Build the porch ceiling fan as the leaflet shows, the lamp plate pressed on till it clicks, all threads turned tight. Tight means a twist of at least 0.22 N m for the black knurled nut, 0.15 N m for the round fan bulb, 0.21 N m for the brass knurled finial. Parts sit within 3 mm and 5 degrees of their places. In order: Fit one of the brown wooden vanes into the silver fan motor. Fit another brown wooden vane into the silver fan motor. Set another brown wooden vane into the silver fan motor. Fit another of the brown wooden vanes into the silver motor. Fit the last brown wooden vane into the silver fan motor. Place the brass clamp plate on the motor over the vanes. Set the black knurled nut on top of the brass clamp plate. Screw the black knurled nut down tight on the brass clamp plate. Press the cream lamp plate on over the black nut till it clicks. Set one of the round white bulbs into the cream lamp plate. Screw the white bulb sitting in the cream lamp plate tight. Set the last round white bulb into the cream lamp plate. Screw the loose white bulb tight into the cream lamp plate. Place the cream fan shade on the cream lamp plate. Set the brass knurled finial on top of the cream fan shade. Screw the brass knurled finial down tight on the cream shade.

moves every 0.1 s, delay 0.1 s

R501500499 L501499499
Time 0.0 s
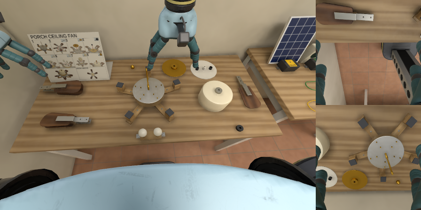C560 R514559323500600500400500496112t519434631i519566631m481566631r481434631e577492282 L398566322500600500600500505112t519566631i519434631m481434631r481566631e388505246

B504498500
B513491501
B525483502
B536475503
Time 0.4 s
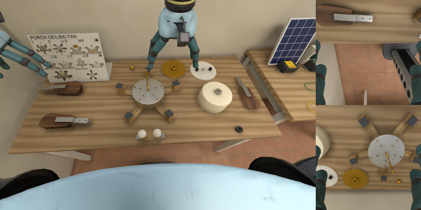C560 R514558324501600500400501496112t519434631i519566631m481566631r481434631e578492284 L398566322500600500600500505112t519566631i519434631m481434631r481566631e390505248

B544470504
R503501503 B548468504
B548469504
B543471503
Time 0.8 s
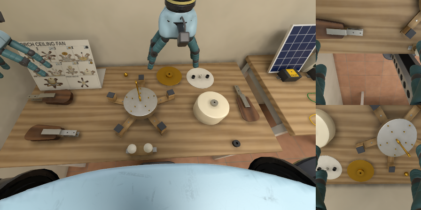C560 R513559323500600500400500496112t519434631i519566631m481566631r481434631e575492279 L398566322500600500600500505112t519566631i519434631m481434631r481566631e386505243

B535476503
B525483502
B512492501
hold
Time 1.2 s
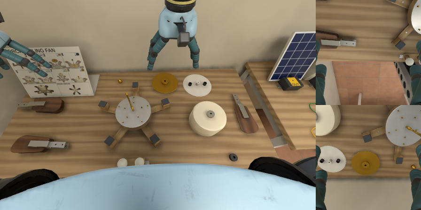C560 R513559323500600499400500496112t519434631i519566631m481566631r481434631e576492280 L398566321500600499600500505112t519566631i519434631m481434631r481566631e387505244

hold
hold
hold
hold
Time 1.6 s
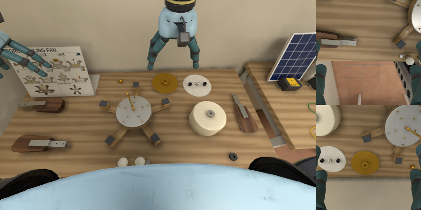C560 R514558323500600500400500496112t519434631i519566631m481566631r481434631e577492283 L398566322500600500600500505112t519566631i519434631m481434631r481566631e389505247

hold
hold
hold
hold
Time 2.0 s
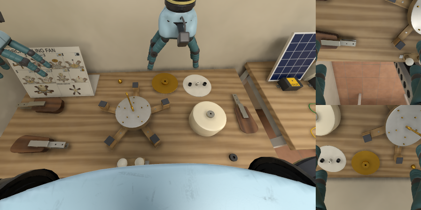C560 R514558323500600500400500496112t519434631i519566631m481566631r481434631e577492282 L398566322500600500600500505112t519566631i519434631m481434631r481566631e388505246

L501500499
hold
hold
hold
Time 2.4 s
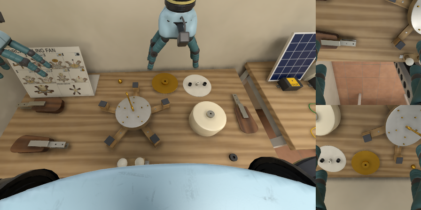C560 R514559323500600500400500496112t519434631i519566631m481566631r481434631e577492282 L398566322500600500600500505112t519566631i519434631m481434631r481566631e388505246

R500500498500500501500
R498502498498498503500
R494504497496495508500e505504503
R489506496494492514500e510506503
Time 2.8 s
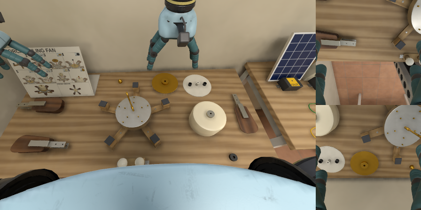C560 R513559323498600498400498494112t519434631i519566631m481566631r481434631e577492283 L398566322500600500600500505112t519566631i519434631m481434631r481566631e388505246

R484506495493490521500e514508504
R480505496492489528500e519512506
R476503499493488535500e524516507
R473499505496489541500e528521508
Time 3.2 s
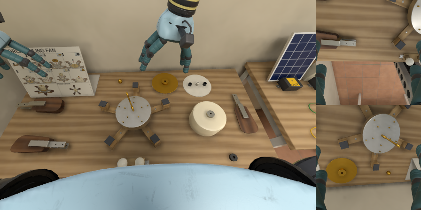C560 R507561322475596489405473484112t519434631i519566631m481566631r481434631e581495284 L398566322500600500600500505112t519566631i519434631m481434631r481566631e388505246

R474494515501493546500e531524507
R478489527506499549500e534527505
R487485541513508550500e537531503
R499484558519518547500e538534501
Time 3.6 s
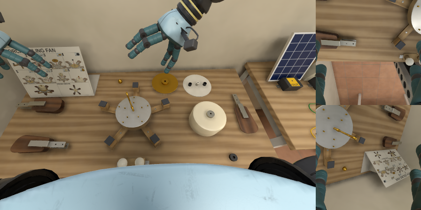C560 R497558327432572486432430477112t519434631i519566631m481566631r481434631e590502286 L398566322500600500600500505112t519566631i519434631m481434631r481566631e388505246

R516487573525529540500e539537498
R534492583528539529500e537536494
R549496584529547515500e534533491
R557496574525550500500e527526490
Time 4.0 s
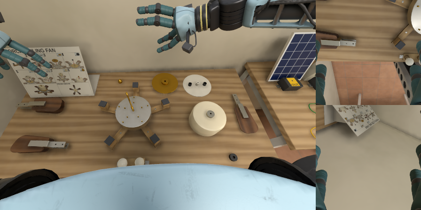C560 R500553352410533527459413471112t519434631i519566631m481566631r481434631e602513286 L398566322500600500600500505112t519566631i519434631m481434631r481566631e388505246

R556491555519547488500e520518490
R551484533513542478500e514510491
R547480513507536471500e509507494
R553482499501530464500e508505494
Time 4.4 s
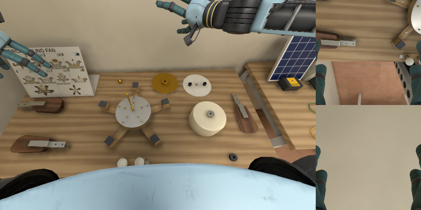C560 R519549372440531574436426479112t519434631i519566631m481566631r481434631e609519283 L398566322500600500600500505112t519566631i519434631m481434631r481566631e388505246

R571493493493526457500e509507493
R595510492483521452500e512511491
R617529493473516452500e516517488
R629544491465510457500e517519486
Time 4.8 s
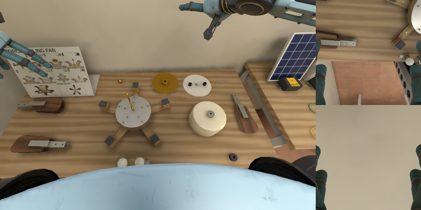C560 R545549371485556581406465506112t519434631i519566631m481566631r481434631e613522281 L398566322500600500600500505112t519566631i519434631m481434631r481566631e388505246

R632556485460505465500e518522484
R628561476458501473500
R619561466458498481500
R606558458460496488500
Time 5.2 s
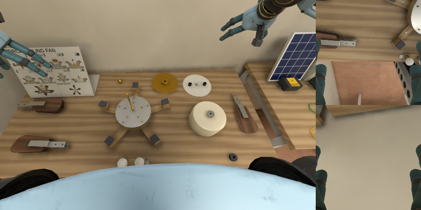C560 R588568366516585550402509516112t519434631i519566631m481566631r481434631e619529275 L398566322500600500600500505112t519566631i519434631m481434631r481566631e388505246

R592553453463495494500
R577545451467494499500
R563537453472494502500
R549530458477495503500
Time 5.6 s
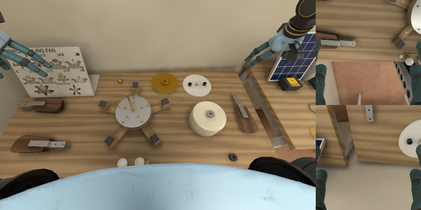C560 R618585350520597513402520503112t519434631i519566631m481566631r481434631e623536269 L398566322500600500600500505112t519566631i519434631m481434631r481566631e388505246

R536522465483496503500
R525515474488497503500
R515508484493498502500
hold
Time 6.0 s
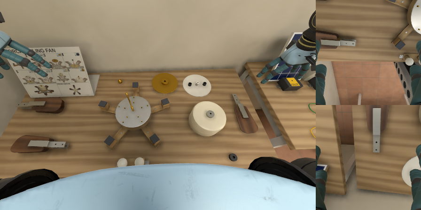C560 R629593339515599495401515494112t519434631i519566631m481566631r481434631e625539265 L398566322500600500600500505112t519566631i519434631m481434631r481566631e388505246

hold
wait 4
R499499498
hold
hold
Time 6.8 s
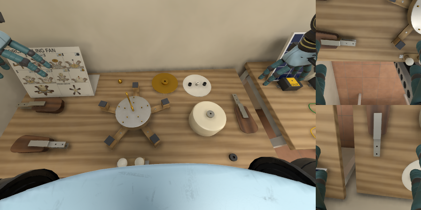C560 R630593338515599493401515494112t519434631i519566631m481566631r481434631e625540265 L398566322500600500600500505112t519566631i519434631m481434631r481566631e388505246

R500499498
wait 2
R500510499t500503500i500497500m500497500r500503500
R500523499t500512500i500488500m500488500r500512500
R500541498t500512500
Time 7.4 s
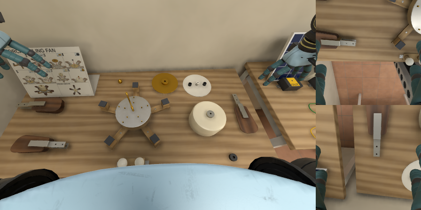C560 R630594337515599493401515494112t519435631i519565631m481565631r481435631e625540265 L398566322500600500600500505112t519566631i519434631m481434631r481566631e388505246

R500555499t500511500i500489500m500489500r500511500
R500565498500500500500t500511500i500489500m500489500r500511500
R500569498t500511500i500489500m500489500r500511500
R500571498t500511500i500489500m500489500r500511500e494512516
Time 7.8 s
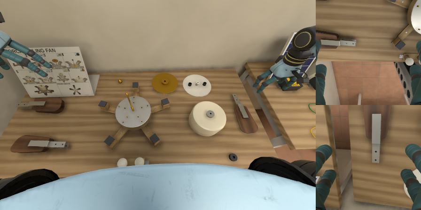C560 R630613337515599492401515494081t519452631i519549632m481549632r481451632e625544267 L398566322500600500600500505112t519566631i519434631m481434631r481566631e388505246

R500570498t500511500i500489500m500489500r500511500e492512518
R500564499t500511500i500489500m500489500r500511500e490513520
R500556499t500505500i500489500m500489500r500511500e490514518
R500543499t500505500i500496500m500496500r500504500
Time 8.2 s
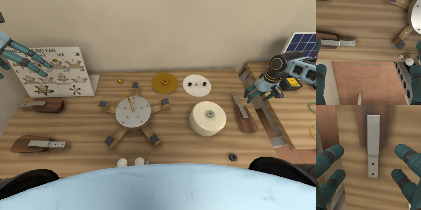C560 R630633337515599492401515494057t519465631i519538632m481538632r481462632e622547272 L398566322500600500600500505112t519566631i519434631m481434631r481566631e388505246

R500531498i500495499m500495499r500505499
R500518499t500510498i500487497m500487497r500513497
Rt500501500i500497500m500497500r500503500
R500502499t500499500
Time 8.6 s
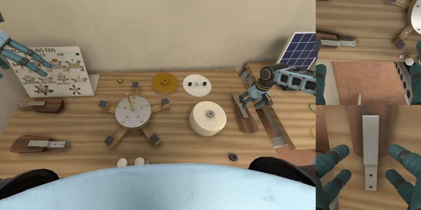C560 R630645337515599492401515494042t519471631i519529631m481529631r481471631e620550276 L398565322500600500600500505112t519566631i519434631m481434631r481566631e388505246

Ri500504501m500504501r500496501
hold
hold
R501508501
R502517503
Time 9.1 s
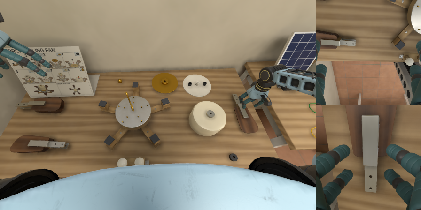C560 R631646337515599493401515494043t519470631i519530631m481530631r481470631e620551277 L398565322500600500600500505112t519566631i519434631m481434631r481566631e388505246

R503527505500500499500
R503532506
R503531504
R502528502
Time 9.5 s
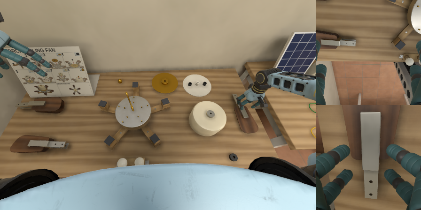C560 R631653339516598492401515493043t519470631i519530631m481530631r481470631e616555281 L398565322500600500600500505112t519566631i519434631m481434631r481566631e388505246

R501522500
R500516500
R500510500
hold
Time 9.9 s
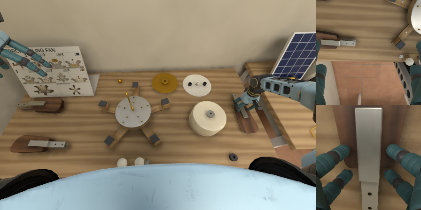C560 R632662339516598492401515494043t519470631i519530631m481530631r481470631e612560284 L398565322500600500600500505112t519566631i519434631m481434631r481566631e388505246

hold
hold
hold
Rt500505500i500495500m500495500r500505500
hold
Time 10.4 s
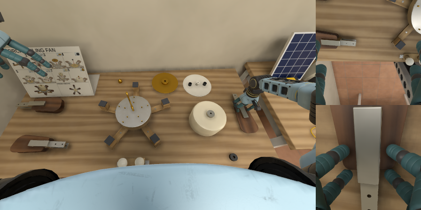C560 R632662340516598493401516494044t519470631i519529631m481530631r481470631e612561285 L398565322500600500600500505112t519566631i519434631m481434631r481566631e388505246

Rm500495500r500505500
Rt500505500i500495500m500495500r500505500
Rt500505500i500495500m500494500r500505500
Rt500505500i500495500m500494500r500505500
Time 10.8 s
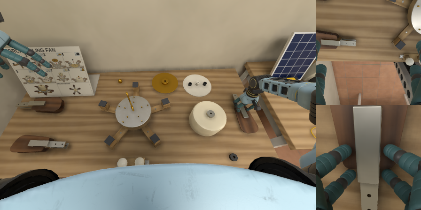C560 R632662340516598493401516494036t519473631i519525631m481525631r481477631e612561285 L398565322500600500600500505112t519566631i519434631m481434631r481566631e388505246

Rt500505500i500495500m500494500r500505500
Rt500505500i500495500m500499500r500500499
Rt500505500i500499500r500500499
Rt500506498i500491497m500489496r500511497
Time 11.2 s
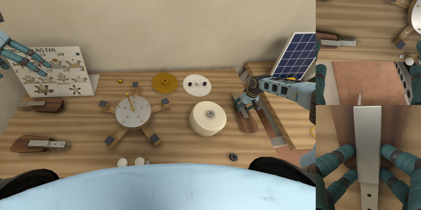C560 R632662340517598493402516494029t519476631i519522631m481522632r481477631e612561285 L398565322500600500600500505112t519566631i519434631m481434631r481566631e389505246

Rt500518494i500472488m500470487r500530488
Rt500528486i500458474m500456473r500543474
Rt500530484i500455469m500454468r500546468
Rt500529485
hold
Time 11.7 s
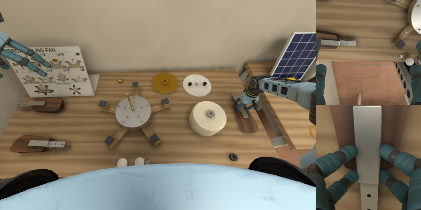C560 R632663340516598493401516493023t519480629i519519631m481520631r481480631e612561285 L398565322500600500600500505112t519566631i519434631m481434631r481566631e388505246

hold
R500490499
R499479499
R494464500500498500500e514474489
R487455499500495500500e516470487
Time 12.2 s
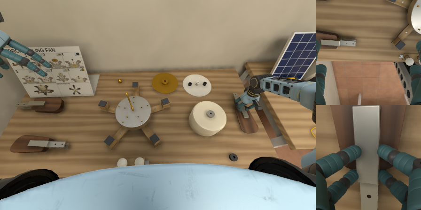C560 R632660340516598493401515494018t519484628i519518630m481519631r481479631e613559283 L398565322500600500600500505112t519566631i519434631m481434631r481566631e388505246

R475448499500490500500
R465447498500486500500
R456449499500482500500
R450453499499479500500
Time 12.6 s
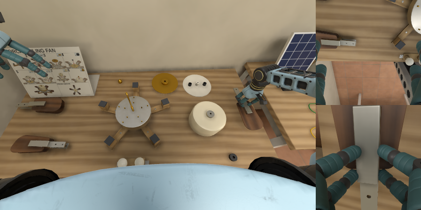C560 R623643340517598495403516482018t519484628i519518630m481519631r481479631e620548276 L398566322500600500600500505112t519566631i519434631m481434631r481566631e388505246

R444461500499477500500
R438470499499474500500
R434482499499473500500e493491512 Le500500499
R431490499500471500500e488493519
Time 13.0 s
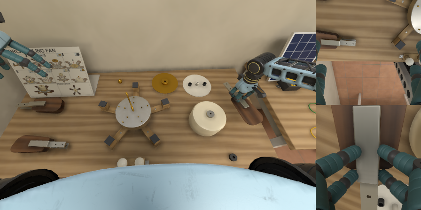C560 R607632340518598499410516460018t519484628i519518630m481519631r481479631e621546275 L398566322500600500600500505112t519566631i519434631m481434631r481566631e388505246

R431496499500471500500e484495524
R430499499499471501500e481497526
R430500499499471501500e478498528
R430500499499471501500e475499529
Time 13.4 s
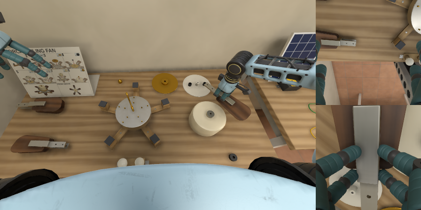C560 R585630341518598505428516433018t519484628i519518630m481519631r481479631e616544282 L398566322500600500600500505112t519566631i519434631m481434631r481566631e388505246

R430499499500471501500e472498529
R431499499500471501500e468500530
R431500498500471501500e465498529
R431500498500471501500
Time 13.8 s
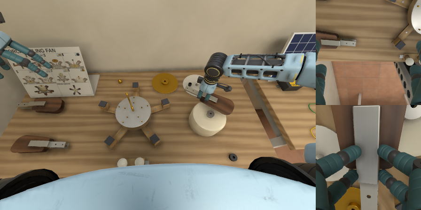C560 R561630341515598510454516413018t519484628i519518630m481519631r481479631e607543292 L398566322500600500600500505112t519566631i519434631m481434631r481566631e388505246

R431500498500471500500
R431499499500471500500
R431501499500471501500
R432504499500471501500t500523488
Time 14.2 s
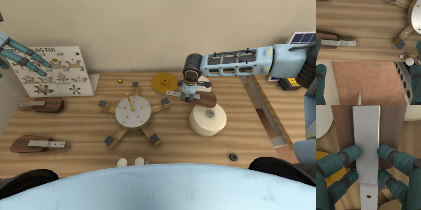C560 R538629341511598514486515402018t519484628i519518630m481519631r481479631e594543302 L398565321500600500600500505112t519566631i519434631m481434631r481566631e388505246

R433508500500472501500e450508517
R435513499500473501500
R444519500500477501500
R456523499500481501500
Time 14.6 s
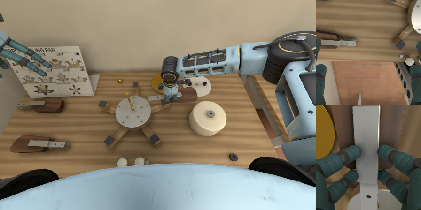C560 R515632341506599516518515403018t519484628i519518630m481519631r481479631e577546308 L398565321500600500600500505112t519566631i519434631m481434631r481566631e388505246

R473523500501488501500
R488521499
R497514500
hold
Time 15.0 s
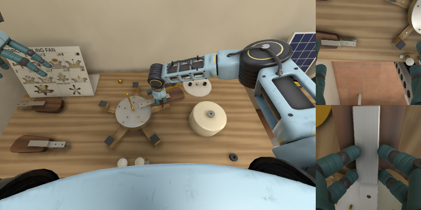C560 R504639341503599516534515407018t519484628i519518630m481519631r481479631e567552309 L398565321500600500600500505112t519566631i519434631m481434631r481566631e389505246

hold
R501500499
hold
hold
hold
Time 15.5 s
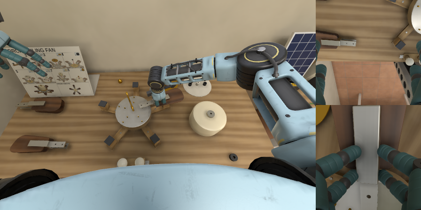C560 R503641341502599517534515407018t519484628i519518630m481519631r481479631e567553309 L398565321500600500600500505112t519566631i519434631m481434631r481566631e389505246

hold
R502499499
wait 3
R501500499502500498500
R501500498504500497500
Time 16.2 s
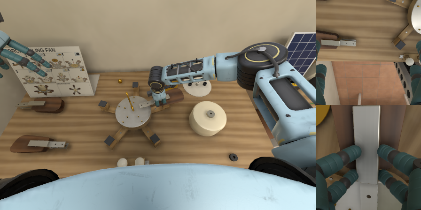C560 R504641341502599517534515407018t519484628i519518630m481519631r481479631e567553309 L398565321500600500600500505112t519566631i519434631m481434631r481566631e389505246

R500501497505500497500
R500503497504500497500
R500505497
R501507498
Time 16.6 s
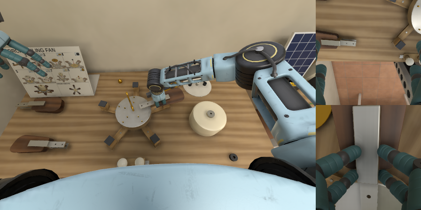C560 R504642341506597522535518408018t519484628i519518630m481519631r481479631e565553309 L398565321500600500600500505112t519566631i519434631m481434631r481566631e389505246

R501507499
R501506499
R501504499
hold
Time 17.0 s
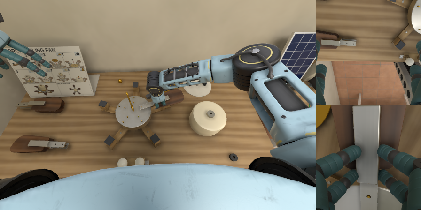C560 R503644341506597522535518408018t519484628i519518630m481519631r481479631e564554309 L398565321500600500600500505112t519566631i519434631m481434631r481566631e389505246

hold
hold
Rt500518492i500466480m500464480r500538478
Rt500506498i500487495m500487495r500514495
Rt500499500i500501500m500501500r500499500
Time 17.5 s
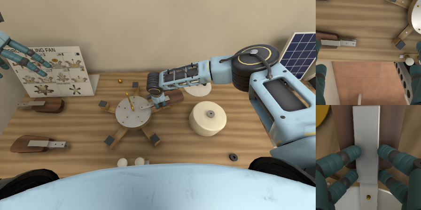C560 R503645341506597522535518408018t519484628i519518630m481519631r481479631e564554309 L398565321500600500600500505112t519566631i519434631m481434631r481566631e389505246

Rt500497500i500503500m500503500r500497500
Rt500495500i500505500m500505500r500496500
Rt500488502i500511500m500510500r500492499
Rt500488502i500509500m500510500r500492499
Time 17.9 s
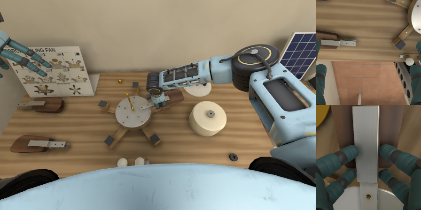C560 R503645341506597522535518408030t519478628i519524631m481524631r481473631e564554309 L398565321500600500600500505112t519566631i519434631m481434631r481566631e389505246

Rt500493502m500508500r500496499
R501500499m500503500r500499500
Rm500500501r500501500
R501498499m500499500
R501489499t500499500
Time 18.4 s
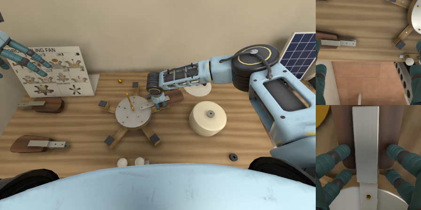C560 R504645341506597522535518408043t519471630i519530631m481531631r481469631e564554309 L398565321500600500600500505112t519566631i519434631m481434631r481566631e389505246

R502478500500501500500t500499501
R508465503498505503500e515480501
R517457507497511507500e528475499
R531456514495520514500
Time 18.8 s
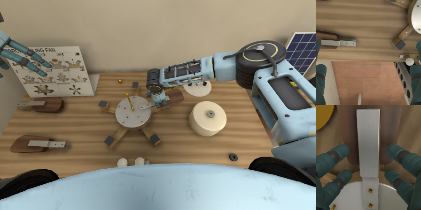C560 R504639341506597522534518408044t519470631i519530631m481530631r481470631e566551309 L398565321500600500600500505112t519566631i519434631m481434631r481566631e389505246

R543459518494527519500
R551462521495532523500
R554463522496534525500
R554464522499534525500
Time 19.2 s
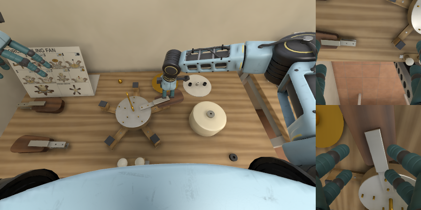C560 R516626346492598516504517401044t519470631i519530631m481530631r481470631e585545306 L398566321500600500600500505112t519566631i519434631m481434631r481566631e388505246

R553464521502534525500
R553464521505534525500e555495457
R553465520508535524500e551498454
R552465520510535523500e544499453
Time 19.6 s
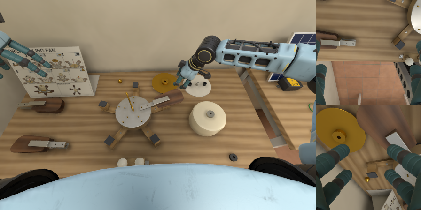C560 R533613354472593524461512409044t519470631i519530631m481530631r481470631e606544293 L398566321500600500600500505112t519566631i519434631m481434631r481566631e388505246

R552465519513535522500e538502453
R551465519515534521500e532502454
R551465519518534519500
R550465520520534517500
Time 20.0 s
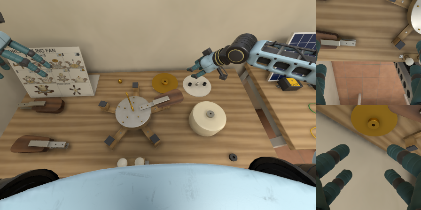C560 R550602361464579550426508433044t519470631i519530631m481530631r481470631e619544278 L398566322500600500600500505112t519566631i519434631m481434631r481566631e388505246

R550466520521534515500
R549466519522534512500
R548466519523534510500
R543468518523532507500
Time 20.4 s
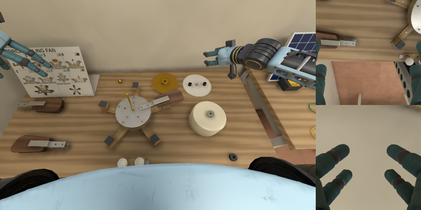C560 R567590369477559578405505469044t519470631i519530631m481530631r481470631e625546266 L398566322500600500600500505112t519566631i519434631m481434631r481566631e388505246

R538472516521528505500
R529477513517522503500
R520483509513516502500
R511490505
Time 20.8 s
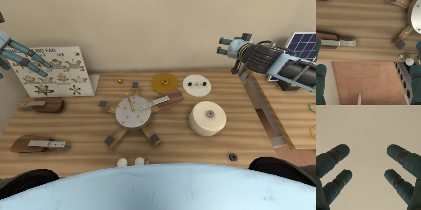C560 R581580375502538593400501502044t519470631i519530631m481530631r481470631e626547264 L398566322500600500600500505112t519566631i519434631m481434631r481566631e388505246

R505496501504505500500
hold
hold
hold
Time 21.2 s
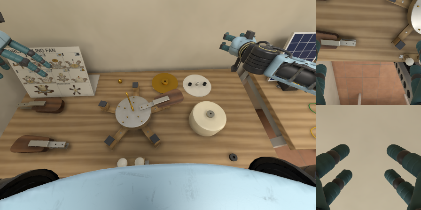C560 R584577377510531594401500510044t519470631i519530631m481530631r481470631e625548265 L398566322500600500600500505112t519566631i519434631m481434631r481566631e388505246

R500499499
hold
L503500494
L508500485
L514499472
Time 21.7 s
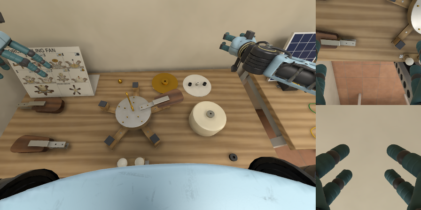C560 R584577377510531594401500511044t519470631i519530631m481530631r481470631e625548265 L399566320500600500600500505112t519566631i519434631m481434631r481566631e388505244

L521499460
L525499451
L528500447
L528500447e500506458
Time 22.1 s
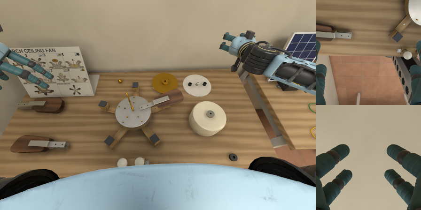C560 R584577377510531594401500510044t519470631i519530631m481530631r481470631e625548266 L405566308500600501600500505112t519566631i519434631m481434631r481566631e386507236

L527500450e504503460
L522500457
L517500466
L511500477
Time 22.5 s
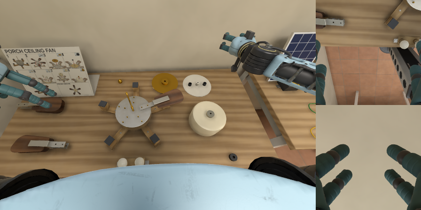C560 R584577377510531594401500510044t519470631i519530631m481530631r481470631e625548266 L413566293499600501600500505112t519566631i519434631m481434631r481566631e386509222

L506500487
R500500500
hold
hold
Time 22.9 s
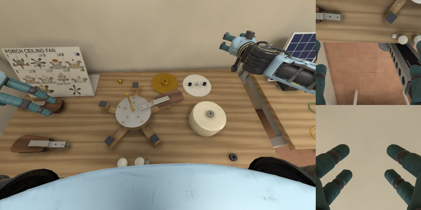C560 R584577377510531594401500510044t519470631i519530631m481530631r481470631e625548266 L416566289500600500600500505112t519566631i519434631m481434631r481566631e387509217

hold
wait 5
B501503500
B502512500
L499500499 B505526500
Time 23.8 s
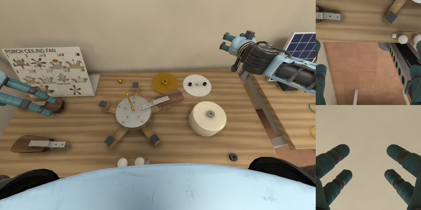C560 R584578377510531594401500510044t519470631i519530631m481530631r481470631e624548266 L415565288500600500600500505112t519566631i519434631m481434631r481566631e386509218

B508539500
B510549500
B511555500
B511558500
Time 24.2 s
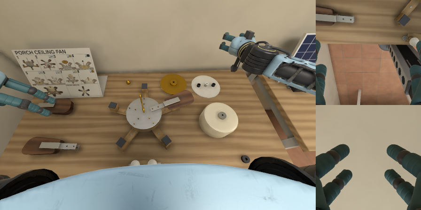C560 R584577377510531594401500510044t519470631i519530631m481530631r481470631e628548265 L415566288500600500600500505112t519566631i519434631m481434631r481566631e390509217

B511557500
B510553500
B509545500
B507535500
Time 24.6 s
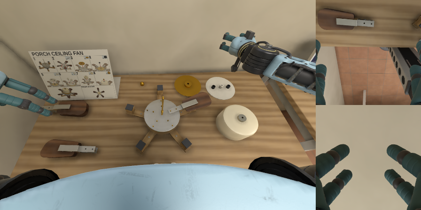C560 R584577377510531594401501511044t519470631i519530631m481530631r481470631e628548265 L416566288500600500600500505112t519566631i519434631m481434631r481566631e390509217

B505523500
hold
hold
hold
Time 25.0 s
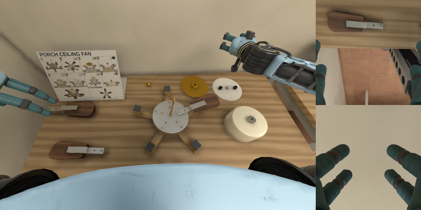C560 R585577377510531594401501511044t519470631i519530631m481530631r481470631e627548265 L416566288500600500600500505112t519566631i519434631m481434631r481566631e389509217

hold
hold
hold
hold
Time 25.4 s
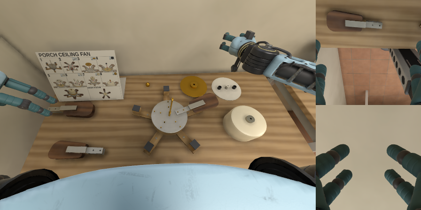C560 R584577377510531594401500510044t519470631i519530631m481530631r481470631e626548266 L416566288500600500600500505112t519566631i519434631m481434631r481566631e388509217

hold
hold
hold
hold
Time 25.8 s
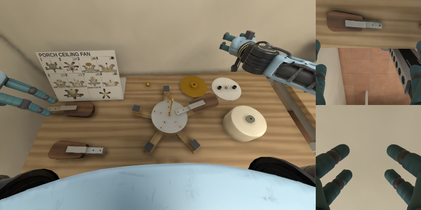C560 R584577377510531594401500510044t519470631i519530631m481530631r481470631e625548266 L416566288500600500600500505112t519566631i519434631m481434631r481566631e387509217

L500500500500500499500
L504501503501498496500
L511504509502495491500e497502504
L519506518504490483500e496503508
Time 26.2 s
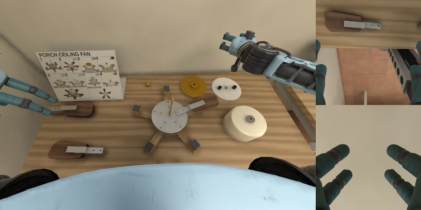C560 R584577377510531594401500510044t519470631i519530631m481530631r481470631e625548266 L417566290504600501600496507112t519566631i519434631m481434631r481566631e387510218

L526507529505485475500e494504512
L531506541507478467500e491508515
L532503553507470460500e489511518
L528501564506461454500e488515519
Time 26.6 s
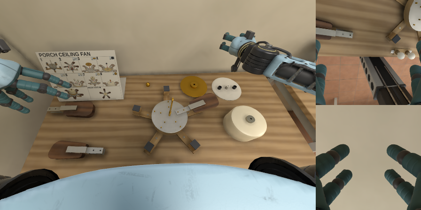C560 R584577377510531594401500511044t519470631i519530631m481530631r481470631e625548266 L426568299530595509592469523112t519566631i519434631m481434631r481566631e385511222

L520499574504451449500e487519521
L509501581498441445500e485526521
L496508583491432441500e485530522
L480521580482425437500e485536520
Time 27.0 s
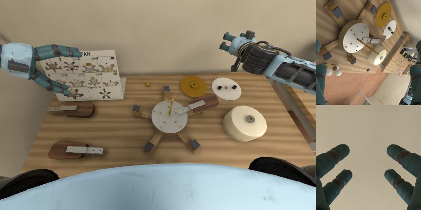C560 R584577377510531594401500510044t519470631i519530631m481530631r481470631e625548266 L434568324565566538536429560112t519566631i519434631m481434631r481566631e381517229

L462540572474419434500e487540520
L442563558468415434500
L424581540465411436500
L410582524466409439500
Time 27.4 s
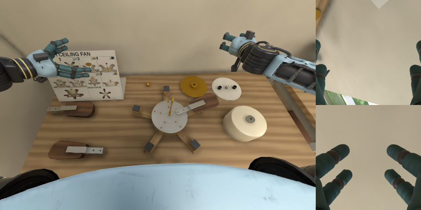C560 R584577377510532594401500510044t519470631i519530631m481530631r481470631e625548266 L421580349548538579428465560112t519566631i519434631m481434631r481566631e376529236

L406567510469412446500
L414547497472420452500
L431534484472430457500
Re499500500 L451527473471439459500e501526504
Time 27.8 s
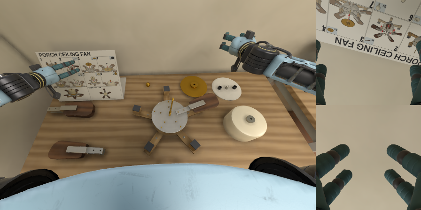C560 R584577377510531594401500510044t519470631i519530631m481530631r481470631e626548266 L390601354492556583409529472112t519566631i519434631m481434631r481566631e375544239

L468523463469447459500e502527504
L481518456468454461500e502524502
L488510453470461464500e502519500
L494502455472468469500e502517501
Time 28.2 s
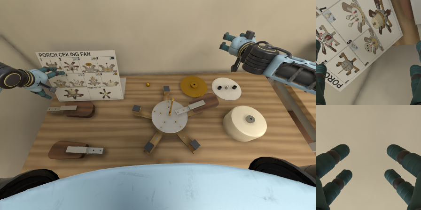C560 R584577377510531594401500510044t519470631i519530631m481530631r481470631e625547266 L378610342484586549461540417112t519566631i519434631m481434631r481566631e375551240

L497496460476476474500e502515501
L500492466480482479500e502512502
L501492473485488484500e501507501
L502493481489492489500e501505501
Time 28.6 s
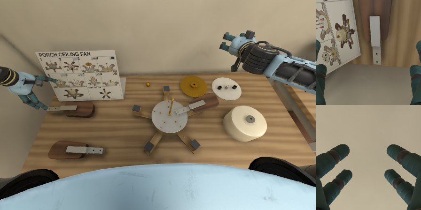C560 R584577377510531594401500510044t519470631i519530631m481530631r481470631e625547266 L377609329501598522496522403112t519566631i519434631m481434631r481566631e376556240

Le501504502
L501497494
hold
hold
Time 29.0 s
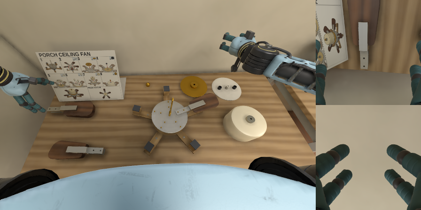C560 R584577377510531594401500511044t519470631i519530631m481530631r481470631e625547266 L377608325508599515502515401112t519566631i519434631m481434631r481566631e376557240

hold
L500501500t500499500i500501500m500501500r500499500
L498508502t500488500i500512500m500512500r500488500
L495517506
L492530511t500489500i500511500m500511500r500489500
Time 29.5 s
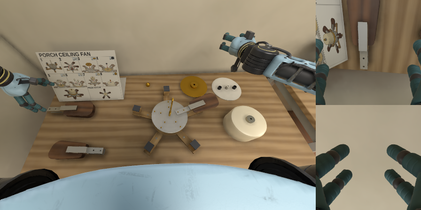C560 R584577377510531594401500510044t519470631i519530631m481530631r481470631e625547266 L377609326508599515502515401102t519559632i519440632m481440632r481560632e376558241

L488541516t500489500i500511500m500511500r500489500
L487550519500499500500t500489500i500511500m500511500r500489500
L486553520t500489500i500511500m500511500r500489500
L487550519t500489500i500511500m500511500r500489500
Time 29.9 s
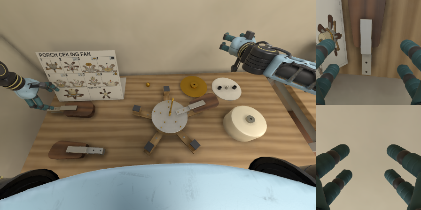C560 R584577377510531594401500510044t519470631i519530631m481530631r481470631e625547266 L373623331508599515503514401075t519545631i519453632m481453632r481547632e379567246

L489543516t500489500i500511500m500511500r500489500
L491532512t500490500i500511500m500511500r500489500
L494523507t500495500i500504500m500504500r500496500
L496513504t500497500i500505500m500505500r500495500
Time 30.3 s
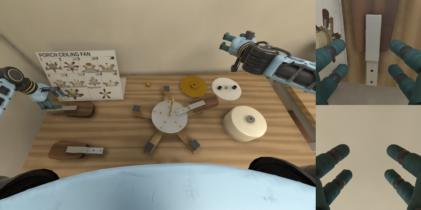C560 R584577377510532594401500511044t519470631i519530631m481530631r481470631e625547266 L370637336508599514503514401050t519532631i519466632m481466632r481534632e385576254

Lt500496499i500506499m500506499r500494499
Lt500488497i500517496m500517496r500483496
Lt500501500i500501500m500501500r500499500
Lt500504501
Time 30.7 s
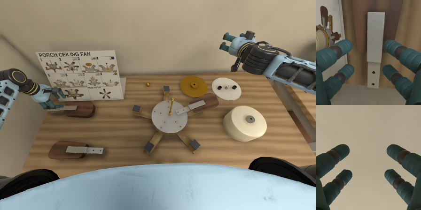C560 R584577377510531594401500511044t519470631i519530631m481530631r481470631e625547266 L369639337508599515503515401032t519524630i519476630m481476630r481524630e386577256

Li500494501r500506501
hold
L499504498m500499500
L497513498
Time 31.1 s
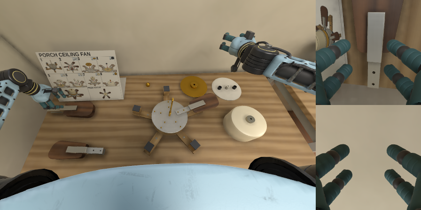C560 R584577377510531594401500511044t519470631i519530631m481530631r481470631e625547266 L369639337508599515503515401043t519530631i519470631m481470631r481530631e386577256

L494523497
L492530497
L493532497501501500500
L495530497
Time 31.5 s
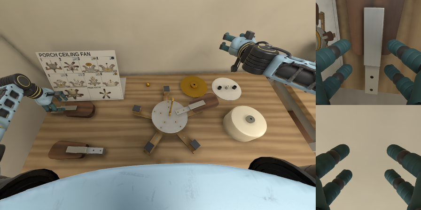C560 R584577377510531594401500510044t519470631i519530631m481530631r481470631e625547266 L367647337508599515503514401044t519530631i519470631m481470631r481530631e388579257

L497525498
L498520498
L500514499
hold
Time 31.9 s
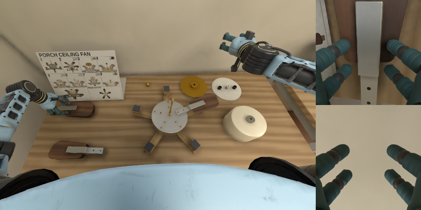C560 R584577377510531594401500510044t519470631i519530631m481530631r481470631e625547266 L366655336508598515502515401044t519530631i519470631m481470631r481530631e390582260

hold
hold
hold
Lt500495500i500504501m500505500r500495500
hold
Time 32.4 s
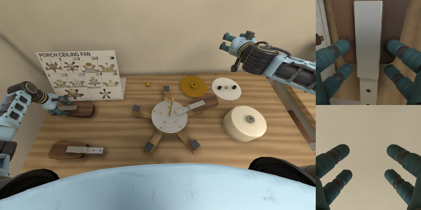C560 R584577377510531594401500511044t519470631i519530631m481530631r481470631e625547266 L365656337508598516502516401044t519530631i519470631m481470631r481530631e391582260

Lt500495500m500505500r500495500
Lt500494500i500505500m500506500r500495500
Lt500494500i500506500m500506500r500495500
Lt500494500m500506500r500495500
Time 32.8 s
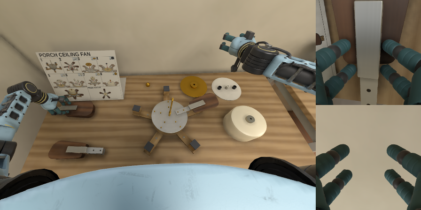C560 R584577377510531594401500510044t519470631i519530631m481530631r481470631e625547266 L365656337508598516502516401037t519523631i519471631m481477631r481523631e391582260

Lt500494500m500501500r500498500
Lt500499500i500506500r500501500
Li500506499
Li500506499
Li500506500
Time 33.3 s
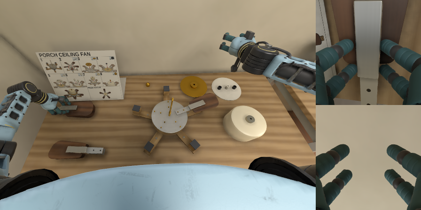C560 R584577377510531594401500511044t519470631i519530631m481530631r481470631e625547266 L365656337508598516502516401029t519521632i519476631m481477632r481523631e391582260

Li500505500
Li500505500
Li500506500
Lt500497499i500502499m500503499r500498499
Lt500485495i500520493m500521492r500480493
Lt500474488i500537481m500538480r500463481
Lt500467482i500546470m500546469r500456471
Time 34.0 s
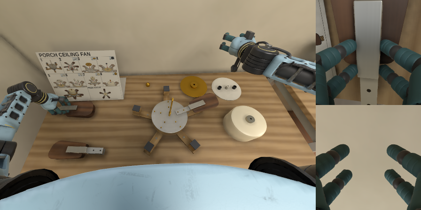C560 R584577377510531594401500510044t519470631i519530631m481530631r481470631e625547266 L365656337508598516502516401024t519519631i519479631m481480631r481520630e391582260

Li500545470
Lt500469483
Lm500545468
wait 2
L501491499
L503480498500502500500
L513470494501506500500
L526467489501513500500
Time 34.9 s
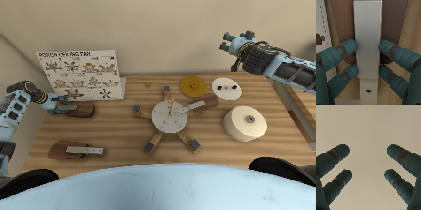C560 R584577377510532594401500510044t519470631i519530631m481530631r481470631e626547265 L366653336508598516501516401023t519519630i519479630m481480631r481519630e389581257

L543474483500520500500
L555482480500526500500
L563489478500529499500
L565492476500531499500
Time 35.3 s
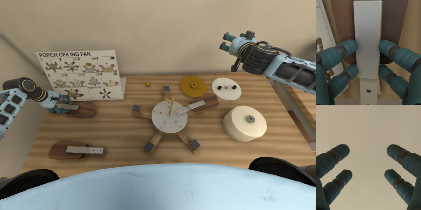C560 R584577377510531594401500511044t519470631i519530631m481530631r481470631e625547266 L377645332510598515483516403023t519519630i519479630m481480631r481519630e385579250

L566494475499531499500
L566494475499532499500
L567494476499532499500
L567494476499532499500
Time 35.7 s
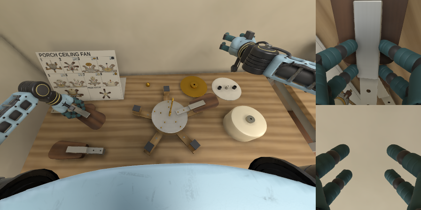C560 R584577377510531594401500511044t519470631i519530631m481530631r481470631e625547266 L399643325514599510450516415023t519519630i519479630m481480631r481519630e383576244

L566494476499531499500
L566493476500531499500
L566493476500531499500
L566493476500531499500
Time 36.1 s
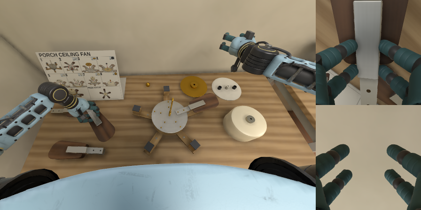C560 R584577377510531594401500511044t519470631i519530631m481530631r481470631e625547266 L421641317516599504423515438023t519519630i519479630m481480631r481519630e384578244

L566493477500531499500
L566493477499531499500
L566494477499531499500
L566494477499531499500
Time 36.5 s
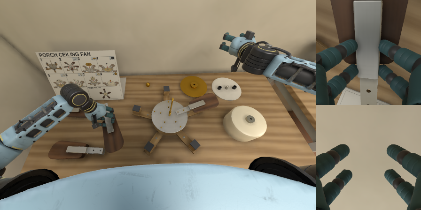C560 R584577377510531594401500511044t519470631i519530631m481530631r481470631e625547266 L443639309517599498406515468023t519519630i519479630m481480631r481519630e388584248

L566494477500531499500
L565493477500531499500
L565493477500531500500
L565493477500531500500
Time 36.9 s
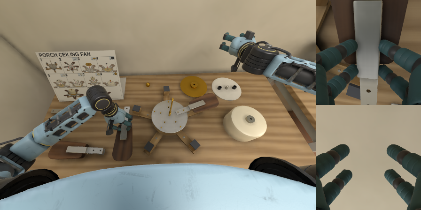C560 R584577377510531594401500511044t519470631i519530631m481530631r481470631e625547266 L464638301515598492401515503023t519519630i519479630m481480631r481519630e398592257

L565493476500531500500
L563494477500530499500e545507537
L556500479500526499500e540502532
L545507483500521499500
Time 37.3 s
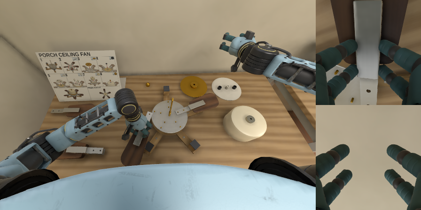C560 R584577377510532594401500511044t519470631i519530631m481530631r481470631e625547266 L486636294511599487409515538023t519519630i519479630m481480631r481519630e413598268

L529513489499514500500
L514515494
L505512497500503499500
hold
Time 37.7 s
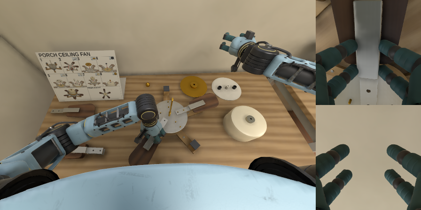C560 R584577377510531594401500511044t519470631i519530631m481530631r481470631e625547266 L498640289508599484418515555023t519519630i519479630m481480631r481519630e423598274

hold
hold
hold
L498503502499499500500
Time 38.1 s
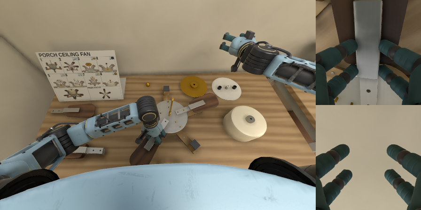C560 R584577377510531594401500511044t519470631i519530631m481530631r481470631e625547266 L498641289508598485418516556023t519519630i519479630m481480631r481519630e422599273

L496506504498499501500
L496509504
L498509502
L499509500
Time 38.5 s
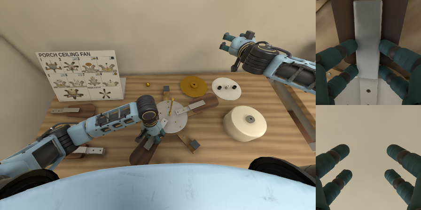C560 R584577377510531594401500510044t519470631i519530631m481530631r481470631e625547266 L498643291508598483418516555023t519519630i519479630m481480631r481519630e422599273

L499508499
Lt500472485i500538474
hold
hold
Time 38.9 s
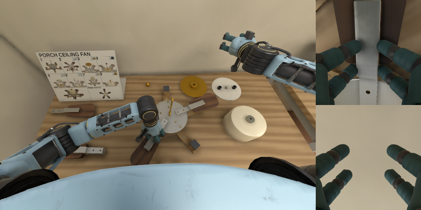C560 R584578377510531594401500511044t519470631i519530631m481530631r481470631e625547266 L498644291508598482418516555017t519517630i519484629m481479631r481519630e422599274

L499500499502500500500
L499496499
L499492499503501499500
L499490499
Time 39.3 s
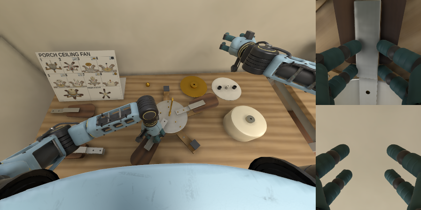C560 R584577377510531594401500510044t519470631i519530631m481530631r481470631e625547266 L498644291508598483418516555017t519517630i519484629m481479631r481518630e422599273

L500492499
L500495499501500500500
L500498499
hold
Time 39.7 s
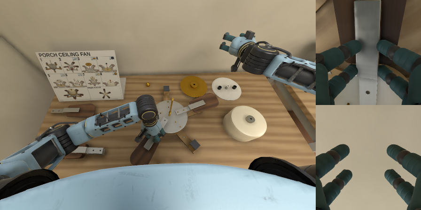C560 R584577377510531594401500511044t519470631i519530631m481530631r481470631e625547266 L498642291508598484418515555017t519517630i519484629m481479631r481518630e422598274

hold
L499500499497500501500
L499500500494501501500i500539473m500546467r500459473
L499500501492501502500
L499501501492501501500
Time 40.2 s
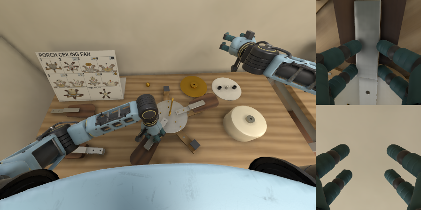C560 R584577377510531594401500511044t519470631i519530631m481530631r481470631e625547266 L498642291507598482418516555017t519517630i519484629m481479631r481519630e423598274

L499503500
L499506499
L499507499
L499508499
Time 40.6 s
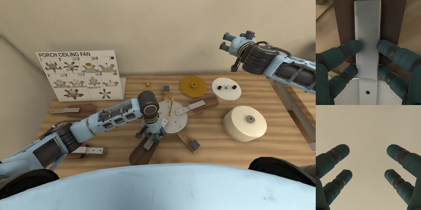C560 R584577377510531594401500511044t519470631i519530631m481530631r481470631e625547266 L497643291506597475419519555017t519517630i519484629m481479631r481519630e424598275

hold
hold
hold
hold
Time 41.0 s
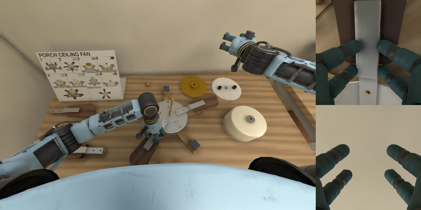C560 R584577377510531594401500511044t519470631i519530631m481530631r481470631e625547266 L497645291506597475419519555017t519517630i519484629m481479631r481519630e424598274

L500494500
L500488500499500501500
L500485500
L500486500e500494508
L500490499
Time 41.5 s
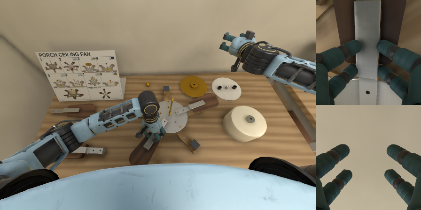C560 R584577377510531594401500511044t519470631i519530631m481530631r481470631e625547266 L497642291505596474418519555017t519517630i519484629m481479631r481519630e425598276

L499494499
Lt500473486i500539472m500546466
hold
hold
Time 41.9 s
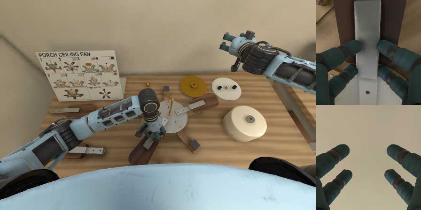C560 R584577377510531594401500510044t519470631i519530631m481530631r481470631e625547266 L497640291505596474418519555017t519517630i519484629m481479631r481519630e424597277

L500504499
L499508498
L499511498
L499510498501499499500
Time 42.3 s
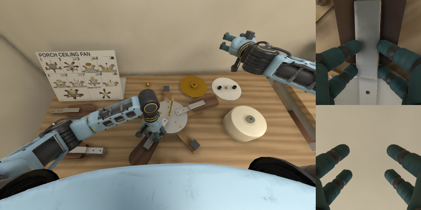C560 R584577377510531594401500511044t519470631i519530631m481530631r481470631e625547266 L497641291505596474418519555017t519517630i519484629m481479631r481519630e424597277

L499509499
L500508499
L500505499500500500500
hold
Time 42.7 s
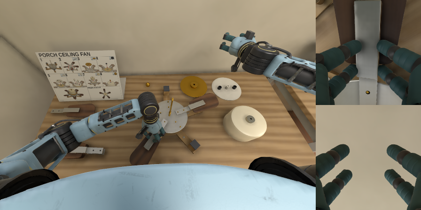C560 R584577377510531594401500511044t519470631i519530631m481530631r481470631e625547266 L498645291506597475418519554017t519517630i519484629m481479631r481519630e424598275

hold
hold
L499500499t500479491i500532480m500538477r500467482
Lt500493498i500512495m500515495r500488496
Lt500501500i500499500m500499500r500501500
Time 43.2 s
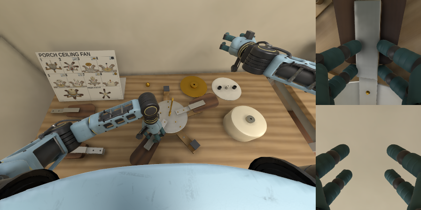C560 R584577377510531594401500510044t519470631i519530631m481530631r481470631e625547266 L498645291506597475418519554017t519518630i519484629m481479631r481519630e424598275

Lt500503500i500497500m500497500r500503500
Lt500505500i500495500m500496500r500505500
Lt500510500i500487501m500492499r500510500
Li500489502m500494500r500508501
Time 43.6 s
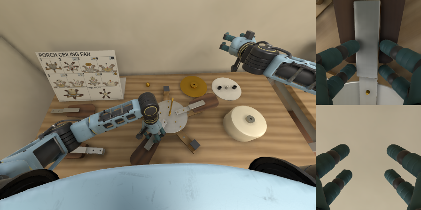C560 R584577377510531594401500511044t519470631i519530631m481530631r481470631e625547266 L497645291506597475418519554026t519522630i519481629m481475632r481523630e424598275

Lt500506501m500496500
Li500496501m500499500
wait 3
L500498499
L500489499
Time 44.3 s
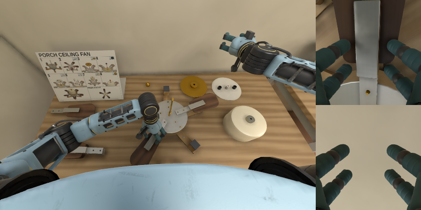C560 R584577377510531594401500510044t519470631i519530631m481530631r481470631e625547266 L497645291506597475418519554044t519530631i519471631m481470631r481530631e424598275

L498479500500499500500
L487472504501494500500e484487508
L473472508501487500500e470483504
L456481514501479500500
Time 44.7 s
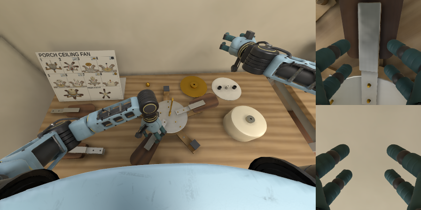C560 R584577377510531594401500510044t519470631i519530631m481530631r481470631e625547266 L496638292507597476416519551044t519530631i519470631m481470631r481530631e420595277

L443493518501473500500
L435502521501469500500
L431506522501468500500
L431506522501468501500
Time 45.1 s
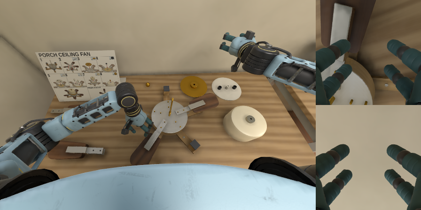C560 R584577377510531594401500510044t519470631i519530631m481530631r481470631e625547265 L481635297514597479406519528044t519530631i519470631m481470631r481530631e407591272

L431506522501468501500
L432506522501467501500e464478465
L432506522502467501500
L432507522502468502500
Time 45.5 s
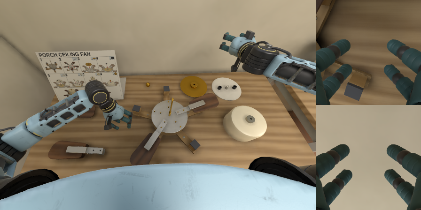C560 R584577377510531594401500510044t519470631i519530631m481530631r481470631e625547266 L458638305520597486402519492044t519530631i519470631m481470631r481530631e392583260

L432506522501468502500
L432506522501468502500
L432506522501467502500
L432506522501467502500
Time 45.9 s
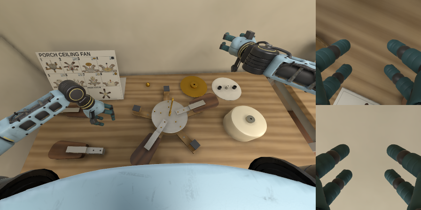C560 R584577377510531594401500510044t519470631i519530631m481530631r481470631e625547266 L433640314522597496414518452044t519530631i519470631m481470631r481530631e383574250

L432506522501467502500
L433506522501468502500
L433506522501468503500
L433506522501467503500
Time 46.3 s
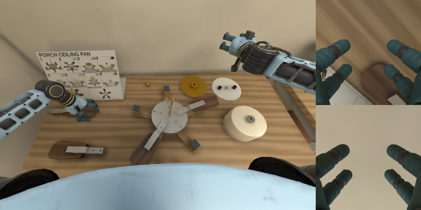C560 R584577377510531594401500510044t519470631i519530631m481530631r481470631e625547266 L413642321521598504434517427044t519530631i519470631m481470631r481530631e381571248

L433507522500467502500
L434507522500467502500
L435507522500468502500
L441506520500471503500
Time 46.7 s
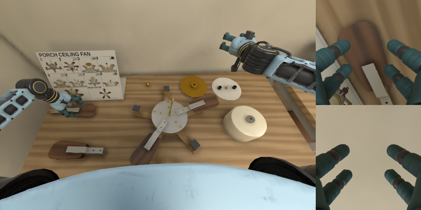C560 R584577377510531594401500510044t519470631i519530631m481530631r481470631e625547266 L387644330515598511470516406044t519530631i519470631m481470631r481530631e382572251

L448505517500474503500
L461504513500480502500
L473503509500486502500
L485501505500492501500
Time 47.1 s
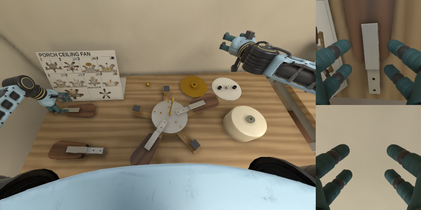C560 R584577377510531594401500510044t519470631i519530631m481530631r481470631e626547266 L372646336510598514496515401044t519530631i519470631m481470631r481530631e384574255

hold
hold
L501500500
hold
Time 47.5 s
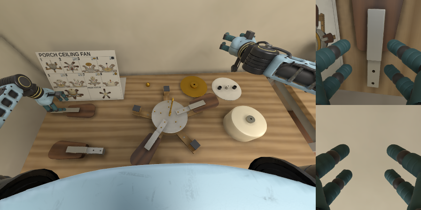C560 R584577377510531594401500510044t519470631i519530631m481530631r481470631e625547266 L367646337509598515503515401044t519530631i519470631m481470631r481530631e385575258

hold
hold
L499508498
L497517497
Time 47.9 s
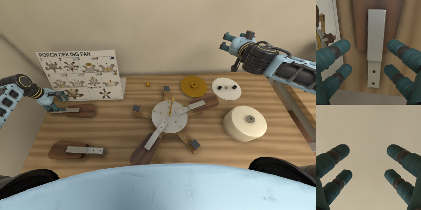C560 R584577377510531594401500511044t519470631i519530631m481530631r481470631e625547266 L368647337508599515503515401044t519530631i519470631m481470631r481530631e386575258

L495527497500501501500
L495532497
L496531498
L498527498
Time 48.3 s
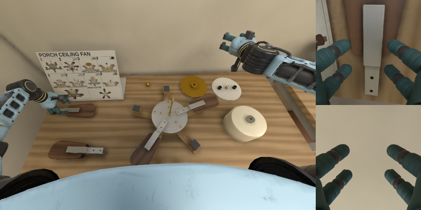C560 R584577377510532594401500510044t519470631i519530631m481530631r481470631e625547266 L366657337508599515502515401044t519530631i519470631m481470631r481530631e389579261

L499521498
L499516498
L500510498
L500505499
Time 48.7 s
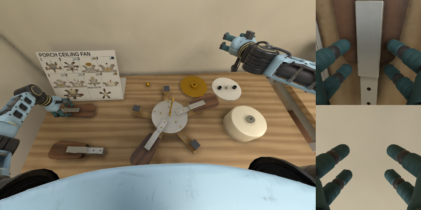C560 R584577377510531594401500510044t519470631i519530631m481530631r481470631e625547266 L365663336508599515502515401044t519530631i519470631m481470631r481530631e391581263

hold
hold
hold
Lt500495500i500504501m500505500r500495500
hold
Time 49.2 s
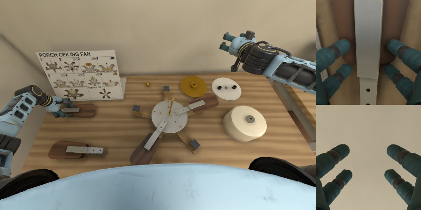C560 R584577377510531594401500511044t519470631i519530631m481530631r481470631e625547266 L365663337508599515502515401044t519530631i519470631m481470631r481530631e392581264

Lt500495500m500505500r500495500
Lt500494500i500505500m500506500r500495500
Lt500494500m500506500r500495500
Lt500494500i500506500m500506500r500495500
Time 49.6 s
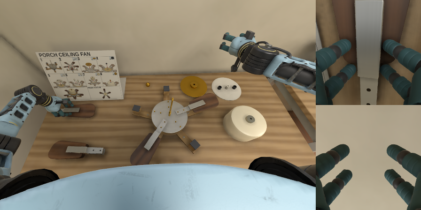C560 R584577377510531594401500510044t519470631i519530631m481530631r481470631e625547266 L365663337508598516502515401036t519524631i519471631m481476631r481523631e392581264

Lt500494500m500506500r500499500
Lt500499500m500501500
Li500506499m500500499
Lt500500499i500506500
hold
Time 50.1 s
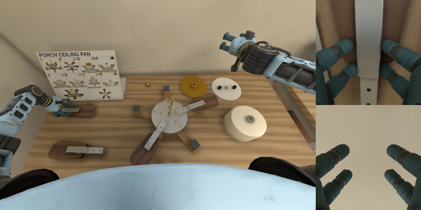C560 R584577377510531594401500511044t519470631i519530631m481530631r481470631e625547266 L365663337508598516502515401032t519522632i519474631m481478632r481523631e392581264

Li500505500
Li500506500
hold
Li500506500
Li500507499
hold
Li500507499
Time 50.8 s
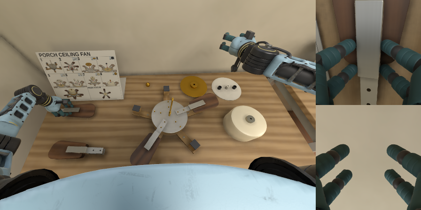C560 R584577377510531594401500510044t519470631i519530631m481530631r481470631e625547266 L365663337508598516502516401029t519522631i519477632m481477631r481523631e392581264

Lt500494498i500511497m500510497r500489497
Lt500481493i500529487m500528488r500471487
Lt500471485i500543473m500542475r500457474
Lt500469483i500546469m500544470r500455470
Lt500470484
Lm500544470
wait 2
L500491499
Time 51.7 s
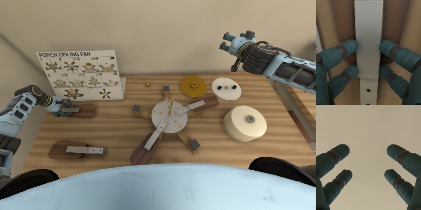C560 R584577377510531594401500511044t519470631i519530631m481530631r481470631e625547266 L365663337508598515502515401023t519519630i519480631m481480631r481520631e392581264

L502478499500502500500
L510464499501509500500
L520456498501517500500
L534457497500528500500
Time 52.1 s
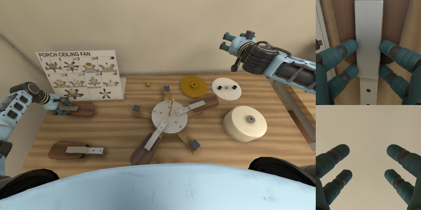C560 R584577377510531594401500510044t519470631i519530631m481530631r481470631e626547265 L367656336508598515496516401023t519519630i519480631m481480631r481520631e389579260

L544462497500537500500e487484489
L551470497500543500500
L553477497500545499500
L553484497499545499500
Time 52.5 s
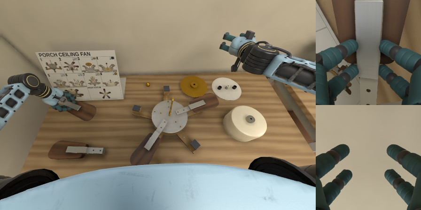C560 R584577377510531594401500511044t519470631i519530631m481530631r481470631e625547266 L381644336513599511457515411023t519519630i519480631m481480631r481520631e384574256

L553489497499545499500
L554492497500545499500
L554494498500545499500
L553495497500545499500
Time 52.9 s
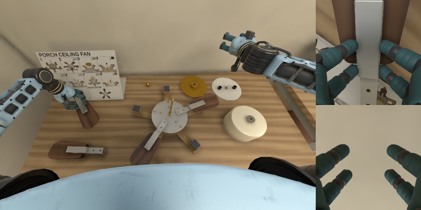C560 R584577377510531594401500511044t519470631i519530631m481530631r481470631e625547266 L401640335517599502415515449023t519519630i519480631m481480631r481520631e386575258

L554495498500545499500
L553496498499544499500
L553496498499544500500
L553495498500544500500
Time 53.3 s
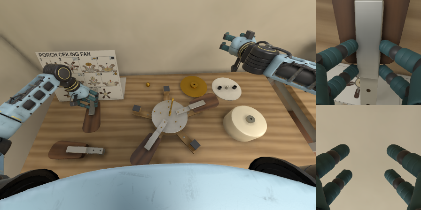C560 R584577377510531594401500511044t519470631i519530631m481530631r481470631e625547266 L419639334516598492401515498023t519519630i519480631m481480631r481520631e390578265

L554495497500544500500
L554495497500544499500
L553495497499544499500
L553495497499544499500
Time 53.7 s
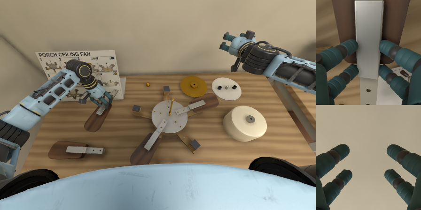C560 R584577377510531594401500511044t519470631i519530631m481530631r481470631e625547266 L434638333511599487410515541023t519519630i519480631m481480631r481520631e395580270

L553496497500544499500
L553496497500544499500
L553496497500544500500
L553495497500544500500
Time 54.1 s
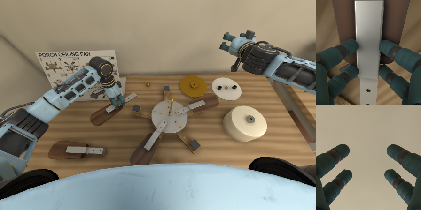C560 R584577377510531594401500511044t519470631i519530631m481530631r481470631e625547265 L452637333503598482442516580023t519519630i519480631m481480631r481520631e404582279

L554495497500544500500
L553495497500544500500
L552497496500543500500
L547501496500539500500
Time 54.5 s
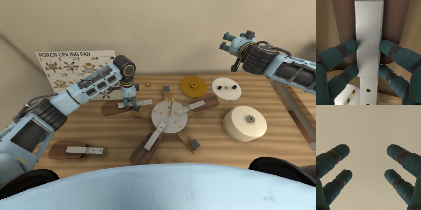C560 R584577377510531594401500511044t519470631i519530631m481530631r481470631e625547265 L470636332494598483489517598023t519519630i519480631m481480631r481520631e416581287

L539507497500533500500
L526513498500522499500
L513516498500512499500
L504512498
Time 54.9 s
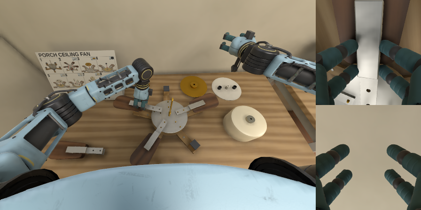C560 R584577377510532594401500511044t519470631i519530631m481530631r481470631e625547265 L482638331488598486524517596023t519519630i519480631m481480631r481520631e427581292

L501506499
hold
L500500499501500500500
hold
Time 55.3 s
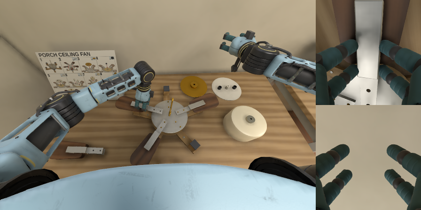C560 R584577377510531594401500511044t519470631i519530631m481530631r481470631e625547265 L483641331488598486526517595023t519519630i519480631m481480631r481520631e429582292

hold
hold
hold
L500502500499500501500
L501505500498501502500
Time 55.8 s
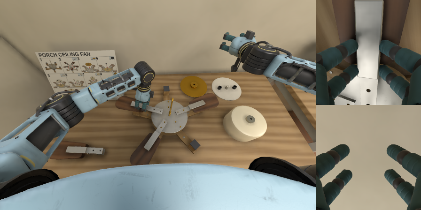C560 R584577377510531594401500511044t519470631i519530631m481530631r481470631e625547265 L483641331488598486526517595023t519519630i519480631m481480631r481520631e429582292

L501508500t500471485i500545470m500544469r500456470
L500508499
L500508499500500501500
L499507499
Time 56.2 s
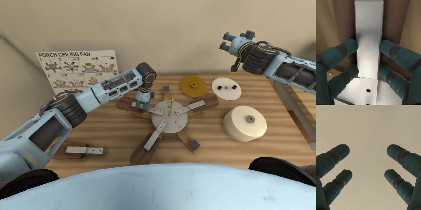C560 R584577377510531594401500511044t519470631i519530631m481530631r481470631e625547265 L483644331486598484527519594023t519519630i519480631m481480631r481520631e431582292

L499505499
hold
hold
hold
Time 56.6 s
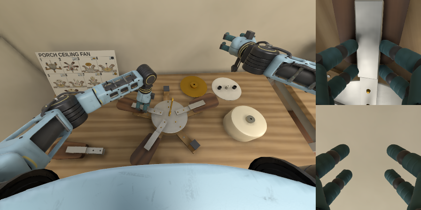C560 R584577377510531594401500511044t519470631i519530631m481530631r481470631e625547265 L483645331486598485527519595023t519519630i519480631m481480631r481520631e431582292

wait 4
L498499499
hold
hold
Lt500478490i500536480m500536479r500464480
Lt500492497i500513495m500514495r500487495
L498500500500500500500t500501500i500499500m500499500r500501500
Lt500503500i500497500m500497500r500503500
Lt500504500i500495500m500495500r500504500
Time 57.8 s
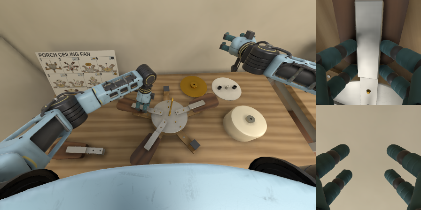C560 R584577377510531594401500511044t519470631i519530631m481530631r481470631e625547265 L483645331486598485527519595027t519521630i519478631m481478631r481522631e431583292

Lt500509501i500492500m500492500r500509500
Lt500507501r500510500
Li500496500m500496500r500510500
L499500499r500507500
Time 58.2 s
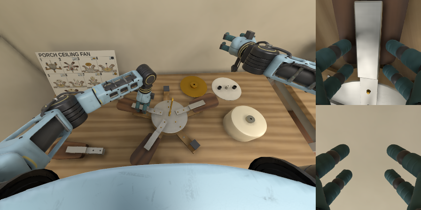C560 R584577377510531594401500511044t519470631i519530631m481530631r481470631e625547265 L483645331486598484527519594042t519529631i519471631m481471631r481529631e431582292

Lr500501500
L500498498r500498500
L500489499
L499478499
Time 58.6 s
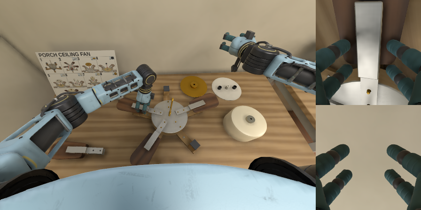C560 R584577377510531594401500510044t519470631i519530631m481530631r481470631e625547265 L483645331486598484527519595043t519530631i519470631m481470631r481532631e431583292

L499465499
L499454499e491478511
L500444499e490465516
L500436499e488453519
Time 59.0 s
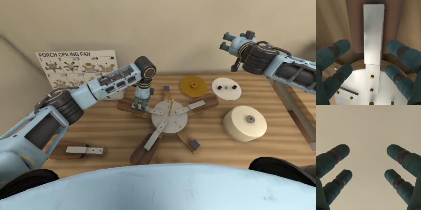C560 R584577377510531594401500510044t519470631i519530631m481530631r481470631e625547265 L483633331486598485527518595043t519530631i519470631m481470631r481531631e429579294

L499433499e490446519
L499432498e491443516
L499437498e495443513
L499445498e498449509
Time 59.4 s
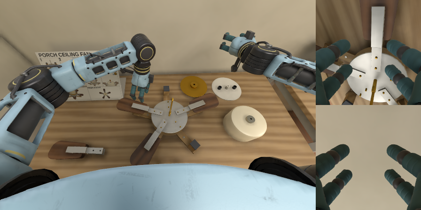C560 R584577377510531594401500510044t519470631i519530631m481530631r481470631e625547265 L483609331486598485527518595043t519530631i519470631m481470631r481531631e425558300

L499458499e499458505
L499470499e500467503
L499482499
hold
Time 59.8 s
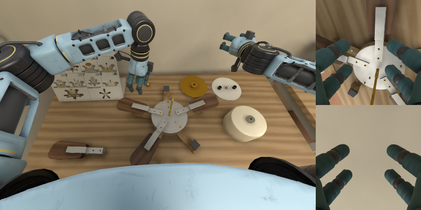C560 R584577377510531594401500510044t519470631i519530631m481530631r481470631e625547265 L483598331486598485527518595043t519530631i519470631m481470631r481531631e424548302

hold
hold
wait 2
R499496499e500498500 L500497499e502496500
R499493499e500494500 L500493499e502493500
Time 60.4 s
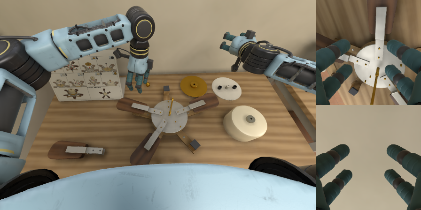C560 R584577377510531594401500510044t519470631i519530631m481530631r481470631e625547265 L483596331486598484527519595043t519530631i519470631m481470631r481531631e424545302

R499491499e500492500 L499491499e501491500
L499494499
hold
hold
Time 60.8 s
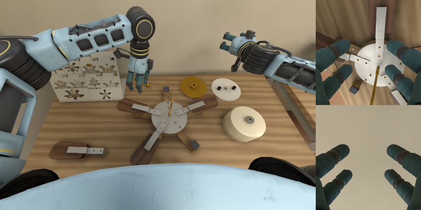C560 R584577377510531594401500510044t519470631i519530631m481530631r481470631e625548265 L483596331486598484527519595043t519530631i519470631m481470631r481531631e424545302

hold
B500499500
B499494502
B498484506
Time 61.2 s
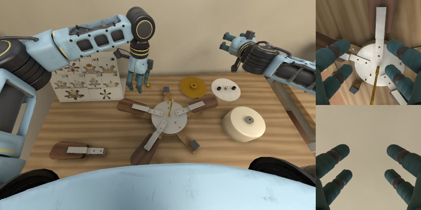C560 R584577377510531594401500511044t519470631i519530631m481530631r481470631e625548265 L483596331486598484527519595043t519530631i519470631m481470631r481531631e424545302

B497474510
L504499498500500501500 B496465513
L504500499 B495457516
B495451518
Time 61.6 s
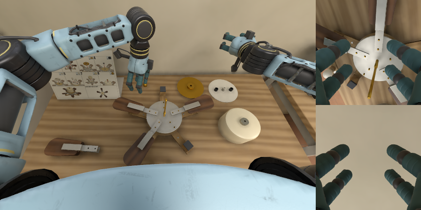C560 R584577377510531594401500511044t519470631i519530631m481530631r481470631e626548265 L483596331486598484527519595043t519530631i519470631m481470631r481531631e425545302

B494446520
B494442521
B494440523
B494441523
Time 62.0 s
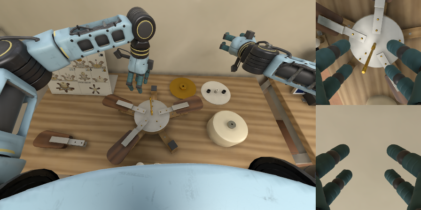C560 R584577377510531594401500511044t519470631i519530631m481530631r481470631e623548265 L483597331485598484527519595043t519530631i519470631m481470631r481531631e422545303

B493442522
B494445520
L498499498 B495451518
B495457516
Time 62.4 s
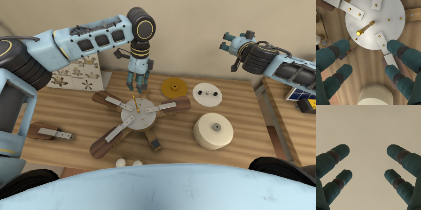C560 R584577377510531594401500510044t519470631i519530631m481530631r481470631e622548265 L483596331485598484526519595043t519530631i519470631m481470631r481531631e422545303

B496465513
B497473510
B498483506
B499492503
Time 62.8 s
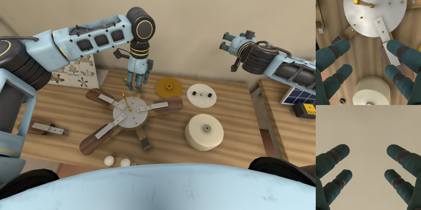C560 R583577377510531594401500510044t519470631i519530631m481530631r481470631e624548265 L482596331485598484526519595043t519530631i519470631m481470631r481531631e423545302

hold
hold
hold
hold
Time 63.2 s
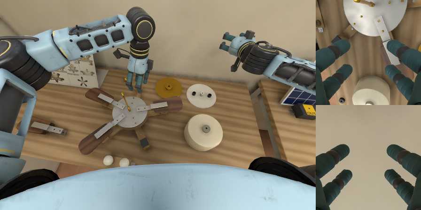C560 R584577377510531594401500510044t519470631i519530631m481530631r481470631e626548265 L483596331485598484527519595043t519530631i519470631m481470631r481531631e425545302

hold
hold
hold
L493500498500493500500
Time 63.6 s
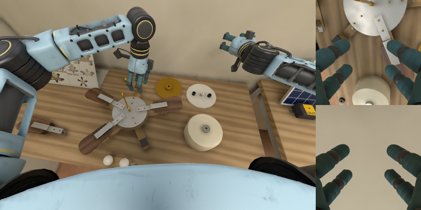C560 R584577377510531594401500510044t519470631i519530631m481530631r481470631e625548265 L483596331485598484526519595043t519530631i519470631m481470631r481531631e424545302

L488501497500486500500
L479502496500475500500
L472503495500466500500
L466504494500460500500
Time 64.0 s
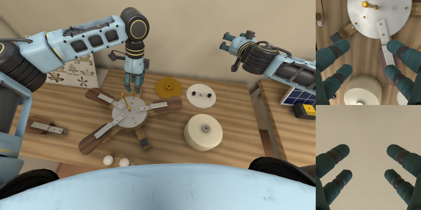C560 R584577377510531594401500510044t519470631i519530631m481530631r481470631e625548265 L477597330489598482503519598043t519530631i519470631m481470631r481531631e418546300

L464504494500457500500
L464504494500456500500e463502480
L464504494500455500500e463502477
L464504494500455500500e464501475
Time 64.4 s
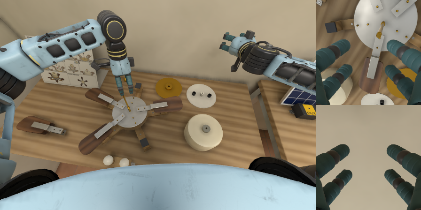C560 R584577377510531594401500510044t519470631i519530631m481530631r481470631e625548265 L467598329499598479461519590043t519530631i519470631m481470631r481531631e409548295

L463504493500455500500e464502472
L463504493500456500500e466502470
L464504493500456500500e467500468
L464504493500456500500
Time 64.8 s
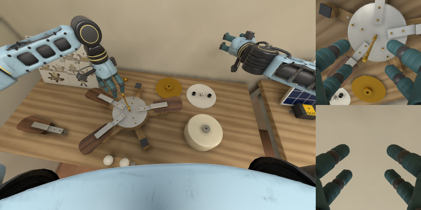C560 R584578377510531594401500510044t519470631i519530631m481530631r481470631e625548265 L456600327509598482422519559043t519530631i519470631m481470631r481531631e397549286

L464505493500455500500
L464504493500455500500
L464504493500455500500
L465504493499456501500
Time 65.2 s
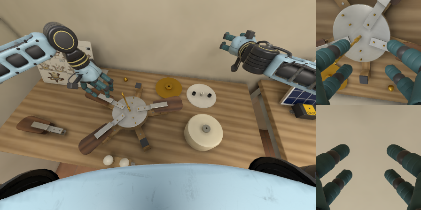C560 R584577377510531594401500510044t519470631i519530631m481530631r481470631e625548265 L444601326517598489402519512043t519530631i519470631m481470631r481531631e386548274

L465504493499456501500
L465504493500456501500
L465504493500455500500
L465504493500455500500
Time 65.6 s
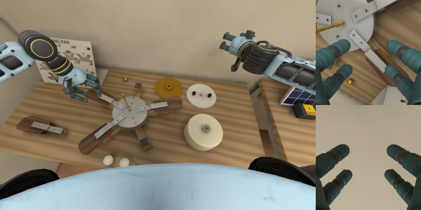C560 R584577377510531594401500510044t519470631i519530631m481530631r481470631e625548266 L431603324520598500412518457043t519530631i519470631m481470631r481531631e379548259

L465504493500455500500
L465504493500456500500
L465504493500456501500
L465504493499456501500
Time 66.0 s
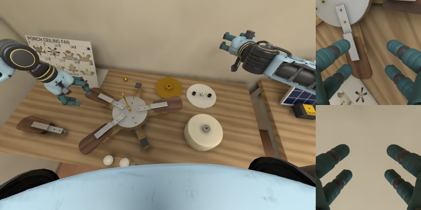C560 R584577377510531594401500510044t519470631i519530631m481530631r481470631e625548266 L420604322518598509440518422043t519530631i519470631m481470631r481531631e376547251

L466504493499455500500
L466504493500455500500
L466504493500455500500
L466504493500455500500
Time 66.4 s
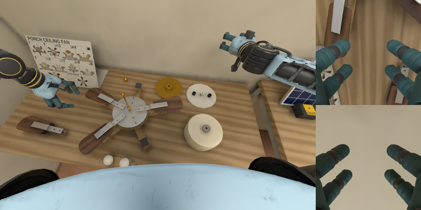C560 R584577377510531594401500510044t519470631i519530631m481530631r481470631e625548266 L407606320511598516493517402043t519530631i519470631m481470631r481531631e375546240

L466503494500455501500
L466503494499455501500
L466504494499456500500
L465504494500456500500
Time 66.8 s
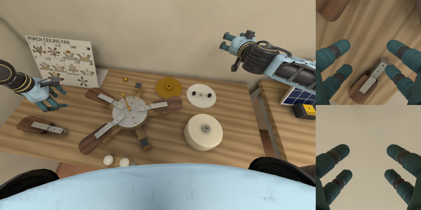C560 R584577377510531594401500510044t519470631i519530631m481530631r481470631e625548266 L396607319501598519543516411043t519530631i519470631m481470631r481531631e375545235

L466504494500455500500
L466504494500455500500
L466504494499455500500
L466504494500455500500
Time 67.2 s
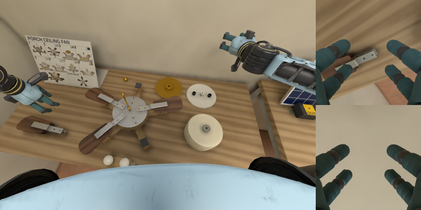C560 R584577377510531594401500510044t519470631i519530631m481530631r481470631e625548266 L384609317492598517581516444043t519530631i519470631m481470631r481531631e375544233

L466505494500455500500
L466507494500455501500
L466509494499456501500
L466512495499456500500
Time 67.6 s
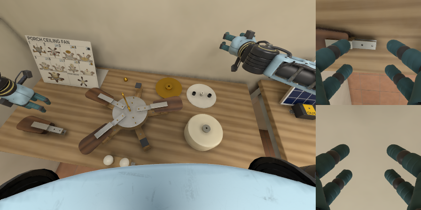C560 R584577377510531594401500510044t519470631i519530631m481530631r481470631e625548266 L374610316486598511598515485043t519530631i519470631m481470631r481531631e375544234

L466515494500456500500
L466520495500455500500
L465523494500455501500
L465529494500455500500
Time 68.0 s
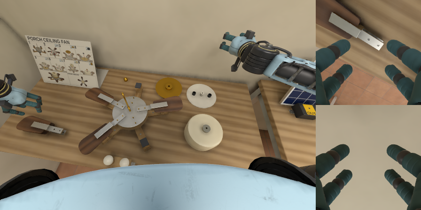C560 R584577377510531594401500510044t519470631i519530631m481530631r481470631e625548266 L362616314483599502592515535043t519530631i519470631m481470631r481531631e375545237

L466533494500456500500
L466539495500456500500e503510524
L468540495500458501500e504510527
L477529496501470501500
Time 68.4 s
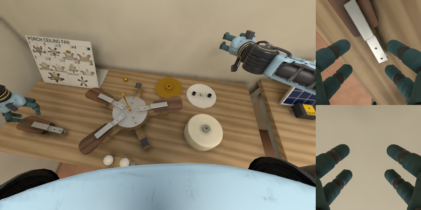C560 R584577377510531594401500510044t519470631i519530631m481530631r481470631e625548266 L351628312486599493563514576043t519530631i519470631m481470631r481531631e375549244

L487515498501484502500
hold
hold
hold
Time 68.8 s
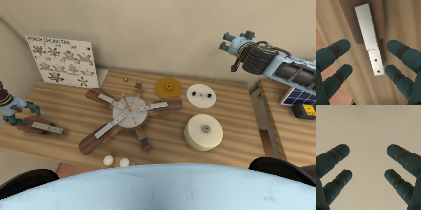C560 R584577377510531594401500510044t519470631i519530631m481530631r481470631e626548266 L346634311486599491546515588043t519530631i519470631m481470631r481531631e376551249

hold
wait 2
L502500499
hold
hold
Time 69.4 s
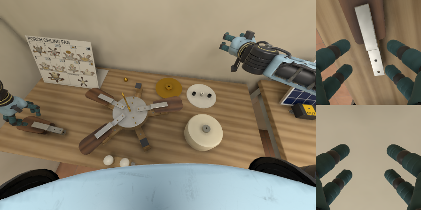C560 R584577377510531594401500510044t519470631i519530631m481530631r481470631e625548266 L346634312486599491546515587043t519530631i519470631m481470631r481531631e376551249

hold
hold
L492511498500490499500
L485521497500480499500
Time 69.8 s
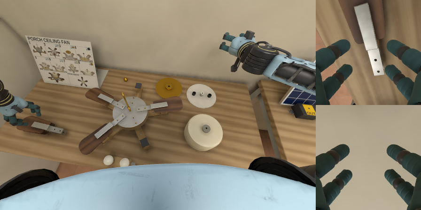C560 R584577377510531594401500510044t519470631i519530631m481530631r481470631e625548266 L346634312486599491544515588043t519530631i519470631m481470631r481531631e376551250

L483524496500477500500
L486519497500482500500
L491511498500489501500
L496505498
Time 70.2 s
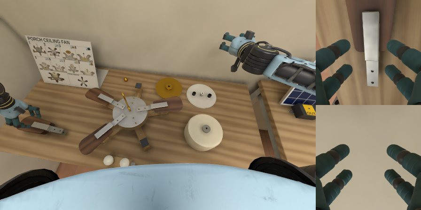C560 R584577377510532594401500510044t519470631i519530631m481530631r481470631e626548266 L341641311489599488525515596043t519530631i519470631m481470631r481531631e378555254

hold
hold
hold
L503508499
L506517497
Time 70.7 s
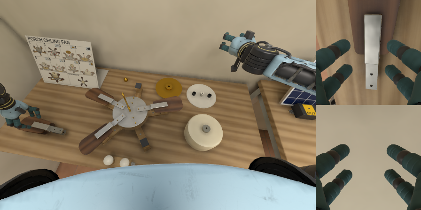C560 R584577377510531594401500511044t519470631i519530631m481530631r481470631e625548266 L340642311489599487522515596043t519530631i519470631m481470631r481531631e378556256

L509527496
L510531495
L508530496501500500500
L506527497
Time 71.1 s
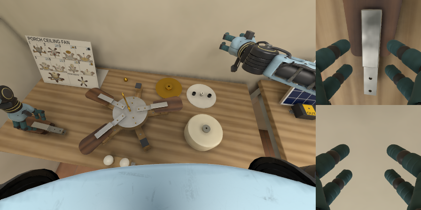C560 R584577377510531594401500510044t519470631i519530631m481530631r481470631e625548266 L343649310489599487522515596043t519530631i519470631m481470631r481531631e379558257

L503522498
L502517499
L501510499
hold
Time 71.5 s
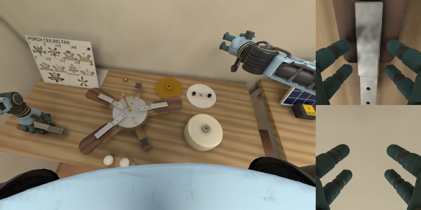C560 R584577377510531594401500510044t519470631i519530631m481530631r481470631e625548266 L344658309489599488522515596043t519530631i519470631m481470631r481531631e381562259

hold
hold
L500502499t500496500i500504500m500505500r500496500
hold
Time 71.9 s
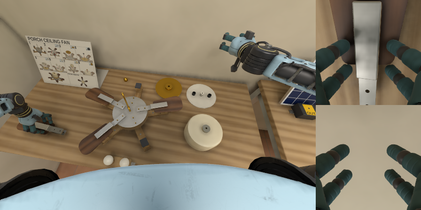C560 R584577377510531594401500510044t519470631i519530631m481530631r481470631e625548266 L344658309488599488522515596043t519529631i519470630m481470631r481531631e381563260

Lt500496500r500496500
Lt500496500m500505500r500496500
Lt500496500i500504500r500496500
Lt500496500m500505500r500496500
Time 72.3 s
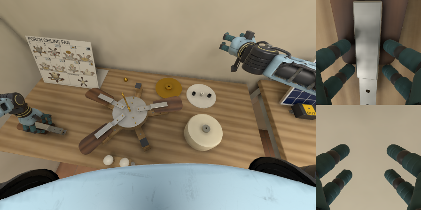C560 R584577377510531594401500510044t519470631i519530631m481530631r481470631e625548266 L344658309488599488522515596038t519525631i519471630m481474631r481526631e381563260

Lt500496500i500499500m500505500r500496500
Lt500496501m500505500r500496501
Lt500496501i500499501m500501500r500496501
Lt500495500r500495500
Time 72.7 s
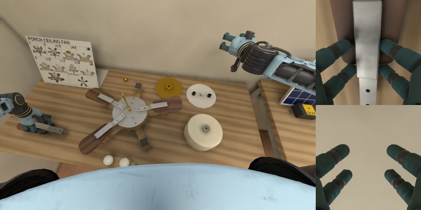C560 R584577377510531594401500510044t519470631i519530631m481530631r481470631e625548266 L344658309488599488522515596034t519521631i519471630m481477632r481522631e381563260

Lt500499500r500494500
Lr500494499
Lt500487495i500519495m500521493r500482493
Lt500475488i500537485m500538481r500466481
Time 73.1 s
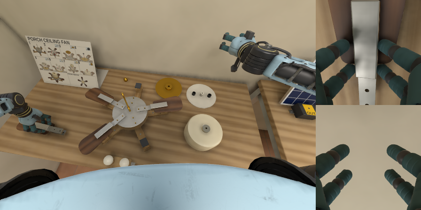C560 R584577377510531594401500510044t519470631i519530631m481530631r481470631e625548266 L344658310488599488522515596029t519517631i519473631m481476632r481518631e381563260

Lt500469481i500546474m500549467r500456468
Lt500470482i500542476
Lt500471483r500458469
Lt500472484m500547469
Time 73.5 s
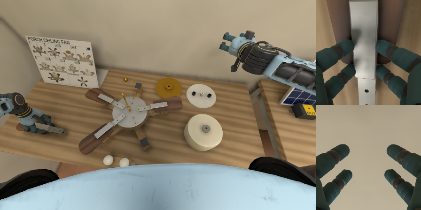C560 R584577377510531594401500511044t519470631i519530631m481530631r481470631e625548266 L344658309489599488522515596023t519515629i519476630m481477631r481516630e381563260

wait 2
L500491499
L502479500
L507465503501502500500
L515457506501505500500
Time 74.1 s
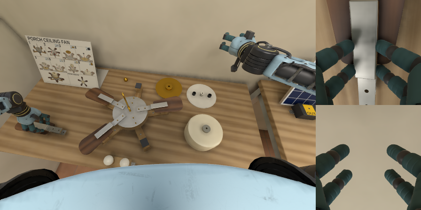C560 R584577377510531594401501511044t519470631i519530631m481530631r481470631e626548266 L345655309489599488522515596023t519515629i519476630m481477631r481516630e381561259

L527453511500510500500
L536453517500513500500
L542457526500515500500
L541462534500516500500e501491513
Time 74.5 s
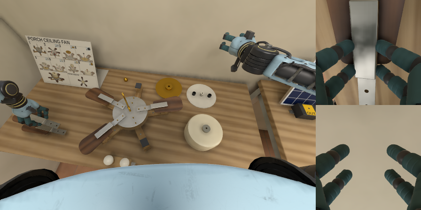C560 R584577377510531594401500511044t519470631i519530631m481530631r481470631e625548266 L355639315487599490535514593023t519515629i519476630m481477631r481516630e377553252

L535472546499516500500
L529481555499516500500
L529490558500516500500
L534495556500517500500
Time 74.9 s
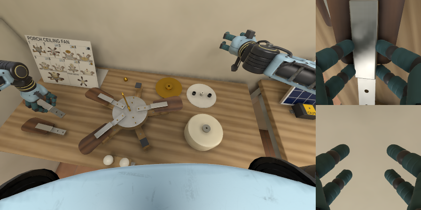C560 R584577377510531594401500511044t519470631i519530631m481530631r481470631e625548266 L365631329486599491549515586023t519515629i519476630m481477631r481516630e379552260

L544497545501519501500
L555498534501520501500
L562499524501521501500
L566499519500522500500
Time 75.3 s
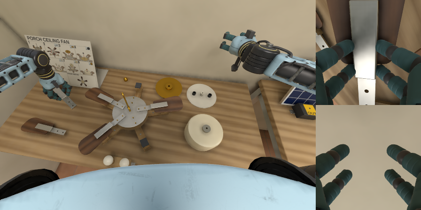C560 R584577377510531594401500511044t519470631i519530631m481530631r481470631e626547265 L382630345483598495569515571023t519515629i519476630m481477631r481516630e387555274

L566499516500522500500e515500520
L566499515500521500500e516498519
L567499515501521500500t499473485i500542476m500548468
L567499515501521500500
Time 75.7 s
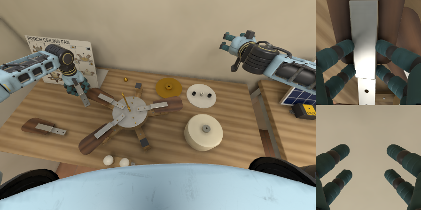C560 R584577377510531594401500511044t519470631i519530631m481530631r481470631e625548265 L401631350482598499582516554023t519515629i519476630m481477631r481516630e391555279

L567499515500521500500
L566499515500521500500
L566499515500521500500
L566499515500522500500e534502524
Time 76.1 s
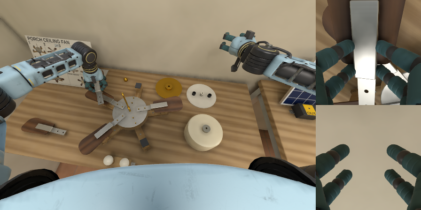C560 R584577377510531594401500511044t519470631i519530631m481530631r481470631e625548265 L424631356482598503593516533023t518515630i519476630m481477631r481516630e399557287

L567499514500522499500e537501524
L567499514501521499500e540502523
L566499515501521500500e543501521
L565499515501521500500
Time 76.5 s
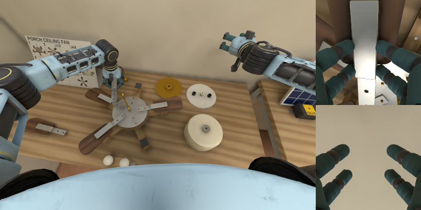C560 R584577377510531594401500511044t519470631i519530631m481530631r481470631e625548265 L446631361484598507598516508023t518515630i519476630m481477631r481516630e411557295

L562503514501520500500
L556509512501518500500
L539520508501512500500
L520528504
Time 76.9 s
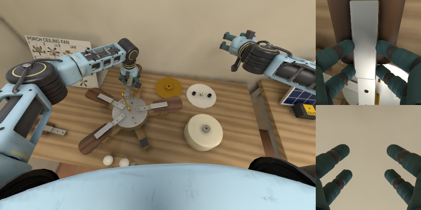C560 R584577377510532594401500511044t519470631i519530631m481530631r481470631e625548265 L468633366485598511597516485023t518515630i519476630m481477631r481516630e430560301

L506529501
L500524499501501499500
L499515499
hold
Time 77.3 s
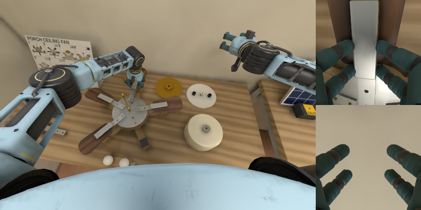C560 R584577377510531594401500511044t519470631i519530631m481530631r481470631e625548265 L470641367486598511597516483023t518515630i519476630m481477631r481516630e435564301

hold
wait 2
Lt500473486m500548467
L498499498
hold
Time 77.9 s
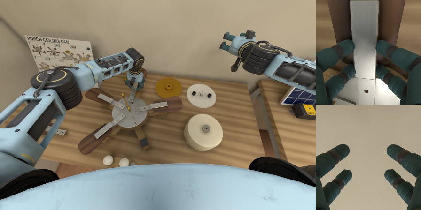C560 R584577377510531594401500511044t519470631i519530631m481530631r481470631e625548265 L470642367486598512597516483023t518515630i519476630m481477631r481516630e435565301

L498499498
hold
L499499499
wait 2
L501503496501499501500
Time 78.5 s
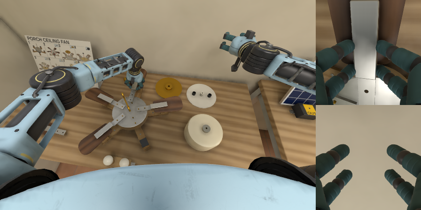C560 R584577377510531594401500510044t519470631i519530631m481530631r481470631e625548265 L469642367486598512597516483023t518515630i519476630m481477631r481516630e434565301

L503506494
L503509494
L502509496
L500509498501500500500
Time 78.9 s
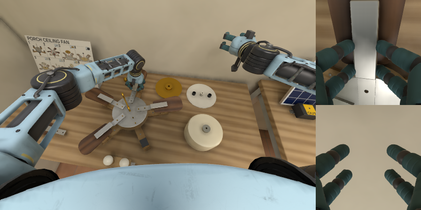C560 R584577377510531594401500511044t519470631i519530631m481530631r481470631e625548265 L470644366485598512597517484023t518515630i519476630m481477631r481516630e435566301

L499508499
L499505499
Li500534481m500548466
hold
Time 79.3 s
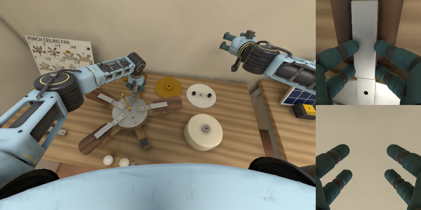C560 R584577377510531594401500511044t519470631i519530631m481530631r481470631e625548266 L470646366485598513597517484017t518514630i519481628m481476631r481516630e435567301

hold
L499498499
L499494499
L499490500499500499500e499493503
L499488499
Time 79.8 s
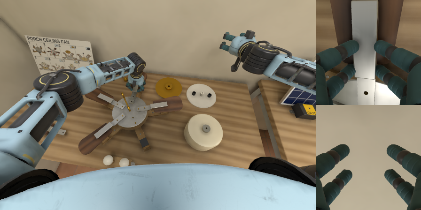C560 R584577377510532594401500510044t519470631i519530631m481530631r481470631e625548265 L470646366485598513597517484017t518514630i519481628m481476631r481515630e435567300

L499490499
hold
hold
L500499499t501475487m500549465
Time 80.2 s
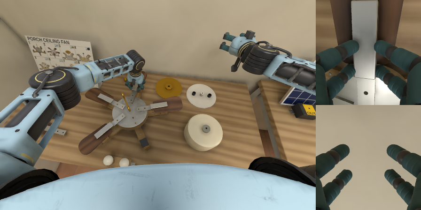C560 R584577377510531594401500510044t519470631i519530631m481530631r481470631e625548265 L470643366486598513597516484017t518514630i519481628m481476631r481515630e434565301

hold
hold
hold
L500500498503500501500
L500501497506500502500
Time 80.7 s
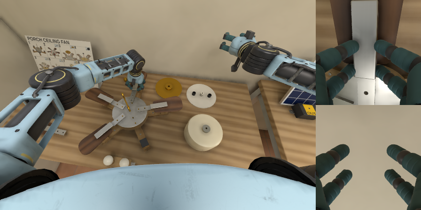C560 R584577377510531594401500510044t519470631i519530631m481530631r481470631e625548265 L470643366486598513597516484017t519514630i519481628m481476631r481516630e434565301

L500502496508500502500
L500504496508501502500
L500506496t500475487i499533482
L500507498
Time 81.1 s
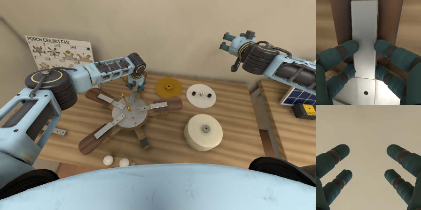C560 R584577377510531594401500510044t519470631i519530631m481530631r481470631e625548265 L470644365483597520597520485017t519514630i519481628m481476631r481516630e431565300

L500507499
L500507499
hold
hold
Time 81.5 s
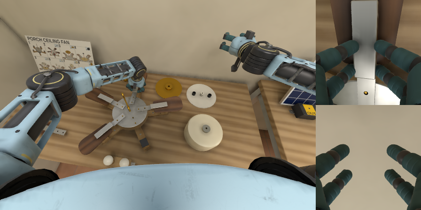C560 R584577377510531594401500511044t519470631i519530631m481530631r481470631e625548265 L470647365483596522597521484017t519514630i519481628m481476631r481515630e432566300

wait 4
Lm500549464
hold
hold
L500500499t500487495i500518493m500529487r500476488
Lt500499500i500499500m500500501r500499500
Lt500502500i500498500m500498500r500502500
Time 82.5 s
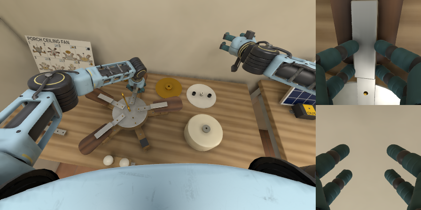C560 R584577377510531594401500511044t519470631i519530631m481530631r481470631e625548265 L470647365483596522597521484018t519515630i519481629m481475632r481516630e432566300

Lt500504500i500496500m500497500r500504500
Lt500513500i500489501m500492499r500512500
Lt500513501i500488502m500492499r500512501
Li500494502m500496499
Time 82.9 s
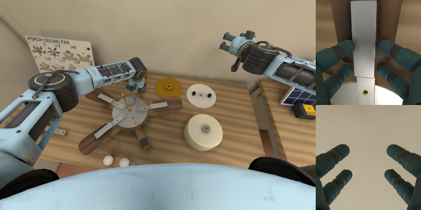C560 R584577377510531594401500511044t519470631i519530631m481530631r481470631e625548265 L470647365483596522597521485033t519523630i519474629m481469632r481523630e432566300

Lm500502499
Lm500504500
hold
L500494499
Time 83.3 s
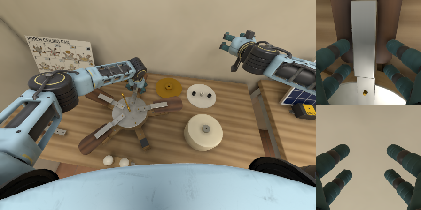C560 R584577377510531594401500510044t519470631i519530631m481530631r481470631e625548265 L470647365483596522597521485043t519529631i519470631m481469631r481529631e432566300

L500485498
L494475496500498500500
L485468493499495500500e478481500
L470471487499490500500
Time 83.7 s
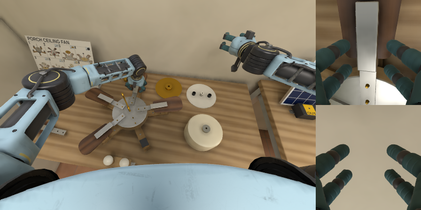C560 R584577377510531594401500510044t519470631i519530631m481530631r481470631e625548265 L470642364483596522597521486043t519529631i519470631m481470631r481530631e430565300

L455481481499485500500
L443492475498481499500
L438498473498479499500
L436500472498478499500e454493477
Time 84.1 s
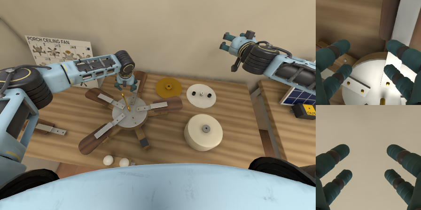C560 R584577377510531594401500510044t519470631i519530631m481530631r481470631e625548265 L455636358480596518598520502043t519529631i519470631m481470631r481530631e417560298

L436500472498478499500
L436500472498478499500
L436500472498478499500
L436501471498478499500
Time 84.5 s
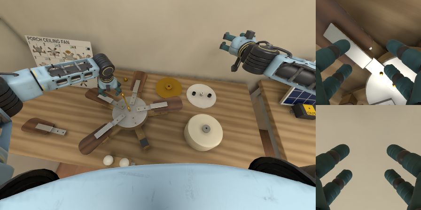C560 R584577377510531594401500510044t519470631i519530631m481530631r481470631e625548265 L435636350478597511595518525043t519529631i519470631m481470631r481530631e402558289

L436501471498478499500
L436501472498478499500e471492468
L436500472498478499500
L437500472499478499500
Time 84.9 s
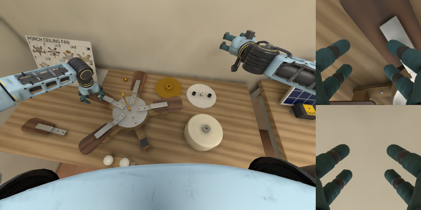C560 R584577377510531594401500510044t519470631i519530631m481530631r481470631e625548265 L413636340478598504586517548043t519529631i519470631m481470631r481530631e390557278

L437500472499479499500
L437500472499479499500
L437500473499479499500
L437501472499478499500
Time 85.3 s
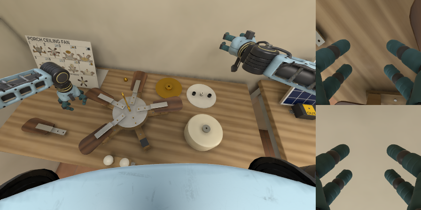C560 R584577377510531594401500510044t519470631i519530631m481530631r481470631e625548266 L392637331480598497572517568043t519529631i519470631m481470631r481530631e383554267

L437501473500478499500
L437503472500478499500
L438507472500479499500
L438511473500479499500
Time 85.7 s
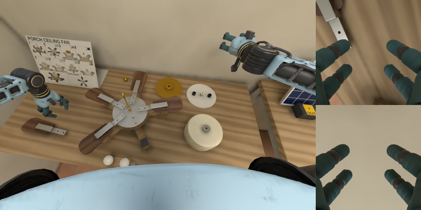C560 R584577377510531594401500510044t519470631i519530631m481530631r481470631e625548266 L371637323483598492553516584043t519529631i519470631m481470631r481530631e379553257

L440516473500480499500
L444519475500481499500
L451520478500484500500
L461518482500487500500e504506509
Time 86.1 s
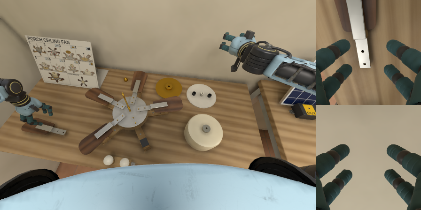C560 R584577377510531594401500510044t519470631i519530631m481530631r481470631e625548266 L352643314488599488532515593043t519529631i519470631m481470631r481530631e378554255

L472515487501491500500
L483509492501494500500
L491505495
L497501497500499501500
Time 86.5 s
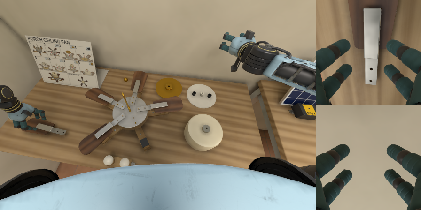C560 R584577377510531594401500510044t519470631i519530631m481530631r481470631e625548266 L342648310489599487522515596043t519529631i519470631m481470631r481530631e379557257

L500500499
hold
hold
hold
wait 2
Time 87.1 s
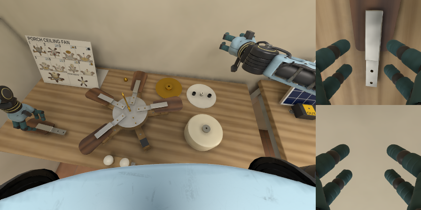C560 R584577377510531594401500510044t519470631i519530631m481530631r481470631e625548266 L342648310489599487522515596043t519529631i519470631m481470631r481530631e379557258

hold
L502508499
L504518498
L505528498
L505532497
L505531498
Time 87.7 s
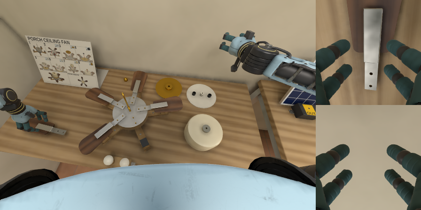C560 R584577377510531594401500510044t519470631i519530631m481530631r481470631e625548266 L343654310489599487522515596043t519529631i519470631m481470631r481530631e381561260

L504528498
L502522498501501500500
L501517498
L500510499
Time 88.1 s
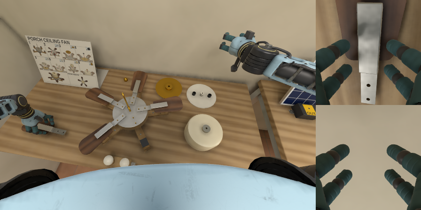C560 R584577377510531594401500510044t519470631i519530631m481530631r481470631e625548266 L344664309489599487522515596043t519529631i519470631m481470631r481530631e384566263

hold
hold
Lt500501500
hold
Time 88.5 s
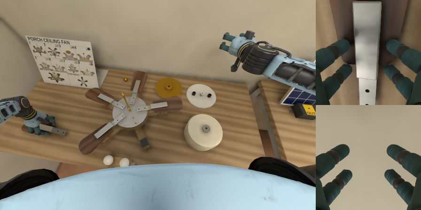C560 R584577377510531594401500510044t519470631i519530631m481530631r481470631e625548266 L344665309489599488523515596044t519530631i519470631m481470631r481530631e384567264

Li500500501
Lt500495500i500504500m500505500r500495500
hold
Li500505500m500505500r500495500
Lt500495500m500505500r500495500
Li500505500m500505500r500494500
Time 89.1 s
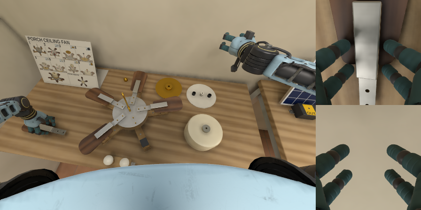C560 R584577377510531594401500510044t519470631i519530631m481530631r481470631e625548266 L344665309489599488523515596039t519525631i519471631m481473631r481526631e384567264

L500501499t500496500i500500501m500506500r500494500
Lt500496500i500499500m500506499r500494499
Lt500496500m500501499r500493499
Lt500496500
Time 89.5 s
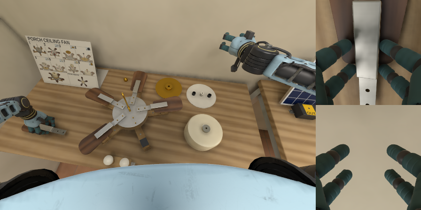C560 R584577377510531594401500510044t519470631i519530631m481530631r481470631e625548266 L344665309489599488523515596032t519521631i519472631m481476632r481521632e384567264

Lt500495498i500511498m500512497r500490497
Lt500483493i500531489m500532487r500473487
Lt500473485i500544476m500546472r500460473
Lt500471483i500543474m500548468r500456469
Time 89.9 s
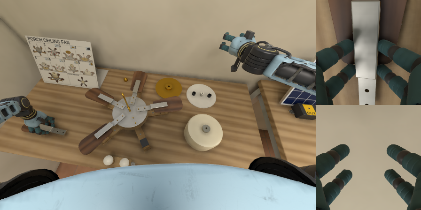C560 R584577377510531594401500510044t519470631i519530631m481530631r481470631e625548266 L344665309489599488523515596025t519517630i519476630m481477631r481518631e384567264

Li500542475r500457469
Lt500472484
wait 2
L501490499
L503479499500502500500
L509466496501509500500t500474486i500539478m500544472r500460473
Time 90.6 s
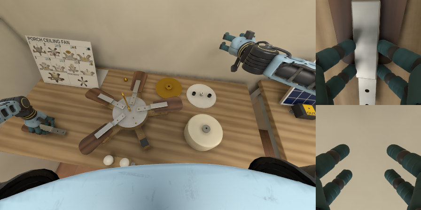C560 R584577377510531594401500510044t519470631i519530631m481530631r481470631e625548266 L344665309489599488523515596023t519516630i519477630m481478631r481517630e384566264

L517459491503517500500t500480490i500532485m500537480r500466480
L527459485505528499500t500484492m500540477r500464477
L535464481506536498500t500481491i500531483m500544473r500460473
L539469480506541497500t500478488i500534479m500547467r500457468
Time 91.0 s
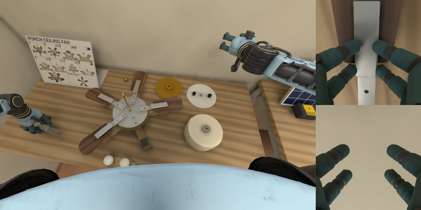C560 R584577377510531594401500511044t519470631i519530631m481530631r481470631e626548266 L349653307487599492538512592013t519512628i519483629m481477631r481517630e378556252

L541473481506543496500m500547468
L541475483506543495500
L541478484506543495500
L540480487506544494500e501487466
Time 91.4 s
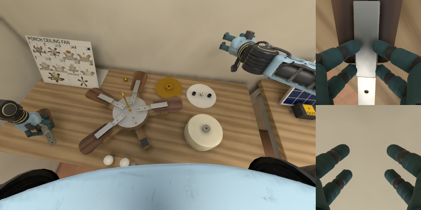C560 R584577377510531594401500510044t519470631i519530631m481530631r481470631e625548266 L362644302489599505576505564013t519512628i519483629m481477631r481517630e375547235

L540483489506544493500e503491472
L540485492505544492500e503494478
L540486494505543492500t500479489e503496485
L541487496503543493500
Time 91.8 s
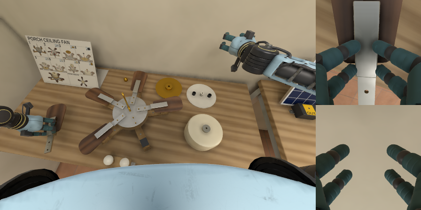C560 R584577377510531594401500511044t519470631i519530631m481530631r481470631e625548266 L375638298501599514598496520013t519512628i519483629m481477631r481517630e375543225

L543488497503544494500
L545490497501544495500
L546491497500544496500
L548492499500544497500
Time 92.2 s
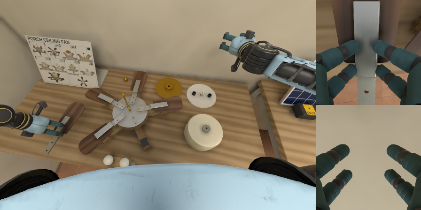C560 R584577377510531594401500511044t519470631i519530631m481530631r481470631e625548266 L389634297515598513595489470013t519512628i519483629m481478631r481517630e376542223

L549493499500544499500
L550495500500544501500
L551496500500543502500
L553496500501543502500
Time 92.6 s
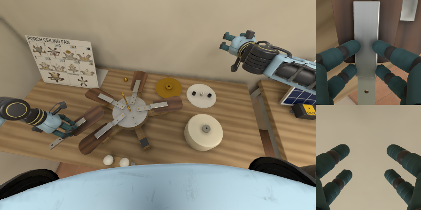C560 R584577377510531594401500511044t519470631i519530631m481530631r481470631e625548266 L407631296520598502564488424013t519512628i519483629m481478631r481517630e375545231

L554497499501543502500m500547467
L555497499502543502500
L556498499502543502500
L557499499503543502500t499480490i500534480e509517548
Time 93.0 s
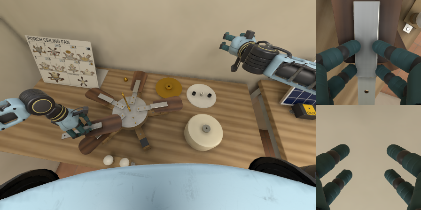C560 R584577377510531594401500511044t519470631i519530631m481530631r481470631e625548266 L423631296516599494525490404013t519512628i519483629m481478631r481517630e375548240

L558500499503542502500e511516550
L559501498505542501500e516514552
L559503498506542500500e521516552
L561505498508542498500
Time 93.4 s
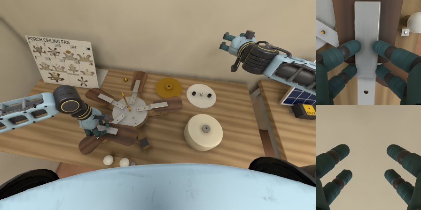C560 R584577377510531594401500511044t519470631i519530631m481530631r481470631e625548266 L444631296509599491471494405013t519512628i519484629m481478631r481517630e380556261

L562507498509541496500
L562508498510541493500
L561510498510539492500
L554514498508534491500
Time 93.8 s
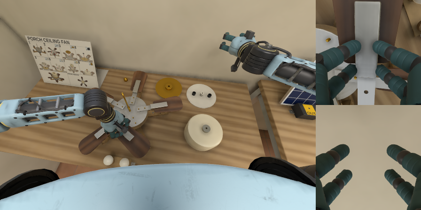C560 R584577377510532594401500511044t519470631i519530631m481530631r481470631e625548266 L462633296509600496434503425013t519512628i519484629m481478631r481517630e387561273

L544519498506527492500
L528521499504518494500t500480490m500547466r500457467
L514519499
L504513498
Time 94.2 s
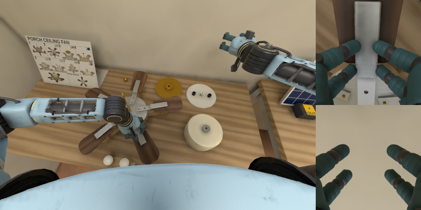C560 R584577377510532594401500511044t519470631i519530631m481530631r481470631e625548266 L478639296517599500413515453013t519512628i519484629m481478631r481517630e396567281

L500507499
hold
hold
hold
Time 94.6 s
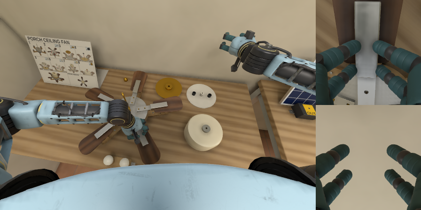C560 R584577377510531594401500511044t519470631i519530631m481530631r481470631e625548266 L480643295518598500412516456013t519512628i519484629m481478631r481517630e397569281

hold
hold
hold
L499499499
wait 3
L498500499497500500500t500481491i500533480m500547465
L497500500494501499500
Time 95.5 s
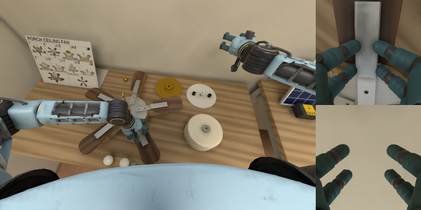C560 R584577377510531594401500510044t519470631i519530631m481530631r481470631e625548266 L479642295518598500412516455013t519512628i519484629m481478631r481517630e397568281

L497500502492501499500e500495503
L497500502491500498500
L498501501493500499500
L498502501495500499500
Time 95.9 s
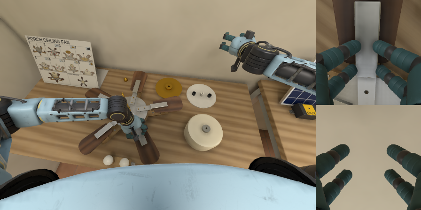C560 R584577377510531594401500511044t519470631i519530631m481530631r481470631e625548266 L479643296519598492412514455013t519513628i519484629m481478631r481517630e397567282

L499503500
L499504499
L500505499
L500506499
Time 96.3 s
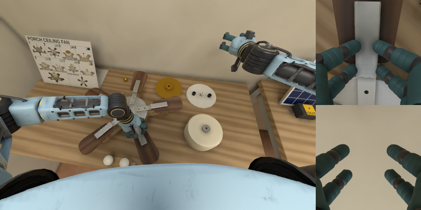C560 R584577377510531594401500510044t519470631i519530631m481530631r481470631e625548266 L478644296520597488412512454013t519513628i519484629m481478631r481517630e397568282

L500507499
L499507499
L499505499
hold
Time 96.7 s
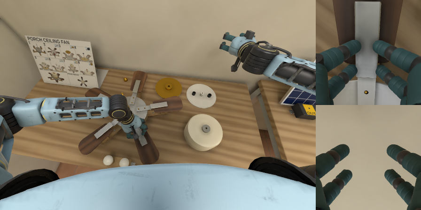C560 R584577377510531594401500511044t519470631i519530631m481530631r481470631e625548266 L478646296520597488412512454013t519513628i519484629m481478631r481517630e398569282

hold
Lt500486494i500526487m500539476r500465478
Lt500495499i500509497m500515495r500487495
Lt500501500i500499500m500499500r500501500
Lt500503500i500497500m500497500r500503500
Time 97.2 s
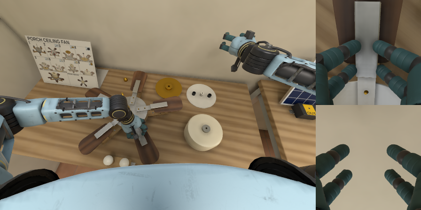C560 R584577377510531594401500510044t519470631i519530631m481530631r481470631e625548266 L478646296520597487412512454013t519513628i519483629m481476631r481518631e398569282

Lt500506500i500494500m500496500r500505500
Lt500516502i500487501m500491500r500512500
Lt500518502i500490501m500491499r500510500
Lt500511502i500493501m500496500
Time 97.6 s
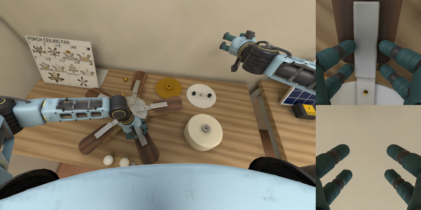C560 R584577377510531594401500511044t519470631i519530631m481530631r481470631e625548266 L478647296520597488412512454032t519523629i519475630m481470631r481526631e398569282

Lt500503501i500497501m500501500r500502500
Li500498501m500503500
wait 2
L499498499
L499489499
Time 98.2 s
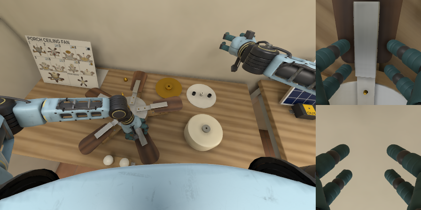C560 R584577377510531594401500510044t519470631i519530631m481530631r481470631e625548266 L478647296520597488412512454044t519530631i519470631m481469631r481530631e398569282

L499478499
L498464501501501501500
L495453504503501502500
L489445510506501504500
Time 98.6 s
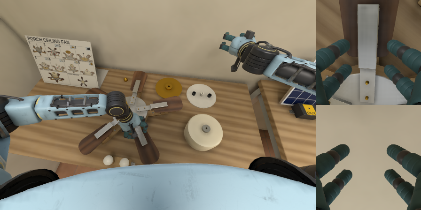C560 R584577377510531594401500510044t519470631i519530631m481530631r481470631e625548266 L478639297519597488412512455044t519530631i519470631m481469631r481530631e397567282

L483441515508501505500e488469498
L478439520511502507500e488466497
L474440524513502508500e489467495
L470444528515503509500e489470492
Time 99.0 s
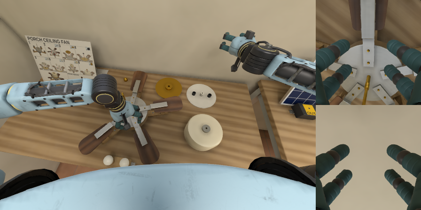C560 R584577377510531594401500510044t519470631i519530631m481530631r481470631e625548266 L471617303513599500410512458044t519530631i519470631m481469631r481530631e392554280

L465450533517503510500e489473489
L461459538520503511500
L457466541523503512500
L455472543525503513500
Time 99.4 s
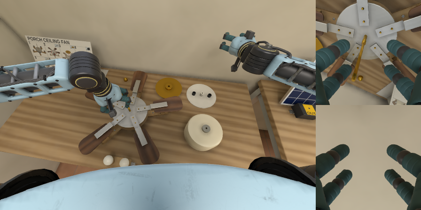C560 R584577377510531594401500510044t519470631i519530631m481530631r481470631e625548266 L461603314503598518408510463044t519530631i519470631m481469631r481530631e388548277

L453475544525503513500
L452478545526503513500
L452478546526503512500
L452479546527503512500
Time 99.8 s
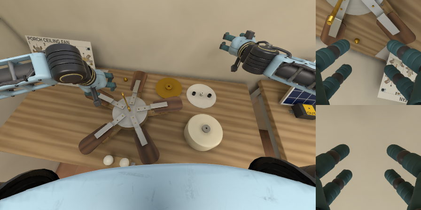C560 R584577377510531594401500510044t519470631i519530631m481530631r481470631e625548266 L445595330492589545405507468044t519530631i519470631m481469631r481530631e383545270

L452479546527503511500
L451479545527504511500
L451479545527504511500
L451479545528504510500
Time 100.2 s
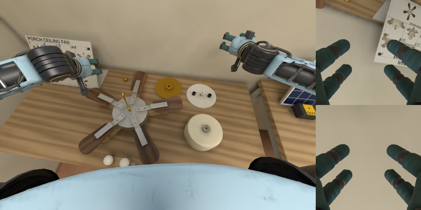C560 R584577377510531594401500510044t519470631i519530631m481530631r481470631e625548266 L430588346484570569404504474044t519530631i519470631m481469631r481530631e379546261

L452480544527504510500
L456482541525503509500
L462485535522503507500
L470488527518502505500
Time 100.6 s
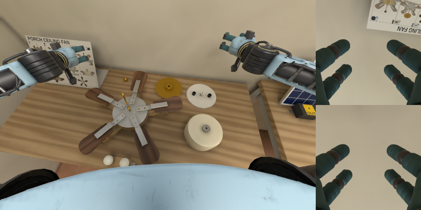C560 R584577377510531594401500510044t519470631i519530631m481530631r481470631e625548266 L414581361481546587402501478044t519530631i519470631m481470631r481530631e377547255

L478491519513502504500
L487495511
hold
hold
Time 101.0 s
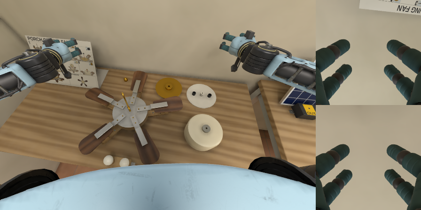C560 R584577377510531594401500510044t519470631i519530631m481530631r481470631e625548266 L408578368482533593402500481044t519530631i519470631m481470631r481530631e377548253

L500499499501500500500
hold
hold
hold
B501504500
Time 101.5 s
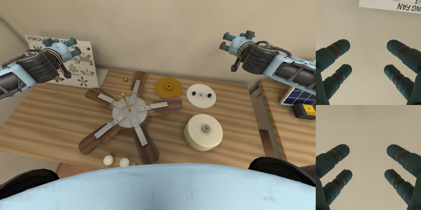C560 R584577377510531594401500510044t519470631i519530631m481530631r481470631e625548266 L407578368482532593402500481044t519530631i519470631m481470631r481530631e377548253

B504516500
B508531499
B511542499
B512546499
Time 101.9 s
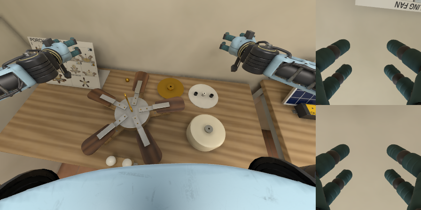C560 R583578377510531594401500510044t519470631i519530631m481530631r481470631e621548267 L407577368481532593402500481044t519530631i519470631m481470631r481530631e372548254

B511541499
B507527499
B503511500
L508496497
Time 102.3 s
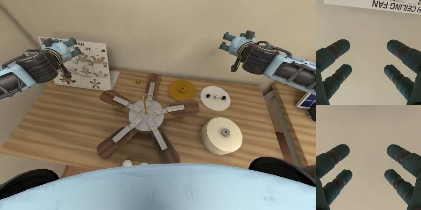C560 R585577377510532594401501511044t519470631i519530631m481530631r481470631e628548265 L408578368482532593402501481044t519530631i519470631m481470631r481530631e379548253

hold
hold
hold
hold
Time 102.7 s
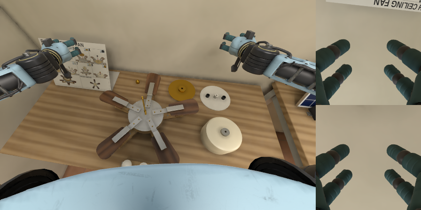C560 R584577377510531594401500510044t519470631i519530631m481530631r481470631e625548266 L407577368482532593402500481044t519530631i519470631m481470631r481530631e376548253

hold
hold
hold
hold
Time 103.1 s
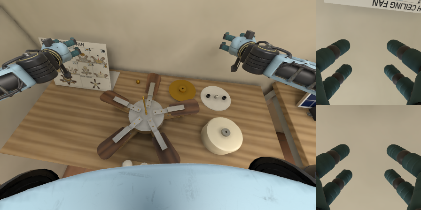C560 R584577377510531594401500511044t519470631i519530631m481530631r481470631e625548266 L407578368482532593402500481044t519530631i519470631m481470631r481530631e377548253

hold
hold
hold
R495507498497502500500t500493499i500507500m500507500r500493500
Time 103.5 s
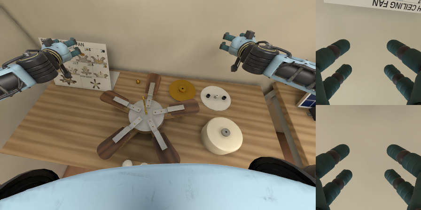C560 R584577377510531594401500511044t519470631i519530631m481530631r481470631e625548266 L407578368482532593402500481044t519530631i519470631m481470631r481530631e377548253

R489517498494504501500t500481499i500519500m500519500r500481500
R481531498489508502500t500481500i500520500m500520500r500480500
R475541498485510503500i500514500r500486500
R469549497481512504500
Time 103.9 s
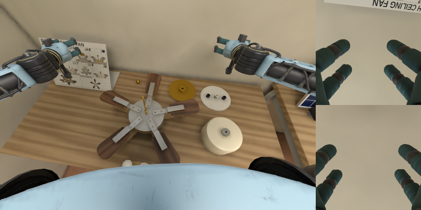C560 R580584377515539591401500516079t519452631i519547631m481547631r481453631e624549270 L407578368482532593402500481044t519530631i519470631m481470631r481530631e377548253

R466553497479513504500
R465555497479514505500e465511545
R465556496479514506500
R465555496480514507500
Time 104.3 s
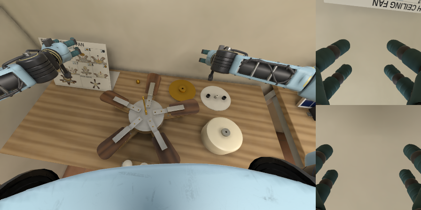C560 R568605376526562574406500533085t519449631i519550631m481551631r481449631e611553287 L407578368482532593402500481044t519530631i519470631m481470631r481530631e377548253

R465555497480513508500
R466555497480513509500
R466556497481513510500
R467555497482514511500
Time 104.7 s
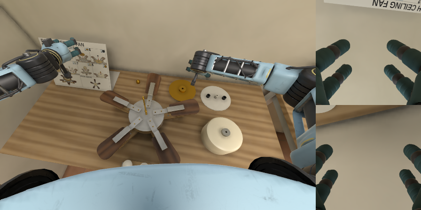C560 R558621375529577556411501545085t519449631i519550631m481551631r481449631e601558296 L407578368482532593402500481044t519530631i519470631m481470631r481530631e377548253

R467554497483513512500
R471549497484512511500
R475542497487510510500e462517509
R481532497490508508500
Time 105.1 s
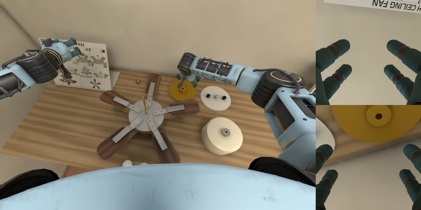C560 R547641374525591533420500560085t519449631i519550631m481551631r481449631e583568302 L407578368482532593402500481044t519530631i519470631m481470631r481530631e377548253

R487522498494505506500
R493513498
R497506499499501502500
R500501499
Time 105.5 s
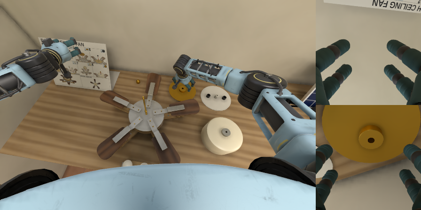C560 R543647373522594527422500563085t519449631i519550631m481551631r481449631e578570303 L407577368482532593402500481044t519530631i519470631m481470631r481530631e377548253

hold
hold
Rt499483499i500506501m500490500r500509500
Rt499476495i500513499
Rt500470488i500520495m500492500
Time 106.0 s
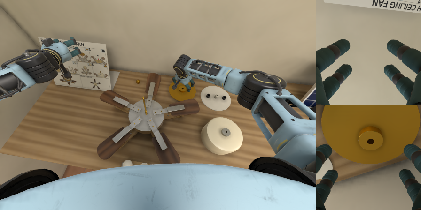C560 R543647373521594527423500563099t519439631i519554631m481547631r481453631e577570303 L407577368482532593402500481044t519530631i519470631m481470631r481530631e377548253

Rt500474485i500522492
Ri500519492
Ri500514493
Ri500511494
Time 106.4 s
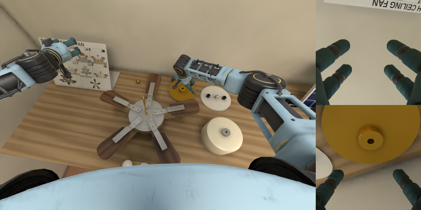C560 R543647373521594527423500563112t519410617i519575625m481542631r481458631e577570303 L407577368482532593402500481044t519530631i519470631m481470631r481530631e377548253

Ri500509495
Ri500508496
Ri500507495
hold
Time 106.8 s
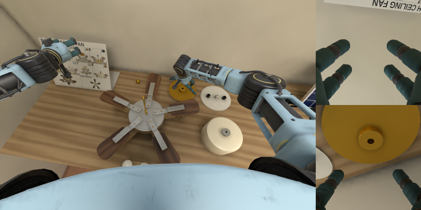C560 R543647373521594527423500563112t519408615i519588619m481542631r481458631e577570303 L407577368482532593402500481044t519530631i519470631m481470631r481530631e377548253

hold
R500511500
R500522501
R499533502
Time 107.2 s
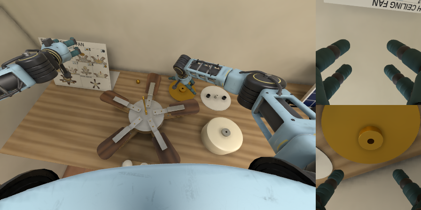C560 R543648373521594527423500563112t519408615i519592615m481542631r481458631e577571303 L407577368482532593402500481044t519530631i519470631m481470631r481530631e377548253

R499537502500500499500
R499535501
R499531500
R500525500500500500500
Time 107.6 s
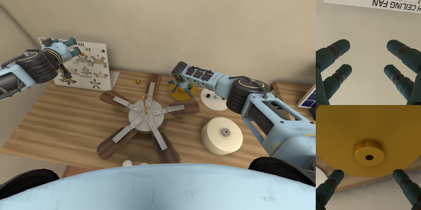C560 R543659374522594526423501564112t519408615i519592615m481542631r481458631e569576302 L407578368482532593402500481044t519530631i519470631m481470631r481530631e377548253

R500520500
R501513499
hold
hold
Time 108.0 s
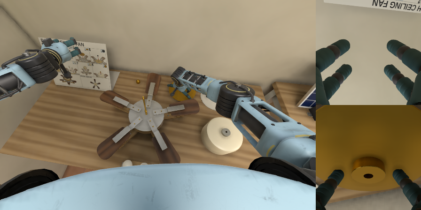C560 R542667375522594526423501564112t519408615i519592615m481542631r481458631e562579301 L407577368482532593402500481044t519530631i519470631m481470631r481530631e377548253

hold
hold
Rm500484500r500517500
Rm500483502r500518502
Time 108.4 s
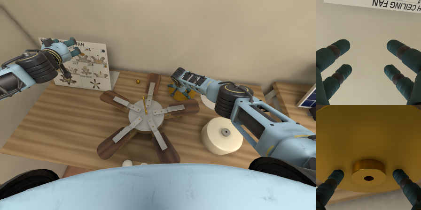C560 R542667375522594526423501564112t519408615i519592615m481541631r481459631e562580300 L407577368482532593402500481044t519530631i519470631m481470631r481530631e377548253

Rm500481500r500520500
Rm500481499r500520499
Rm500479497r500522496
hold
Rr500522495
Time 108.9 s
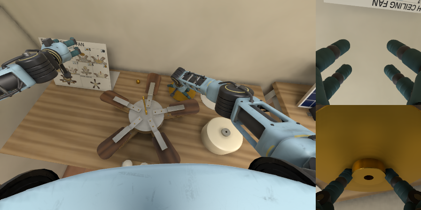C560 R542667375522594526423501563112t519408615i519592615m481528634r481472634e562579301 L407577368482532593402500481044t519530631i519470631m481470631r481530631e377548253

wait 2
R501491499
R500480499
R500464499500499500500
R499453497500498500500e532477508
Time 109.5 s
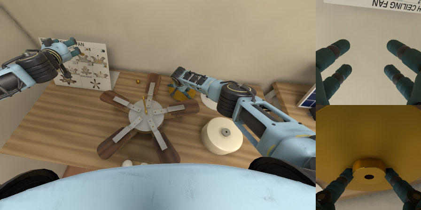C560 R542665374522594526423501563112t519408615i519592615m481529634r481473634e565579301 L407578368482532593402500481044t519530631i519470631m481470631r481530631e377548253

R497443494500496500500
R494437492500494500500
R493433491500492500500
R492431490500491500500
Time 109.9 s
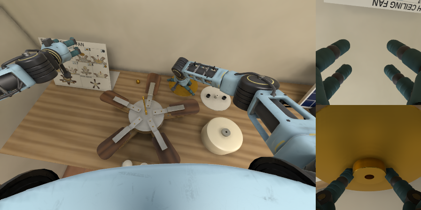C560 R541648373521594527420500560112t519408615i519592615m481529634r481474634e576571303 L407577368482532593402500481044t519530631i519470631m481470631r481530631e377548253

R493430490500491500500
R493430490500491499500
R491431489500490499500e514470502
R489433486499488499500e511471502
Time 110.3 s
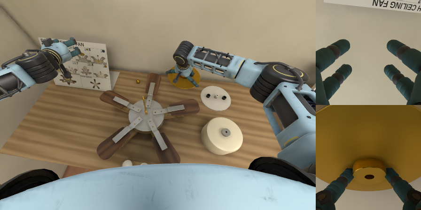C560 R538626370518594530414500552112t519408615i519592615m481529634r481474634e585562303 L407577368482532593402500481044t519530631i519470631m481470631r481530631e377548253

R483437480499482500500e512473500
R477443473499475500500e511477499
R470453466500468500500e512481497
R466465460500462500500
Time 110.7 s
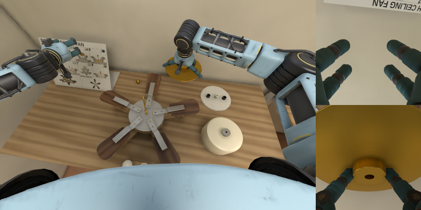C560 R533605365512594532406501535112t519408615i519592615m481529634r481474634e589553303 L407578368482532593402500481044t519530631i519470631m481470631r481530631e377548253

R463478457500459500500
R461488456500457500500
R461494456499457500500
R461498456499457500500
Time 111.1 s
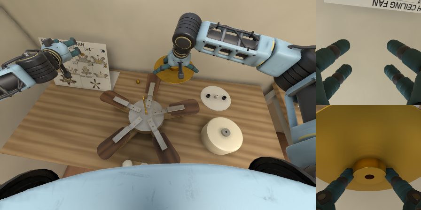C560 R521597352498594535400501491112t519408615i519592615m481529634r481474634e592550302 L407578368482532593402500481044t519530631i519470631m481470631r481530631e377548253

R461499456499457500500
R461499456500457501500
R461499456500457501500e491502504
R461499457500458501500e486499506
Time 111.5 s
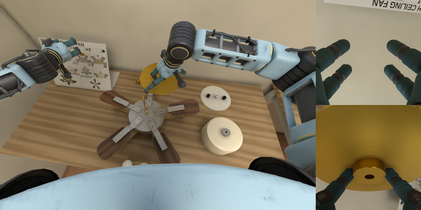C560 R506596336480594528420501440112t519408615i519592615m481529634r481474634e590551303 L407578368482532593402500481044t519530631i519470631m481470631r481530631e377548253

R465501461500462501500
R470502467500468501500
R480507477500478501500
R489510485499487500500
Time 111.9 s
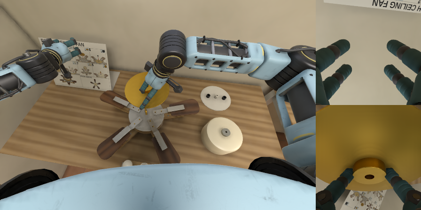C560 R494597324470594517452501412112t519408615i519592615m481529634r481474634e585552305 L407578368482532593402500481044t519530631i519470631m481470631r481530631e377548253

R496509493
R499505497500497500500
R501501499500499501500
hold
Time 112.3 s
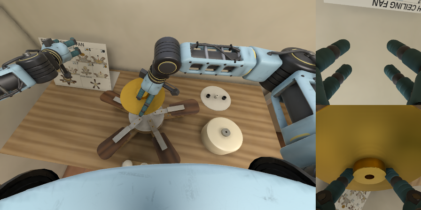C560 R492600321470594514459500409112t519408615i519592615m481529634r481474634e584553305 L407578368482532593402500481044t519530631i519470631m481470631r481530631e377548253

hold
hold
R500503500
R500507501500500501500
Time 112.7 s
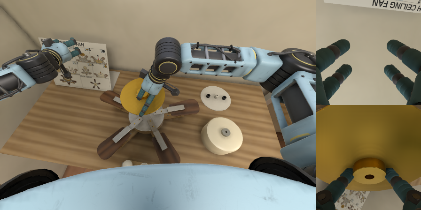C560 R492600322469594514459500409112t519408615i519592615m481529634r481474634e585554305 L407578368482532593402500481044t519530631i519470631m481470631r481530631e377548253

R500511501
R501511501
R501511500
R501509499
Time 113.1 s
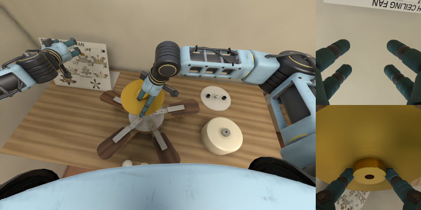C560 R492604322468594513460499409112t519408615i519592615m481529634r481474634e585555305 L407578368482532593402500481044t519530631i519470631m481470631r481530631e377548253

R501506499
R501503498
hold
hold
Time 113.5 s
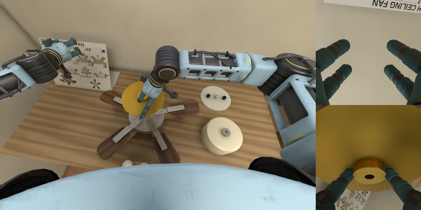C560 R492606322468594513459499409112t519408615i519592615m481529634r481474634e585557305 L407578368482532593402500481044t519530631i519470631m481470631r481530631e377548253

R501499499
hold
R501504499
R501514499
R501528499
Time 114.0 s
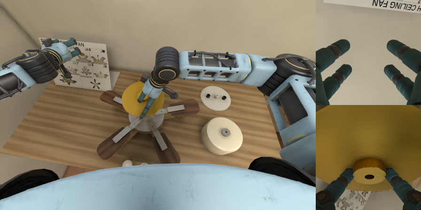C560 R492608322468594513459499409112t519408615i519592615m481529634r481474634e585557304 L407578368482532593402500481044t519530631i519470631m481470631r481530631e377548253

R501539499
R501546499
R501549499
R502545499
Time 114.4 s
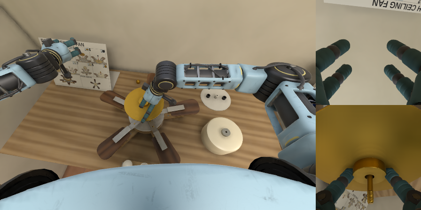C560 R492620323468594513459499409112t519408615i519592615m481529634r481474634e584562303 L407578368482532593402500481044t519530631i519470631m481470631r481530631e377548253

R502538499
R502528498
R501519498
R501513499
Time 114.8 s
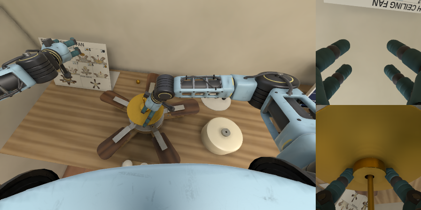C560 R492634322468594513460499409112t519408615i519592615m481529634r481474634e583569302 L407578368482532593402500481044t519530631i519470631m481470631r481530631e377548253

R500511499
R501508499
hold
R501501499
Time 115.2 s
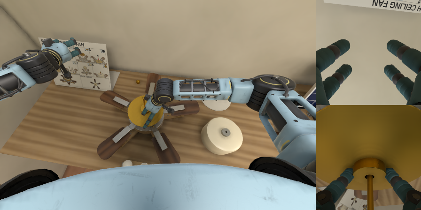C560 R492637322468594513460499409112t519408615i519592615m481529634r481474634e583570301 L407578368482532593402500481044t519530631i519470631m481470631r481530631e377548253

hold
hold
R501507499e498500501
R501515499
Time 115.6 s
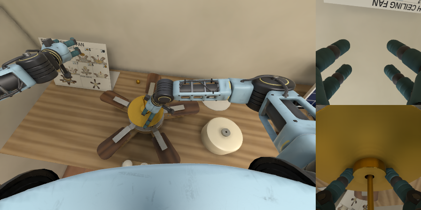C560 R492637322468594513460499409112t519408615i519592615m481529634r481474634e583571301 L407578368482532593402500481044t519530631i519470631m481470631r481530631e377548253

R501519499
R501517499
R501513499
R501509499
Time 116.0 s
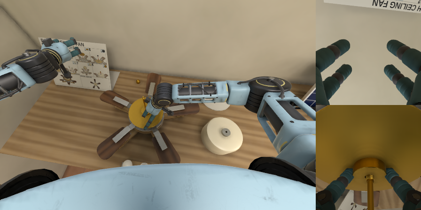C560 R492644322468594513459499409112t519408615i519592615m481529634r481474634e582573301 L407578368482532593402500481044t519530631i519470631m481470631r481530631e377548253

R501505499
hold
hold
hold
hold
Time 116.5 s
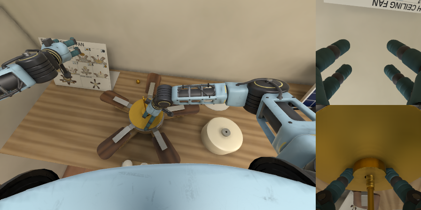C560 R492645322468594513460499409112t519408615i519592615m481529634r481474634e582573300 L407578368482532593402500481044t519530631i519470631m481470631r481530631e377548253

Rm500503500r500497500
Rm500517499r500478499
Rm500524498r500474498
R500500499m500517498r500479497
Rm500501498r500498498
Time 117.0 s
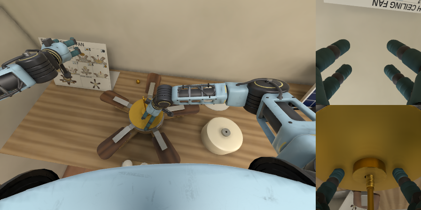C560 R492645322468594513460499409112t519408615i519592615m481546634r481454634e582573300 L407578368482532593402500481044t519530631i519470631m481470631r481530631e377548253

Rm500493499r500507499
Rm500492499r500509499
Rm500495499
hold
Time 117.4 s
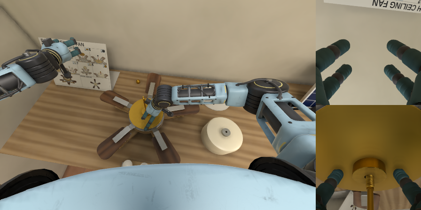C560 R492645322468594514459499409112t519408615i519592615m481542632r481458632e582573300 L407578368482532593402500481044t519530631i519470631m481470631r481530631e377548253

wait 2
R509493496
R517485492
R524477489
R526473487
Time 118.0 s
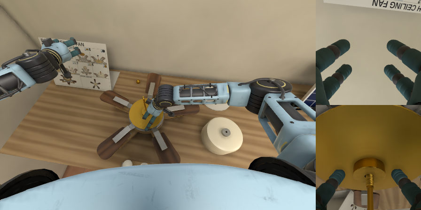C560 R494644321468594514459499409112t519408615i519592615m481540631r481460631e584572300 L407578368482532593402500481044t519530631i519470631m481470631r481530631e377548253

R521473490
R513476493
R506484497
hold
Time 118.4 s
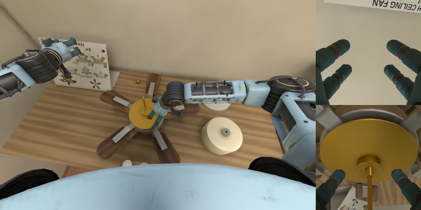C560 R501635318468594514459500409112t519408615i519592615m481540631r481460631e592568298 L407577368482532593402500481044t519530631i519470631m481470631r481530631e377548253

R501497499
hold
hold
hold
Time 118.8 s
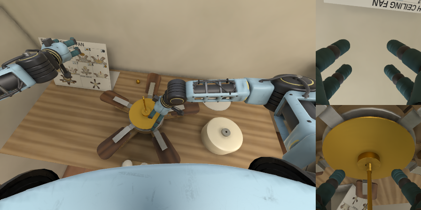C560 R501633318468594514459499409112t519408615i519592615m481540631r481460631e593567298 L407578368482532593402500481044t519530631i519470631m481470631r481530631e377548253

B497498496
B490494485
B479487469
B469481453
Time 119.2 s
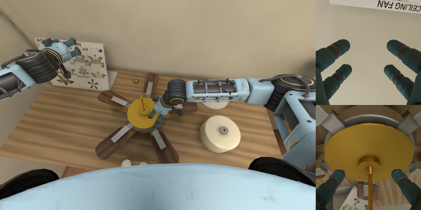C560 R502633318469594513459499409112t519408615i519592615m481540631r481460631e592567299 L408578368482532593402501481044t519530631i519470631m481470631r481530631e377548251

B461477442
B455475434
B453473431
B454474432
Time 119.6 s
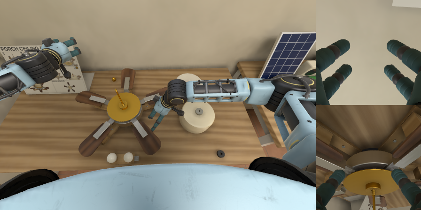C560 R501633318468594513459499409112t519408615i519592615m481540631r481460631e589567303 L407577368482532593402500481044t519530631i519470631m481470631r481530631e374548252

B458476438
B465480448
B474485461
B485491477
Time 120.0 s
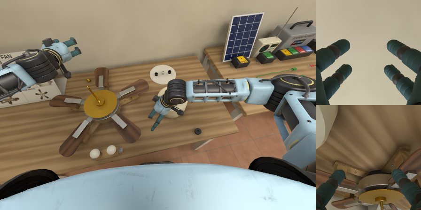C560 R501633319468594514460499409112t519408615i519592615m481540631r481460631e592567299 L407577369482532593402500481044t519530631i519470631m481470631r481530631e376548254

hold
hold
hold
hold
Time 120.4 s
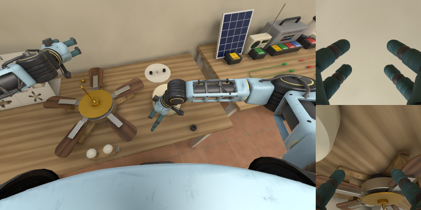C560 R501633318468594513459499409112t519408615i519592615m481540631r481460631e593567298 L407578368482532593402500481044t519530631i519470631m481470631r481530631e377548253

hold
R511501496500498500500
R522505496500496500500
R538509494500493500500
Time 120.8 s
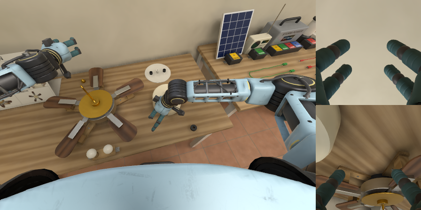C560 R503633318468594513461499408112t519408615i519592615m481540631r481460631e593567298 L407577368482532593402500481044t519530631i519470631m481470631r481530631e377548253

R551512492500490500500
R561514490500488500500
R565515489500487500500
R567516489500487500500
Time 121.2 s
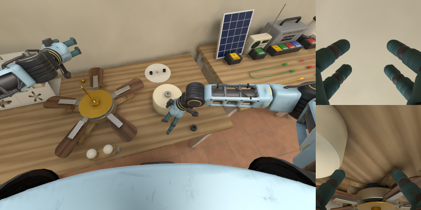C560 R519637315467594509471499404112t519408615i519592615m481540631r481460631e606565290 L407577368482532593402500481044t519530631i519470631m481470631r481530631e377548253

R567516489500487499500
R566516489501487499500
R564517489501488499500
R558518490500489500500
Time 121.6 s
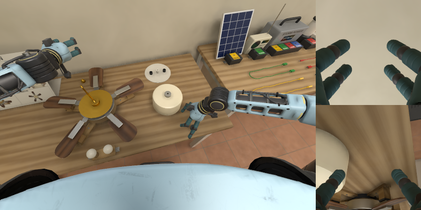C560 R541643312466594505486500401112t519408615i519592615m481540631r481460631e619560276 L407578368482532593402500481044t519530631i519470631m481470631r481530631e377548253

R550518492500490500500
R538516494500492500500
R527513495
R515508497500497499500
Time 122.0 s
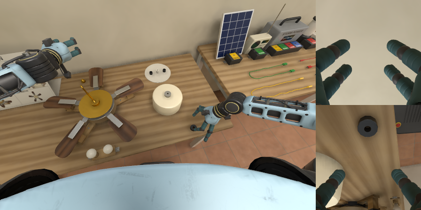C560 R557648309465594501497500400112t519408615i519592615m481540631r481460631e624557266 L407577368482532593402500481044t519530631i519470631m481470631r481530631e377548253

hold
hold
hold
hold
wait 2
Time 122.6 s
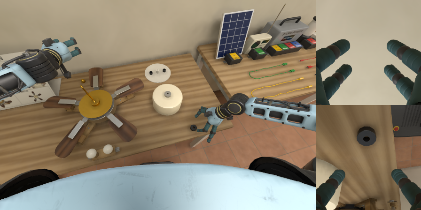C560 R560650309466594501499500400112t519408615i519592615m481540631r481460631e625557264 L407577368482532593402500481044t519530631i519470631m481470631r481530631e377548253

R499500499
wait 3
R500510500
R501521501
R502532502e492511514
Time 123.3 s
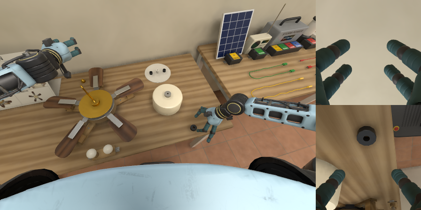C560 R559651309466594500499500400112t519408615i519592615m481540631r481460631e624558266 L407577368482532593402500481044t519530631i519470631m481470631r481530631e377548253

R502537502e490513516
R502535501
R501531500
R501525500
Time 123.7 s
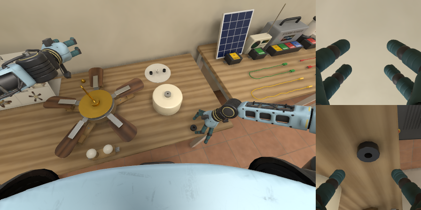C560 R560662310465594500499500400112t519408615i519592615m481540631r481460631e622561269 L407577368482532593402500481044t519530631i519470631m481470631r481530631e377548253

R501520499
R501513499
hold
hold
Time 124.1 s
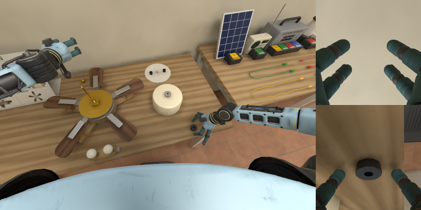C560 R560669310465594500499500400112t519408615i519592615m481540631r481460631e619565272 L407578368482532593402500481044t519530631i519470631m481470631r481530631e377548253

hold
hold
Rm500483500r500516500
Rm500480500r500519501
Rm500480500r500520500
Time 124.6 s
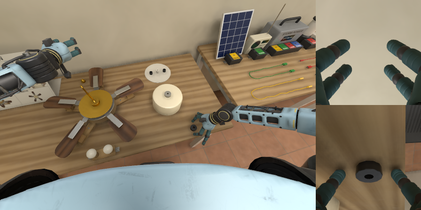C560 R560670310466594501499500400112t519408615i519592615m481532632r481467632e619565272 L407578368482532593402500481044t519530631i519470631m481470631r481530631e377548253

Rm500481498r500519498
Rm500481497r500520497
Rm500480496r500521496
Rm500480495r500521495
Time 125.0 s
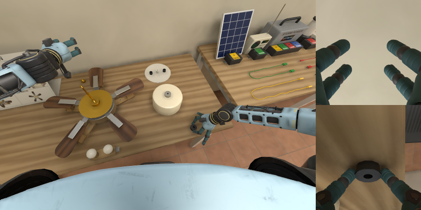C560 R560670310466594501499500400112t519408615i519592615m481523633r481476633e619565272 L407578368482532593402500481044t519530631i519470631m481470631r481530631e377548253

hold
hold
R500491499
R500480499
R499466497
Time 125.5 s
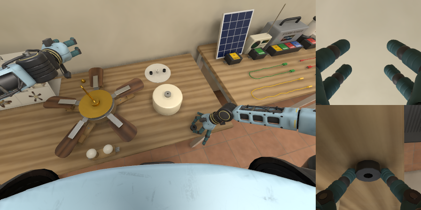C560 R560668310466594500499500400112t519408615i519592615m481523634r481476634e620565272 L407578368482532593402500481044t519530631i519470631m481470631r481530631e377548253

R499457494
R500450489
R500446486
R501448484
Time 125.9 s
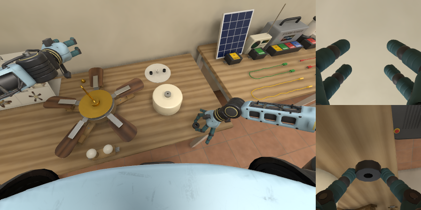C560 R560654308466594501498500400112t519408615i519592615m481523634r481476634e624559266 L407578368482532593402500481044t519530631i519470631m481470631r481530631e377548253

R500454484
R500464487
R500474490
R500485494
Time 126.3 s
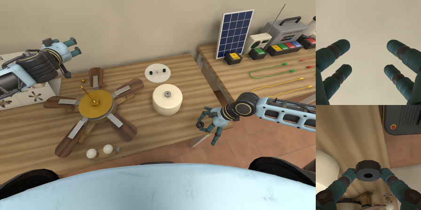C560 R560639303466594501498501400112t519408615i519592615m481523634r481476634e628552257 L407577368482532593402500481044t519530631i519470631m481470631r481530631e377548254

hold
hold
hold
hold
B500502502
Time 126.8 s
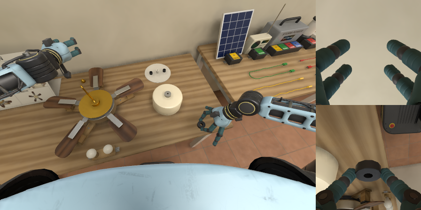C560 R560637302466594501499500400112t519408615i519592615m481523634r481476634e628551255 L407577368482532593402500481044t519530631i519470631m481470631r481530631e377548253

B500509506
B500519512
B500529519
B500538525
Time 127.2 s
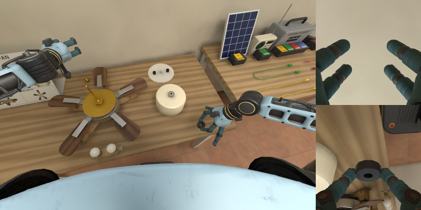C560 R560637302465594501499500400112t519408615i519592615m481523634r481476634e629551254 L407577368481532593402500481044t519530631i519470631m481470631r481530631e377548254

B500546530
B500552535
L499500499 B499558539
B499562541
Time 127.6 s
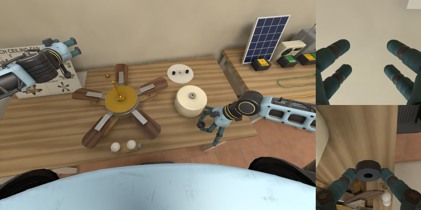C560 R560637302465594500499500400112t519408615i519592615m481523634r481476634e631551253 L407577368482532593402500481044t519530631i519470631m481470631r481530631e380548255

B499564542
B499565543
B498564543
B498562542
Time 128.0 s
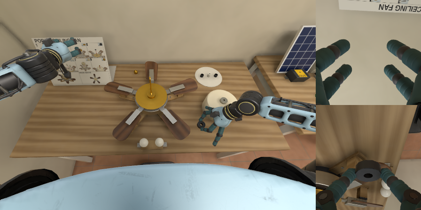C560 R560637302466594500499500400112t519408615i519592615m481523634r481476634e629551255 L407578368482532593402500481044t519530631i519470631m481470631r481530631e377548253

B499558539
B500553535
B500546531
B500538526
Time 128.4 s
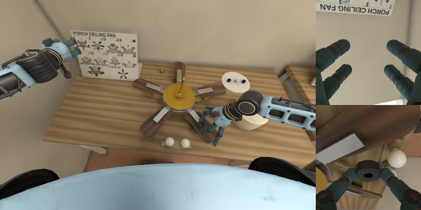C560 R560637302466594500499500400112t519408615i519592615m481523634r481476634e629551255 L408578368482532593402500481044t519530631i519470631m481470631r481530631e378548253

B500530520
B500520514
B500510507
hold
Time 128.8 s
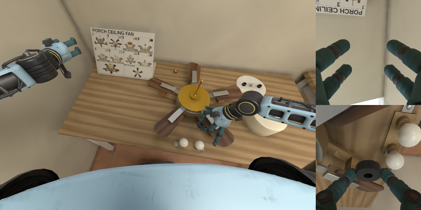C560 R561637302466594501499500400112t519408615i519592615m481523634r481476634e630551255 L408578368482532593402501481044t519530631i519470631m481470631r481530631e378548253

hold
hold
hold
hold
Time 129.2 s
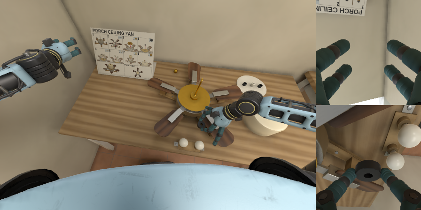C560 R560637302466594501499500400112t519408615i519592615m481523634r481476634e628551255 L407577368482532593402500481044t519530631i519470631m481470631r481530631e376548253

hold
hold
R501498500
R500491501
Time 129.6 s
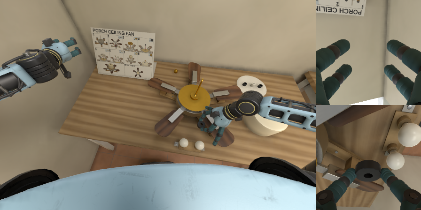C560 R560637302466594501499500400112t519408615i519592615m481523634r481476634e628551255 L407578368482532593402500481044t519530631i519470631m481470631r481530631e377548253

R500480504
R500465508500501500500
R501453512
R502446518500502500500
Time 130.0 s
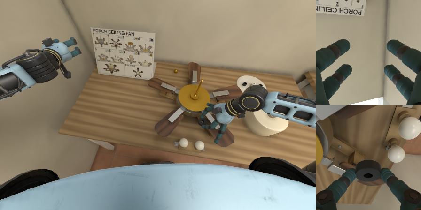C560 R560627305466594501498500400112t519408615i519592615m481523634r481476634e629549253 L407578368482532593402500481044t519530631i519470631m481470631r481530631e377548253

R502444525500502500500
R503447535500503500500
R504453544500504500500
R504463553500505500500
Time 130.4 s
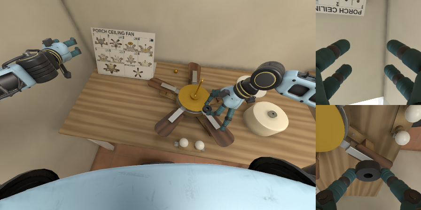C560 R561612314466594502495500400112t519408615i519592615m481523634r481476634e629547254 L407578368482532593402500481044t519530631i519470631m481470631r481530631e377548254

R504472558500505500500
R504479561500505500500
R504484560501505500500e483500541
R504488555501505500500e483498536
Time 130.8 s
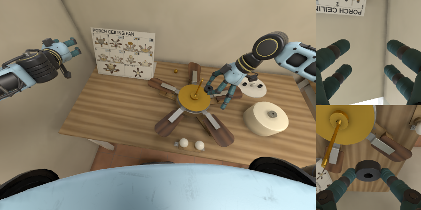C560 R563602333466594503490499401112t519408615i519592615m481523634r481476634e625548266 L407578368482532593402500481044t519530631i519470631m481470631r481530631e377548253

R504493547501505500500
R503500532
R502507518
R502509507
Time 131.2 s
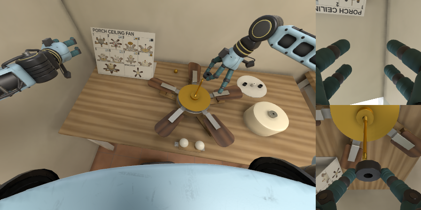C560 R564601348466594504485499401112t519408615i519592615m481523634r481476634e619548278 L407577368482532593402500481044t519530631i519470631m481470631r481530631e377548253

R501506502
R501502500501501500500
hold
hold
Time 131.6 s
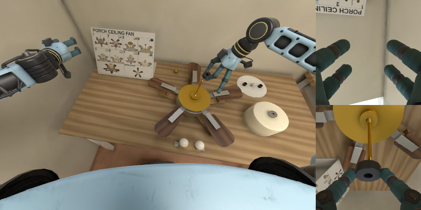C560 R564602349466594505484500401112t519408615i519592615m481523634r481476634e619548279 L407577368482532593402500481044t519530631i519470631m481470631r481530631e377548253

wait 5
R497501498
R494503498500500499500
R492505498
R493507498
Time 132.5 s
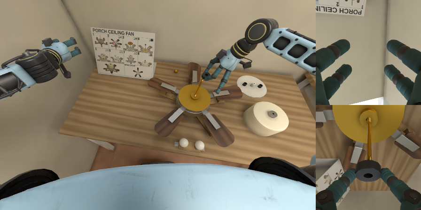C560 R563603349467594505484500401112t519408615i519592615m481523634r481476634e619548279 L407577368482532593402500481044t519530631i519470631m481470631r481530631e377548253

R495508498
R497509498
R499508499
R500508499
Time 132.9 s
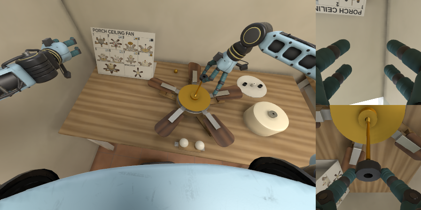C560 R562606349467594505484500401112t519408615i519592615m481523634r481476634e618549279 L407577368482532593402500481044t519530631i519470631m481470631r481530631e377548253

hold
hold
hold
hold
R500508499
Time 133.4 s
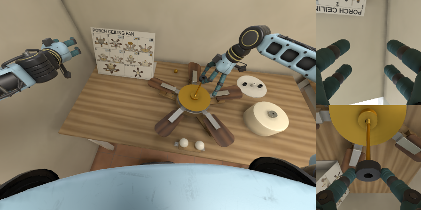C560 R562607349467594505484500401112t519408615i519592615m481523634r481476634e618550279 L407577368482532593402500481044t519530631i519470631m481470631r481530631e377548253

R501518499
R501531499
R501539499
R500545499
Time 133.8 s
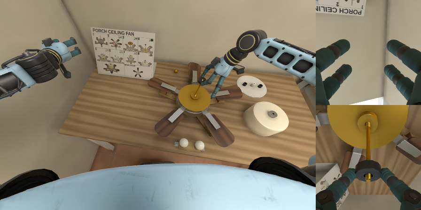C560 R562612349467594505484500401112t519408615i519592615m481523634r481476634e618551280 L407577368482532593402500481044t519530631i519470631m481470631r481530631e377548253

R500546499501500500500e494511506
R500543499
R500538499
R500530498
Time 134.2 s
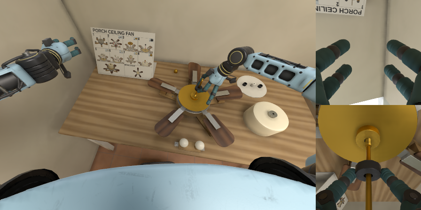C560 R562627349467594505484500401112t519408615i519592615m481523634r481476634e616556281 L407577368482532593402500481044t519530631i519470631m481470631r481530631e377548253

R500522499
R501516499
R501512499
R501510499
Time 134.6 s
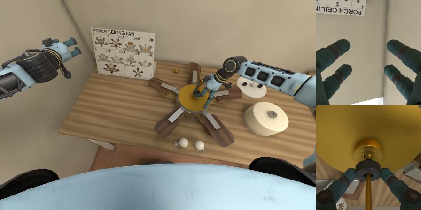C560 R562636349467594506484500401112t519408615i519592615m481523634r481476634e614559282 L407578368482532593402500481044t519530631i519470631m481470631r481530631e377548253

R500508499
R500506499
hold
hold
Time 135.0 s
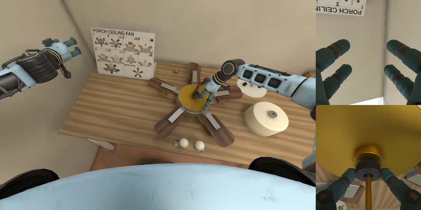C560 R562640349467594506484500401112t519408615i519592615m481523634r481477634e614560283 L407578368482532593402500481044t519530631i519470631m481470631r481530631e377548253

hold
R500500497500513500500
R499500494500527500500
R496500490500546500500
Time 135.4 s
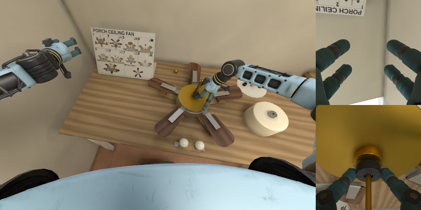C560 R562640348468594510473501404112t519408615i519592615m481523634r481477634e615560281 L407578368482532593402500481044t519530631i519470631m481470631r481530631e377548253

R494500488500559500500
R490501489500567500500
R488501490501571501500
R486501493501572501500e490509511
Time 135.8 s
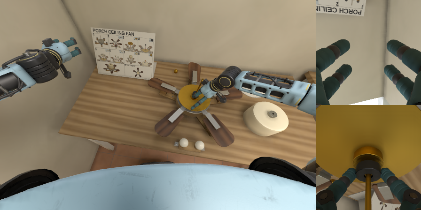C560 R560640346480595526422501437112t519408615i519592615m481523634r481477634e618559278 L407578368482532593402500481044t519530631i519470631m481470631r481530631e377548254

R485500496501573501500e481514520
R484500499501573500500e473517527
R485500502501573500500e465520531
R486500505501573500500e459520532
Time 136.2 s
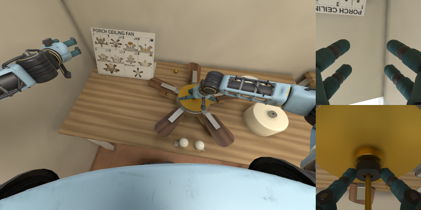C560 R556640345506594533401501515112t519408615i519592615m481523634r481477634e613563283 L407577368482532593402500481044t519530631i519470631m481470631r481530631e377548254

R487501508501573500500e456520530
R489500510501573500500e453518528
R491500512501572500500
R494500514500572500500
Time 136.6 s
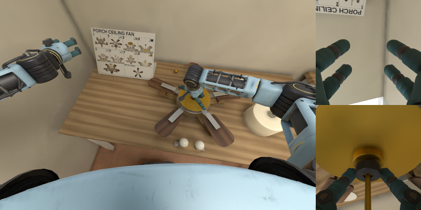C560 R552640348530594516454500589112t519408615i519592615m481522634r481476634e596571295 L407578368482532593402500481044t519530631i519470631m481470631r481530631e377548254

R497500514500572500500
R501500514500572500500
R504501513501572500500
R506500512501572500500e471500510
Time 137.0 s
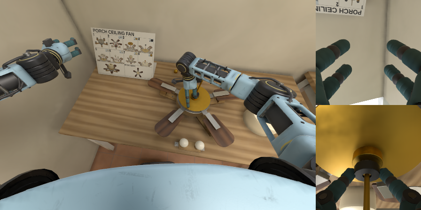C560 R552640351533594491525500597112t519408615i519592615m481521634r481475635e585574299 L407578368482532593402500481044t519530631i519470631m481470631r481530631e377548253

R509500510501572500500e478497508
R511500508501572500500e487497505
R512500506501572500500e497498500
R514500503501572500500
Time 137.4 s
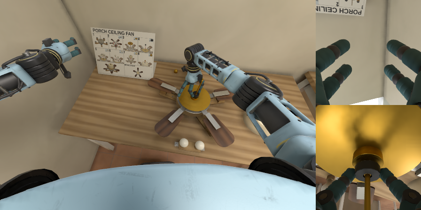C560 R555640354516594470589500546112t519408615i519592615m481522634r481476634e576574302 L407577368482532593402500481044t519530631i519470631m481470631r481530631e377548253

R514501500501571500500
R514501497501572500500
R514500495501570500500
R512500493501562500500e541515473
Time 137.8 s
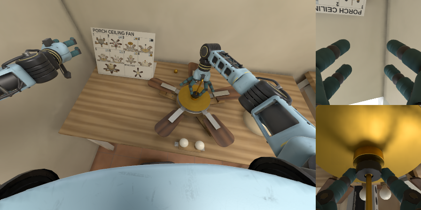C560 R558640354489594469594500465112t519408615i519592615m481523634r481477634e582575299 L407578368482532593402500481044t519530631i519470631m481470631r481530631e377548253

R509500493500550500500e535511474
R506500495500531500500
R503500497500516501500
hold
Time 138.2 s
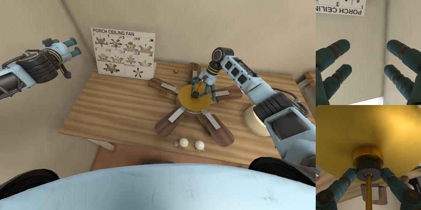C560 R561640353474594479563500422112t519408615i519592615m481523634r481477634e593580291 L407578368482532593402500481044t519530631i519470631m481470631r481530631e377548253

hold
hold
hold
Rm500515500r500484500
Rm500522499r500478499
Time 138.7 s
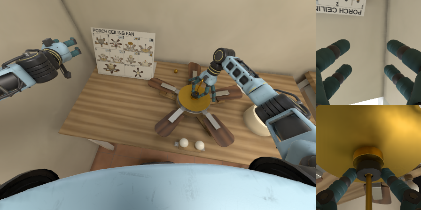C560 R561640353473594480560500420112t519408615i519592615m481524634r481477634e595580290 L407578368482532593402500481044t519530631i519470631m481470631r481530631e377548253

Rm500523499r500477499
R500500499m500510498r500489498
Rm500497498r500502498
Rm500493498r500507498
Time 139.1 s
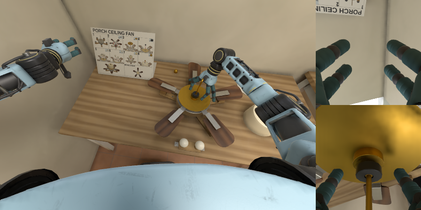C560 R561640353473594480560500420112t519408615i519592615m481543633r481457633e594580290 L407578368482532593402500481044t519530631i519470631m481470631r481530631e377548253

Rm500494499
Rm500496499r500504499
hold
hold
R498500500500487500500
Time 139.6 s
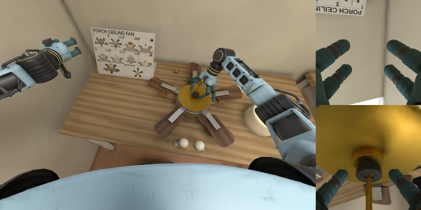C560 R561640353473594480561500420112t519408615i519592615m481536631r481464631e594580290 L407578368482532593402500481044t519530631i519470631m481470631r481530631e377548253

R495501502500473500500
R491501504499454500500
R489501505500441499500
R487500504500433499500
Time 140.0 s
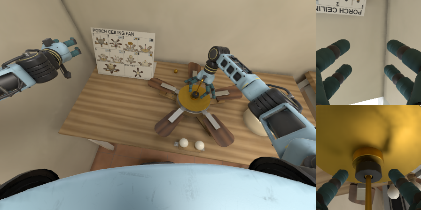C560 R559641354484594470588500453112t519408615i519592615m481536631r481464631e585577297 L407578368482532593402500481044t519530631i519470631m481470631r481530631e377548253

R487499502500430499500
R487498499500429500500
R487498496500429500500e487495506
R488499494500429500500e500498501
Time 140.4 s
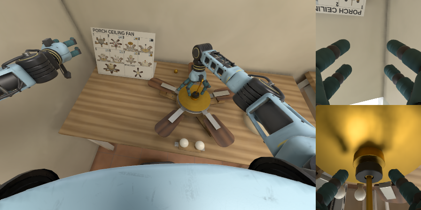C560 R556641354508594467598500522112t519408615i519592615m481536631r481464631e577575301 L407578368482532593402500481044t519530631i519470631m481470631r481530631e377548253

R489500491500429499500e511499498
R492500488499429499500
R494500486499429500500
R497500485499429500500
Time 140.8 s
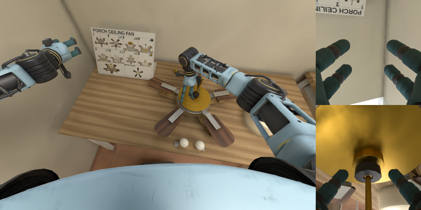C560 R552640352531594484550499587112t519408615i519592615m481536631r481464631e579574301 L407578368482532593402500481044t519530631i519470631m481470631r481530631e377548253

R499500485499429500500
R502500485499429500500e539490486
R504500485499429499500e541486483
R507500486499429499500e543483480
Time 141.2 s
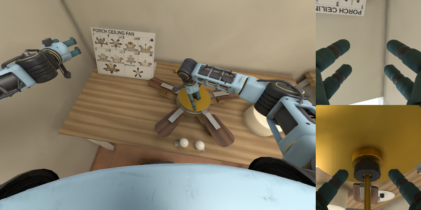C560 R552640348533594512470499595112t519408615i519592615m481536631r481464631e591573296 L407577368482532593402500481044t519530631i519470631m481470631r481530631e377548253

R509500488499429499500e543482476
R511500490498429500500e543481472
R512500493499429500500e540480470
R514500495499429500500e535480470
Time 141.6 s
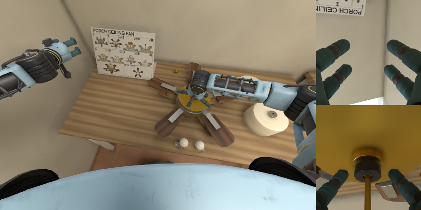C560 R555641345515594531409500542112t519408615i519592615m481536631r481464631e605567289 L407577368482532593402500481044t519530631i519470631m481470631r481530631e377548253

R514500498500429500500e529480473
R514499502500429500500
R513499505500429500500
R512499508500429500500
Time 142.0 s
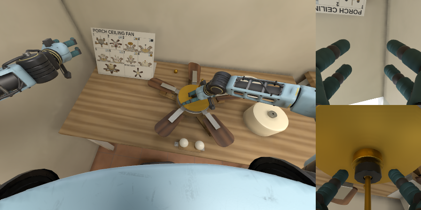C560 R558641345488594531407500462112t519408615i519592615m481536631r481464631e616561280 L407578368482532593402500481044t519530631i519470631m481470631r481530631e377548253

R510498509501430500500
R507498510501439501500
R504498508501450501500
R502499504501468501500
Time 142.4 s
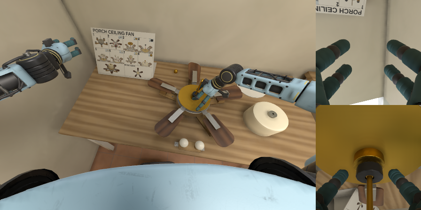C560 R561641348470594514458500409112t519408615i519592615m481535631r481464631e616559280 L407578368482532593402500481044t519530631i519470631m481470631r481530631e377548253

R500499501
hold
hold
hold
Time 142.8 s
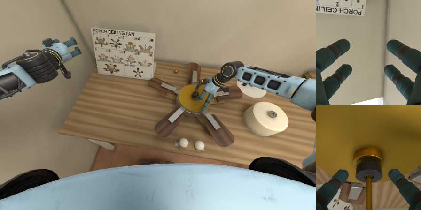C560 R561641349467594508478501402112t519408615i519592615m481535631r481464631e614560282 L407578368482532593402500481044t519530631i519470631m481470631r481530631e377548253

hold
Rm500483500r500516500
Rm500481500r500519500
Rm500481499r500519499
Rm500481497r500519498
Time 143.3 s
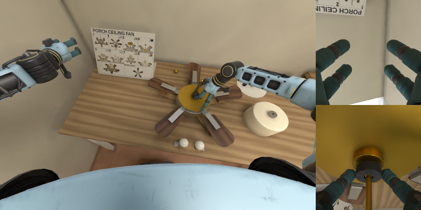C560 R561641348467594508478501402112t519408615i519592615m481524632r481476632e614560282 L407578368482532593402500481044t519530631i519470631m481470631r481530631e377548253

Rm500480496r500520497
Rr500520496
Rm500480495
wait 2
R499501497499512500500
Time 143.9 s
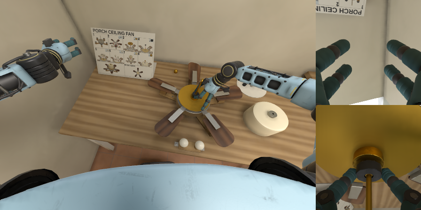C560 R561641349467594508478501402112t519408615i519592615m481523634r481478634e614560282 L407578368482532593402500481044t519530631i519470631m481470631r481530631e377548254

R498501494499527500500
R496502491500545499500
R494502489500559499500e508494491
R490502489500567500500
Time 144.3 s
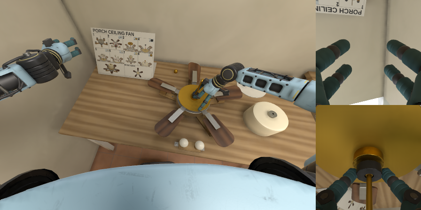C560 R561641347472594518448501415112t519408615i519592615m481524634r481478634e617559279 L407578368482532593402500481044t519530631i519470631m481470631r481530631e377548254

R488502491500571501500
R487502494501572501500
R486502497501572501500
R485502500501572501500
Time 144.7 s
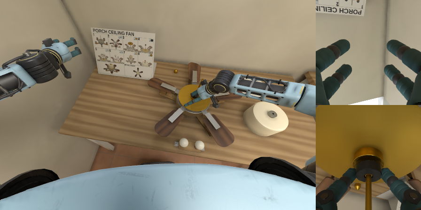C560 R558641345490594532405501468112t519408615i519592615m481523634r481477634e616560280 L407578368482532593402500481044t519530631i519470631m481470631r481530631e377548254

R486502503501572500500
R487502505501572500500e459520532
R488502508501572500500
R490502510501572500500
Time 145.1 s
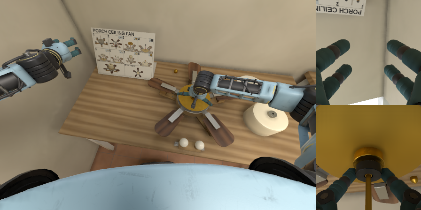C560 R554641346517594530412500548112t519408615i519592615m481523634r481477634e606567289 L407577368482532593402500481044t519530631i519470631m481470631r481530631e377548254

R493502512500572500500
R496502513500572500500
R498502513501572501500e458510516
R501502513501572500500e462506512
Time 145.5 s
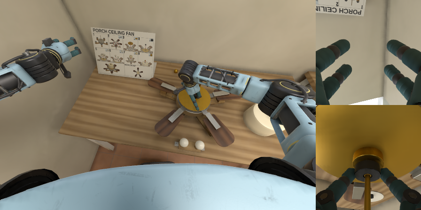C560 R552640349535594504486501599112t519408615i519592615m481522634r481476635e588573299 L407577368482532593402500481044t519530631i519470631m481470631r481530631e377548254

R504502512501572500500e466503511
R507502511501572500500e471502509
R509502510501572500500e477500506
R511502507501572500500e487500503
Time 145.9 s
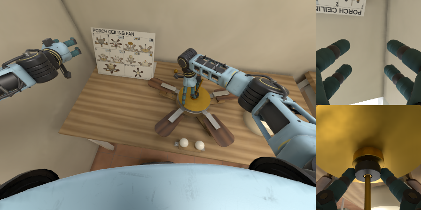C560 R553641353529594481555500583112t519408615i519592615m481522634r481476635e579573301 L407578368482532593402500481044t519530631i519470631m481470631r481530631e377548253

R512502505501572500500e497500500
R513502502501572500500
R514502500501572500500
R514502497501572500500
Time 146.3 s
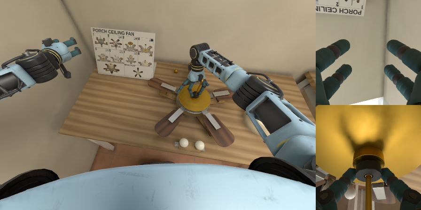C560 R556641354506594466599500516112t519408615i519592615m481523634r481477634e577573302 L407577368482532593402500481044t519530631i519470631m481470631r481530631e377548253

R513502495500571500500
R511502493500562500500
R509502493500550500500e535511474
R506501495500532500500
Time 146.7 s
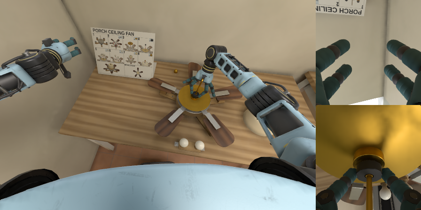C560 R560641353478594474576500435112t519408615i519592615m481524634r481478634e591579293 L407577368482532593402500481044t519530631i519470631m481470631r481530631e377548253

hold
R501502498
hold
hold
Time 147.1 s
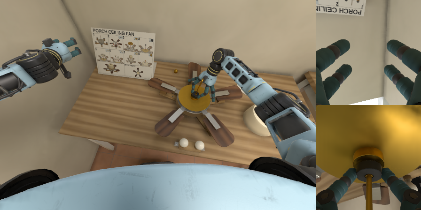C560 R561641353473594479561500421112t519408615i519592615m481524634r481478634e594580291 L407578368482532593402500481044t519530631i519470631m481470631r481530631e377548253

hold
Rm500515500r500484500
Rm500522499r500478499
Rm500523499r500477499
Rm500510498r500489498
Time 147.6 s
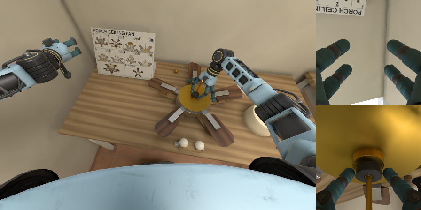C560 R560641353473594479561500421112t519408615i519592615m481537634r481464634e594580290 L407578368482532593402500481044t519530631i519470631m481470631r481530631e377548253

Rm500497498r500502498
Rm500493498r500507498
Rm500494498
Rm500496499
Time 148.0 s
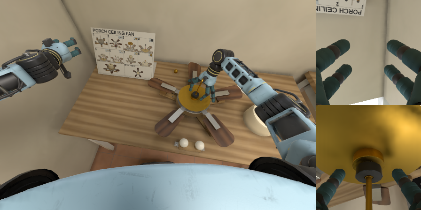C560 R560641353473594479561500421112t519408615i519592615m481538632r481462632e594580290 L407578368482532593402500481044t519530631i519470631m481470631r481530631e377548253

hold
hold
R498499501500488500500
R496500503500474500500
R493500505500455500500
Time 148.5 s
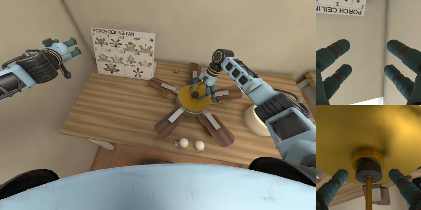C560 R560641353474594478563500423112t519408615i519592615m481536631r481464632e594580291 L407578368482532593402500481044t519530631i519470631m481470631r481530631e377548253

R490500505500442499500
R488499504500433499500
R487498501500430499500
R487498498500429500500
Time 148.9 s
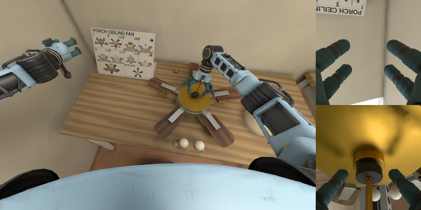C560 R558642354490594467596500471112t519408615i519592615m481536631r481464632e582576299 L407578368482532593402500481044t519530631i519470631m481470631r481530631e377548253

R487499496500428500500e488496505
R488499494500428500500e500498501
R489500491500429499500e511499498
R491500489500429500500
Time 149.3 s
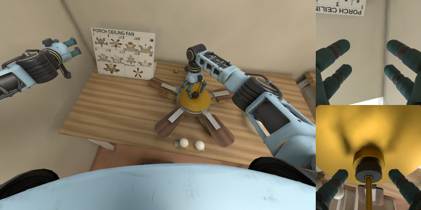C560 R554641354518594471586499551112t519408615i519592615m481536631r481464632e576574302 L407578368482532593402500481044t519530631i519470631m481470631r481530631e377548253

R494500487499429500500
R497500485499429500500
R499500485499429499500
R502500485499429500500e539489486
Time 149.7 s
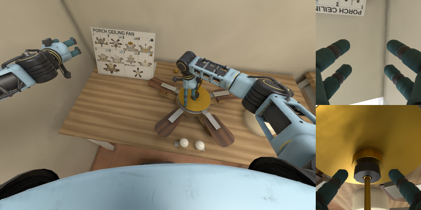C560 R552641350534594498510499599112t519408615i519592615m481536631r481464632e588573298 L407577368482532593402500481044t519530631i519470631m481470631r481530631e377548253

R504500485499430500500e541486483
R507500486499430500500e543483480
R509500488499429500500e543483476
R511500490499429499500e542481473
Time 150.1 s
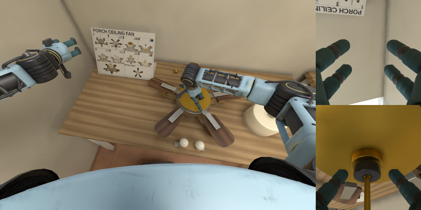C560 R553641347528594521442499582112t519408615i519592615m481536631r481464632e598570294 L407578368482532593402500481044t519530631i519470631m481470631r481530631e377548253

R513500493499429499500
R513500495499429500500
R514500498499429500500
R514499502500429500500
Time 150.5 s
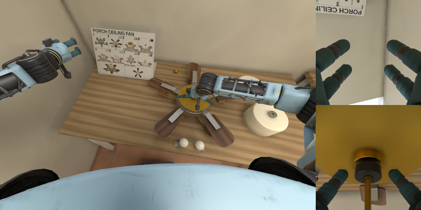C560 R556642345505594534401501513112t519408615i519592615m481536631r481464632e611564284 L407578368482532593402500481044t519530631i519470631m481470631r481530631e377548253

R513499505500429500500
R512499508501429501500
R510498509501430501500
R507498510501438501500
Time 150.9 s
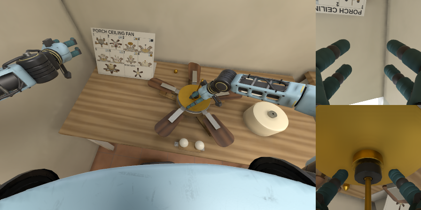C560 R560642346479594525423500437112t519408615i519592615m481536631r481464632e617559279 L407578368482532593402500481044t519530631i519470631m481470631r481530631e377548253

R504498508501450501500e489501515
R501499504501468501500
hold
hold
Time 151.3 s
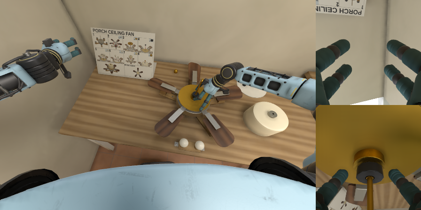C560 R561641348467594508476500403112t519408615i519592615m481536631r481464632e614559283 L407578368482532593402500481044t519530631i519470631m481470631r481530631e377548253

hold
hold
hold
Rm500484500r500517499
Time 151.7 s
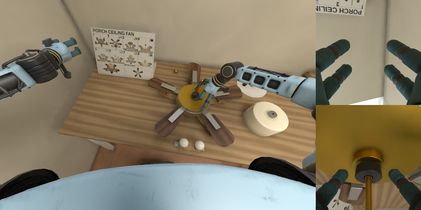C560 R561641348466594508478500402112t519408615i519592615m481536631r481464632e614559283 L407578368482532593402500481044t519530631i519470631m481470631r481530631e377548253

Rm500481500r500520500
Rm500481499r500519499
Rm500481498r500519498
Rm500480496r500520496
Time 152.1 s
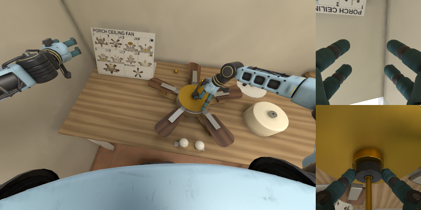C560 R561641348466594508478500402112t519408615i519592615m481524633r481477633e614559283 L407578368482532593402500481044t519530631i519470631m481470631r481530631e377548253

Rr500520495
hold
hold
Rm500480495
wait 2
R499501497500512499500
R498501495500527499500
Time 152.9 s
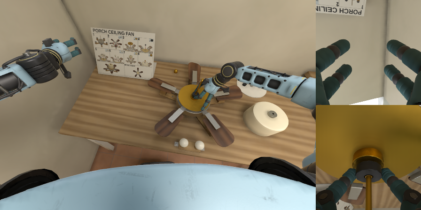C560 R561641349466594508478501402112t519408615i519592615m481523634r481477634e614559283 L407578368482532593402500481044t519530631i519470631m481470631r481530631e377548254

R496501491500545499500
R494501490500559500500
R491502490500567501500
R488502491501571501500
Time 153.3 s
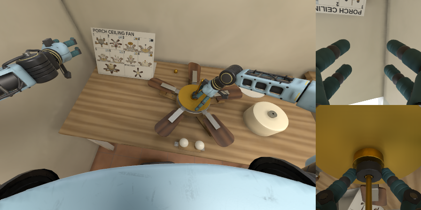C560 R561641347474594521440501420112t519408615i519592615m481523634r481478634e617558280 L407578368482532593402500481044t519530631i519470631m481470631r481530631e377548254

R487502494501572501500
R486502497501572501500e479516521
R486502500501572501500e471517528
R486502503501572500500e464518532
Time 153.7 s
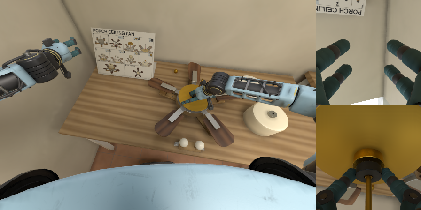C560 R557641345496594534401500488112t519408615i519592615m481523634r481477634e614561282 L407578368482532593402500481044t519530631i519470631m481470631r481530631e377548254

R487502505501572500500
R488501508500573500500
R490501510500573500500
R493502512500572500500
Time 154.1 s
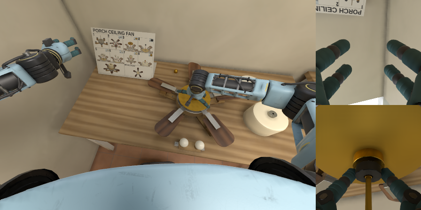C560 R554641346522594526424500565112t519408615i519592615m481523634r481477634e603567292 L407577368482532593402500481044t519530631i519470631m481470631r481530631e377548254

R496502512501572500500e456513519
R498502513501572500500e458509516
R501502513501572500500e461507513
R504502512501572500500e465505511
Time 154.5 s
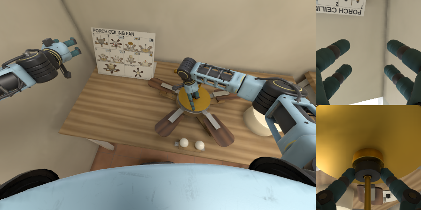C560 R552641350535594501497500600112t519408615i519592615m481522634r481476634e588572299 L407578368482532593402500481044t519530631i519470631m481470631r481530631e377548254

R506501511501572500500
R509501509501572500500
R510502507501571501500
R512502505501571501500
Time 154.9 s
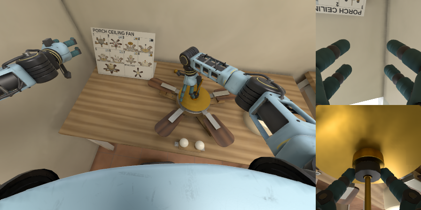C560 R553641353525594475572500570112t519408615i519592615m481522634r481476634e577573302 L407578368482532593402500481044t519530631i519470631m481470631r481530631e377548253

R513502502501572500500
R514502500500572500500e522505491
R514502497500572500500e535509484
R513502495500571500500e543513476
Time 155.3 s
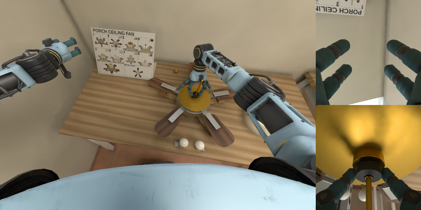C560 R557641354499594466600500496112t519408615i519592615m481523634r481477634e578574301 L407578368482532593402500481044t519530631i519470631m481470631r481530631e377548253

R511502493500562500500e542514473
R508501493500550501500
R505501495500532501500
hold
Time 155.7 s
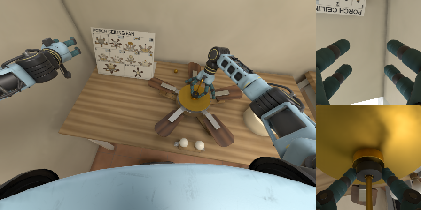C560 R560641353475594477568500427112t519408615i519592615m481524634r481478634e593579292 L407577368482532593402500481044t519530631i519470631m481470631r481530631e377548253

hold
hold
hold
Rm500503500r500497500
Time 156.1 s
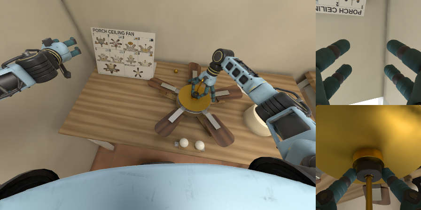C560 R561641353473594479561500421112t519408615i519592615m481524635r481478634e594579291 L407577368482532593402500481044t519530631i519470631m481470631r481530631e377548253

Rm500520499r500479499
Rm500523499r500478499
Rm500518498r500481498
Rm500502498r500497498
Rm500494498r500505499
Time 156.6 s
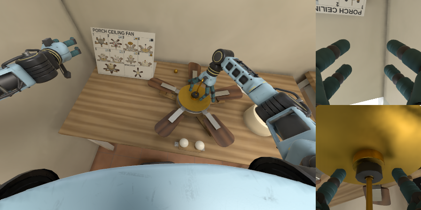C560 R560642353473594479561500421112t519408615i519592615m481544633r481457633e594579291 L407577368482532593402500481044t519530631i519470631m481470631r481530631e377548253

Rm500492498r500507499
Rr500505499
hold
hold
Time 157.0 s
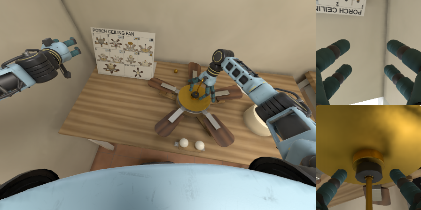C560 R560642353473594479561500421112t519408615i519592615m481536631r481463631e594579291 L407577368482532593402500481044t519530631i519470631m481470631r481530631e377548253

hold
R499500501500488499500
R496500503500474499500
R493500505500455500500
R490500505500442500500
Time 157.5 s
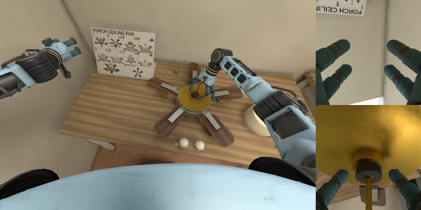C560 R560642353476594476570500428112t519408615i519592615m481536631r481464631e592578293 L407577368482532593402500481044t519530631i519470631m481470631r481530631e377548253

R488499504500433500500
R487499501500430499500
R487499499501429499500
R487499496500428500500e488495505
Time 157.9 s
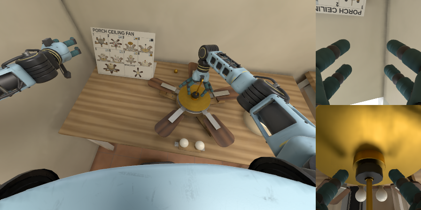C560 R557642354497594466600500491112t519408615i519592615m481536631r481464631e579574300 L407577368482532593402500481044t519530631i519470631m481470631r481530631e377548253

R488499493500428500500e500498502
R489500491499429500500e511497497
R492500489500429500500
R494500487499429500500
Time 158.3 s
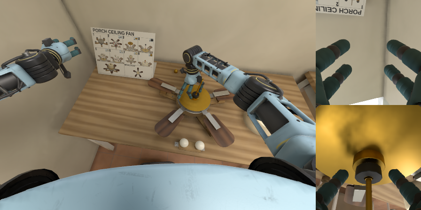C560 R553642353524594476574499568112t519408615i519592615m481536631r481464631e577574301 L407577368482532593402500481044t519530631i519470631m481470631r481530631e377548253

R497500485499429499500
R499500485499429499500
R501500485499430500500e539490486
R504500485499430500500e542486483
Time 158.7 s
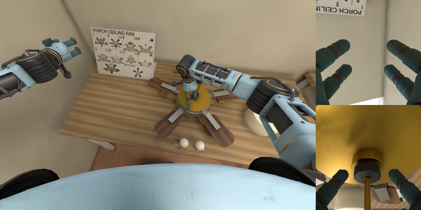C560 R552642349535594505490499599112t519408615i519592615m481536631r481464631e591572297 L407578368482532593402500481044t519530631i519470631m481470631r481530631e377548253

R507500486499429500500e543483480
R509500487499429500500
R511500490499429500500
R512500492499429500500
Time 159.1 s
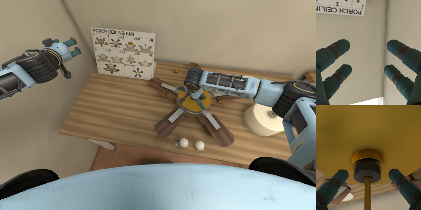C560 R554642346524594526427500568112t519408615i519592615m481536631r481464631e602568292 L407578368482532593402500481044t519530631i519470631m481470631r481530631e377548253

R513500496499429499500
R514499498500429499500
R514499502500429500500
R514499504500429500500
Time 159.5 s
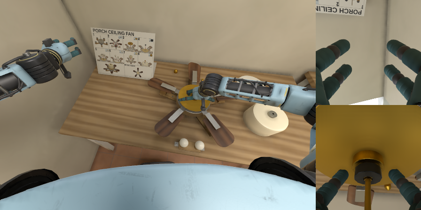C560 R557642345498594534400501492112t519408615i519592615m481536631r481464631e614562282 L407578368482532593402500481044t519530631i519470631m481470631r481530631e377548253

R512498508500429500500e505487498
R510499510501430501500
R507498510501438501500
R504498508501450501500
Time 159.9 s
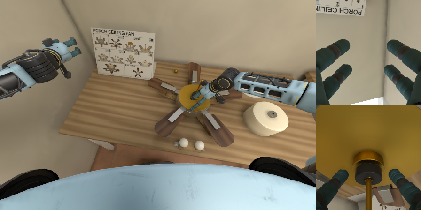C560 R560642347475594521437500422112t519408615i519592615m481536631r481464631e616558280 L407578368482532593402500481044t519530631i519470631m481470631r481530631e377548253

R501498504501468501500
R500499501
hold
hold
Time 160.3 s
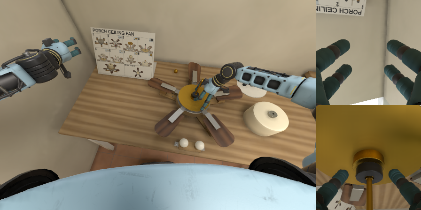C560 R561642348467594508477500403112t519408615i519592615m481536631r481464631e614559283 L407577368482532593402500481044t519530631i519470631m481470631r481530631e377548253

hold
hold
Rm500484500r500516500
Rm500481500r500519500
Rm500481500r500519500
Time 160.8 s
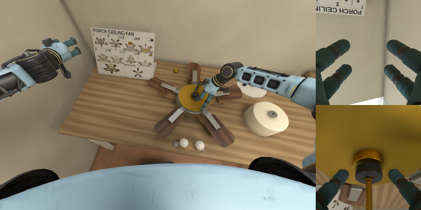C560 R561642348467594508478501402112t519408615i519592615m481533631r481467631e614559283 L407577368482532593402500481044t519530631i519470631m481470631r481530631e377548253

Rm500482498r500518498
Rm500480496r500520496
Rm500480495r500521495
Rm500480495
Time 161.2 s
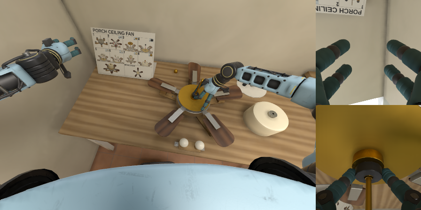C560 R561642349466594508478501402112t519408615i519592615m481524634r481477634e614559283 L407577368482532593402500481044t519530631i519470631m481470631r481530631e377548253

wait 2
R499501497500512499500
R498501494500527499500
R496502491500545500500
R493502489500559500500
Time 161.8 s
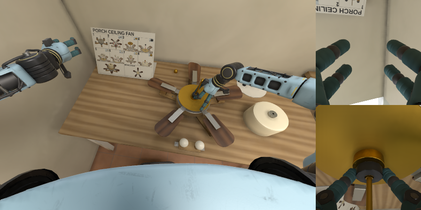C560 R561641348469594514462501408112t519408615i519592615m481524634r481478634e616558281 L407577368482532593402500481044t519530631i519470631m481470631r481530631e377548253

R490502489500567501500
R488502491500571501500e496504504
R486502494501572501500
R485502497501572501500
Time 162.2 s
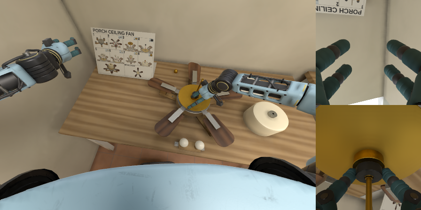C560 R559642345487594531409501459112t519408615i519592615m481524634r481478634e616559281 L407577368482532593402500481044t519530631i519470631m481470631r481530631e377548254

R485502500501572500500
R486502503501572500500
R487502506501572500500e459520531
R488502508501572500500e456518530
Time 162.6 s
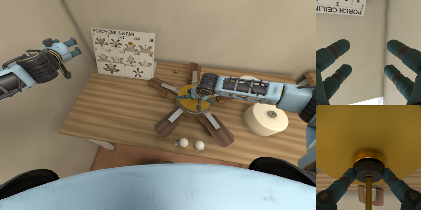C560 R555642345511594533404501529112t519408615i519592615m481524634r481477634e609564287 L407578368482532593402500481044t519530631i519470631m481470631r481530631e377548254

R490502510500572501500e455516527
R493502512500572501500
R495502513500572500500
R498502513501572500500
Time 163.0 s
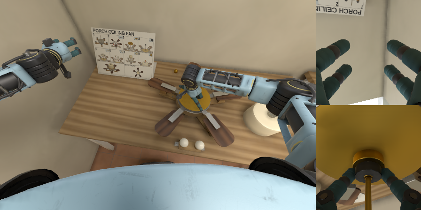C560 R552642348531594515457500590112t519408615i519592615m481523634r481477634e595570296 L407577368482532593402500481044t519530631i519470631m481470631r481530631e377548254

R501502513501572500500
R504502513501572500500
R507502511501572500500e471501509
R509502510501572500500
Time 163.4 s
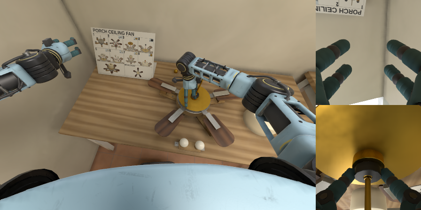C560 R552642352532594487537500593112t519408615i519592615m481522634r481476634e581573301 L407578368482532593402500481044t519530631i519470631m481470631r481530631e377548254

R511502508501572500500
R512502505501572500500
R513502502501572500500
R514502500501572500500
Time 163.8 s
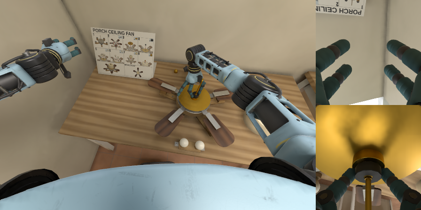C560 R555642354513594468594500535112t519408615i519592615m481523634r481477634e575573303 L407577368482532593402500481044t519530631i519470631m481470631r481530631e377548253

R514502497501572500500e537510483
R514502495501570500500e545512476
R512502493500562500500
R509502493500550500500
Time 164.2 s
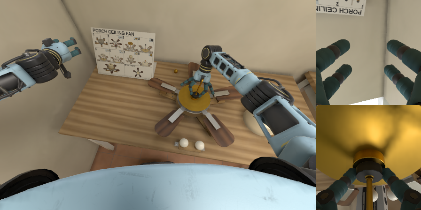C560 R559642354483594471585500448112t519408615i519592615m481524634r481478634e589577296 L407578368482532593402500481044t519530631i519470631m481470631r481530631e377548253

R505502495500532500500
hold
hold
hold
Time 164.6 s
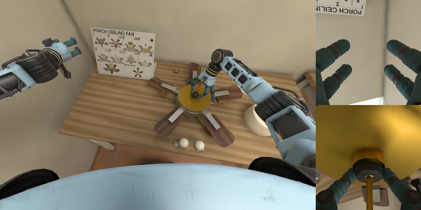C560 R560642353474594479562500421112t519408615i519592615m481524634r481478634e594579291 L407578368482532593402500481044t519530631i519470631m481470631r481530631e377548254

hold
Rm500502500r500497500
Rm500520499r500478499
Rm500523499r500478499
Rm500518498r500481498
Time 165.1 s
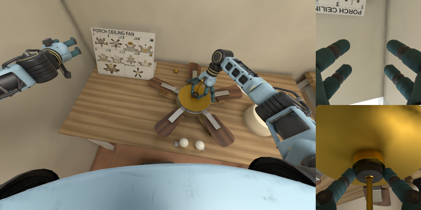C560 R560642353473594479561500421112t519408615i519592615m481529634r481473634e594579291 L407578368482532593402500481044t519530631i519470631m481470631r481530631e377548253

Rm500501498r500498498
Rm500493498r500505498
Rm500492499r500507499
Rm500495499
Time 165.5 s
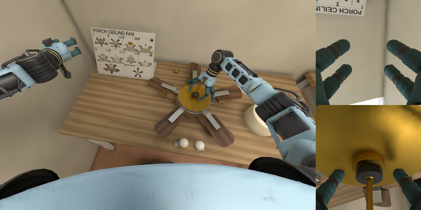C560 R560642353474594479561500421112t519408615i519592615m481541632r481460632e594579291 L407577368482532593402500481044t519530631i519470631m481470631r481530631e377548253

hold
Rr500501499
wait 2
R499500501500488500500
R497500503500473500500
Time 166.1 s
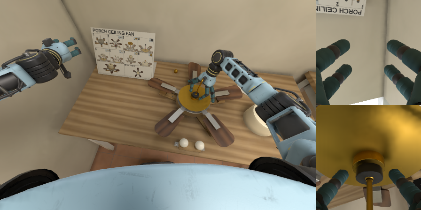C560 R560642353474594479561500421112t519408615i519592615m481536632r481464631e594579291 L407578368482532593402500481044t519530631i519470631m481470631r481530631e377548253

R493500504500455500500
R489499505500442500500
R487499504500433500500
R487498502500430500500
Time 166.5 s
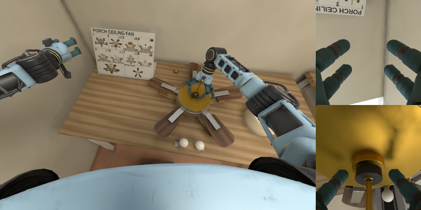C560 R559643354484594470588500453112t519408615i519592615m481536632r481464631e585576297 L407578368482532593402500481044t519530631i519470631m481470631r481530631e377548253

R487499499500429499500
R488499496500429499500e487495506
R488499493500428499500e501497501
R490500491500428500500e512498499
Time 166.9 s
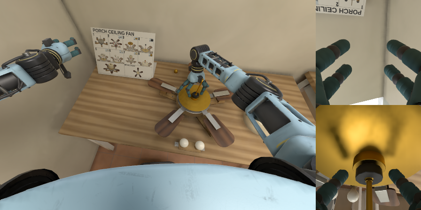C560 R555642354511594468595499532112t519408615i519592615m481536632r481464631e575574302 L407578368482532593402500481044t519530631i519470631m481470631r481530631e377548253

R491500488499429500500
R494500486499429500500
R497500485499429500500
R499500485499429500500
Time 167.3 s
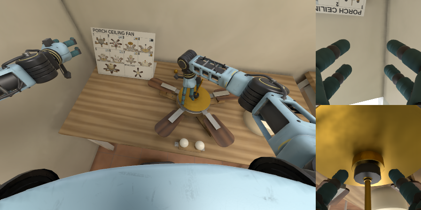C560 R552642352532594487540499592112t519408615i519592615m481536632r481464631e581573300 L407578368482532593402500481044t519530631i519470631m481470631r481530631e377548253

R502500485499430500500e538489487
R504500485499430499500e541485484
R507500486499430499500e542483481
R509500488499429500500e543483476
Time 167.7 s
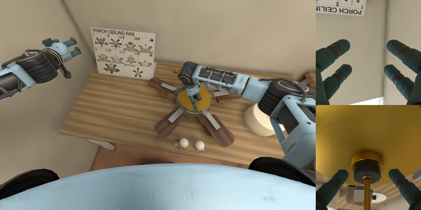C560 R552642348532594515460499592112t519408615i519592615m481536632r481464631e594570296 L407578368482532593402500481044t519530631i519470631m481470631r481530631e377548253

R511500490499429500500e543482472
R512500493499429500500e540480471
R513500495499429500500
R514500498499429500500
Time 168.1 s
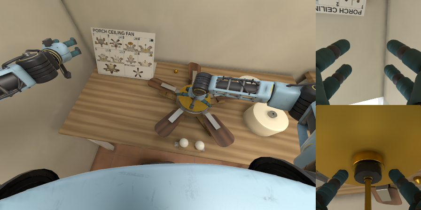C560 R555643345512594533406500533112t519408615i519592615m481536632r481464631e608564287 L407578368482532593402500481044t519530631i519470631m481470631r481530631e377548253

R514499501500429500500
R513499505501429500500
R512499508501429500500
R510499510501430500500
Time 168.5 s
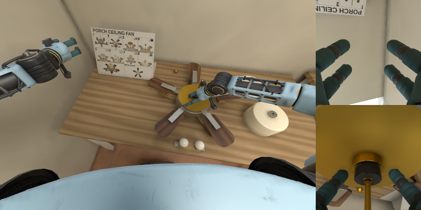C560 R559643345485594529411500453112t519408615i519592615m481536632r481464631e616559280 L407577368482532593402500481044t519530631i519470631m481470631r481530631e377548253

R507498510501438501500
R504498508501450501500
R501498504500468501500
hold
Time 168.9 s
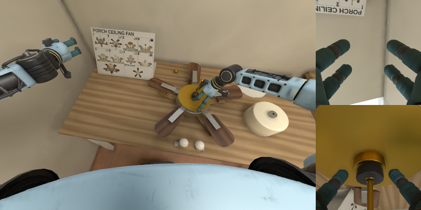C560 R561643348468594512464500407112t519408615i519592615m481536632r481464631e615559282 L407578368482532593402500481044t519530631i519470631m481470631r481530631e377548253

R500499499500494500500
R500500499
hold
hold
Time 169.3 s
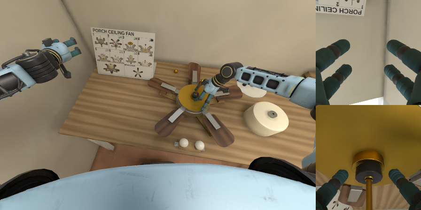C560 R561642349467594507478500402112t519408615i519592615m481536632r481464631e614559283 L407577368482532593402500481044t519530631i519470631m481470631r481530631e377548253

Rm500484500r500516500
Rm500481500r500518501
Rm500481499r500518500
Rm500481497r500518498
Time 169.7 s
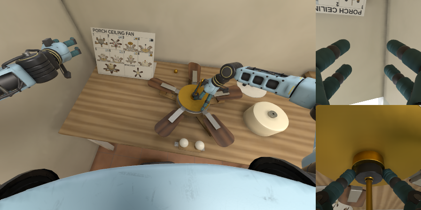C560 R561643348467594507478500402112t519408615i519592615m481525632r481476632e614559283 L407577368482532593402500481044t519530631i519470631m481470631r481530631e377548253

Rm500479496r500520497
Rr500520496
hold
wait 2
R499501497500512500500e503495498
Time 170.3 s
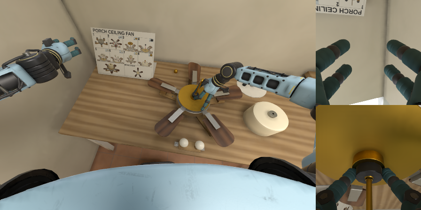C560 R561642349467594508478500402112t519408615i519592615m481524634r481477634e614559283 L407578368482532593402500481044t519530631i519470631m481470631r481530631e377548254

R498501494500525500500
R496502491500542499500
R494502490500554500500
R491502490500562500500
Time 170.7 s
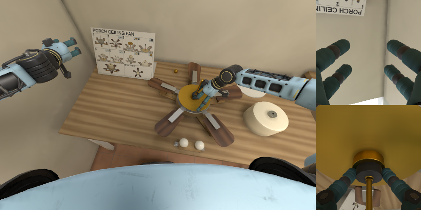C560 R561642347471594517450501414112t519408615i519592615m481525634r481478634e616558282 L407577368482532593402500481044t519530631i519470631m481470631r481530631e377548254

R489502491500566501500
R488502493500567501500
R487502496501567501500
R486502498501567500500e477515523
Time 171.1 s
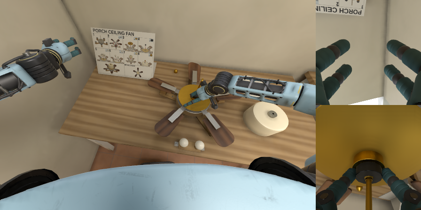C560 R558642345493594533402500480112t519408615i519592615m481524634r481477634e615560282 L407577368482532593402500481044t519530631i519470631m481470631r481530631e377548254

R486502501501567500500
R487502504500567500500
R488502506500567500500
R489502508501567500500
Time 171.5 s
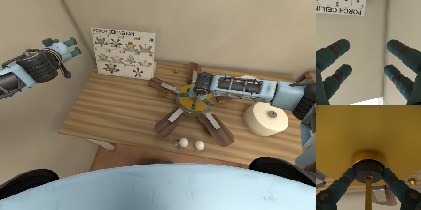C560 R555642346516594531411500545112t519408615i519592615m481524634r481477634e608564289 L407577368482532593402500481044t519530631i519470631m481470631r481530631e377548254

R491502510501567500500e457516524
R494502511501567500500m500481495e458513521
R496502512500567501500r500521494e459511518
R498502512501567501500e462510514
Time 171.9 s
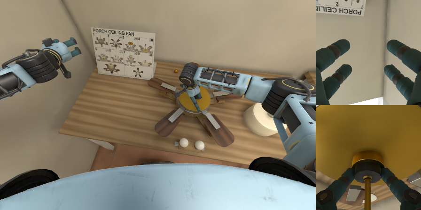C560 R552642348533594511467500594112t519408615i519592615m481523634r481476635e594569297 L407577368482532593402500481044t519530631i519470631m481470631r481530631e377548254

R501502512501567501500
R503502511501567500500
R505502510500565500500
R506502508500557500500
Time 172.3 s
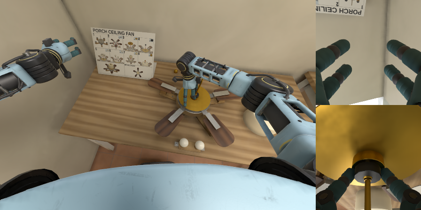C560 R552642352532594486542500591112t519408615i519592615m481523634r481476635e582572301 L407578368482532593402500481044t519530631i519470631m481470631r481530631e377548254

R506502506501546500500
R504502503501529500500
R502502501501515500500
hold
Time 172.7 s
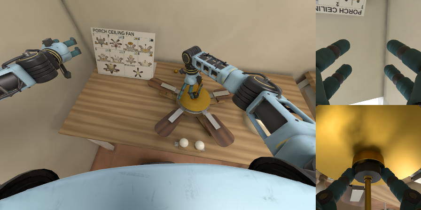C560 R554642354521594473579500561112t519408615i519592615m481523634r481476635e576573302 L407577368482532593402500481044t519530631i519470631m481470631r481530631e377548253

hold
hold
R502502500501513500500
R504502502501524500500
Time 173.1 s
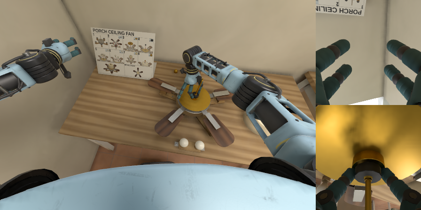C560 R554642354521594472581499559112t519408615i519592615m481523634r481476635e575573302 L407577368482532593402500481044t519530631i519470631m481470631r481530631e377548253

R505502502500532500500
R505502502500531501500
R503502501501522500500
R502502502501512500500
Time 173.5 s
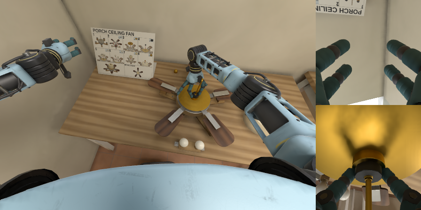C560 R555642354511594467595500531112t519408615i519592615m481524634r481476635e574573303 L407577368482532593402500481044t519530631i519470631m481470631r481530631e377548254

hold
hold
hold
hold
R502502500501512501500
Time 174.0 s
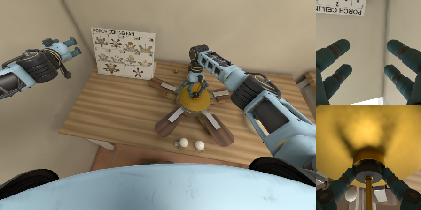C560 R556642355509594467597499525112t519408615i519592615m481524634r481476635e575573303 L407578368482532593402500481044t519530631i519470631m481470631r481530631e377548254

R505502500501524501500e508499499
R506502500500531501500e510499498
R506502499500530500500
R505502498500522500500
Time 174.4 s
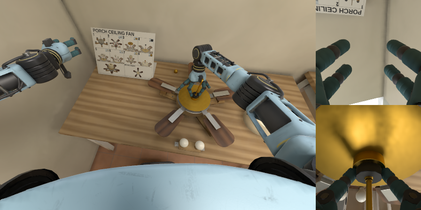C560 R556642355502594466600500505112t519408615i519592615m481524634r481478634e576573302 L407578368482532593402500481044t519530631i519470631m481470631r481530631e377548253

hold
hold
hold
hold
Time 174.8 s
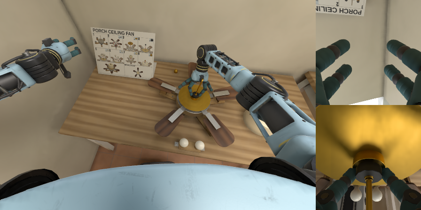C560 R557642355496594466599500488112t519408615i519592615m481524634r481478634e579573301 L407577368482532593402500481044t519530631i519470631m481470631r481530631e377548253

Rm500503500r500497500
Rm500520499r500478499
Rm500523499r500478499
Rm500522498r500478498
Rm500503498r500496498
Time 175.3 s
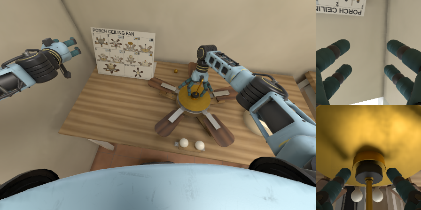C560 R557643354496594466599500487112t519408615i519592615m481541634r481460634e579573301 L407577368482532593402500481044t519530631i519470631m481470631r481530631e377548253

Rm500493498r500505498
Rm500490498r500509498
hold
hold
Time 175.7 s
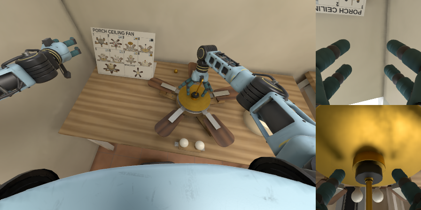C560 R557643354496594466599500486112t519408615i519592615m481539632r481461632e579573301 L407577368482532593402500481044t519530631i519470631m481470631r481530631e377548253

hold
R502496505r500501500
R504492512
R504486519
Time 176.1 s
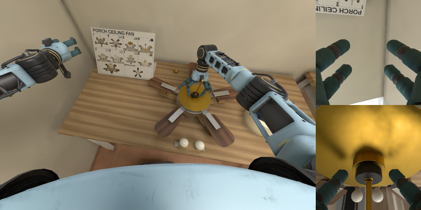C560 R558642356495594466599500486112t519408615i519592615m481536631r481464631e577572302 L407577368482532593402500481044t519530631i519470631m481470631r481530631e377548253

R503483521
R502484516501500499500e452474514
R502488508
hold
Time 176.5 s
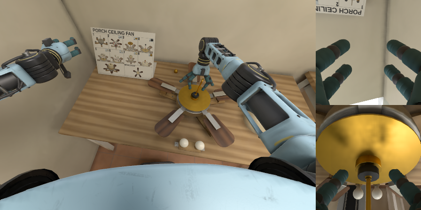C560 R559637362496594466599500486112t519408615i519592615m481536631r481464631e563565307 L407578368482532593402500481044t519530631i519470631m481470631r481530631e377548253

hold
R501499499
R500499499
hold
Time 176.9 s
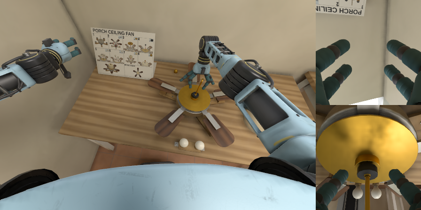C560 R559637362496594466599499486112t519408615i519592615m481536631r481464631e562564307 L407578368482532593402500481044t519530631i519470631m481470631r481530631e377548253

hold
B500498501
B499492506
B498481515
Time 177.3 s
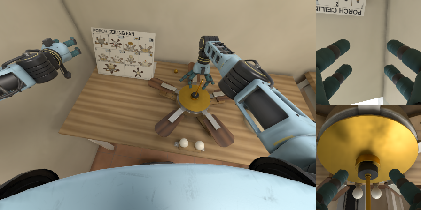C560 R559636362496594466599499486112t519408615i519592615m481536631r481464631e563564307 L408578368482532593402500481044t519530631i519470631m481470631r481530631e377548253

B498469524
B498458531
B497450537
B496443543
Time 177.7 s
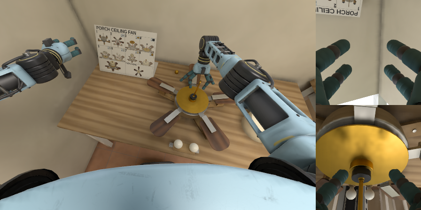C560 R559636362496594467599499486112t519408615i519592615m481536631r481464631e561564306 L408578368482532593402500481044t519530631i519470631m481470631r481530631e375548255

B496438548
B497434550
B497433551
B497434550
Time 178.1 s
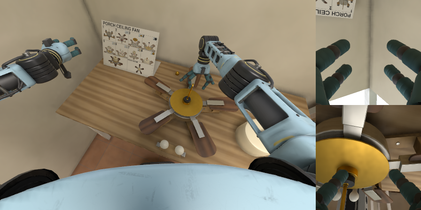C560 R559636363496594467599499486112t519408615i519592615m481536631r481464631e561564307 L407578368482532593402500481044t519530631i519470631m481470631r481530631e374548256

B497438548
B497443544
B497450539
B498458532
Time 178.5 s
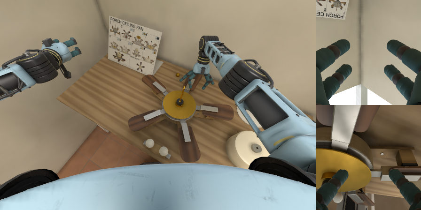C560 R559636363496594467599499486112t519408615i519592615m481536631r481464631e560564307 L407578368482532593402500481044t519530631i519470631m481470631r481530631e374548256

B498468524
B498478516
B499490508
hold
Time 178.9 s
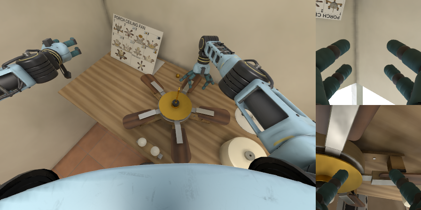C560 R558637362496594466599499486112t519408615i519592615m481536631r481464631e561564307 L407577368482532593402500481044t519530631i519470631m481470631r481530631e376548253

hold
hold
hold
hold
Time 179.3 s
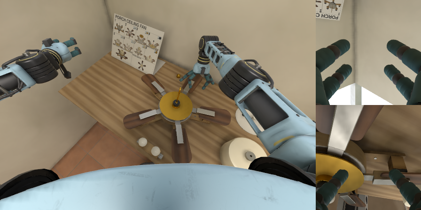C560 R559636362496594466599499486112t519408615i519592615m481536631r481464631e563564307 L408578368482532593402500481044t519530631i519470631m481470631r481530631e378548253

R510500495500497500500
R519501491500493500500
R534503484500488500500
R546505478500483501500
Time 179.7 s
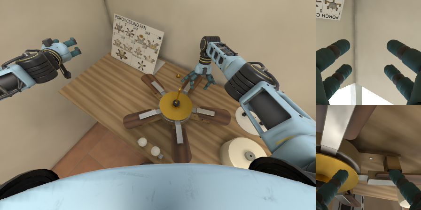C560 R562637361498594466600499491112t519408615i519592615m481536631r481464631e568566306 L407578368482532593402500481044t519530631i519470631m481470631r481530631e377548253

R555505474500480501500
R559505473500478501500
R560505473500477500500
R560506473499477500500
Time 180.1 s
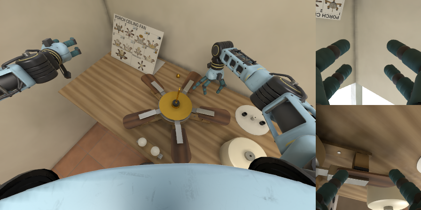C560 R580639354505594467599500514112t519408615i519592615m481536631r481464631e588571299 L407578368482532593402500481044t519530631i519470631m481470631r481530631e377548253

R560506473499477500500e541496474
R561506473499477500500e539493473
R561506473500477500500
R561506473500478500500
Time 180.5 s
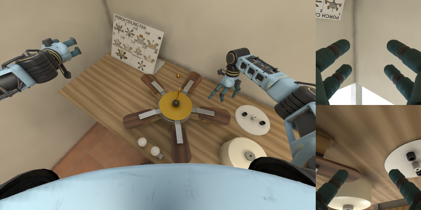C560 R603641344515594470590500543112t519408615i519592615m481536631r481464631e606570287 L407577368482532593402500481044t519530631i519470631m481470631r481530631e377548253

R560506473500478500500
R560506473499478500500
R559508474499477500500
R558510474500478500500
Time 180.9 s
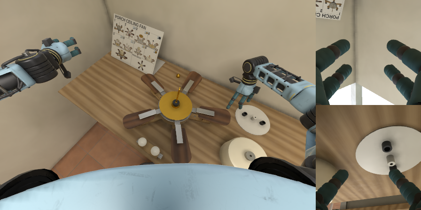C560 R623643335522594474576500565112t519408615i519592615m481536631r481464631e615567277 L407577368482532593402500481044t519530631i519470631m481470631r481530631e377548253

R552512477500480500500
R545512480500483499500
R533510485500488499500
R524507489500491499500
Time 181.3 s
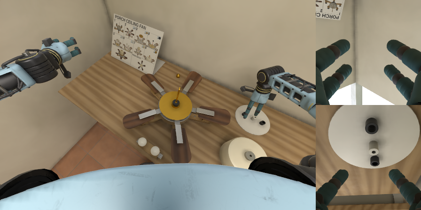C560 R638647329526594479563500578112t519408615i519592615m481536631r481464631e619565271 L407577368482532593402500481044t519530631i519470631m481470631r481530631e377548253

R513505493
hold
hold
hold
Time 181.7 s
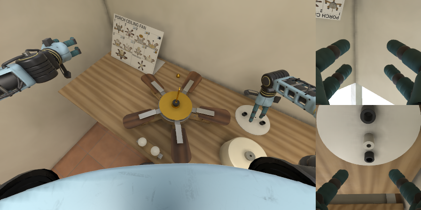C560 R643648327528594480558500582112t519408615i519592615m481536631r481464631e621565269 L407577368482532593402500481044t519530631i519470631m481470631r481530631e377548253

R500499499
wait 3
R499500499
hold
hold
R500510499
R501521498500499500500
R501532498
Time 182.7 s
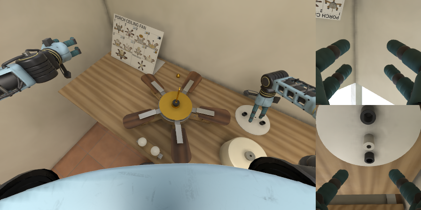C560 R642650327528594480558500582112t519408615i519592615m481536631r481464631e621565269 L407577368482532593402500481044t519530631i519470631m481470631r481530631e377548253

R501536498
R501535498501499500500
R501531498
R501525499
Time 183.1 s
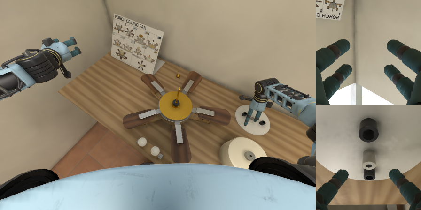C560 R643662327528594480557500582112t519408615i519592615m481536631r481464631e617571272 L407577368482532593402500481044t519530631i519470631m481470631r481530631e377548253

R500519499
R499512499
hold
hold
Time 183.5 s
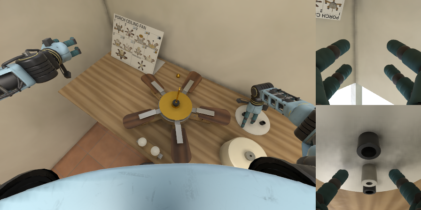C560 R643668327528594481557500582112t519408615i519592615m481536631r481464631e613575274 L407577368482532593402500481044t519530631i519470631m481470631r481530631e377548253

hold
hold
Rm500484500r500516500
Rm500481500r500519500
Rm500481500r500519500
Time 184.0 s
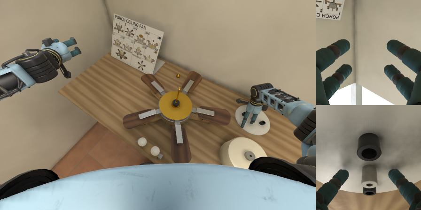C560 R643668327528594481557500582112t519408615i519592615m481533631r481467631e613575275 L407577368482532593402500481044t519530631i519470631m481470631r481530631e377548253

Rm500482498r500519498
Rm500485497r500515497
Rm500480495r500517496
Rm500479494r500521493
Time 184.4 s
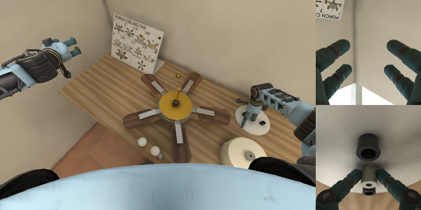C560 R643668327528594481557500582112t519408615i519592615m481516632r481485632e613575275 L407577368482532593402500481044t519530631i519470631m481470631r481530631e377548253

hold
Rm500481493
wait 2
R499490499e506491498
R498479500
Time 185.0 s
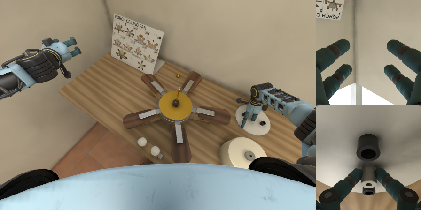C560 R643668327528594481557500582112t519408615i519592615m481515633r481485633e613575275 L407577368482532593402500481044t519530631i519470631m481470631r481530631e377548253

R496464500500498500500
R494453499500495500500
R489444499500492500500
R485438499500488500500
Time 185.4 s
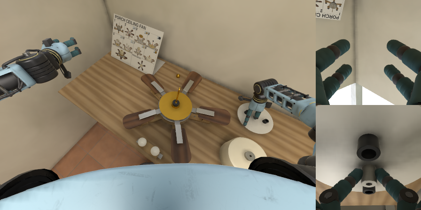C560 R642659327529594482555499584112t519408615i519592615m481516634r481485633e618569271 L407578368482532593402500481044t519530631i519470631m481470631r481530631e377548253

R482435499500486500500
R480433499500484500500
R480433499499484500500
R479433499499483500500
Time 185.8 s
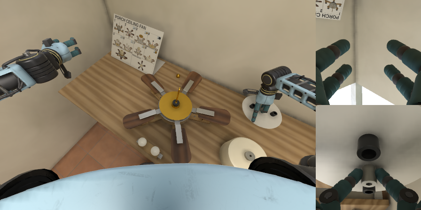C560 R636638327531594487542499591112t519408615i519592615m481516634r481485633e625559263 L407578368482532593402500481044t519530631i519470631m481470631r481530631e377548253

R475435500499479500500
R469438500499475500500
R461445500499468500500
R454453500499463500500
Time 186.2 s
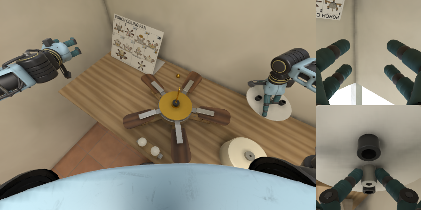C560 R628617328534594494520499598112t519408615i519592615m481516634r481485633e627551258 L407578368482532593402500481044t519530631i519470631m481470631r481530631e377548253

R450464500500459500500
R448474500500458500500
R448484500500457500500
R447490501500457500500
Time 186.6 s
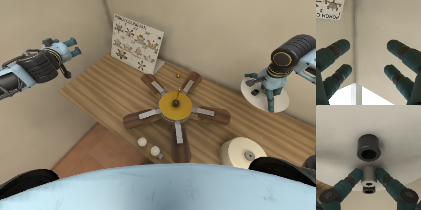C560 R613604328533594509476499597112t519408615i519592615m481516634r481485633e628548255 L407578368482532593402500481044t519530631i519470631m481470631r481530631e377548253

R447493502500456500500
R447495502500456500500
R447496501500456500500
R448496501500457500500
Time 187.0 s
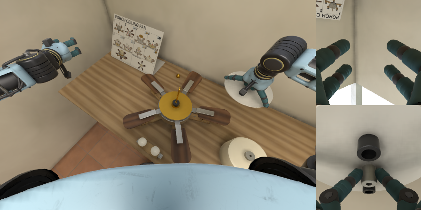C560 R595601330525594524432500574112t519408615i519592615m481516634r481486633e628548256 L407578368482532593402500481044t519530631i519470631m481470631r481530631e377548253

R448496501500457501500
R449496501500457501500e495503515
R448496502500457501500
R449495501500457500500
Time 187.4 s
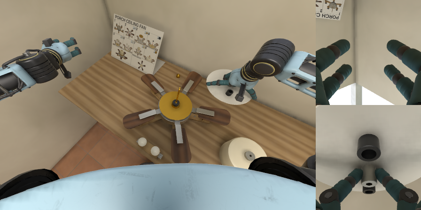C560 R578600331511594533405500532112t519408615i519592615m481516634r481486633e627550260 L407578368482532593402500481044t519530631i519470631m481470631r481530631e377548253

R449495502501457500500
R449496502501457500500
R449496502501457500500
R449496502500457501500
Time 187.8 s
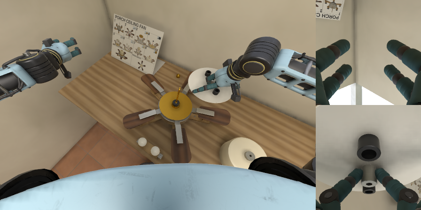C560 R558599332492594533403500477112t519408615i519592615m481516634r481486633e623554270 L407578368482532593402500481044t519530631i519470631m481470631r481530631e377548253

R449496502500457501500
R450496502500458501500
R454497502501462500500
R460499501501468500500
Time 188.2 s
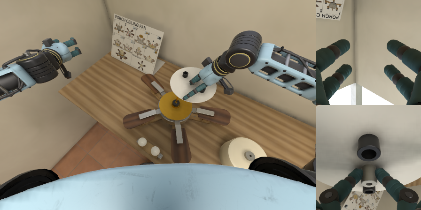C560 R543598333478594526422499438112t519408615i519592615m481516634r481486633e618557277 L407578368482532593402500481044t519530631i519470631m481470631r481530631e377548253

R472504500501477500500
R484509499501486501500
R494509499
hold
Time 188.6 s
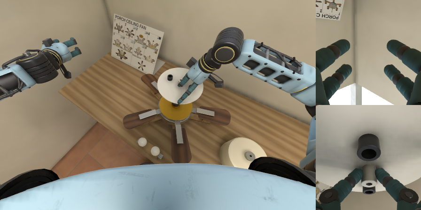C560 R531600333471594519445500416112t519408615i519592615m481516634r481486633e612561284 L407578368482532593402500481044t519530631i519470631m481470631r481530631e377548253

hold
hold
R500499499
hold
R502500499
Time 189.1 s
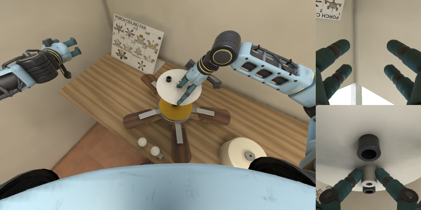C560 R531601333471594519446500416112t519408615i519592615m481516634r481486633e612561284 L407578368482532593402500481044t519530631i519470631m481470631r481530631e377548253

R505503499500500501500
R507506499500499502500
R506508499
R505509499
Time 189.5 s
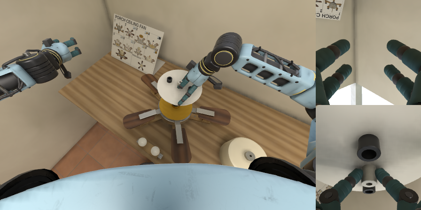C560 R532602333470593518446499416112t519408615i519592615m481516634r481486633e613561283 L407578368482532593402500481044t519530631i519470631m481470631r481530631e377548253

R502510499500500501500
R501510499
R500510499
R501507499
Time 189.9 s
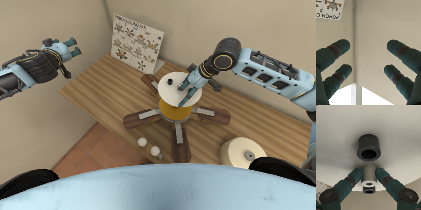C560 R533606333469593518447498416112t519408615i519592615m481516634r481486633e614562282 L407578368482532593402500481044t519530631i519470631m481470631r481530631e377548253

hold
hold
R500500499
hold
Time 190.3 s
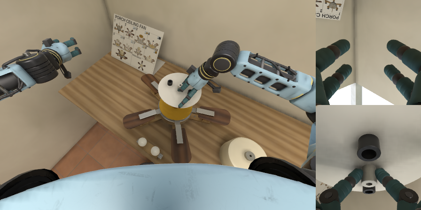C560 R533608333469593518446498416112t519408615i519592615m481516634r481486633e614563281 L407578368482532593402500481044t519530631i519470631m481470631r481530631e377548253

hold
R500506498
R500513499
R501522499
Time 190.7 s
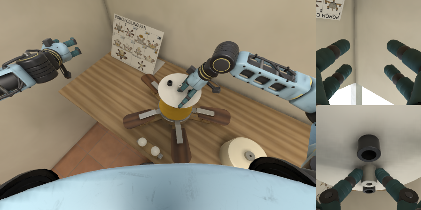C560 R533609333469593518446498416112t519408615i519592615m481516634r481486633e614563281 L407578368482532593402500481044t519530631i519470631m481470631r481530631e377548253

R501528499
R500536498e499509497
R500540499e498509498
R500542499
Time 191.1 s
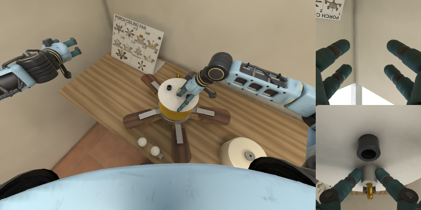C560 R533621333469593518446498416112t519408615i519592615m481516634r481486633e613566280 L407578368482532593402500481044t519530631i519470631m481470631r481530631e377548253

R500539499
R500531498
R501523499
R501516499
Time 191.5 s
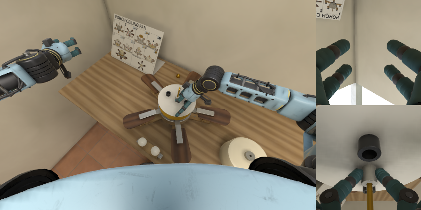C560 R533631333469593518447498416112t519408615i519592615m481516634r481486633e612569280 L407578368482532593402500481044t519530631i519470631m481470631r481530631e377548253

R500511499
R500506498
hold
R500500499
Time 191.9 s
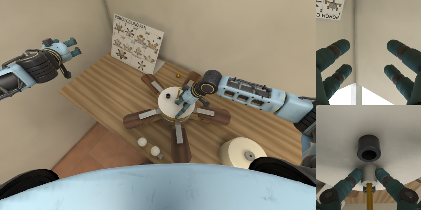C560 R533635333469593518446498416112t519408615i519592615m481516634r481486633e612571280 L407578368482532593402500481044t519530631i519470631m481470631r481530631e377548253

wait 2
R500502499
R500505499
R500507499
R501509499
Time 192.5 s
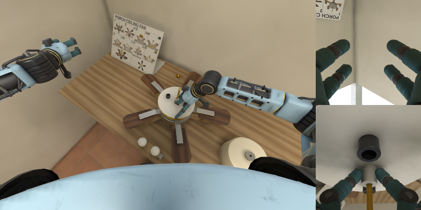C560 R533636333468593519446499416112t519408615i519592615m481516634r481486633e612571280 L407578368482532593402500481044t519530631i519470631m481470631r481530631e377548254

R501511499
R500512499
R500513499
R500514500
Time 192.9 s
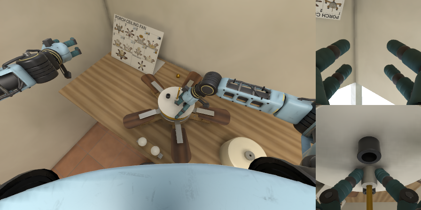C560 R533637334467592520447499416112t519408615i519592615m481516633r481486633e612572280 L407578369482532593402500481044t519530631i519470631m481470631r481530631e377548254

hold
hold
hold
hold
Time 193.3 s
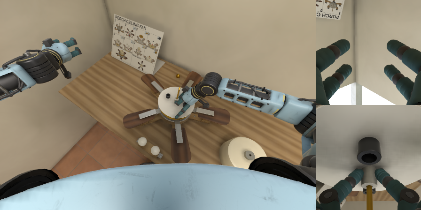C560 R533637334467592520447499415112t519408615i519592615m481516633r481486633e612572280 L407577369482532593402500481044t519530631i519470631m481470631r481530631e377548254

R500509499
R500504499
R500500499
R500496499
R499494499
R499493499
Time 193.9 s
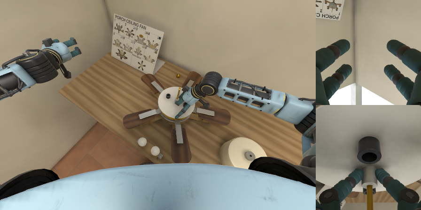C560 R533636333468593519446498416112t519408615i519592615m481516633r481486633e612571279 L407578368482532593402500481044t519530631i519470631m481470631r481530631e377548253

hold
R499493500
hold
R499495500
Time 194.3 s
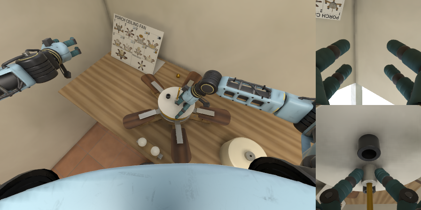C560 R533635333469593518446498416112t519408615i519592615m481516634r481486633e612571280 L407577368482532593402500481044t519530631i519470631m481470631r481530631e377548253

hold
hold
Rm500518500r500482500
Rr500483500
Rm500517499r500484499
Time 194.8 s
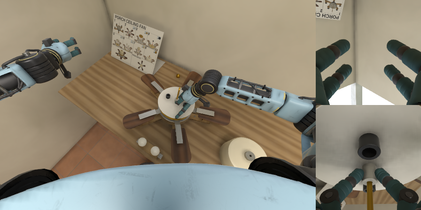C560 R533635333469593518446498416112t519408615i519592615m481517634r481485633e612571280 L407577368482532593402500481044t519530631i519470631m481470631r481530631e377548253

Rm500512498r500486498
Rm500503498r500495499
Rm500499499r500499499
Rm500497499
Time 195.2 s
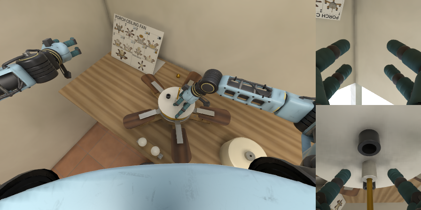C560 R533634333469593518446498416112t519408615i519592615m481535632r481467632e612571280 L407578368482532593402500481044t519530631i519470631m481470631r481530631e377548253

Rm500497499
hold
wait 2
R505494495t500515511i500476514m500499500r500502500
R510488492t500538516i500462516
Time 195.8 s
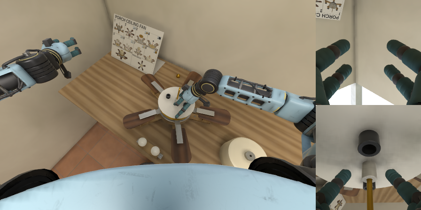C560 R533634333469593518446498416112t519409616i519591616m481531631r481468631e612571280 L407578368482532593402500481044t519530631i519470631m481470631r481530631e377548253

R516482489
R518479487i500478505
R517481488t500513500i500485501
R513485491t500512500i500487501
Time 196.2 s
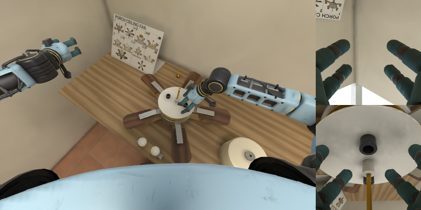C560 R539627330469593519446499416089t519447631i519553631m481531631r481470631e617566275 L407578368482532593402500481044t519530631i519470631m481470631r481530631e377548253

R508491494t500512500i500488500
Rt500512500i500488500
Rt500512500i500489500
Rt500511500i500488500
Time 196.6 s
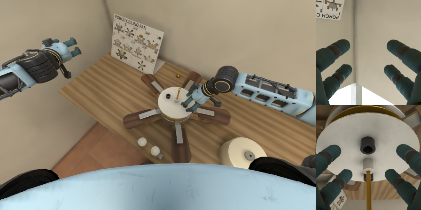C560 R541625328469593518446499416063t519461631i519540631m481531631r481470631e619564273 L407578368482532593402500481044t519530631i519470631m481470631r481530631e377548253

Rt500503500i500494500m500493499r500507499
Rt500503500i500496500m500499500r500500499
R500498499t500505499i500494499m500494499r500506499 L500498499
R500493499t500502500i500498500m500503500r500497500e500492501 L500492499e500493500
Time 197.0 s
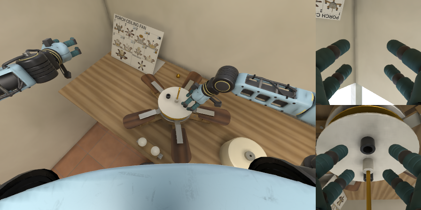C560 R541625328469593518446498416047t519469631i519532631m481528631r481472631e619564273 L407578368482532593402500481044t519530631i519470631m481470631r481530631e377548253

R500484499e500484501 L500484499e500485500
R500475499e500477501 L500475498e500478500
R500471499e500475500 L500471498e500475499
R501471499e500473500 L500470498e500474500
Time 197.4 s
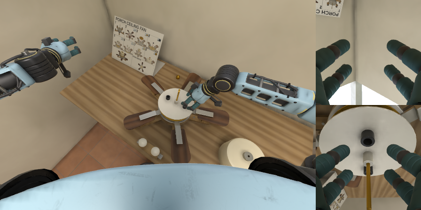C560 R541624328469593518446499416044t519470631i519530631m481530631r481471631e619565273 L407577368482532593402500481044t519530631i519470631m481470631r481530631e377549253

R501473499e500474500 L500472499e500474500
R501474499e500475500 L501473499e500475500
R500475499e500476500 L501474499e500475500
R500475499e500475500 L501475499e500475500
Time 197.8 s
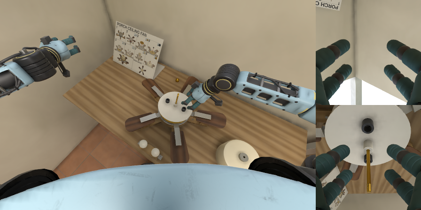C560 R541623328469593518446499416044t519470631i519530631m481530631r481470631e619564273 L407576368482532593402500481044t519530631i519470631m481470631r481530631e377549253

R500474499e500474500 L500474499e500474500
R500474499e500474500 L500475498e500474500
R500475499e500475500 L500475498e500474500
R500480498e499477500 L500480498e500476500
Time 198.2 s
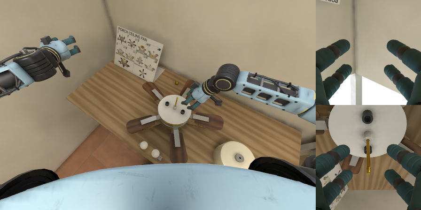C560 R541623329469593518446498416044t519470631i519530631m481530631r481470631e619565273 L407576368482532593402500481044t519530631i519470631m481470631r481530631e377549253

R500487498e499483500 L500486499e500482501
hold
R500498499
hold
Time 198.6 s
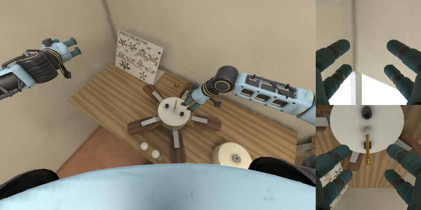C560 R541625328469593518446498416044t519470631i519530631m481530631r481470631e619564273 L407578368482532593402500481044t519530631i519470631m481470631r481530631e377548253

hold
R493502493499500501500
R485505487497500502500
R472511477494499503500
R462514469492499504500
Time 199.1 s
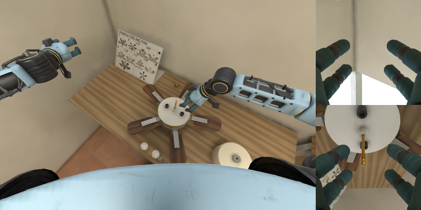C560 R537626326467593516447496416044t519470631i519530631m481530631r481470631e618565274 L407578368482532593402500481044t519530631i519470631m481470631r481530631e377548253

R454517463491498506500
R451518461491498506500
R450520459490498507500
R450521460490499507500
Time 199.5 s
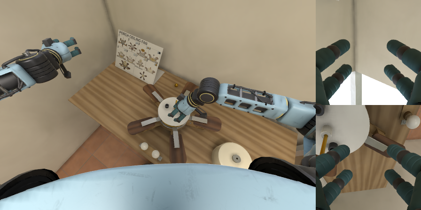C560 R522632314462592506449484416044t519470631i519530631m481530631r481470631e613571278 L407578368482532593402500481044t519530631i519470631m481470631r481530631e377548253

R451525460490499506500
R453530462491499506500
R457537465492498506500
R462544468493499506500
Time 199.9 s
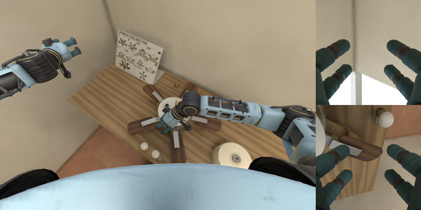C560 R506641302455589495451471417044t519470631i519530631m481530631r481470631e604581281 L407578368482532593402500481044t519530631i519470631m481470631r481530631e377548253

R468550473494499505500
R474555477495499504500
R480553482496499503500
R486548487
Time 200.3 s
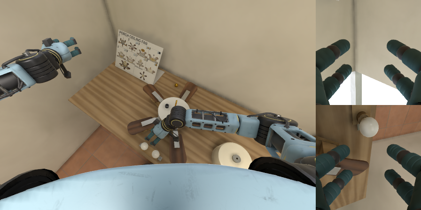C560 R495658293451586488454463419044t519470631i519530631m481530631r481470631e594591280 L407578368482532593402500481044t519530631i519470631m481470631r481530631e377548253

R491538491499500501500
R495528494
R498516497
R500507498500500500500
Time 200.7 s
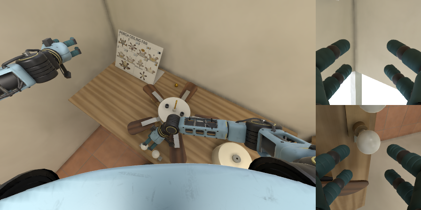C560 R491670290450585486455460420044t519470631i519530631m481530631r481470631e588597278 L407578368482532593402500481044t519530631i519470631m481470631r481530631e377548253

hold
hold
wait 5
R498506498
R494513496
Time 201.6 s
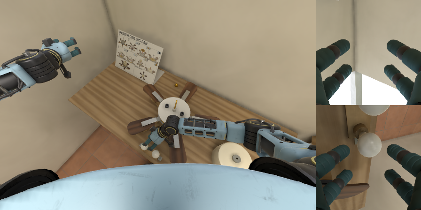C560 R491671290450585486455460420044t519470631i519530631m481530631r481470631e587597277 L407578368482532593402500481044t519530631i519470631m481470631r481530631e377548253

R489520494
R487524493
R487523494
R489520495
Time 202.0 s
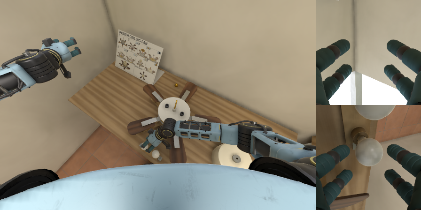C560 R488678288450585486455460420044t519470631i519530631m481530631r481470631e583600277 L407578368482532593402500481044t519530631i519470631m481470631r481530631e377548253

R491516496
R493513497
R496509498
R497504498500500501500
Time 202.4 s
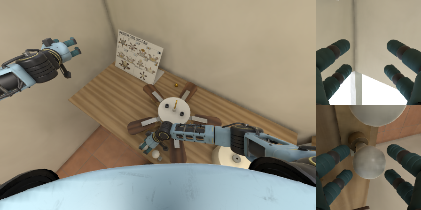C560 R484684287450585486455460420044t519470631i519530631m481530631r481470631e578602276 L407578368482532593402500481044t519530631i519470631m481470631r481530631e377548253

hold
hold
hold
Rt500505500i500495500m500496500r500505500
hold
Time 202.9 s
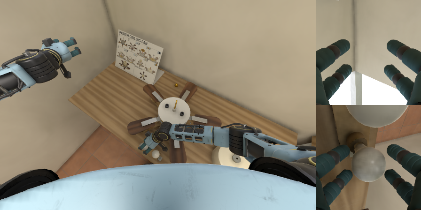C560 R484684287449585486456460420044t519470631i519530631m481530631r481470631e577603275 L407578368482532593402500481044t519530631i519470631m481470631r481530631e377548253

Rt500505500i500495500m500496500
Rt500505500i500495500m500496500r500505500
Rt500505500i500495500m500496500r500505500
Rt500505500i500495500m500496500r500505500
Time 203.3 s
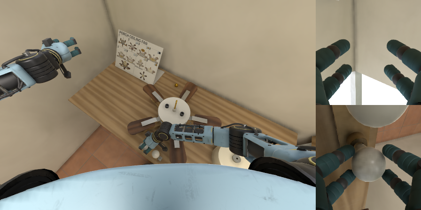C560 R484684287449585486456460420031t519477631i519524631m481525631r481476631e577603275 L407578368482532593402500481044t519530631i519470631m481470631r481530631e377548253

Rt500505500i500495500m500496500r500505500
Rt500505500i500499500m500496500r500499500
Rt500499500m500496500r500499500
Rt500505498i500489496m500492498r500509497
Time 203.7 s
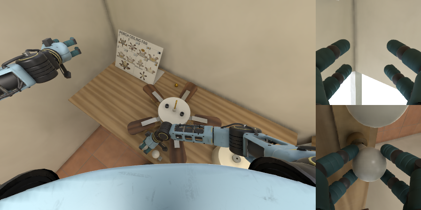C560 R484684287449585486456460420025t519481632i519523632m481522631r481478631e577603275 L407578368482532593402500481044t519530631i519470631m481470631r481530631e377548253

Rt500512495i500479492m500484494r500519493
Rt500515494i500477491m500481492r500522491
Rt500511496i500482494m500486495r500517494
Rm500486495
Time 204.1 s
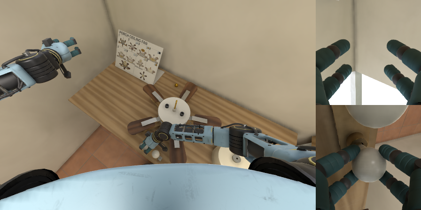C560 R484684287449585486456460420021t519483630i519520631m481519630r481481630e577603275 L407578368482532593402500481044t519530631i519470631m481470631r481530631e377548253

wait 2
R501493500
R501486500
R501480500
R501477499t499511496i500479492m500483493r500518493
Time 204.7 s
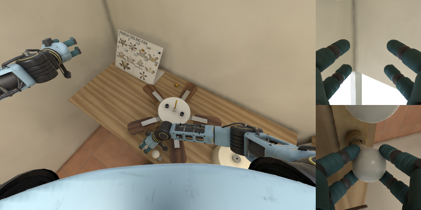C560 R484682287449585486455460420021t519483630i519520631m481519630r481481630e578602276 L407578368482532593402500481044t519530631i519470631m481470631r481530631e377548253

R501469499t499513495i500477491m500481492r500521492
R502461500t499510497i500482494m500486495r500516495
R506450503500498500500i500481493m500485494r500517494
R511444507500496500500t500512496i500479492m500482493r500519493
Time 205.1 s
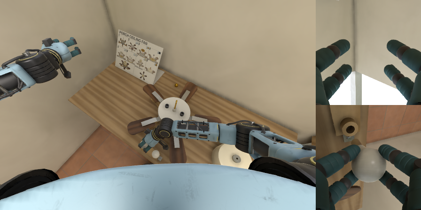C560 R484671287449585486455460420021t519483630i519520631m481519630r481481630e582600277 L407578368482532593402500481044t519530631i519470631m481470631r481530631e377548253

R516439510499495500500t500514495i500477490m500480492r500522491e523475518
R520438511499494501500t500515494i500476489m500479491r500523490
R529442511499492500500t499514494
R538449509499490500500
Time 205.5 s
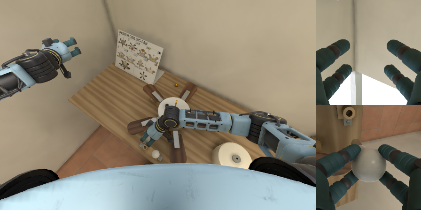C560 R489651291450585483460460418020t519484630i519520631m481519630r481481630e589593282 L407578368482532593402500481044t519530631i519470631m481470631r481530631e377548253

R550462507499487500500
R558475504499486500500
R564487506499485500500
R565494511500484500500
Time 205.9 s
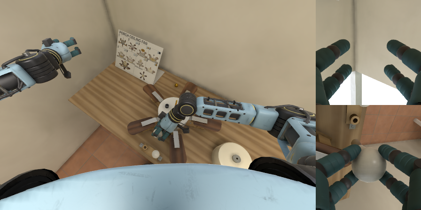C560 R506639293453585476471460413020t519484630i519520631m481519630r481481630e602583282 L407578368482532593402500481044t519530631i519470631m481470631r481530631e377548253

R561499522500483500500
R554501534499483500500
R544501546499483500500
R536500555499483500500 L500500499
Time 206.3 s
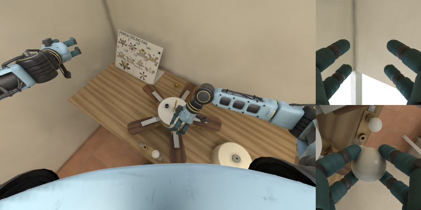C560 R527638303459585467490459409020t519484630i519520631m481519630r481481630e610575279 L407577368482532593402500481044t519530631i519470631m481470631r481530631e377548254

R530500559500483499500
R527501559500484499500
R523503553501486499500
R519506545501489500500
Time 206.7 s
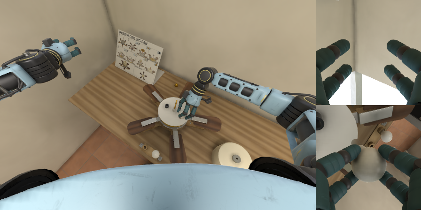C560 R536639320465585460505459409020t519484630i519520631m481519630r481481630e605575285 L407578368482532593402500481044t519530631i519470631m481470631r481530631e377548253

R512510530501493500500e478499518
R507514516
R503511506501498499500
hold
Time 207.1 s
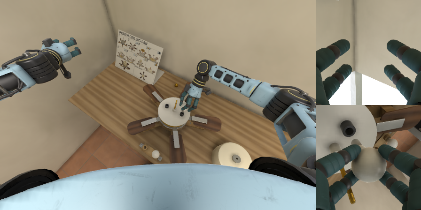C560 R540643330469585457513459410020t519484630i519520631m481519630r481481630e597575291 L407578368482532593402500481044t519530631i519470631m481470631r481530631e377548253

Rt499508498i501483494m501485495r501515495
Ri501483494m501485495r501515495
Rt499508497i501482493m501485494r501516494
Rt499509497i501483494m501485495r501516495
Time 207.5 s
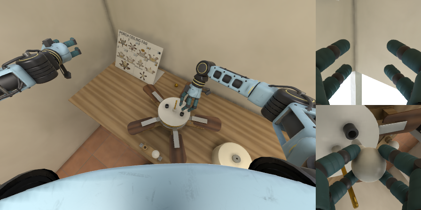C560 R540643330469585457513459410021t519483631i519520631m481519630r481481631e597575292 L407578368482532593402500481044t519530631i519470631m481470631r481530631e377548253

R500503499499500499500
R499508498498500498500
R499512498498500497500i501483494m501485494r501516494
R499514498498500497500
R499513499
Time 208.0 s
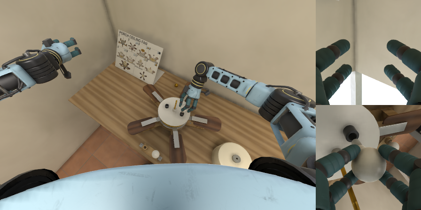C560 R540645330471585456512457410020t519483631i519520631m481519630r481481631e595576292 L407578368482532593402500481044t519530631i519470631m481470631r481530631e377548253

R500511499
R500508499
hold
Ri501483494m501485495r501516494
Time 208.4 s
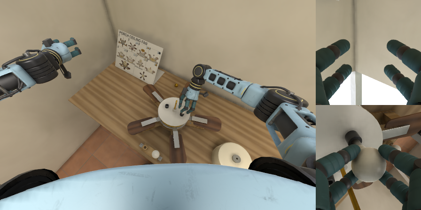C560 R540649330472585455511456411021t519483631i519520631m481519630r481481631e592578293 L407578368482532593402500481044t519530631i519470631m481470631r481530631e377548253

Ri501483494m501485495r501516494
Ri501483494m501485495r501516494
Ri501483494m501485494r501516494
R500500499i501483494m501485494r501516494
R500502499i501483494m501485494r501516494
R500505499500501500500i501483494m501485494r501516494
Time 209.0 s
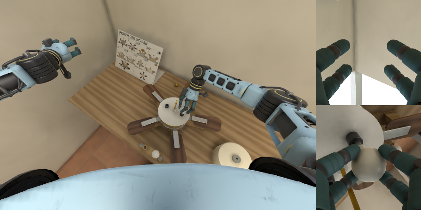C560 R539650330472585455511456411021t519483631i519520631m481519630r481481631e592578293 L407578368482532593402500481044t519530631i519470631m481470631r481530631e377548253

R501505499500510500500i501483494m501485494r501516494
R502503498500523500500i501483494m501485494r501516494
R503503497500540500500t499510496i501480492m501482493r501518493
R503503496500553500500t499512496i501477491m501479492r501520492e544498466
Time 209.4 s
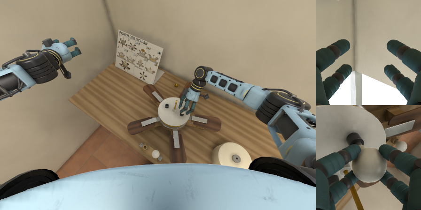C560 R540651330466585460498456410020t519484630i519520631m481520630r481481630e594578292 L407578368482532593402500481044t519530631i519470631m481470631r481530631e377548253

R503503495500562500500t499513495i501475489m501477490r501522491
R503502494500565500500i501475489m501477490r501522491
R502503494500566500500i501475490m501477490r501522491
R501503494500566500500i501475490m501477490r501522491
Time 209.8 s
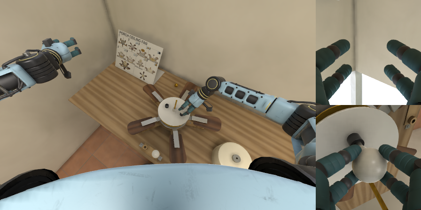C560 R540651330449586495434458438020t519484630i519520631m481520630r481482630e612576277 L407578369482532593402500481044t519530631i519470631m481470631r481530631e377548254

R500503494500566501500i501475490m501477490r501522491
R499503493500566502500i501475490m501477491r501521491
R497503494500565502500i501475490m501477491r501521491
R496503495500566502500i501475490m501477491r501522491
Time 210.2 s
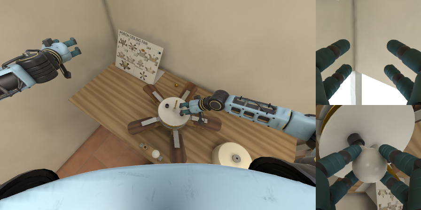C560 R540651329457586528410458491020t519485630i519520631m481520630r481482630e617574269 L407578368482532593402500481044t519530631i519470631m481470631r481530631e377548254

R496502496501566501500i501475489m501477490r501522491
R496502497501566501500t500513494m500478491
R496502497501558501500
R497502498501547500500e466535500
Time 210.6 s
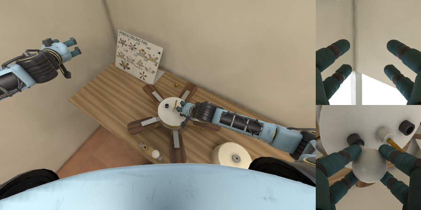C560 R539651329486585550428457554019t519485630i519520631m481520630r481482630e612585264 L407577368482532593402500481044t519530631i519470631m481470631r481530631e377548254

R498502498500530500500
hold
R500502498500506500500
hold
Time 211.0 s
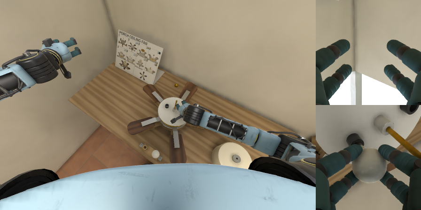C560 R539651329503585552450456574018t520486629i519520631m481520630r481482630e604594264 L407578368482532593402500481044t519530631i519470631m481470631r481530631e377548253

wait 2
Rt499506498i500487496m500488496r500512496
Rt500499500i500501500m500501500r500501500
Rt500498500i500502500m500502500r500498500
Rt500496500i500504500m500503500r500496500
R500501499t500492501i500505500m500505500r500494500
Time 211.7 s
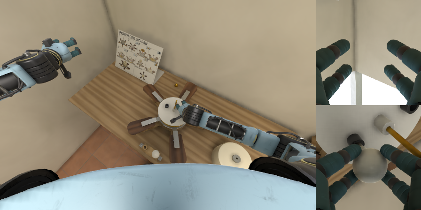C560 R539651328504585553450456575024t520483629i519523631m481523630r481479631e603595264 L407578368482532593402500481044t519530631i519470631m481470631r481530631e377548253

Rt499490501i500505500m500506500r500493500
Rt499493501i500503500m500506500r500496500
Ri500501500m500501500
R501500499499494501500i500499500m500498500
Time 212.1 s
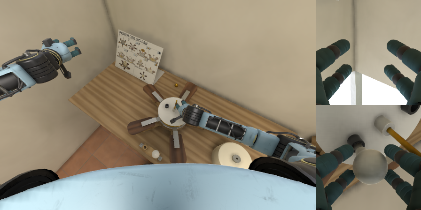C560 R539652328504585552450456575037t519474630i519527631m481529631r481474631e603595264 L407578368482532593402500481044t519530631i519470631m481470631r481530631e377548253

R502500500499482503500
R504500500497467505500
R505500500495451507500
R506499501492441508500
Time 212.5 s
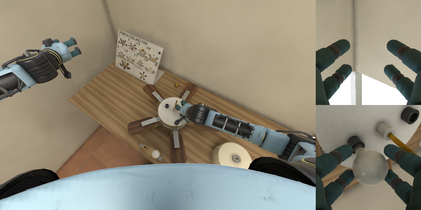C560 R539652328490586549435456563037t519474631i519527631m481527631r481474631e608591263 L407578368482532593402500481044t519530631i519470631m481470631r481530631e377548253

R506498503491437508500
R505496506490436507500
R503495507490435506500m500499500
R500495507489434505500m500498500
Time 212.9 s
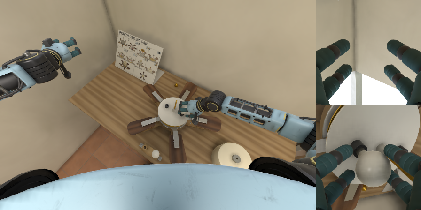C560 R540653329458589519411456511037t519474631i519526631m481528631r481474631e615578268 L407578368482532593402500481044t519530631i519470631m481470631r481530631e377548253

R498495506488433504500
R496495504490434502500m500498501
R495496503494435500500
R495497501497436500500m500500501
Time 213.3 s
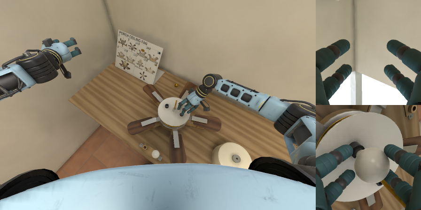C560 R540652330458587474427451452037t519474631i519527631m481526631r481474631e605579281 L407578368482532593402500481044t519530631i519470631m481470631r481530631e377548253

R496498500499436499500m500501500
R497499500500441499500
R497499500501449499500e461493524
R498499500501464499500
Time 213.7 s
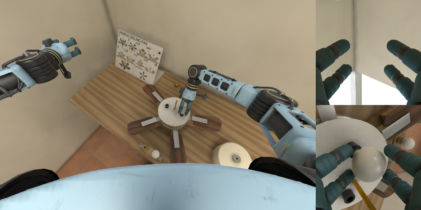C560 R539651330488586451481450416037t519474631i519527631m481527632r481474631e585579296 L407578368482532593402500481044t519530631i519470631m481470631r481530631e377548253

R500499500501479499500
R500500499
R501500499
hold
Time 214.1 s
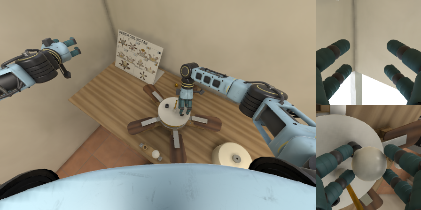C560 R539650330498587450496450413037t519474631i519527631m481527632r481474631e582577298 L407577368482532593402500481044t519530631i519470631m481470631r481530631e377548253

R501500499500500500500
hold
Rt500504500i500495500m500494499r500504500
hold
Rt500504501i500495500m500494500r500504501
Rt500504500i500495500m500495500r500504500
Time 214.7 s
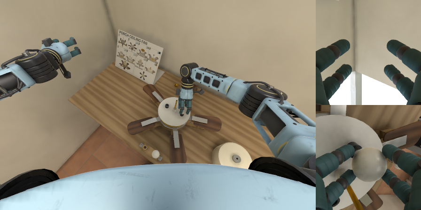C560 R539651330498587450496450413029t519477631i519523631m481522631r481477631e582577298 L407577368482532593402500481044t519530631i519470631m481470631r481530631e377548253

Rt500504500i500495500m500495500r500505500
Rt500505500i500499500m500501500r500505500
Rt499500500i500501500m500501500r500505500
Rt500502499i500494498m500494498r500504498
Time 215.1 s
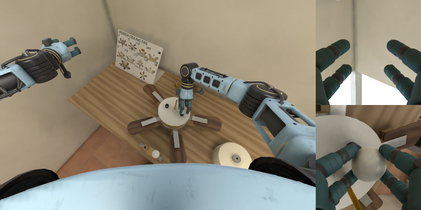C560 R539651330498587450496450413024t519481631i519521631m481521631r481481631e582577298 L407577368482532593402500481044t519530631i519470631m481470631r481530631e377548253

Rt500506497i500485495m500485495r500510496
Rt500511496i500479492m500479492r500516493
R500500499500502500500r500517494
R501500500500513500500i500482493m500482493
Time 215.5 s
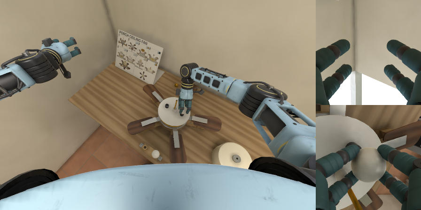C560 R539651330498587450496450413020t519482630i519518631m481518630r481482631e582578298 L407577368482532593402500481044t519530631i519470631m481470631r481530631e377548253

R502500499500527500500
R503500499500545500500
R504500498500558500500
R505500497500567500500e554502464
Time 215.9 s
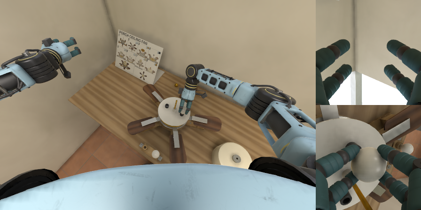C560 R539651330478587456461450423020t519482630i519518631m481518630r481482631e591579293 L407577368482532593402500481044t519530631i519470631m481470631r481530631e377548253

R504500496500571500500e556498458
R504500496500573501500e553494455
R503500495500573501500
R503501495500573501500
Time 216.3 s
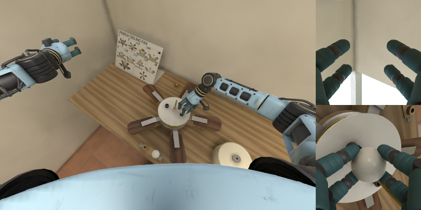C560 R539651330455587482419451467020t519482630i519518631m481518630r481482631e604579283 L407577368482532593402500481044t519530631i519470631m481470631r481530631e377548253

R502501494500573501500
R500501494499572501500
R499501494499572501500
R498501494500571502500
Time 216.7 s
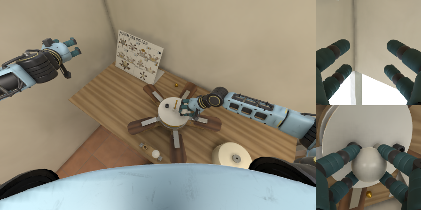C560 R540651329457588521421452538020t519483630i519519631m481518631r481483631e616576270 L407578368482532593402500481044t519530631i519470631m481470631r481530631e377548254

R497500495501572501500
R496500496502573501500
R496500497501574501500
R496500498501574501500e446551500
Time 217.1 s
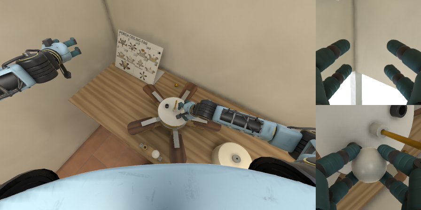C560 R539651329485587546473451583020t519483630i519518631m481518631r481483631e612585264 L407578368482532593402500481044t519530631i519470631m481470631r481530631e377548253

R496500499501574500500e436547506
R496500500501574499500
R496500501500572499500
R497500501500563500500
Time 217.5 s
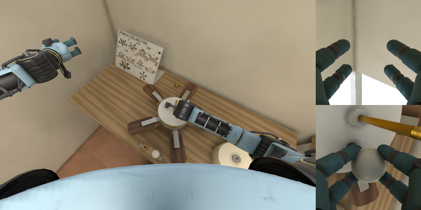C560 R539651329529587540551451570019t519483630i519518631m481518630r481482631e587604266 L407578368482532593402500481044t519530631i519470631m481470631r481530631e377548254

R498500500500550500500
R498500499500532499500
hold
hold
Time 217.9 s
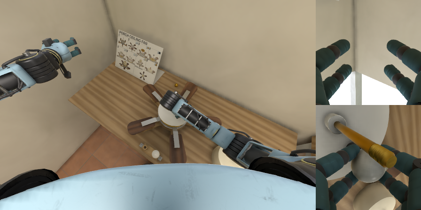C560 R539651329544587523577451541019t519483630i519518631m481518630r481482631e573607268 L407578368482532593402500481044t519530631i519470631m481470631r481530631e377548253

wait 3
Rt500505498i500491497m500491497r500509497
Rt500499500i500499500m500499500r500499500
Rt500498500i500502500m500502500r500498500
Rt500496500i500504500m500504500r500496500
Rt500493501i500506500m500506500r500492500
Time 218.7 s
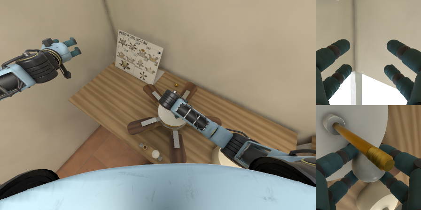C560 R538651329544587522577450540024t519481630i519521631m481521631r481481631e573607268 L407578368482532593402500481044t519530631i519470631m481470631r481530631e377548253

Ri500506500m500506500
R501500499
Ri500502500m500502500r500498500
R501500499501493501500t499499500
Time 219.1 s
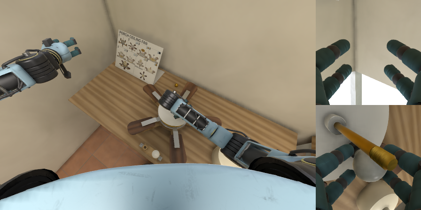C560 R538651329544587522577450540036t519475631i519527631m481526631r481474631e573607268 L407578368482532593402500481044t519530631i519470631m481470631r481530631e377548253

R502500498501481501500e521496498
R503500497500464500500
R504500497500448500500
R505500497500437500500
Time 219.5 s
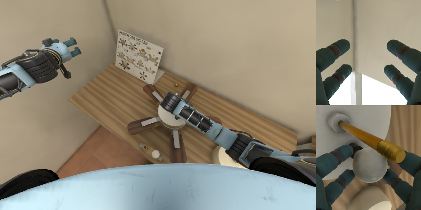C560 R539651329537587533565450558037t518474631i519527631m481527631r481473631e583605266 L407578368482532593402500481044t519530631i519470631m481470631r481530631e377548253

R505500496500431500500e571466490
R505499497500429500500e570456493
R505499498500428501500e564449497
R505499499499427501500
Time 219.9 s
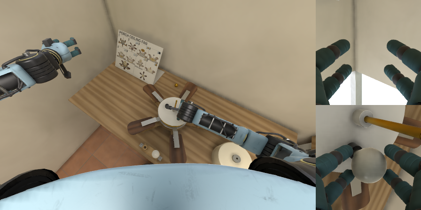C560 R539652329509587549514450586037t518474631i519527631m481527631r481473631e600597264 L407578368482532593402500481044t519530631i519470631m481470631r481530631e377548253

R505499500499427501500
R505499501500428501500
R505498504500429502500
R504498506500429502500
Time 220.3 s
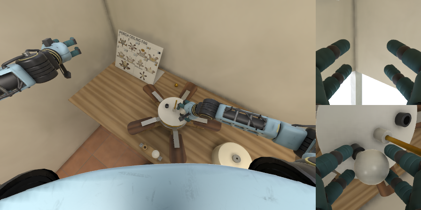C560 R539652328471588537445452568037t518474631i519527631m481527631r481473631e615581265 L407577368482532593402500481044t519530631i519470631m481470631r481530631e377548253

R503497507500429502500m500499500
R500496507500428503500
R498496506500427503500
R496496504500427503500
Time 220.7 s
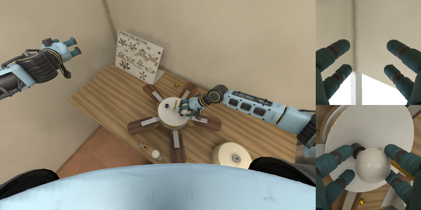C560 R540652329452588498412452498037t518474631i519527631m481527631r481473631e611577277 L407577368482532593402500481044t519530631i519470631m481470631r481530631e377548253

R496497503500427502500
R496498502500427501500
R496499501500427500500e441497544
R496499501500433499500
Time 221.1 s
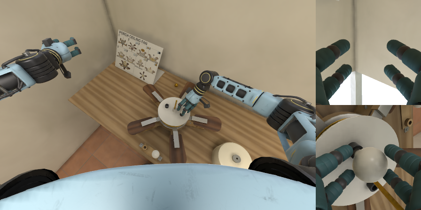C560 R539652330463587466437450441037t518474631i519527631m481527631r481473631e599579287 L407578368482532593402500481044t519530631i519470631m481470631r481530631e377548253

R497498501500443499500
R498498500501459499500
R499499500501476499500
hold
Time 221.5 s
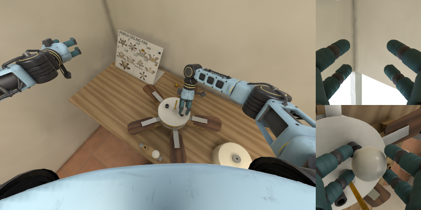C560 R539651330492586450489450414037t518474631i519527631m481527631r481473631e584578297 L407578368482532593402500481044t519530631i519470631m481470631r481530631e377548253

R501500499
hold
hold
Rt500505500i500495500m500495500r500505500
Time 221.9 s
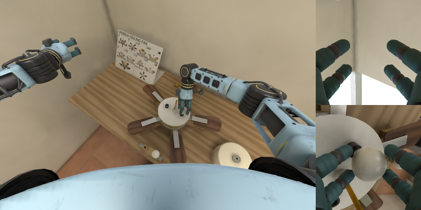C560 R539651330498587450496450413037t518474631i519527631m481527631r481473631e581577298 L407578368482532593402500481044t519530631i519470631m481470631r481530631e377548253

hold
Rt500505500i500495500m500495500r500505500
Rt500505500i500495500m500495500r500505500
Rt500505500i500495500m500495500r500505500
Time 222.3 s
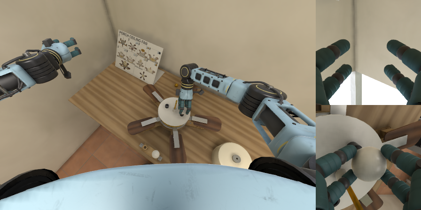C560 R539651330498587450496450413026t518480631i519522631m481521631r481479631e581577298 L407578368482532593402500481044t519530631i519470631m481470631r481530631e377548253

Rt501500500i500499500m500498500r500505500
Rt500501500i500499500r500501500
Rt500506498i500492498m500492498r500507498
Rt500510496i500486495m500486495r500512495
Ri500485495m500486495r500512495
R501500499500502500500t500508497r500511496
R501500499500513500500
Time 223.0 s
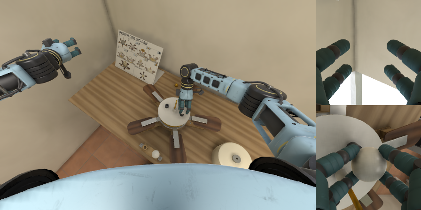C560 R539651330498587450496450413021t519482630i519520631m481519631r481483631e581577298 L407578368482532593402500481044t519530631i519470631m481470631r481530631e377548253

R502500499500527500500
R504500499500544500500
R505500498500558500500e547503474
R505500497500567500500t499508498r500511496e555501465
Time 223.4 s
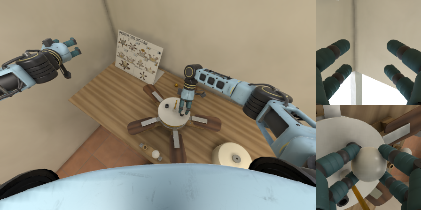C560 R539652330486587452475450417021t519482630i519520631m481518631r481483631e587578295 L407578368482532593402500481044t519530631i519470631m481470631r481530631e377548253

R505500496500571500500t499509497i500484494m500485495r500513495e556498459
R504500495500572500500t499510497i500482493m500484494r500515494e553495455
R503500495500573501500t500511496m500483493r500516494e547491455
R503500494500573501500
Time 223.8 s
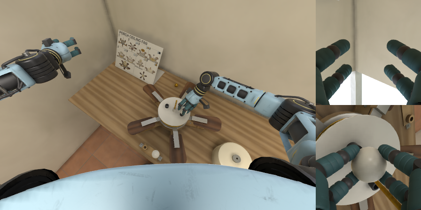C560 R539652330457587477423451459021t519482630i519519631m481518631r481483630e604578283 L407578368482532593402500481044t519530631i519470631m481470631r481530631e377548253

R502501494500573501500
R500501493500572501500
R499500493500571501500
R497500494500571502500
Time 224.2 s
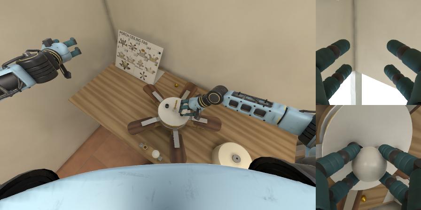C560 R540652330455588517417452530020t519483630i519520631m481518631r481484630e616575271 L407578368482532593402500481044t519530631i519470631m481470631r481530631e377548254

R496500495501572502500
R496500496501573501500
R495500497501574500500t499510497i501481493m501483494r501515494
R495500498501574500500
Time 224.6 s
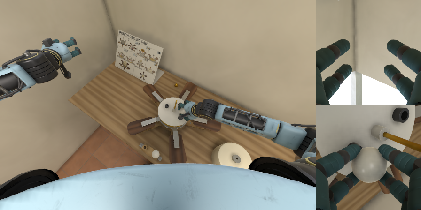C560 R539652329480587544465451580020t519483630i519520631m481518631r481484630e612584265 L407578368482532593402500481044t519530631i519470631m481470631r481530631e377548253

R495500499501574500500e437548506
R496500500501573500500e431540510
R496500501501571499500e429531512
R496500501500562499500e436522511
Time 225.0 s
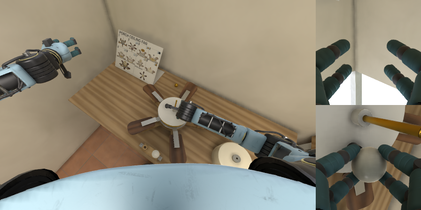C560 R539652329520587545536451579020t519483630i519519631m481518631r481484630e594600266 L407578368482532593402500481044t519530631i519470631m481470631r481530631e377548254

R497500501500550499500e448513510
R498500500500532500500i501482493m501483493r501515493
Ri501482493m501483493r501515493
Ri501482493m501483493r501515493
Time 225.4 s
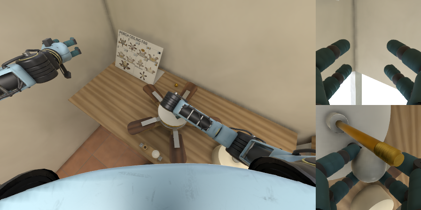C560 R539652329543587525575451544020t519483631i519519631m481518631r481484630e576606269 L407578368482532593402500481044t519530631i519470631m481470631r481530631e377548253

Ri501482493m501483493r501515494
Ri501482493m501483493r501515494
Ri501482493m501483493r501515494
Rt499505498i501491497m501491497r501508497
Rt500499500i500501500m500499500r500500499
Rt500498500i500502500m500502500r500498500
Rt500496500i500504500m500504500r500496500
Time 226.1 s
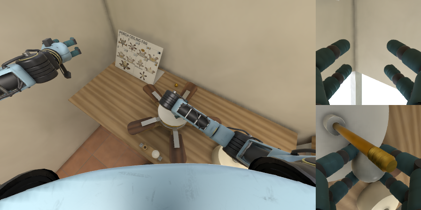C560 R538652329544587523577451540023t519482631i519521631m481519631r481482630e574606269 L407578368482532593402500481044t519530631i519470631m481470631r481530631e377548253

Rt500492500i500506500m500507500r500492500
Ri500507500m500507500r500491500
Ri500503500m500506500r500494501
Rt499499500m500502500
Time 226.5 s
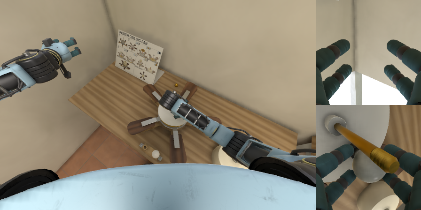C560 R538652329544587523577451540037t519474631i519527631m481526631r481474630e574606269 L407578368482532593402500481044t519530631i519470631m481470631r481530631e377548253

R501499499500493500500i500499500
R502499498500481500500m500499500
R503500497500465500500r500501500
R504500496500448500500
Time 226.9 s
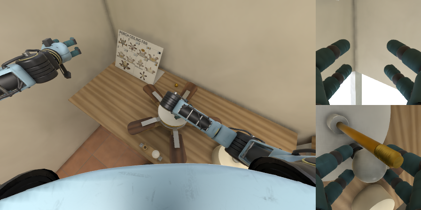C560 R538652329541587528572451549037t518474631i519527631m481527631r481473631e576606269 L407578368482532593402500481044t519530631i519470631m481470631r481530631e377548253

R504500496500437500500e565475490
R505500497500430500500e570464492
R505500497500428500500e568456493
R505500498500428501500e562450495
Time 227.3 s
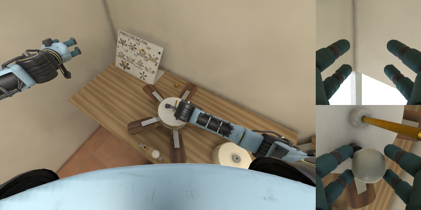C560 R539652329509587549513451586037t518474631i519527631m481527631r481473631e600596265 L407578368482532593402500481044t519530631i519470631m481470631r481530631e377548253

R505499499500428501500
R505499500499428501500
R505499501499428501500
R505498504500428502500
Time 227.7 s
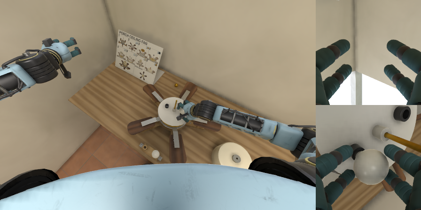C560 R539653328475588541452452574037t518474631i519527631m481527631r481473631e613584265 L407578368482532593402500481044t519530631i519470631m481470631r481530631e377548253

R505497506500429502500
R503497507501429503500
R500496506500428503500
R498496505500427503500
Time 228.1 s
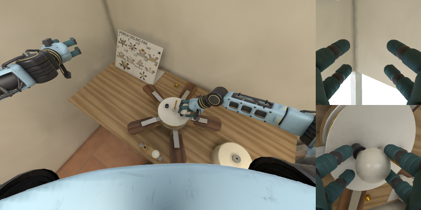C560 R540653329453588509414452516037t518474631i519527631m481527631r481473631e615575272 L407578368482532593402500481044t519530631i519470631m481470631r481530631e377548253

R496497504500427502500
R496498504500427501500
R496498503500427501500
R496498502500427500500e441498543
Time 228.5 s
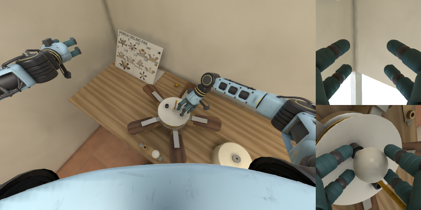C560 R540652330460587470431450447037t518474631i519527631m481527631r481473631e603578284 L407578368482532593402500481044t519530631i519470631m481470631r481530631e377548253

R496498501500433500500e445494536
R497498500500443499500
R498499500500459499500
R499499499500476498500
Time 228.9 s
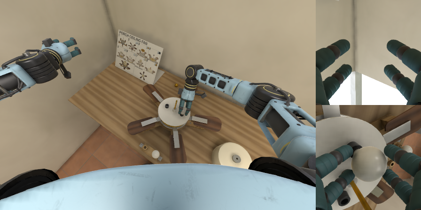C560 R539652330492586450489449414037t518474631i519527631m481527631r481473631e583577298 L407578368482532593402500481044t519530631i519470631m481470631r481530631e377548253

hold
R501500499
hold
hold
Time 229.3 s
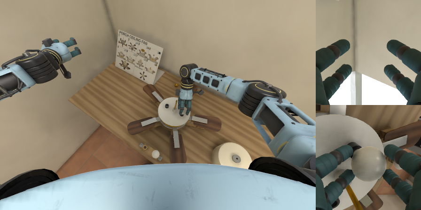C560 R539652330498586450496450414037t518474631i519527631m481527631r481473631e581577299 L407578368482532593402500481044t519530631i519470631m481470631r481530631e377548253

Rt500504500i500495500m500495500r500505500
hold
Rt500504500i500495500m500495500r500505500
Rt500504500i500495500m500495500r500505500
Rt500504500i500498500m500495500r500505500
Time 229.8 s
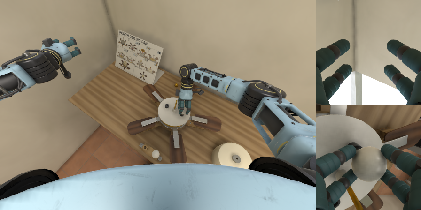C560 R539652330498586450496450414028t518478631i519522631m481522631r481478631e581577299 L407578368482532593402500481044t519530631i519470631m481470631r481530631e377548253

Rt500504500i500501500m500495500r500505500
Rt500499500i500501500m500501500r500505500
Rt500503499i500492498m500493498r500506498
Rt500507498i500485496m500487496r500510496
Rt500508497i500485495m500485495r500511495
R501499499501502500500t500507498
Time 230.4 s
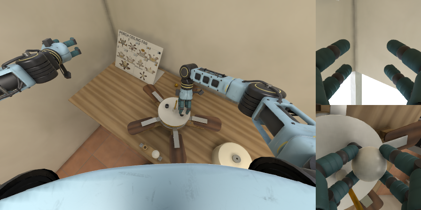C560 R539652330498586450496450414023t518481630i519520631m481519631r481483631e581577299 L407578368482532593402500481044t519530631i519470631m481470631r481530631e377548253

R502500499501513500500m500488496r500511496
R503500499500527500500i500488496
R504500499500545501500t500508498i500487496m500487496r500512496
R504500498500558501500t500509497i500485495m500486495r500514495e547503474
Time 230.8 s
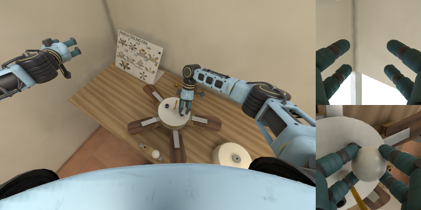C560 R539652330486587452475450417022t519481630i519520631m481518631r481483631e587578296 L407578368482532593402500481044t519530631i519470631m481470631r481530631e377548253

R505500497500567500500t500510497i500484494m500484494r500516494e555501465
R505500496500571500500t500510496i500483493m500483493r500516493e556498459
R504500495500573500500e553495455
R503500495500573501500i500483494e547491456
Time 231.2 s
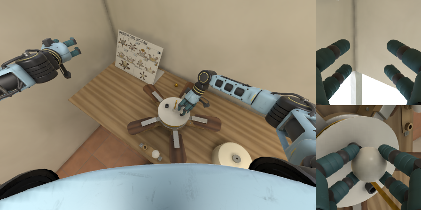C560 R539652330460587472428451451021t519482630i519519630m481518631r481484631e600578288 L407578368482532593402500481044t519530631i519470631m481470631r481530631e377548253

R503500494500573501500
R502500494500572501500
R500501493499572501500
R499500493499571501500
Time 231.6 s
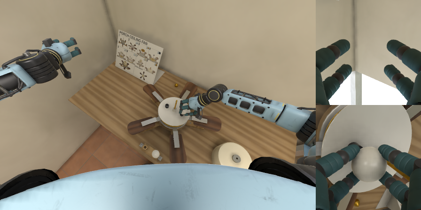C560 R540652330453588512415452521021t519483630i519519630m481518631r481484631e614575274 L407578368482532593402500481044t519530631i519470631m481470631r481530631e377548254

R497500494500571501500
R496500495501572501500
R496500496502573501500
R495500497502574501500
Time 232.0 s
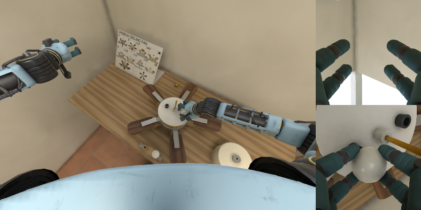C560 R539652329476588542456452576020t519483630i519519630m481518631r481484630e615580267 L407578368482532593402500481044t519530631i519470631m481470631r481530631e377548253

R495500498501574501500e448551502
R495500499501574500500e438548507
R495500500500573500500e431541510
R495500501500571499500e428533511
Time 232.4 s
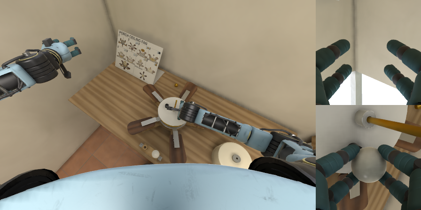C560 R539652329515587547528451583020t519483630i519519630m481518630r481484631e600596267 L407577368482532593402500481044t519530631i519470631m481470631r481530631e377548254

R496500501500563500500e436523511
R497500500500551499500
R497500500500532500500
R498499499500516500500
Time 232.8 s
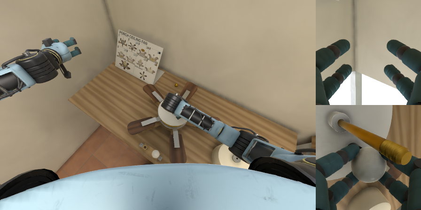C560 R539652329542587526574451546020t519482630i519519630m481518630r481483631e579605270 L407577368482532593402500481044t519530631i519470631m481470631r481530631e377548253

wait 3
Rt499507498i501488496m501488496r501513495
Rt500502500i500496499m500496499r500504499
Rt500499500i500501500m500501500r500499500
R499500499t500497500i500503500m500503500r500497500
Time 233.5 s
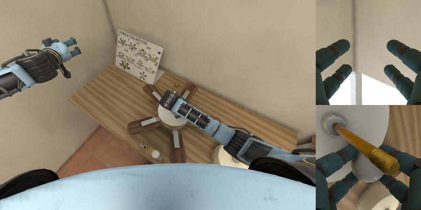C560 R538652329544587523577451540022t519482630i519520631m481519631r481483631e575606270 L407577368482532593402500481044t519530631i519470631m481470631r481530631e377548253

Rt500495500i500505500m500504500r500495500
Rt499493500i500506500m500506500r500491500
Rt499495501i500506500m500506500
Ri500502500r500496500
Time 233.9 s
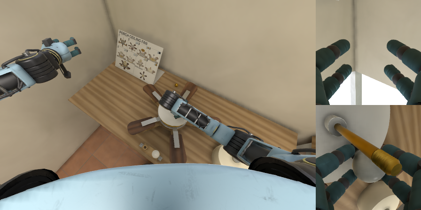C560 R538652329544587522577451540035t519475630i519526631m481525631r481475631e575606270 L407578368482532593402500481044t519530631i519470631m481470631r481530631e377548253

R501500499500498500500m500502500
R501499498500488500500
R502499498500475500500m500499500
R503499497500459500500
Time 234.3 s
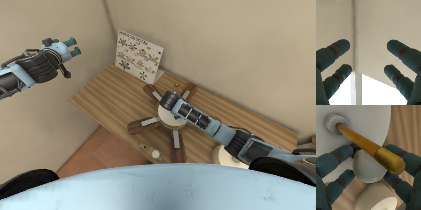C560 R538652329542587525574451545037t518474631i519527631m481527631r481474631e576606270 L407578368482532593402500481044t519530631i519470631m481470631r481530631e377548253

R504500497500446500500e555481491
R505500496500438500500e564472491
R505500496500434501500e565464491
R504500497500433501500e562458492
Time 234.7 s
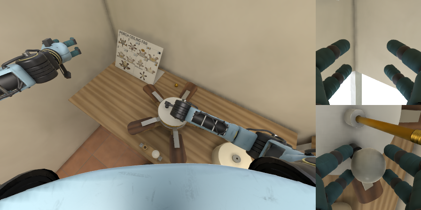C560 R539652329521587545535450579037t518474631i519527631m481526631r481474631e591601268 L407578368482532593402500481044t519530631i519470631m481470631r481530631e377548253

R504500498500432501500e555453495
R504499499500432501500
R505499500500433501500
R505499502500433501500
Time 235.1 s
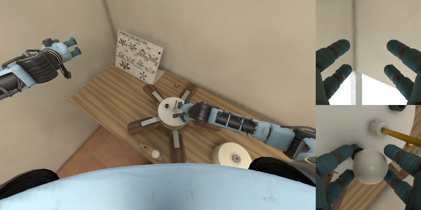C560 R539653328483587546469451582037t518474631i519527631m481526631r481474631e610587266 L407578368482532593402500481044t519530631i519470631m481470631r481530631e377548253

R505499504500433501500
R504498506500434502500
R503497506500434502500
R501497506500433502500
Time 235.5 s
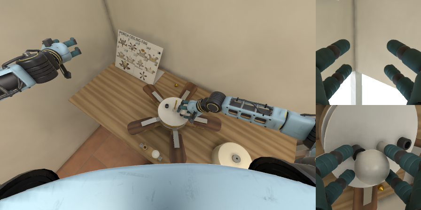C560 R540653329457588520421452538037t518474631i519527631m481527631r481474631e616575270 L407578368482532593402500481044t519530631i519470631m481470631r481530631e377548253

R499497505500432502500
R497497504500432502500
R497497503500432502500
R496498503500432501500
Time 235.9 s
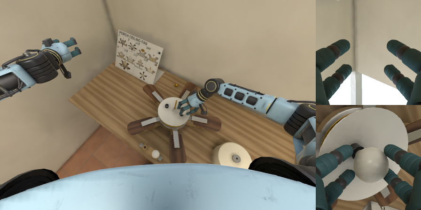C560 R540653330454587484417451472037t518474631i519527631m481526631r481474631e609576280 L407578368482532593402500481044t519530631i519470631m481470631r481530631e377548253

R496498502500432501500e447501542
R496499501500432500500
R497499501500434499500
R497499500500442499500
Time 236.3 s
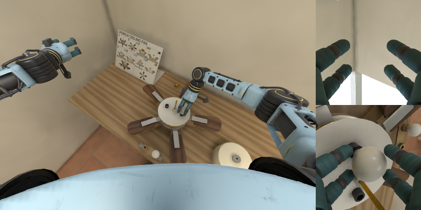C560 R539653330477586455462450423037t518474631i519527631m481526631r481474631e593577293 L407578368482532593402500481044t519530631i519470631m481470631r481530631e377548253

R498499500500453499500
R499499499501470499500
hold
hold
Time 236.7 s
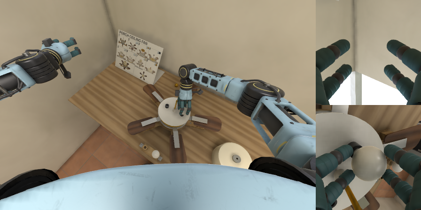C560 R539652330501586450503450414037t518474631i519527631m481526631r481474631e580576299 L407578368482532593402500481044t519530631i519470631m481470631r481530631e377548253

hold
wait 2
Rt500505500i500495500m500495500r500505500
hold
Rt500505500m500495500r500505500
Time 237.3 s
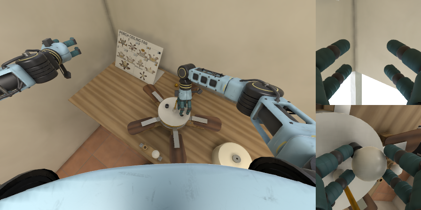C560 R539652330503587450505450413034t518475631i519526631m481525631r481474631e579576300 L407578368482532593402500481044t519530631i519470631m481470631r481530631e377548253

Rt500505500i500496500m500495500r500505500
Rt500505500i500495500m500495500r500505500
Rt500500499i500501500m500495500r500505500
Rt500499500i500501500m500501500r500502500
Rt500506498i500492498m500493498r500506498
Rt500510497i500486496m500487495r500511496
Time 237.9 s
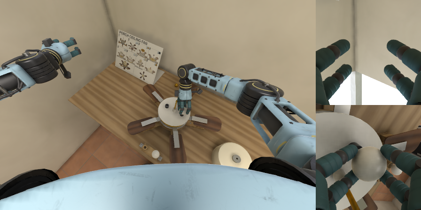C560 R539652330503587450505450413024t519481631i519521631m481519631r481482631e579576300 L407578368482532593402500481044t519530631i519470631m481470631r481530631e377548253

Rt500510497i500486496m500486495r500512496
R501500499500507500500r500511496
R502500500500519500500
R503500499500535500500e525501490
R504500499500552500500
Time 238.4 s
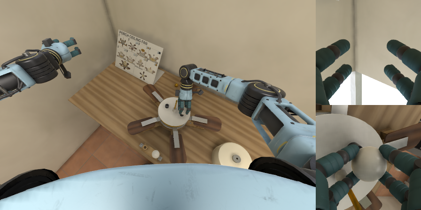C560 R539652330497587450495450413022t519482631i519520631m481518631r481484631e581577299 L407578368482532593402500481044t519530631i519470631m481470631r481530631e377548253

R505500498500564500500t500509497i500485495m500486495r500512496
R505500497500570500500t500511497i500483494m500485495r500513495
R505500496500572500500t499512496i500482493m500483494r500515494e557497459
R504500495500572500500e553493457
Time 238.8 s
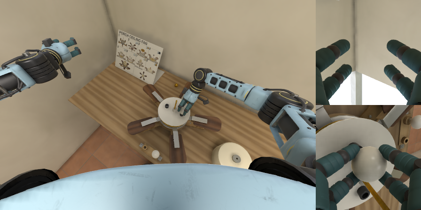C560 R539652330466587465439451438021t519483631i519520631m481518631r481484630e595578291 L407578368482532593402500481044t519530631i519470631m481470631r481530631e377548253

R503500495499572501500e547489458
R502500494500572501500
R501500494500572501500
R500500493500570501500
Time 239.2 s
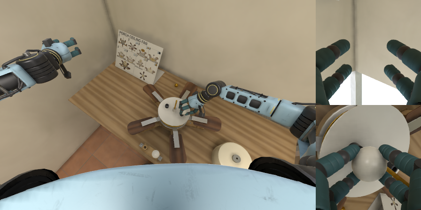C560 R540653330452588502412452503021t519483631i519520631m481518631r481484630e611575278 L407578368482532593402500481044t519530631i519470631m481470631r481530631e377548254

R498500493500569501500
R497500494500569501500
R496500495501571501500
R495499496502573501500
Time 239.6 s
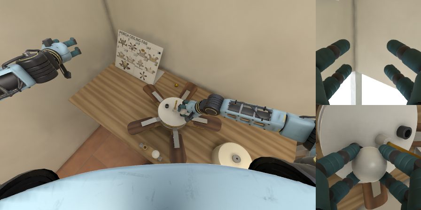C560 R539653329468588535441452565021t519483631i519520631m481518631r481484630e616576269 L407578368482532593402500481044t519530631i519470631m481470631r481530631e377548253

R495499497502574501500
R495499498502574501500
R495499499501573500500e440547507
R495499500501573500500e433541511
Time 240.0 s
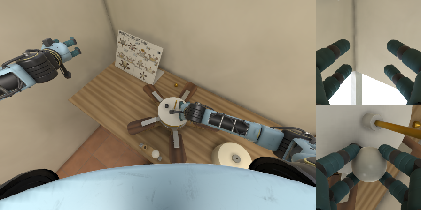C560 R539653329509587548517451585021t519483631i519520631m481518631r481484630e601595267 L407578368482532593402500481044t519530631i519470631m481470631r481530631e377548254

R495499501500568499500e433532512
R496499501500559500500e441523510
R496499500500544500500
R498499499500526500500i500488496m500482493r500517493
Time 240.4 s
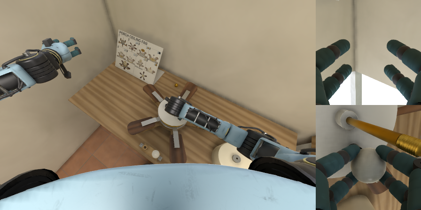C560 R539653329536587533564451559016t519483631i519516629m481519631r481482631e585603270 L407578368482532593402500481044t519530631i519470631m481470631r481530631e377548253

Rt500509497i500491498
R501499497501505500500
hold
Rm501479491
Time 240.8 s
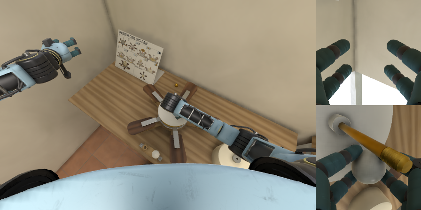C560 R538653329541587528572451549012t519485630i519514628m481520632r481481632e579604271 L407578368482532593402500481044t519530631i519470631m481470631r481530631e377548253

Rt499506498i500494499m500482493r500516494
Rt500502499i500498499m500493498r500506498
Rt500499500i500501500m500501500r500499500
Rt500497500i500503500m500503500r500497500
Rt500495500i500505501m500504500r500496500
Rt500488500i500513502m500508499r500492499
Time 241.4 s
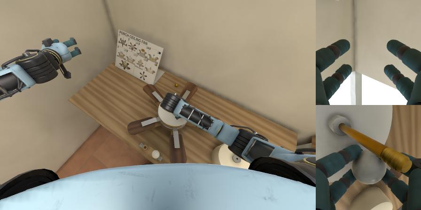C560 R538653329541587527573451548017t519483630i519516628m481524632r481478632e579604271 L407578368482532593402500481044t519530631i519470631m481470631r481530631e377548253

Rt500490501i500515502m500506499
Ri500515502m500503499r500496499
R500500499i500504501r500499500
Ri500498500m500499500
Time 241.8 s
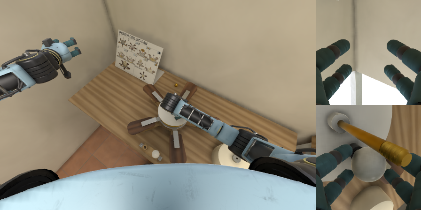C560 R538653329541587527573451547041t519473631i519530631m481529631r481471631e579604271 L407578368482532593402500481044t519530631i519470631m481470631r481530631e377548253

Ri500496500m500499500r500501500
hold
hold
hold
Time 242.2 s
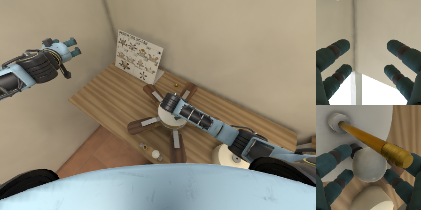C560 R538653329541587527573451547040t519472631i519528631m481528631r481472631e579605271 L407578368482532593402500481044t519530631i519470631m481470631r481530631e377548253

R497492497t500498500i500502500m500502500r500498500 L506505493497501498500
R493484495 L513512485494503497500
R490474492 L522522474490505494500
R490467492e499493513 L529530465486507492500
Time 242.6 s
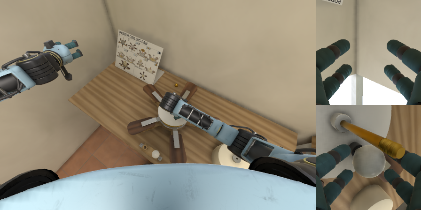C560 R537650328541587527573451547042t519471631i519529631m481530631r481471631e578605271 L410580366484536592402502482044t519530631i519470631m481470631r481530631e377548252

R494459495498497500500e518467542 L534536461483508490500
R503454499496494499500e532444559 L536538459482508490500
R520455504491486497500e541435554 L537540459481509489500
R534460507486479495500e544437537 L538540458481509489500
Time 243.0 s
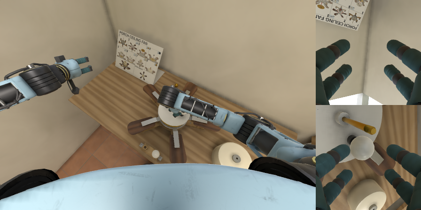C560 R535636327540587528570451552043t519471631i519530631m481530631r481470631e582597282 L421592353496553585401510490044t519530631i519470631m481470631r481530631e376548249

R542465508482472492500e543439523 L538540456481509489500
R544467509481469490500e539447512 L539541455481509489500
R544468510482468488500e533456503 L538541455481510490500
R542469512484468487500e528463498 L538542456482510490500
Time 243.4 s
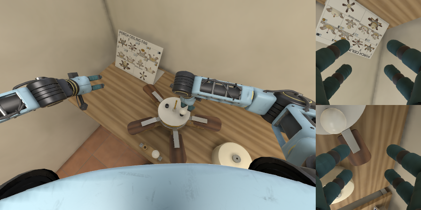C560 R548624330540588525545458579043t519470631i519530631m481530631r481470631e596576291 L433606339512569571402520496044t519530631i519470631m481470631r481530631e375549246

R540470513486468485500e524469495 L538542456483509491500
R538470514488468484500 L538542456485508492500
R536470516490468482500 L538541456486507493500
R534470518492468481500 L538541456488507494500
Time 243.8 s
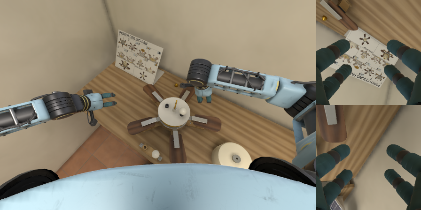C560 R562613336546584528500469595043t519470631i519530631m481530631r481470631e607563289 L447622323527580554405531502044t519530631i519470631m481470631r481530631e376552249

R531470521494468480500 L538541455490507495500
R528470524497468480500 L538541456492506496500
R525471526499467479500 L538542455493506497500
R523471528501467479500 L538541456495505498500
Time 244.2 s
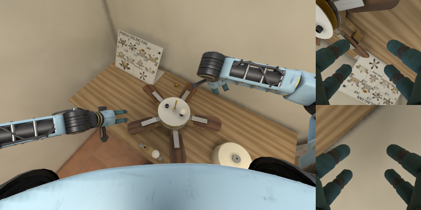C560 R571604343551577540464477590043t519471631i519530631m481530631r481470631e611558287 L459635310534583544407535505044t519530631i519470631m481470631r481530631e378556253

R520471530504467480500 L538542455496505498500
R518470533506467481500 L538541455497504498500
R516470535509467481500 L538541455498504499500e522540515
R514470537510467482500 L538541455498504499500
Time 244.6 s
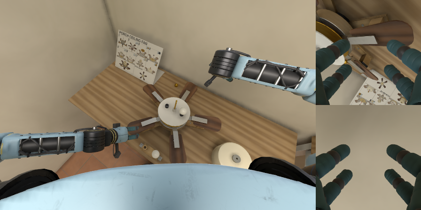C560 R578594354547563561429486569043t519471631i519530631m481530631r481470631e616553282 L471649295538584539408538508044t519530631i519470631m481470631r481530631e383568259

R513470538513467483500 L538541456498504499500
R513471538514467485500 L538541456497504499500
R512474534514470488500 L535537460498504499500
R511477529513473490500 L531532464498504499500
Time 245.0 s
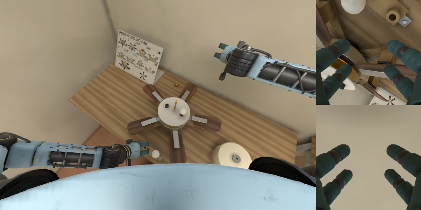C560 R582584368531546584407495537043t519471631i519530631m481530631r481470631e622550273 L484663281540585535408539511044t519530631i519470631m481470631r481530631e392582262

R508482522511479493500 L523525472
R506487517509484496500 L516519479
R503492510 L509511487499501500500
R501496504503495499500
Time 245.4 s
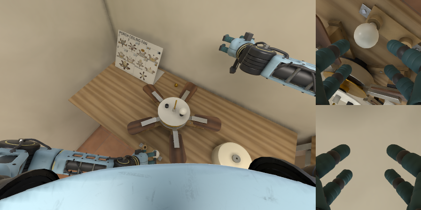C560 R584579376513533593401500514043t519470631i519530631m481530631r481470631e625549266 L491671272541585533409539513044t519530631i519470631m481470631r481530631e399592261

hold
hold
hold
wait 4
R499499499
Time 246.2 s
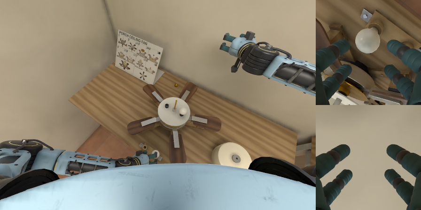C560 R584578376510532594401500511043t519470631i519530631m481530631r481470631e625549265 L492672271541585532409539513044t519530631i519470631m481470631r481530631e401593261

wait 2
L503506502500500499500
L507513504
L510520507
L512523508e518511507
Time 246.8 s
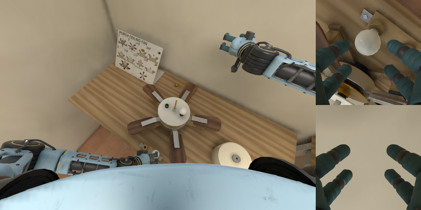C560 R584578377510532594401500511043t519470631i519530631m481530631r481470631e625549265 L494675272542585532409540513044t519530631i519470631m481470631r481530631e402594261

L512523508
L510520507
L508516505
L506513504
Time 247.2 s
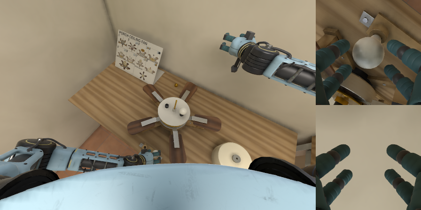C560 R584578376510532594401500511043t519470631i519530631m481530631r481470631e625549265 L497682275542585532409540513044t519530631i519470631m481470631r481530631e407597262

L504508502
hold
hold
hold
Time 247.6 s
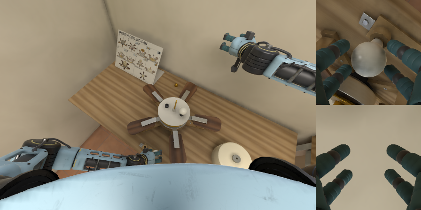C560 R584578376510532594401500511043t519470631i519530631m481530631r481470631e625549265 L499685276542585532409540513044t519530631i519470631m481470631r481530631e410599263

Lt500495500i500505500m500505500r500496500
hold
Lt500495500i500505500m500505500r500496500
Lt500495500i500505500m500505500r500496500
Lt500496500i500505500m500505500r500496500
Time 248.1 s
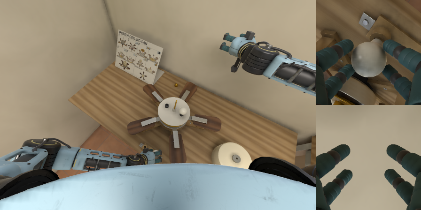C560 R584578376510532594401500511043t519470631i519530631m481530631r481470631e625549265 L499685276542585532409540513033t519524631i519475631m481474631r481526631e410599263

Lt500496500i500505500m500505500r500496500
Lt500496500i500505500m500505500r500496500
Lt500496500i500499500m500505500r500499500
Lt500498499i500505499m500504499r500496499
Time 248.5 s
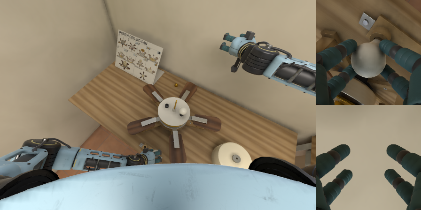C560 R584578376510532594401500511043t519470631i519530631m481530631r481470631e625549265 L499684276542585532409540513025t519520631i519478631m481479631r481523631e410599263

Lt500492497i500515495m500513495r500487496
Lt500487495i500524491m500522491r500478492
Li500521491m500520492r500479492
Li500519492m500518493
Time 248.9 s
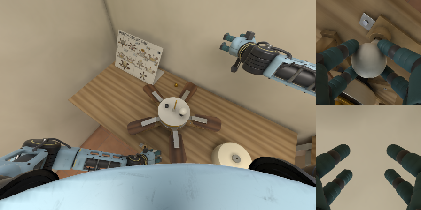C560 R584578377510532594401500511043t519470631i519530631m481530631r481470631e625549265 L499685276542585532409540513020t519518630i519482631m481482630r481521631e410599263

Lt499492497i500515494m500514495r500483494
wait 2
L500493500
L500485499
L500478499
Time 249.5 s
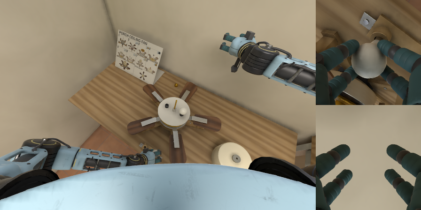C560 R584578377510532594401500511043t519470631i519530631m481530631r481470631e625549265 L499683276542585532409540513020t519518630i519481631m481482630r481521631e410599263

L500473499
L500466499
L500461499e488487508
L500463499t500490497i500517493m500517494r500481493
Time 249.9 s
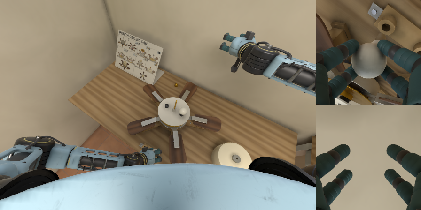C560 R584578376510532594401500511043t519470631i519530631m481530631r481470631e625549265 L499674276542585532409540513020t519518630i519482631m481482630r481521631e407596264

L500471499t500488496i500520492m500519492r500478491
L500482499t500487495i500522490m500521491r500476490
L500491500500500499500
hold
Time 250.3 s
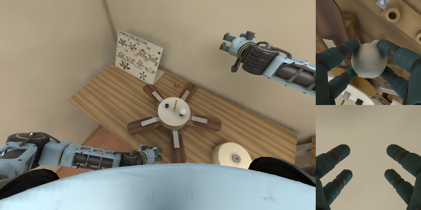C560 R584578376510532594401500511043t519470631i519530631m481530631r481470631e625549265 L499665276542585532409540513019t519517630i519482630m481482630r481521630e404593266

L499500499
hold
hold
B501502498
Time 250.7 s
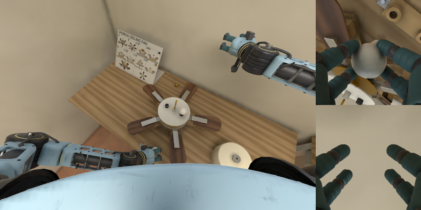C560 R584578376510532594401500511043t519470631i519530631m481530631r481470631e625549265 L499664276543585531410541513019t519517630i519482630m481482630r481521630e404593266

B502505490
B504510479
B506516468
B509522458
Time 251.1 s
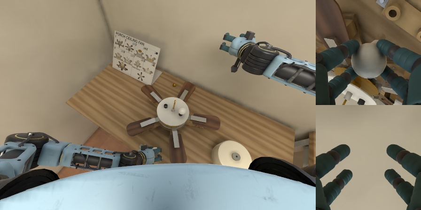C560 R584578377510532594401500511043t519470631i519530631m481530631r481470631e625549265 L499665276543585532410541513019t519517630i519482630m481482630r481521630e403593266

B512526448
Lt499493498i501515494m501514495r501483494 B514530440
Li501515494m501514495r501483494 B515533433
L500500500i501515494m501514495r501483494 B516536428
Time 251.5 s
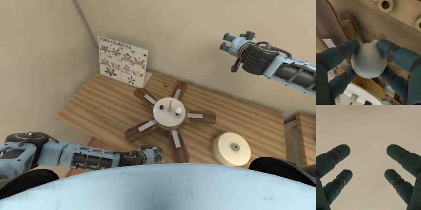C560 R584578377510532594401500511043t519470631i519530631m481530631r481470631e626549268 L499665276543585532410541513020t519517630i519482630m481482630r481521630e405593263

Lm501514495r501483494 B517537423
B518539421
B519539420
B519539420
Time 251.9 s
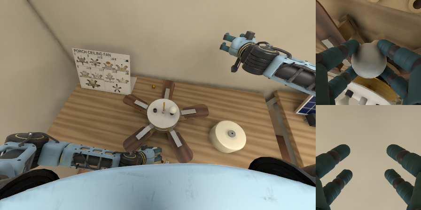C560 R584578377510532594401500511043t519470631i519530631m481530631r481470631e626549269 L499664276543585532410541513020t519518630i519482630m481482630r481521630e405593263

B518538422
B516536427
B515533432
B514530438
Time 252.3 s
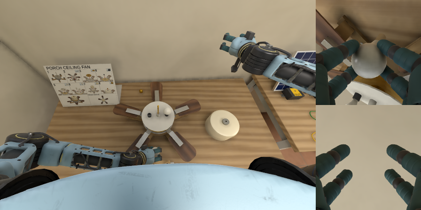C560 R584578376510532594401500511043t519470631i519530631m481530631r481470631e626549268 L499665276543585531410541513020t519518630i519482630m481482630r481521630e405593263

B512527446
B509522456
B507517466
B505512476
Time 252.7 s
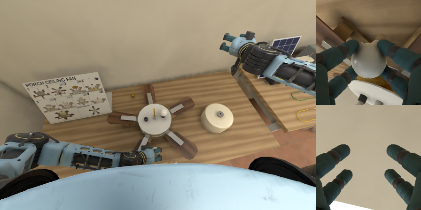C560 R584578376510532594401500511043t519470631i519530631m481530631r481470631e626549266 L499665276543585531410541513020t519518630i519482630m481482630r481521630e405593264

B503506487
hold
Lt499493498i501515495m501514495r501483494
Li501515495m501514495r501483494
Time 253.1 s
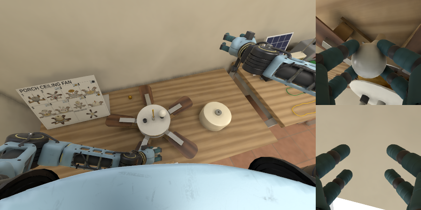C560 R584578376510532594401500511043t519470631i519530631m481530631r481470631e625549265 L499665276543585531410541513020t519518630i519482630m481482630r481521630e404593266

Li501515495m501514495r501483494
Li501515495m501514495r501483494
Li501515494m501514495r501483494
Li501515494m501514495r501483494
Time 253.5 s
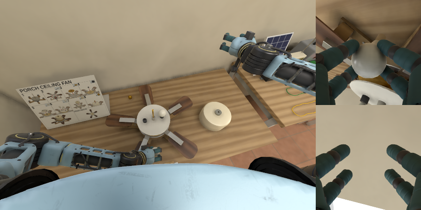C560 R584578376510532594401500511043t519470631i519530631m481530631r481470631e625549265 L499665276543585531410541513020t519518630i519481631m481482630r481521630e404593266

Li501515494m501514495r501483494
Li501515494m501514494r501483493
Li501515494m501514494r501483493
Li501515495m501514495r501483494
Li501515494m501514495r501483494
Li501515494m501514495r501483494
L503496501501497500500i501515494m501514495r501483494
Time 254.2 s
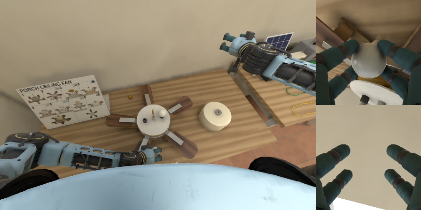C560 R584578376510532594401500511043t519470631i519530631m481530631r481470631e625549265 L499665276543585531410541513020t519518630i519482631m481482630r481521630e404593266

L510490503503491501500i501515494m501514495r501483494
L521480508505482502500i501515494m501514495r501483494
L532470512508472503500i501515494m501514495r501483494
L531459520507467506500t499492497i501516493m501516494r501482493
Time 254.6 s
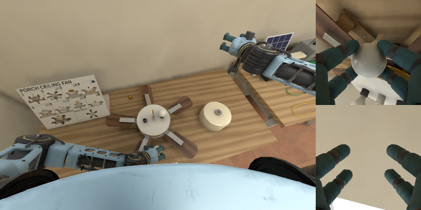C560 R584578376511532594401500511043t519470631i519530631m481530631r481470631e626549265 L503661278537584539408539503020t519518630i519482631m481482630r481521630e407596265

L520451528504468510500t499490497i501519492m501518493r501479492
L501449534498472508500t499489496i501521491m501520491r501477490
L482452537494477501500t499488496i501522491m501521491r501476490
L469461542495482494500i501522490m501521491r501476490e479487509
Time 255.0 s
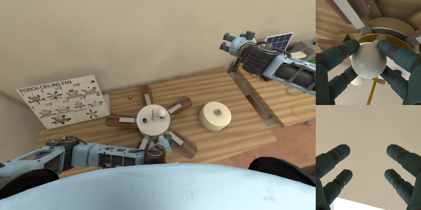C560 R584578376510532594401500511043t519470631i519530631m481530631r481470631e625549265 L507644289513586550410531469020t519517630i519482630m481482630r481521630e423604266

L462472547498487490500i501522490m501521491r501476490
L460484551501491491500i501522490m501521491r501477490
L459495553502494495500i501522490m501521491r501477490
L461504550502495498500i501522490m501521491r501476490
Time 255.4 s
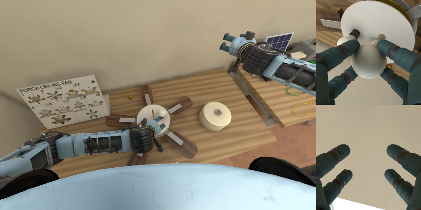C560 R584578376510532594401500511043t519470631i519530631m481530631r481470631e625549265 L495637306515585550418539458019t519517630i519482630m481482630r481521630e411597268

L465510543501496500500t499493498i502515494m502514495r502483494
L473513531501497501500i502515494m502514495r502483494
L483516518i502515494m502514495r502483494
L492514508i502515494m502514495r502483493
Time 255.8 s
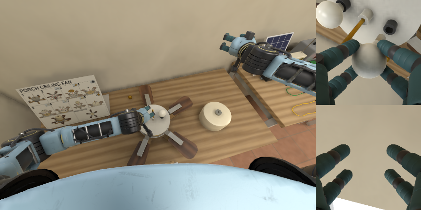C560 R584578376510532594401500511043t519470631i519530631m481530631r481470631e625549265 L486640317513585551420539455020t519518630i519482630m481482630r481521630e406593267

L497509502i502515494m502514495r502483493
Li502515494m502514495r502483493
Li502515494m502514495r502483493
Li502515494m502514495r502483494
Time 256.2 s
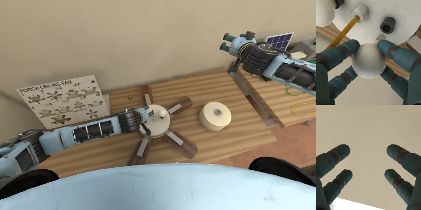C560 R584578376510532594401500511043t519470631i519530631m481530631r481470631e625549265 L484643319512585551420539455020t519518630i519482630m481482630r481521630e405593267

Li502515494m502514495r502483494
L500501498i502515494m502514495r502483494
L499505498499500498500i502515494m502514495r502483494
L498509499497500496500i502515494m502514495r502483494
L497512499497500495500i502515494m502514495r502483494
L497513499497500496500i502515494m502514495r502483494
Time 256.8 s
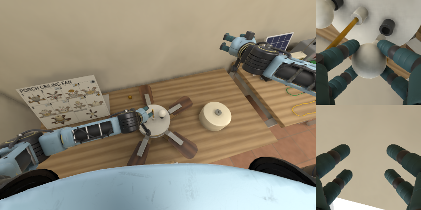C560 R584578376510532594401500511043t519470631i519530631m481530631r481470631e625549265 L484645318514585550420540454020t519518630i519482630m481482630r481521630e404593266

L498512499i502515494m502514495r502483493
L499510499i502515494m502514495r502483493
L500507499i502515494m502514495r502483494
Li502515494m502514495r502483494
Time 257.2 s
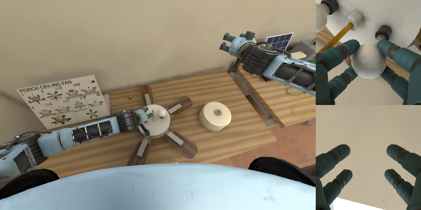C560 R584578376510532594401500511043t519470631i519530631m481530631r481470631e625549265 L484649319517586548422541453020t519518630i519482630m481482630r481521630e404593265

Li502515494m502514495r502483494
Li502515494m502514495r502483494
Li502515494m502514495r502483494
Li502515494m502514495r502483494
L499501499i502515494m502514495r502483494
L499504499500501500500i502515494m502514495r502483494
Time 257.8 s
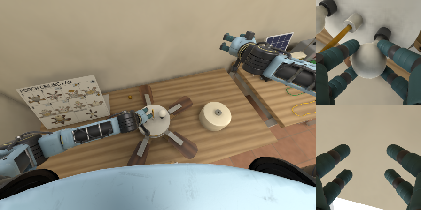C560 R584578376510532594401500511043t519470631i519530631m481530631r481470631e625549265 L484650319517586548422541453020t519518630i519482630m481482630r481521630e404594264

L499505499500508500500i502515494m502514495r502483494
L498504499500520500500i502515494m502514495r502483494e486485505
L498503499500537500500t499492497i502516493m502515494r502482493
L497503499499553500500t499490496i502519492m502517493r502479492
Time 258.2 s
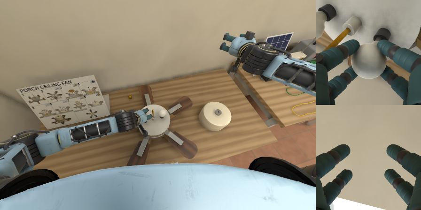C560 R584578377510532594401500511043t519470631i519530631m481530631r481470631e625549266 L484651319525586544414541469020t519518630i519482630m481482630r481521630e400590266

L496503500499564500500t499489496i502521491m502520492r502477491
L496503501499570499500t500489496i502522490m502521491r502476490
L496503502500571499500i502522490m502521491r502477490
L497502503500571499500i502522490m502521491r501477490
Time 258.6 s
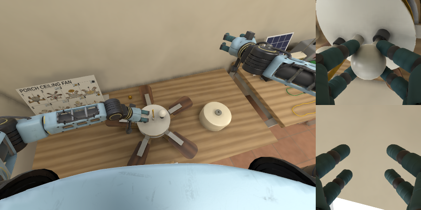C560 R584578376511532594401500511043t519470631i519530631m481530631r481470631e625549265 L483651318546587518413541528019t519517630i519482630m481482630r481520630e395579271

L498502504501572499500i502522491m502521492r501478491
L499501504500573499500i502522491m502522492r501478491
L500501504500573498500i502522491m502522492r502478491
L501501503500573499500i502523490m502522491r502478491
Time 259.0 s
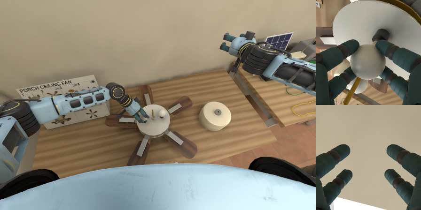C560 R584578377511532594401500511043t519470631i519530631m481530631r481470631e625549266 L483651320543586474470541586019t519516629i519481631m481481630r481519629e407576286

L502501502500567499500i502523490m502522491r502478491e560498534
L502501501500557500500i502523490m502522491r502478491
L501501501500541500500i502523490m502522491r502478491
L500501500501524500500i502523490m502522491r502478491
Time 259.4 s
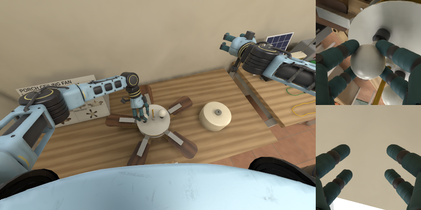C560 R584578376511532594401500511043t519470631i519530631m481530631r481470631e625549265 L483651319518586452531542585019t519516629i519481630m481481630r481519629e424575294

Li502523490m502522491r502478491
Li502523490m502522491r502478491
L499501500500501500500i502523490m502522491r502478491
Li502523490m502522491r502478491
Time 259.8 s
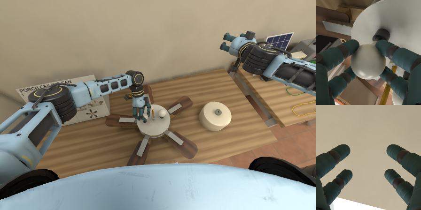C560 R584578376510532594401500511043t519470631i519530631m481530631r481470631e625549265 L483651320513586451539541582019t519516629i519481630m481481630r481520630e427575295

Li502523490m502522491r502478491
Li502523490m502522491r502478491
Lt499493498i501518493m501517494r501483494
Lt500498499i500506498m500506498r500494498
Lt500501500i500499500m500499500r500501500
Lt500503500i500497500m500497500r500503500
Lt500505500i500496500m500496500r500505500
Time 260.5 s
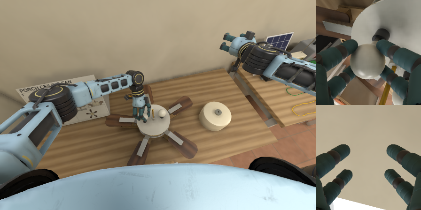C560 R584578376510532594401500511043t519470631i519530631m481530631r481470631e625549265 L483651320513586450539541582023t519518629i519479631m481478631r481521630e427575295

hold
Li500498500r500501500
Lm500499500r500499500
L499500498500498501500
L499500498500489502500
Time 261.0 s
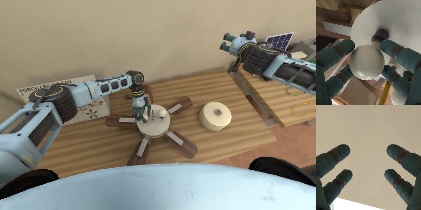C560 R584578376510532594401500511043t519470631i519530631m481530631r481470631e625549265 L483651320513586451539541582030t519522629i519476631m481475631r481524630e427575295

L499499498500477504500t500502501i500499500r500501501
L498499498499461507500t500504501i500498500m500499500r500502501
L498499498498449510500r500502501e466498487
L497499497495441510500
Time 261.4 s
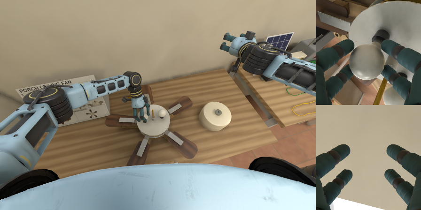C560 R584578376510532594401500511043t519470631i519530631m481530631r481470631e625549265 L483651319520587454519543589033t519524630i519475631m481475631r481524630e422576293

L498499497493438510500m500499500r500502500
L498499497491438508500e466497481
L498499497490437507500t499501500r500501500
L498498497489437504500
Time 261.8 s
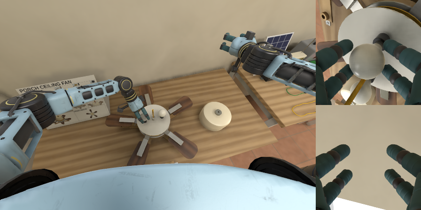C560 R584578376510532594401500511043t519470631i519530631m481530631r481470631e625549265 L483651319536588469454546576036t519526630i519474631m481474631r481526631e411575288

L498499497489437502500
L498499496492436500500
L499499496495435499500
L500499494498434499500
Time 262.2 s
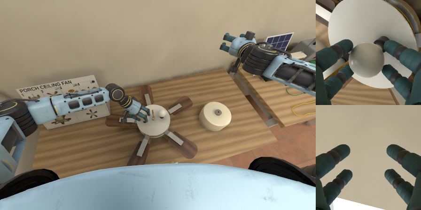C560 R584578376510532594401500511043t519470631i519530631m481530631r481470631e625549265 L483651319548587491415549520037t518526630i519474631m481474631r481526631e401575281

L502499494499434498500
L503499495500434498500
L504498497501433499500e509533480
L504498498501433499500e521538486
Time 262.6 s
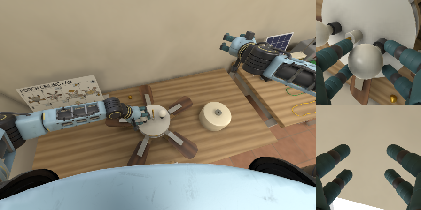C560 R584578376510532594401500511043t519470631i519530631m481530631r481470631e625549265 L483652318540587527429548449037t518526630i519474631m481474631r481526631e396581271

L503498499502432500500
L503498500502432500500
L503498500501432500500
L503499500501432501500e561538499
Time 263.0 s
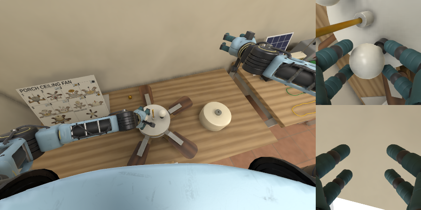C560 R584578376511532594401500511043t519470631i519530631m481530631r481470631e625549265 L484651319515587547476549416037t518526630i519474631m481474631r481526631e404591268

L503500499500434501500
L503500498500442502500
L503500498500453501500
L501500498500470501500
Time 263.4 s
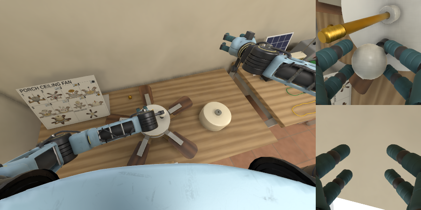C560 R584578376511532594401500511043t519470631i519530631m481530631r481470631e625549265 L484651319480587545539549422037t518526630i519474631m481474631r481526631e424603268

L500500497
hold
hold
hold
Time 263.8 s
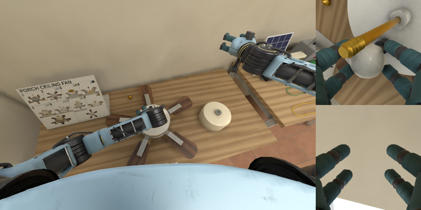C560 R584578376510532594401500511043t519470631i519530631m481530631r481470631e625549265 L484651319468587538557549435037t518526630i519474631m481474631r481526631e432605267

hold
Lt500496500i500504500m500504500r500496500
hold
Li500505500r500496500
Lt500496500i500504500m500504500r500496500
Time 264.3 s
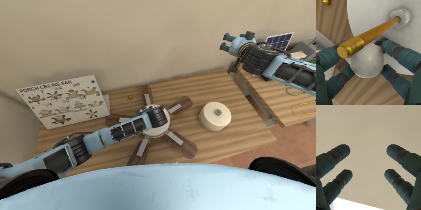C560 R584578376510532594401500511043t519470631i519530631m481530631r481470631e625549265 L484651319468587538557549435030t518523630i519477631m481477631r481523631e432605267

Li500504500r500496500
Lt500497500i500501500m500499500r500496500
Lt500497500i500499500r500496500
Lt500497500r500501500
Lt500501500i500501500m500501500r500499500
Lt500497499i500510497m500508498r500493497
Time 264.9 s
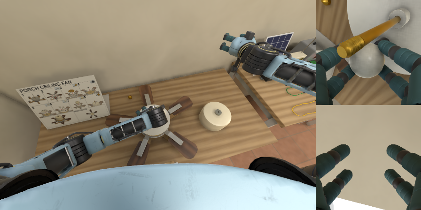C560 R584578376510532594401500511043t519470631i519530631m481530631r481470631e625549265 L484651319468587538557549434025t518518631i519478631m481477631r481520631e432605267

Lt500494498i500515496m500513497r500487496
Li500511496m500510497r500489496
L499499499500507500500t500494498i500511496m500510497r500488496e493497503
L499499498500519500500m500510497
L498500498500536500500t500494498i500512496m500511497r500488496
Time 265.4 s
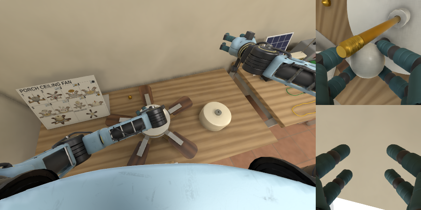C560 R584578376510532594401500511043t519470631i519530631m481530631r481470631e625549265 L484651319469587539554549432020t518517630i519481630m481480630r481518630e431605267

L496500498500552500500e447480502
L495500498500564500500t500493498i500513496m500513496r500485495e436470502
L495500499500570500500t500492497i500515495m500515495r500484494e434461502
L495500499500572500500r500483494e439456502
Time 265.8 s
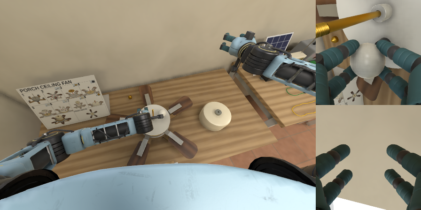C560 R584578377510532594401500511043t519470631i519530631m481530631r481470631e625549265 L484651319496587549507550414019t519517630i519482630m481480630r481518630e416599268

L495500500500573500500t500492497r500483493e448452505
L495500501500573499500
L495500502499573499500
L496500503499572499500
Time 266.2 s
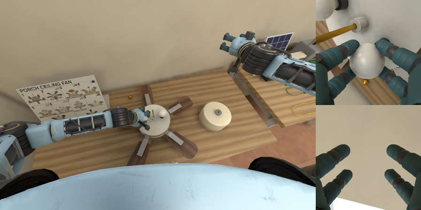C560 R584578376510532594401500511043t519470631i519530631m481530631r481470631e626549265 L483651318537587532434549444018t519515629i519482630m481480630r481517630e396581271

L497500504500571499500i500516494m500516494
L498500505501571499500
L499500505501572499500
L500500505500573499500
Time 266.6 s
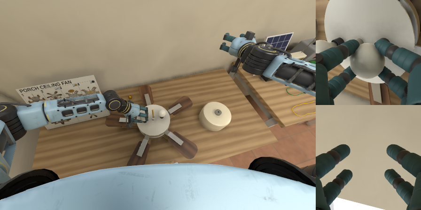C560 R584578376510532594401500511043t519470631i519530631m481530631r481470631e625549265 L483651319549587499413549501018t519515629i519482630m481480630r481517630e397573278

L502500505500573499500
L503499504500573499500
L504499503500573500500e566499535
L505499502500573500500e570495530
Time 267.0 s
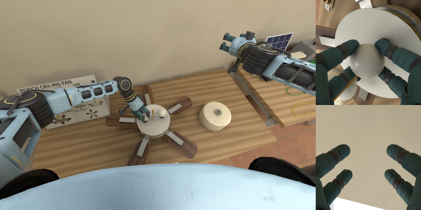C560 R584578376511532594401500511043t519470631i519530631m481530631r481470631e625549265 L483652320533587463443550565018t519515629i519482630m481480630r481517630e412574289

L505499501500573500500e571493525
L505499501500568500500
L504499500501558500500
L503499499501542501500
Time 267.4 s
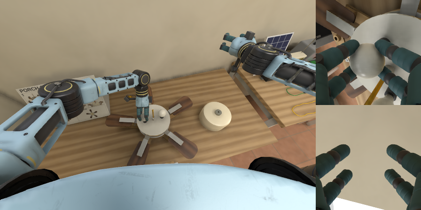C560 R584578376511532594401500511043t519470631i519530631m481530631r481470631e625549265 L483652320496586450508550586018t519515629i519482630m481480630r481517630e433573298

hold
hold
L501499500500503500500
Lt499494498i501516494m501516494r501484494
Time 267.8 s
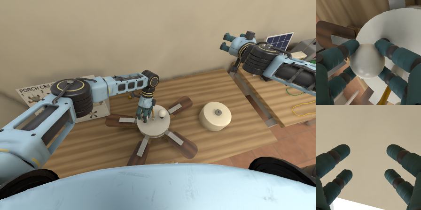C560 R584578376510532594401500511043t519470631i519530631m481530631r481470631e625549265 L484652320482587453531550581018t519515629i519482630m481480630r481517630e441572299

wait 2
Lt499495499i501512496m501512496r501487496
Lt500498500i500504499m500504499r500496499
Lt500501500i500499500m500499500r500501500
Lt500503500i500497500m500497500r500503500
Lt500505500i500496500m500496500r500505500
Lt500509500i500494500m500494500r500508500
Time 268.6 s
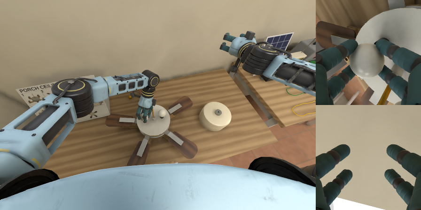C560 R584578376510532594401500511043t519470631i519530631m481530631r481470631e625549265 L484652320482587453532550581022t519517630i519479631m481478631r481519631e442572299

Lt499508501i500494500m500494500r500506500
Lm500499500
L499500499500498500500i500499500
L498500499500487500500
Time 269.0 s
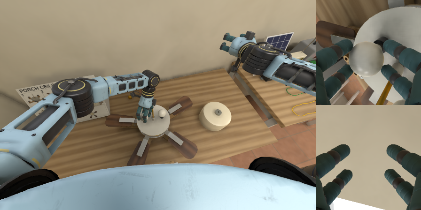C560 R584578376510532594401500511043t519470631i519530631m481530631r481470631e625549265 L484651320482587453532550581037t519526631i519473631m481472631r481526631e442572299

L497500499501473500500
L496500499501455500500e464503495
L495500498500442500500e450503490
L494499498500433499500e439503484
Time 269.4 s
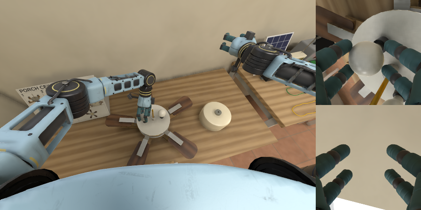C560 R584578376510532594401500511043t519470631i519530631m481530631r481470631e625549265 L484652320498587451503549587038t518526631i519473631m481474631r481526631e432573297

L494499498499429499500e434503477
L494499497499427499500e433501470
L496499496499426499500e437499466
L497499495499426499500e443496464
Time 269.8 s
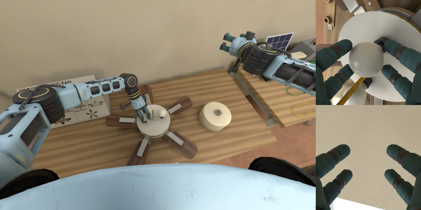C560 R584578376510532594401500511043t519470631i519530631m481530631r481470631e625549265 L483652320530587462446549569038t518527631i519473631m481474631r481526631e416574292

L498499494500427499500
L498499493500428499500
L500499492500430498500
L503498492500430498500
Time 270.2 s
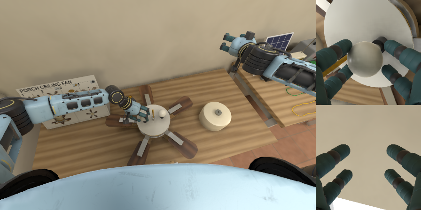C560 R584578376510532594401500511043t519470631i519530631m481530631r481470631e625549265 L482652320547588497412548506038t518527631i519473631m481474631r481526631e399572281

L505498493500429498500
L505497497501427498500
L504497499502426499500
L503497500503425499500
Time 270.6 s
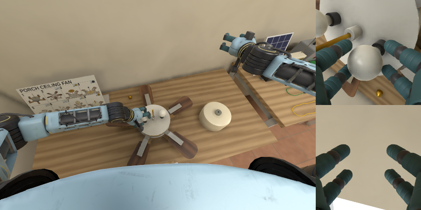C560 R584578376510532594401500511043t519470631i519530631m481530631r481470631e625549265 L483652318536588531435548441038t518527631i519473631m481473631r481526631e397580272

L503498500502425500500e551547495
L504499500502425500500
L504499499501427501500
L504499498500435501500e564529501
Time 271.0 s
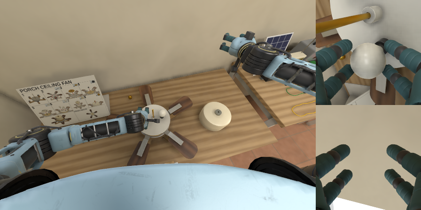C560 R584578376511532594401500511043t519470631i519530631m481530631r481470631e625549265 L484652319501587549501549413038t518527631i519473631m481473631r481526631e411596270

L503499498500447501500e554519502
L502499498500465501500
hold
hold
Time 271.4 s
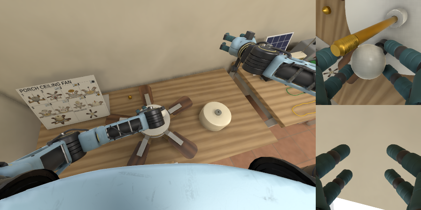C560 R584578376511532594401500511043t519470631i519530631m481530631r481470631e625549265 L484651319471587539554549431038t518527631i519473631m481473631r481526631e429603269

L499500498
hold
hold
Lt500495500i500505500m500504500r500496500
hold
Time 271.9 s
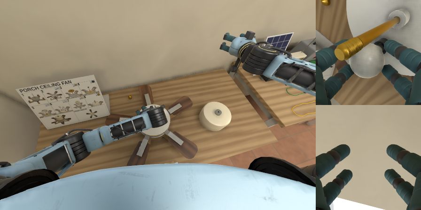C560 R584578376510532594401500511043t519470631i519530631m481530631r481470631e625549265 L484651319468587538557549434038t518527631i519473631m481473631r481526631e431604269

Lt500495500i500505500m500504500r500496500
Lt500495500i500505500m500504500r500496500
Lt500495500i500505500m500499500r500496500
Lt500495500i500505500r500496500
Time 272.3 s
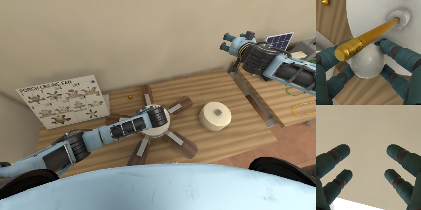C560 R584578376510532594401500511043t519470631i519530631m481530631r481470631e625549265 L484651319468587538557549434024t518519631i519479631m481477631r481521631e431604269

Lt500495500i500499500r500496500
Lt500497499i500506498m500506499r500496499
Lt500494497i500514495m500514496r500489496
Lt500490495i500521492m500520494r500483493
L498499499500506500500t500492497i500516495m500515496r500486495
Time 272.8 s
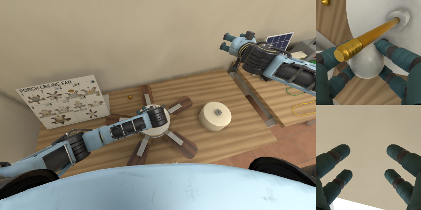C560 R584578376510532594401500511043t519470631i519530631m481530631r481470631e625549265 L484651319468587538557549434017t519515630i519482630m481479630r481518630e431604269

L498499498500518500500t500495498i500511496m500510497r500489496
L497500497500534500500
L496500497500551500500e449480501
L495500498500563500500t500493497i500513495m500512496r500486495e438470501
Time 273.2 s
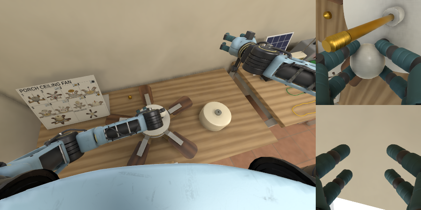C560 R584578376510532594401500511043t519470631i519530631m481530631r481470631e625549265 L484651319478587544540549423017t519516630i519482630m481479631r481519630e426602269

L494500498500570500500t500492497i500514494m500514495r500485494e435461501
L494500499500572500500t500491497i500516494m500515495r500483493e439456501
L494500500500573500500e448452504
L495500501500573499500e460451509
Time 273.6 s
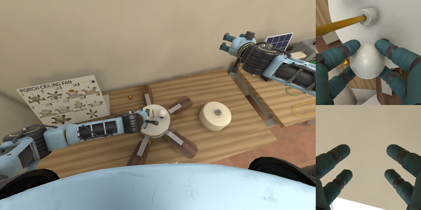C560 R584578377510532594401500511043t519470631i519530631m481530631r481470631e625549265 L484652319520587545464549421016t519515630i519483630m481479630r481518630e402588270

L495501502499573499500
L495500503500572499500
L496500505500570499500
L497500506501569499500m500517494
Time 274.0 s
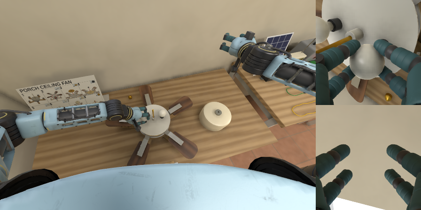C560 R584578376511532594401500511043t519470631i519530631m481530631r481470631e625549265 L483652318547587514417549473015t519514630i519483630m481479630r481518630e396573277

L499500506501570499500
L500500506500571499500
L502500506500572499500
L503499505500573499500e558504535
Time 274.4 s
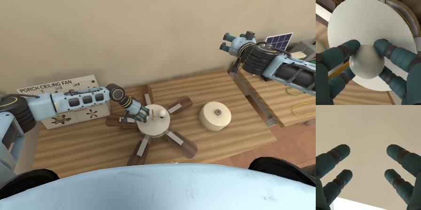C560 R584578377511532594401500511043t519470631i519530631m481530631r481470631e625549266 L483652320543587476424549541015t519514630i519483630m481479630r481518630e406572287

L504499504500573499500e565501534
L505499503500573500500e570498530
L506499502501573500500e571497524
L506499501501569500500e565496516
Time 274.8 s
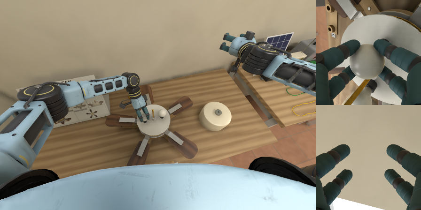C560 R584578376511532594401500511043t519470631i519530631m481530631r481470631e625549265 L483652320517586453471550582015t520514630i519483630m481479630r481518630e422573295

L506499500501560500500e552496509
L505499499500545500500e538496505
L504499499500527500500
hold
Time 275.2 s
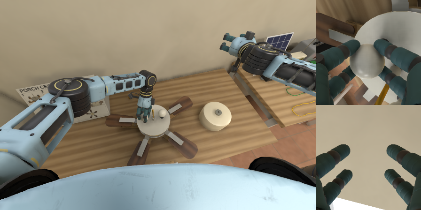C560 R584578376511532594401500511043t519470631i519530631m481530631r481470631e625549265 L483652320484586452529550582015t520514630i519483630m481479630r481518630e442571299

L502499499
hold
Lt498494498i501516494m501516495r501484494
Lt499495498i501513495m501514495r501486495
L502499499501500500500t500498499i500506498m500506498r500494498
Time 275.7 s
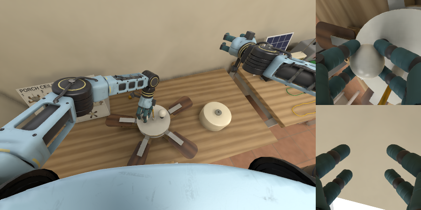C560 R584578376510532594401500511043t519470631i519530631m481530631r481470631e625549265 L484652320482587453532550580015t519514630i519483630m481479630r481518630e443571299

Lt501500500i500499500m500499500r500501500
Lt500502500i500497500m500497500r500503500
Lt500505500i500496500m500496500r500504500
Lt499511500i500493500m500493500r500508500
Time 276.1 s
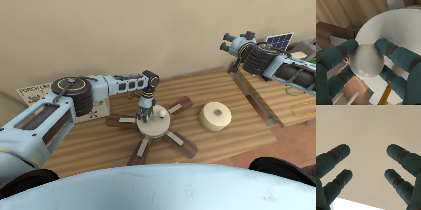C560 R584578376510532594401500511043t519470631i519530631m481530631r481470631e625549265 L484652320482587454532550581022t520517630i519479631m481476631r481521630e442571299

Lt499511500i500493500m500494500r500505500
Lt499506501i500494500m500499500r500503501
Li500498501
L498500499500490500500i500501501m500502501
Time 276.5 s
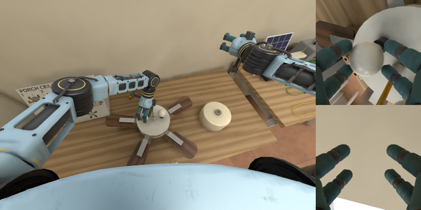C560 R584578376510532594401500511043t519470631i519530631m481530631r481470631e625549265 L484652320482587454532550581038t519526631i519472631m481472631r481526631e442571299

L497500499500477500500i500501500
L496500499500458500500i500501500
L495500499500443500500
L494500499500433500500e441503486
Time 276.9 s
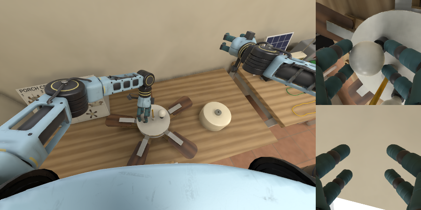C560 R584578376510532594401500511043t519470631i519530631m481530631r481470631e625549265 L484652320496587451506549587037t519526631i519473631m481473631r481526631e437572298

L494499498499429499500e434501480
L494499497499427499500e433499474
L495498496499427499500e436498469
L496498495500427499500e442495466
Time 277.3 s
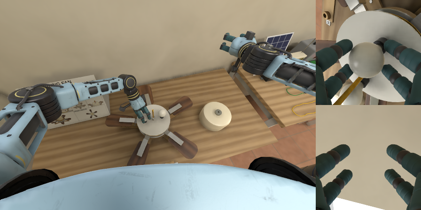C560 R584578376510532594401500511043t519470631i519530631m481530631r481470631e625549265 L483652320536587467435549558037t519526631i519473631m481473631r481526631e412572290

L497499494500427499500e451493467
L499499494500428499500e461494470
L501499492500429498500e471507468
L503498492500430498500e482521467
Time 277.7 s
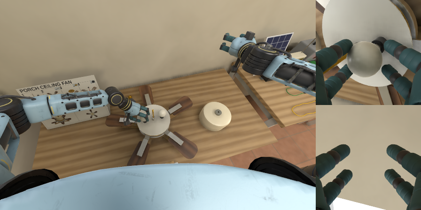C560 R584578376510532594401500511043t519470631i519530631m481530631r481470631e625549265 L482653320547588500412547501037t519526631i519473631m481473631r481526631e400571283

L504498494500429498500
L504497497501427498500
L504498499502426498500
L504497500503425499500e535548487
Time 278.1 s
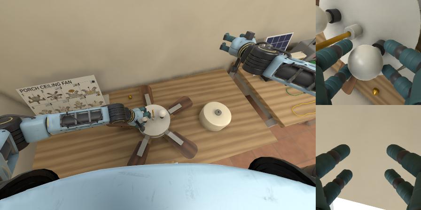C560 R584578376510532594401500511043t519470631i519530631m481530631r481470631e625549265 L484653318534588534439548437037t519526631i519473631m481473631r481526631e397580273

L504498500502425500500e549548494
L504498499502425501500e560545498
L504499499501426501500e568540499
L503499498501433501500e565531500
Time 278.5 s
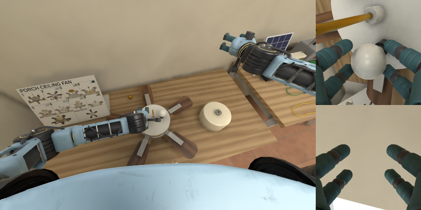C560 R584578376511532594401500511043t519470631i519530631m481530631r481470631e625549265 L484652319492587548516549414037t519526631i519473631m481473631r481526631e416598269

L503499498500444501500
L502500497500462501500
L501500497499479501500
hold
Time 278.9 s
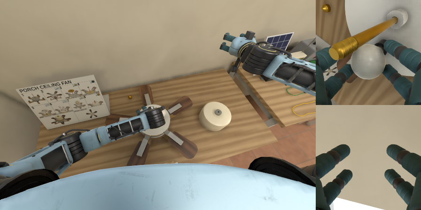C560 R584578376511532594401500511043t519470631i519530631m481530631r481470631e625549265 L484652319470587539554549432037t519526631i519473631m481473631r481526631e428603269

hold
hold
hold
Lt500495500i500505500m500506500r500495500
hold
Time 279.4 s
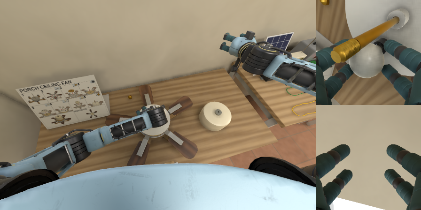C560 R584578376510532594401500511043t519470631i519530631m481530631r481470631e625549265 L484652319468587537557549434037t519526631i519473631m481473631r481526631e431604269

Lt500495500i500506500m500506500r500495500
Lt500495500i500506500m500501500r500495500
Lt500495500i500506500r500495500
Lt500495500i500501500r500495500
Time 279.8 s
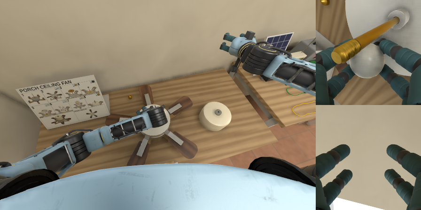C560 R584578376510532594401500511043t519470631i519530631m481530631r481470631e625549265 L484652319468587537557549434025t519520631i519479631m481477632r481521631e431604269

Lt500498500r500500499
Lt500497499i500509497m500509497r500493498
Lt500493497i500517494m500516495r500487495
Lt500490495i500522491m500521492r500481492
L499499499501504500500t500492496i500518493m500517494r500484493
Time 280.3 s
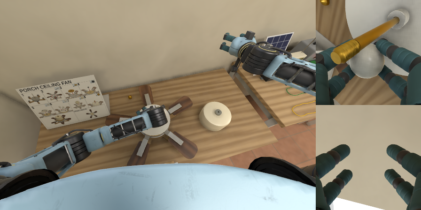C560 R584578376510532594401500511043t519470631i519530631m481530631r481470631e625549265 L484652319468587537557549434019t519516631i519481631m481479631r481518631e431604269

L499499498501516500500t500491497i500518493m500518494r500482493
L498499498500531500500t499492497m500517494r500483493
L497499497500548500500t499495499i500513496m500513496r500488496e451482501
L496500498500561500500t499494498i500514495m500514495r500486495
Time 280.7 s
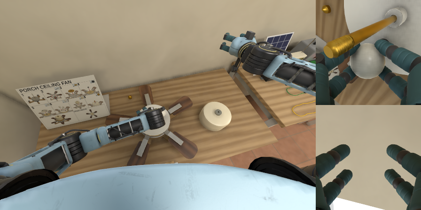C560 R584578376510532594401500511043t519470631i519530631m481530631r481470631e625549265 L484652319474587542546550427017t519515630i519482631m481480631r481518631e427603269

L495500498500568500500t500493497i500515494m500516495r500483494
L494500499500572500500t500491497i500517494m500517494r500481493e438457501
L494500500500573500500e446452504
L495501500499573499500i500517493e457449510
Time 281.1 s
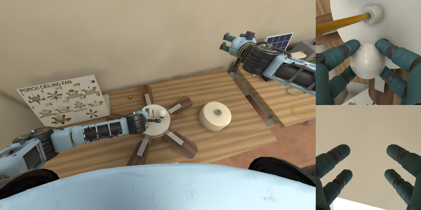C560 R584578377510532594401500511043t519470631i519530631m481530631r481470631e625549265 L484652319513587548476549416016t519515630i519483631m481480631r481518631e403589270

L495501501499573499500m500517494
L496501502500572499500
L496500504500570499500
L497500505501569499500
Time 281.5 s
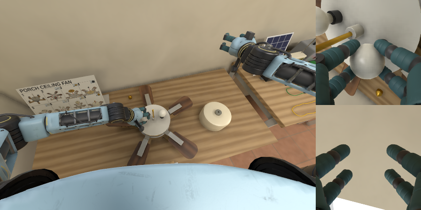C560 R584578376510532594401500511043t519470631i519530631m481530631r481470631e626549265 L483652318542587525426549454016t519514630i519482631m481480631r481518631e396577274

L499500506500569499500
L500500506500571499500
L502500506500573499500
L503500505500573499500
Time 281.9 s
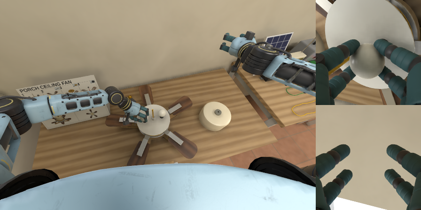C560 R584578377511532594401500511043t519470631i519530631m481530631r481470631e625549266 L483652320547587488415549521016t520514630i519482631m481480631r481517631e402572284

L504500504500573499500e564502534
L505499503500573500500t499493497m501519493e569498530
L505499502500573500500e570496524
L506499501500571500500e568496517
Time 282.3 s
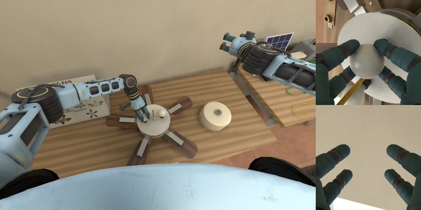C560 R584578377511532594401500511043t519470631i519530631m481530631r481470631e625549265 L483652320523587456460550577016t520514630i519482631m481480631r481517631e421573295

L505499500500561500500e556496511
L505499499500548500500
L504499499501530500500
hold
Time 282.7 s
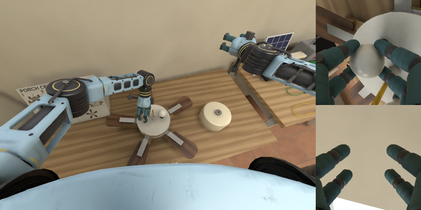C560 R584578376511532594401500511043t519470631i519530631m481530631r481470631e625549265 L483653320489587451521550584016t520514630i519482631m481480631r481517631e440572299

hold
L502499500500502500500
hold
Li501518493m501518494r501482493
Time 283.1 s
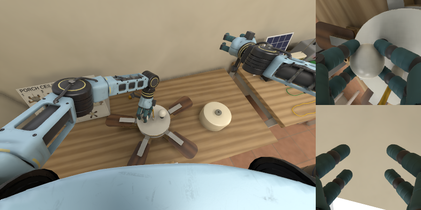C560 R584578376510532594401500511043t519470631i519530631m481530631r481470631e626549265 L484653320482587454532550581016t520514630i519482631m481480631r481517631e443572299

Lt499494498i501517493m501517494r501483493
Lt499497499i500508497m500508497r500492497
Lt500501500i500499500m500500499r500501500
Lt500502500i500498500m500498500r500502500
Lt500504500i500496500m500497500r500504500
Lt500510501i500493500m500493500r500508500
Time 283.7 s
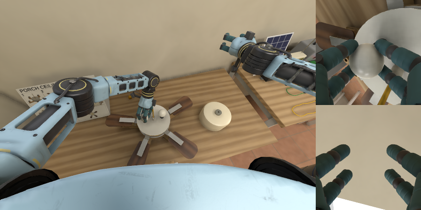C560 R584578376510532594401500511043t519470631i519530631m481530631r481470631e625549265 L484653320482587454533550580020t520515630i519480631m481477631r481519631e443572299

Lt499511501i500494500m500493500
Lt499507501i500495500m500497500
L499500498i500499500m500501500
L498500498500492500500
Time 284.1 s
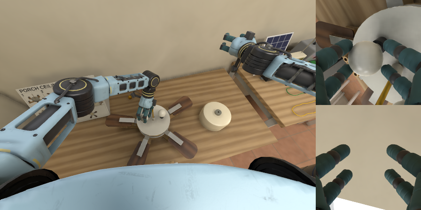C560 R584578376510532594401500511043t519470631i519530631m481530631r481470631e625549265 L484652320482587454533550580037t519526631i519473631m481471631r481526631e443571299

L497500499500480500500i500501500m500502500
L496500499500464500500
L495500499500449500500e458503494
L494499499500439500500e446502489
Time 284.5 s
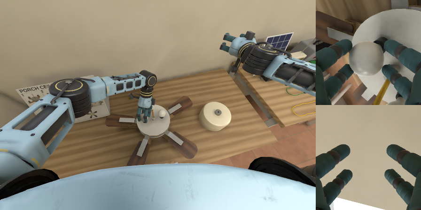C560 R584578376510532594401500511043t519470631i519530631m481530631r481470631e625549265 L484653320494587451511550586038t519527631i519473631m481473631r481527631e435573298

L494499498499433500500e439502484
L495499497499431500500e436501477
L496499496499431499500e437500472
L496499496500431499500e441496469
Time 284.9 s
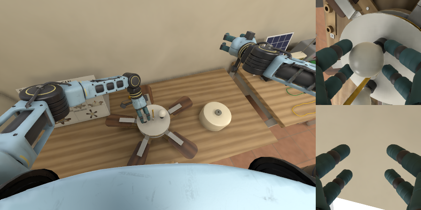C560 R584578376510532594401500511043t519470631i519530631m481530631r481470631e625549265 L483653320525587458456549575038t519527631i519473631m481473631r481527631e420573294

L497499495500431499500
L497499494500431499500
L499499494500431499500
L501499492500431498500
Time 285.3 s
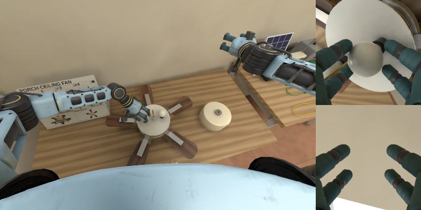C560 R584578376510532594401500511043t519470631i519530631m481530631r481470631e625549265 L483653320547588489415548521038t519527631i519473631m481473631r481527631e402571284

L503498492500432498500
L505497494500431498500
L504497497501430498500
L504498499502429499500
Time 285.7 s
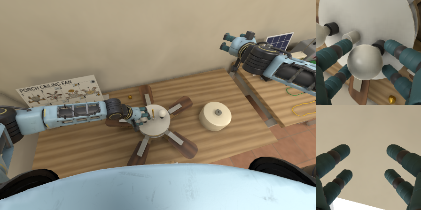C560 R584578376510532594401500511043t519470631i519530631m481530631r481470631e625549265 L483653318539588528429548448038t519527631i519473631m481473631r481527631e397579274

L503498500502429499500
L503498500502429500500e546545495
L503499500502429500500
L504499500501430501500
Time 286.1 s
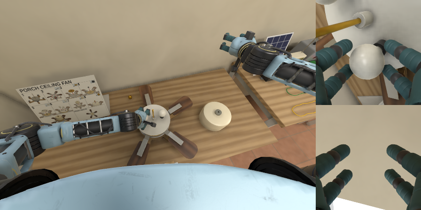C560 R584578377511532594401500511043t519470631i519530631m481530631r481470631e625549265 L484653319508587548488549413037t519527631i519473631m481473631r481527631e410594271

L504499499500430501500e568532501
L503499499500436501500e564523502
L503499498500446502500
L502500498499462502500
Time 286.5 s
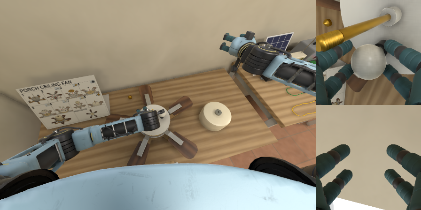C560 R584578376511532594401500511043t519470631i519530631m481530631r481470631e625549265 L484652319476587542546549426037t519527631i519473631m481473631r481527631e425601271

hold
hold
L499500498500498500500
L499500498
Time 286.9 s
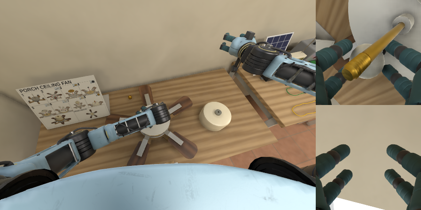C560 R584578376510532594401500511043t519470631i519530631m481530631r481470631e625549265 L484652319462587531567549444037t519527631i519473631m481473631r481527631e435604271

hold
Lt500495500i500505500m500505500r500495500
hold
Lt500495500i500506500m500505500
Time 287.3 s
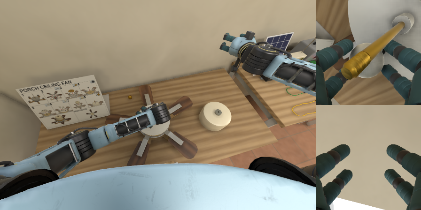C560 R584578376510532594401500511043t519470631i519530631m481530631r481470631e625549265 L484652319462587531567549445033t519524631i519475631m481475631r481525631e435604271

Lt500495500i500506500m500502500r500495500
Lt500495500i500506500m500500499
Lt500495500i500501500m500499500r500496500
Lt500495500r500495500
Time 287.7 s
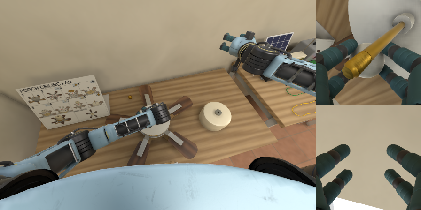C560 R584578376510532594401500511043t519470631i519530631m481530631r481470631e625549265 L484652319462587531567549445022t519518631i519479632m481476631r481520631e435604271

Lt500497499i500507498m500505499r500496499
Lt500494497i500516495m500513496r500490496
Lt500493497i500518494m500515496r500489496
L499499499500503500500i500516494m500513496r500489496
L499499498500514500500i500514495
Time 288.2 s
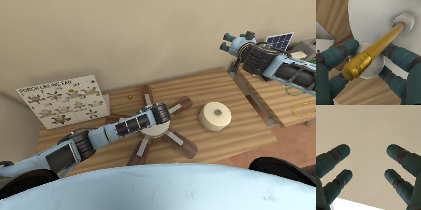C560 R584578376510532594401500511043t519470631i519530631m481530631r481470631e625549265 L484652319462587531567549444018t519515630i519481631m481479631r481518631e435604270

L498500497500528500500r500488496
L497500497501546500500e454487501
L496500497501560500500t500493497i500515494m500513496r500486495
L495500497500568500500t500492497i500517493m500515495r500485494
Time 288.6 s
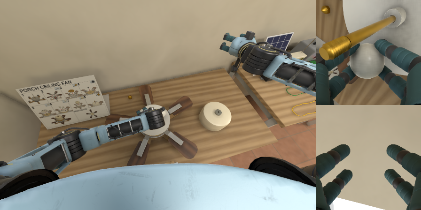C560 R584578376510532594401500511043t519470631i519530631m481530631r481470631e625549265 L484652319475587543544550425017t519515630i519482631m481479631r481518631e428602271

L495500498499572500500t499491496i500518493m500517494r500483493e433462501
L495500499500573500500e438455502
L495500500500573499500
L495500501500573499500
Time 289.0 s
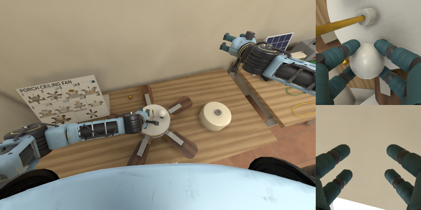C560 R584578377510532594401500511043t519470631i519530631m481530631r481470631e625549265 L484653319514587547474549417016t519514630i519482631m481479630r481518631e407591271

L495500501499572499500
L496500502500570499500
L497500504500567499500e503458533
L498500505501566500500
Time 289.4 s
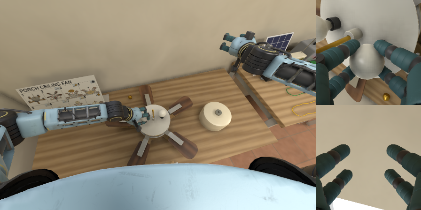C560 R584578376510532594401500511043t519470631i519530631m481530631r481470631e625549265 L483653318545587520421549463016t519514630i519482631m481479631r481517630e396575275

L499499506501567500500
L500499506500569499500
L502499506499571499500
L503499505499572499500e556507532
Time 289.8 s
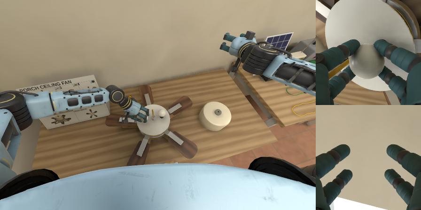C560 R584577376511532594401500511043t519470631i519530631m481530631r481470631e625549266 L482653319546587484418549529016t519514630i519482631m481479630r481517630e402569286

L504499504500573499500e564503532
L505499503500573499500e569501529
L506499502500572500500t500493498r500483493e570499522
L506498501501565500500e562499516
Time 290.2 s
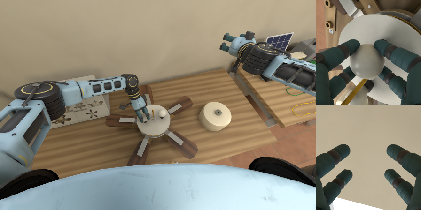C560 R584578376511532594401500511043t519470631i519530631m481530631r481470631e625549265 L483653320515586452474550583016t520514630i519482631m481481630r481518630e427571297

L505498500501554500500e549497509
L502498501501537500500t498491496m500511496r500485494
L501499501
hold
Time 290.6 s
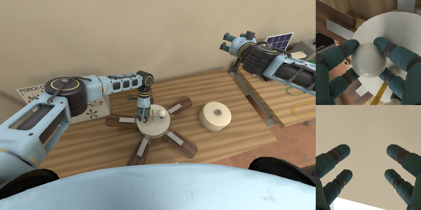C560 R584578376511532594401500511043t519470631i519530631m481530631r481470631e625549265 L483653319493586450513550585016t522513630i519482631m481485628r481517630e438571299

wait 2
L500498502501503500500
Lt497493497i500517493r500485495
Lt497499498i500509496m500501500r500493497
Lt497509500i500496499m500492503r500505500
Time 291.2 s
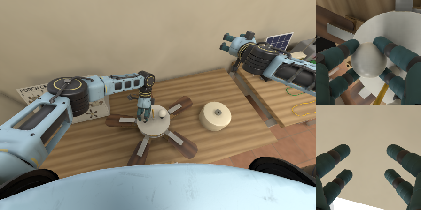C560 R584578377510532594401500511043t519470631i519530631m481530631r481470631e625549265 L484653319491586450516550585016t523513630i519482631m481485628r481518630e439571299

Lt496514501i500491500m500487503r500510501
Lt497513501i500491500m500487503r500511501
L500499499t498508500i500492500
Lt499502500i500497500m500497500r500503500
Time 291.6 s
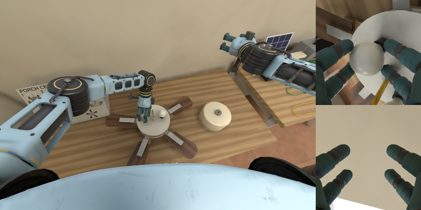C560 R584578376510532594401500511043t519470631i519530631m481530631r481470631e625549265 L484653320490587451518550585039t519528631i519473631m481473631r481527631e439571299

hold
Li500501500
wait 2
R500508494497503500500t500490500i500509500m500509500r500491500 L501492502t500502500i500499500m500498500r500502500
R501518488493507501500t500482500i500517500m500517500r500483500 L503483506
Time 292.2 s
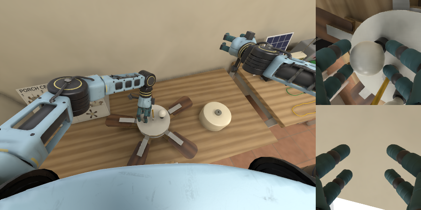C560 R584578376511532594401500511044t519470631i519530631m481530631r481470631e625549265 L484653320490587451518550585041t518528631i519471631m481472631r481528631e440571299

R503533480487512502500 L504472510
R504544474483517504500 L503465512500500499500i500499500
R505553469480520506500 L497457511500496497500
R506557467478521507500 L488451511501491495500e468475504
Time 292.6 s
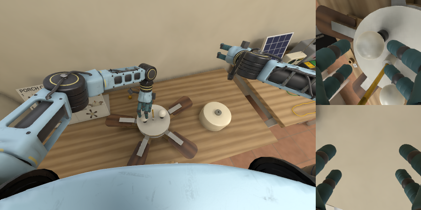C560 R586589370522546586403500525077t519453631i519546631m481546631r481454631e624550266 L485643323491587452518549585043t518530631i519471631m481470631r481530631e440567300

R506559466478522508500 L473451515503480489500e442475496
R506559466478522509500 L459455520506469484500e424479485
R506559466479522511500 L449460524508461480500e414484471
R506559466479522512500 L445462526511458479500
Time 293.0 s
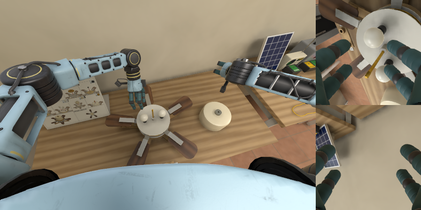C560 R589612357536570562414499551078t519453631i519546631m481547631r481453631e622554271 L475627330518589458499543590044t518530631i519470631m481470631r481530631e416558297

R508559466480522514500 L445463526513458479500
R509559466481522515500 L447463526515457481500
R510559466483522516500 L448464525517457483500
R510558467484521517500 L449464525518457484500
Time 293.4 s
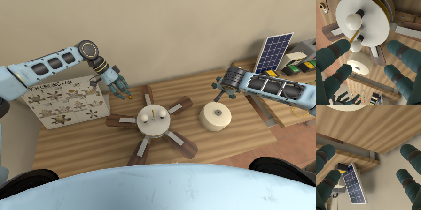C560 R592633346535587535430500571078t519453631i519546631m481547631r481453631e621558273 L459615340551585491462532587044t518530631i519470631m481470631r481530631e392555280

R509553470486520516500e498509500 L449464525520458486500
R508547474489517515500e499507499 L449464525522458489500
R506536480492513511500 L450464525523458492500
R505526485494509508500 L451465525523458494500
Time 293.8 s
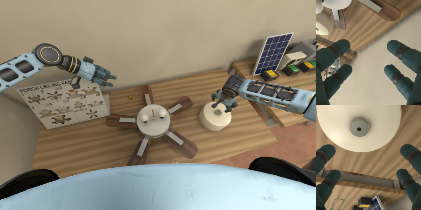C560 R595650337525595516446500584078t519453631i519546631m481547631r481453631e620561273 L441602351555574538427520566044t518530631i519470631m481470631r481530631e380552260

R503514491497505505500 L452464525524458496500
L453465525525458498500
L455465525525459500500
L458465525525460502500
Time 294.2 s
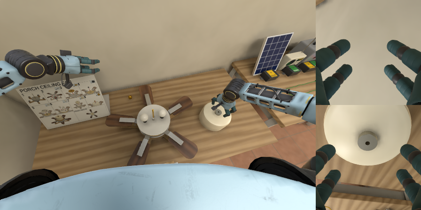C560 R595653335522597513450500586078t519453631i519546631m481547631r481453631e620561273 L426592359532560573406510533044t518530631i519470631m481470631r481530631e376549251

L461466524523463504500
L465469523521466505500
L472475518517473505500e504504517
L479481513513480504500
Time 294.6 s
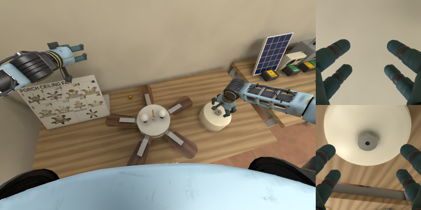C560 R595653335521597513450500586078t519453631i519546631m481547631r481453631e620561273 L413582367496540592400503495044t518530631i519470631m481470631r481530631e376550251

L488489507507488503500
hold
hold
hold
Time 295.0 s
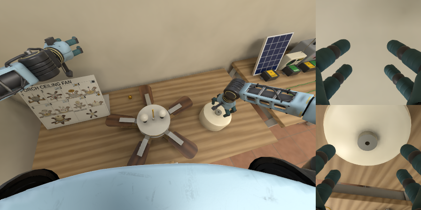C560 R595653335521597513450500586078t519453631i519546631m481547631r481453631e620561273 L409578370482532593402501481044t518530631i519470631m481470631r481530631e377550255

hold
Rt499484500i500507501m500492500r500508500
Rt499477497i500513500
Rt500471491i500519496
Rt500470485i500523493 L500499498
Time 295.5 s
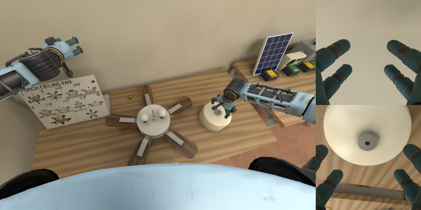C560 R595653335521597513450500586098t518438631i519553632m481542631r481458631e620561273 L409578370482532593402501481044t518530631i519470631m481470631r481530631e378551255

Rt500478487i500520492
Ri500515494
Ri500512495
Ri500509496
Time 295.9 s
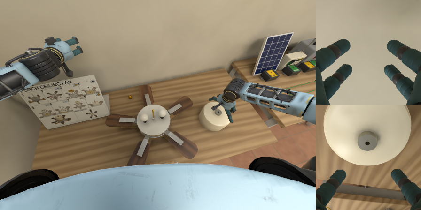C560 R595653335521597513450500586112t518409616i519576624m481539631r481461631e620561273 L409578370482532593402501481044t518530631i519470631m481470631r481530631e377551255

Ri500509495
Ri500509494
Ri500507495
hold
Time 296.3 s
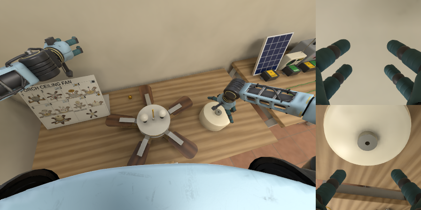C560 R595653335521597513450500586112t518408615i519589618m481539631r481461631e620561273 L409578370482532593402501481044t518530631i519470631m481470631r481530631e377551255

Ri500502498
hold
R500505499
R501516498
R501527498500501500500
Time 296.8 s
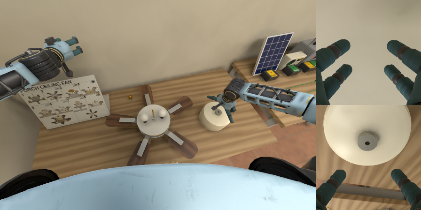C560 R595654335521597513450500586112t518408615i519592615m481539631r481461631e620562273 L409578370482532593402501481044t518530631i519470631m481470631r481530631e378551255

R502535498
R501537498
R501534499
R500528498
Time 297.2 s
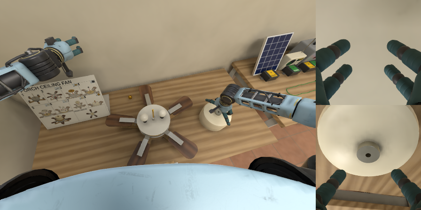C560 R595665334522597512450500587112t518408615i519592615m481539631r481461631e616568276 L409578370482532593402501481044t518530631i519470631m481470631r481530631e377550255

R500522498
R500515498
R500509499
hold
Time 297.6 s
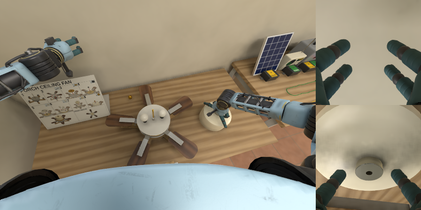C560 R595673334522597512450500587112t518408615i519592615m481539631r481461631e614571277 L409578370482532593402501481044t518530631i519470631m481470631r481530631e377550255

hold
hold
Rm500492500r500508500
Rm500480501r500519501
Rm500481500r500519500
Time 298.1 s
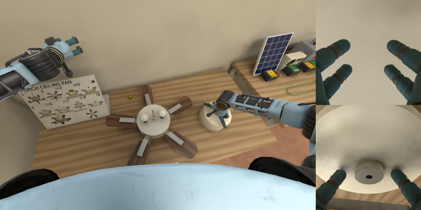C560 R596673334522597512450500587112t518408615i519592615m481535631r481465631e614571277 L409578370482532593402501481044t518530631i519470631m481470631r481530631e377550255

Rm500481499r500519499
Rm500480497r500519497
Rm500479496r500520496
hold
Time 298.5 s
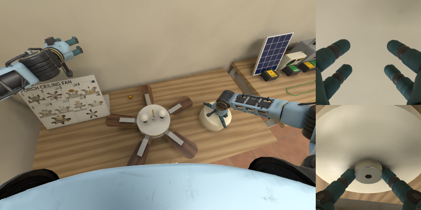C560 R596673334522597513450500587112t518408615i519592615m481524633r481476633e614571277 L409578370482532593402501481044t518530631i519470631m481470631r481530631e378551255

Rr500520495
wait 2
R500490499
R500478499
R498462499500499500500
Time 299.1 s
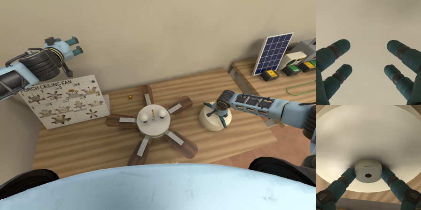C560 R595672334522597512450500587112t518408615i519592615m481524634r481476634e614570277 L409578370482532593402501481044t518530631i519470631m481470631r481530631e378550255

R495451498500496500500e515475491
R491441497500493500500
R488435497500490500500
R485432497500489500500
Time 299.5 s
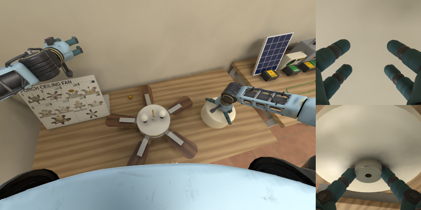C560 R593653334521597514445500583112t518408615i519592615m481524634r481476634e620561272 L408578370482532593402501481044t518530631i519470631m481470631r481530631e377550255

R484430497500488500500
R484430497500488500500
R484430497500487500500
R481431496500484500500
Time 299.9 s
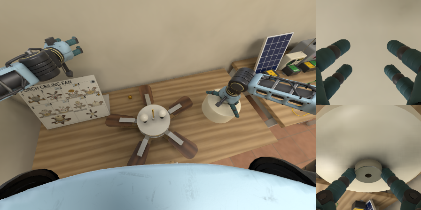C560 R588630333518597517434499575112t518408615i519592615m481524634r481476634e624554267 L408578370482532593402501481044t518530631i519470631m481470631r481530631e377551255

R476433495499481500500
R467438494499474499500
R459446493500467499500
R452459492500461500500e495490513
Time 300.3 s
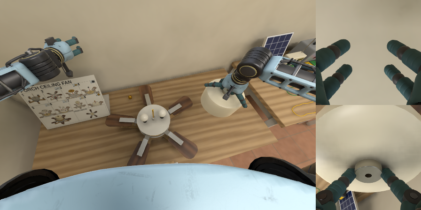C560 R578609332513597521416500554112t518408615i519592615m481524634r481476634e625550267 L408578370482532593402500481044t518530631i519470631m481470631r481530631e377551255

R448472492500457500500e493495516
R445483491500455500500e491496520
R445491491500455500500
R445496491500455501500
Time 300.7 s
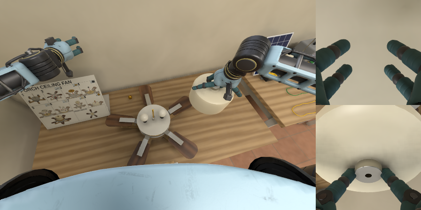C560 R562602330504597525401500514112t518408615i519592615m481524634r481476634e623549271 L409578370482532593402501481044t518530631i519470631m481470631r481530631e378551255

R445499492500456501500
R445499492500456501500
R445499492500456501500
R445499491500455501500
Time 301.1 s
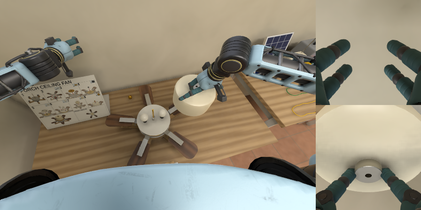C560 R544602328491597523407500463112t518408615i519592615m481524634r481476634e618549280 L409578370482532593402501481044t518530631i519470631m481470631r481530631e378551255

R445499492501455501500
R445500492501456501500
R446500492501456501500
R446500492500456501500e463501530
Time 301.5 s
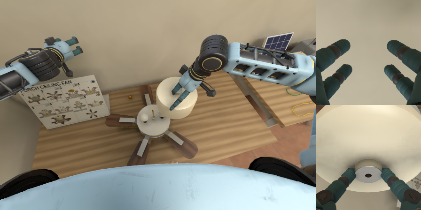C560 R523602325480597514443500418112t518408615i519592615m481524634r481476634e606552293 L409578370482532593402501481044t518530631i519470631m481470631r481530631e378550255

R446501492500456501500
R449507493500459501500
R455517493501464501500
R469528495501475501500
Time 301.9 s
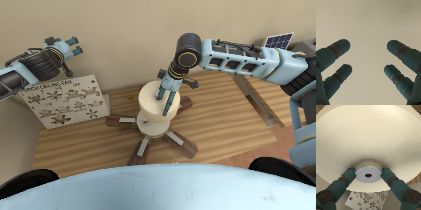C560 R507604323476597503483499402112t518408615i519592615m481524634r481476634e596552300 L409578370482532593402501481044t518530631i519470631m481470631r481530631e378550255

R484536497501486501500
R495534498
R501528498
R502516499
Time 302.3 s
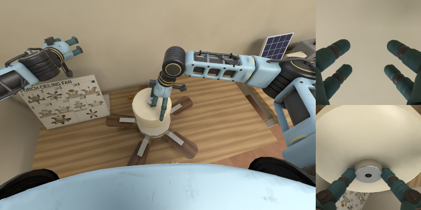C560 R501615322475597499500499400112t518408615i519592615m481524634r481476634e589558303 L409578370482532593402501481044t518530631i519470631m481470631r481530631e378550255

hold
hold
hold
hold
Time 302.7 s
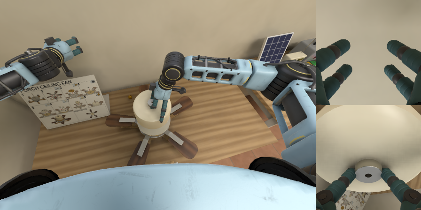C560 R501618322475597500500500400112t518408615i519592615m481524634r481476634e589559302 L409578370482532593402501481044t518530631i519470631m481470631r481530631e378550255

R501499498
hold
R501504498
R501512499
R502522499
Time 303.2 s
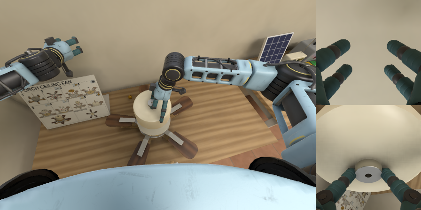C560 R501619322475597500500500400112t518408615i519592615m481524634r481476634e589560302 L409578370482532593402501481044t518530631i519470631m481470631r481530631e378550255

R502528499
R502529498500500500500
R502526498
R502521499e498506499
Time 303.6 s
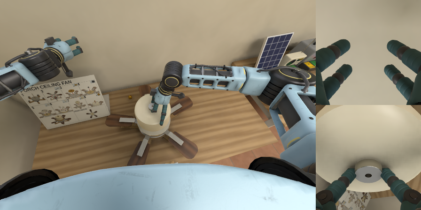C560 R501628322475597499500499400112t518408615i519592615m481524634r481476634e588563301 L409578370482532593402501481044t518530631i519470631m481470631r481530631e378550255

R502517498
R501513499
R501510499
R501507499
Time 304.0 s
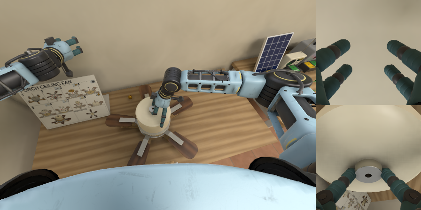C560 R502634322475597499500499400112t518408615i519592615m481524634r481476634e588565301 L409578370482532593402501481044t518530631i519470631m481470631r481530631e378550255

hold
hold
hold
hold
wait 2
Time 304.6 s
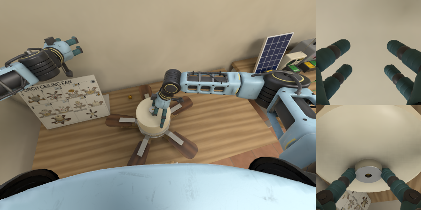C560 R502635322475597499500499400112t518408615i519592615m481524634r481476634e588566301 L409578370482532593402501481044t518530631i519470631m481470631r481530631e378550255

R501499499
R502499499
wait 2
R501504499
R501509498
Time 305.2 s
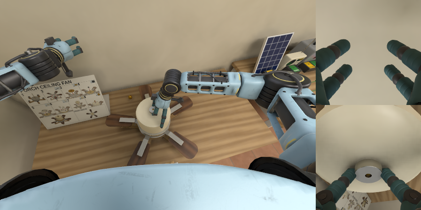C560 R502635322475597499500499400112t518408615i519592615m481524634r481476634e588566301 L409578370482532593402501481044t518530631i519470631m481470631r481530631e378550255

R501511498
R501509499
R501505499
hold
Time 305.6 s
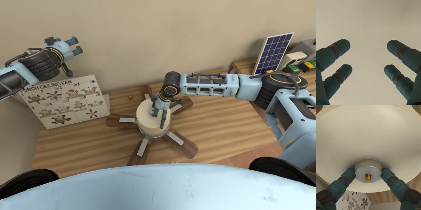C560 R502639322475597499500499400112t518408615i519592615m481524634r481476634e587568300 L409578370482532593402501481044t518530631i519470631m481470631r481530631e378550255

hold
hold
Rm500516500r500484500
Rm500523499r500477499
Rm500524499r500476499
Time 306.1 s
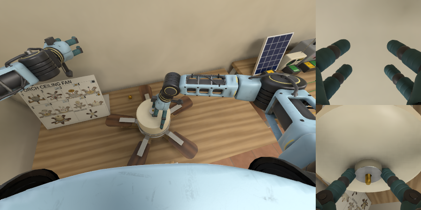C560 R502639322475597499500499400112t518408615i519592615m481525634r481474634e587568300 L409578370482532593402501481044t518530631i519470631m481470631r481530631e378550255

R501501499m500511498r500489498
R501501499m500498498r500503498
Rm500493498r500508498
Rm500494498
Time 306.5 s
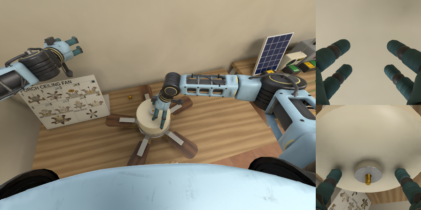C560 R502639322475597499500499400112t518408615i519592615m481542633r481457632e587568300 L409578370482532593402501481044t518530631i519470631m481470631r481530631e378550255

Rm500496499r500504499
hold
hold
R503489498
R506479499500501501500
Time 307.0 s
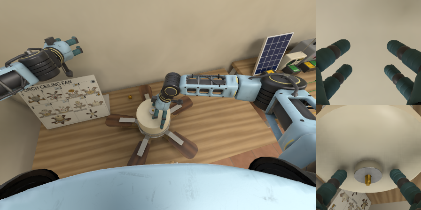C560 R502639322475597499500499400112t518408615i519592615m481537631r481462631e587568300 L409578370482532593402501481044t518530631i519470631m481470631r481530631e378550255

R512467504500505503500
R520461511500511506500
R533461519501518510500
R543463526502524514500
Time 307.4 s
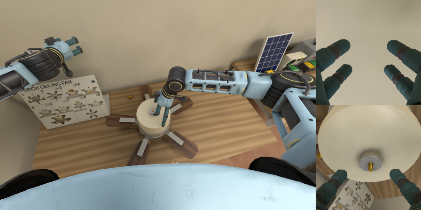C560 R506629324471596502492499400112t518408615i519592615m481537631r481463631e596563298 L409578370482532593402501481044t518530631i519470631m481470631r481530631e378550255

R550466531504528516500
R553467532506530517500
R553467533508531517500e546482456
R553467532509531516500
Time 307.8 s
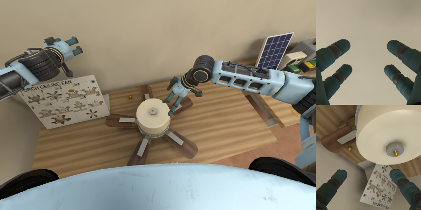C560 R520618333459590515466500406112t518408615i519592615m481537631r481463631e609560288 L409578370482532593402501481044t518530631i519470631m481470631r481530631e377550255

R552467532510530516500
R552468532511530515500
R552468532513530513500
R551468532514530512500
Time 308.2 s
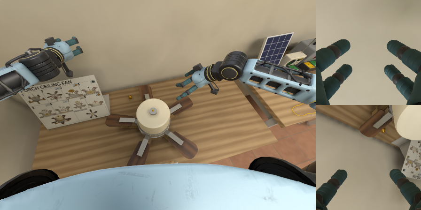C560 R537607345453578540435500424112t518408615i519592615m481537631r481463631e621555274 L409578370482532593402501481044t518530631i519470631m481470631r481530631e378551255

R551468532515530511500
R550468532516530510500
R549468532517530508500
R549468532517531506500
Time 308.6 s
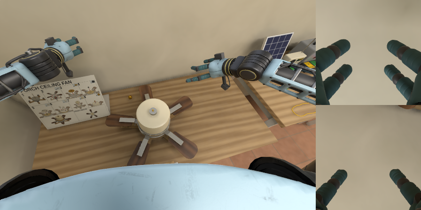C560 R554597357462564567413500451112t518408615i519592615m481537631r481463631e626552264 L409578370482532593402501481044t518530631i519470631m481470631r481530631e377551255

R549467532518531505500
R548468532518530504500
R544470530517528502500
R538474526515524501500
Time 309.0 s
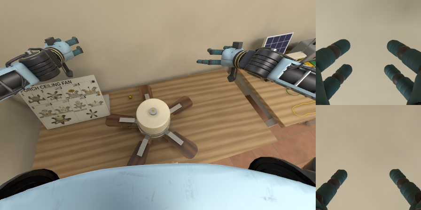C560 R571586368485547587401500483112t518408615i519592615m481537631r481463631e627551261 L409578370482532593402501481044t518530631i519470631m481470631r481530631e377551255

R529481520512519500500
R520486514509514499500
R512492507505509499500
hold
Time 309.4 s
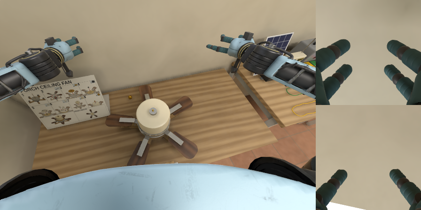C560 R582578376506534594400500507112t518408615i519592615m481537631r481463631e625553264 L409578370482532593402501481044t518530631i519470631m481470631r481530631e377551255

R502498500501502500500
hold
hold
hold
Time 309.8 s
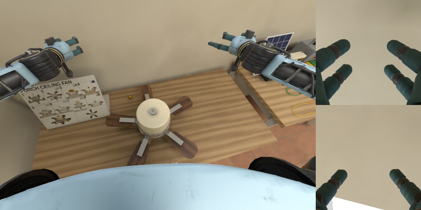C560 R584577377510532594401500511112t518408615i519592615m481537631r481463631e625554265 L409578370482532593402501481044t518530631i519470631m481470631r481530631e377551255

B500499496
B499496485
R501500498 B497491469
B496486453
B495483441
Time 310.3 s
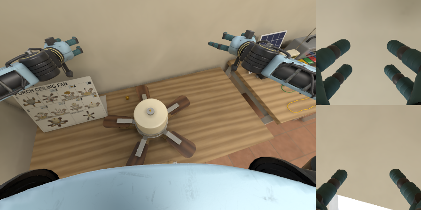C560 R584577377511532594401501511112t518408615i519592615m481537631r481463631e626554265 L409578370482532593402501481044t518530631i519470631m481470631r481530631e379550255

B494481433
B493480430
B494480432
B494482438
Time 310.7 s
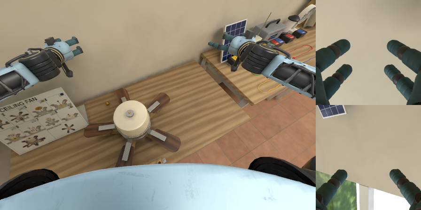C560 R584578377510532594401500511112t518408615i519592615m481537631r481463631e625553265 L408578370482532593402500481044t518530631i519470631m481470631r481530631e377551255

B495485448
B497489461
L498500498501500500500 B499493476
hold
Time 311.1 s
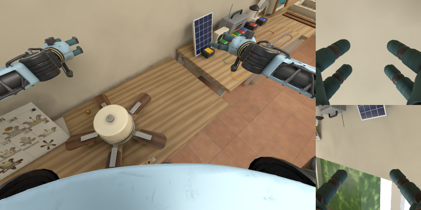C560 R584578377510532594401500511112t518408615i519592615m481537631r481463631e625554265 L408578370482532593402500481044t518530631i519470631m481470631r481530631e377551256

L497501499
hold
hold
hold
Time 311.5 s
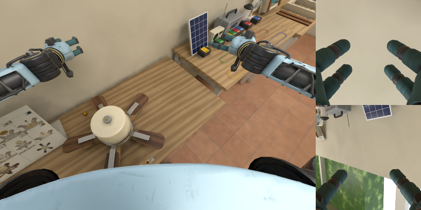C560 R584577377510532594401500511112t518408615i519592615m481537631r481463631e625554265 L409578370482532593402501481044t518530631i519470631m481470631r481530631e378551255

hold
hold
hold
hold
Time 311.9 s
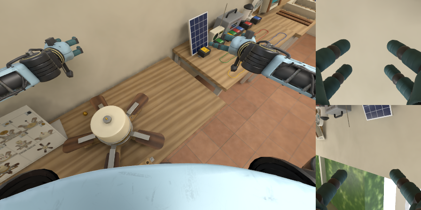C560 R584577377510532594401500511112t518408615i519592615m481537631r481463631e625554265 L408578370482532593402500481044t518530631i519470631m481470631r481530631e377551255

hold
hold
hold
R500502499 L500502499
R500507499e500507500 L500507499e500507500
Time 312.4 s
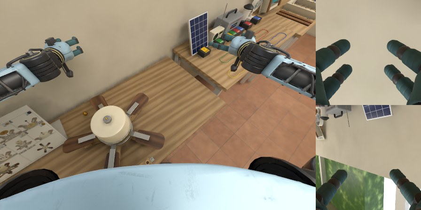C560 R584578377510532594401500511112t518408615i519592615m481537631r481463631e625554265 L409578370482532593402500481044t518530631i519470631m481470631r481530631e377551255

R500514498e500515500 L500514499e500515500
R500521498e500523500 L500521498e500523500
R500527499e500528500 L500527498e500528500
R500533499e500530500 L500533498e500530500
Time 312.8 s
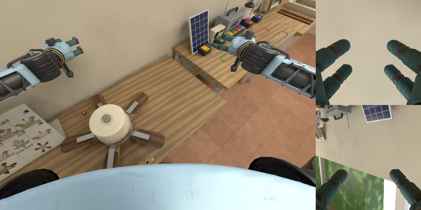C560 R584578377510532594401500511112t518408615i519592615m481537631r481463631e625552265 L409578370482532593402500481044t518530631i519470631m481470631r481530631e378550255

R500534499e500530500 L500534499e500530501
R500531498e500530500 L500531499e500530501
R500530498e500530500 L500529499e500530500
R500528498e500530500 L500528498e500530500
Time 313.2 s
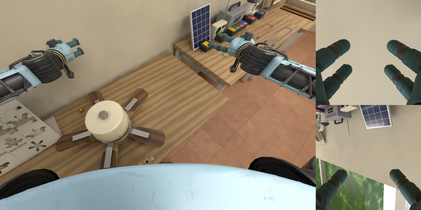C560 R584579377510532594401500511112t518408615i519592615m481537631r481463631e625553265 L409579370482531593402500481044t518530631i519470631m481470631r481530631e378550255

R500530499e500530500 L500530498e500530500
R500528499e500529500 L500529499e500529500
R500528499e500528500 L500528499e500528500
R500526499e500527500 L500526499e500527500
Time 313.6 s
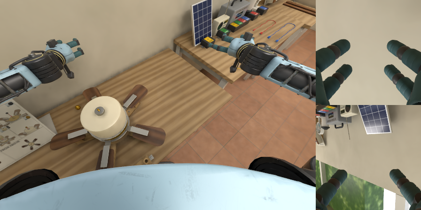C560 R584579377510532594401500511112t518408615i519592615m481537631r481463631e625553265 L408580370482531593402500481044t518530631i519470631m481470631r481530631e378550255

R500526499e500527500 L500526499e500527500
R500525498e500526500 L500525498e500526500
R500525498e500527500 L500526499e500527500
R500525499e500527500 L500525499e500527500
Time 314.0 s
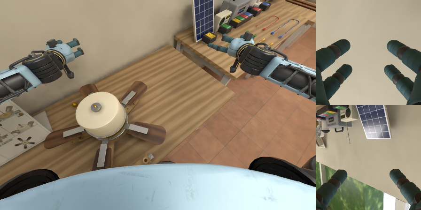C560 R584579377510532594401500511112t518408615i519592615m481537631r481463631e625554265 L408580370482532593402500481044t518530631i519470631m481470631r481530631e378551255

R500522499e500526500 L500522499e500526500
R500517499e500521500 L500516499e500522499
Re500513500 L500509498e500513499
L500504498
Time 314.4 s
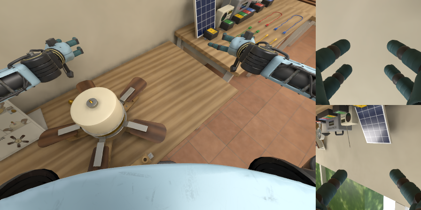C560 R584578377510532594401500511112t518408615i519592615m481537631r481463631e625553265 L408579370482532593402501481044t518530631i519470631m481470631r481530631e378550255

hold
hold
hold
L495507495495501499500t500511500i500489500m500489500r500511500
L489516491490503498500t500513500i500487500m500487500r500513500
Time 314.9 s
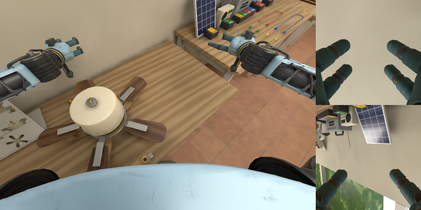C560 R584578377510532594401500511112t518408615i519592615m481537631r481463631e625554265 L408579370482532593402500481045t518531631i519470631m481470631r481530631e378551255

L479528485481505497500
L472537480475506496500
L467544477470507496500
L465547475468508496500
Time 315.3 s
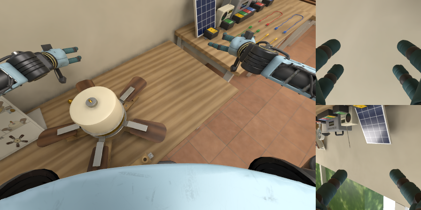C560 R584578377510532594401500511112t518408615i519592615m481537631r481463631e625554265 L400591364489555582401500487069t518543631i519458631m481458631r481542631e376549250

L465548475466509497500
L465549475466509497500
L465550475465509498500
L466550475465509498500
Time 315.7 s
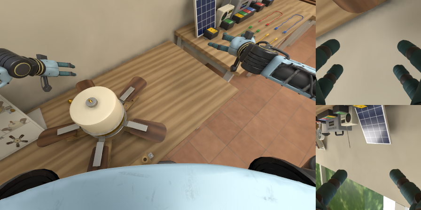C560 R584578377510532594401500511112t518408615i519592615m481537631r481463631e625554265 L389606357497580560400499495069t518543631i519458631m481457631r481543631e376549250

L466550475466509500500
L467549476467508501500
L470545478470507502500
L474539481473506502500
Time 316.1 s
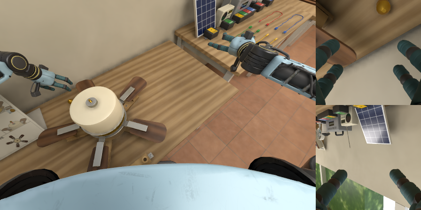C560 R584578377510532594401500511112t518408615i519592615m481537631r481463631e625554265 L378623348501597525400500505069t518543631i519458631m481457631r481543631e379552258

L481529484479505502500
L486521488485504502500
L492512493
hold
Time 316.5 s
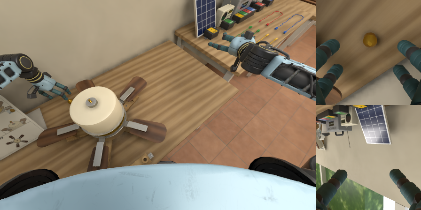C560 R584578377510532594401500511112t518408615i519592615m481537631r481463631e625554265 L371633343501600502401501511069t518543631i519458631m481457631r481543631e384556269

hold
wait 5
L501499499
hold
hold
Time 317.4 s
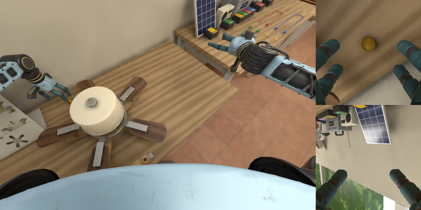C560 R584578377510532594401500511112t518408615i519592615m481537631r481463631e625554265 L371634343500600501401500512069t518543631i519458631m481457631r481543631e385557270

hold
Lt500517500i500487500m500509500r500492500
Lt500524498
Lt500530493i500481497m500507500r500493500
Lt500531486i500477493
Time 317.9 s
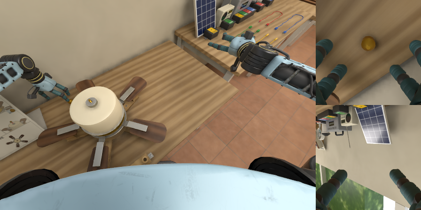C560 R584578377510532594401500511112t518408615i519592615m481537631r481463631e625554265 L371634343500600501401500512099t518562630i519447631m481464631r481537631e385557270

Lt500525486i500479493
Li500484494
Li500488495
Li500490495
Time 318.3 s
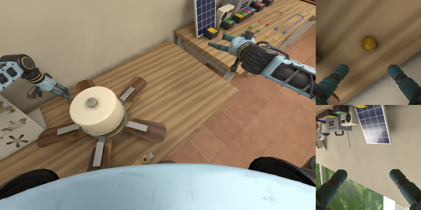C560 R584578377510532594401500511112t518408615i519592615m481537631r481463631e625554265 L371634343500600501401500512112t518591616i519424624m481465631r481535631e385557270

Li500491495
Li500492496
Li500493496
Li500494496
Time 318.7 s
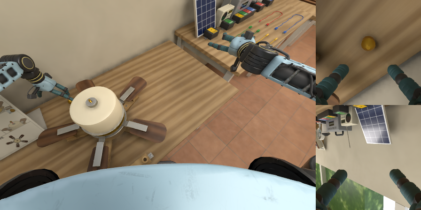C560 R584578377510532594401500511112t518408615i519592615m481537631r481463631e625554265 L371634343500600501401500512112t518592615i519413619m481465631r481535631e385557270

Li500496497
hold
L500506499499500500500e503499504
L500516499
L500527498
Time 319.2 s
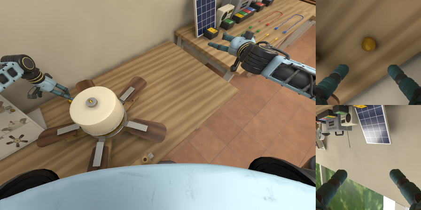C560 R584578377510532594401500511112t518408615i519592615m481537631r481463631e625554265 L371635343500600500401500512112t518592615i519408615m481465631r481535631e385557271

L499535497
L500536497
L499533498
L500527498
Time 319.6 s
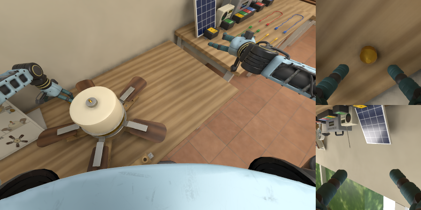C560 R584578377510532594401500511112t518408615i519592615m481537631r481463631e625554265 L371646342500600499401501512112t518592615i519408615m481465631r481535631e388561274

L500522498
L500516499
hold
hold
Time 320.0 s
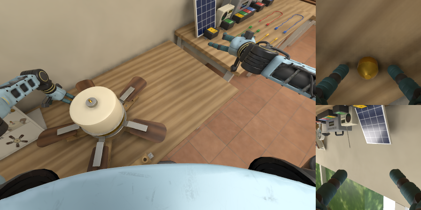C560 R584578377510532594401500511112t518408615i519592615m481537631r481463631e625554265 L370653342500600499401500512112t518592615i519408615m481465631r481535631e392565276

hold
hold
Lm500516500r500484500
Lm500518501r500482501
L501500499m500518500r500482500
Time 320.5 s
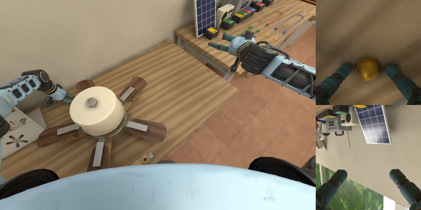C560 R584578377510532594401500511112t518408615i519592615m481537631r481463631e625554265 L370654342500600500401500512112t518592615i519408615m481473631r481527631e392566276

Lm500518498r500482498
Lm500520496r500480496
Lm500520495r500480495
L500501499
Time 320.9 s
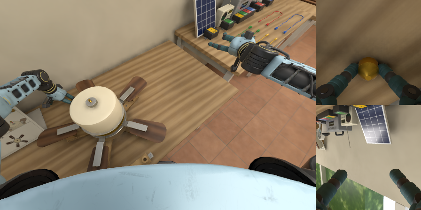C560 R584578377510532594401500511112t518408615i519592615m481537631r481463631e625554265 L370653342500600500401500512112t518592615i519408615m481480633r481520633e392566276

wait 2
L500494499
L500487499
L500479499
L500474499
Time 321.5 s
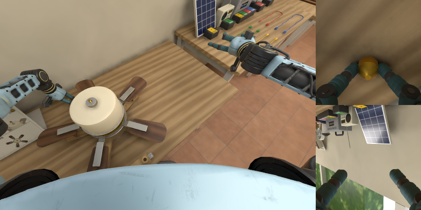C560 R584578377510532594401500511112t518408615i519592615m481537631r481463631e625554265 L371652342500600500401500512112t518592615i519408615m481480634r481520634e391565276

L501476499
L500481499
L501489499
hold
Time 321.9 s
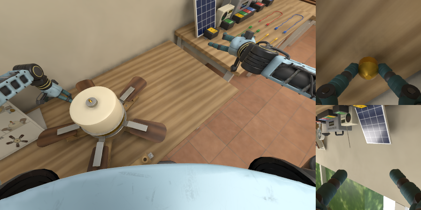C560 R584578377510532594401500511112t518408615i519592615m481537631r481463631e625554265 L371644342500600500401500512112t518592615i519408615m481480634r481520634e388561273

hold
hold
hold
R501498499 L500498499e500496502
R501494499e500494500 L500494499e500492502
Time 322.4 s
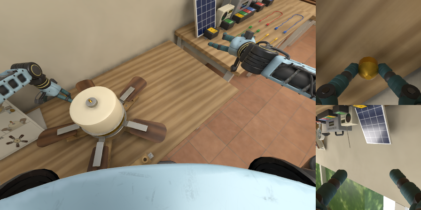C560 R584578377510532594401500511112t518408615i519592615m481537631r481463631e625554265 L371643342500600500401500512112t518592615i519408615m481480634r481520634e388561273

R501487499e500488500 L500487499e500486502
R500480499e500480500 L500479499e500480501
R500473498e500474501 L500472499e500474501
R500467498e500470500 L500467499e499470500
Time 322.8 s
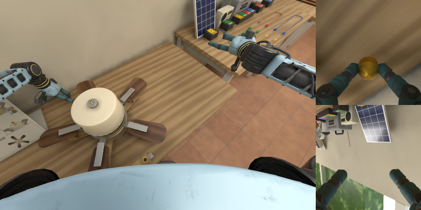C560 R584577377510532594401500511112t518408615i519592615m481537631r481463631e625553265 L370643342500600500401500512112t518592615i519408615m481480634r481520634e387559273

R500465499e500469500 L501465499e499468499
R500466499e500470500 L501466499e499469500
R500469499e500471500 L500468499e500470500
R501469499e500470500 L500469499e500470501
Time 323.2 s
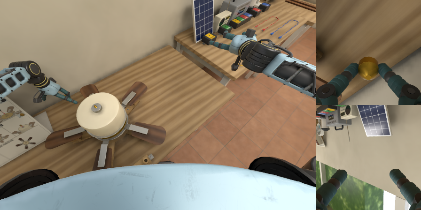C560 R584576377510532594401500511112t518408615i519592615m481537631r481463631e625553265 L371641342500600500401500512112t518592615i519408615m481480634r481520634e387559273

R501470499e500471500 L500470499e500471501
R501471499e500472500 L500471499e500472501
R500473499e500473500 L500472499e500473500
R500473499e500474500 L500473499e500474501
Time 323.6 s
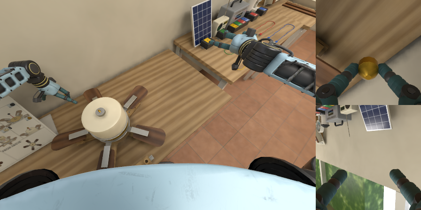C560 R584575377510532594401500511112t518408615i519592615m481537631r481463631e625552265 L371641342500600500401500512112t518592615i519408615m481480634r481520634e387558273

R500474499e500475500 L500474499e501475501
R500473499e500473500 L501473499e501474501
R501472498e500472500 L501472499e501472501
R501473498e500471500 L501473498e501472501
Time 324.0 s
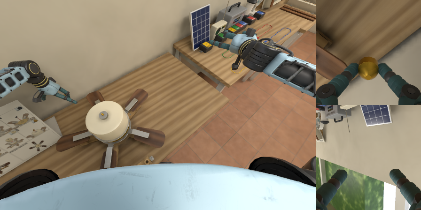C560 R584576377510532594401500511112t518408615i519592615m481537631r481463631e625552265 L371641342500600500401500512112t518592615i519408615m481480634r481520634e387558273

R501477498e500472500 L500477498e502473503
R500484499e500479501 L500483499e502481502
hold
hold
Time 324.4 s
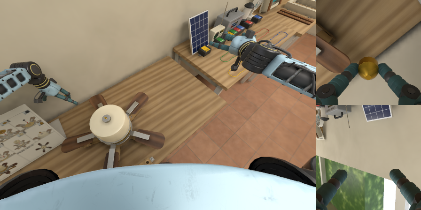C560 R584577377510532594401500511112t518408615i519592615m481537631r481463631e625554265 L370643342500600500401500512112t518592615i519408615m481480634r481520634e387560273

hold
hold
hold
L505494497500494500500
L510488495500486500500
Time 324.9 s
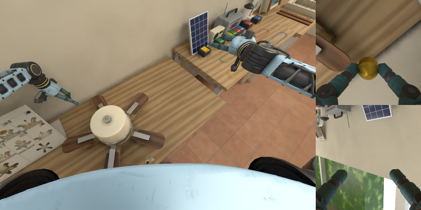C560 R584577377510532594401500511112t518408615i519592615m481537631r481463631e625553265 L371643342500600500401500511112t518592615i519408615m481480634r481520634e387559273

L518481492500475500500
L523476489500466500500
L528475488500460500500
L529477487500457500500
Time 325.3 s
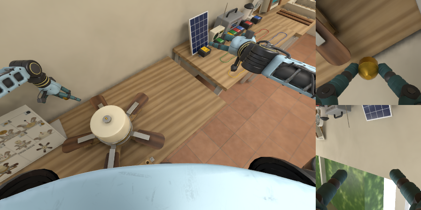C560 R584577377510532594401500511112t518408615i519592615m481537631r481463631e625553265 L375638340500600500401500488112t518592615i519408615m481480634r481520634e384557269

L530482487500456500500
L530486487500456499500e493491488
L531490487500456499500
L531493487500456499500
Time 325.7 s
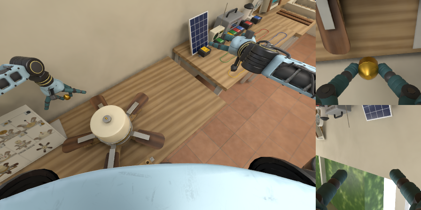C560 R584577377510532594401500511112t518408615i519592615m481537631r481463631e625553265 L385631337499600500419500442112t518592615i519408615m481480634r481520634e381554263

L531494487500455499500
L531495487500455499500
L531495487500455499500
L531496487500455499500
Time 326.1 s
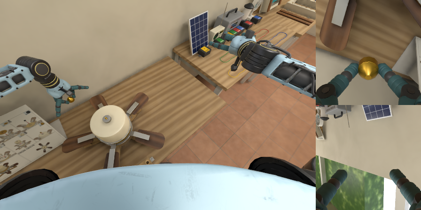C560 R584577377510532594401500511112t518408615i519592615m481537631r481463631e625553265 L397629332500600500464500407112t518592615i519408615m481480634r481520634e379552260

L530495487500456499500
L530495487500456499500
L531495487500456499500
L531496487500455500500e501497503
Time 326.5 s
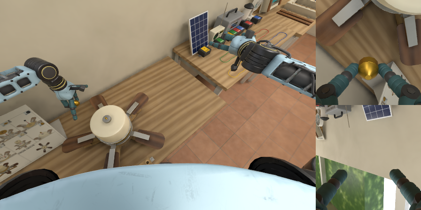C560 R584577377510532594401500511112t518408615i519592615m481537631r481463631e625553265 L405628329500600501508501400112t518592615i519408615m481480634r481520634e379552259

L530496487500455500500
L530495487500455499500
L530495487500455499500
L531495487500456499500
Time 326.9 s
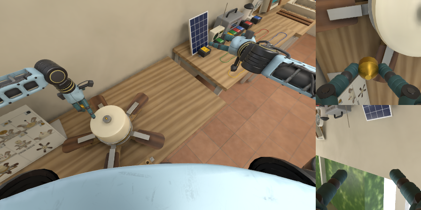C560 R584578377510532594401500511112t518408615i519592615m481537631r481463631e625553265 L417627324500600501561501421112t518592615i519408615m481480634r481520634e379552260

L531496487500456500500
L531496487500456500500
L530495487500455500500
L530495487500456499500
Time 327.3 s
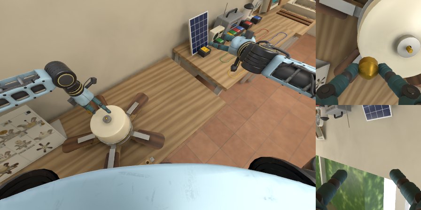C560 R584577377510532594401500511112t518408615i519592615m481537631r481463631e625553265 L426626321500600501589501455112t518592615i519408615m481481634r481520634e380553262

L527496488500460499500
L523499490500465500500
L517505492500475500500e505503509
L510510495500484500500e503502506
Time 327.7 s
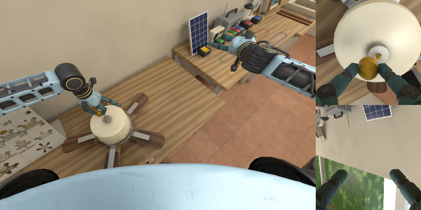C560 R584577377510532594401500511112t518408615i519592615m481537631r481463631e625553265 L435624317500600501600500501112t518592615i519408615m481481634r481520634e381555264

L505509497
L502505498
hold
R500499498
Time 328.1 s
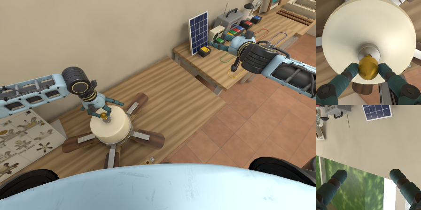C560 R584578377510532594401500511112t518408615i519592615m481537631r481463631e625553265 L438627316499600501599500515112t518592615i519408615m481481634r481520634e382555266

hold
hold
L500503498
L500507498499500500500
L500510498
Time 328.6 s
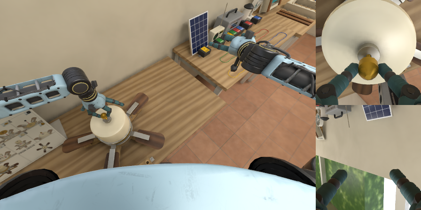C560 R584578377510532594401500511112t518408615i519592615m481537631r481463631e625553265 L438628316499600501599500515112t518592615i519408615m481481634r481520634e382556266

L500510498
L500509499
L501508499
L500506499
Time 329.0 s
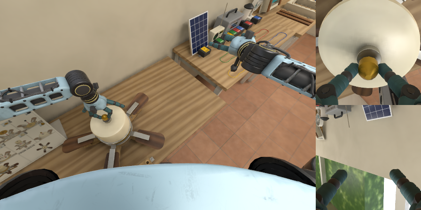C560 R584577377510532594401500511112t518408615i519592615m481537631r481463631e625553265 L438632316499600500599501515112t518592615i519408615m481481634r481520634e383557267

hold
hold
hold
L502500499500512500500
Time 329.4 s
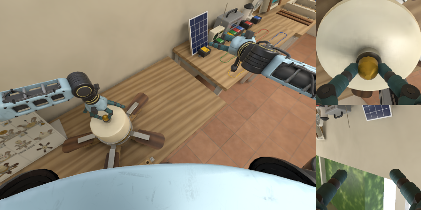C560 R584577377510532594401500511112t518408615i519592615m481537631r481463631e625553265 L438633316499600500599501515112t518592615i519408615m481480634r481519634e383557267

L505500499500527500500
L508500498500546500500
L510500496500559499500e503498506
L510500494500567499500e502496505
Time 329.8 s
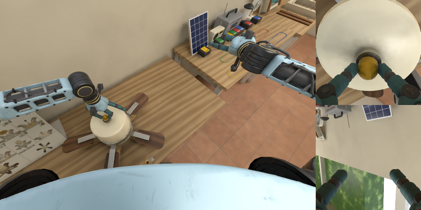C560 R584577377510532594401500511112t518408615i519592615m481537631r481463631e625553265 L440633316499600500598501481112t518592615i519408615m481480634r481519634e384557268

L510500492500571499500e501497503
L509500490501572500500e501498502
L507500489501572500500e500496501
L505500488500572500500
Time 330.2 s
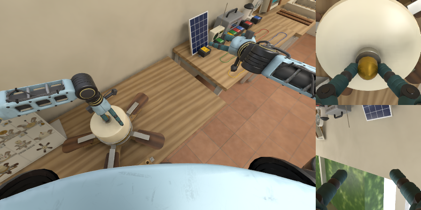C560 R584577377510532594401500511112t518408615i519592615m481537631r481463631e625553265 L442633314500600500562500422112t518592615i519408615m481480634r481519634e384556269

L503500487500572500500
L500500487500572500500
L498500487500572500500
L495500488500573500500
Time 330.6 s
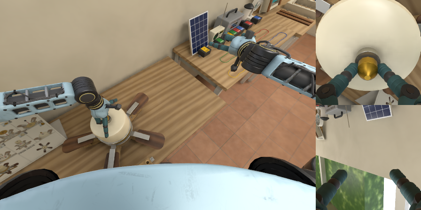C560 R584577377510532594401500511112t518408615i519592615m481537631r481463631e625553265 L443633310500600501484501401112t518592615i519408615m481480634r481519634e383555268

L494500489499573500500e495492493
L492500491499572500500
L491500493500572500500
L490500495500572500500
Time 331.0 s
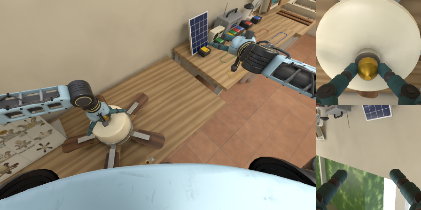C560 R584577377510532594401500511112t518408615i519592615m481537631r481463631e625553265 L441633307501600501416501446112t518592615i519408615m481480634r481519634e382553265

L489500498500572500500
L489500500500573500500
L489500502500573500500
L491500505500573500500e499494500
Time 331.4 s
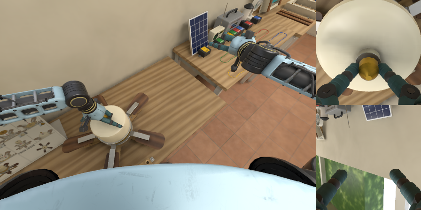C560 R584577377510532594401500511112t518408615i519592615m481537631r481463631e625553265 L438633306501600500403501526112t518592615i519408615m481481634r481520634e380552262

L492500506500572501500
L494499508501572501500
L496499509501572500500
L499500510500573500500
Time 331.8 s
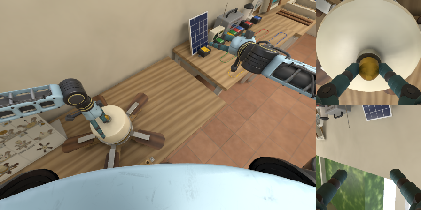C560 R584577377510532594401500511112t518408615i519592615m481537631r481463631e625553265 L435633309500600500454501589112t518592615i519408615m481482634r481520634e380551262

L501500510500571500500
L503499509500562500500e505495512
L503499506501550500500e504495509
L503499503501532500500e503497506
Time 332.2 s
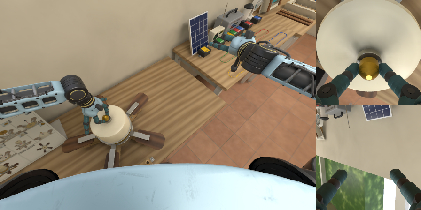C560 R584577377510532594401500511112t518408615i519592615m481537631r481463631e625553265 L434633312500600499532501595112t518592615i519408615m481482634r481520634e381550265

hold
hold
hold
hold
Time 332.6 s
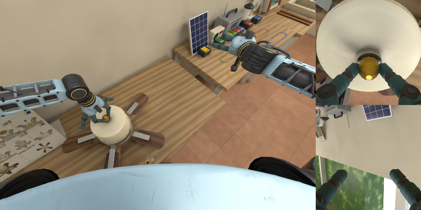C560 R584577377510532594401500511112t518408615i519592615m481537631r481463631e625553265 L435633313500600500558500582112t518592615i519408615m481482634r481520634e382549266

Lm500496500r500502500
Lm500481500r500518500
Lm500481499r500520499
L500500499m500483498
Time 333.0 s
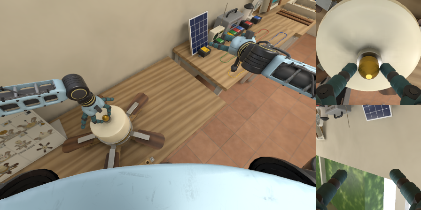C560 R584577377510532594401500511112t518408615i519592615m481537631r481463631e625553265 L435633313500600500558500582112t518592615i519408615m481472634r481529635e382549266

Lm500497498r500502498
Lm500504498r500495498
Lr500493498
Lm500504499
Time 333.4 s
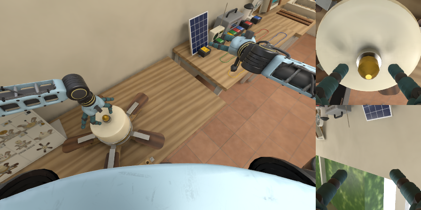C560 R584578377510532594401500511112t518408615i519592615m481537631r481463631e625553265 L435633314500600500557500582112t518592615i519408615m481466632r481535632e382550266

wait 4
L499500498
hold
hold
hold
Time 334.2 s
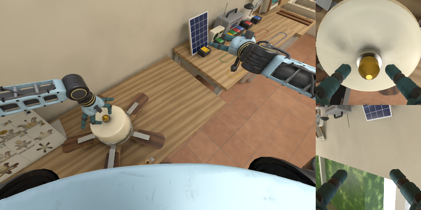C560 R584578377510532594401500511112t518408615i519592615m481537631r481463631e625553265 L435633313500600500557500582112t518592615i519408615m481468631r481531631e382550266

hold
L499500497500488500500
L499501495500473500500
L498501492500455500500
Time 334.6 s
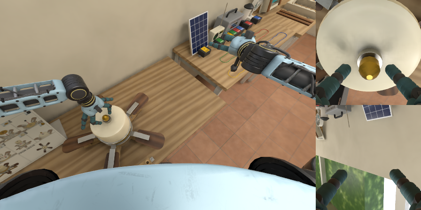C560 R584578377510532594401500511112t518408615i519592615m481537631r481463631e625553265 L434633313500600500552500586112t518592615i519408615m481468631r481531631e382550266

L498501490500442500500
L499500488500434500500
L501500487500431500500
L504499488500429500500e497501494
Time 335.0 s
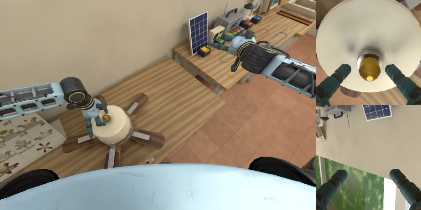C560 R584578377510532594401500511112t518408615i519592615m481537631r481463631e625553265 L434633310500600500479500598112t518592615i519408615m481468631r481531631e380551263

L506500489500429500500e499500498
L508500491500429500500
L509500492500429500500
L510500495500429500500
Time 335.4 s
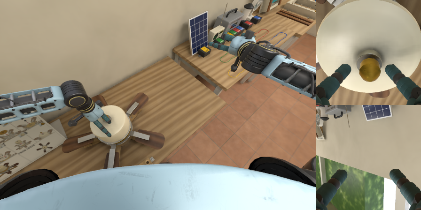C560 R584577377510532594401500511112t518408615i519592615m481537631r481463631e625553265 L436633307500600500420500560112t518592615i519408615m481468631r481531631e380551262

L511500496500429500500
L511499499500429499500e504504507
L511500501500429499500e504503508
L510499503500429499500e505503509
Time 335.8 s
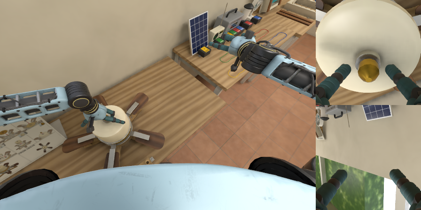C560 R584577377510532594401500511112t518408615i519592615m481537631r481463631e625553265 L439633306500600500402500482112t518592615i519408615m481468631r481531631e381553264

L509500505500429500500e504503509
L508500506500429500500
L506500508500429500500
L504500510500429499500
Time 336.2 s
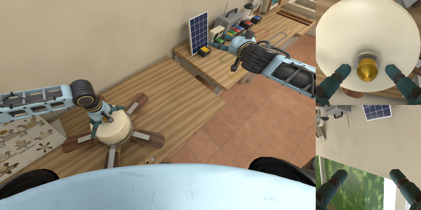C560 R584577377510532594401500511112t518408615i519592615m481537631r481463631e625553265 L442633308500600500446500416112t518592615i519408615m481468631r481531631e383554267

L502499510500429499500
L499500510500429500500e503504504
L497499509500429500500e502501503
L495500509501429500500
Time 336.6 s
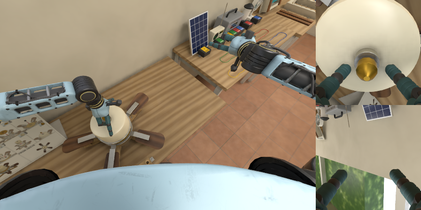C560 R584577377510532594401500511112t518408615i519592615m481537631r481463631e625553265 L443633312500600499525499403112t518592615i519408615m481468631r481531631e384556268

L493499508501429500500
L491500506500429500500
L490500504500431500500
L491500502500439500500
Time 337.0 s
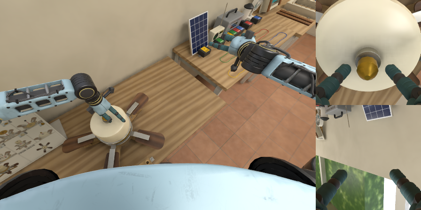C560 R584577377510532594401500511112t518408615i519592615m481537631r481463631e625553265 L440633315500600500592499461112t518592615i519408615m481468631r481531631e384557268

L492499501500451500500e498499496
L495500499500469500500
hold
hold
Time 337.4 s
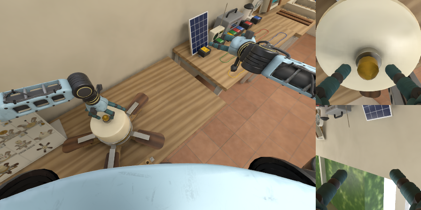C560 R584578377510532594401500511112t518408615i519592615m481537631r481463631e625553265 L438633315501600500600499503112t518592615i519408615m481468631r481531631e383558267

hold
hold
L500499499m500508500r500493500
Lm500517500r500483500
Lm500518499r500482499
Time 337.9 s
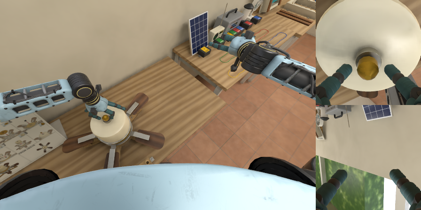C560 R584578377510532594401500511112t518408615i519592615m481537631r481463631e625553265 L438633315501600500600499505112t518592615i519408615m481475632r481525632e383557267

Lm500519498r500482498
Lm500520496r500481496
Lm500520495r500480495
hold
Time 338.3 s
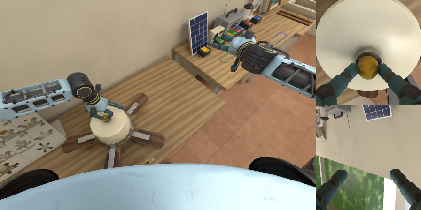C560 R584578377510532594401500511112t518408615i519592615m481537631r481463631e625553265 L438633316501600500600499505112t518592615i519408615m481480633r481519633e383557267

hold
hold
L502501499500512500500m500520493
L504501498500527500500
L507501497501546500500
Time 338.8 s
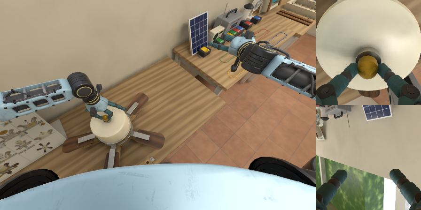C560 R584578377510532594401500511112t518408615i519592615m481537631r481463631e625553265 L439633316500600500600499494112t518592615i519408615m481480634r481518634e383557267

L509501496501559500500
L510501494501568500500e503498506
L509501492500572500500e502497505
L508501490500573500500e500494503
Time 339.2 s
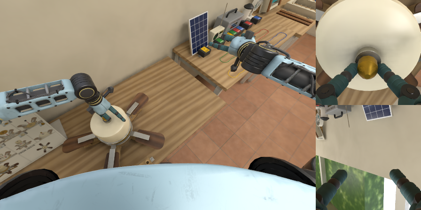C560 R584577377510532594401500511112t518408615i519592615m481537631r481463631e625553265 L442633314500600500571500430112t518592615i519408615m481480634r481518634e384557269

L506501488500573500500
L504501487500573500500
L502501487500573500500
L500501487500573500500
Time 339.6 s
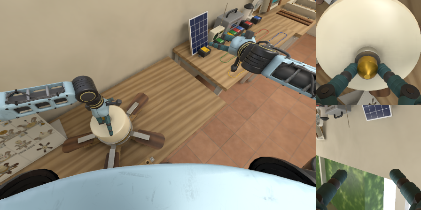C560 R584578377510532594401500511112t518408615i519592615m481537631r481463631e625553265 L443633311500600500496500400112t518592615i519408615m481480634r481518634e384556268

L497501487500573499500
L495501488499573499500e495495492
L494501489499574500500e495493493
L492501491500573500500e496493493
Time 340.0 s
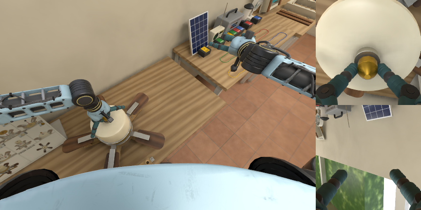C560 R584577377510532594401500511112t518408615i519592615m481537631r481463631e625553265 L442633308500600500430500428112t518592615i519408615m481480634r481518634e382555266

L491501493500573500500e496493493
L490501495500573500500
L490502497499573500500
L490501499499574500500
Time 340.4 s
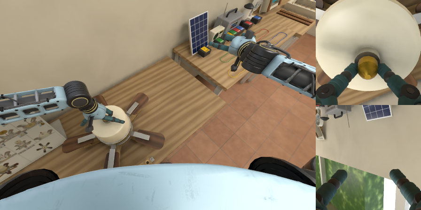C560 R584577377510532594401500511112t518408615i519592615m481537631r481463631e625553265 L438633307500600501400500504112t518592615i519408615m481480634r481519634e381552263

L490501501500574501500
L491502503500574501500
L493502505500573500500
L494502507500573500500e503497506
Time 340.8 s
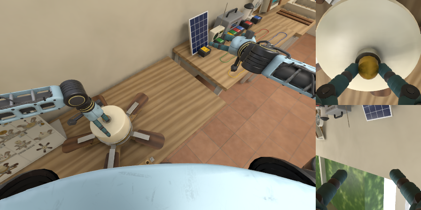C560 R584577377510532594401500511112t518408615i519592615m481537631r481463631e625553265 L435633308500600501436500577112t518592615i519408615m481481634r481519634e380551261

L496501508500573500500e503494508
L498501509500573501500
L501501509500572501500
L502501507500563501500
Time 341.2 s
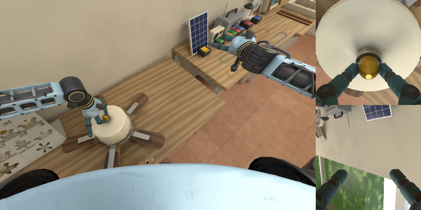C560 R584577377510532594401500511112t518408615i519592615m481537631r481463631e625553265 L434633312501600500514500599112t518592615i519408615m481481634r481520634e380550264

L502501505500551500500
L502501503500532500500
L501501501500517500500
L500501499
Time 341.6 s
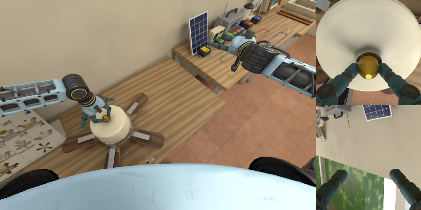C560 R584577377510532594401500511112t518408615i519592615m481537631r481463631e625553265 L435633314501600500564500577112t518592615i519408615m481481634r481520634e382550266

hold
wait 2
Lm500485500r500515500
Lm500481500r500519500
Lm500480499r500520499
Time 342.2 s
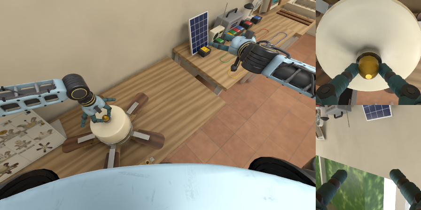C560 R584577377510532594401500511112t518408615i519592615m481537631r481463631e625553265 L435633314501600500565499576112t518592615i519408615m481480633r481521634e382550266

Lm500490499r500509498
Lm500501498r500499498
L500500499m500505499r500494499
Lm500505499r500495499
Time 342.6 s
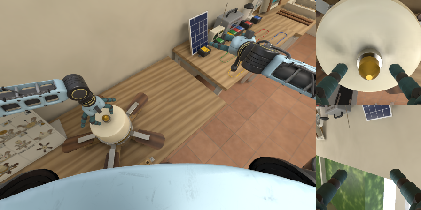C560 R584577377510532594401500511112t518408615i519592615m481537631r481463631e625553265 L435633314501600500565500576112t518592615i519408615m481464633r481537633e382550266

Lm500503499
Lr500498499
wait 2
L499500497500487500500
L497500495500473500500
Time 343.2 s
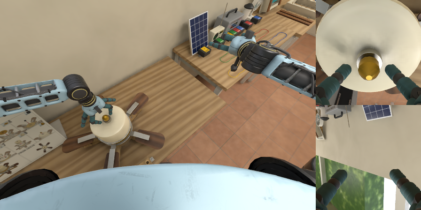C560 R584577377510532594401500511112t518408615i519592615m481537631r481463631e625553265 L435634314500600500565500576112t518592615i519408615m481469631r481531631e382550266

L497500492500454500500
L497499490500441500500e496499492
L498500488500432500500
L500499487500429500500
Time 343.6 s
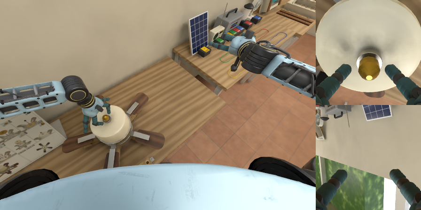C560 R584577377510532594401500511112t518408615i519592615m481537631r481463631e625553265 L434633312501600500518500598112t518592615i519408615m481469631r481531631e381550264

L503500488499428500500
L505500488499428500500
L506500490499428500500
L508500491500428500500e501502501
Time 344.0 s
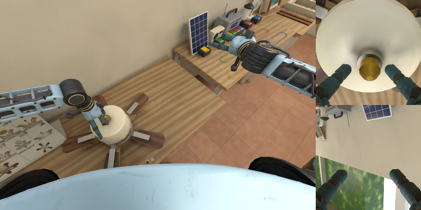C560 R584577377510532594401500511112t518408615i519592615m481537631r481463631e625553265 L435633308500600500440500580112t518592615i519408615m481469631r481531631e380551262

L510500493500427500500e502501504
L511500496500427500500
L512500498500428500500
L511499500500428500500
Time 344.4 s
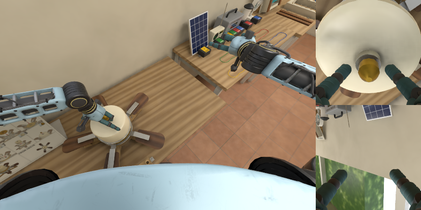C560 R584577377510532594401500511112t518408615i519592615m481537631r481463631e625553265 L438634306500600500402500519112t518592615i519408615m481469631r481531631e380552263

L511500502500428499500
L510499505500427499500e505504509
L508500507500427499500e506504510
L506499508500428500500e505503509
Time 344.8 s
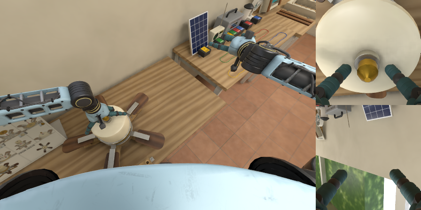C560 R584578377510532594401500511112t518408615i519592615m481537631r481463631e625553265 L441634307500600500420500440112t518592615i519408615m481469631r481531631e382554265

L504500509500428500500e505504508
L503500510500428500500
L500500510500427500500
L497500510500428500500
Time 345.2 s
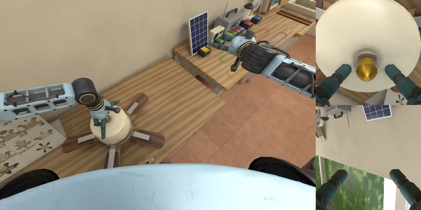C560 R584577377510532594401500511112t518408615i519592615m481537631r481463631e625553265 L443634310500600500491500400112t518592615i519408615m481469631r481531631e384555268

L495499509501428500500
L493500508501428500500e499502498
L491500506501427500500e498501496
L490500505500429500500e498501496
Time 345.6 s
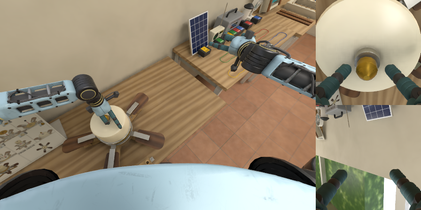C560 R584577377510532594401500511112t518408615i519592615m481537631r481463631e625553265 L442634314500600500575500434112t518592615i519408615m481469631r481531631e384557268

L491499502500438500500e497499495
L492499500500451500500
L495499500500469500500
L497500499500484500500
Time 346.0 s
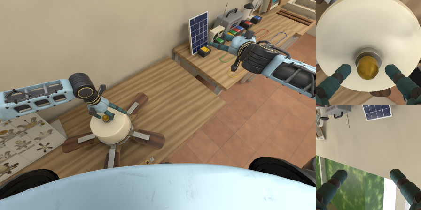C560 R584577377510532594401500511112t518408615i519592615m481537631r481463631e625553265 L439634315500600500600500491112t518592615i519408615m481469631r481531631e383557267

L499500499
hold
hold
hold
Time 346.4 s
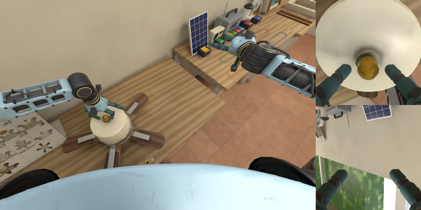C560 R584578377510532594401500511112t518408615i519592615m481537631r481463631e625553265 L438634315500600500600500505112t518592615i519408615m481469631r481531631e383557267

Lm500517500r500483500
Lm500518500r500482500
Lm500518499r500482499
Lm500519496r500481496
Lm500521495r500479495
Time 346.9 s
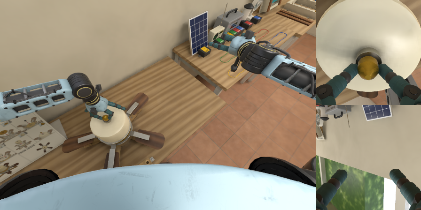C560 R584577377510532594401500511112t518408615i519592615m481537631r481463631e625553265 L438634315500600500600500505112t518592615i519408615m481480633r481519633e383557267

Lr500480494
hold
Lr500480493
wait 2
L502501499501513500500
L504501498501527500500
L507501497501546500500
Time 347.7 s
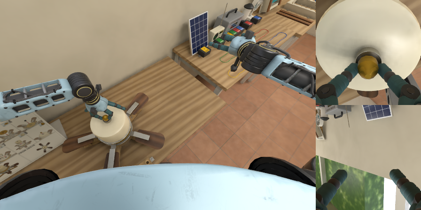C560 R584577377510532594401500511112t518408615i519592615m481537631r481463631e625553265 L439633315500600500600500499112t518592615i519408615m481481634r481519634e383557267

L509501496500560500500
L510501494500568500500
L510501492500572500500e501497504
L508501490500573499500e500495502
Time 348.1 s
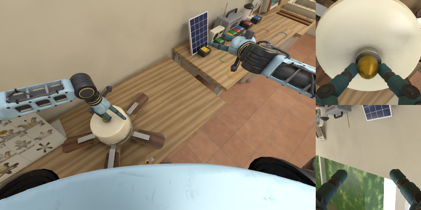C560 R584578377510532594401500511112t518408615i519592615m481537631r481463631e625553265 L441633315500600500584500446112t518592615i519408615m481480634r481519634e384557268

L506501488500573499500e500495501
L504501487500573499500e498497497
L502501487500573500500e497497496
L500501487500573500500e497495496
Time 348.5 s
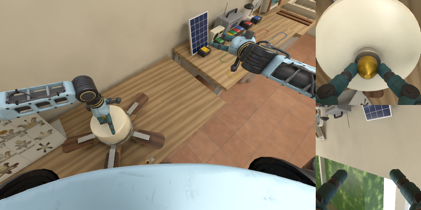C560 R584577377510532594401500511112t518408615i519592615m481537631r481463631e625553265 L443633312500600500517500401112t518592615i519408615m481480634r481518634e384556268

L498501487500573500500
L496502488499573500500
L494501489499574500500
L492501491499574500500
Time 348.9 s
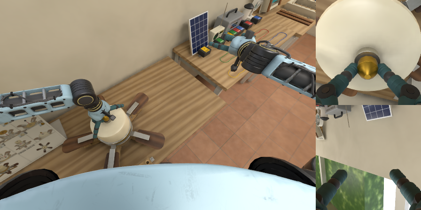C560 R584577377510532594401500511112t518408615i519592615m481537631r481463631e625553265 L442633308500600501438501421112t518592615i519408615m481480634r481518634e383554266

L491501492499573500500
L490501494499573500500e496494493
L490502496499573500500e496493494
L490502499500574500500e498495496
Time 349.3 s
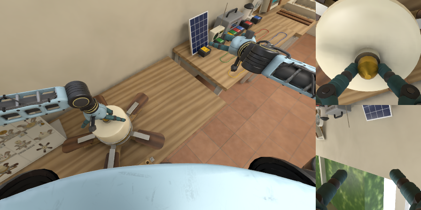C560 R584577377510532594401500511112t518408615i519592615m481537631r481463631e625553265 L439633306500600501400500493112t518592615i519408615m481481634r481519634e381553263

L490502501500574500500e500496499
L491501503500573501500
L492501505500573501500
L494502507500573501500
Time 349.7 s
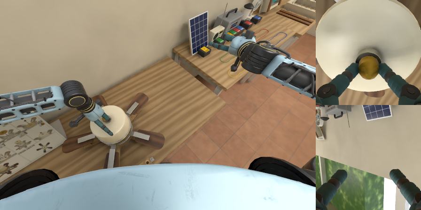C560 R584577377510532594401500511112t518408615i519592615m481537631r481463631e625553265 L435633308501600501436500577112t518592615i519408615m481482634r481520634e380551262

L496502508500573500500
L498502509500573500500
L500501509500572501500e505495512
L502501508500563501500e505495512
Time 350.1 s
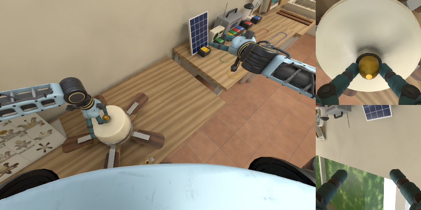C560 R584577377510532594401500511112t518408615i519592615m481537631r481463631e625553265 L434633311501600500503500600112t518592615i519408615m481482634r481520634e380551263

L503501506500551501500
L502501503500533500500
hold
hold
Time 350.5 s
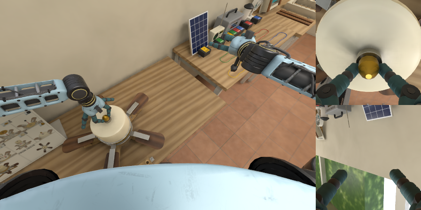C560 R584577377510532594401500511112t518408615i519592615m481537631r481463631e625553265 L435633314500600500563500578112t518592615i519408615m481482634r481520634e382550267

hold
hold
hold
Lm500484500r500515500
Lm500481499r500519499
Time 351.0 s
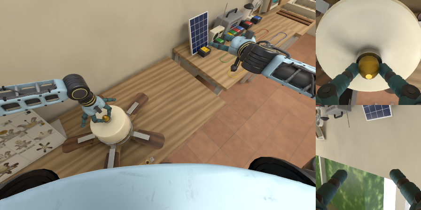C560 R584577377510532594401500511112t518408615i519592615m481537631r481463631e625553265 L435633314501600500565500576112t518592615i519408615m481481634r481520634e382550267

Lm500481499r500520499
Lm500490498r500509498
L500500498m500500499r500498499
Lm500504499r500494499
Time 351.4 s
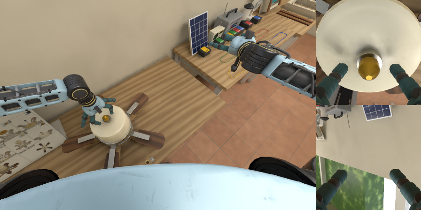C560 R584577377510532594401500511112t518408615i519592615m481537631r481463631e625553265 L435634314500600500565500576112t518592615i519408615m481464633r481537633e382550267

Lm500505499r500494499
L500500499
Lm500502499r500498499
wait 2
L499500497500487500500
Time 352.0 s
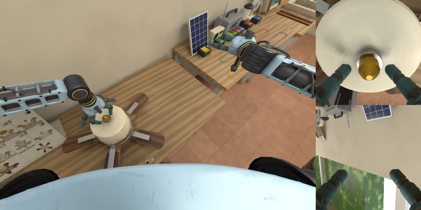C560 R584577377510532594401500511112t518408615i519592615m481537631r481463631e625553265 L435634314500600500565500576112t518592615i519408615m481469631r481531631e382550267

L498500495500473500500
L497500492500454500500
L496499490500441500500
L498499488500433501500
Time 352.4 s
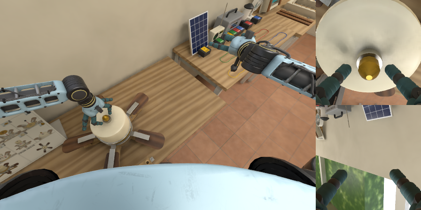C560 R584577377510532594401500511112t518408615i519592615m481537631r481463631e625553265 L435634313501600500544500590112t518592615i519408615m481469631r481531631e381550265

L500500487500429501500e496501492
L503500488500428500500e498500495
L505500489500428500500
L506500490500428500500
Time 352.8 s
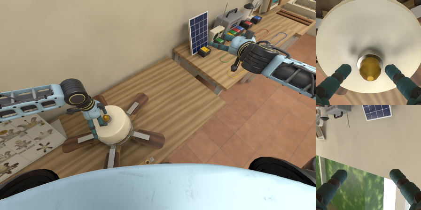C560 R584577377510532594401500511112t518408615i519592615m481537631r481463631e625553265 L435634309500600500457500590112t518592615i519408615m481469631r481531631e380551262

L508500491499427500500
L510500493500427500500
L511500495500427500500
L511500498500428500500e503503507
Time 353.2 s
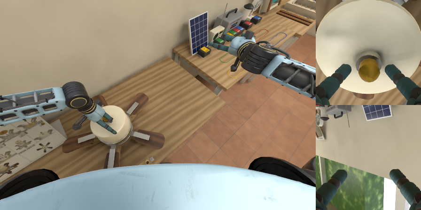C560 R584578377510532594401500511112t518408615i519592615m481537631r481463631e625553265 L437634306500600500404500529112t518592615i519408615m481469631r481531631e381553263

L512499501500428499500e504502509
L511500503500428499500e505502510
L510499505500428499500
L508500506500428500500
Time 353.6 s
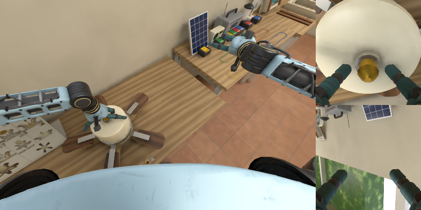C560 R584577377510532594401500511112t518408615i519592615m481537631r481463631e625553265 L441634307500600500409500458112t518592615i519408615m481469631r481531631e382553265

L506500508500427500500
L504500509500427500500
L503500510500427500500e504505506
L500500510500428500500e502502504
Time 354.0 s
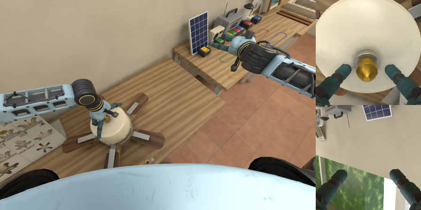C560 R584577377510532594401500511112t518408615i519592615m481537631r481463631e625553265 L443634310500600500481500402112t518592615i519408615m481469631r481531631e384556268

L498499510501428500500e502502503
L495499509501428500500e500501500
L493499508500428500500
L491500506500428500500
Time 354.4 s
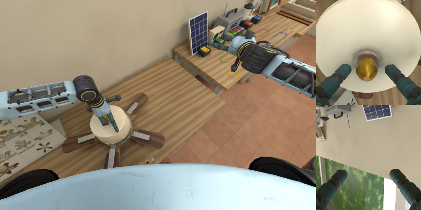C560 R584577377510532594401500511112t518408615i519592615m481537631r481463631e625553265 L443634313500600500551500414112t518592615i519408615m481469631r481531631e384556269

L490500504500429500500
L490500502500438500500
L492500501500450500500
L495500500500469500500
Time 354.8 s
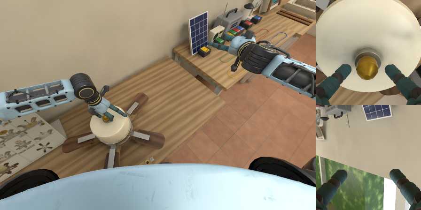C560 R584577377510532594401500511112t518408615i519592615m481537631r481463631e625553265 L440634315500600500597499478112t518592615i519408615m481469631r481531631e384558268

hold
hold
hold
hold
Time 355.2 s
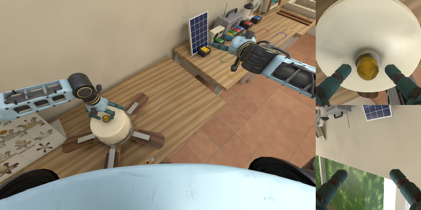C560 R584577377510532594401500511112t518408615i519592615m481537631r481463631e625553265 L438634315501600500600499505112t518592615i519408615m481469631r481531631e383558267

L500499498501500500500m500507500r500492500
Lm500517501r500482500
Lm500518499r500482499
L500500499m500519498r500482498
Lm500521495r500481496
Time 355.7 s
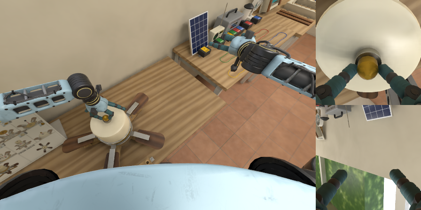C560 R584577377510532594401500511112t518408615i519592615m481537631r481463631e625553265 L438634315501600500600499505112t518592615i519408615m481479632r481520632e383558266

Lm500521494r500480495
Lm500521493
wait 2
L502501499500512500500
L504501498500527500500e502497505
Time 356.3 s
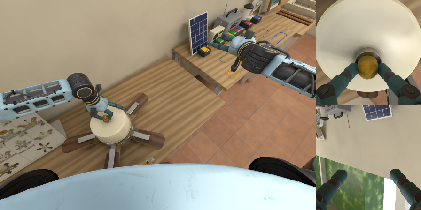C560 R584577377510532594401500511112t518408615i519592615m481537631r481463631e625553265 L438634315501600500600499504112t518592615i519408615m481480634r481519634e383558267

L507501497500546500500
L509501496500560500500
L510501494500568500500
L509501492501572500500
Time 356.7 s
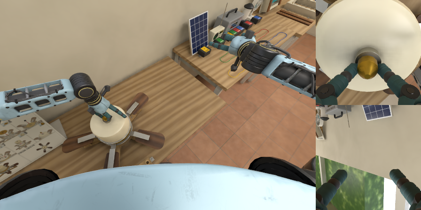C560 R584577377510532594401500511112t518408615i519592615m481537631r481463631e625553265 L441633315500600500584500446112t518592615i519408615m481480634r481518634e384557268

L508501490501573500500e501495503
L506501488500573500500
L504501487500573500500
L502501487500573500500
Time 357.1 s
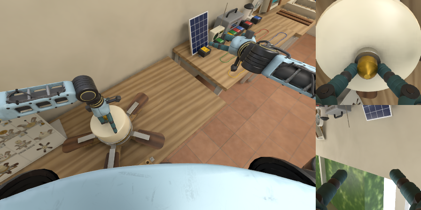C560 R584577377510532594401500511112t518408615i519592615m481537631r481463631e625553265 L443634312500600500527500404112t518592615i519408615m481480634r481518634e384556269

L500501487500573500500
L498501487500573500500
L496501488499573500500e495494493
L494501489499573500500e495492493
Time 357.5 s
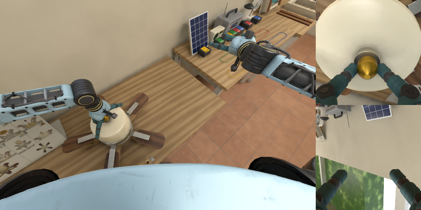C560 R584577377510532594401500511112t518408615i519592615m481537631r481463631e625553265 L442634308500600501446500416112t518592615i519408615m481480634r481518634e383555267

L493501491499573500500
L491501492499573500500
L491501494499574500500
L490501496499574500500
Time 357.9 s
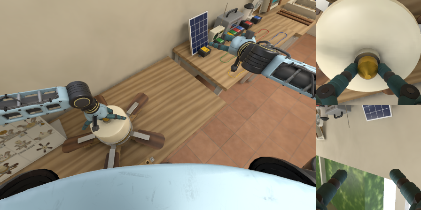C560 R584577377510532594401500511112t518408615i519592615m481537631r481463631e625553265 L439634307500600501401500483112t518592615i519408615m481480634r481519634e381553264

L490502499499574500500
L490502501499573500500e498496497
L491502503500573500500e499495499
L492501505500573500500e500496501
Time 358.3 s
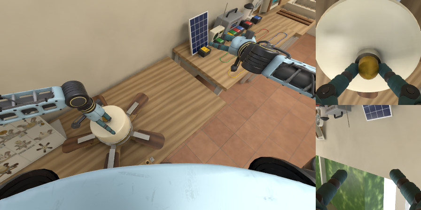C560 R584577377510532594401500511112t518408615i519592615m481537631r481463631e625553265 L436634307500600500421500562112t518592615i519408615m481481634r481520634e380552262

L494501506500573500500e502495505
L496501508499573500500
L498502508500573501500
L501502508500572501500
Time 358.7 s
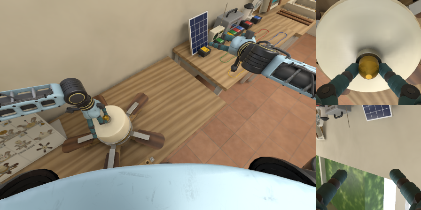C560 R584577377510532594401500511112t518408615i519592615m481537631r481463631e625553265 L434634311501600500503500600112t518592615i519408615m481482634r481520634e381550264

L502501507500563501500
L502501505500551500500
L502501503500533500500
hold
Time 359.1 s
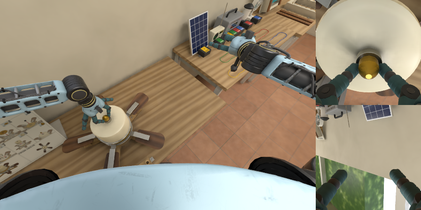C560 R584578377510532594401500511112t518408615i519592615m481537631r481463631e625553265 L435634313501600500558500582112t518592615i519408615m481482634r481520634e382550266

L500501499
hold
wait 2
Lm500484500r500515500
Lm500481499r500519499
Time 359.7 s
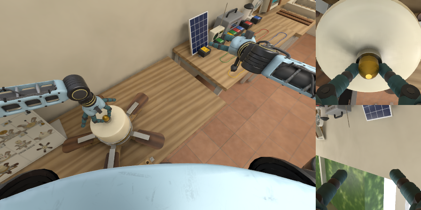C560 R584577377510532594401500511112t518408615i519592615m481537631r481463631e625553265 L435634314501600500565499576112t518592615i519408615m481482634r481520634e382550266

Lm500481499r500520499
Lm500490498r500509498
Lm500500499r500498498
L500500499m500505499r500494499
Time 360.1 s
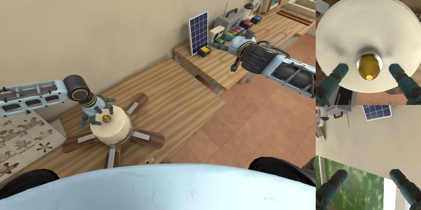C560 R584577377510532594401500511112t518408615i519592615m481537631r481463631e625553265 L435634314500600500565500576112t518592615i519408615m481463633r481538633e382550267

Lm500505499r500495499
Lr500497499
Lr500498499
hold
hold
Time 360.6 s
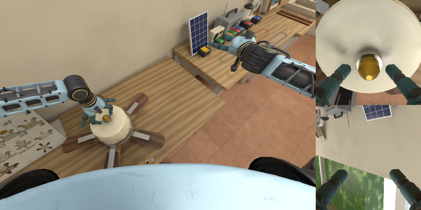C560 R584577377510532594401500511112t518408615i519592615m481537631r481463631e625553265 L435634314500600500565500576112t518592615i519408615m481468631r481531631e382550267

L499500497500487500500
L497500495500473500500
L497500492500454500500
L497499490500441500500e496499492
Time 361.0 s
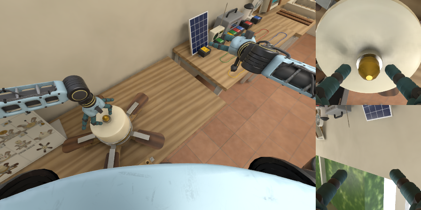C560 R584577377510532594401500511112t518408615i519592615m481537631r481463631e625553265 L435634313500600500550500586112t518592615i519408615m481468631r481531631e382550266

L498499488500433500500e497499493
L500499487500429500500
L503500488499428500500
L505500488499428500500
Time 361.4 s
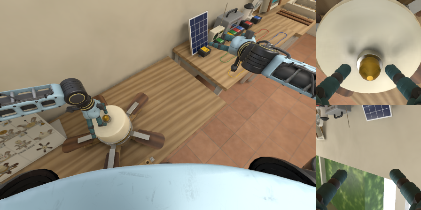C560 R584577377510532594401500511112t518408615i519592615m481537631r481463631e625553265 L434634310500600501477500597112t518592615i519408615m481468631r481531631e380550263

L506500490499428500500
L508500491500428500500
L510500494500427500500e502502504
L511500495500427500500e503502506
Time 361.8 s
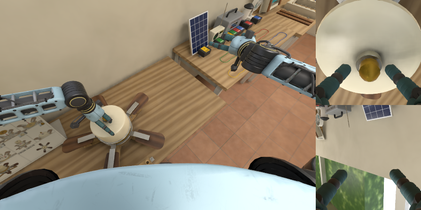C560 R584577377510532594401500511112t518408615i519592615m481537631r481463631e625553265 L437634306500600500408500539112t518592615i519408615m481468631r481531631e380552262

L512500498500427500500e504501509
L512500500500428500500e504505508
L511500503500428500500e504506508
L509500505500428499500e505506508
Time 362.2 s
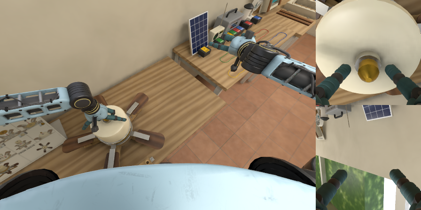C560 R584577377510532594401500511112t518408615i519592615m481537631r481463631e625553265 L440634306500600500405500467112t518592615i519408615m481468631r481531631e381553265

L508499507500428499500e505505508
L506500508500427500500e504505507
L504499509500427500500e504505506
L502500509500428500500e504506505
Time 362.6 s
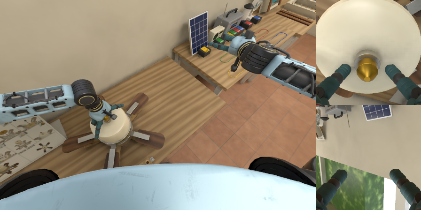C560 R584577377510532594401500511112t518408615i519592615m481537631r481463631e625553265 L443634309500600500461500408112t518592615i519408615m481468631r481531631e383555267

L500500510501428500500e503504504
L498500510501428500500e502503503
L495500509501428500500
L493500508500428500500
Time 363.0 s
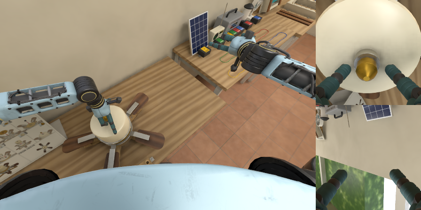C560 R584577377510532594401500511112t518408615i519592615m481537631r481463631e625553265 L443634313500600500551500414112t518592615i519408615m481468631r481531631e384557269

L491499506500428500500
L490499505500429500500
L491499502500438500500
L492500501501450500500e498499496
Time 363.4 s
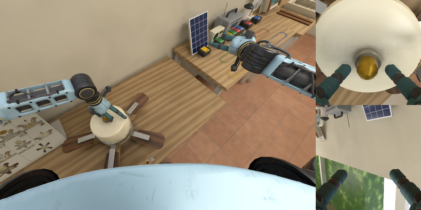C560 R584577377510532594401500511112t518408615i519592615m481537631r481463631e625553265 L440634315500600500595500469112t518592615i519408615m481468631r481531631e384558268

L495500499500468500500
hold
hold
hold
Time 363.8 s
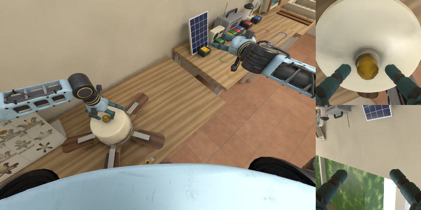C560 R584577377510532594401500511112t518408615i519592615m481537631r481463631e625553265 L438634315501600500600499505112t518592615i519408615m481468631r481531631e383557267

hold
Lm500508500r500491500
Lm500517501r500482500
Lm500518500r500482500
Lm500519498r500482498
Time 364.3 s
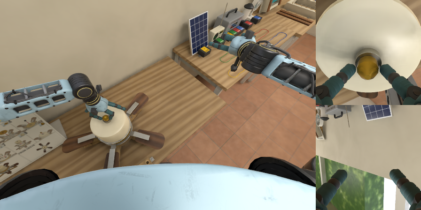C560 R584577377510532594401500511112t518408615i519592615m481537631r481463631e625553265 L438634315500600500600500505112t518592615i519408615m481478632r481521632e383557267

Lm500521495r500480496
Lm500522493r500479494
hold
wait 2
L502501499501512500500
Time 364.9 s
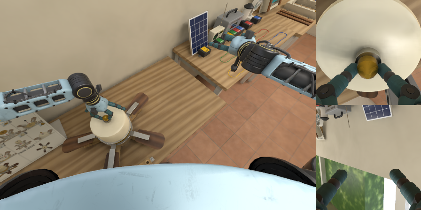C560 R584577377510532594401500511112t518408615i519592615m481537631r481463631e625553265 L438634315501600499600500505112t518592615i519408615m481480634r481519634e383557267

L504501499501526500500
L507501498501543500500
L508501496500555500500
L509501494500563500500
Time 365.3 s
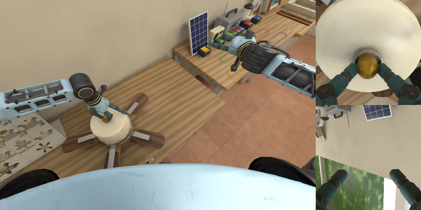C560 R584577377510532594401500511112t518408615i519592615m481537631r481463631e625553265 L440634315500600500597500474112t518592615i519408615m481480634r481518634e384557268

L509501493500567500500e502497505
L508501491501568500500e501496503
L507501490501569500500e500495502
L505501488500569499500e499496499
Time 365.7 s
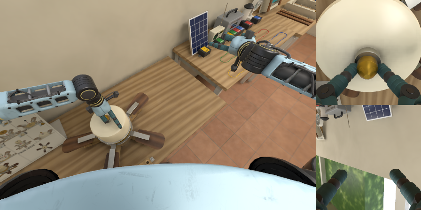C560 R584577377510532594401500511112t518408615i519592615m481537631r481463631e625553265 L442634313500600500553500415112t518592615i519408615m481480634r481518634e384557269

L504501488500569500500e498496498
L501501488500568500500e497496496
L500501488500568500500e496495495
L498501488500568499500
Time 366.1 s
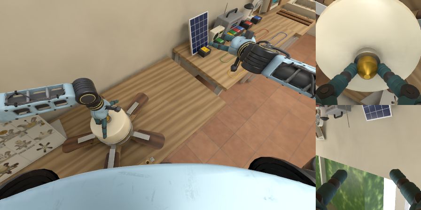C560 R584577377510532594401500511112t518408615i519592615m481537631r481463631e625553265 L443634310499600501478500403112t518592615i519408615m481480634r481518634e384555268

L496501489499568499500
L495501490499569500500
L493501491499569500500
L492501492500569500500
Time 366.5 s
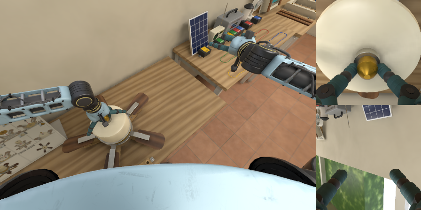C560 R584577377510532594401500511112t518408615i519592615m481537631r481463631e625553265 L441634307500600500416500446112t518592615i519408615m481480634r481518634e382554265

L492501494500568500500e496495493
L491501496500568500500e497493495
L491501498499567500500
L492501499499559500500
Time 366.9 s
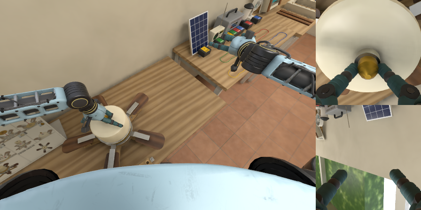C560 R584577377510532594401500511112t518408615i519592615m481537631r481463631e625553265 L437634307500600501405500530112t518592615i519408615m481481634r481519634e380552262

L494502499499548500500
L496502498500530500500
L498501497500516500500
L499501497
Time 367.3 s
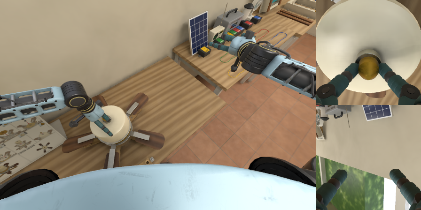C560 R584578377510532594401500511112t518408615i519592615m481537631r481463631e625553265 L435634307501600501424500565112t518592615i519408615m481481634r481520634e380551262

hold
hold
hold
L499502498499513500500
L497502499499524500500
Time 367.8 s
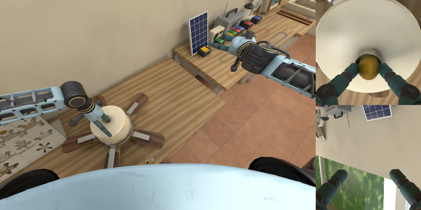C560 R584578377510532594401500511112t518408615i519592615m481537631r481463631e625553265 L435634307501600501426500567112t518592615i519408615m481481634r481520634e380551261

L497501501499531500500
L497501501500531500500
L498501500500522500500
hold
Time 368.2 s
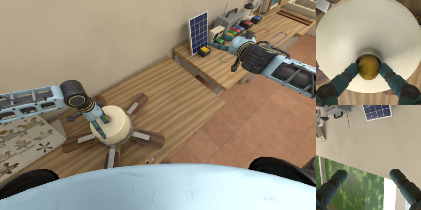C560 R584578377510532594401500511112t518408615i519592615m481537631r481463631e625553265 L435634308501600500447500585112t518592615i519408615m481481634r481521634e380551262

hold
L500502497499503501500
hold
hold
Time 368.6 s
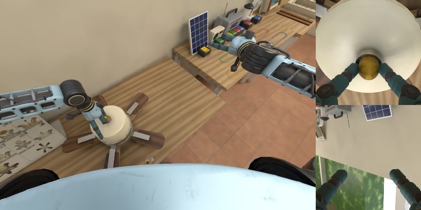C560 R584578377510532594401500511112t518408615i519592615m481537631r481463631e625553265 L434634309500600501456500590112t518592615i519408615m481481634r481521634e380551262

hold
L499501499500513500500
L498501501500524500500
L498501502500531500500
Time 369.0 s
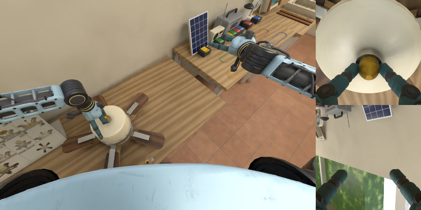C560 R584578377510532594401500511112t518408615i519592615m481537631r481463631e625553265 L434634309500600501461500592112t518592615i519408615m481481634r481521634e380551262

L498501502499531500500
L497501501500522500500e501497503
hold
L500501499500505500500
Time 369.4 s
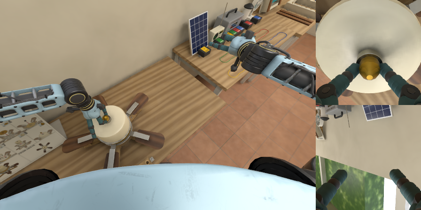C560 R584578377510532594401500511112t518408615i519592615m481537631r481463631e625553265 L434634310500600500489500599112t518592615i519408615m481482633r481521634e380551263

hold
hold
hold
L500501500500512500500
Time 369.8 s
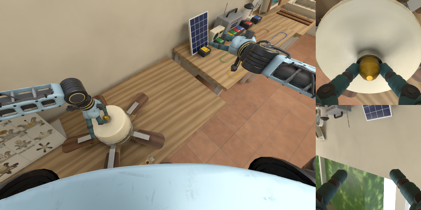C560 R584577377510532594401500511112t518408615i519592615m481537631r481463631e625553265 L434634310501600500493500600112t518592615i519408615m481482633r481521634e381550263

L500501502500523500500
L501500503500531500500
L501500503500530500500
L501500501500522500500
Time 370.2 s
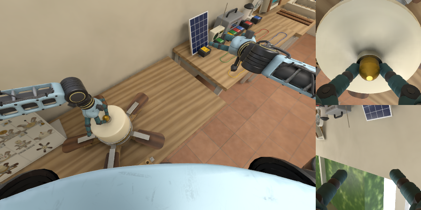C560 R584577377510532594401500511112t518408615i519592615m481537631r481463631e625553265 L434634312501600500517500599112t518592615i519408615m481482633r481521634e381550264

L501500500
hold
hold
hold
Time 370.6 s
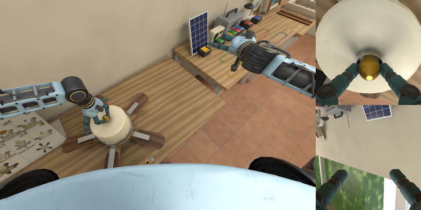C560 R584577377510532594401500511112t518408615i519592615m481537631r481463631e625553265 L434634312501600500530500595112t518592615i519408615m481482633r481521635e381550265

Lm500498500r500499499
Lm500481500r500518500
Lr500520499
Lm500482498r500519498
Lm500496498r500503498
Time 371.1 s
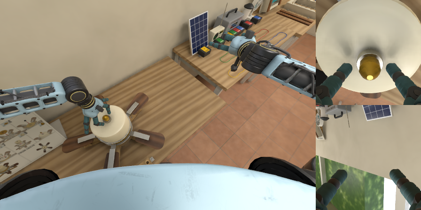C560 R584577377510532594401500511112t518408615i519592615m481537631r481463631e625553265 L434634312501600500531500595112t518592615i519408615m481465633r481539634e381550265

Lm500503498r500494498
Lr500492498
Lr500494499
Lm500502500r500497499
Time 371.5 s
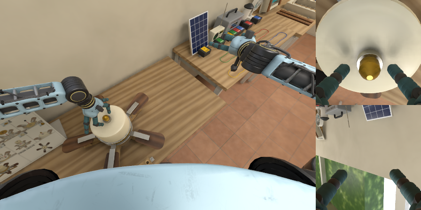C560 R584577377510532594401500511112t518408615i519592615m481537631r481463631e625553265 L434634312501600500531500595112t518592615i519408615m481467631r481534632e381550265

hold
Lm500501500
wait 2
L500492498
L500483498
L498472495
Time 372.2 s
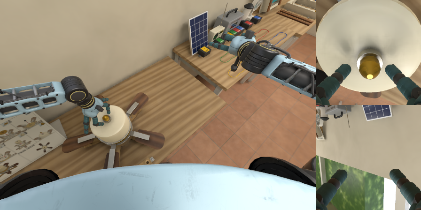C560 R584577377510532594401500511112t518408615i519592615m481537631r481463631e625553265 L434633312501600500531500595112t518592615i519408615m481468631r481531631e381550265

L495465492
L490462485
L486462479
L483463473
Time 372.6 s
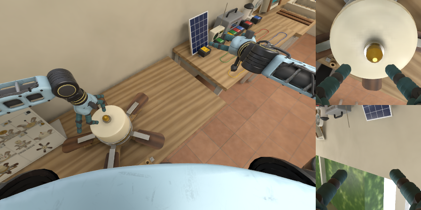C560 R584577377510532594401500511112t518408615i519592615m481537631r481463631e625553265 L432622309501600500531499595112t518592615i519408615m481468631r481531631e379548259

L482464470
L482466471
L484471473
L487477479
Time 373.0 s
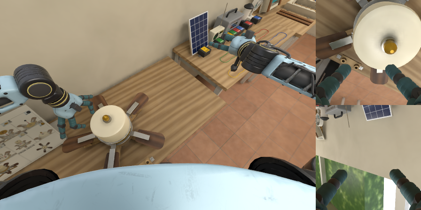C560 R584577377510532594401500511112t518408615i519592615m481537631r481463631e625553265 L426610300501600501531499595112t518592615i519408615m481468631r481531631e375546245

L490484484
L494490491
hold
hold
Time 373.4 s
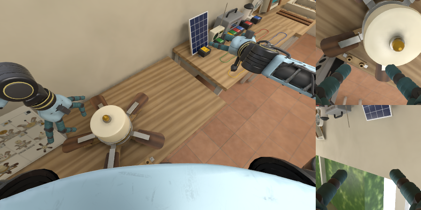C560 R584577377510532594401500511112t518408615i519592615m481537631r481463631e625553265 L423604296501600500531499595112t518592615i519408615m481468631r481531631e375546236

hold
hold
hold
hold
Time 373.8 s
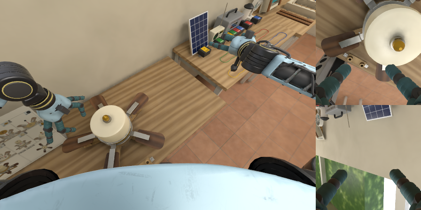C560 R584577377510532594401500511112t518408615i519592615m481537631r481463631e625553265 L423604295501600500531500595112t518592615i519408615m481468631r481531631e374546236

hold
hold
hold
hold
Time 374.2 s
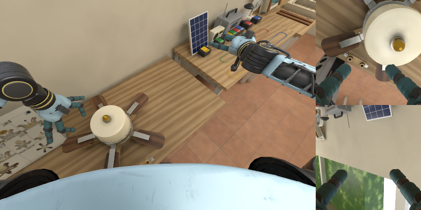C560 R584577377510532594401500511112t518408615i519592615m481537631r481463631e625553265 L423604295501600500531500595112t518592615i519408615m481468631r481531631e375546236

done
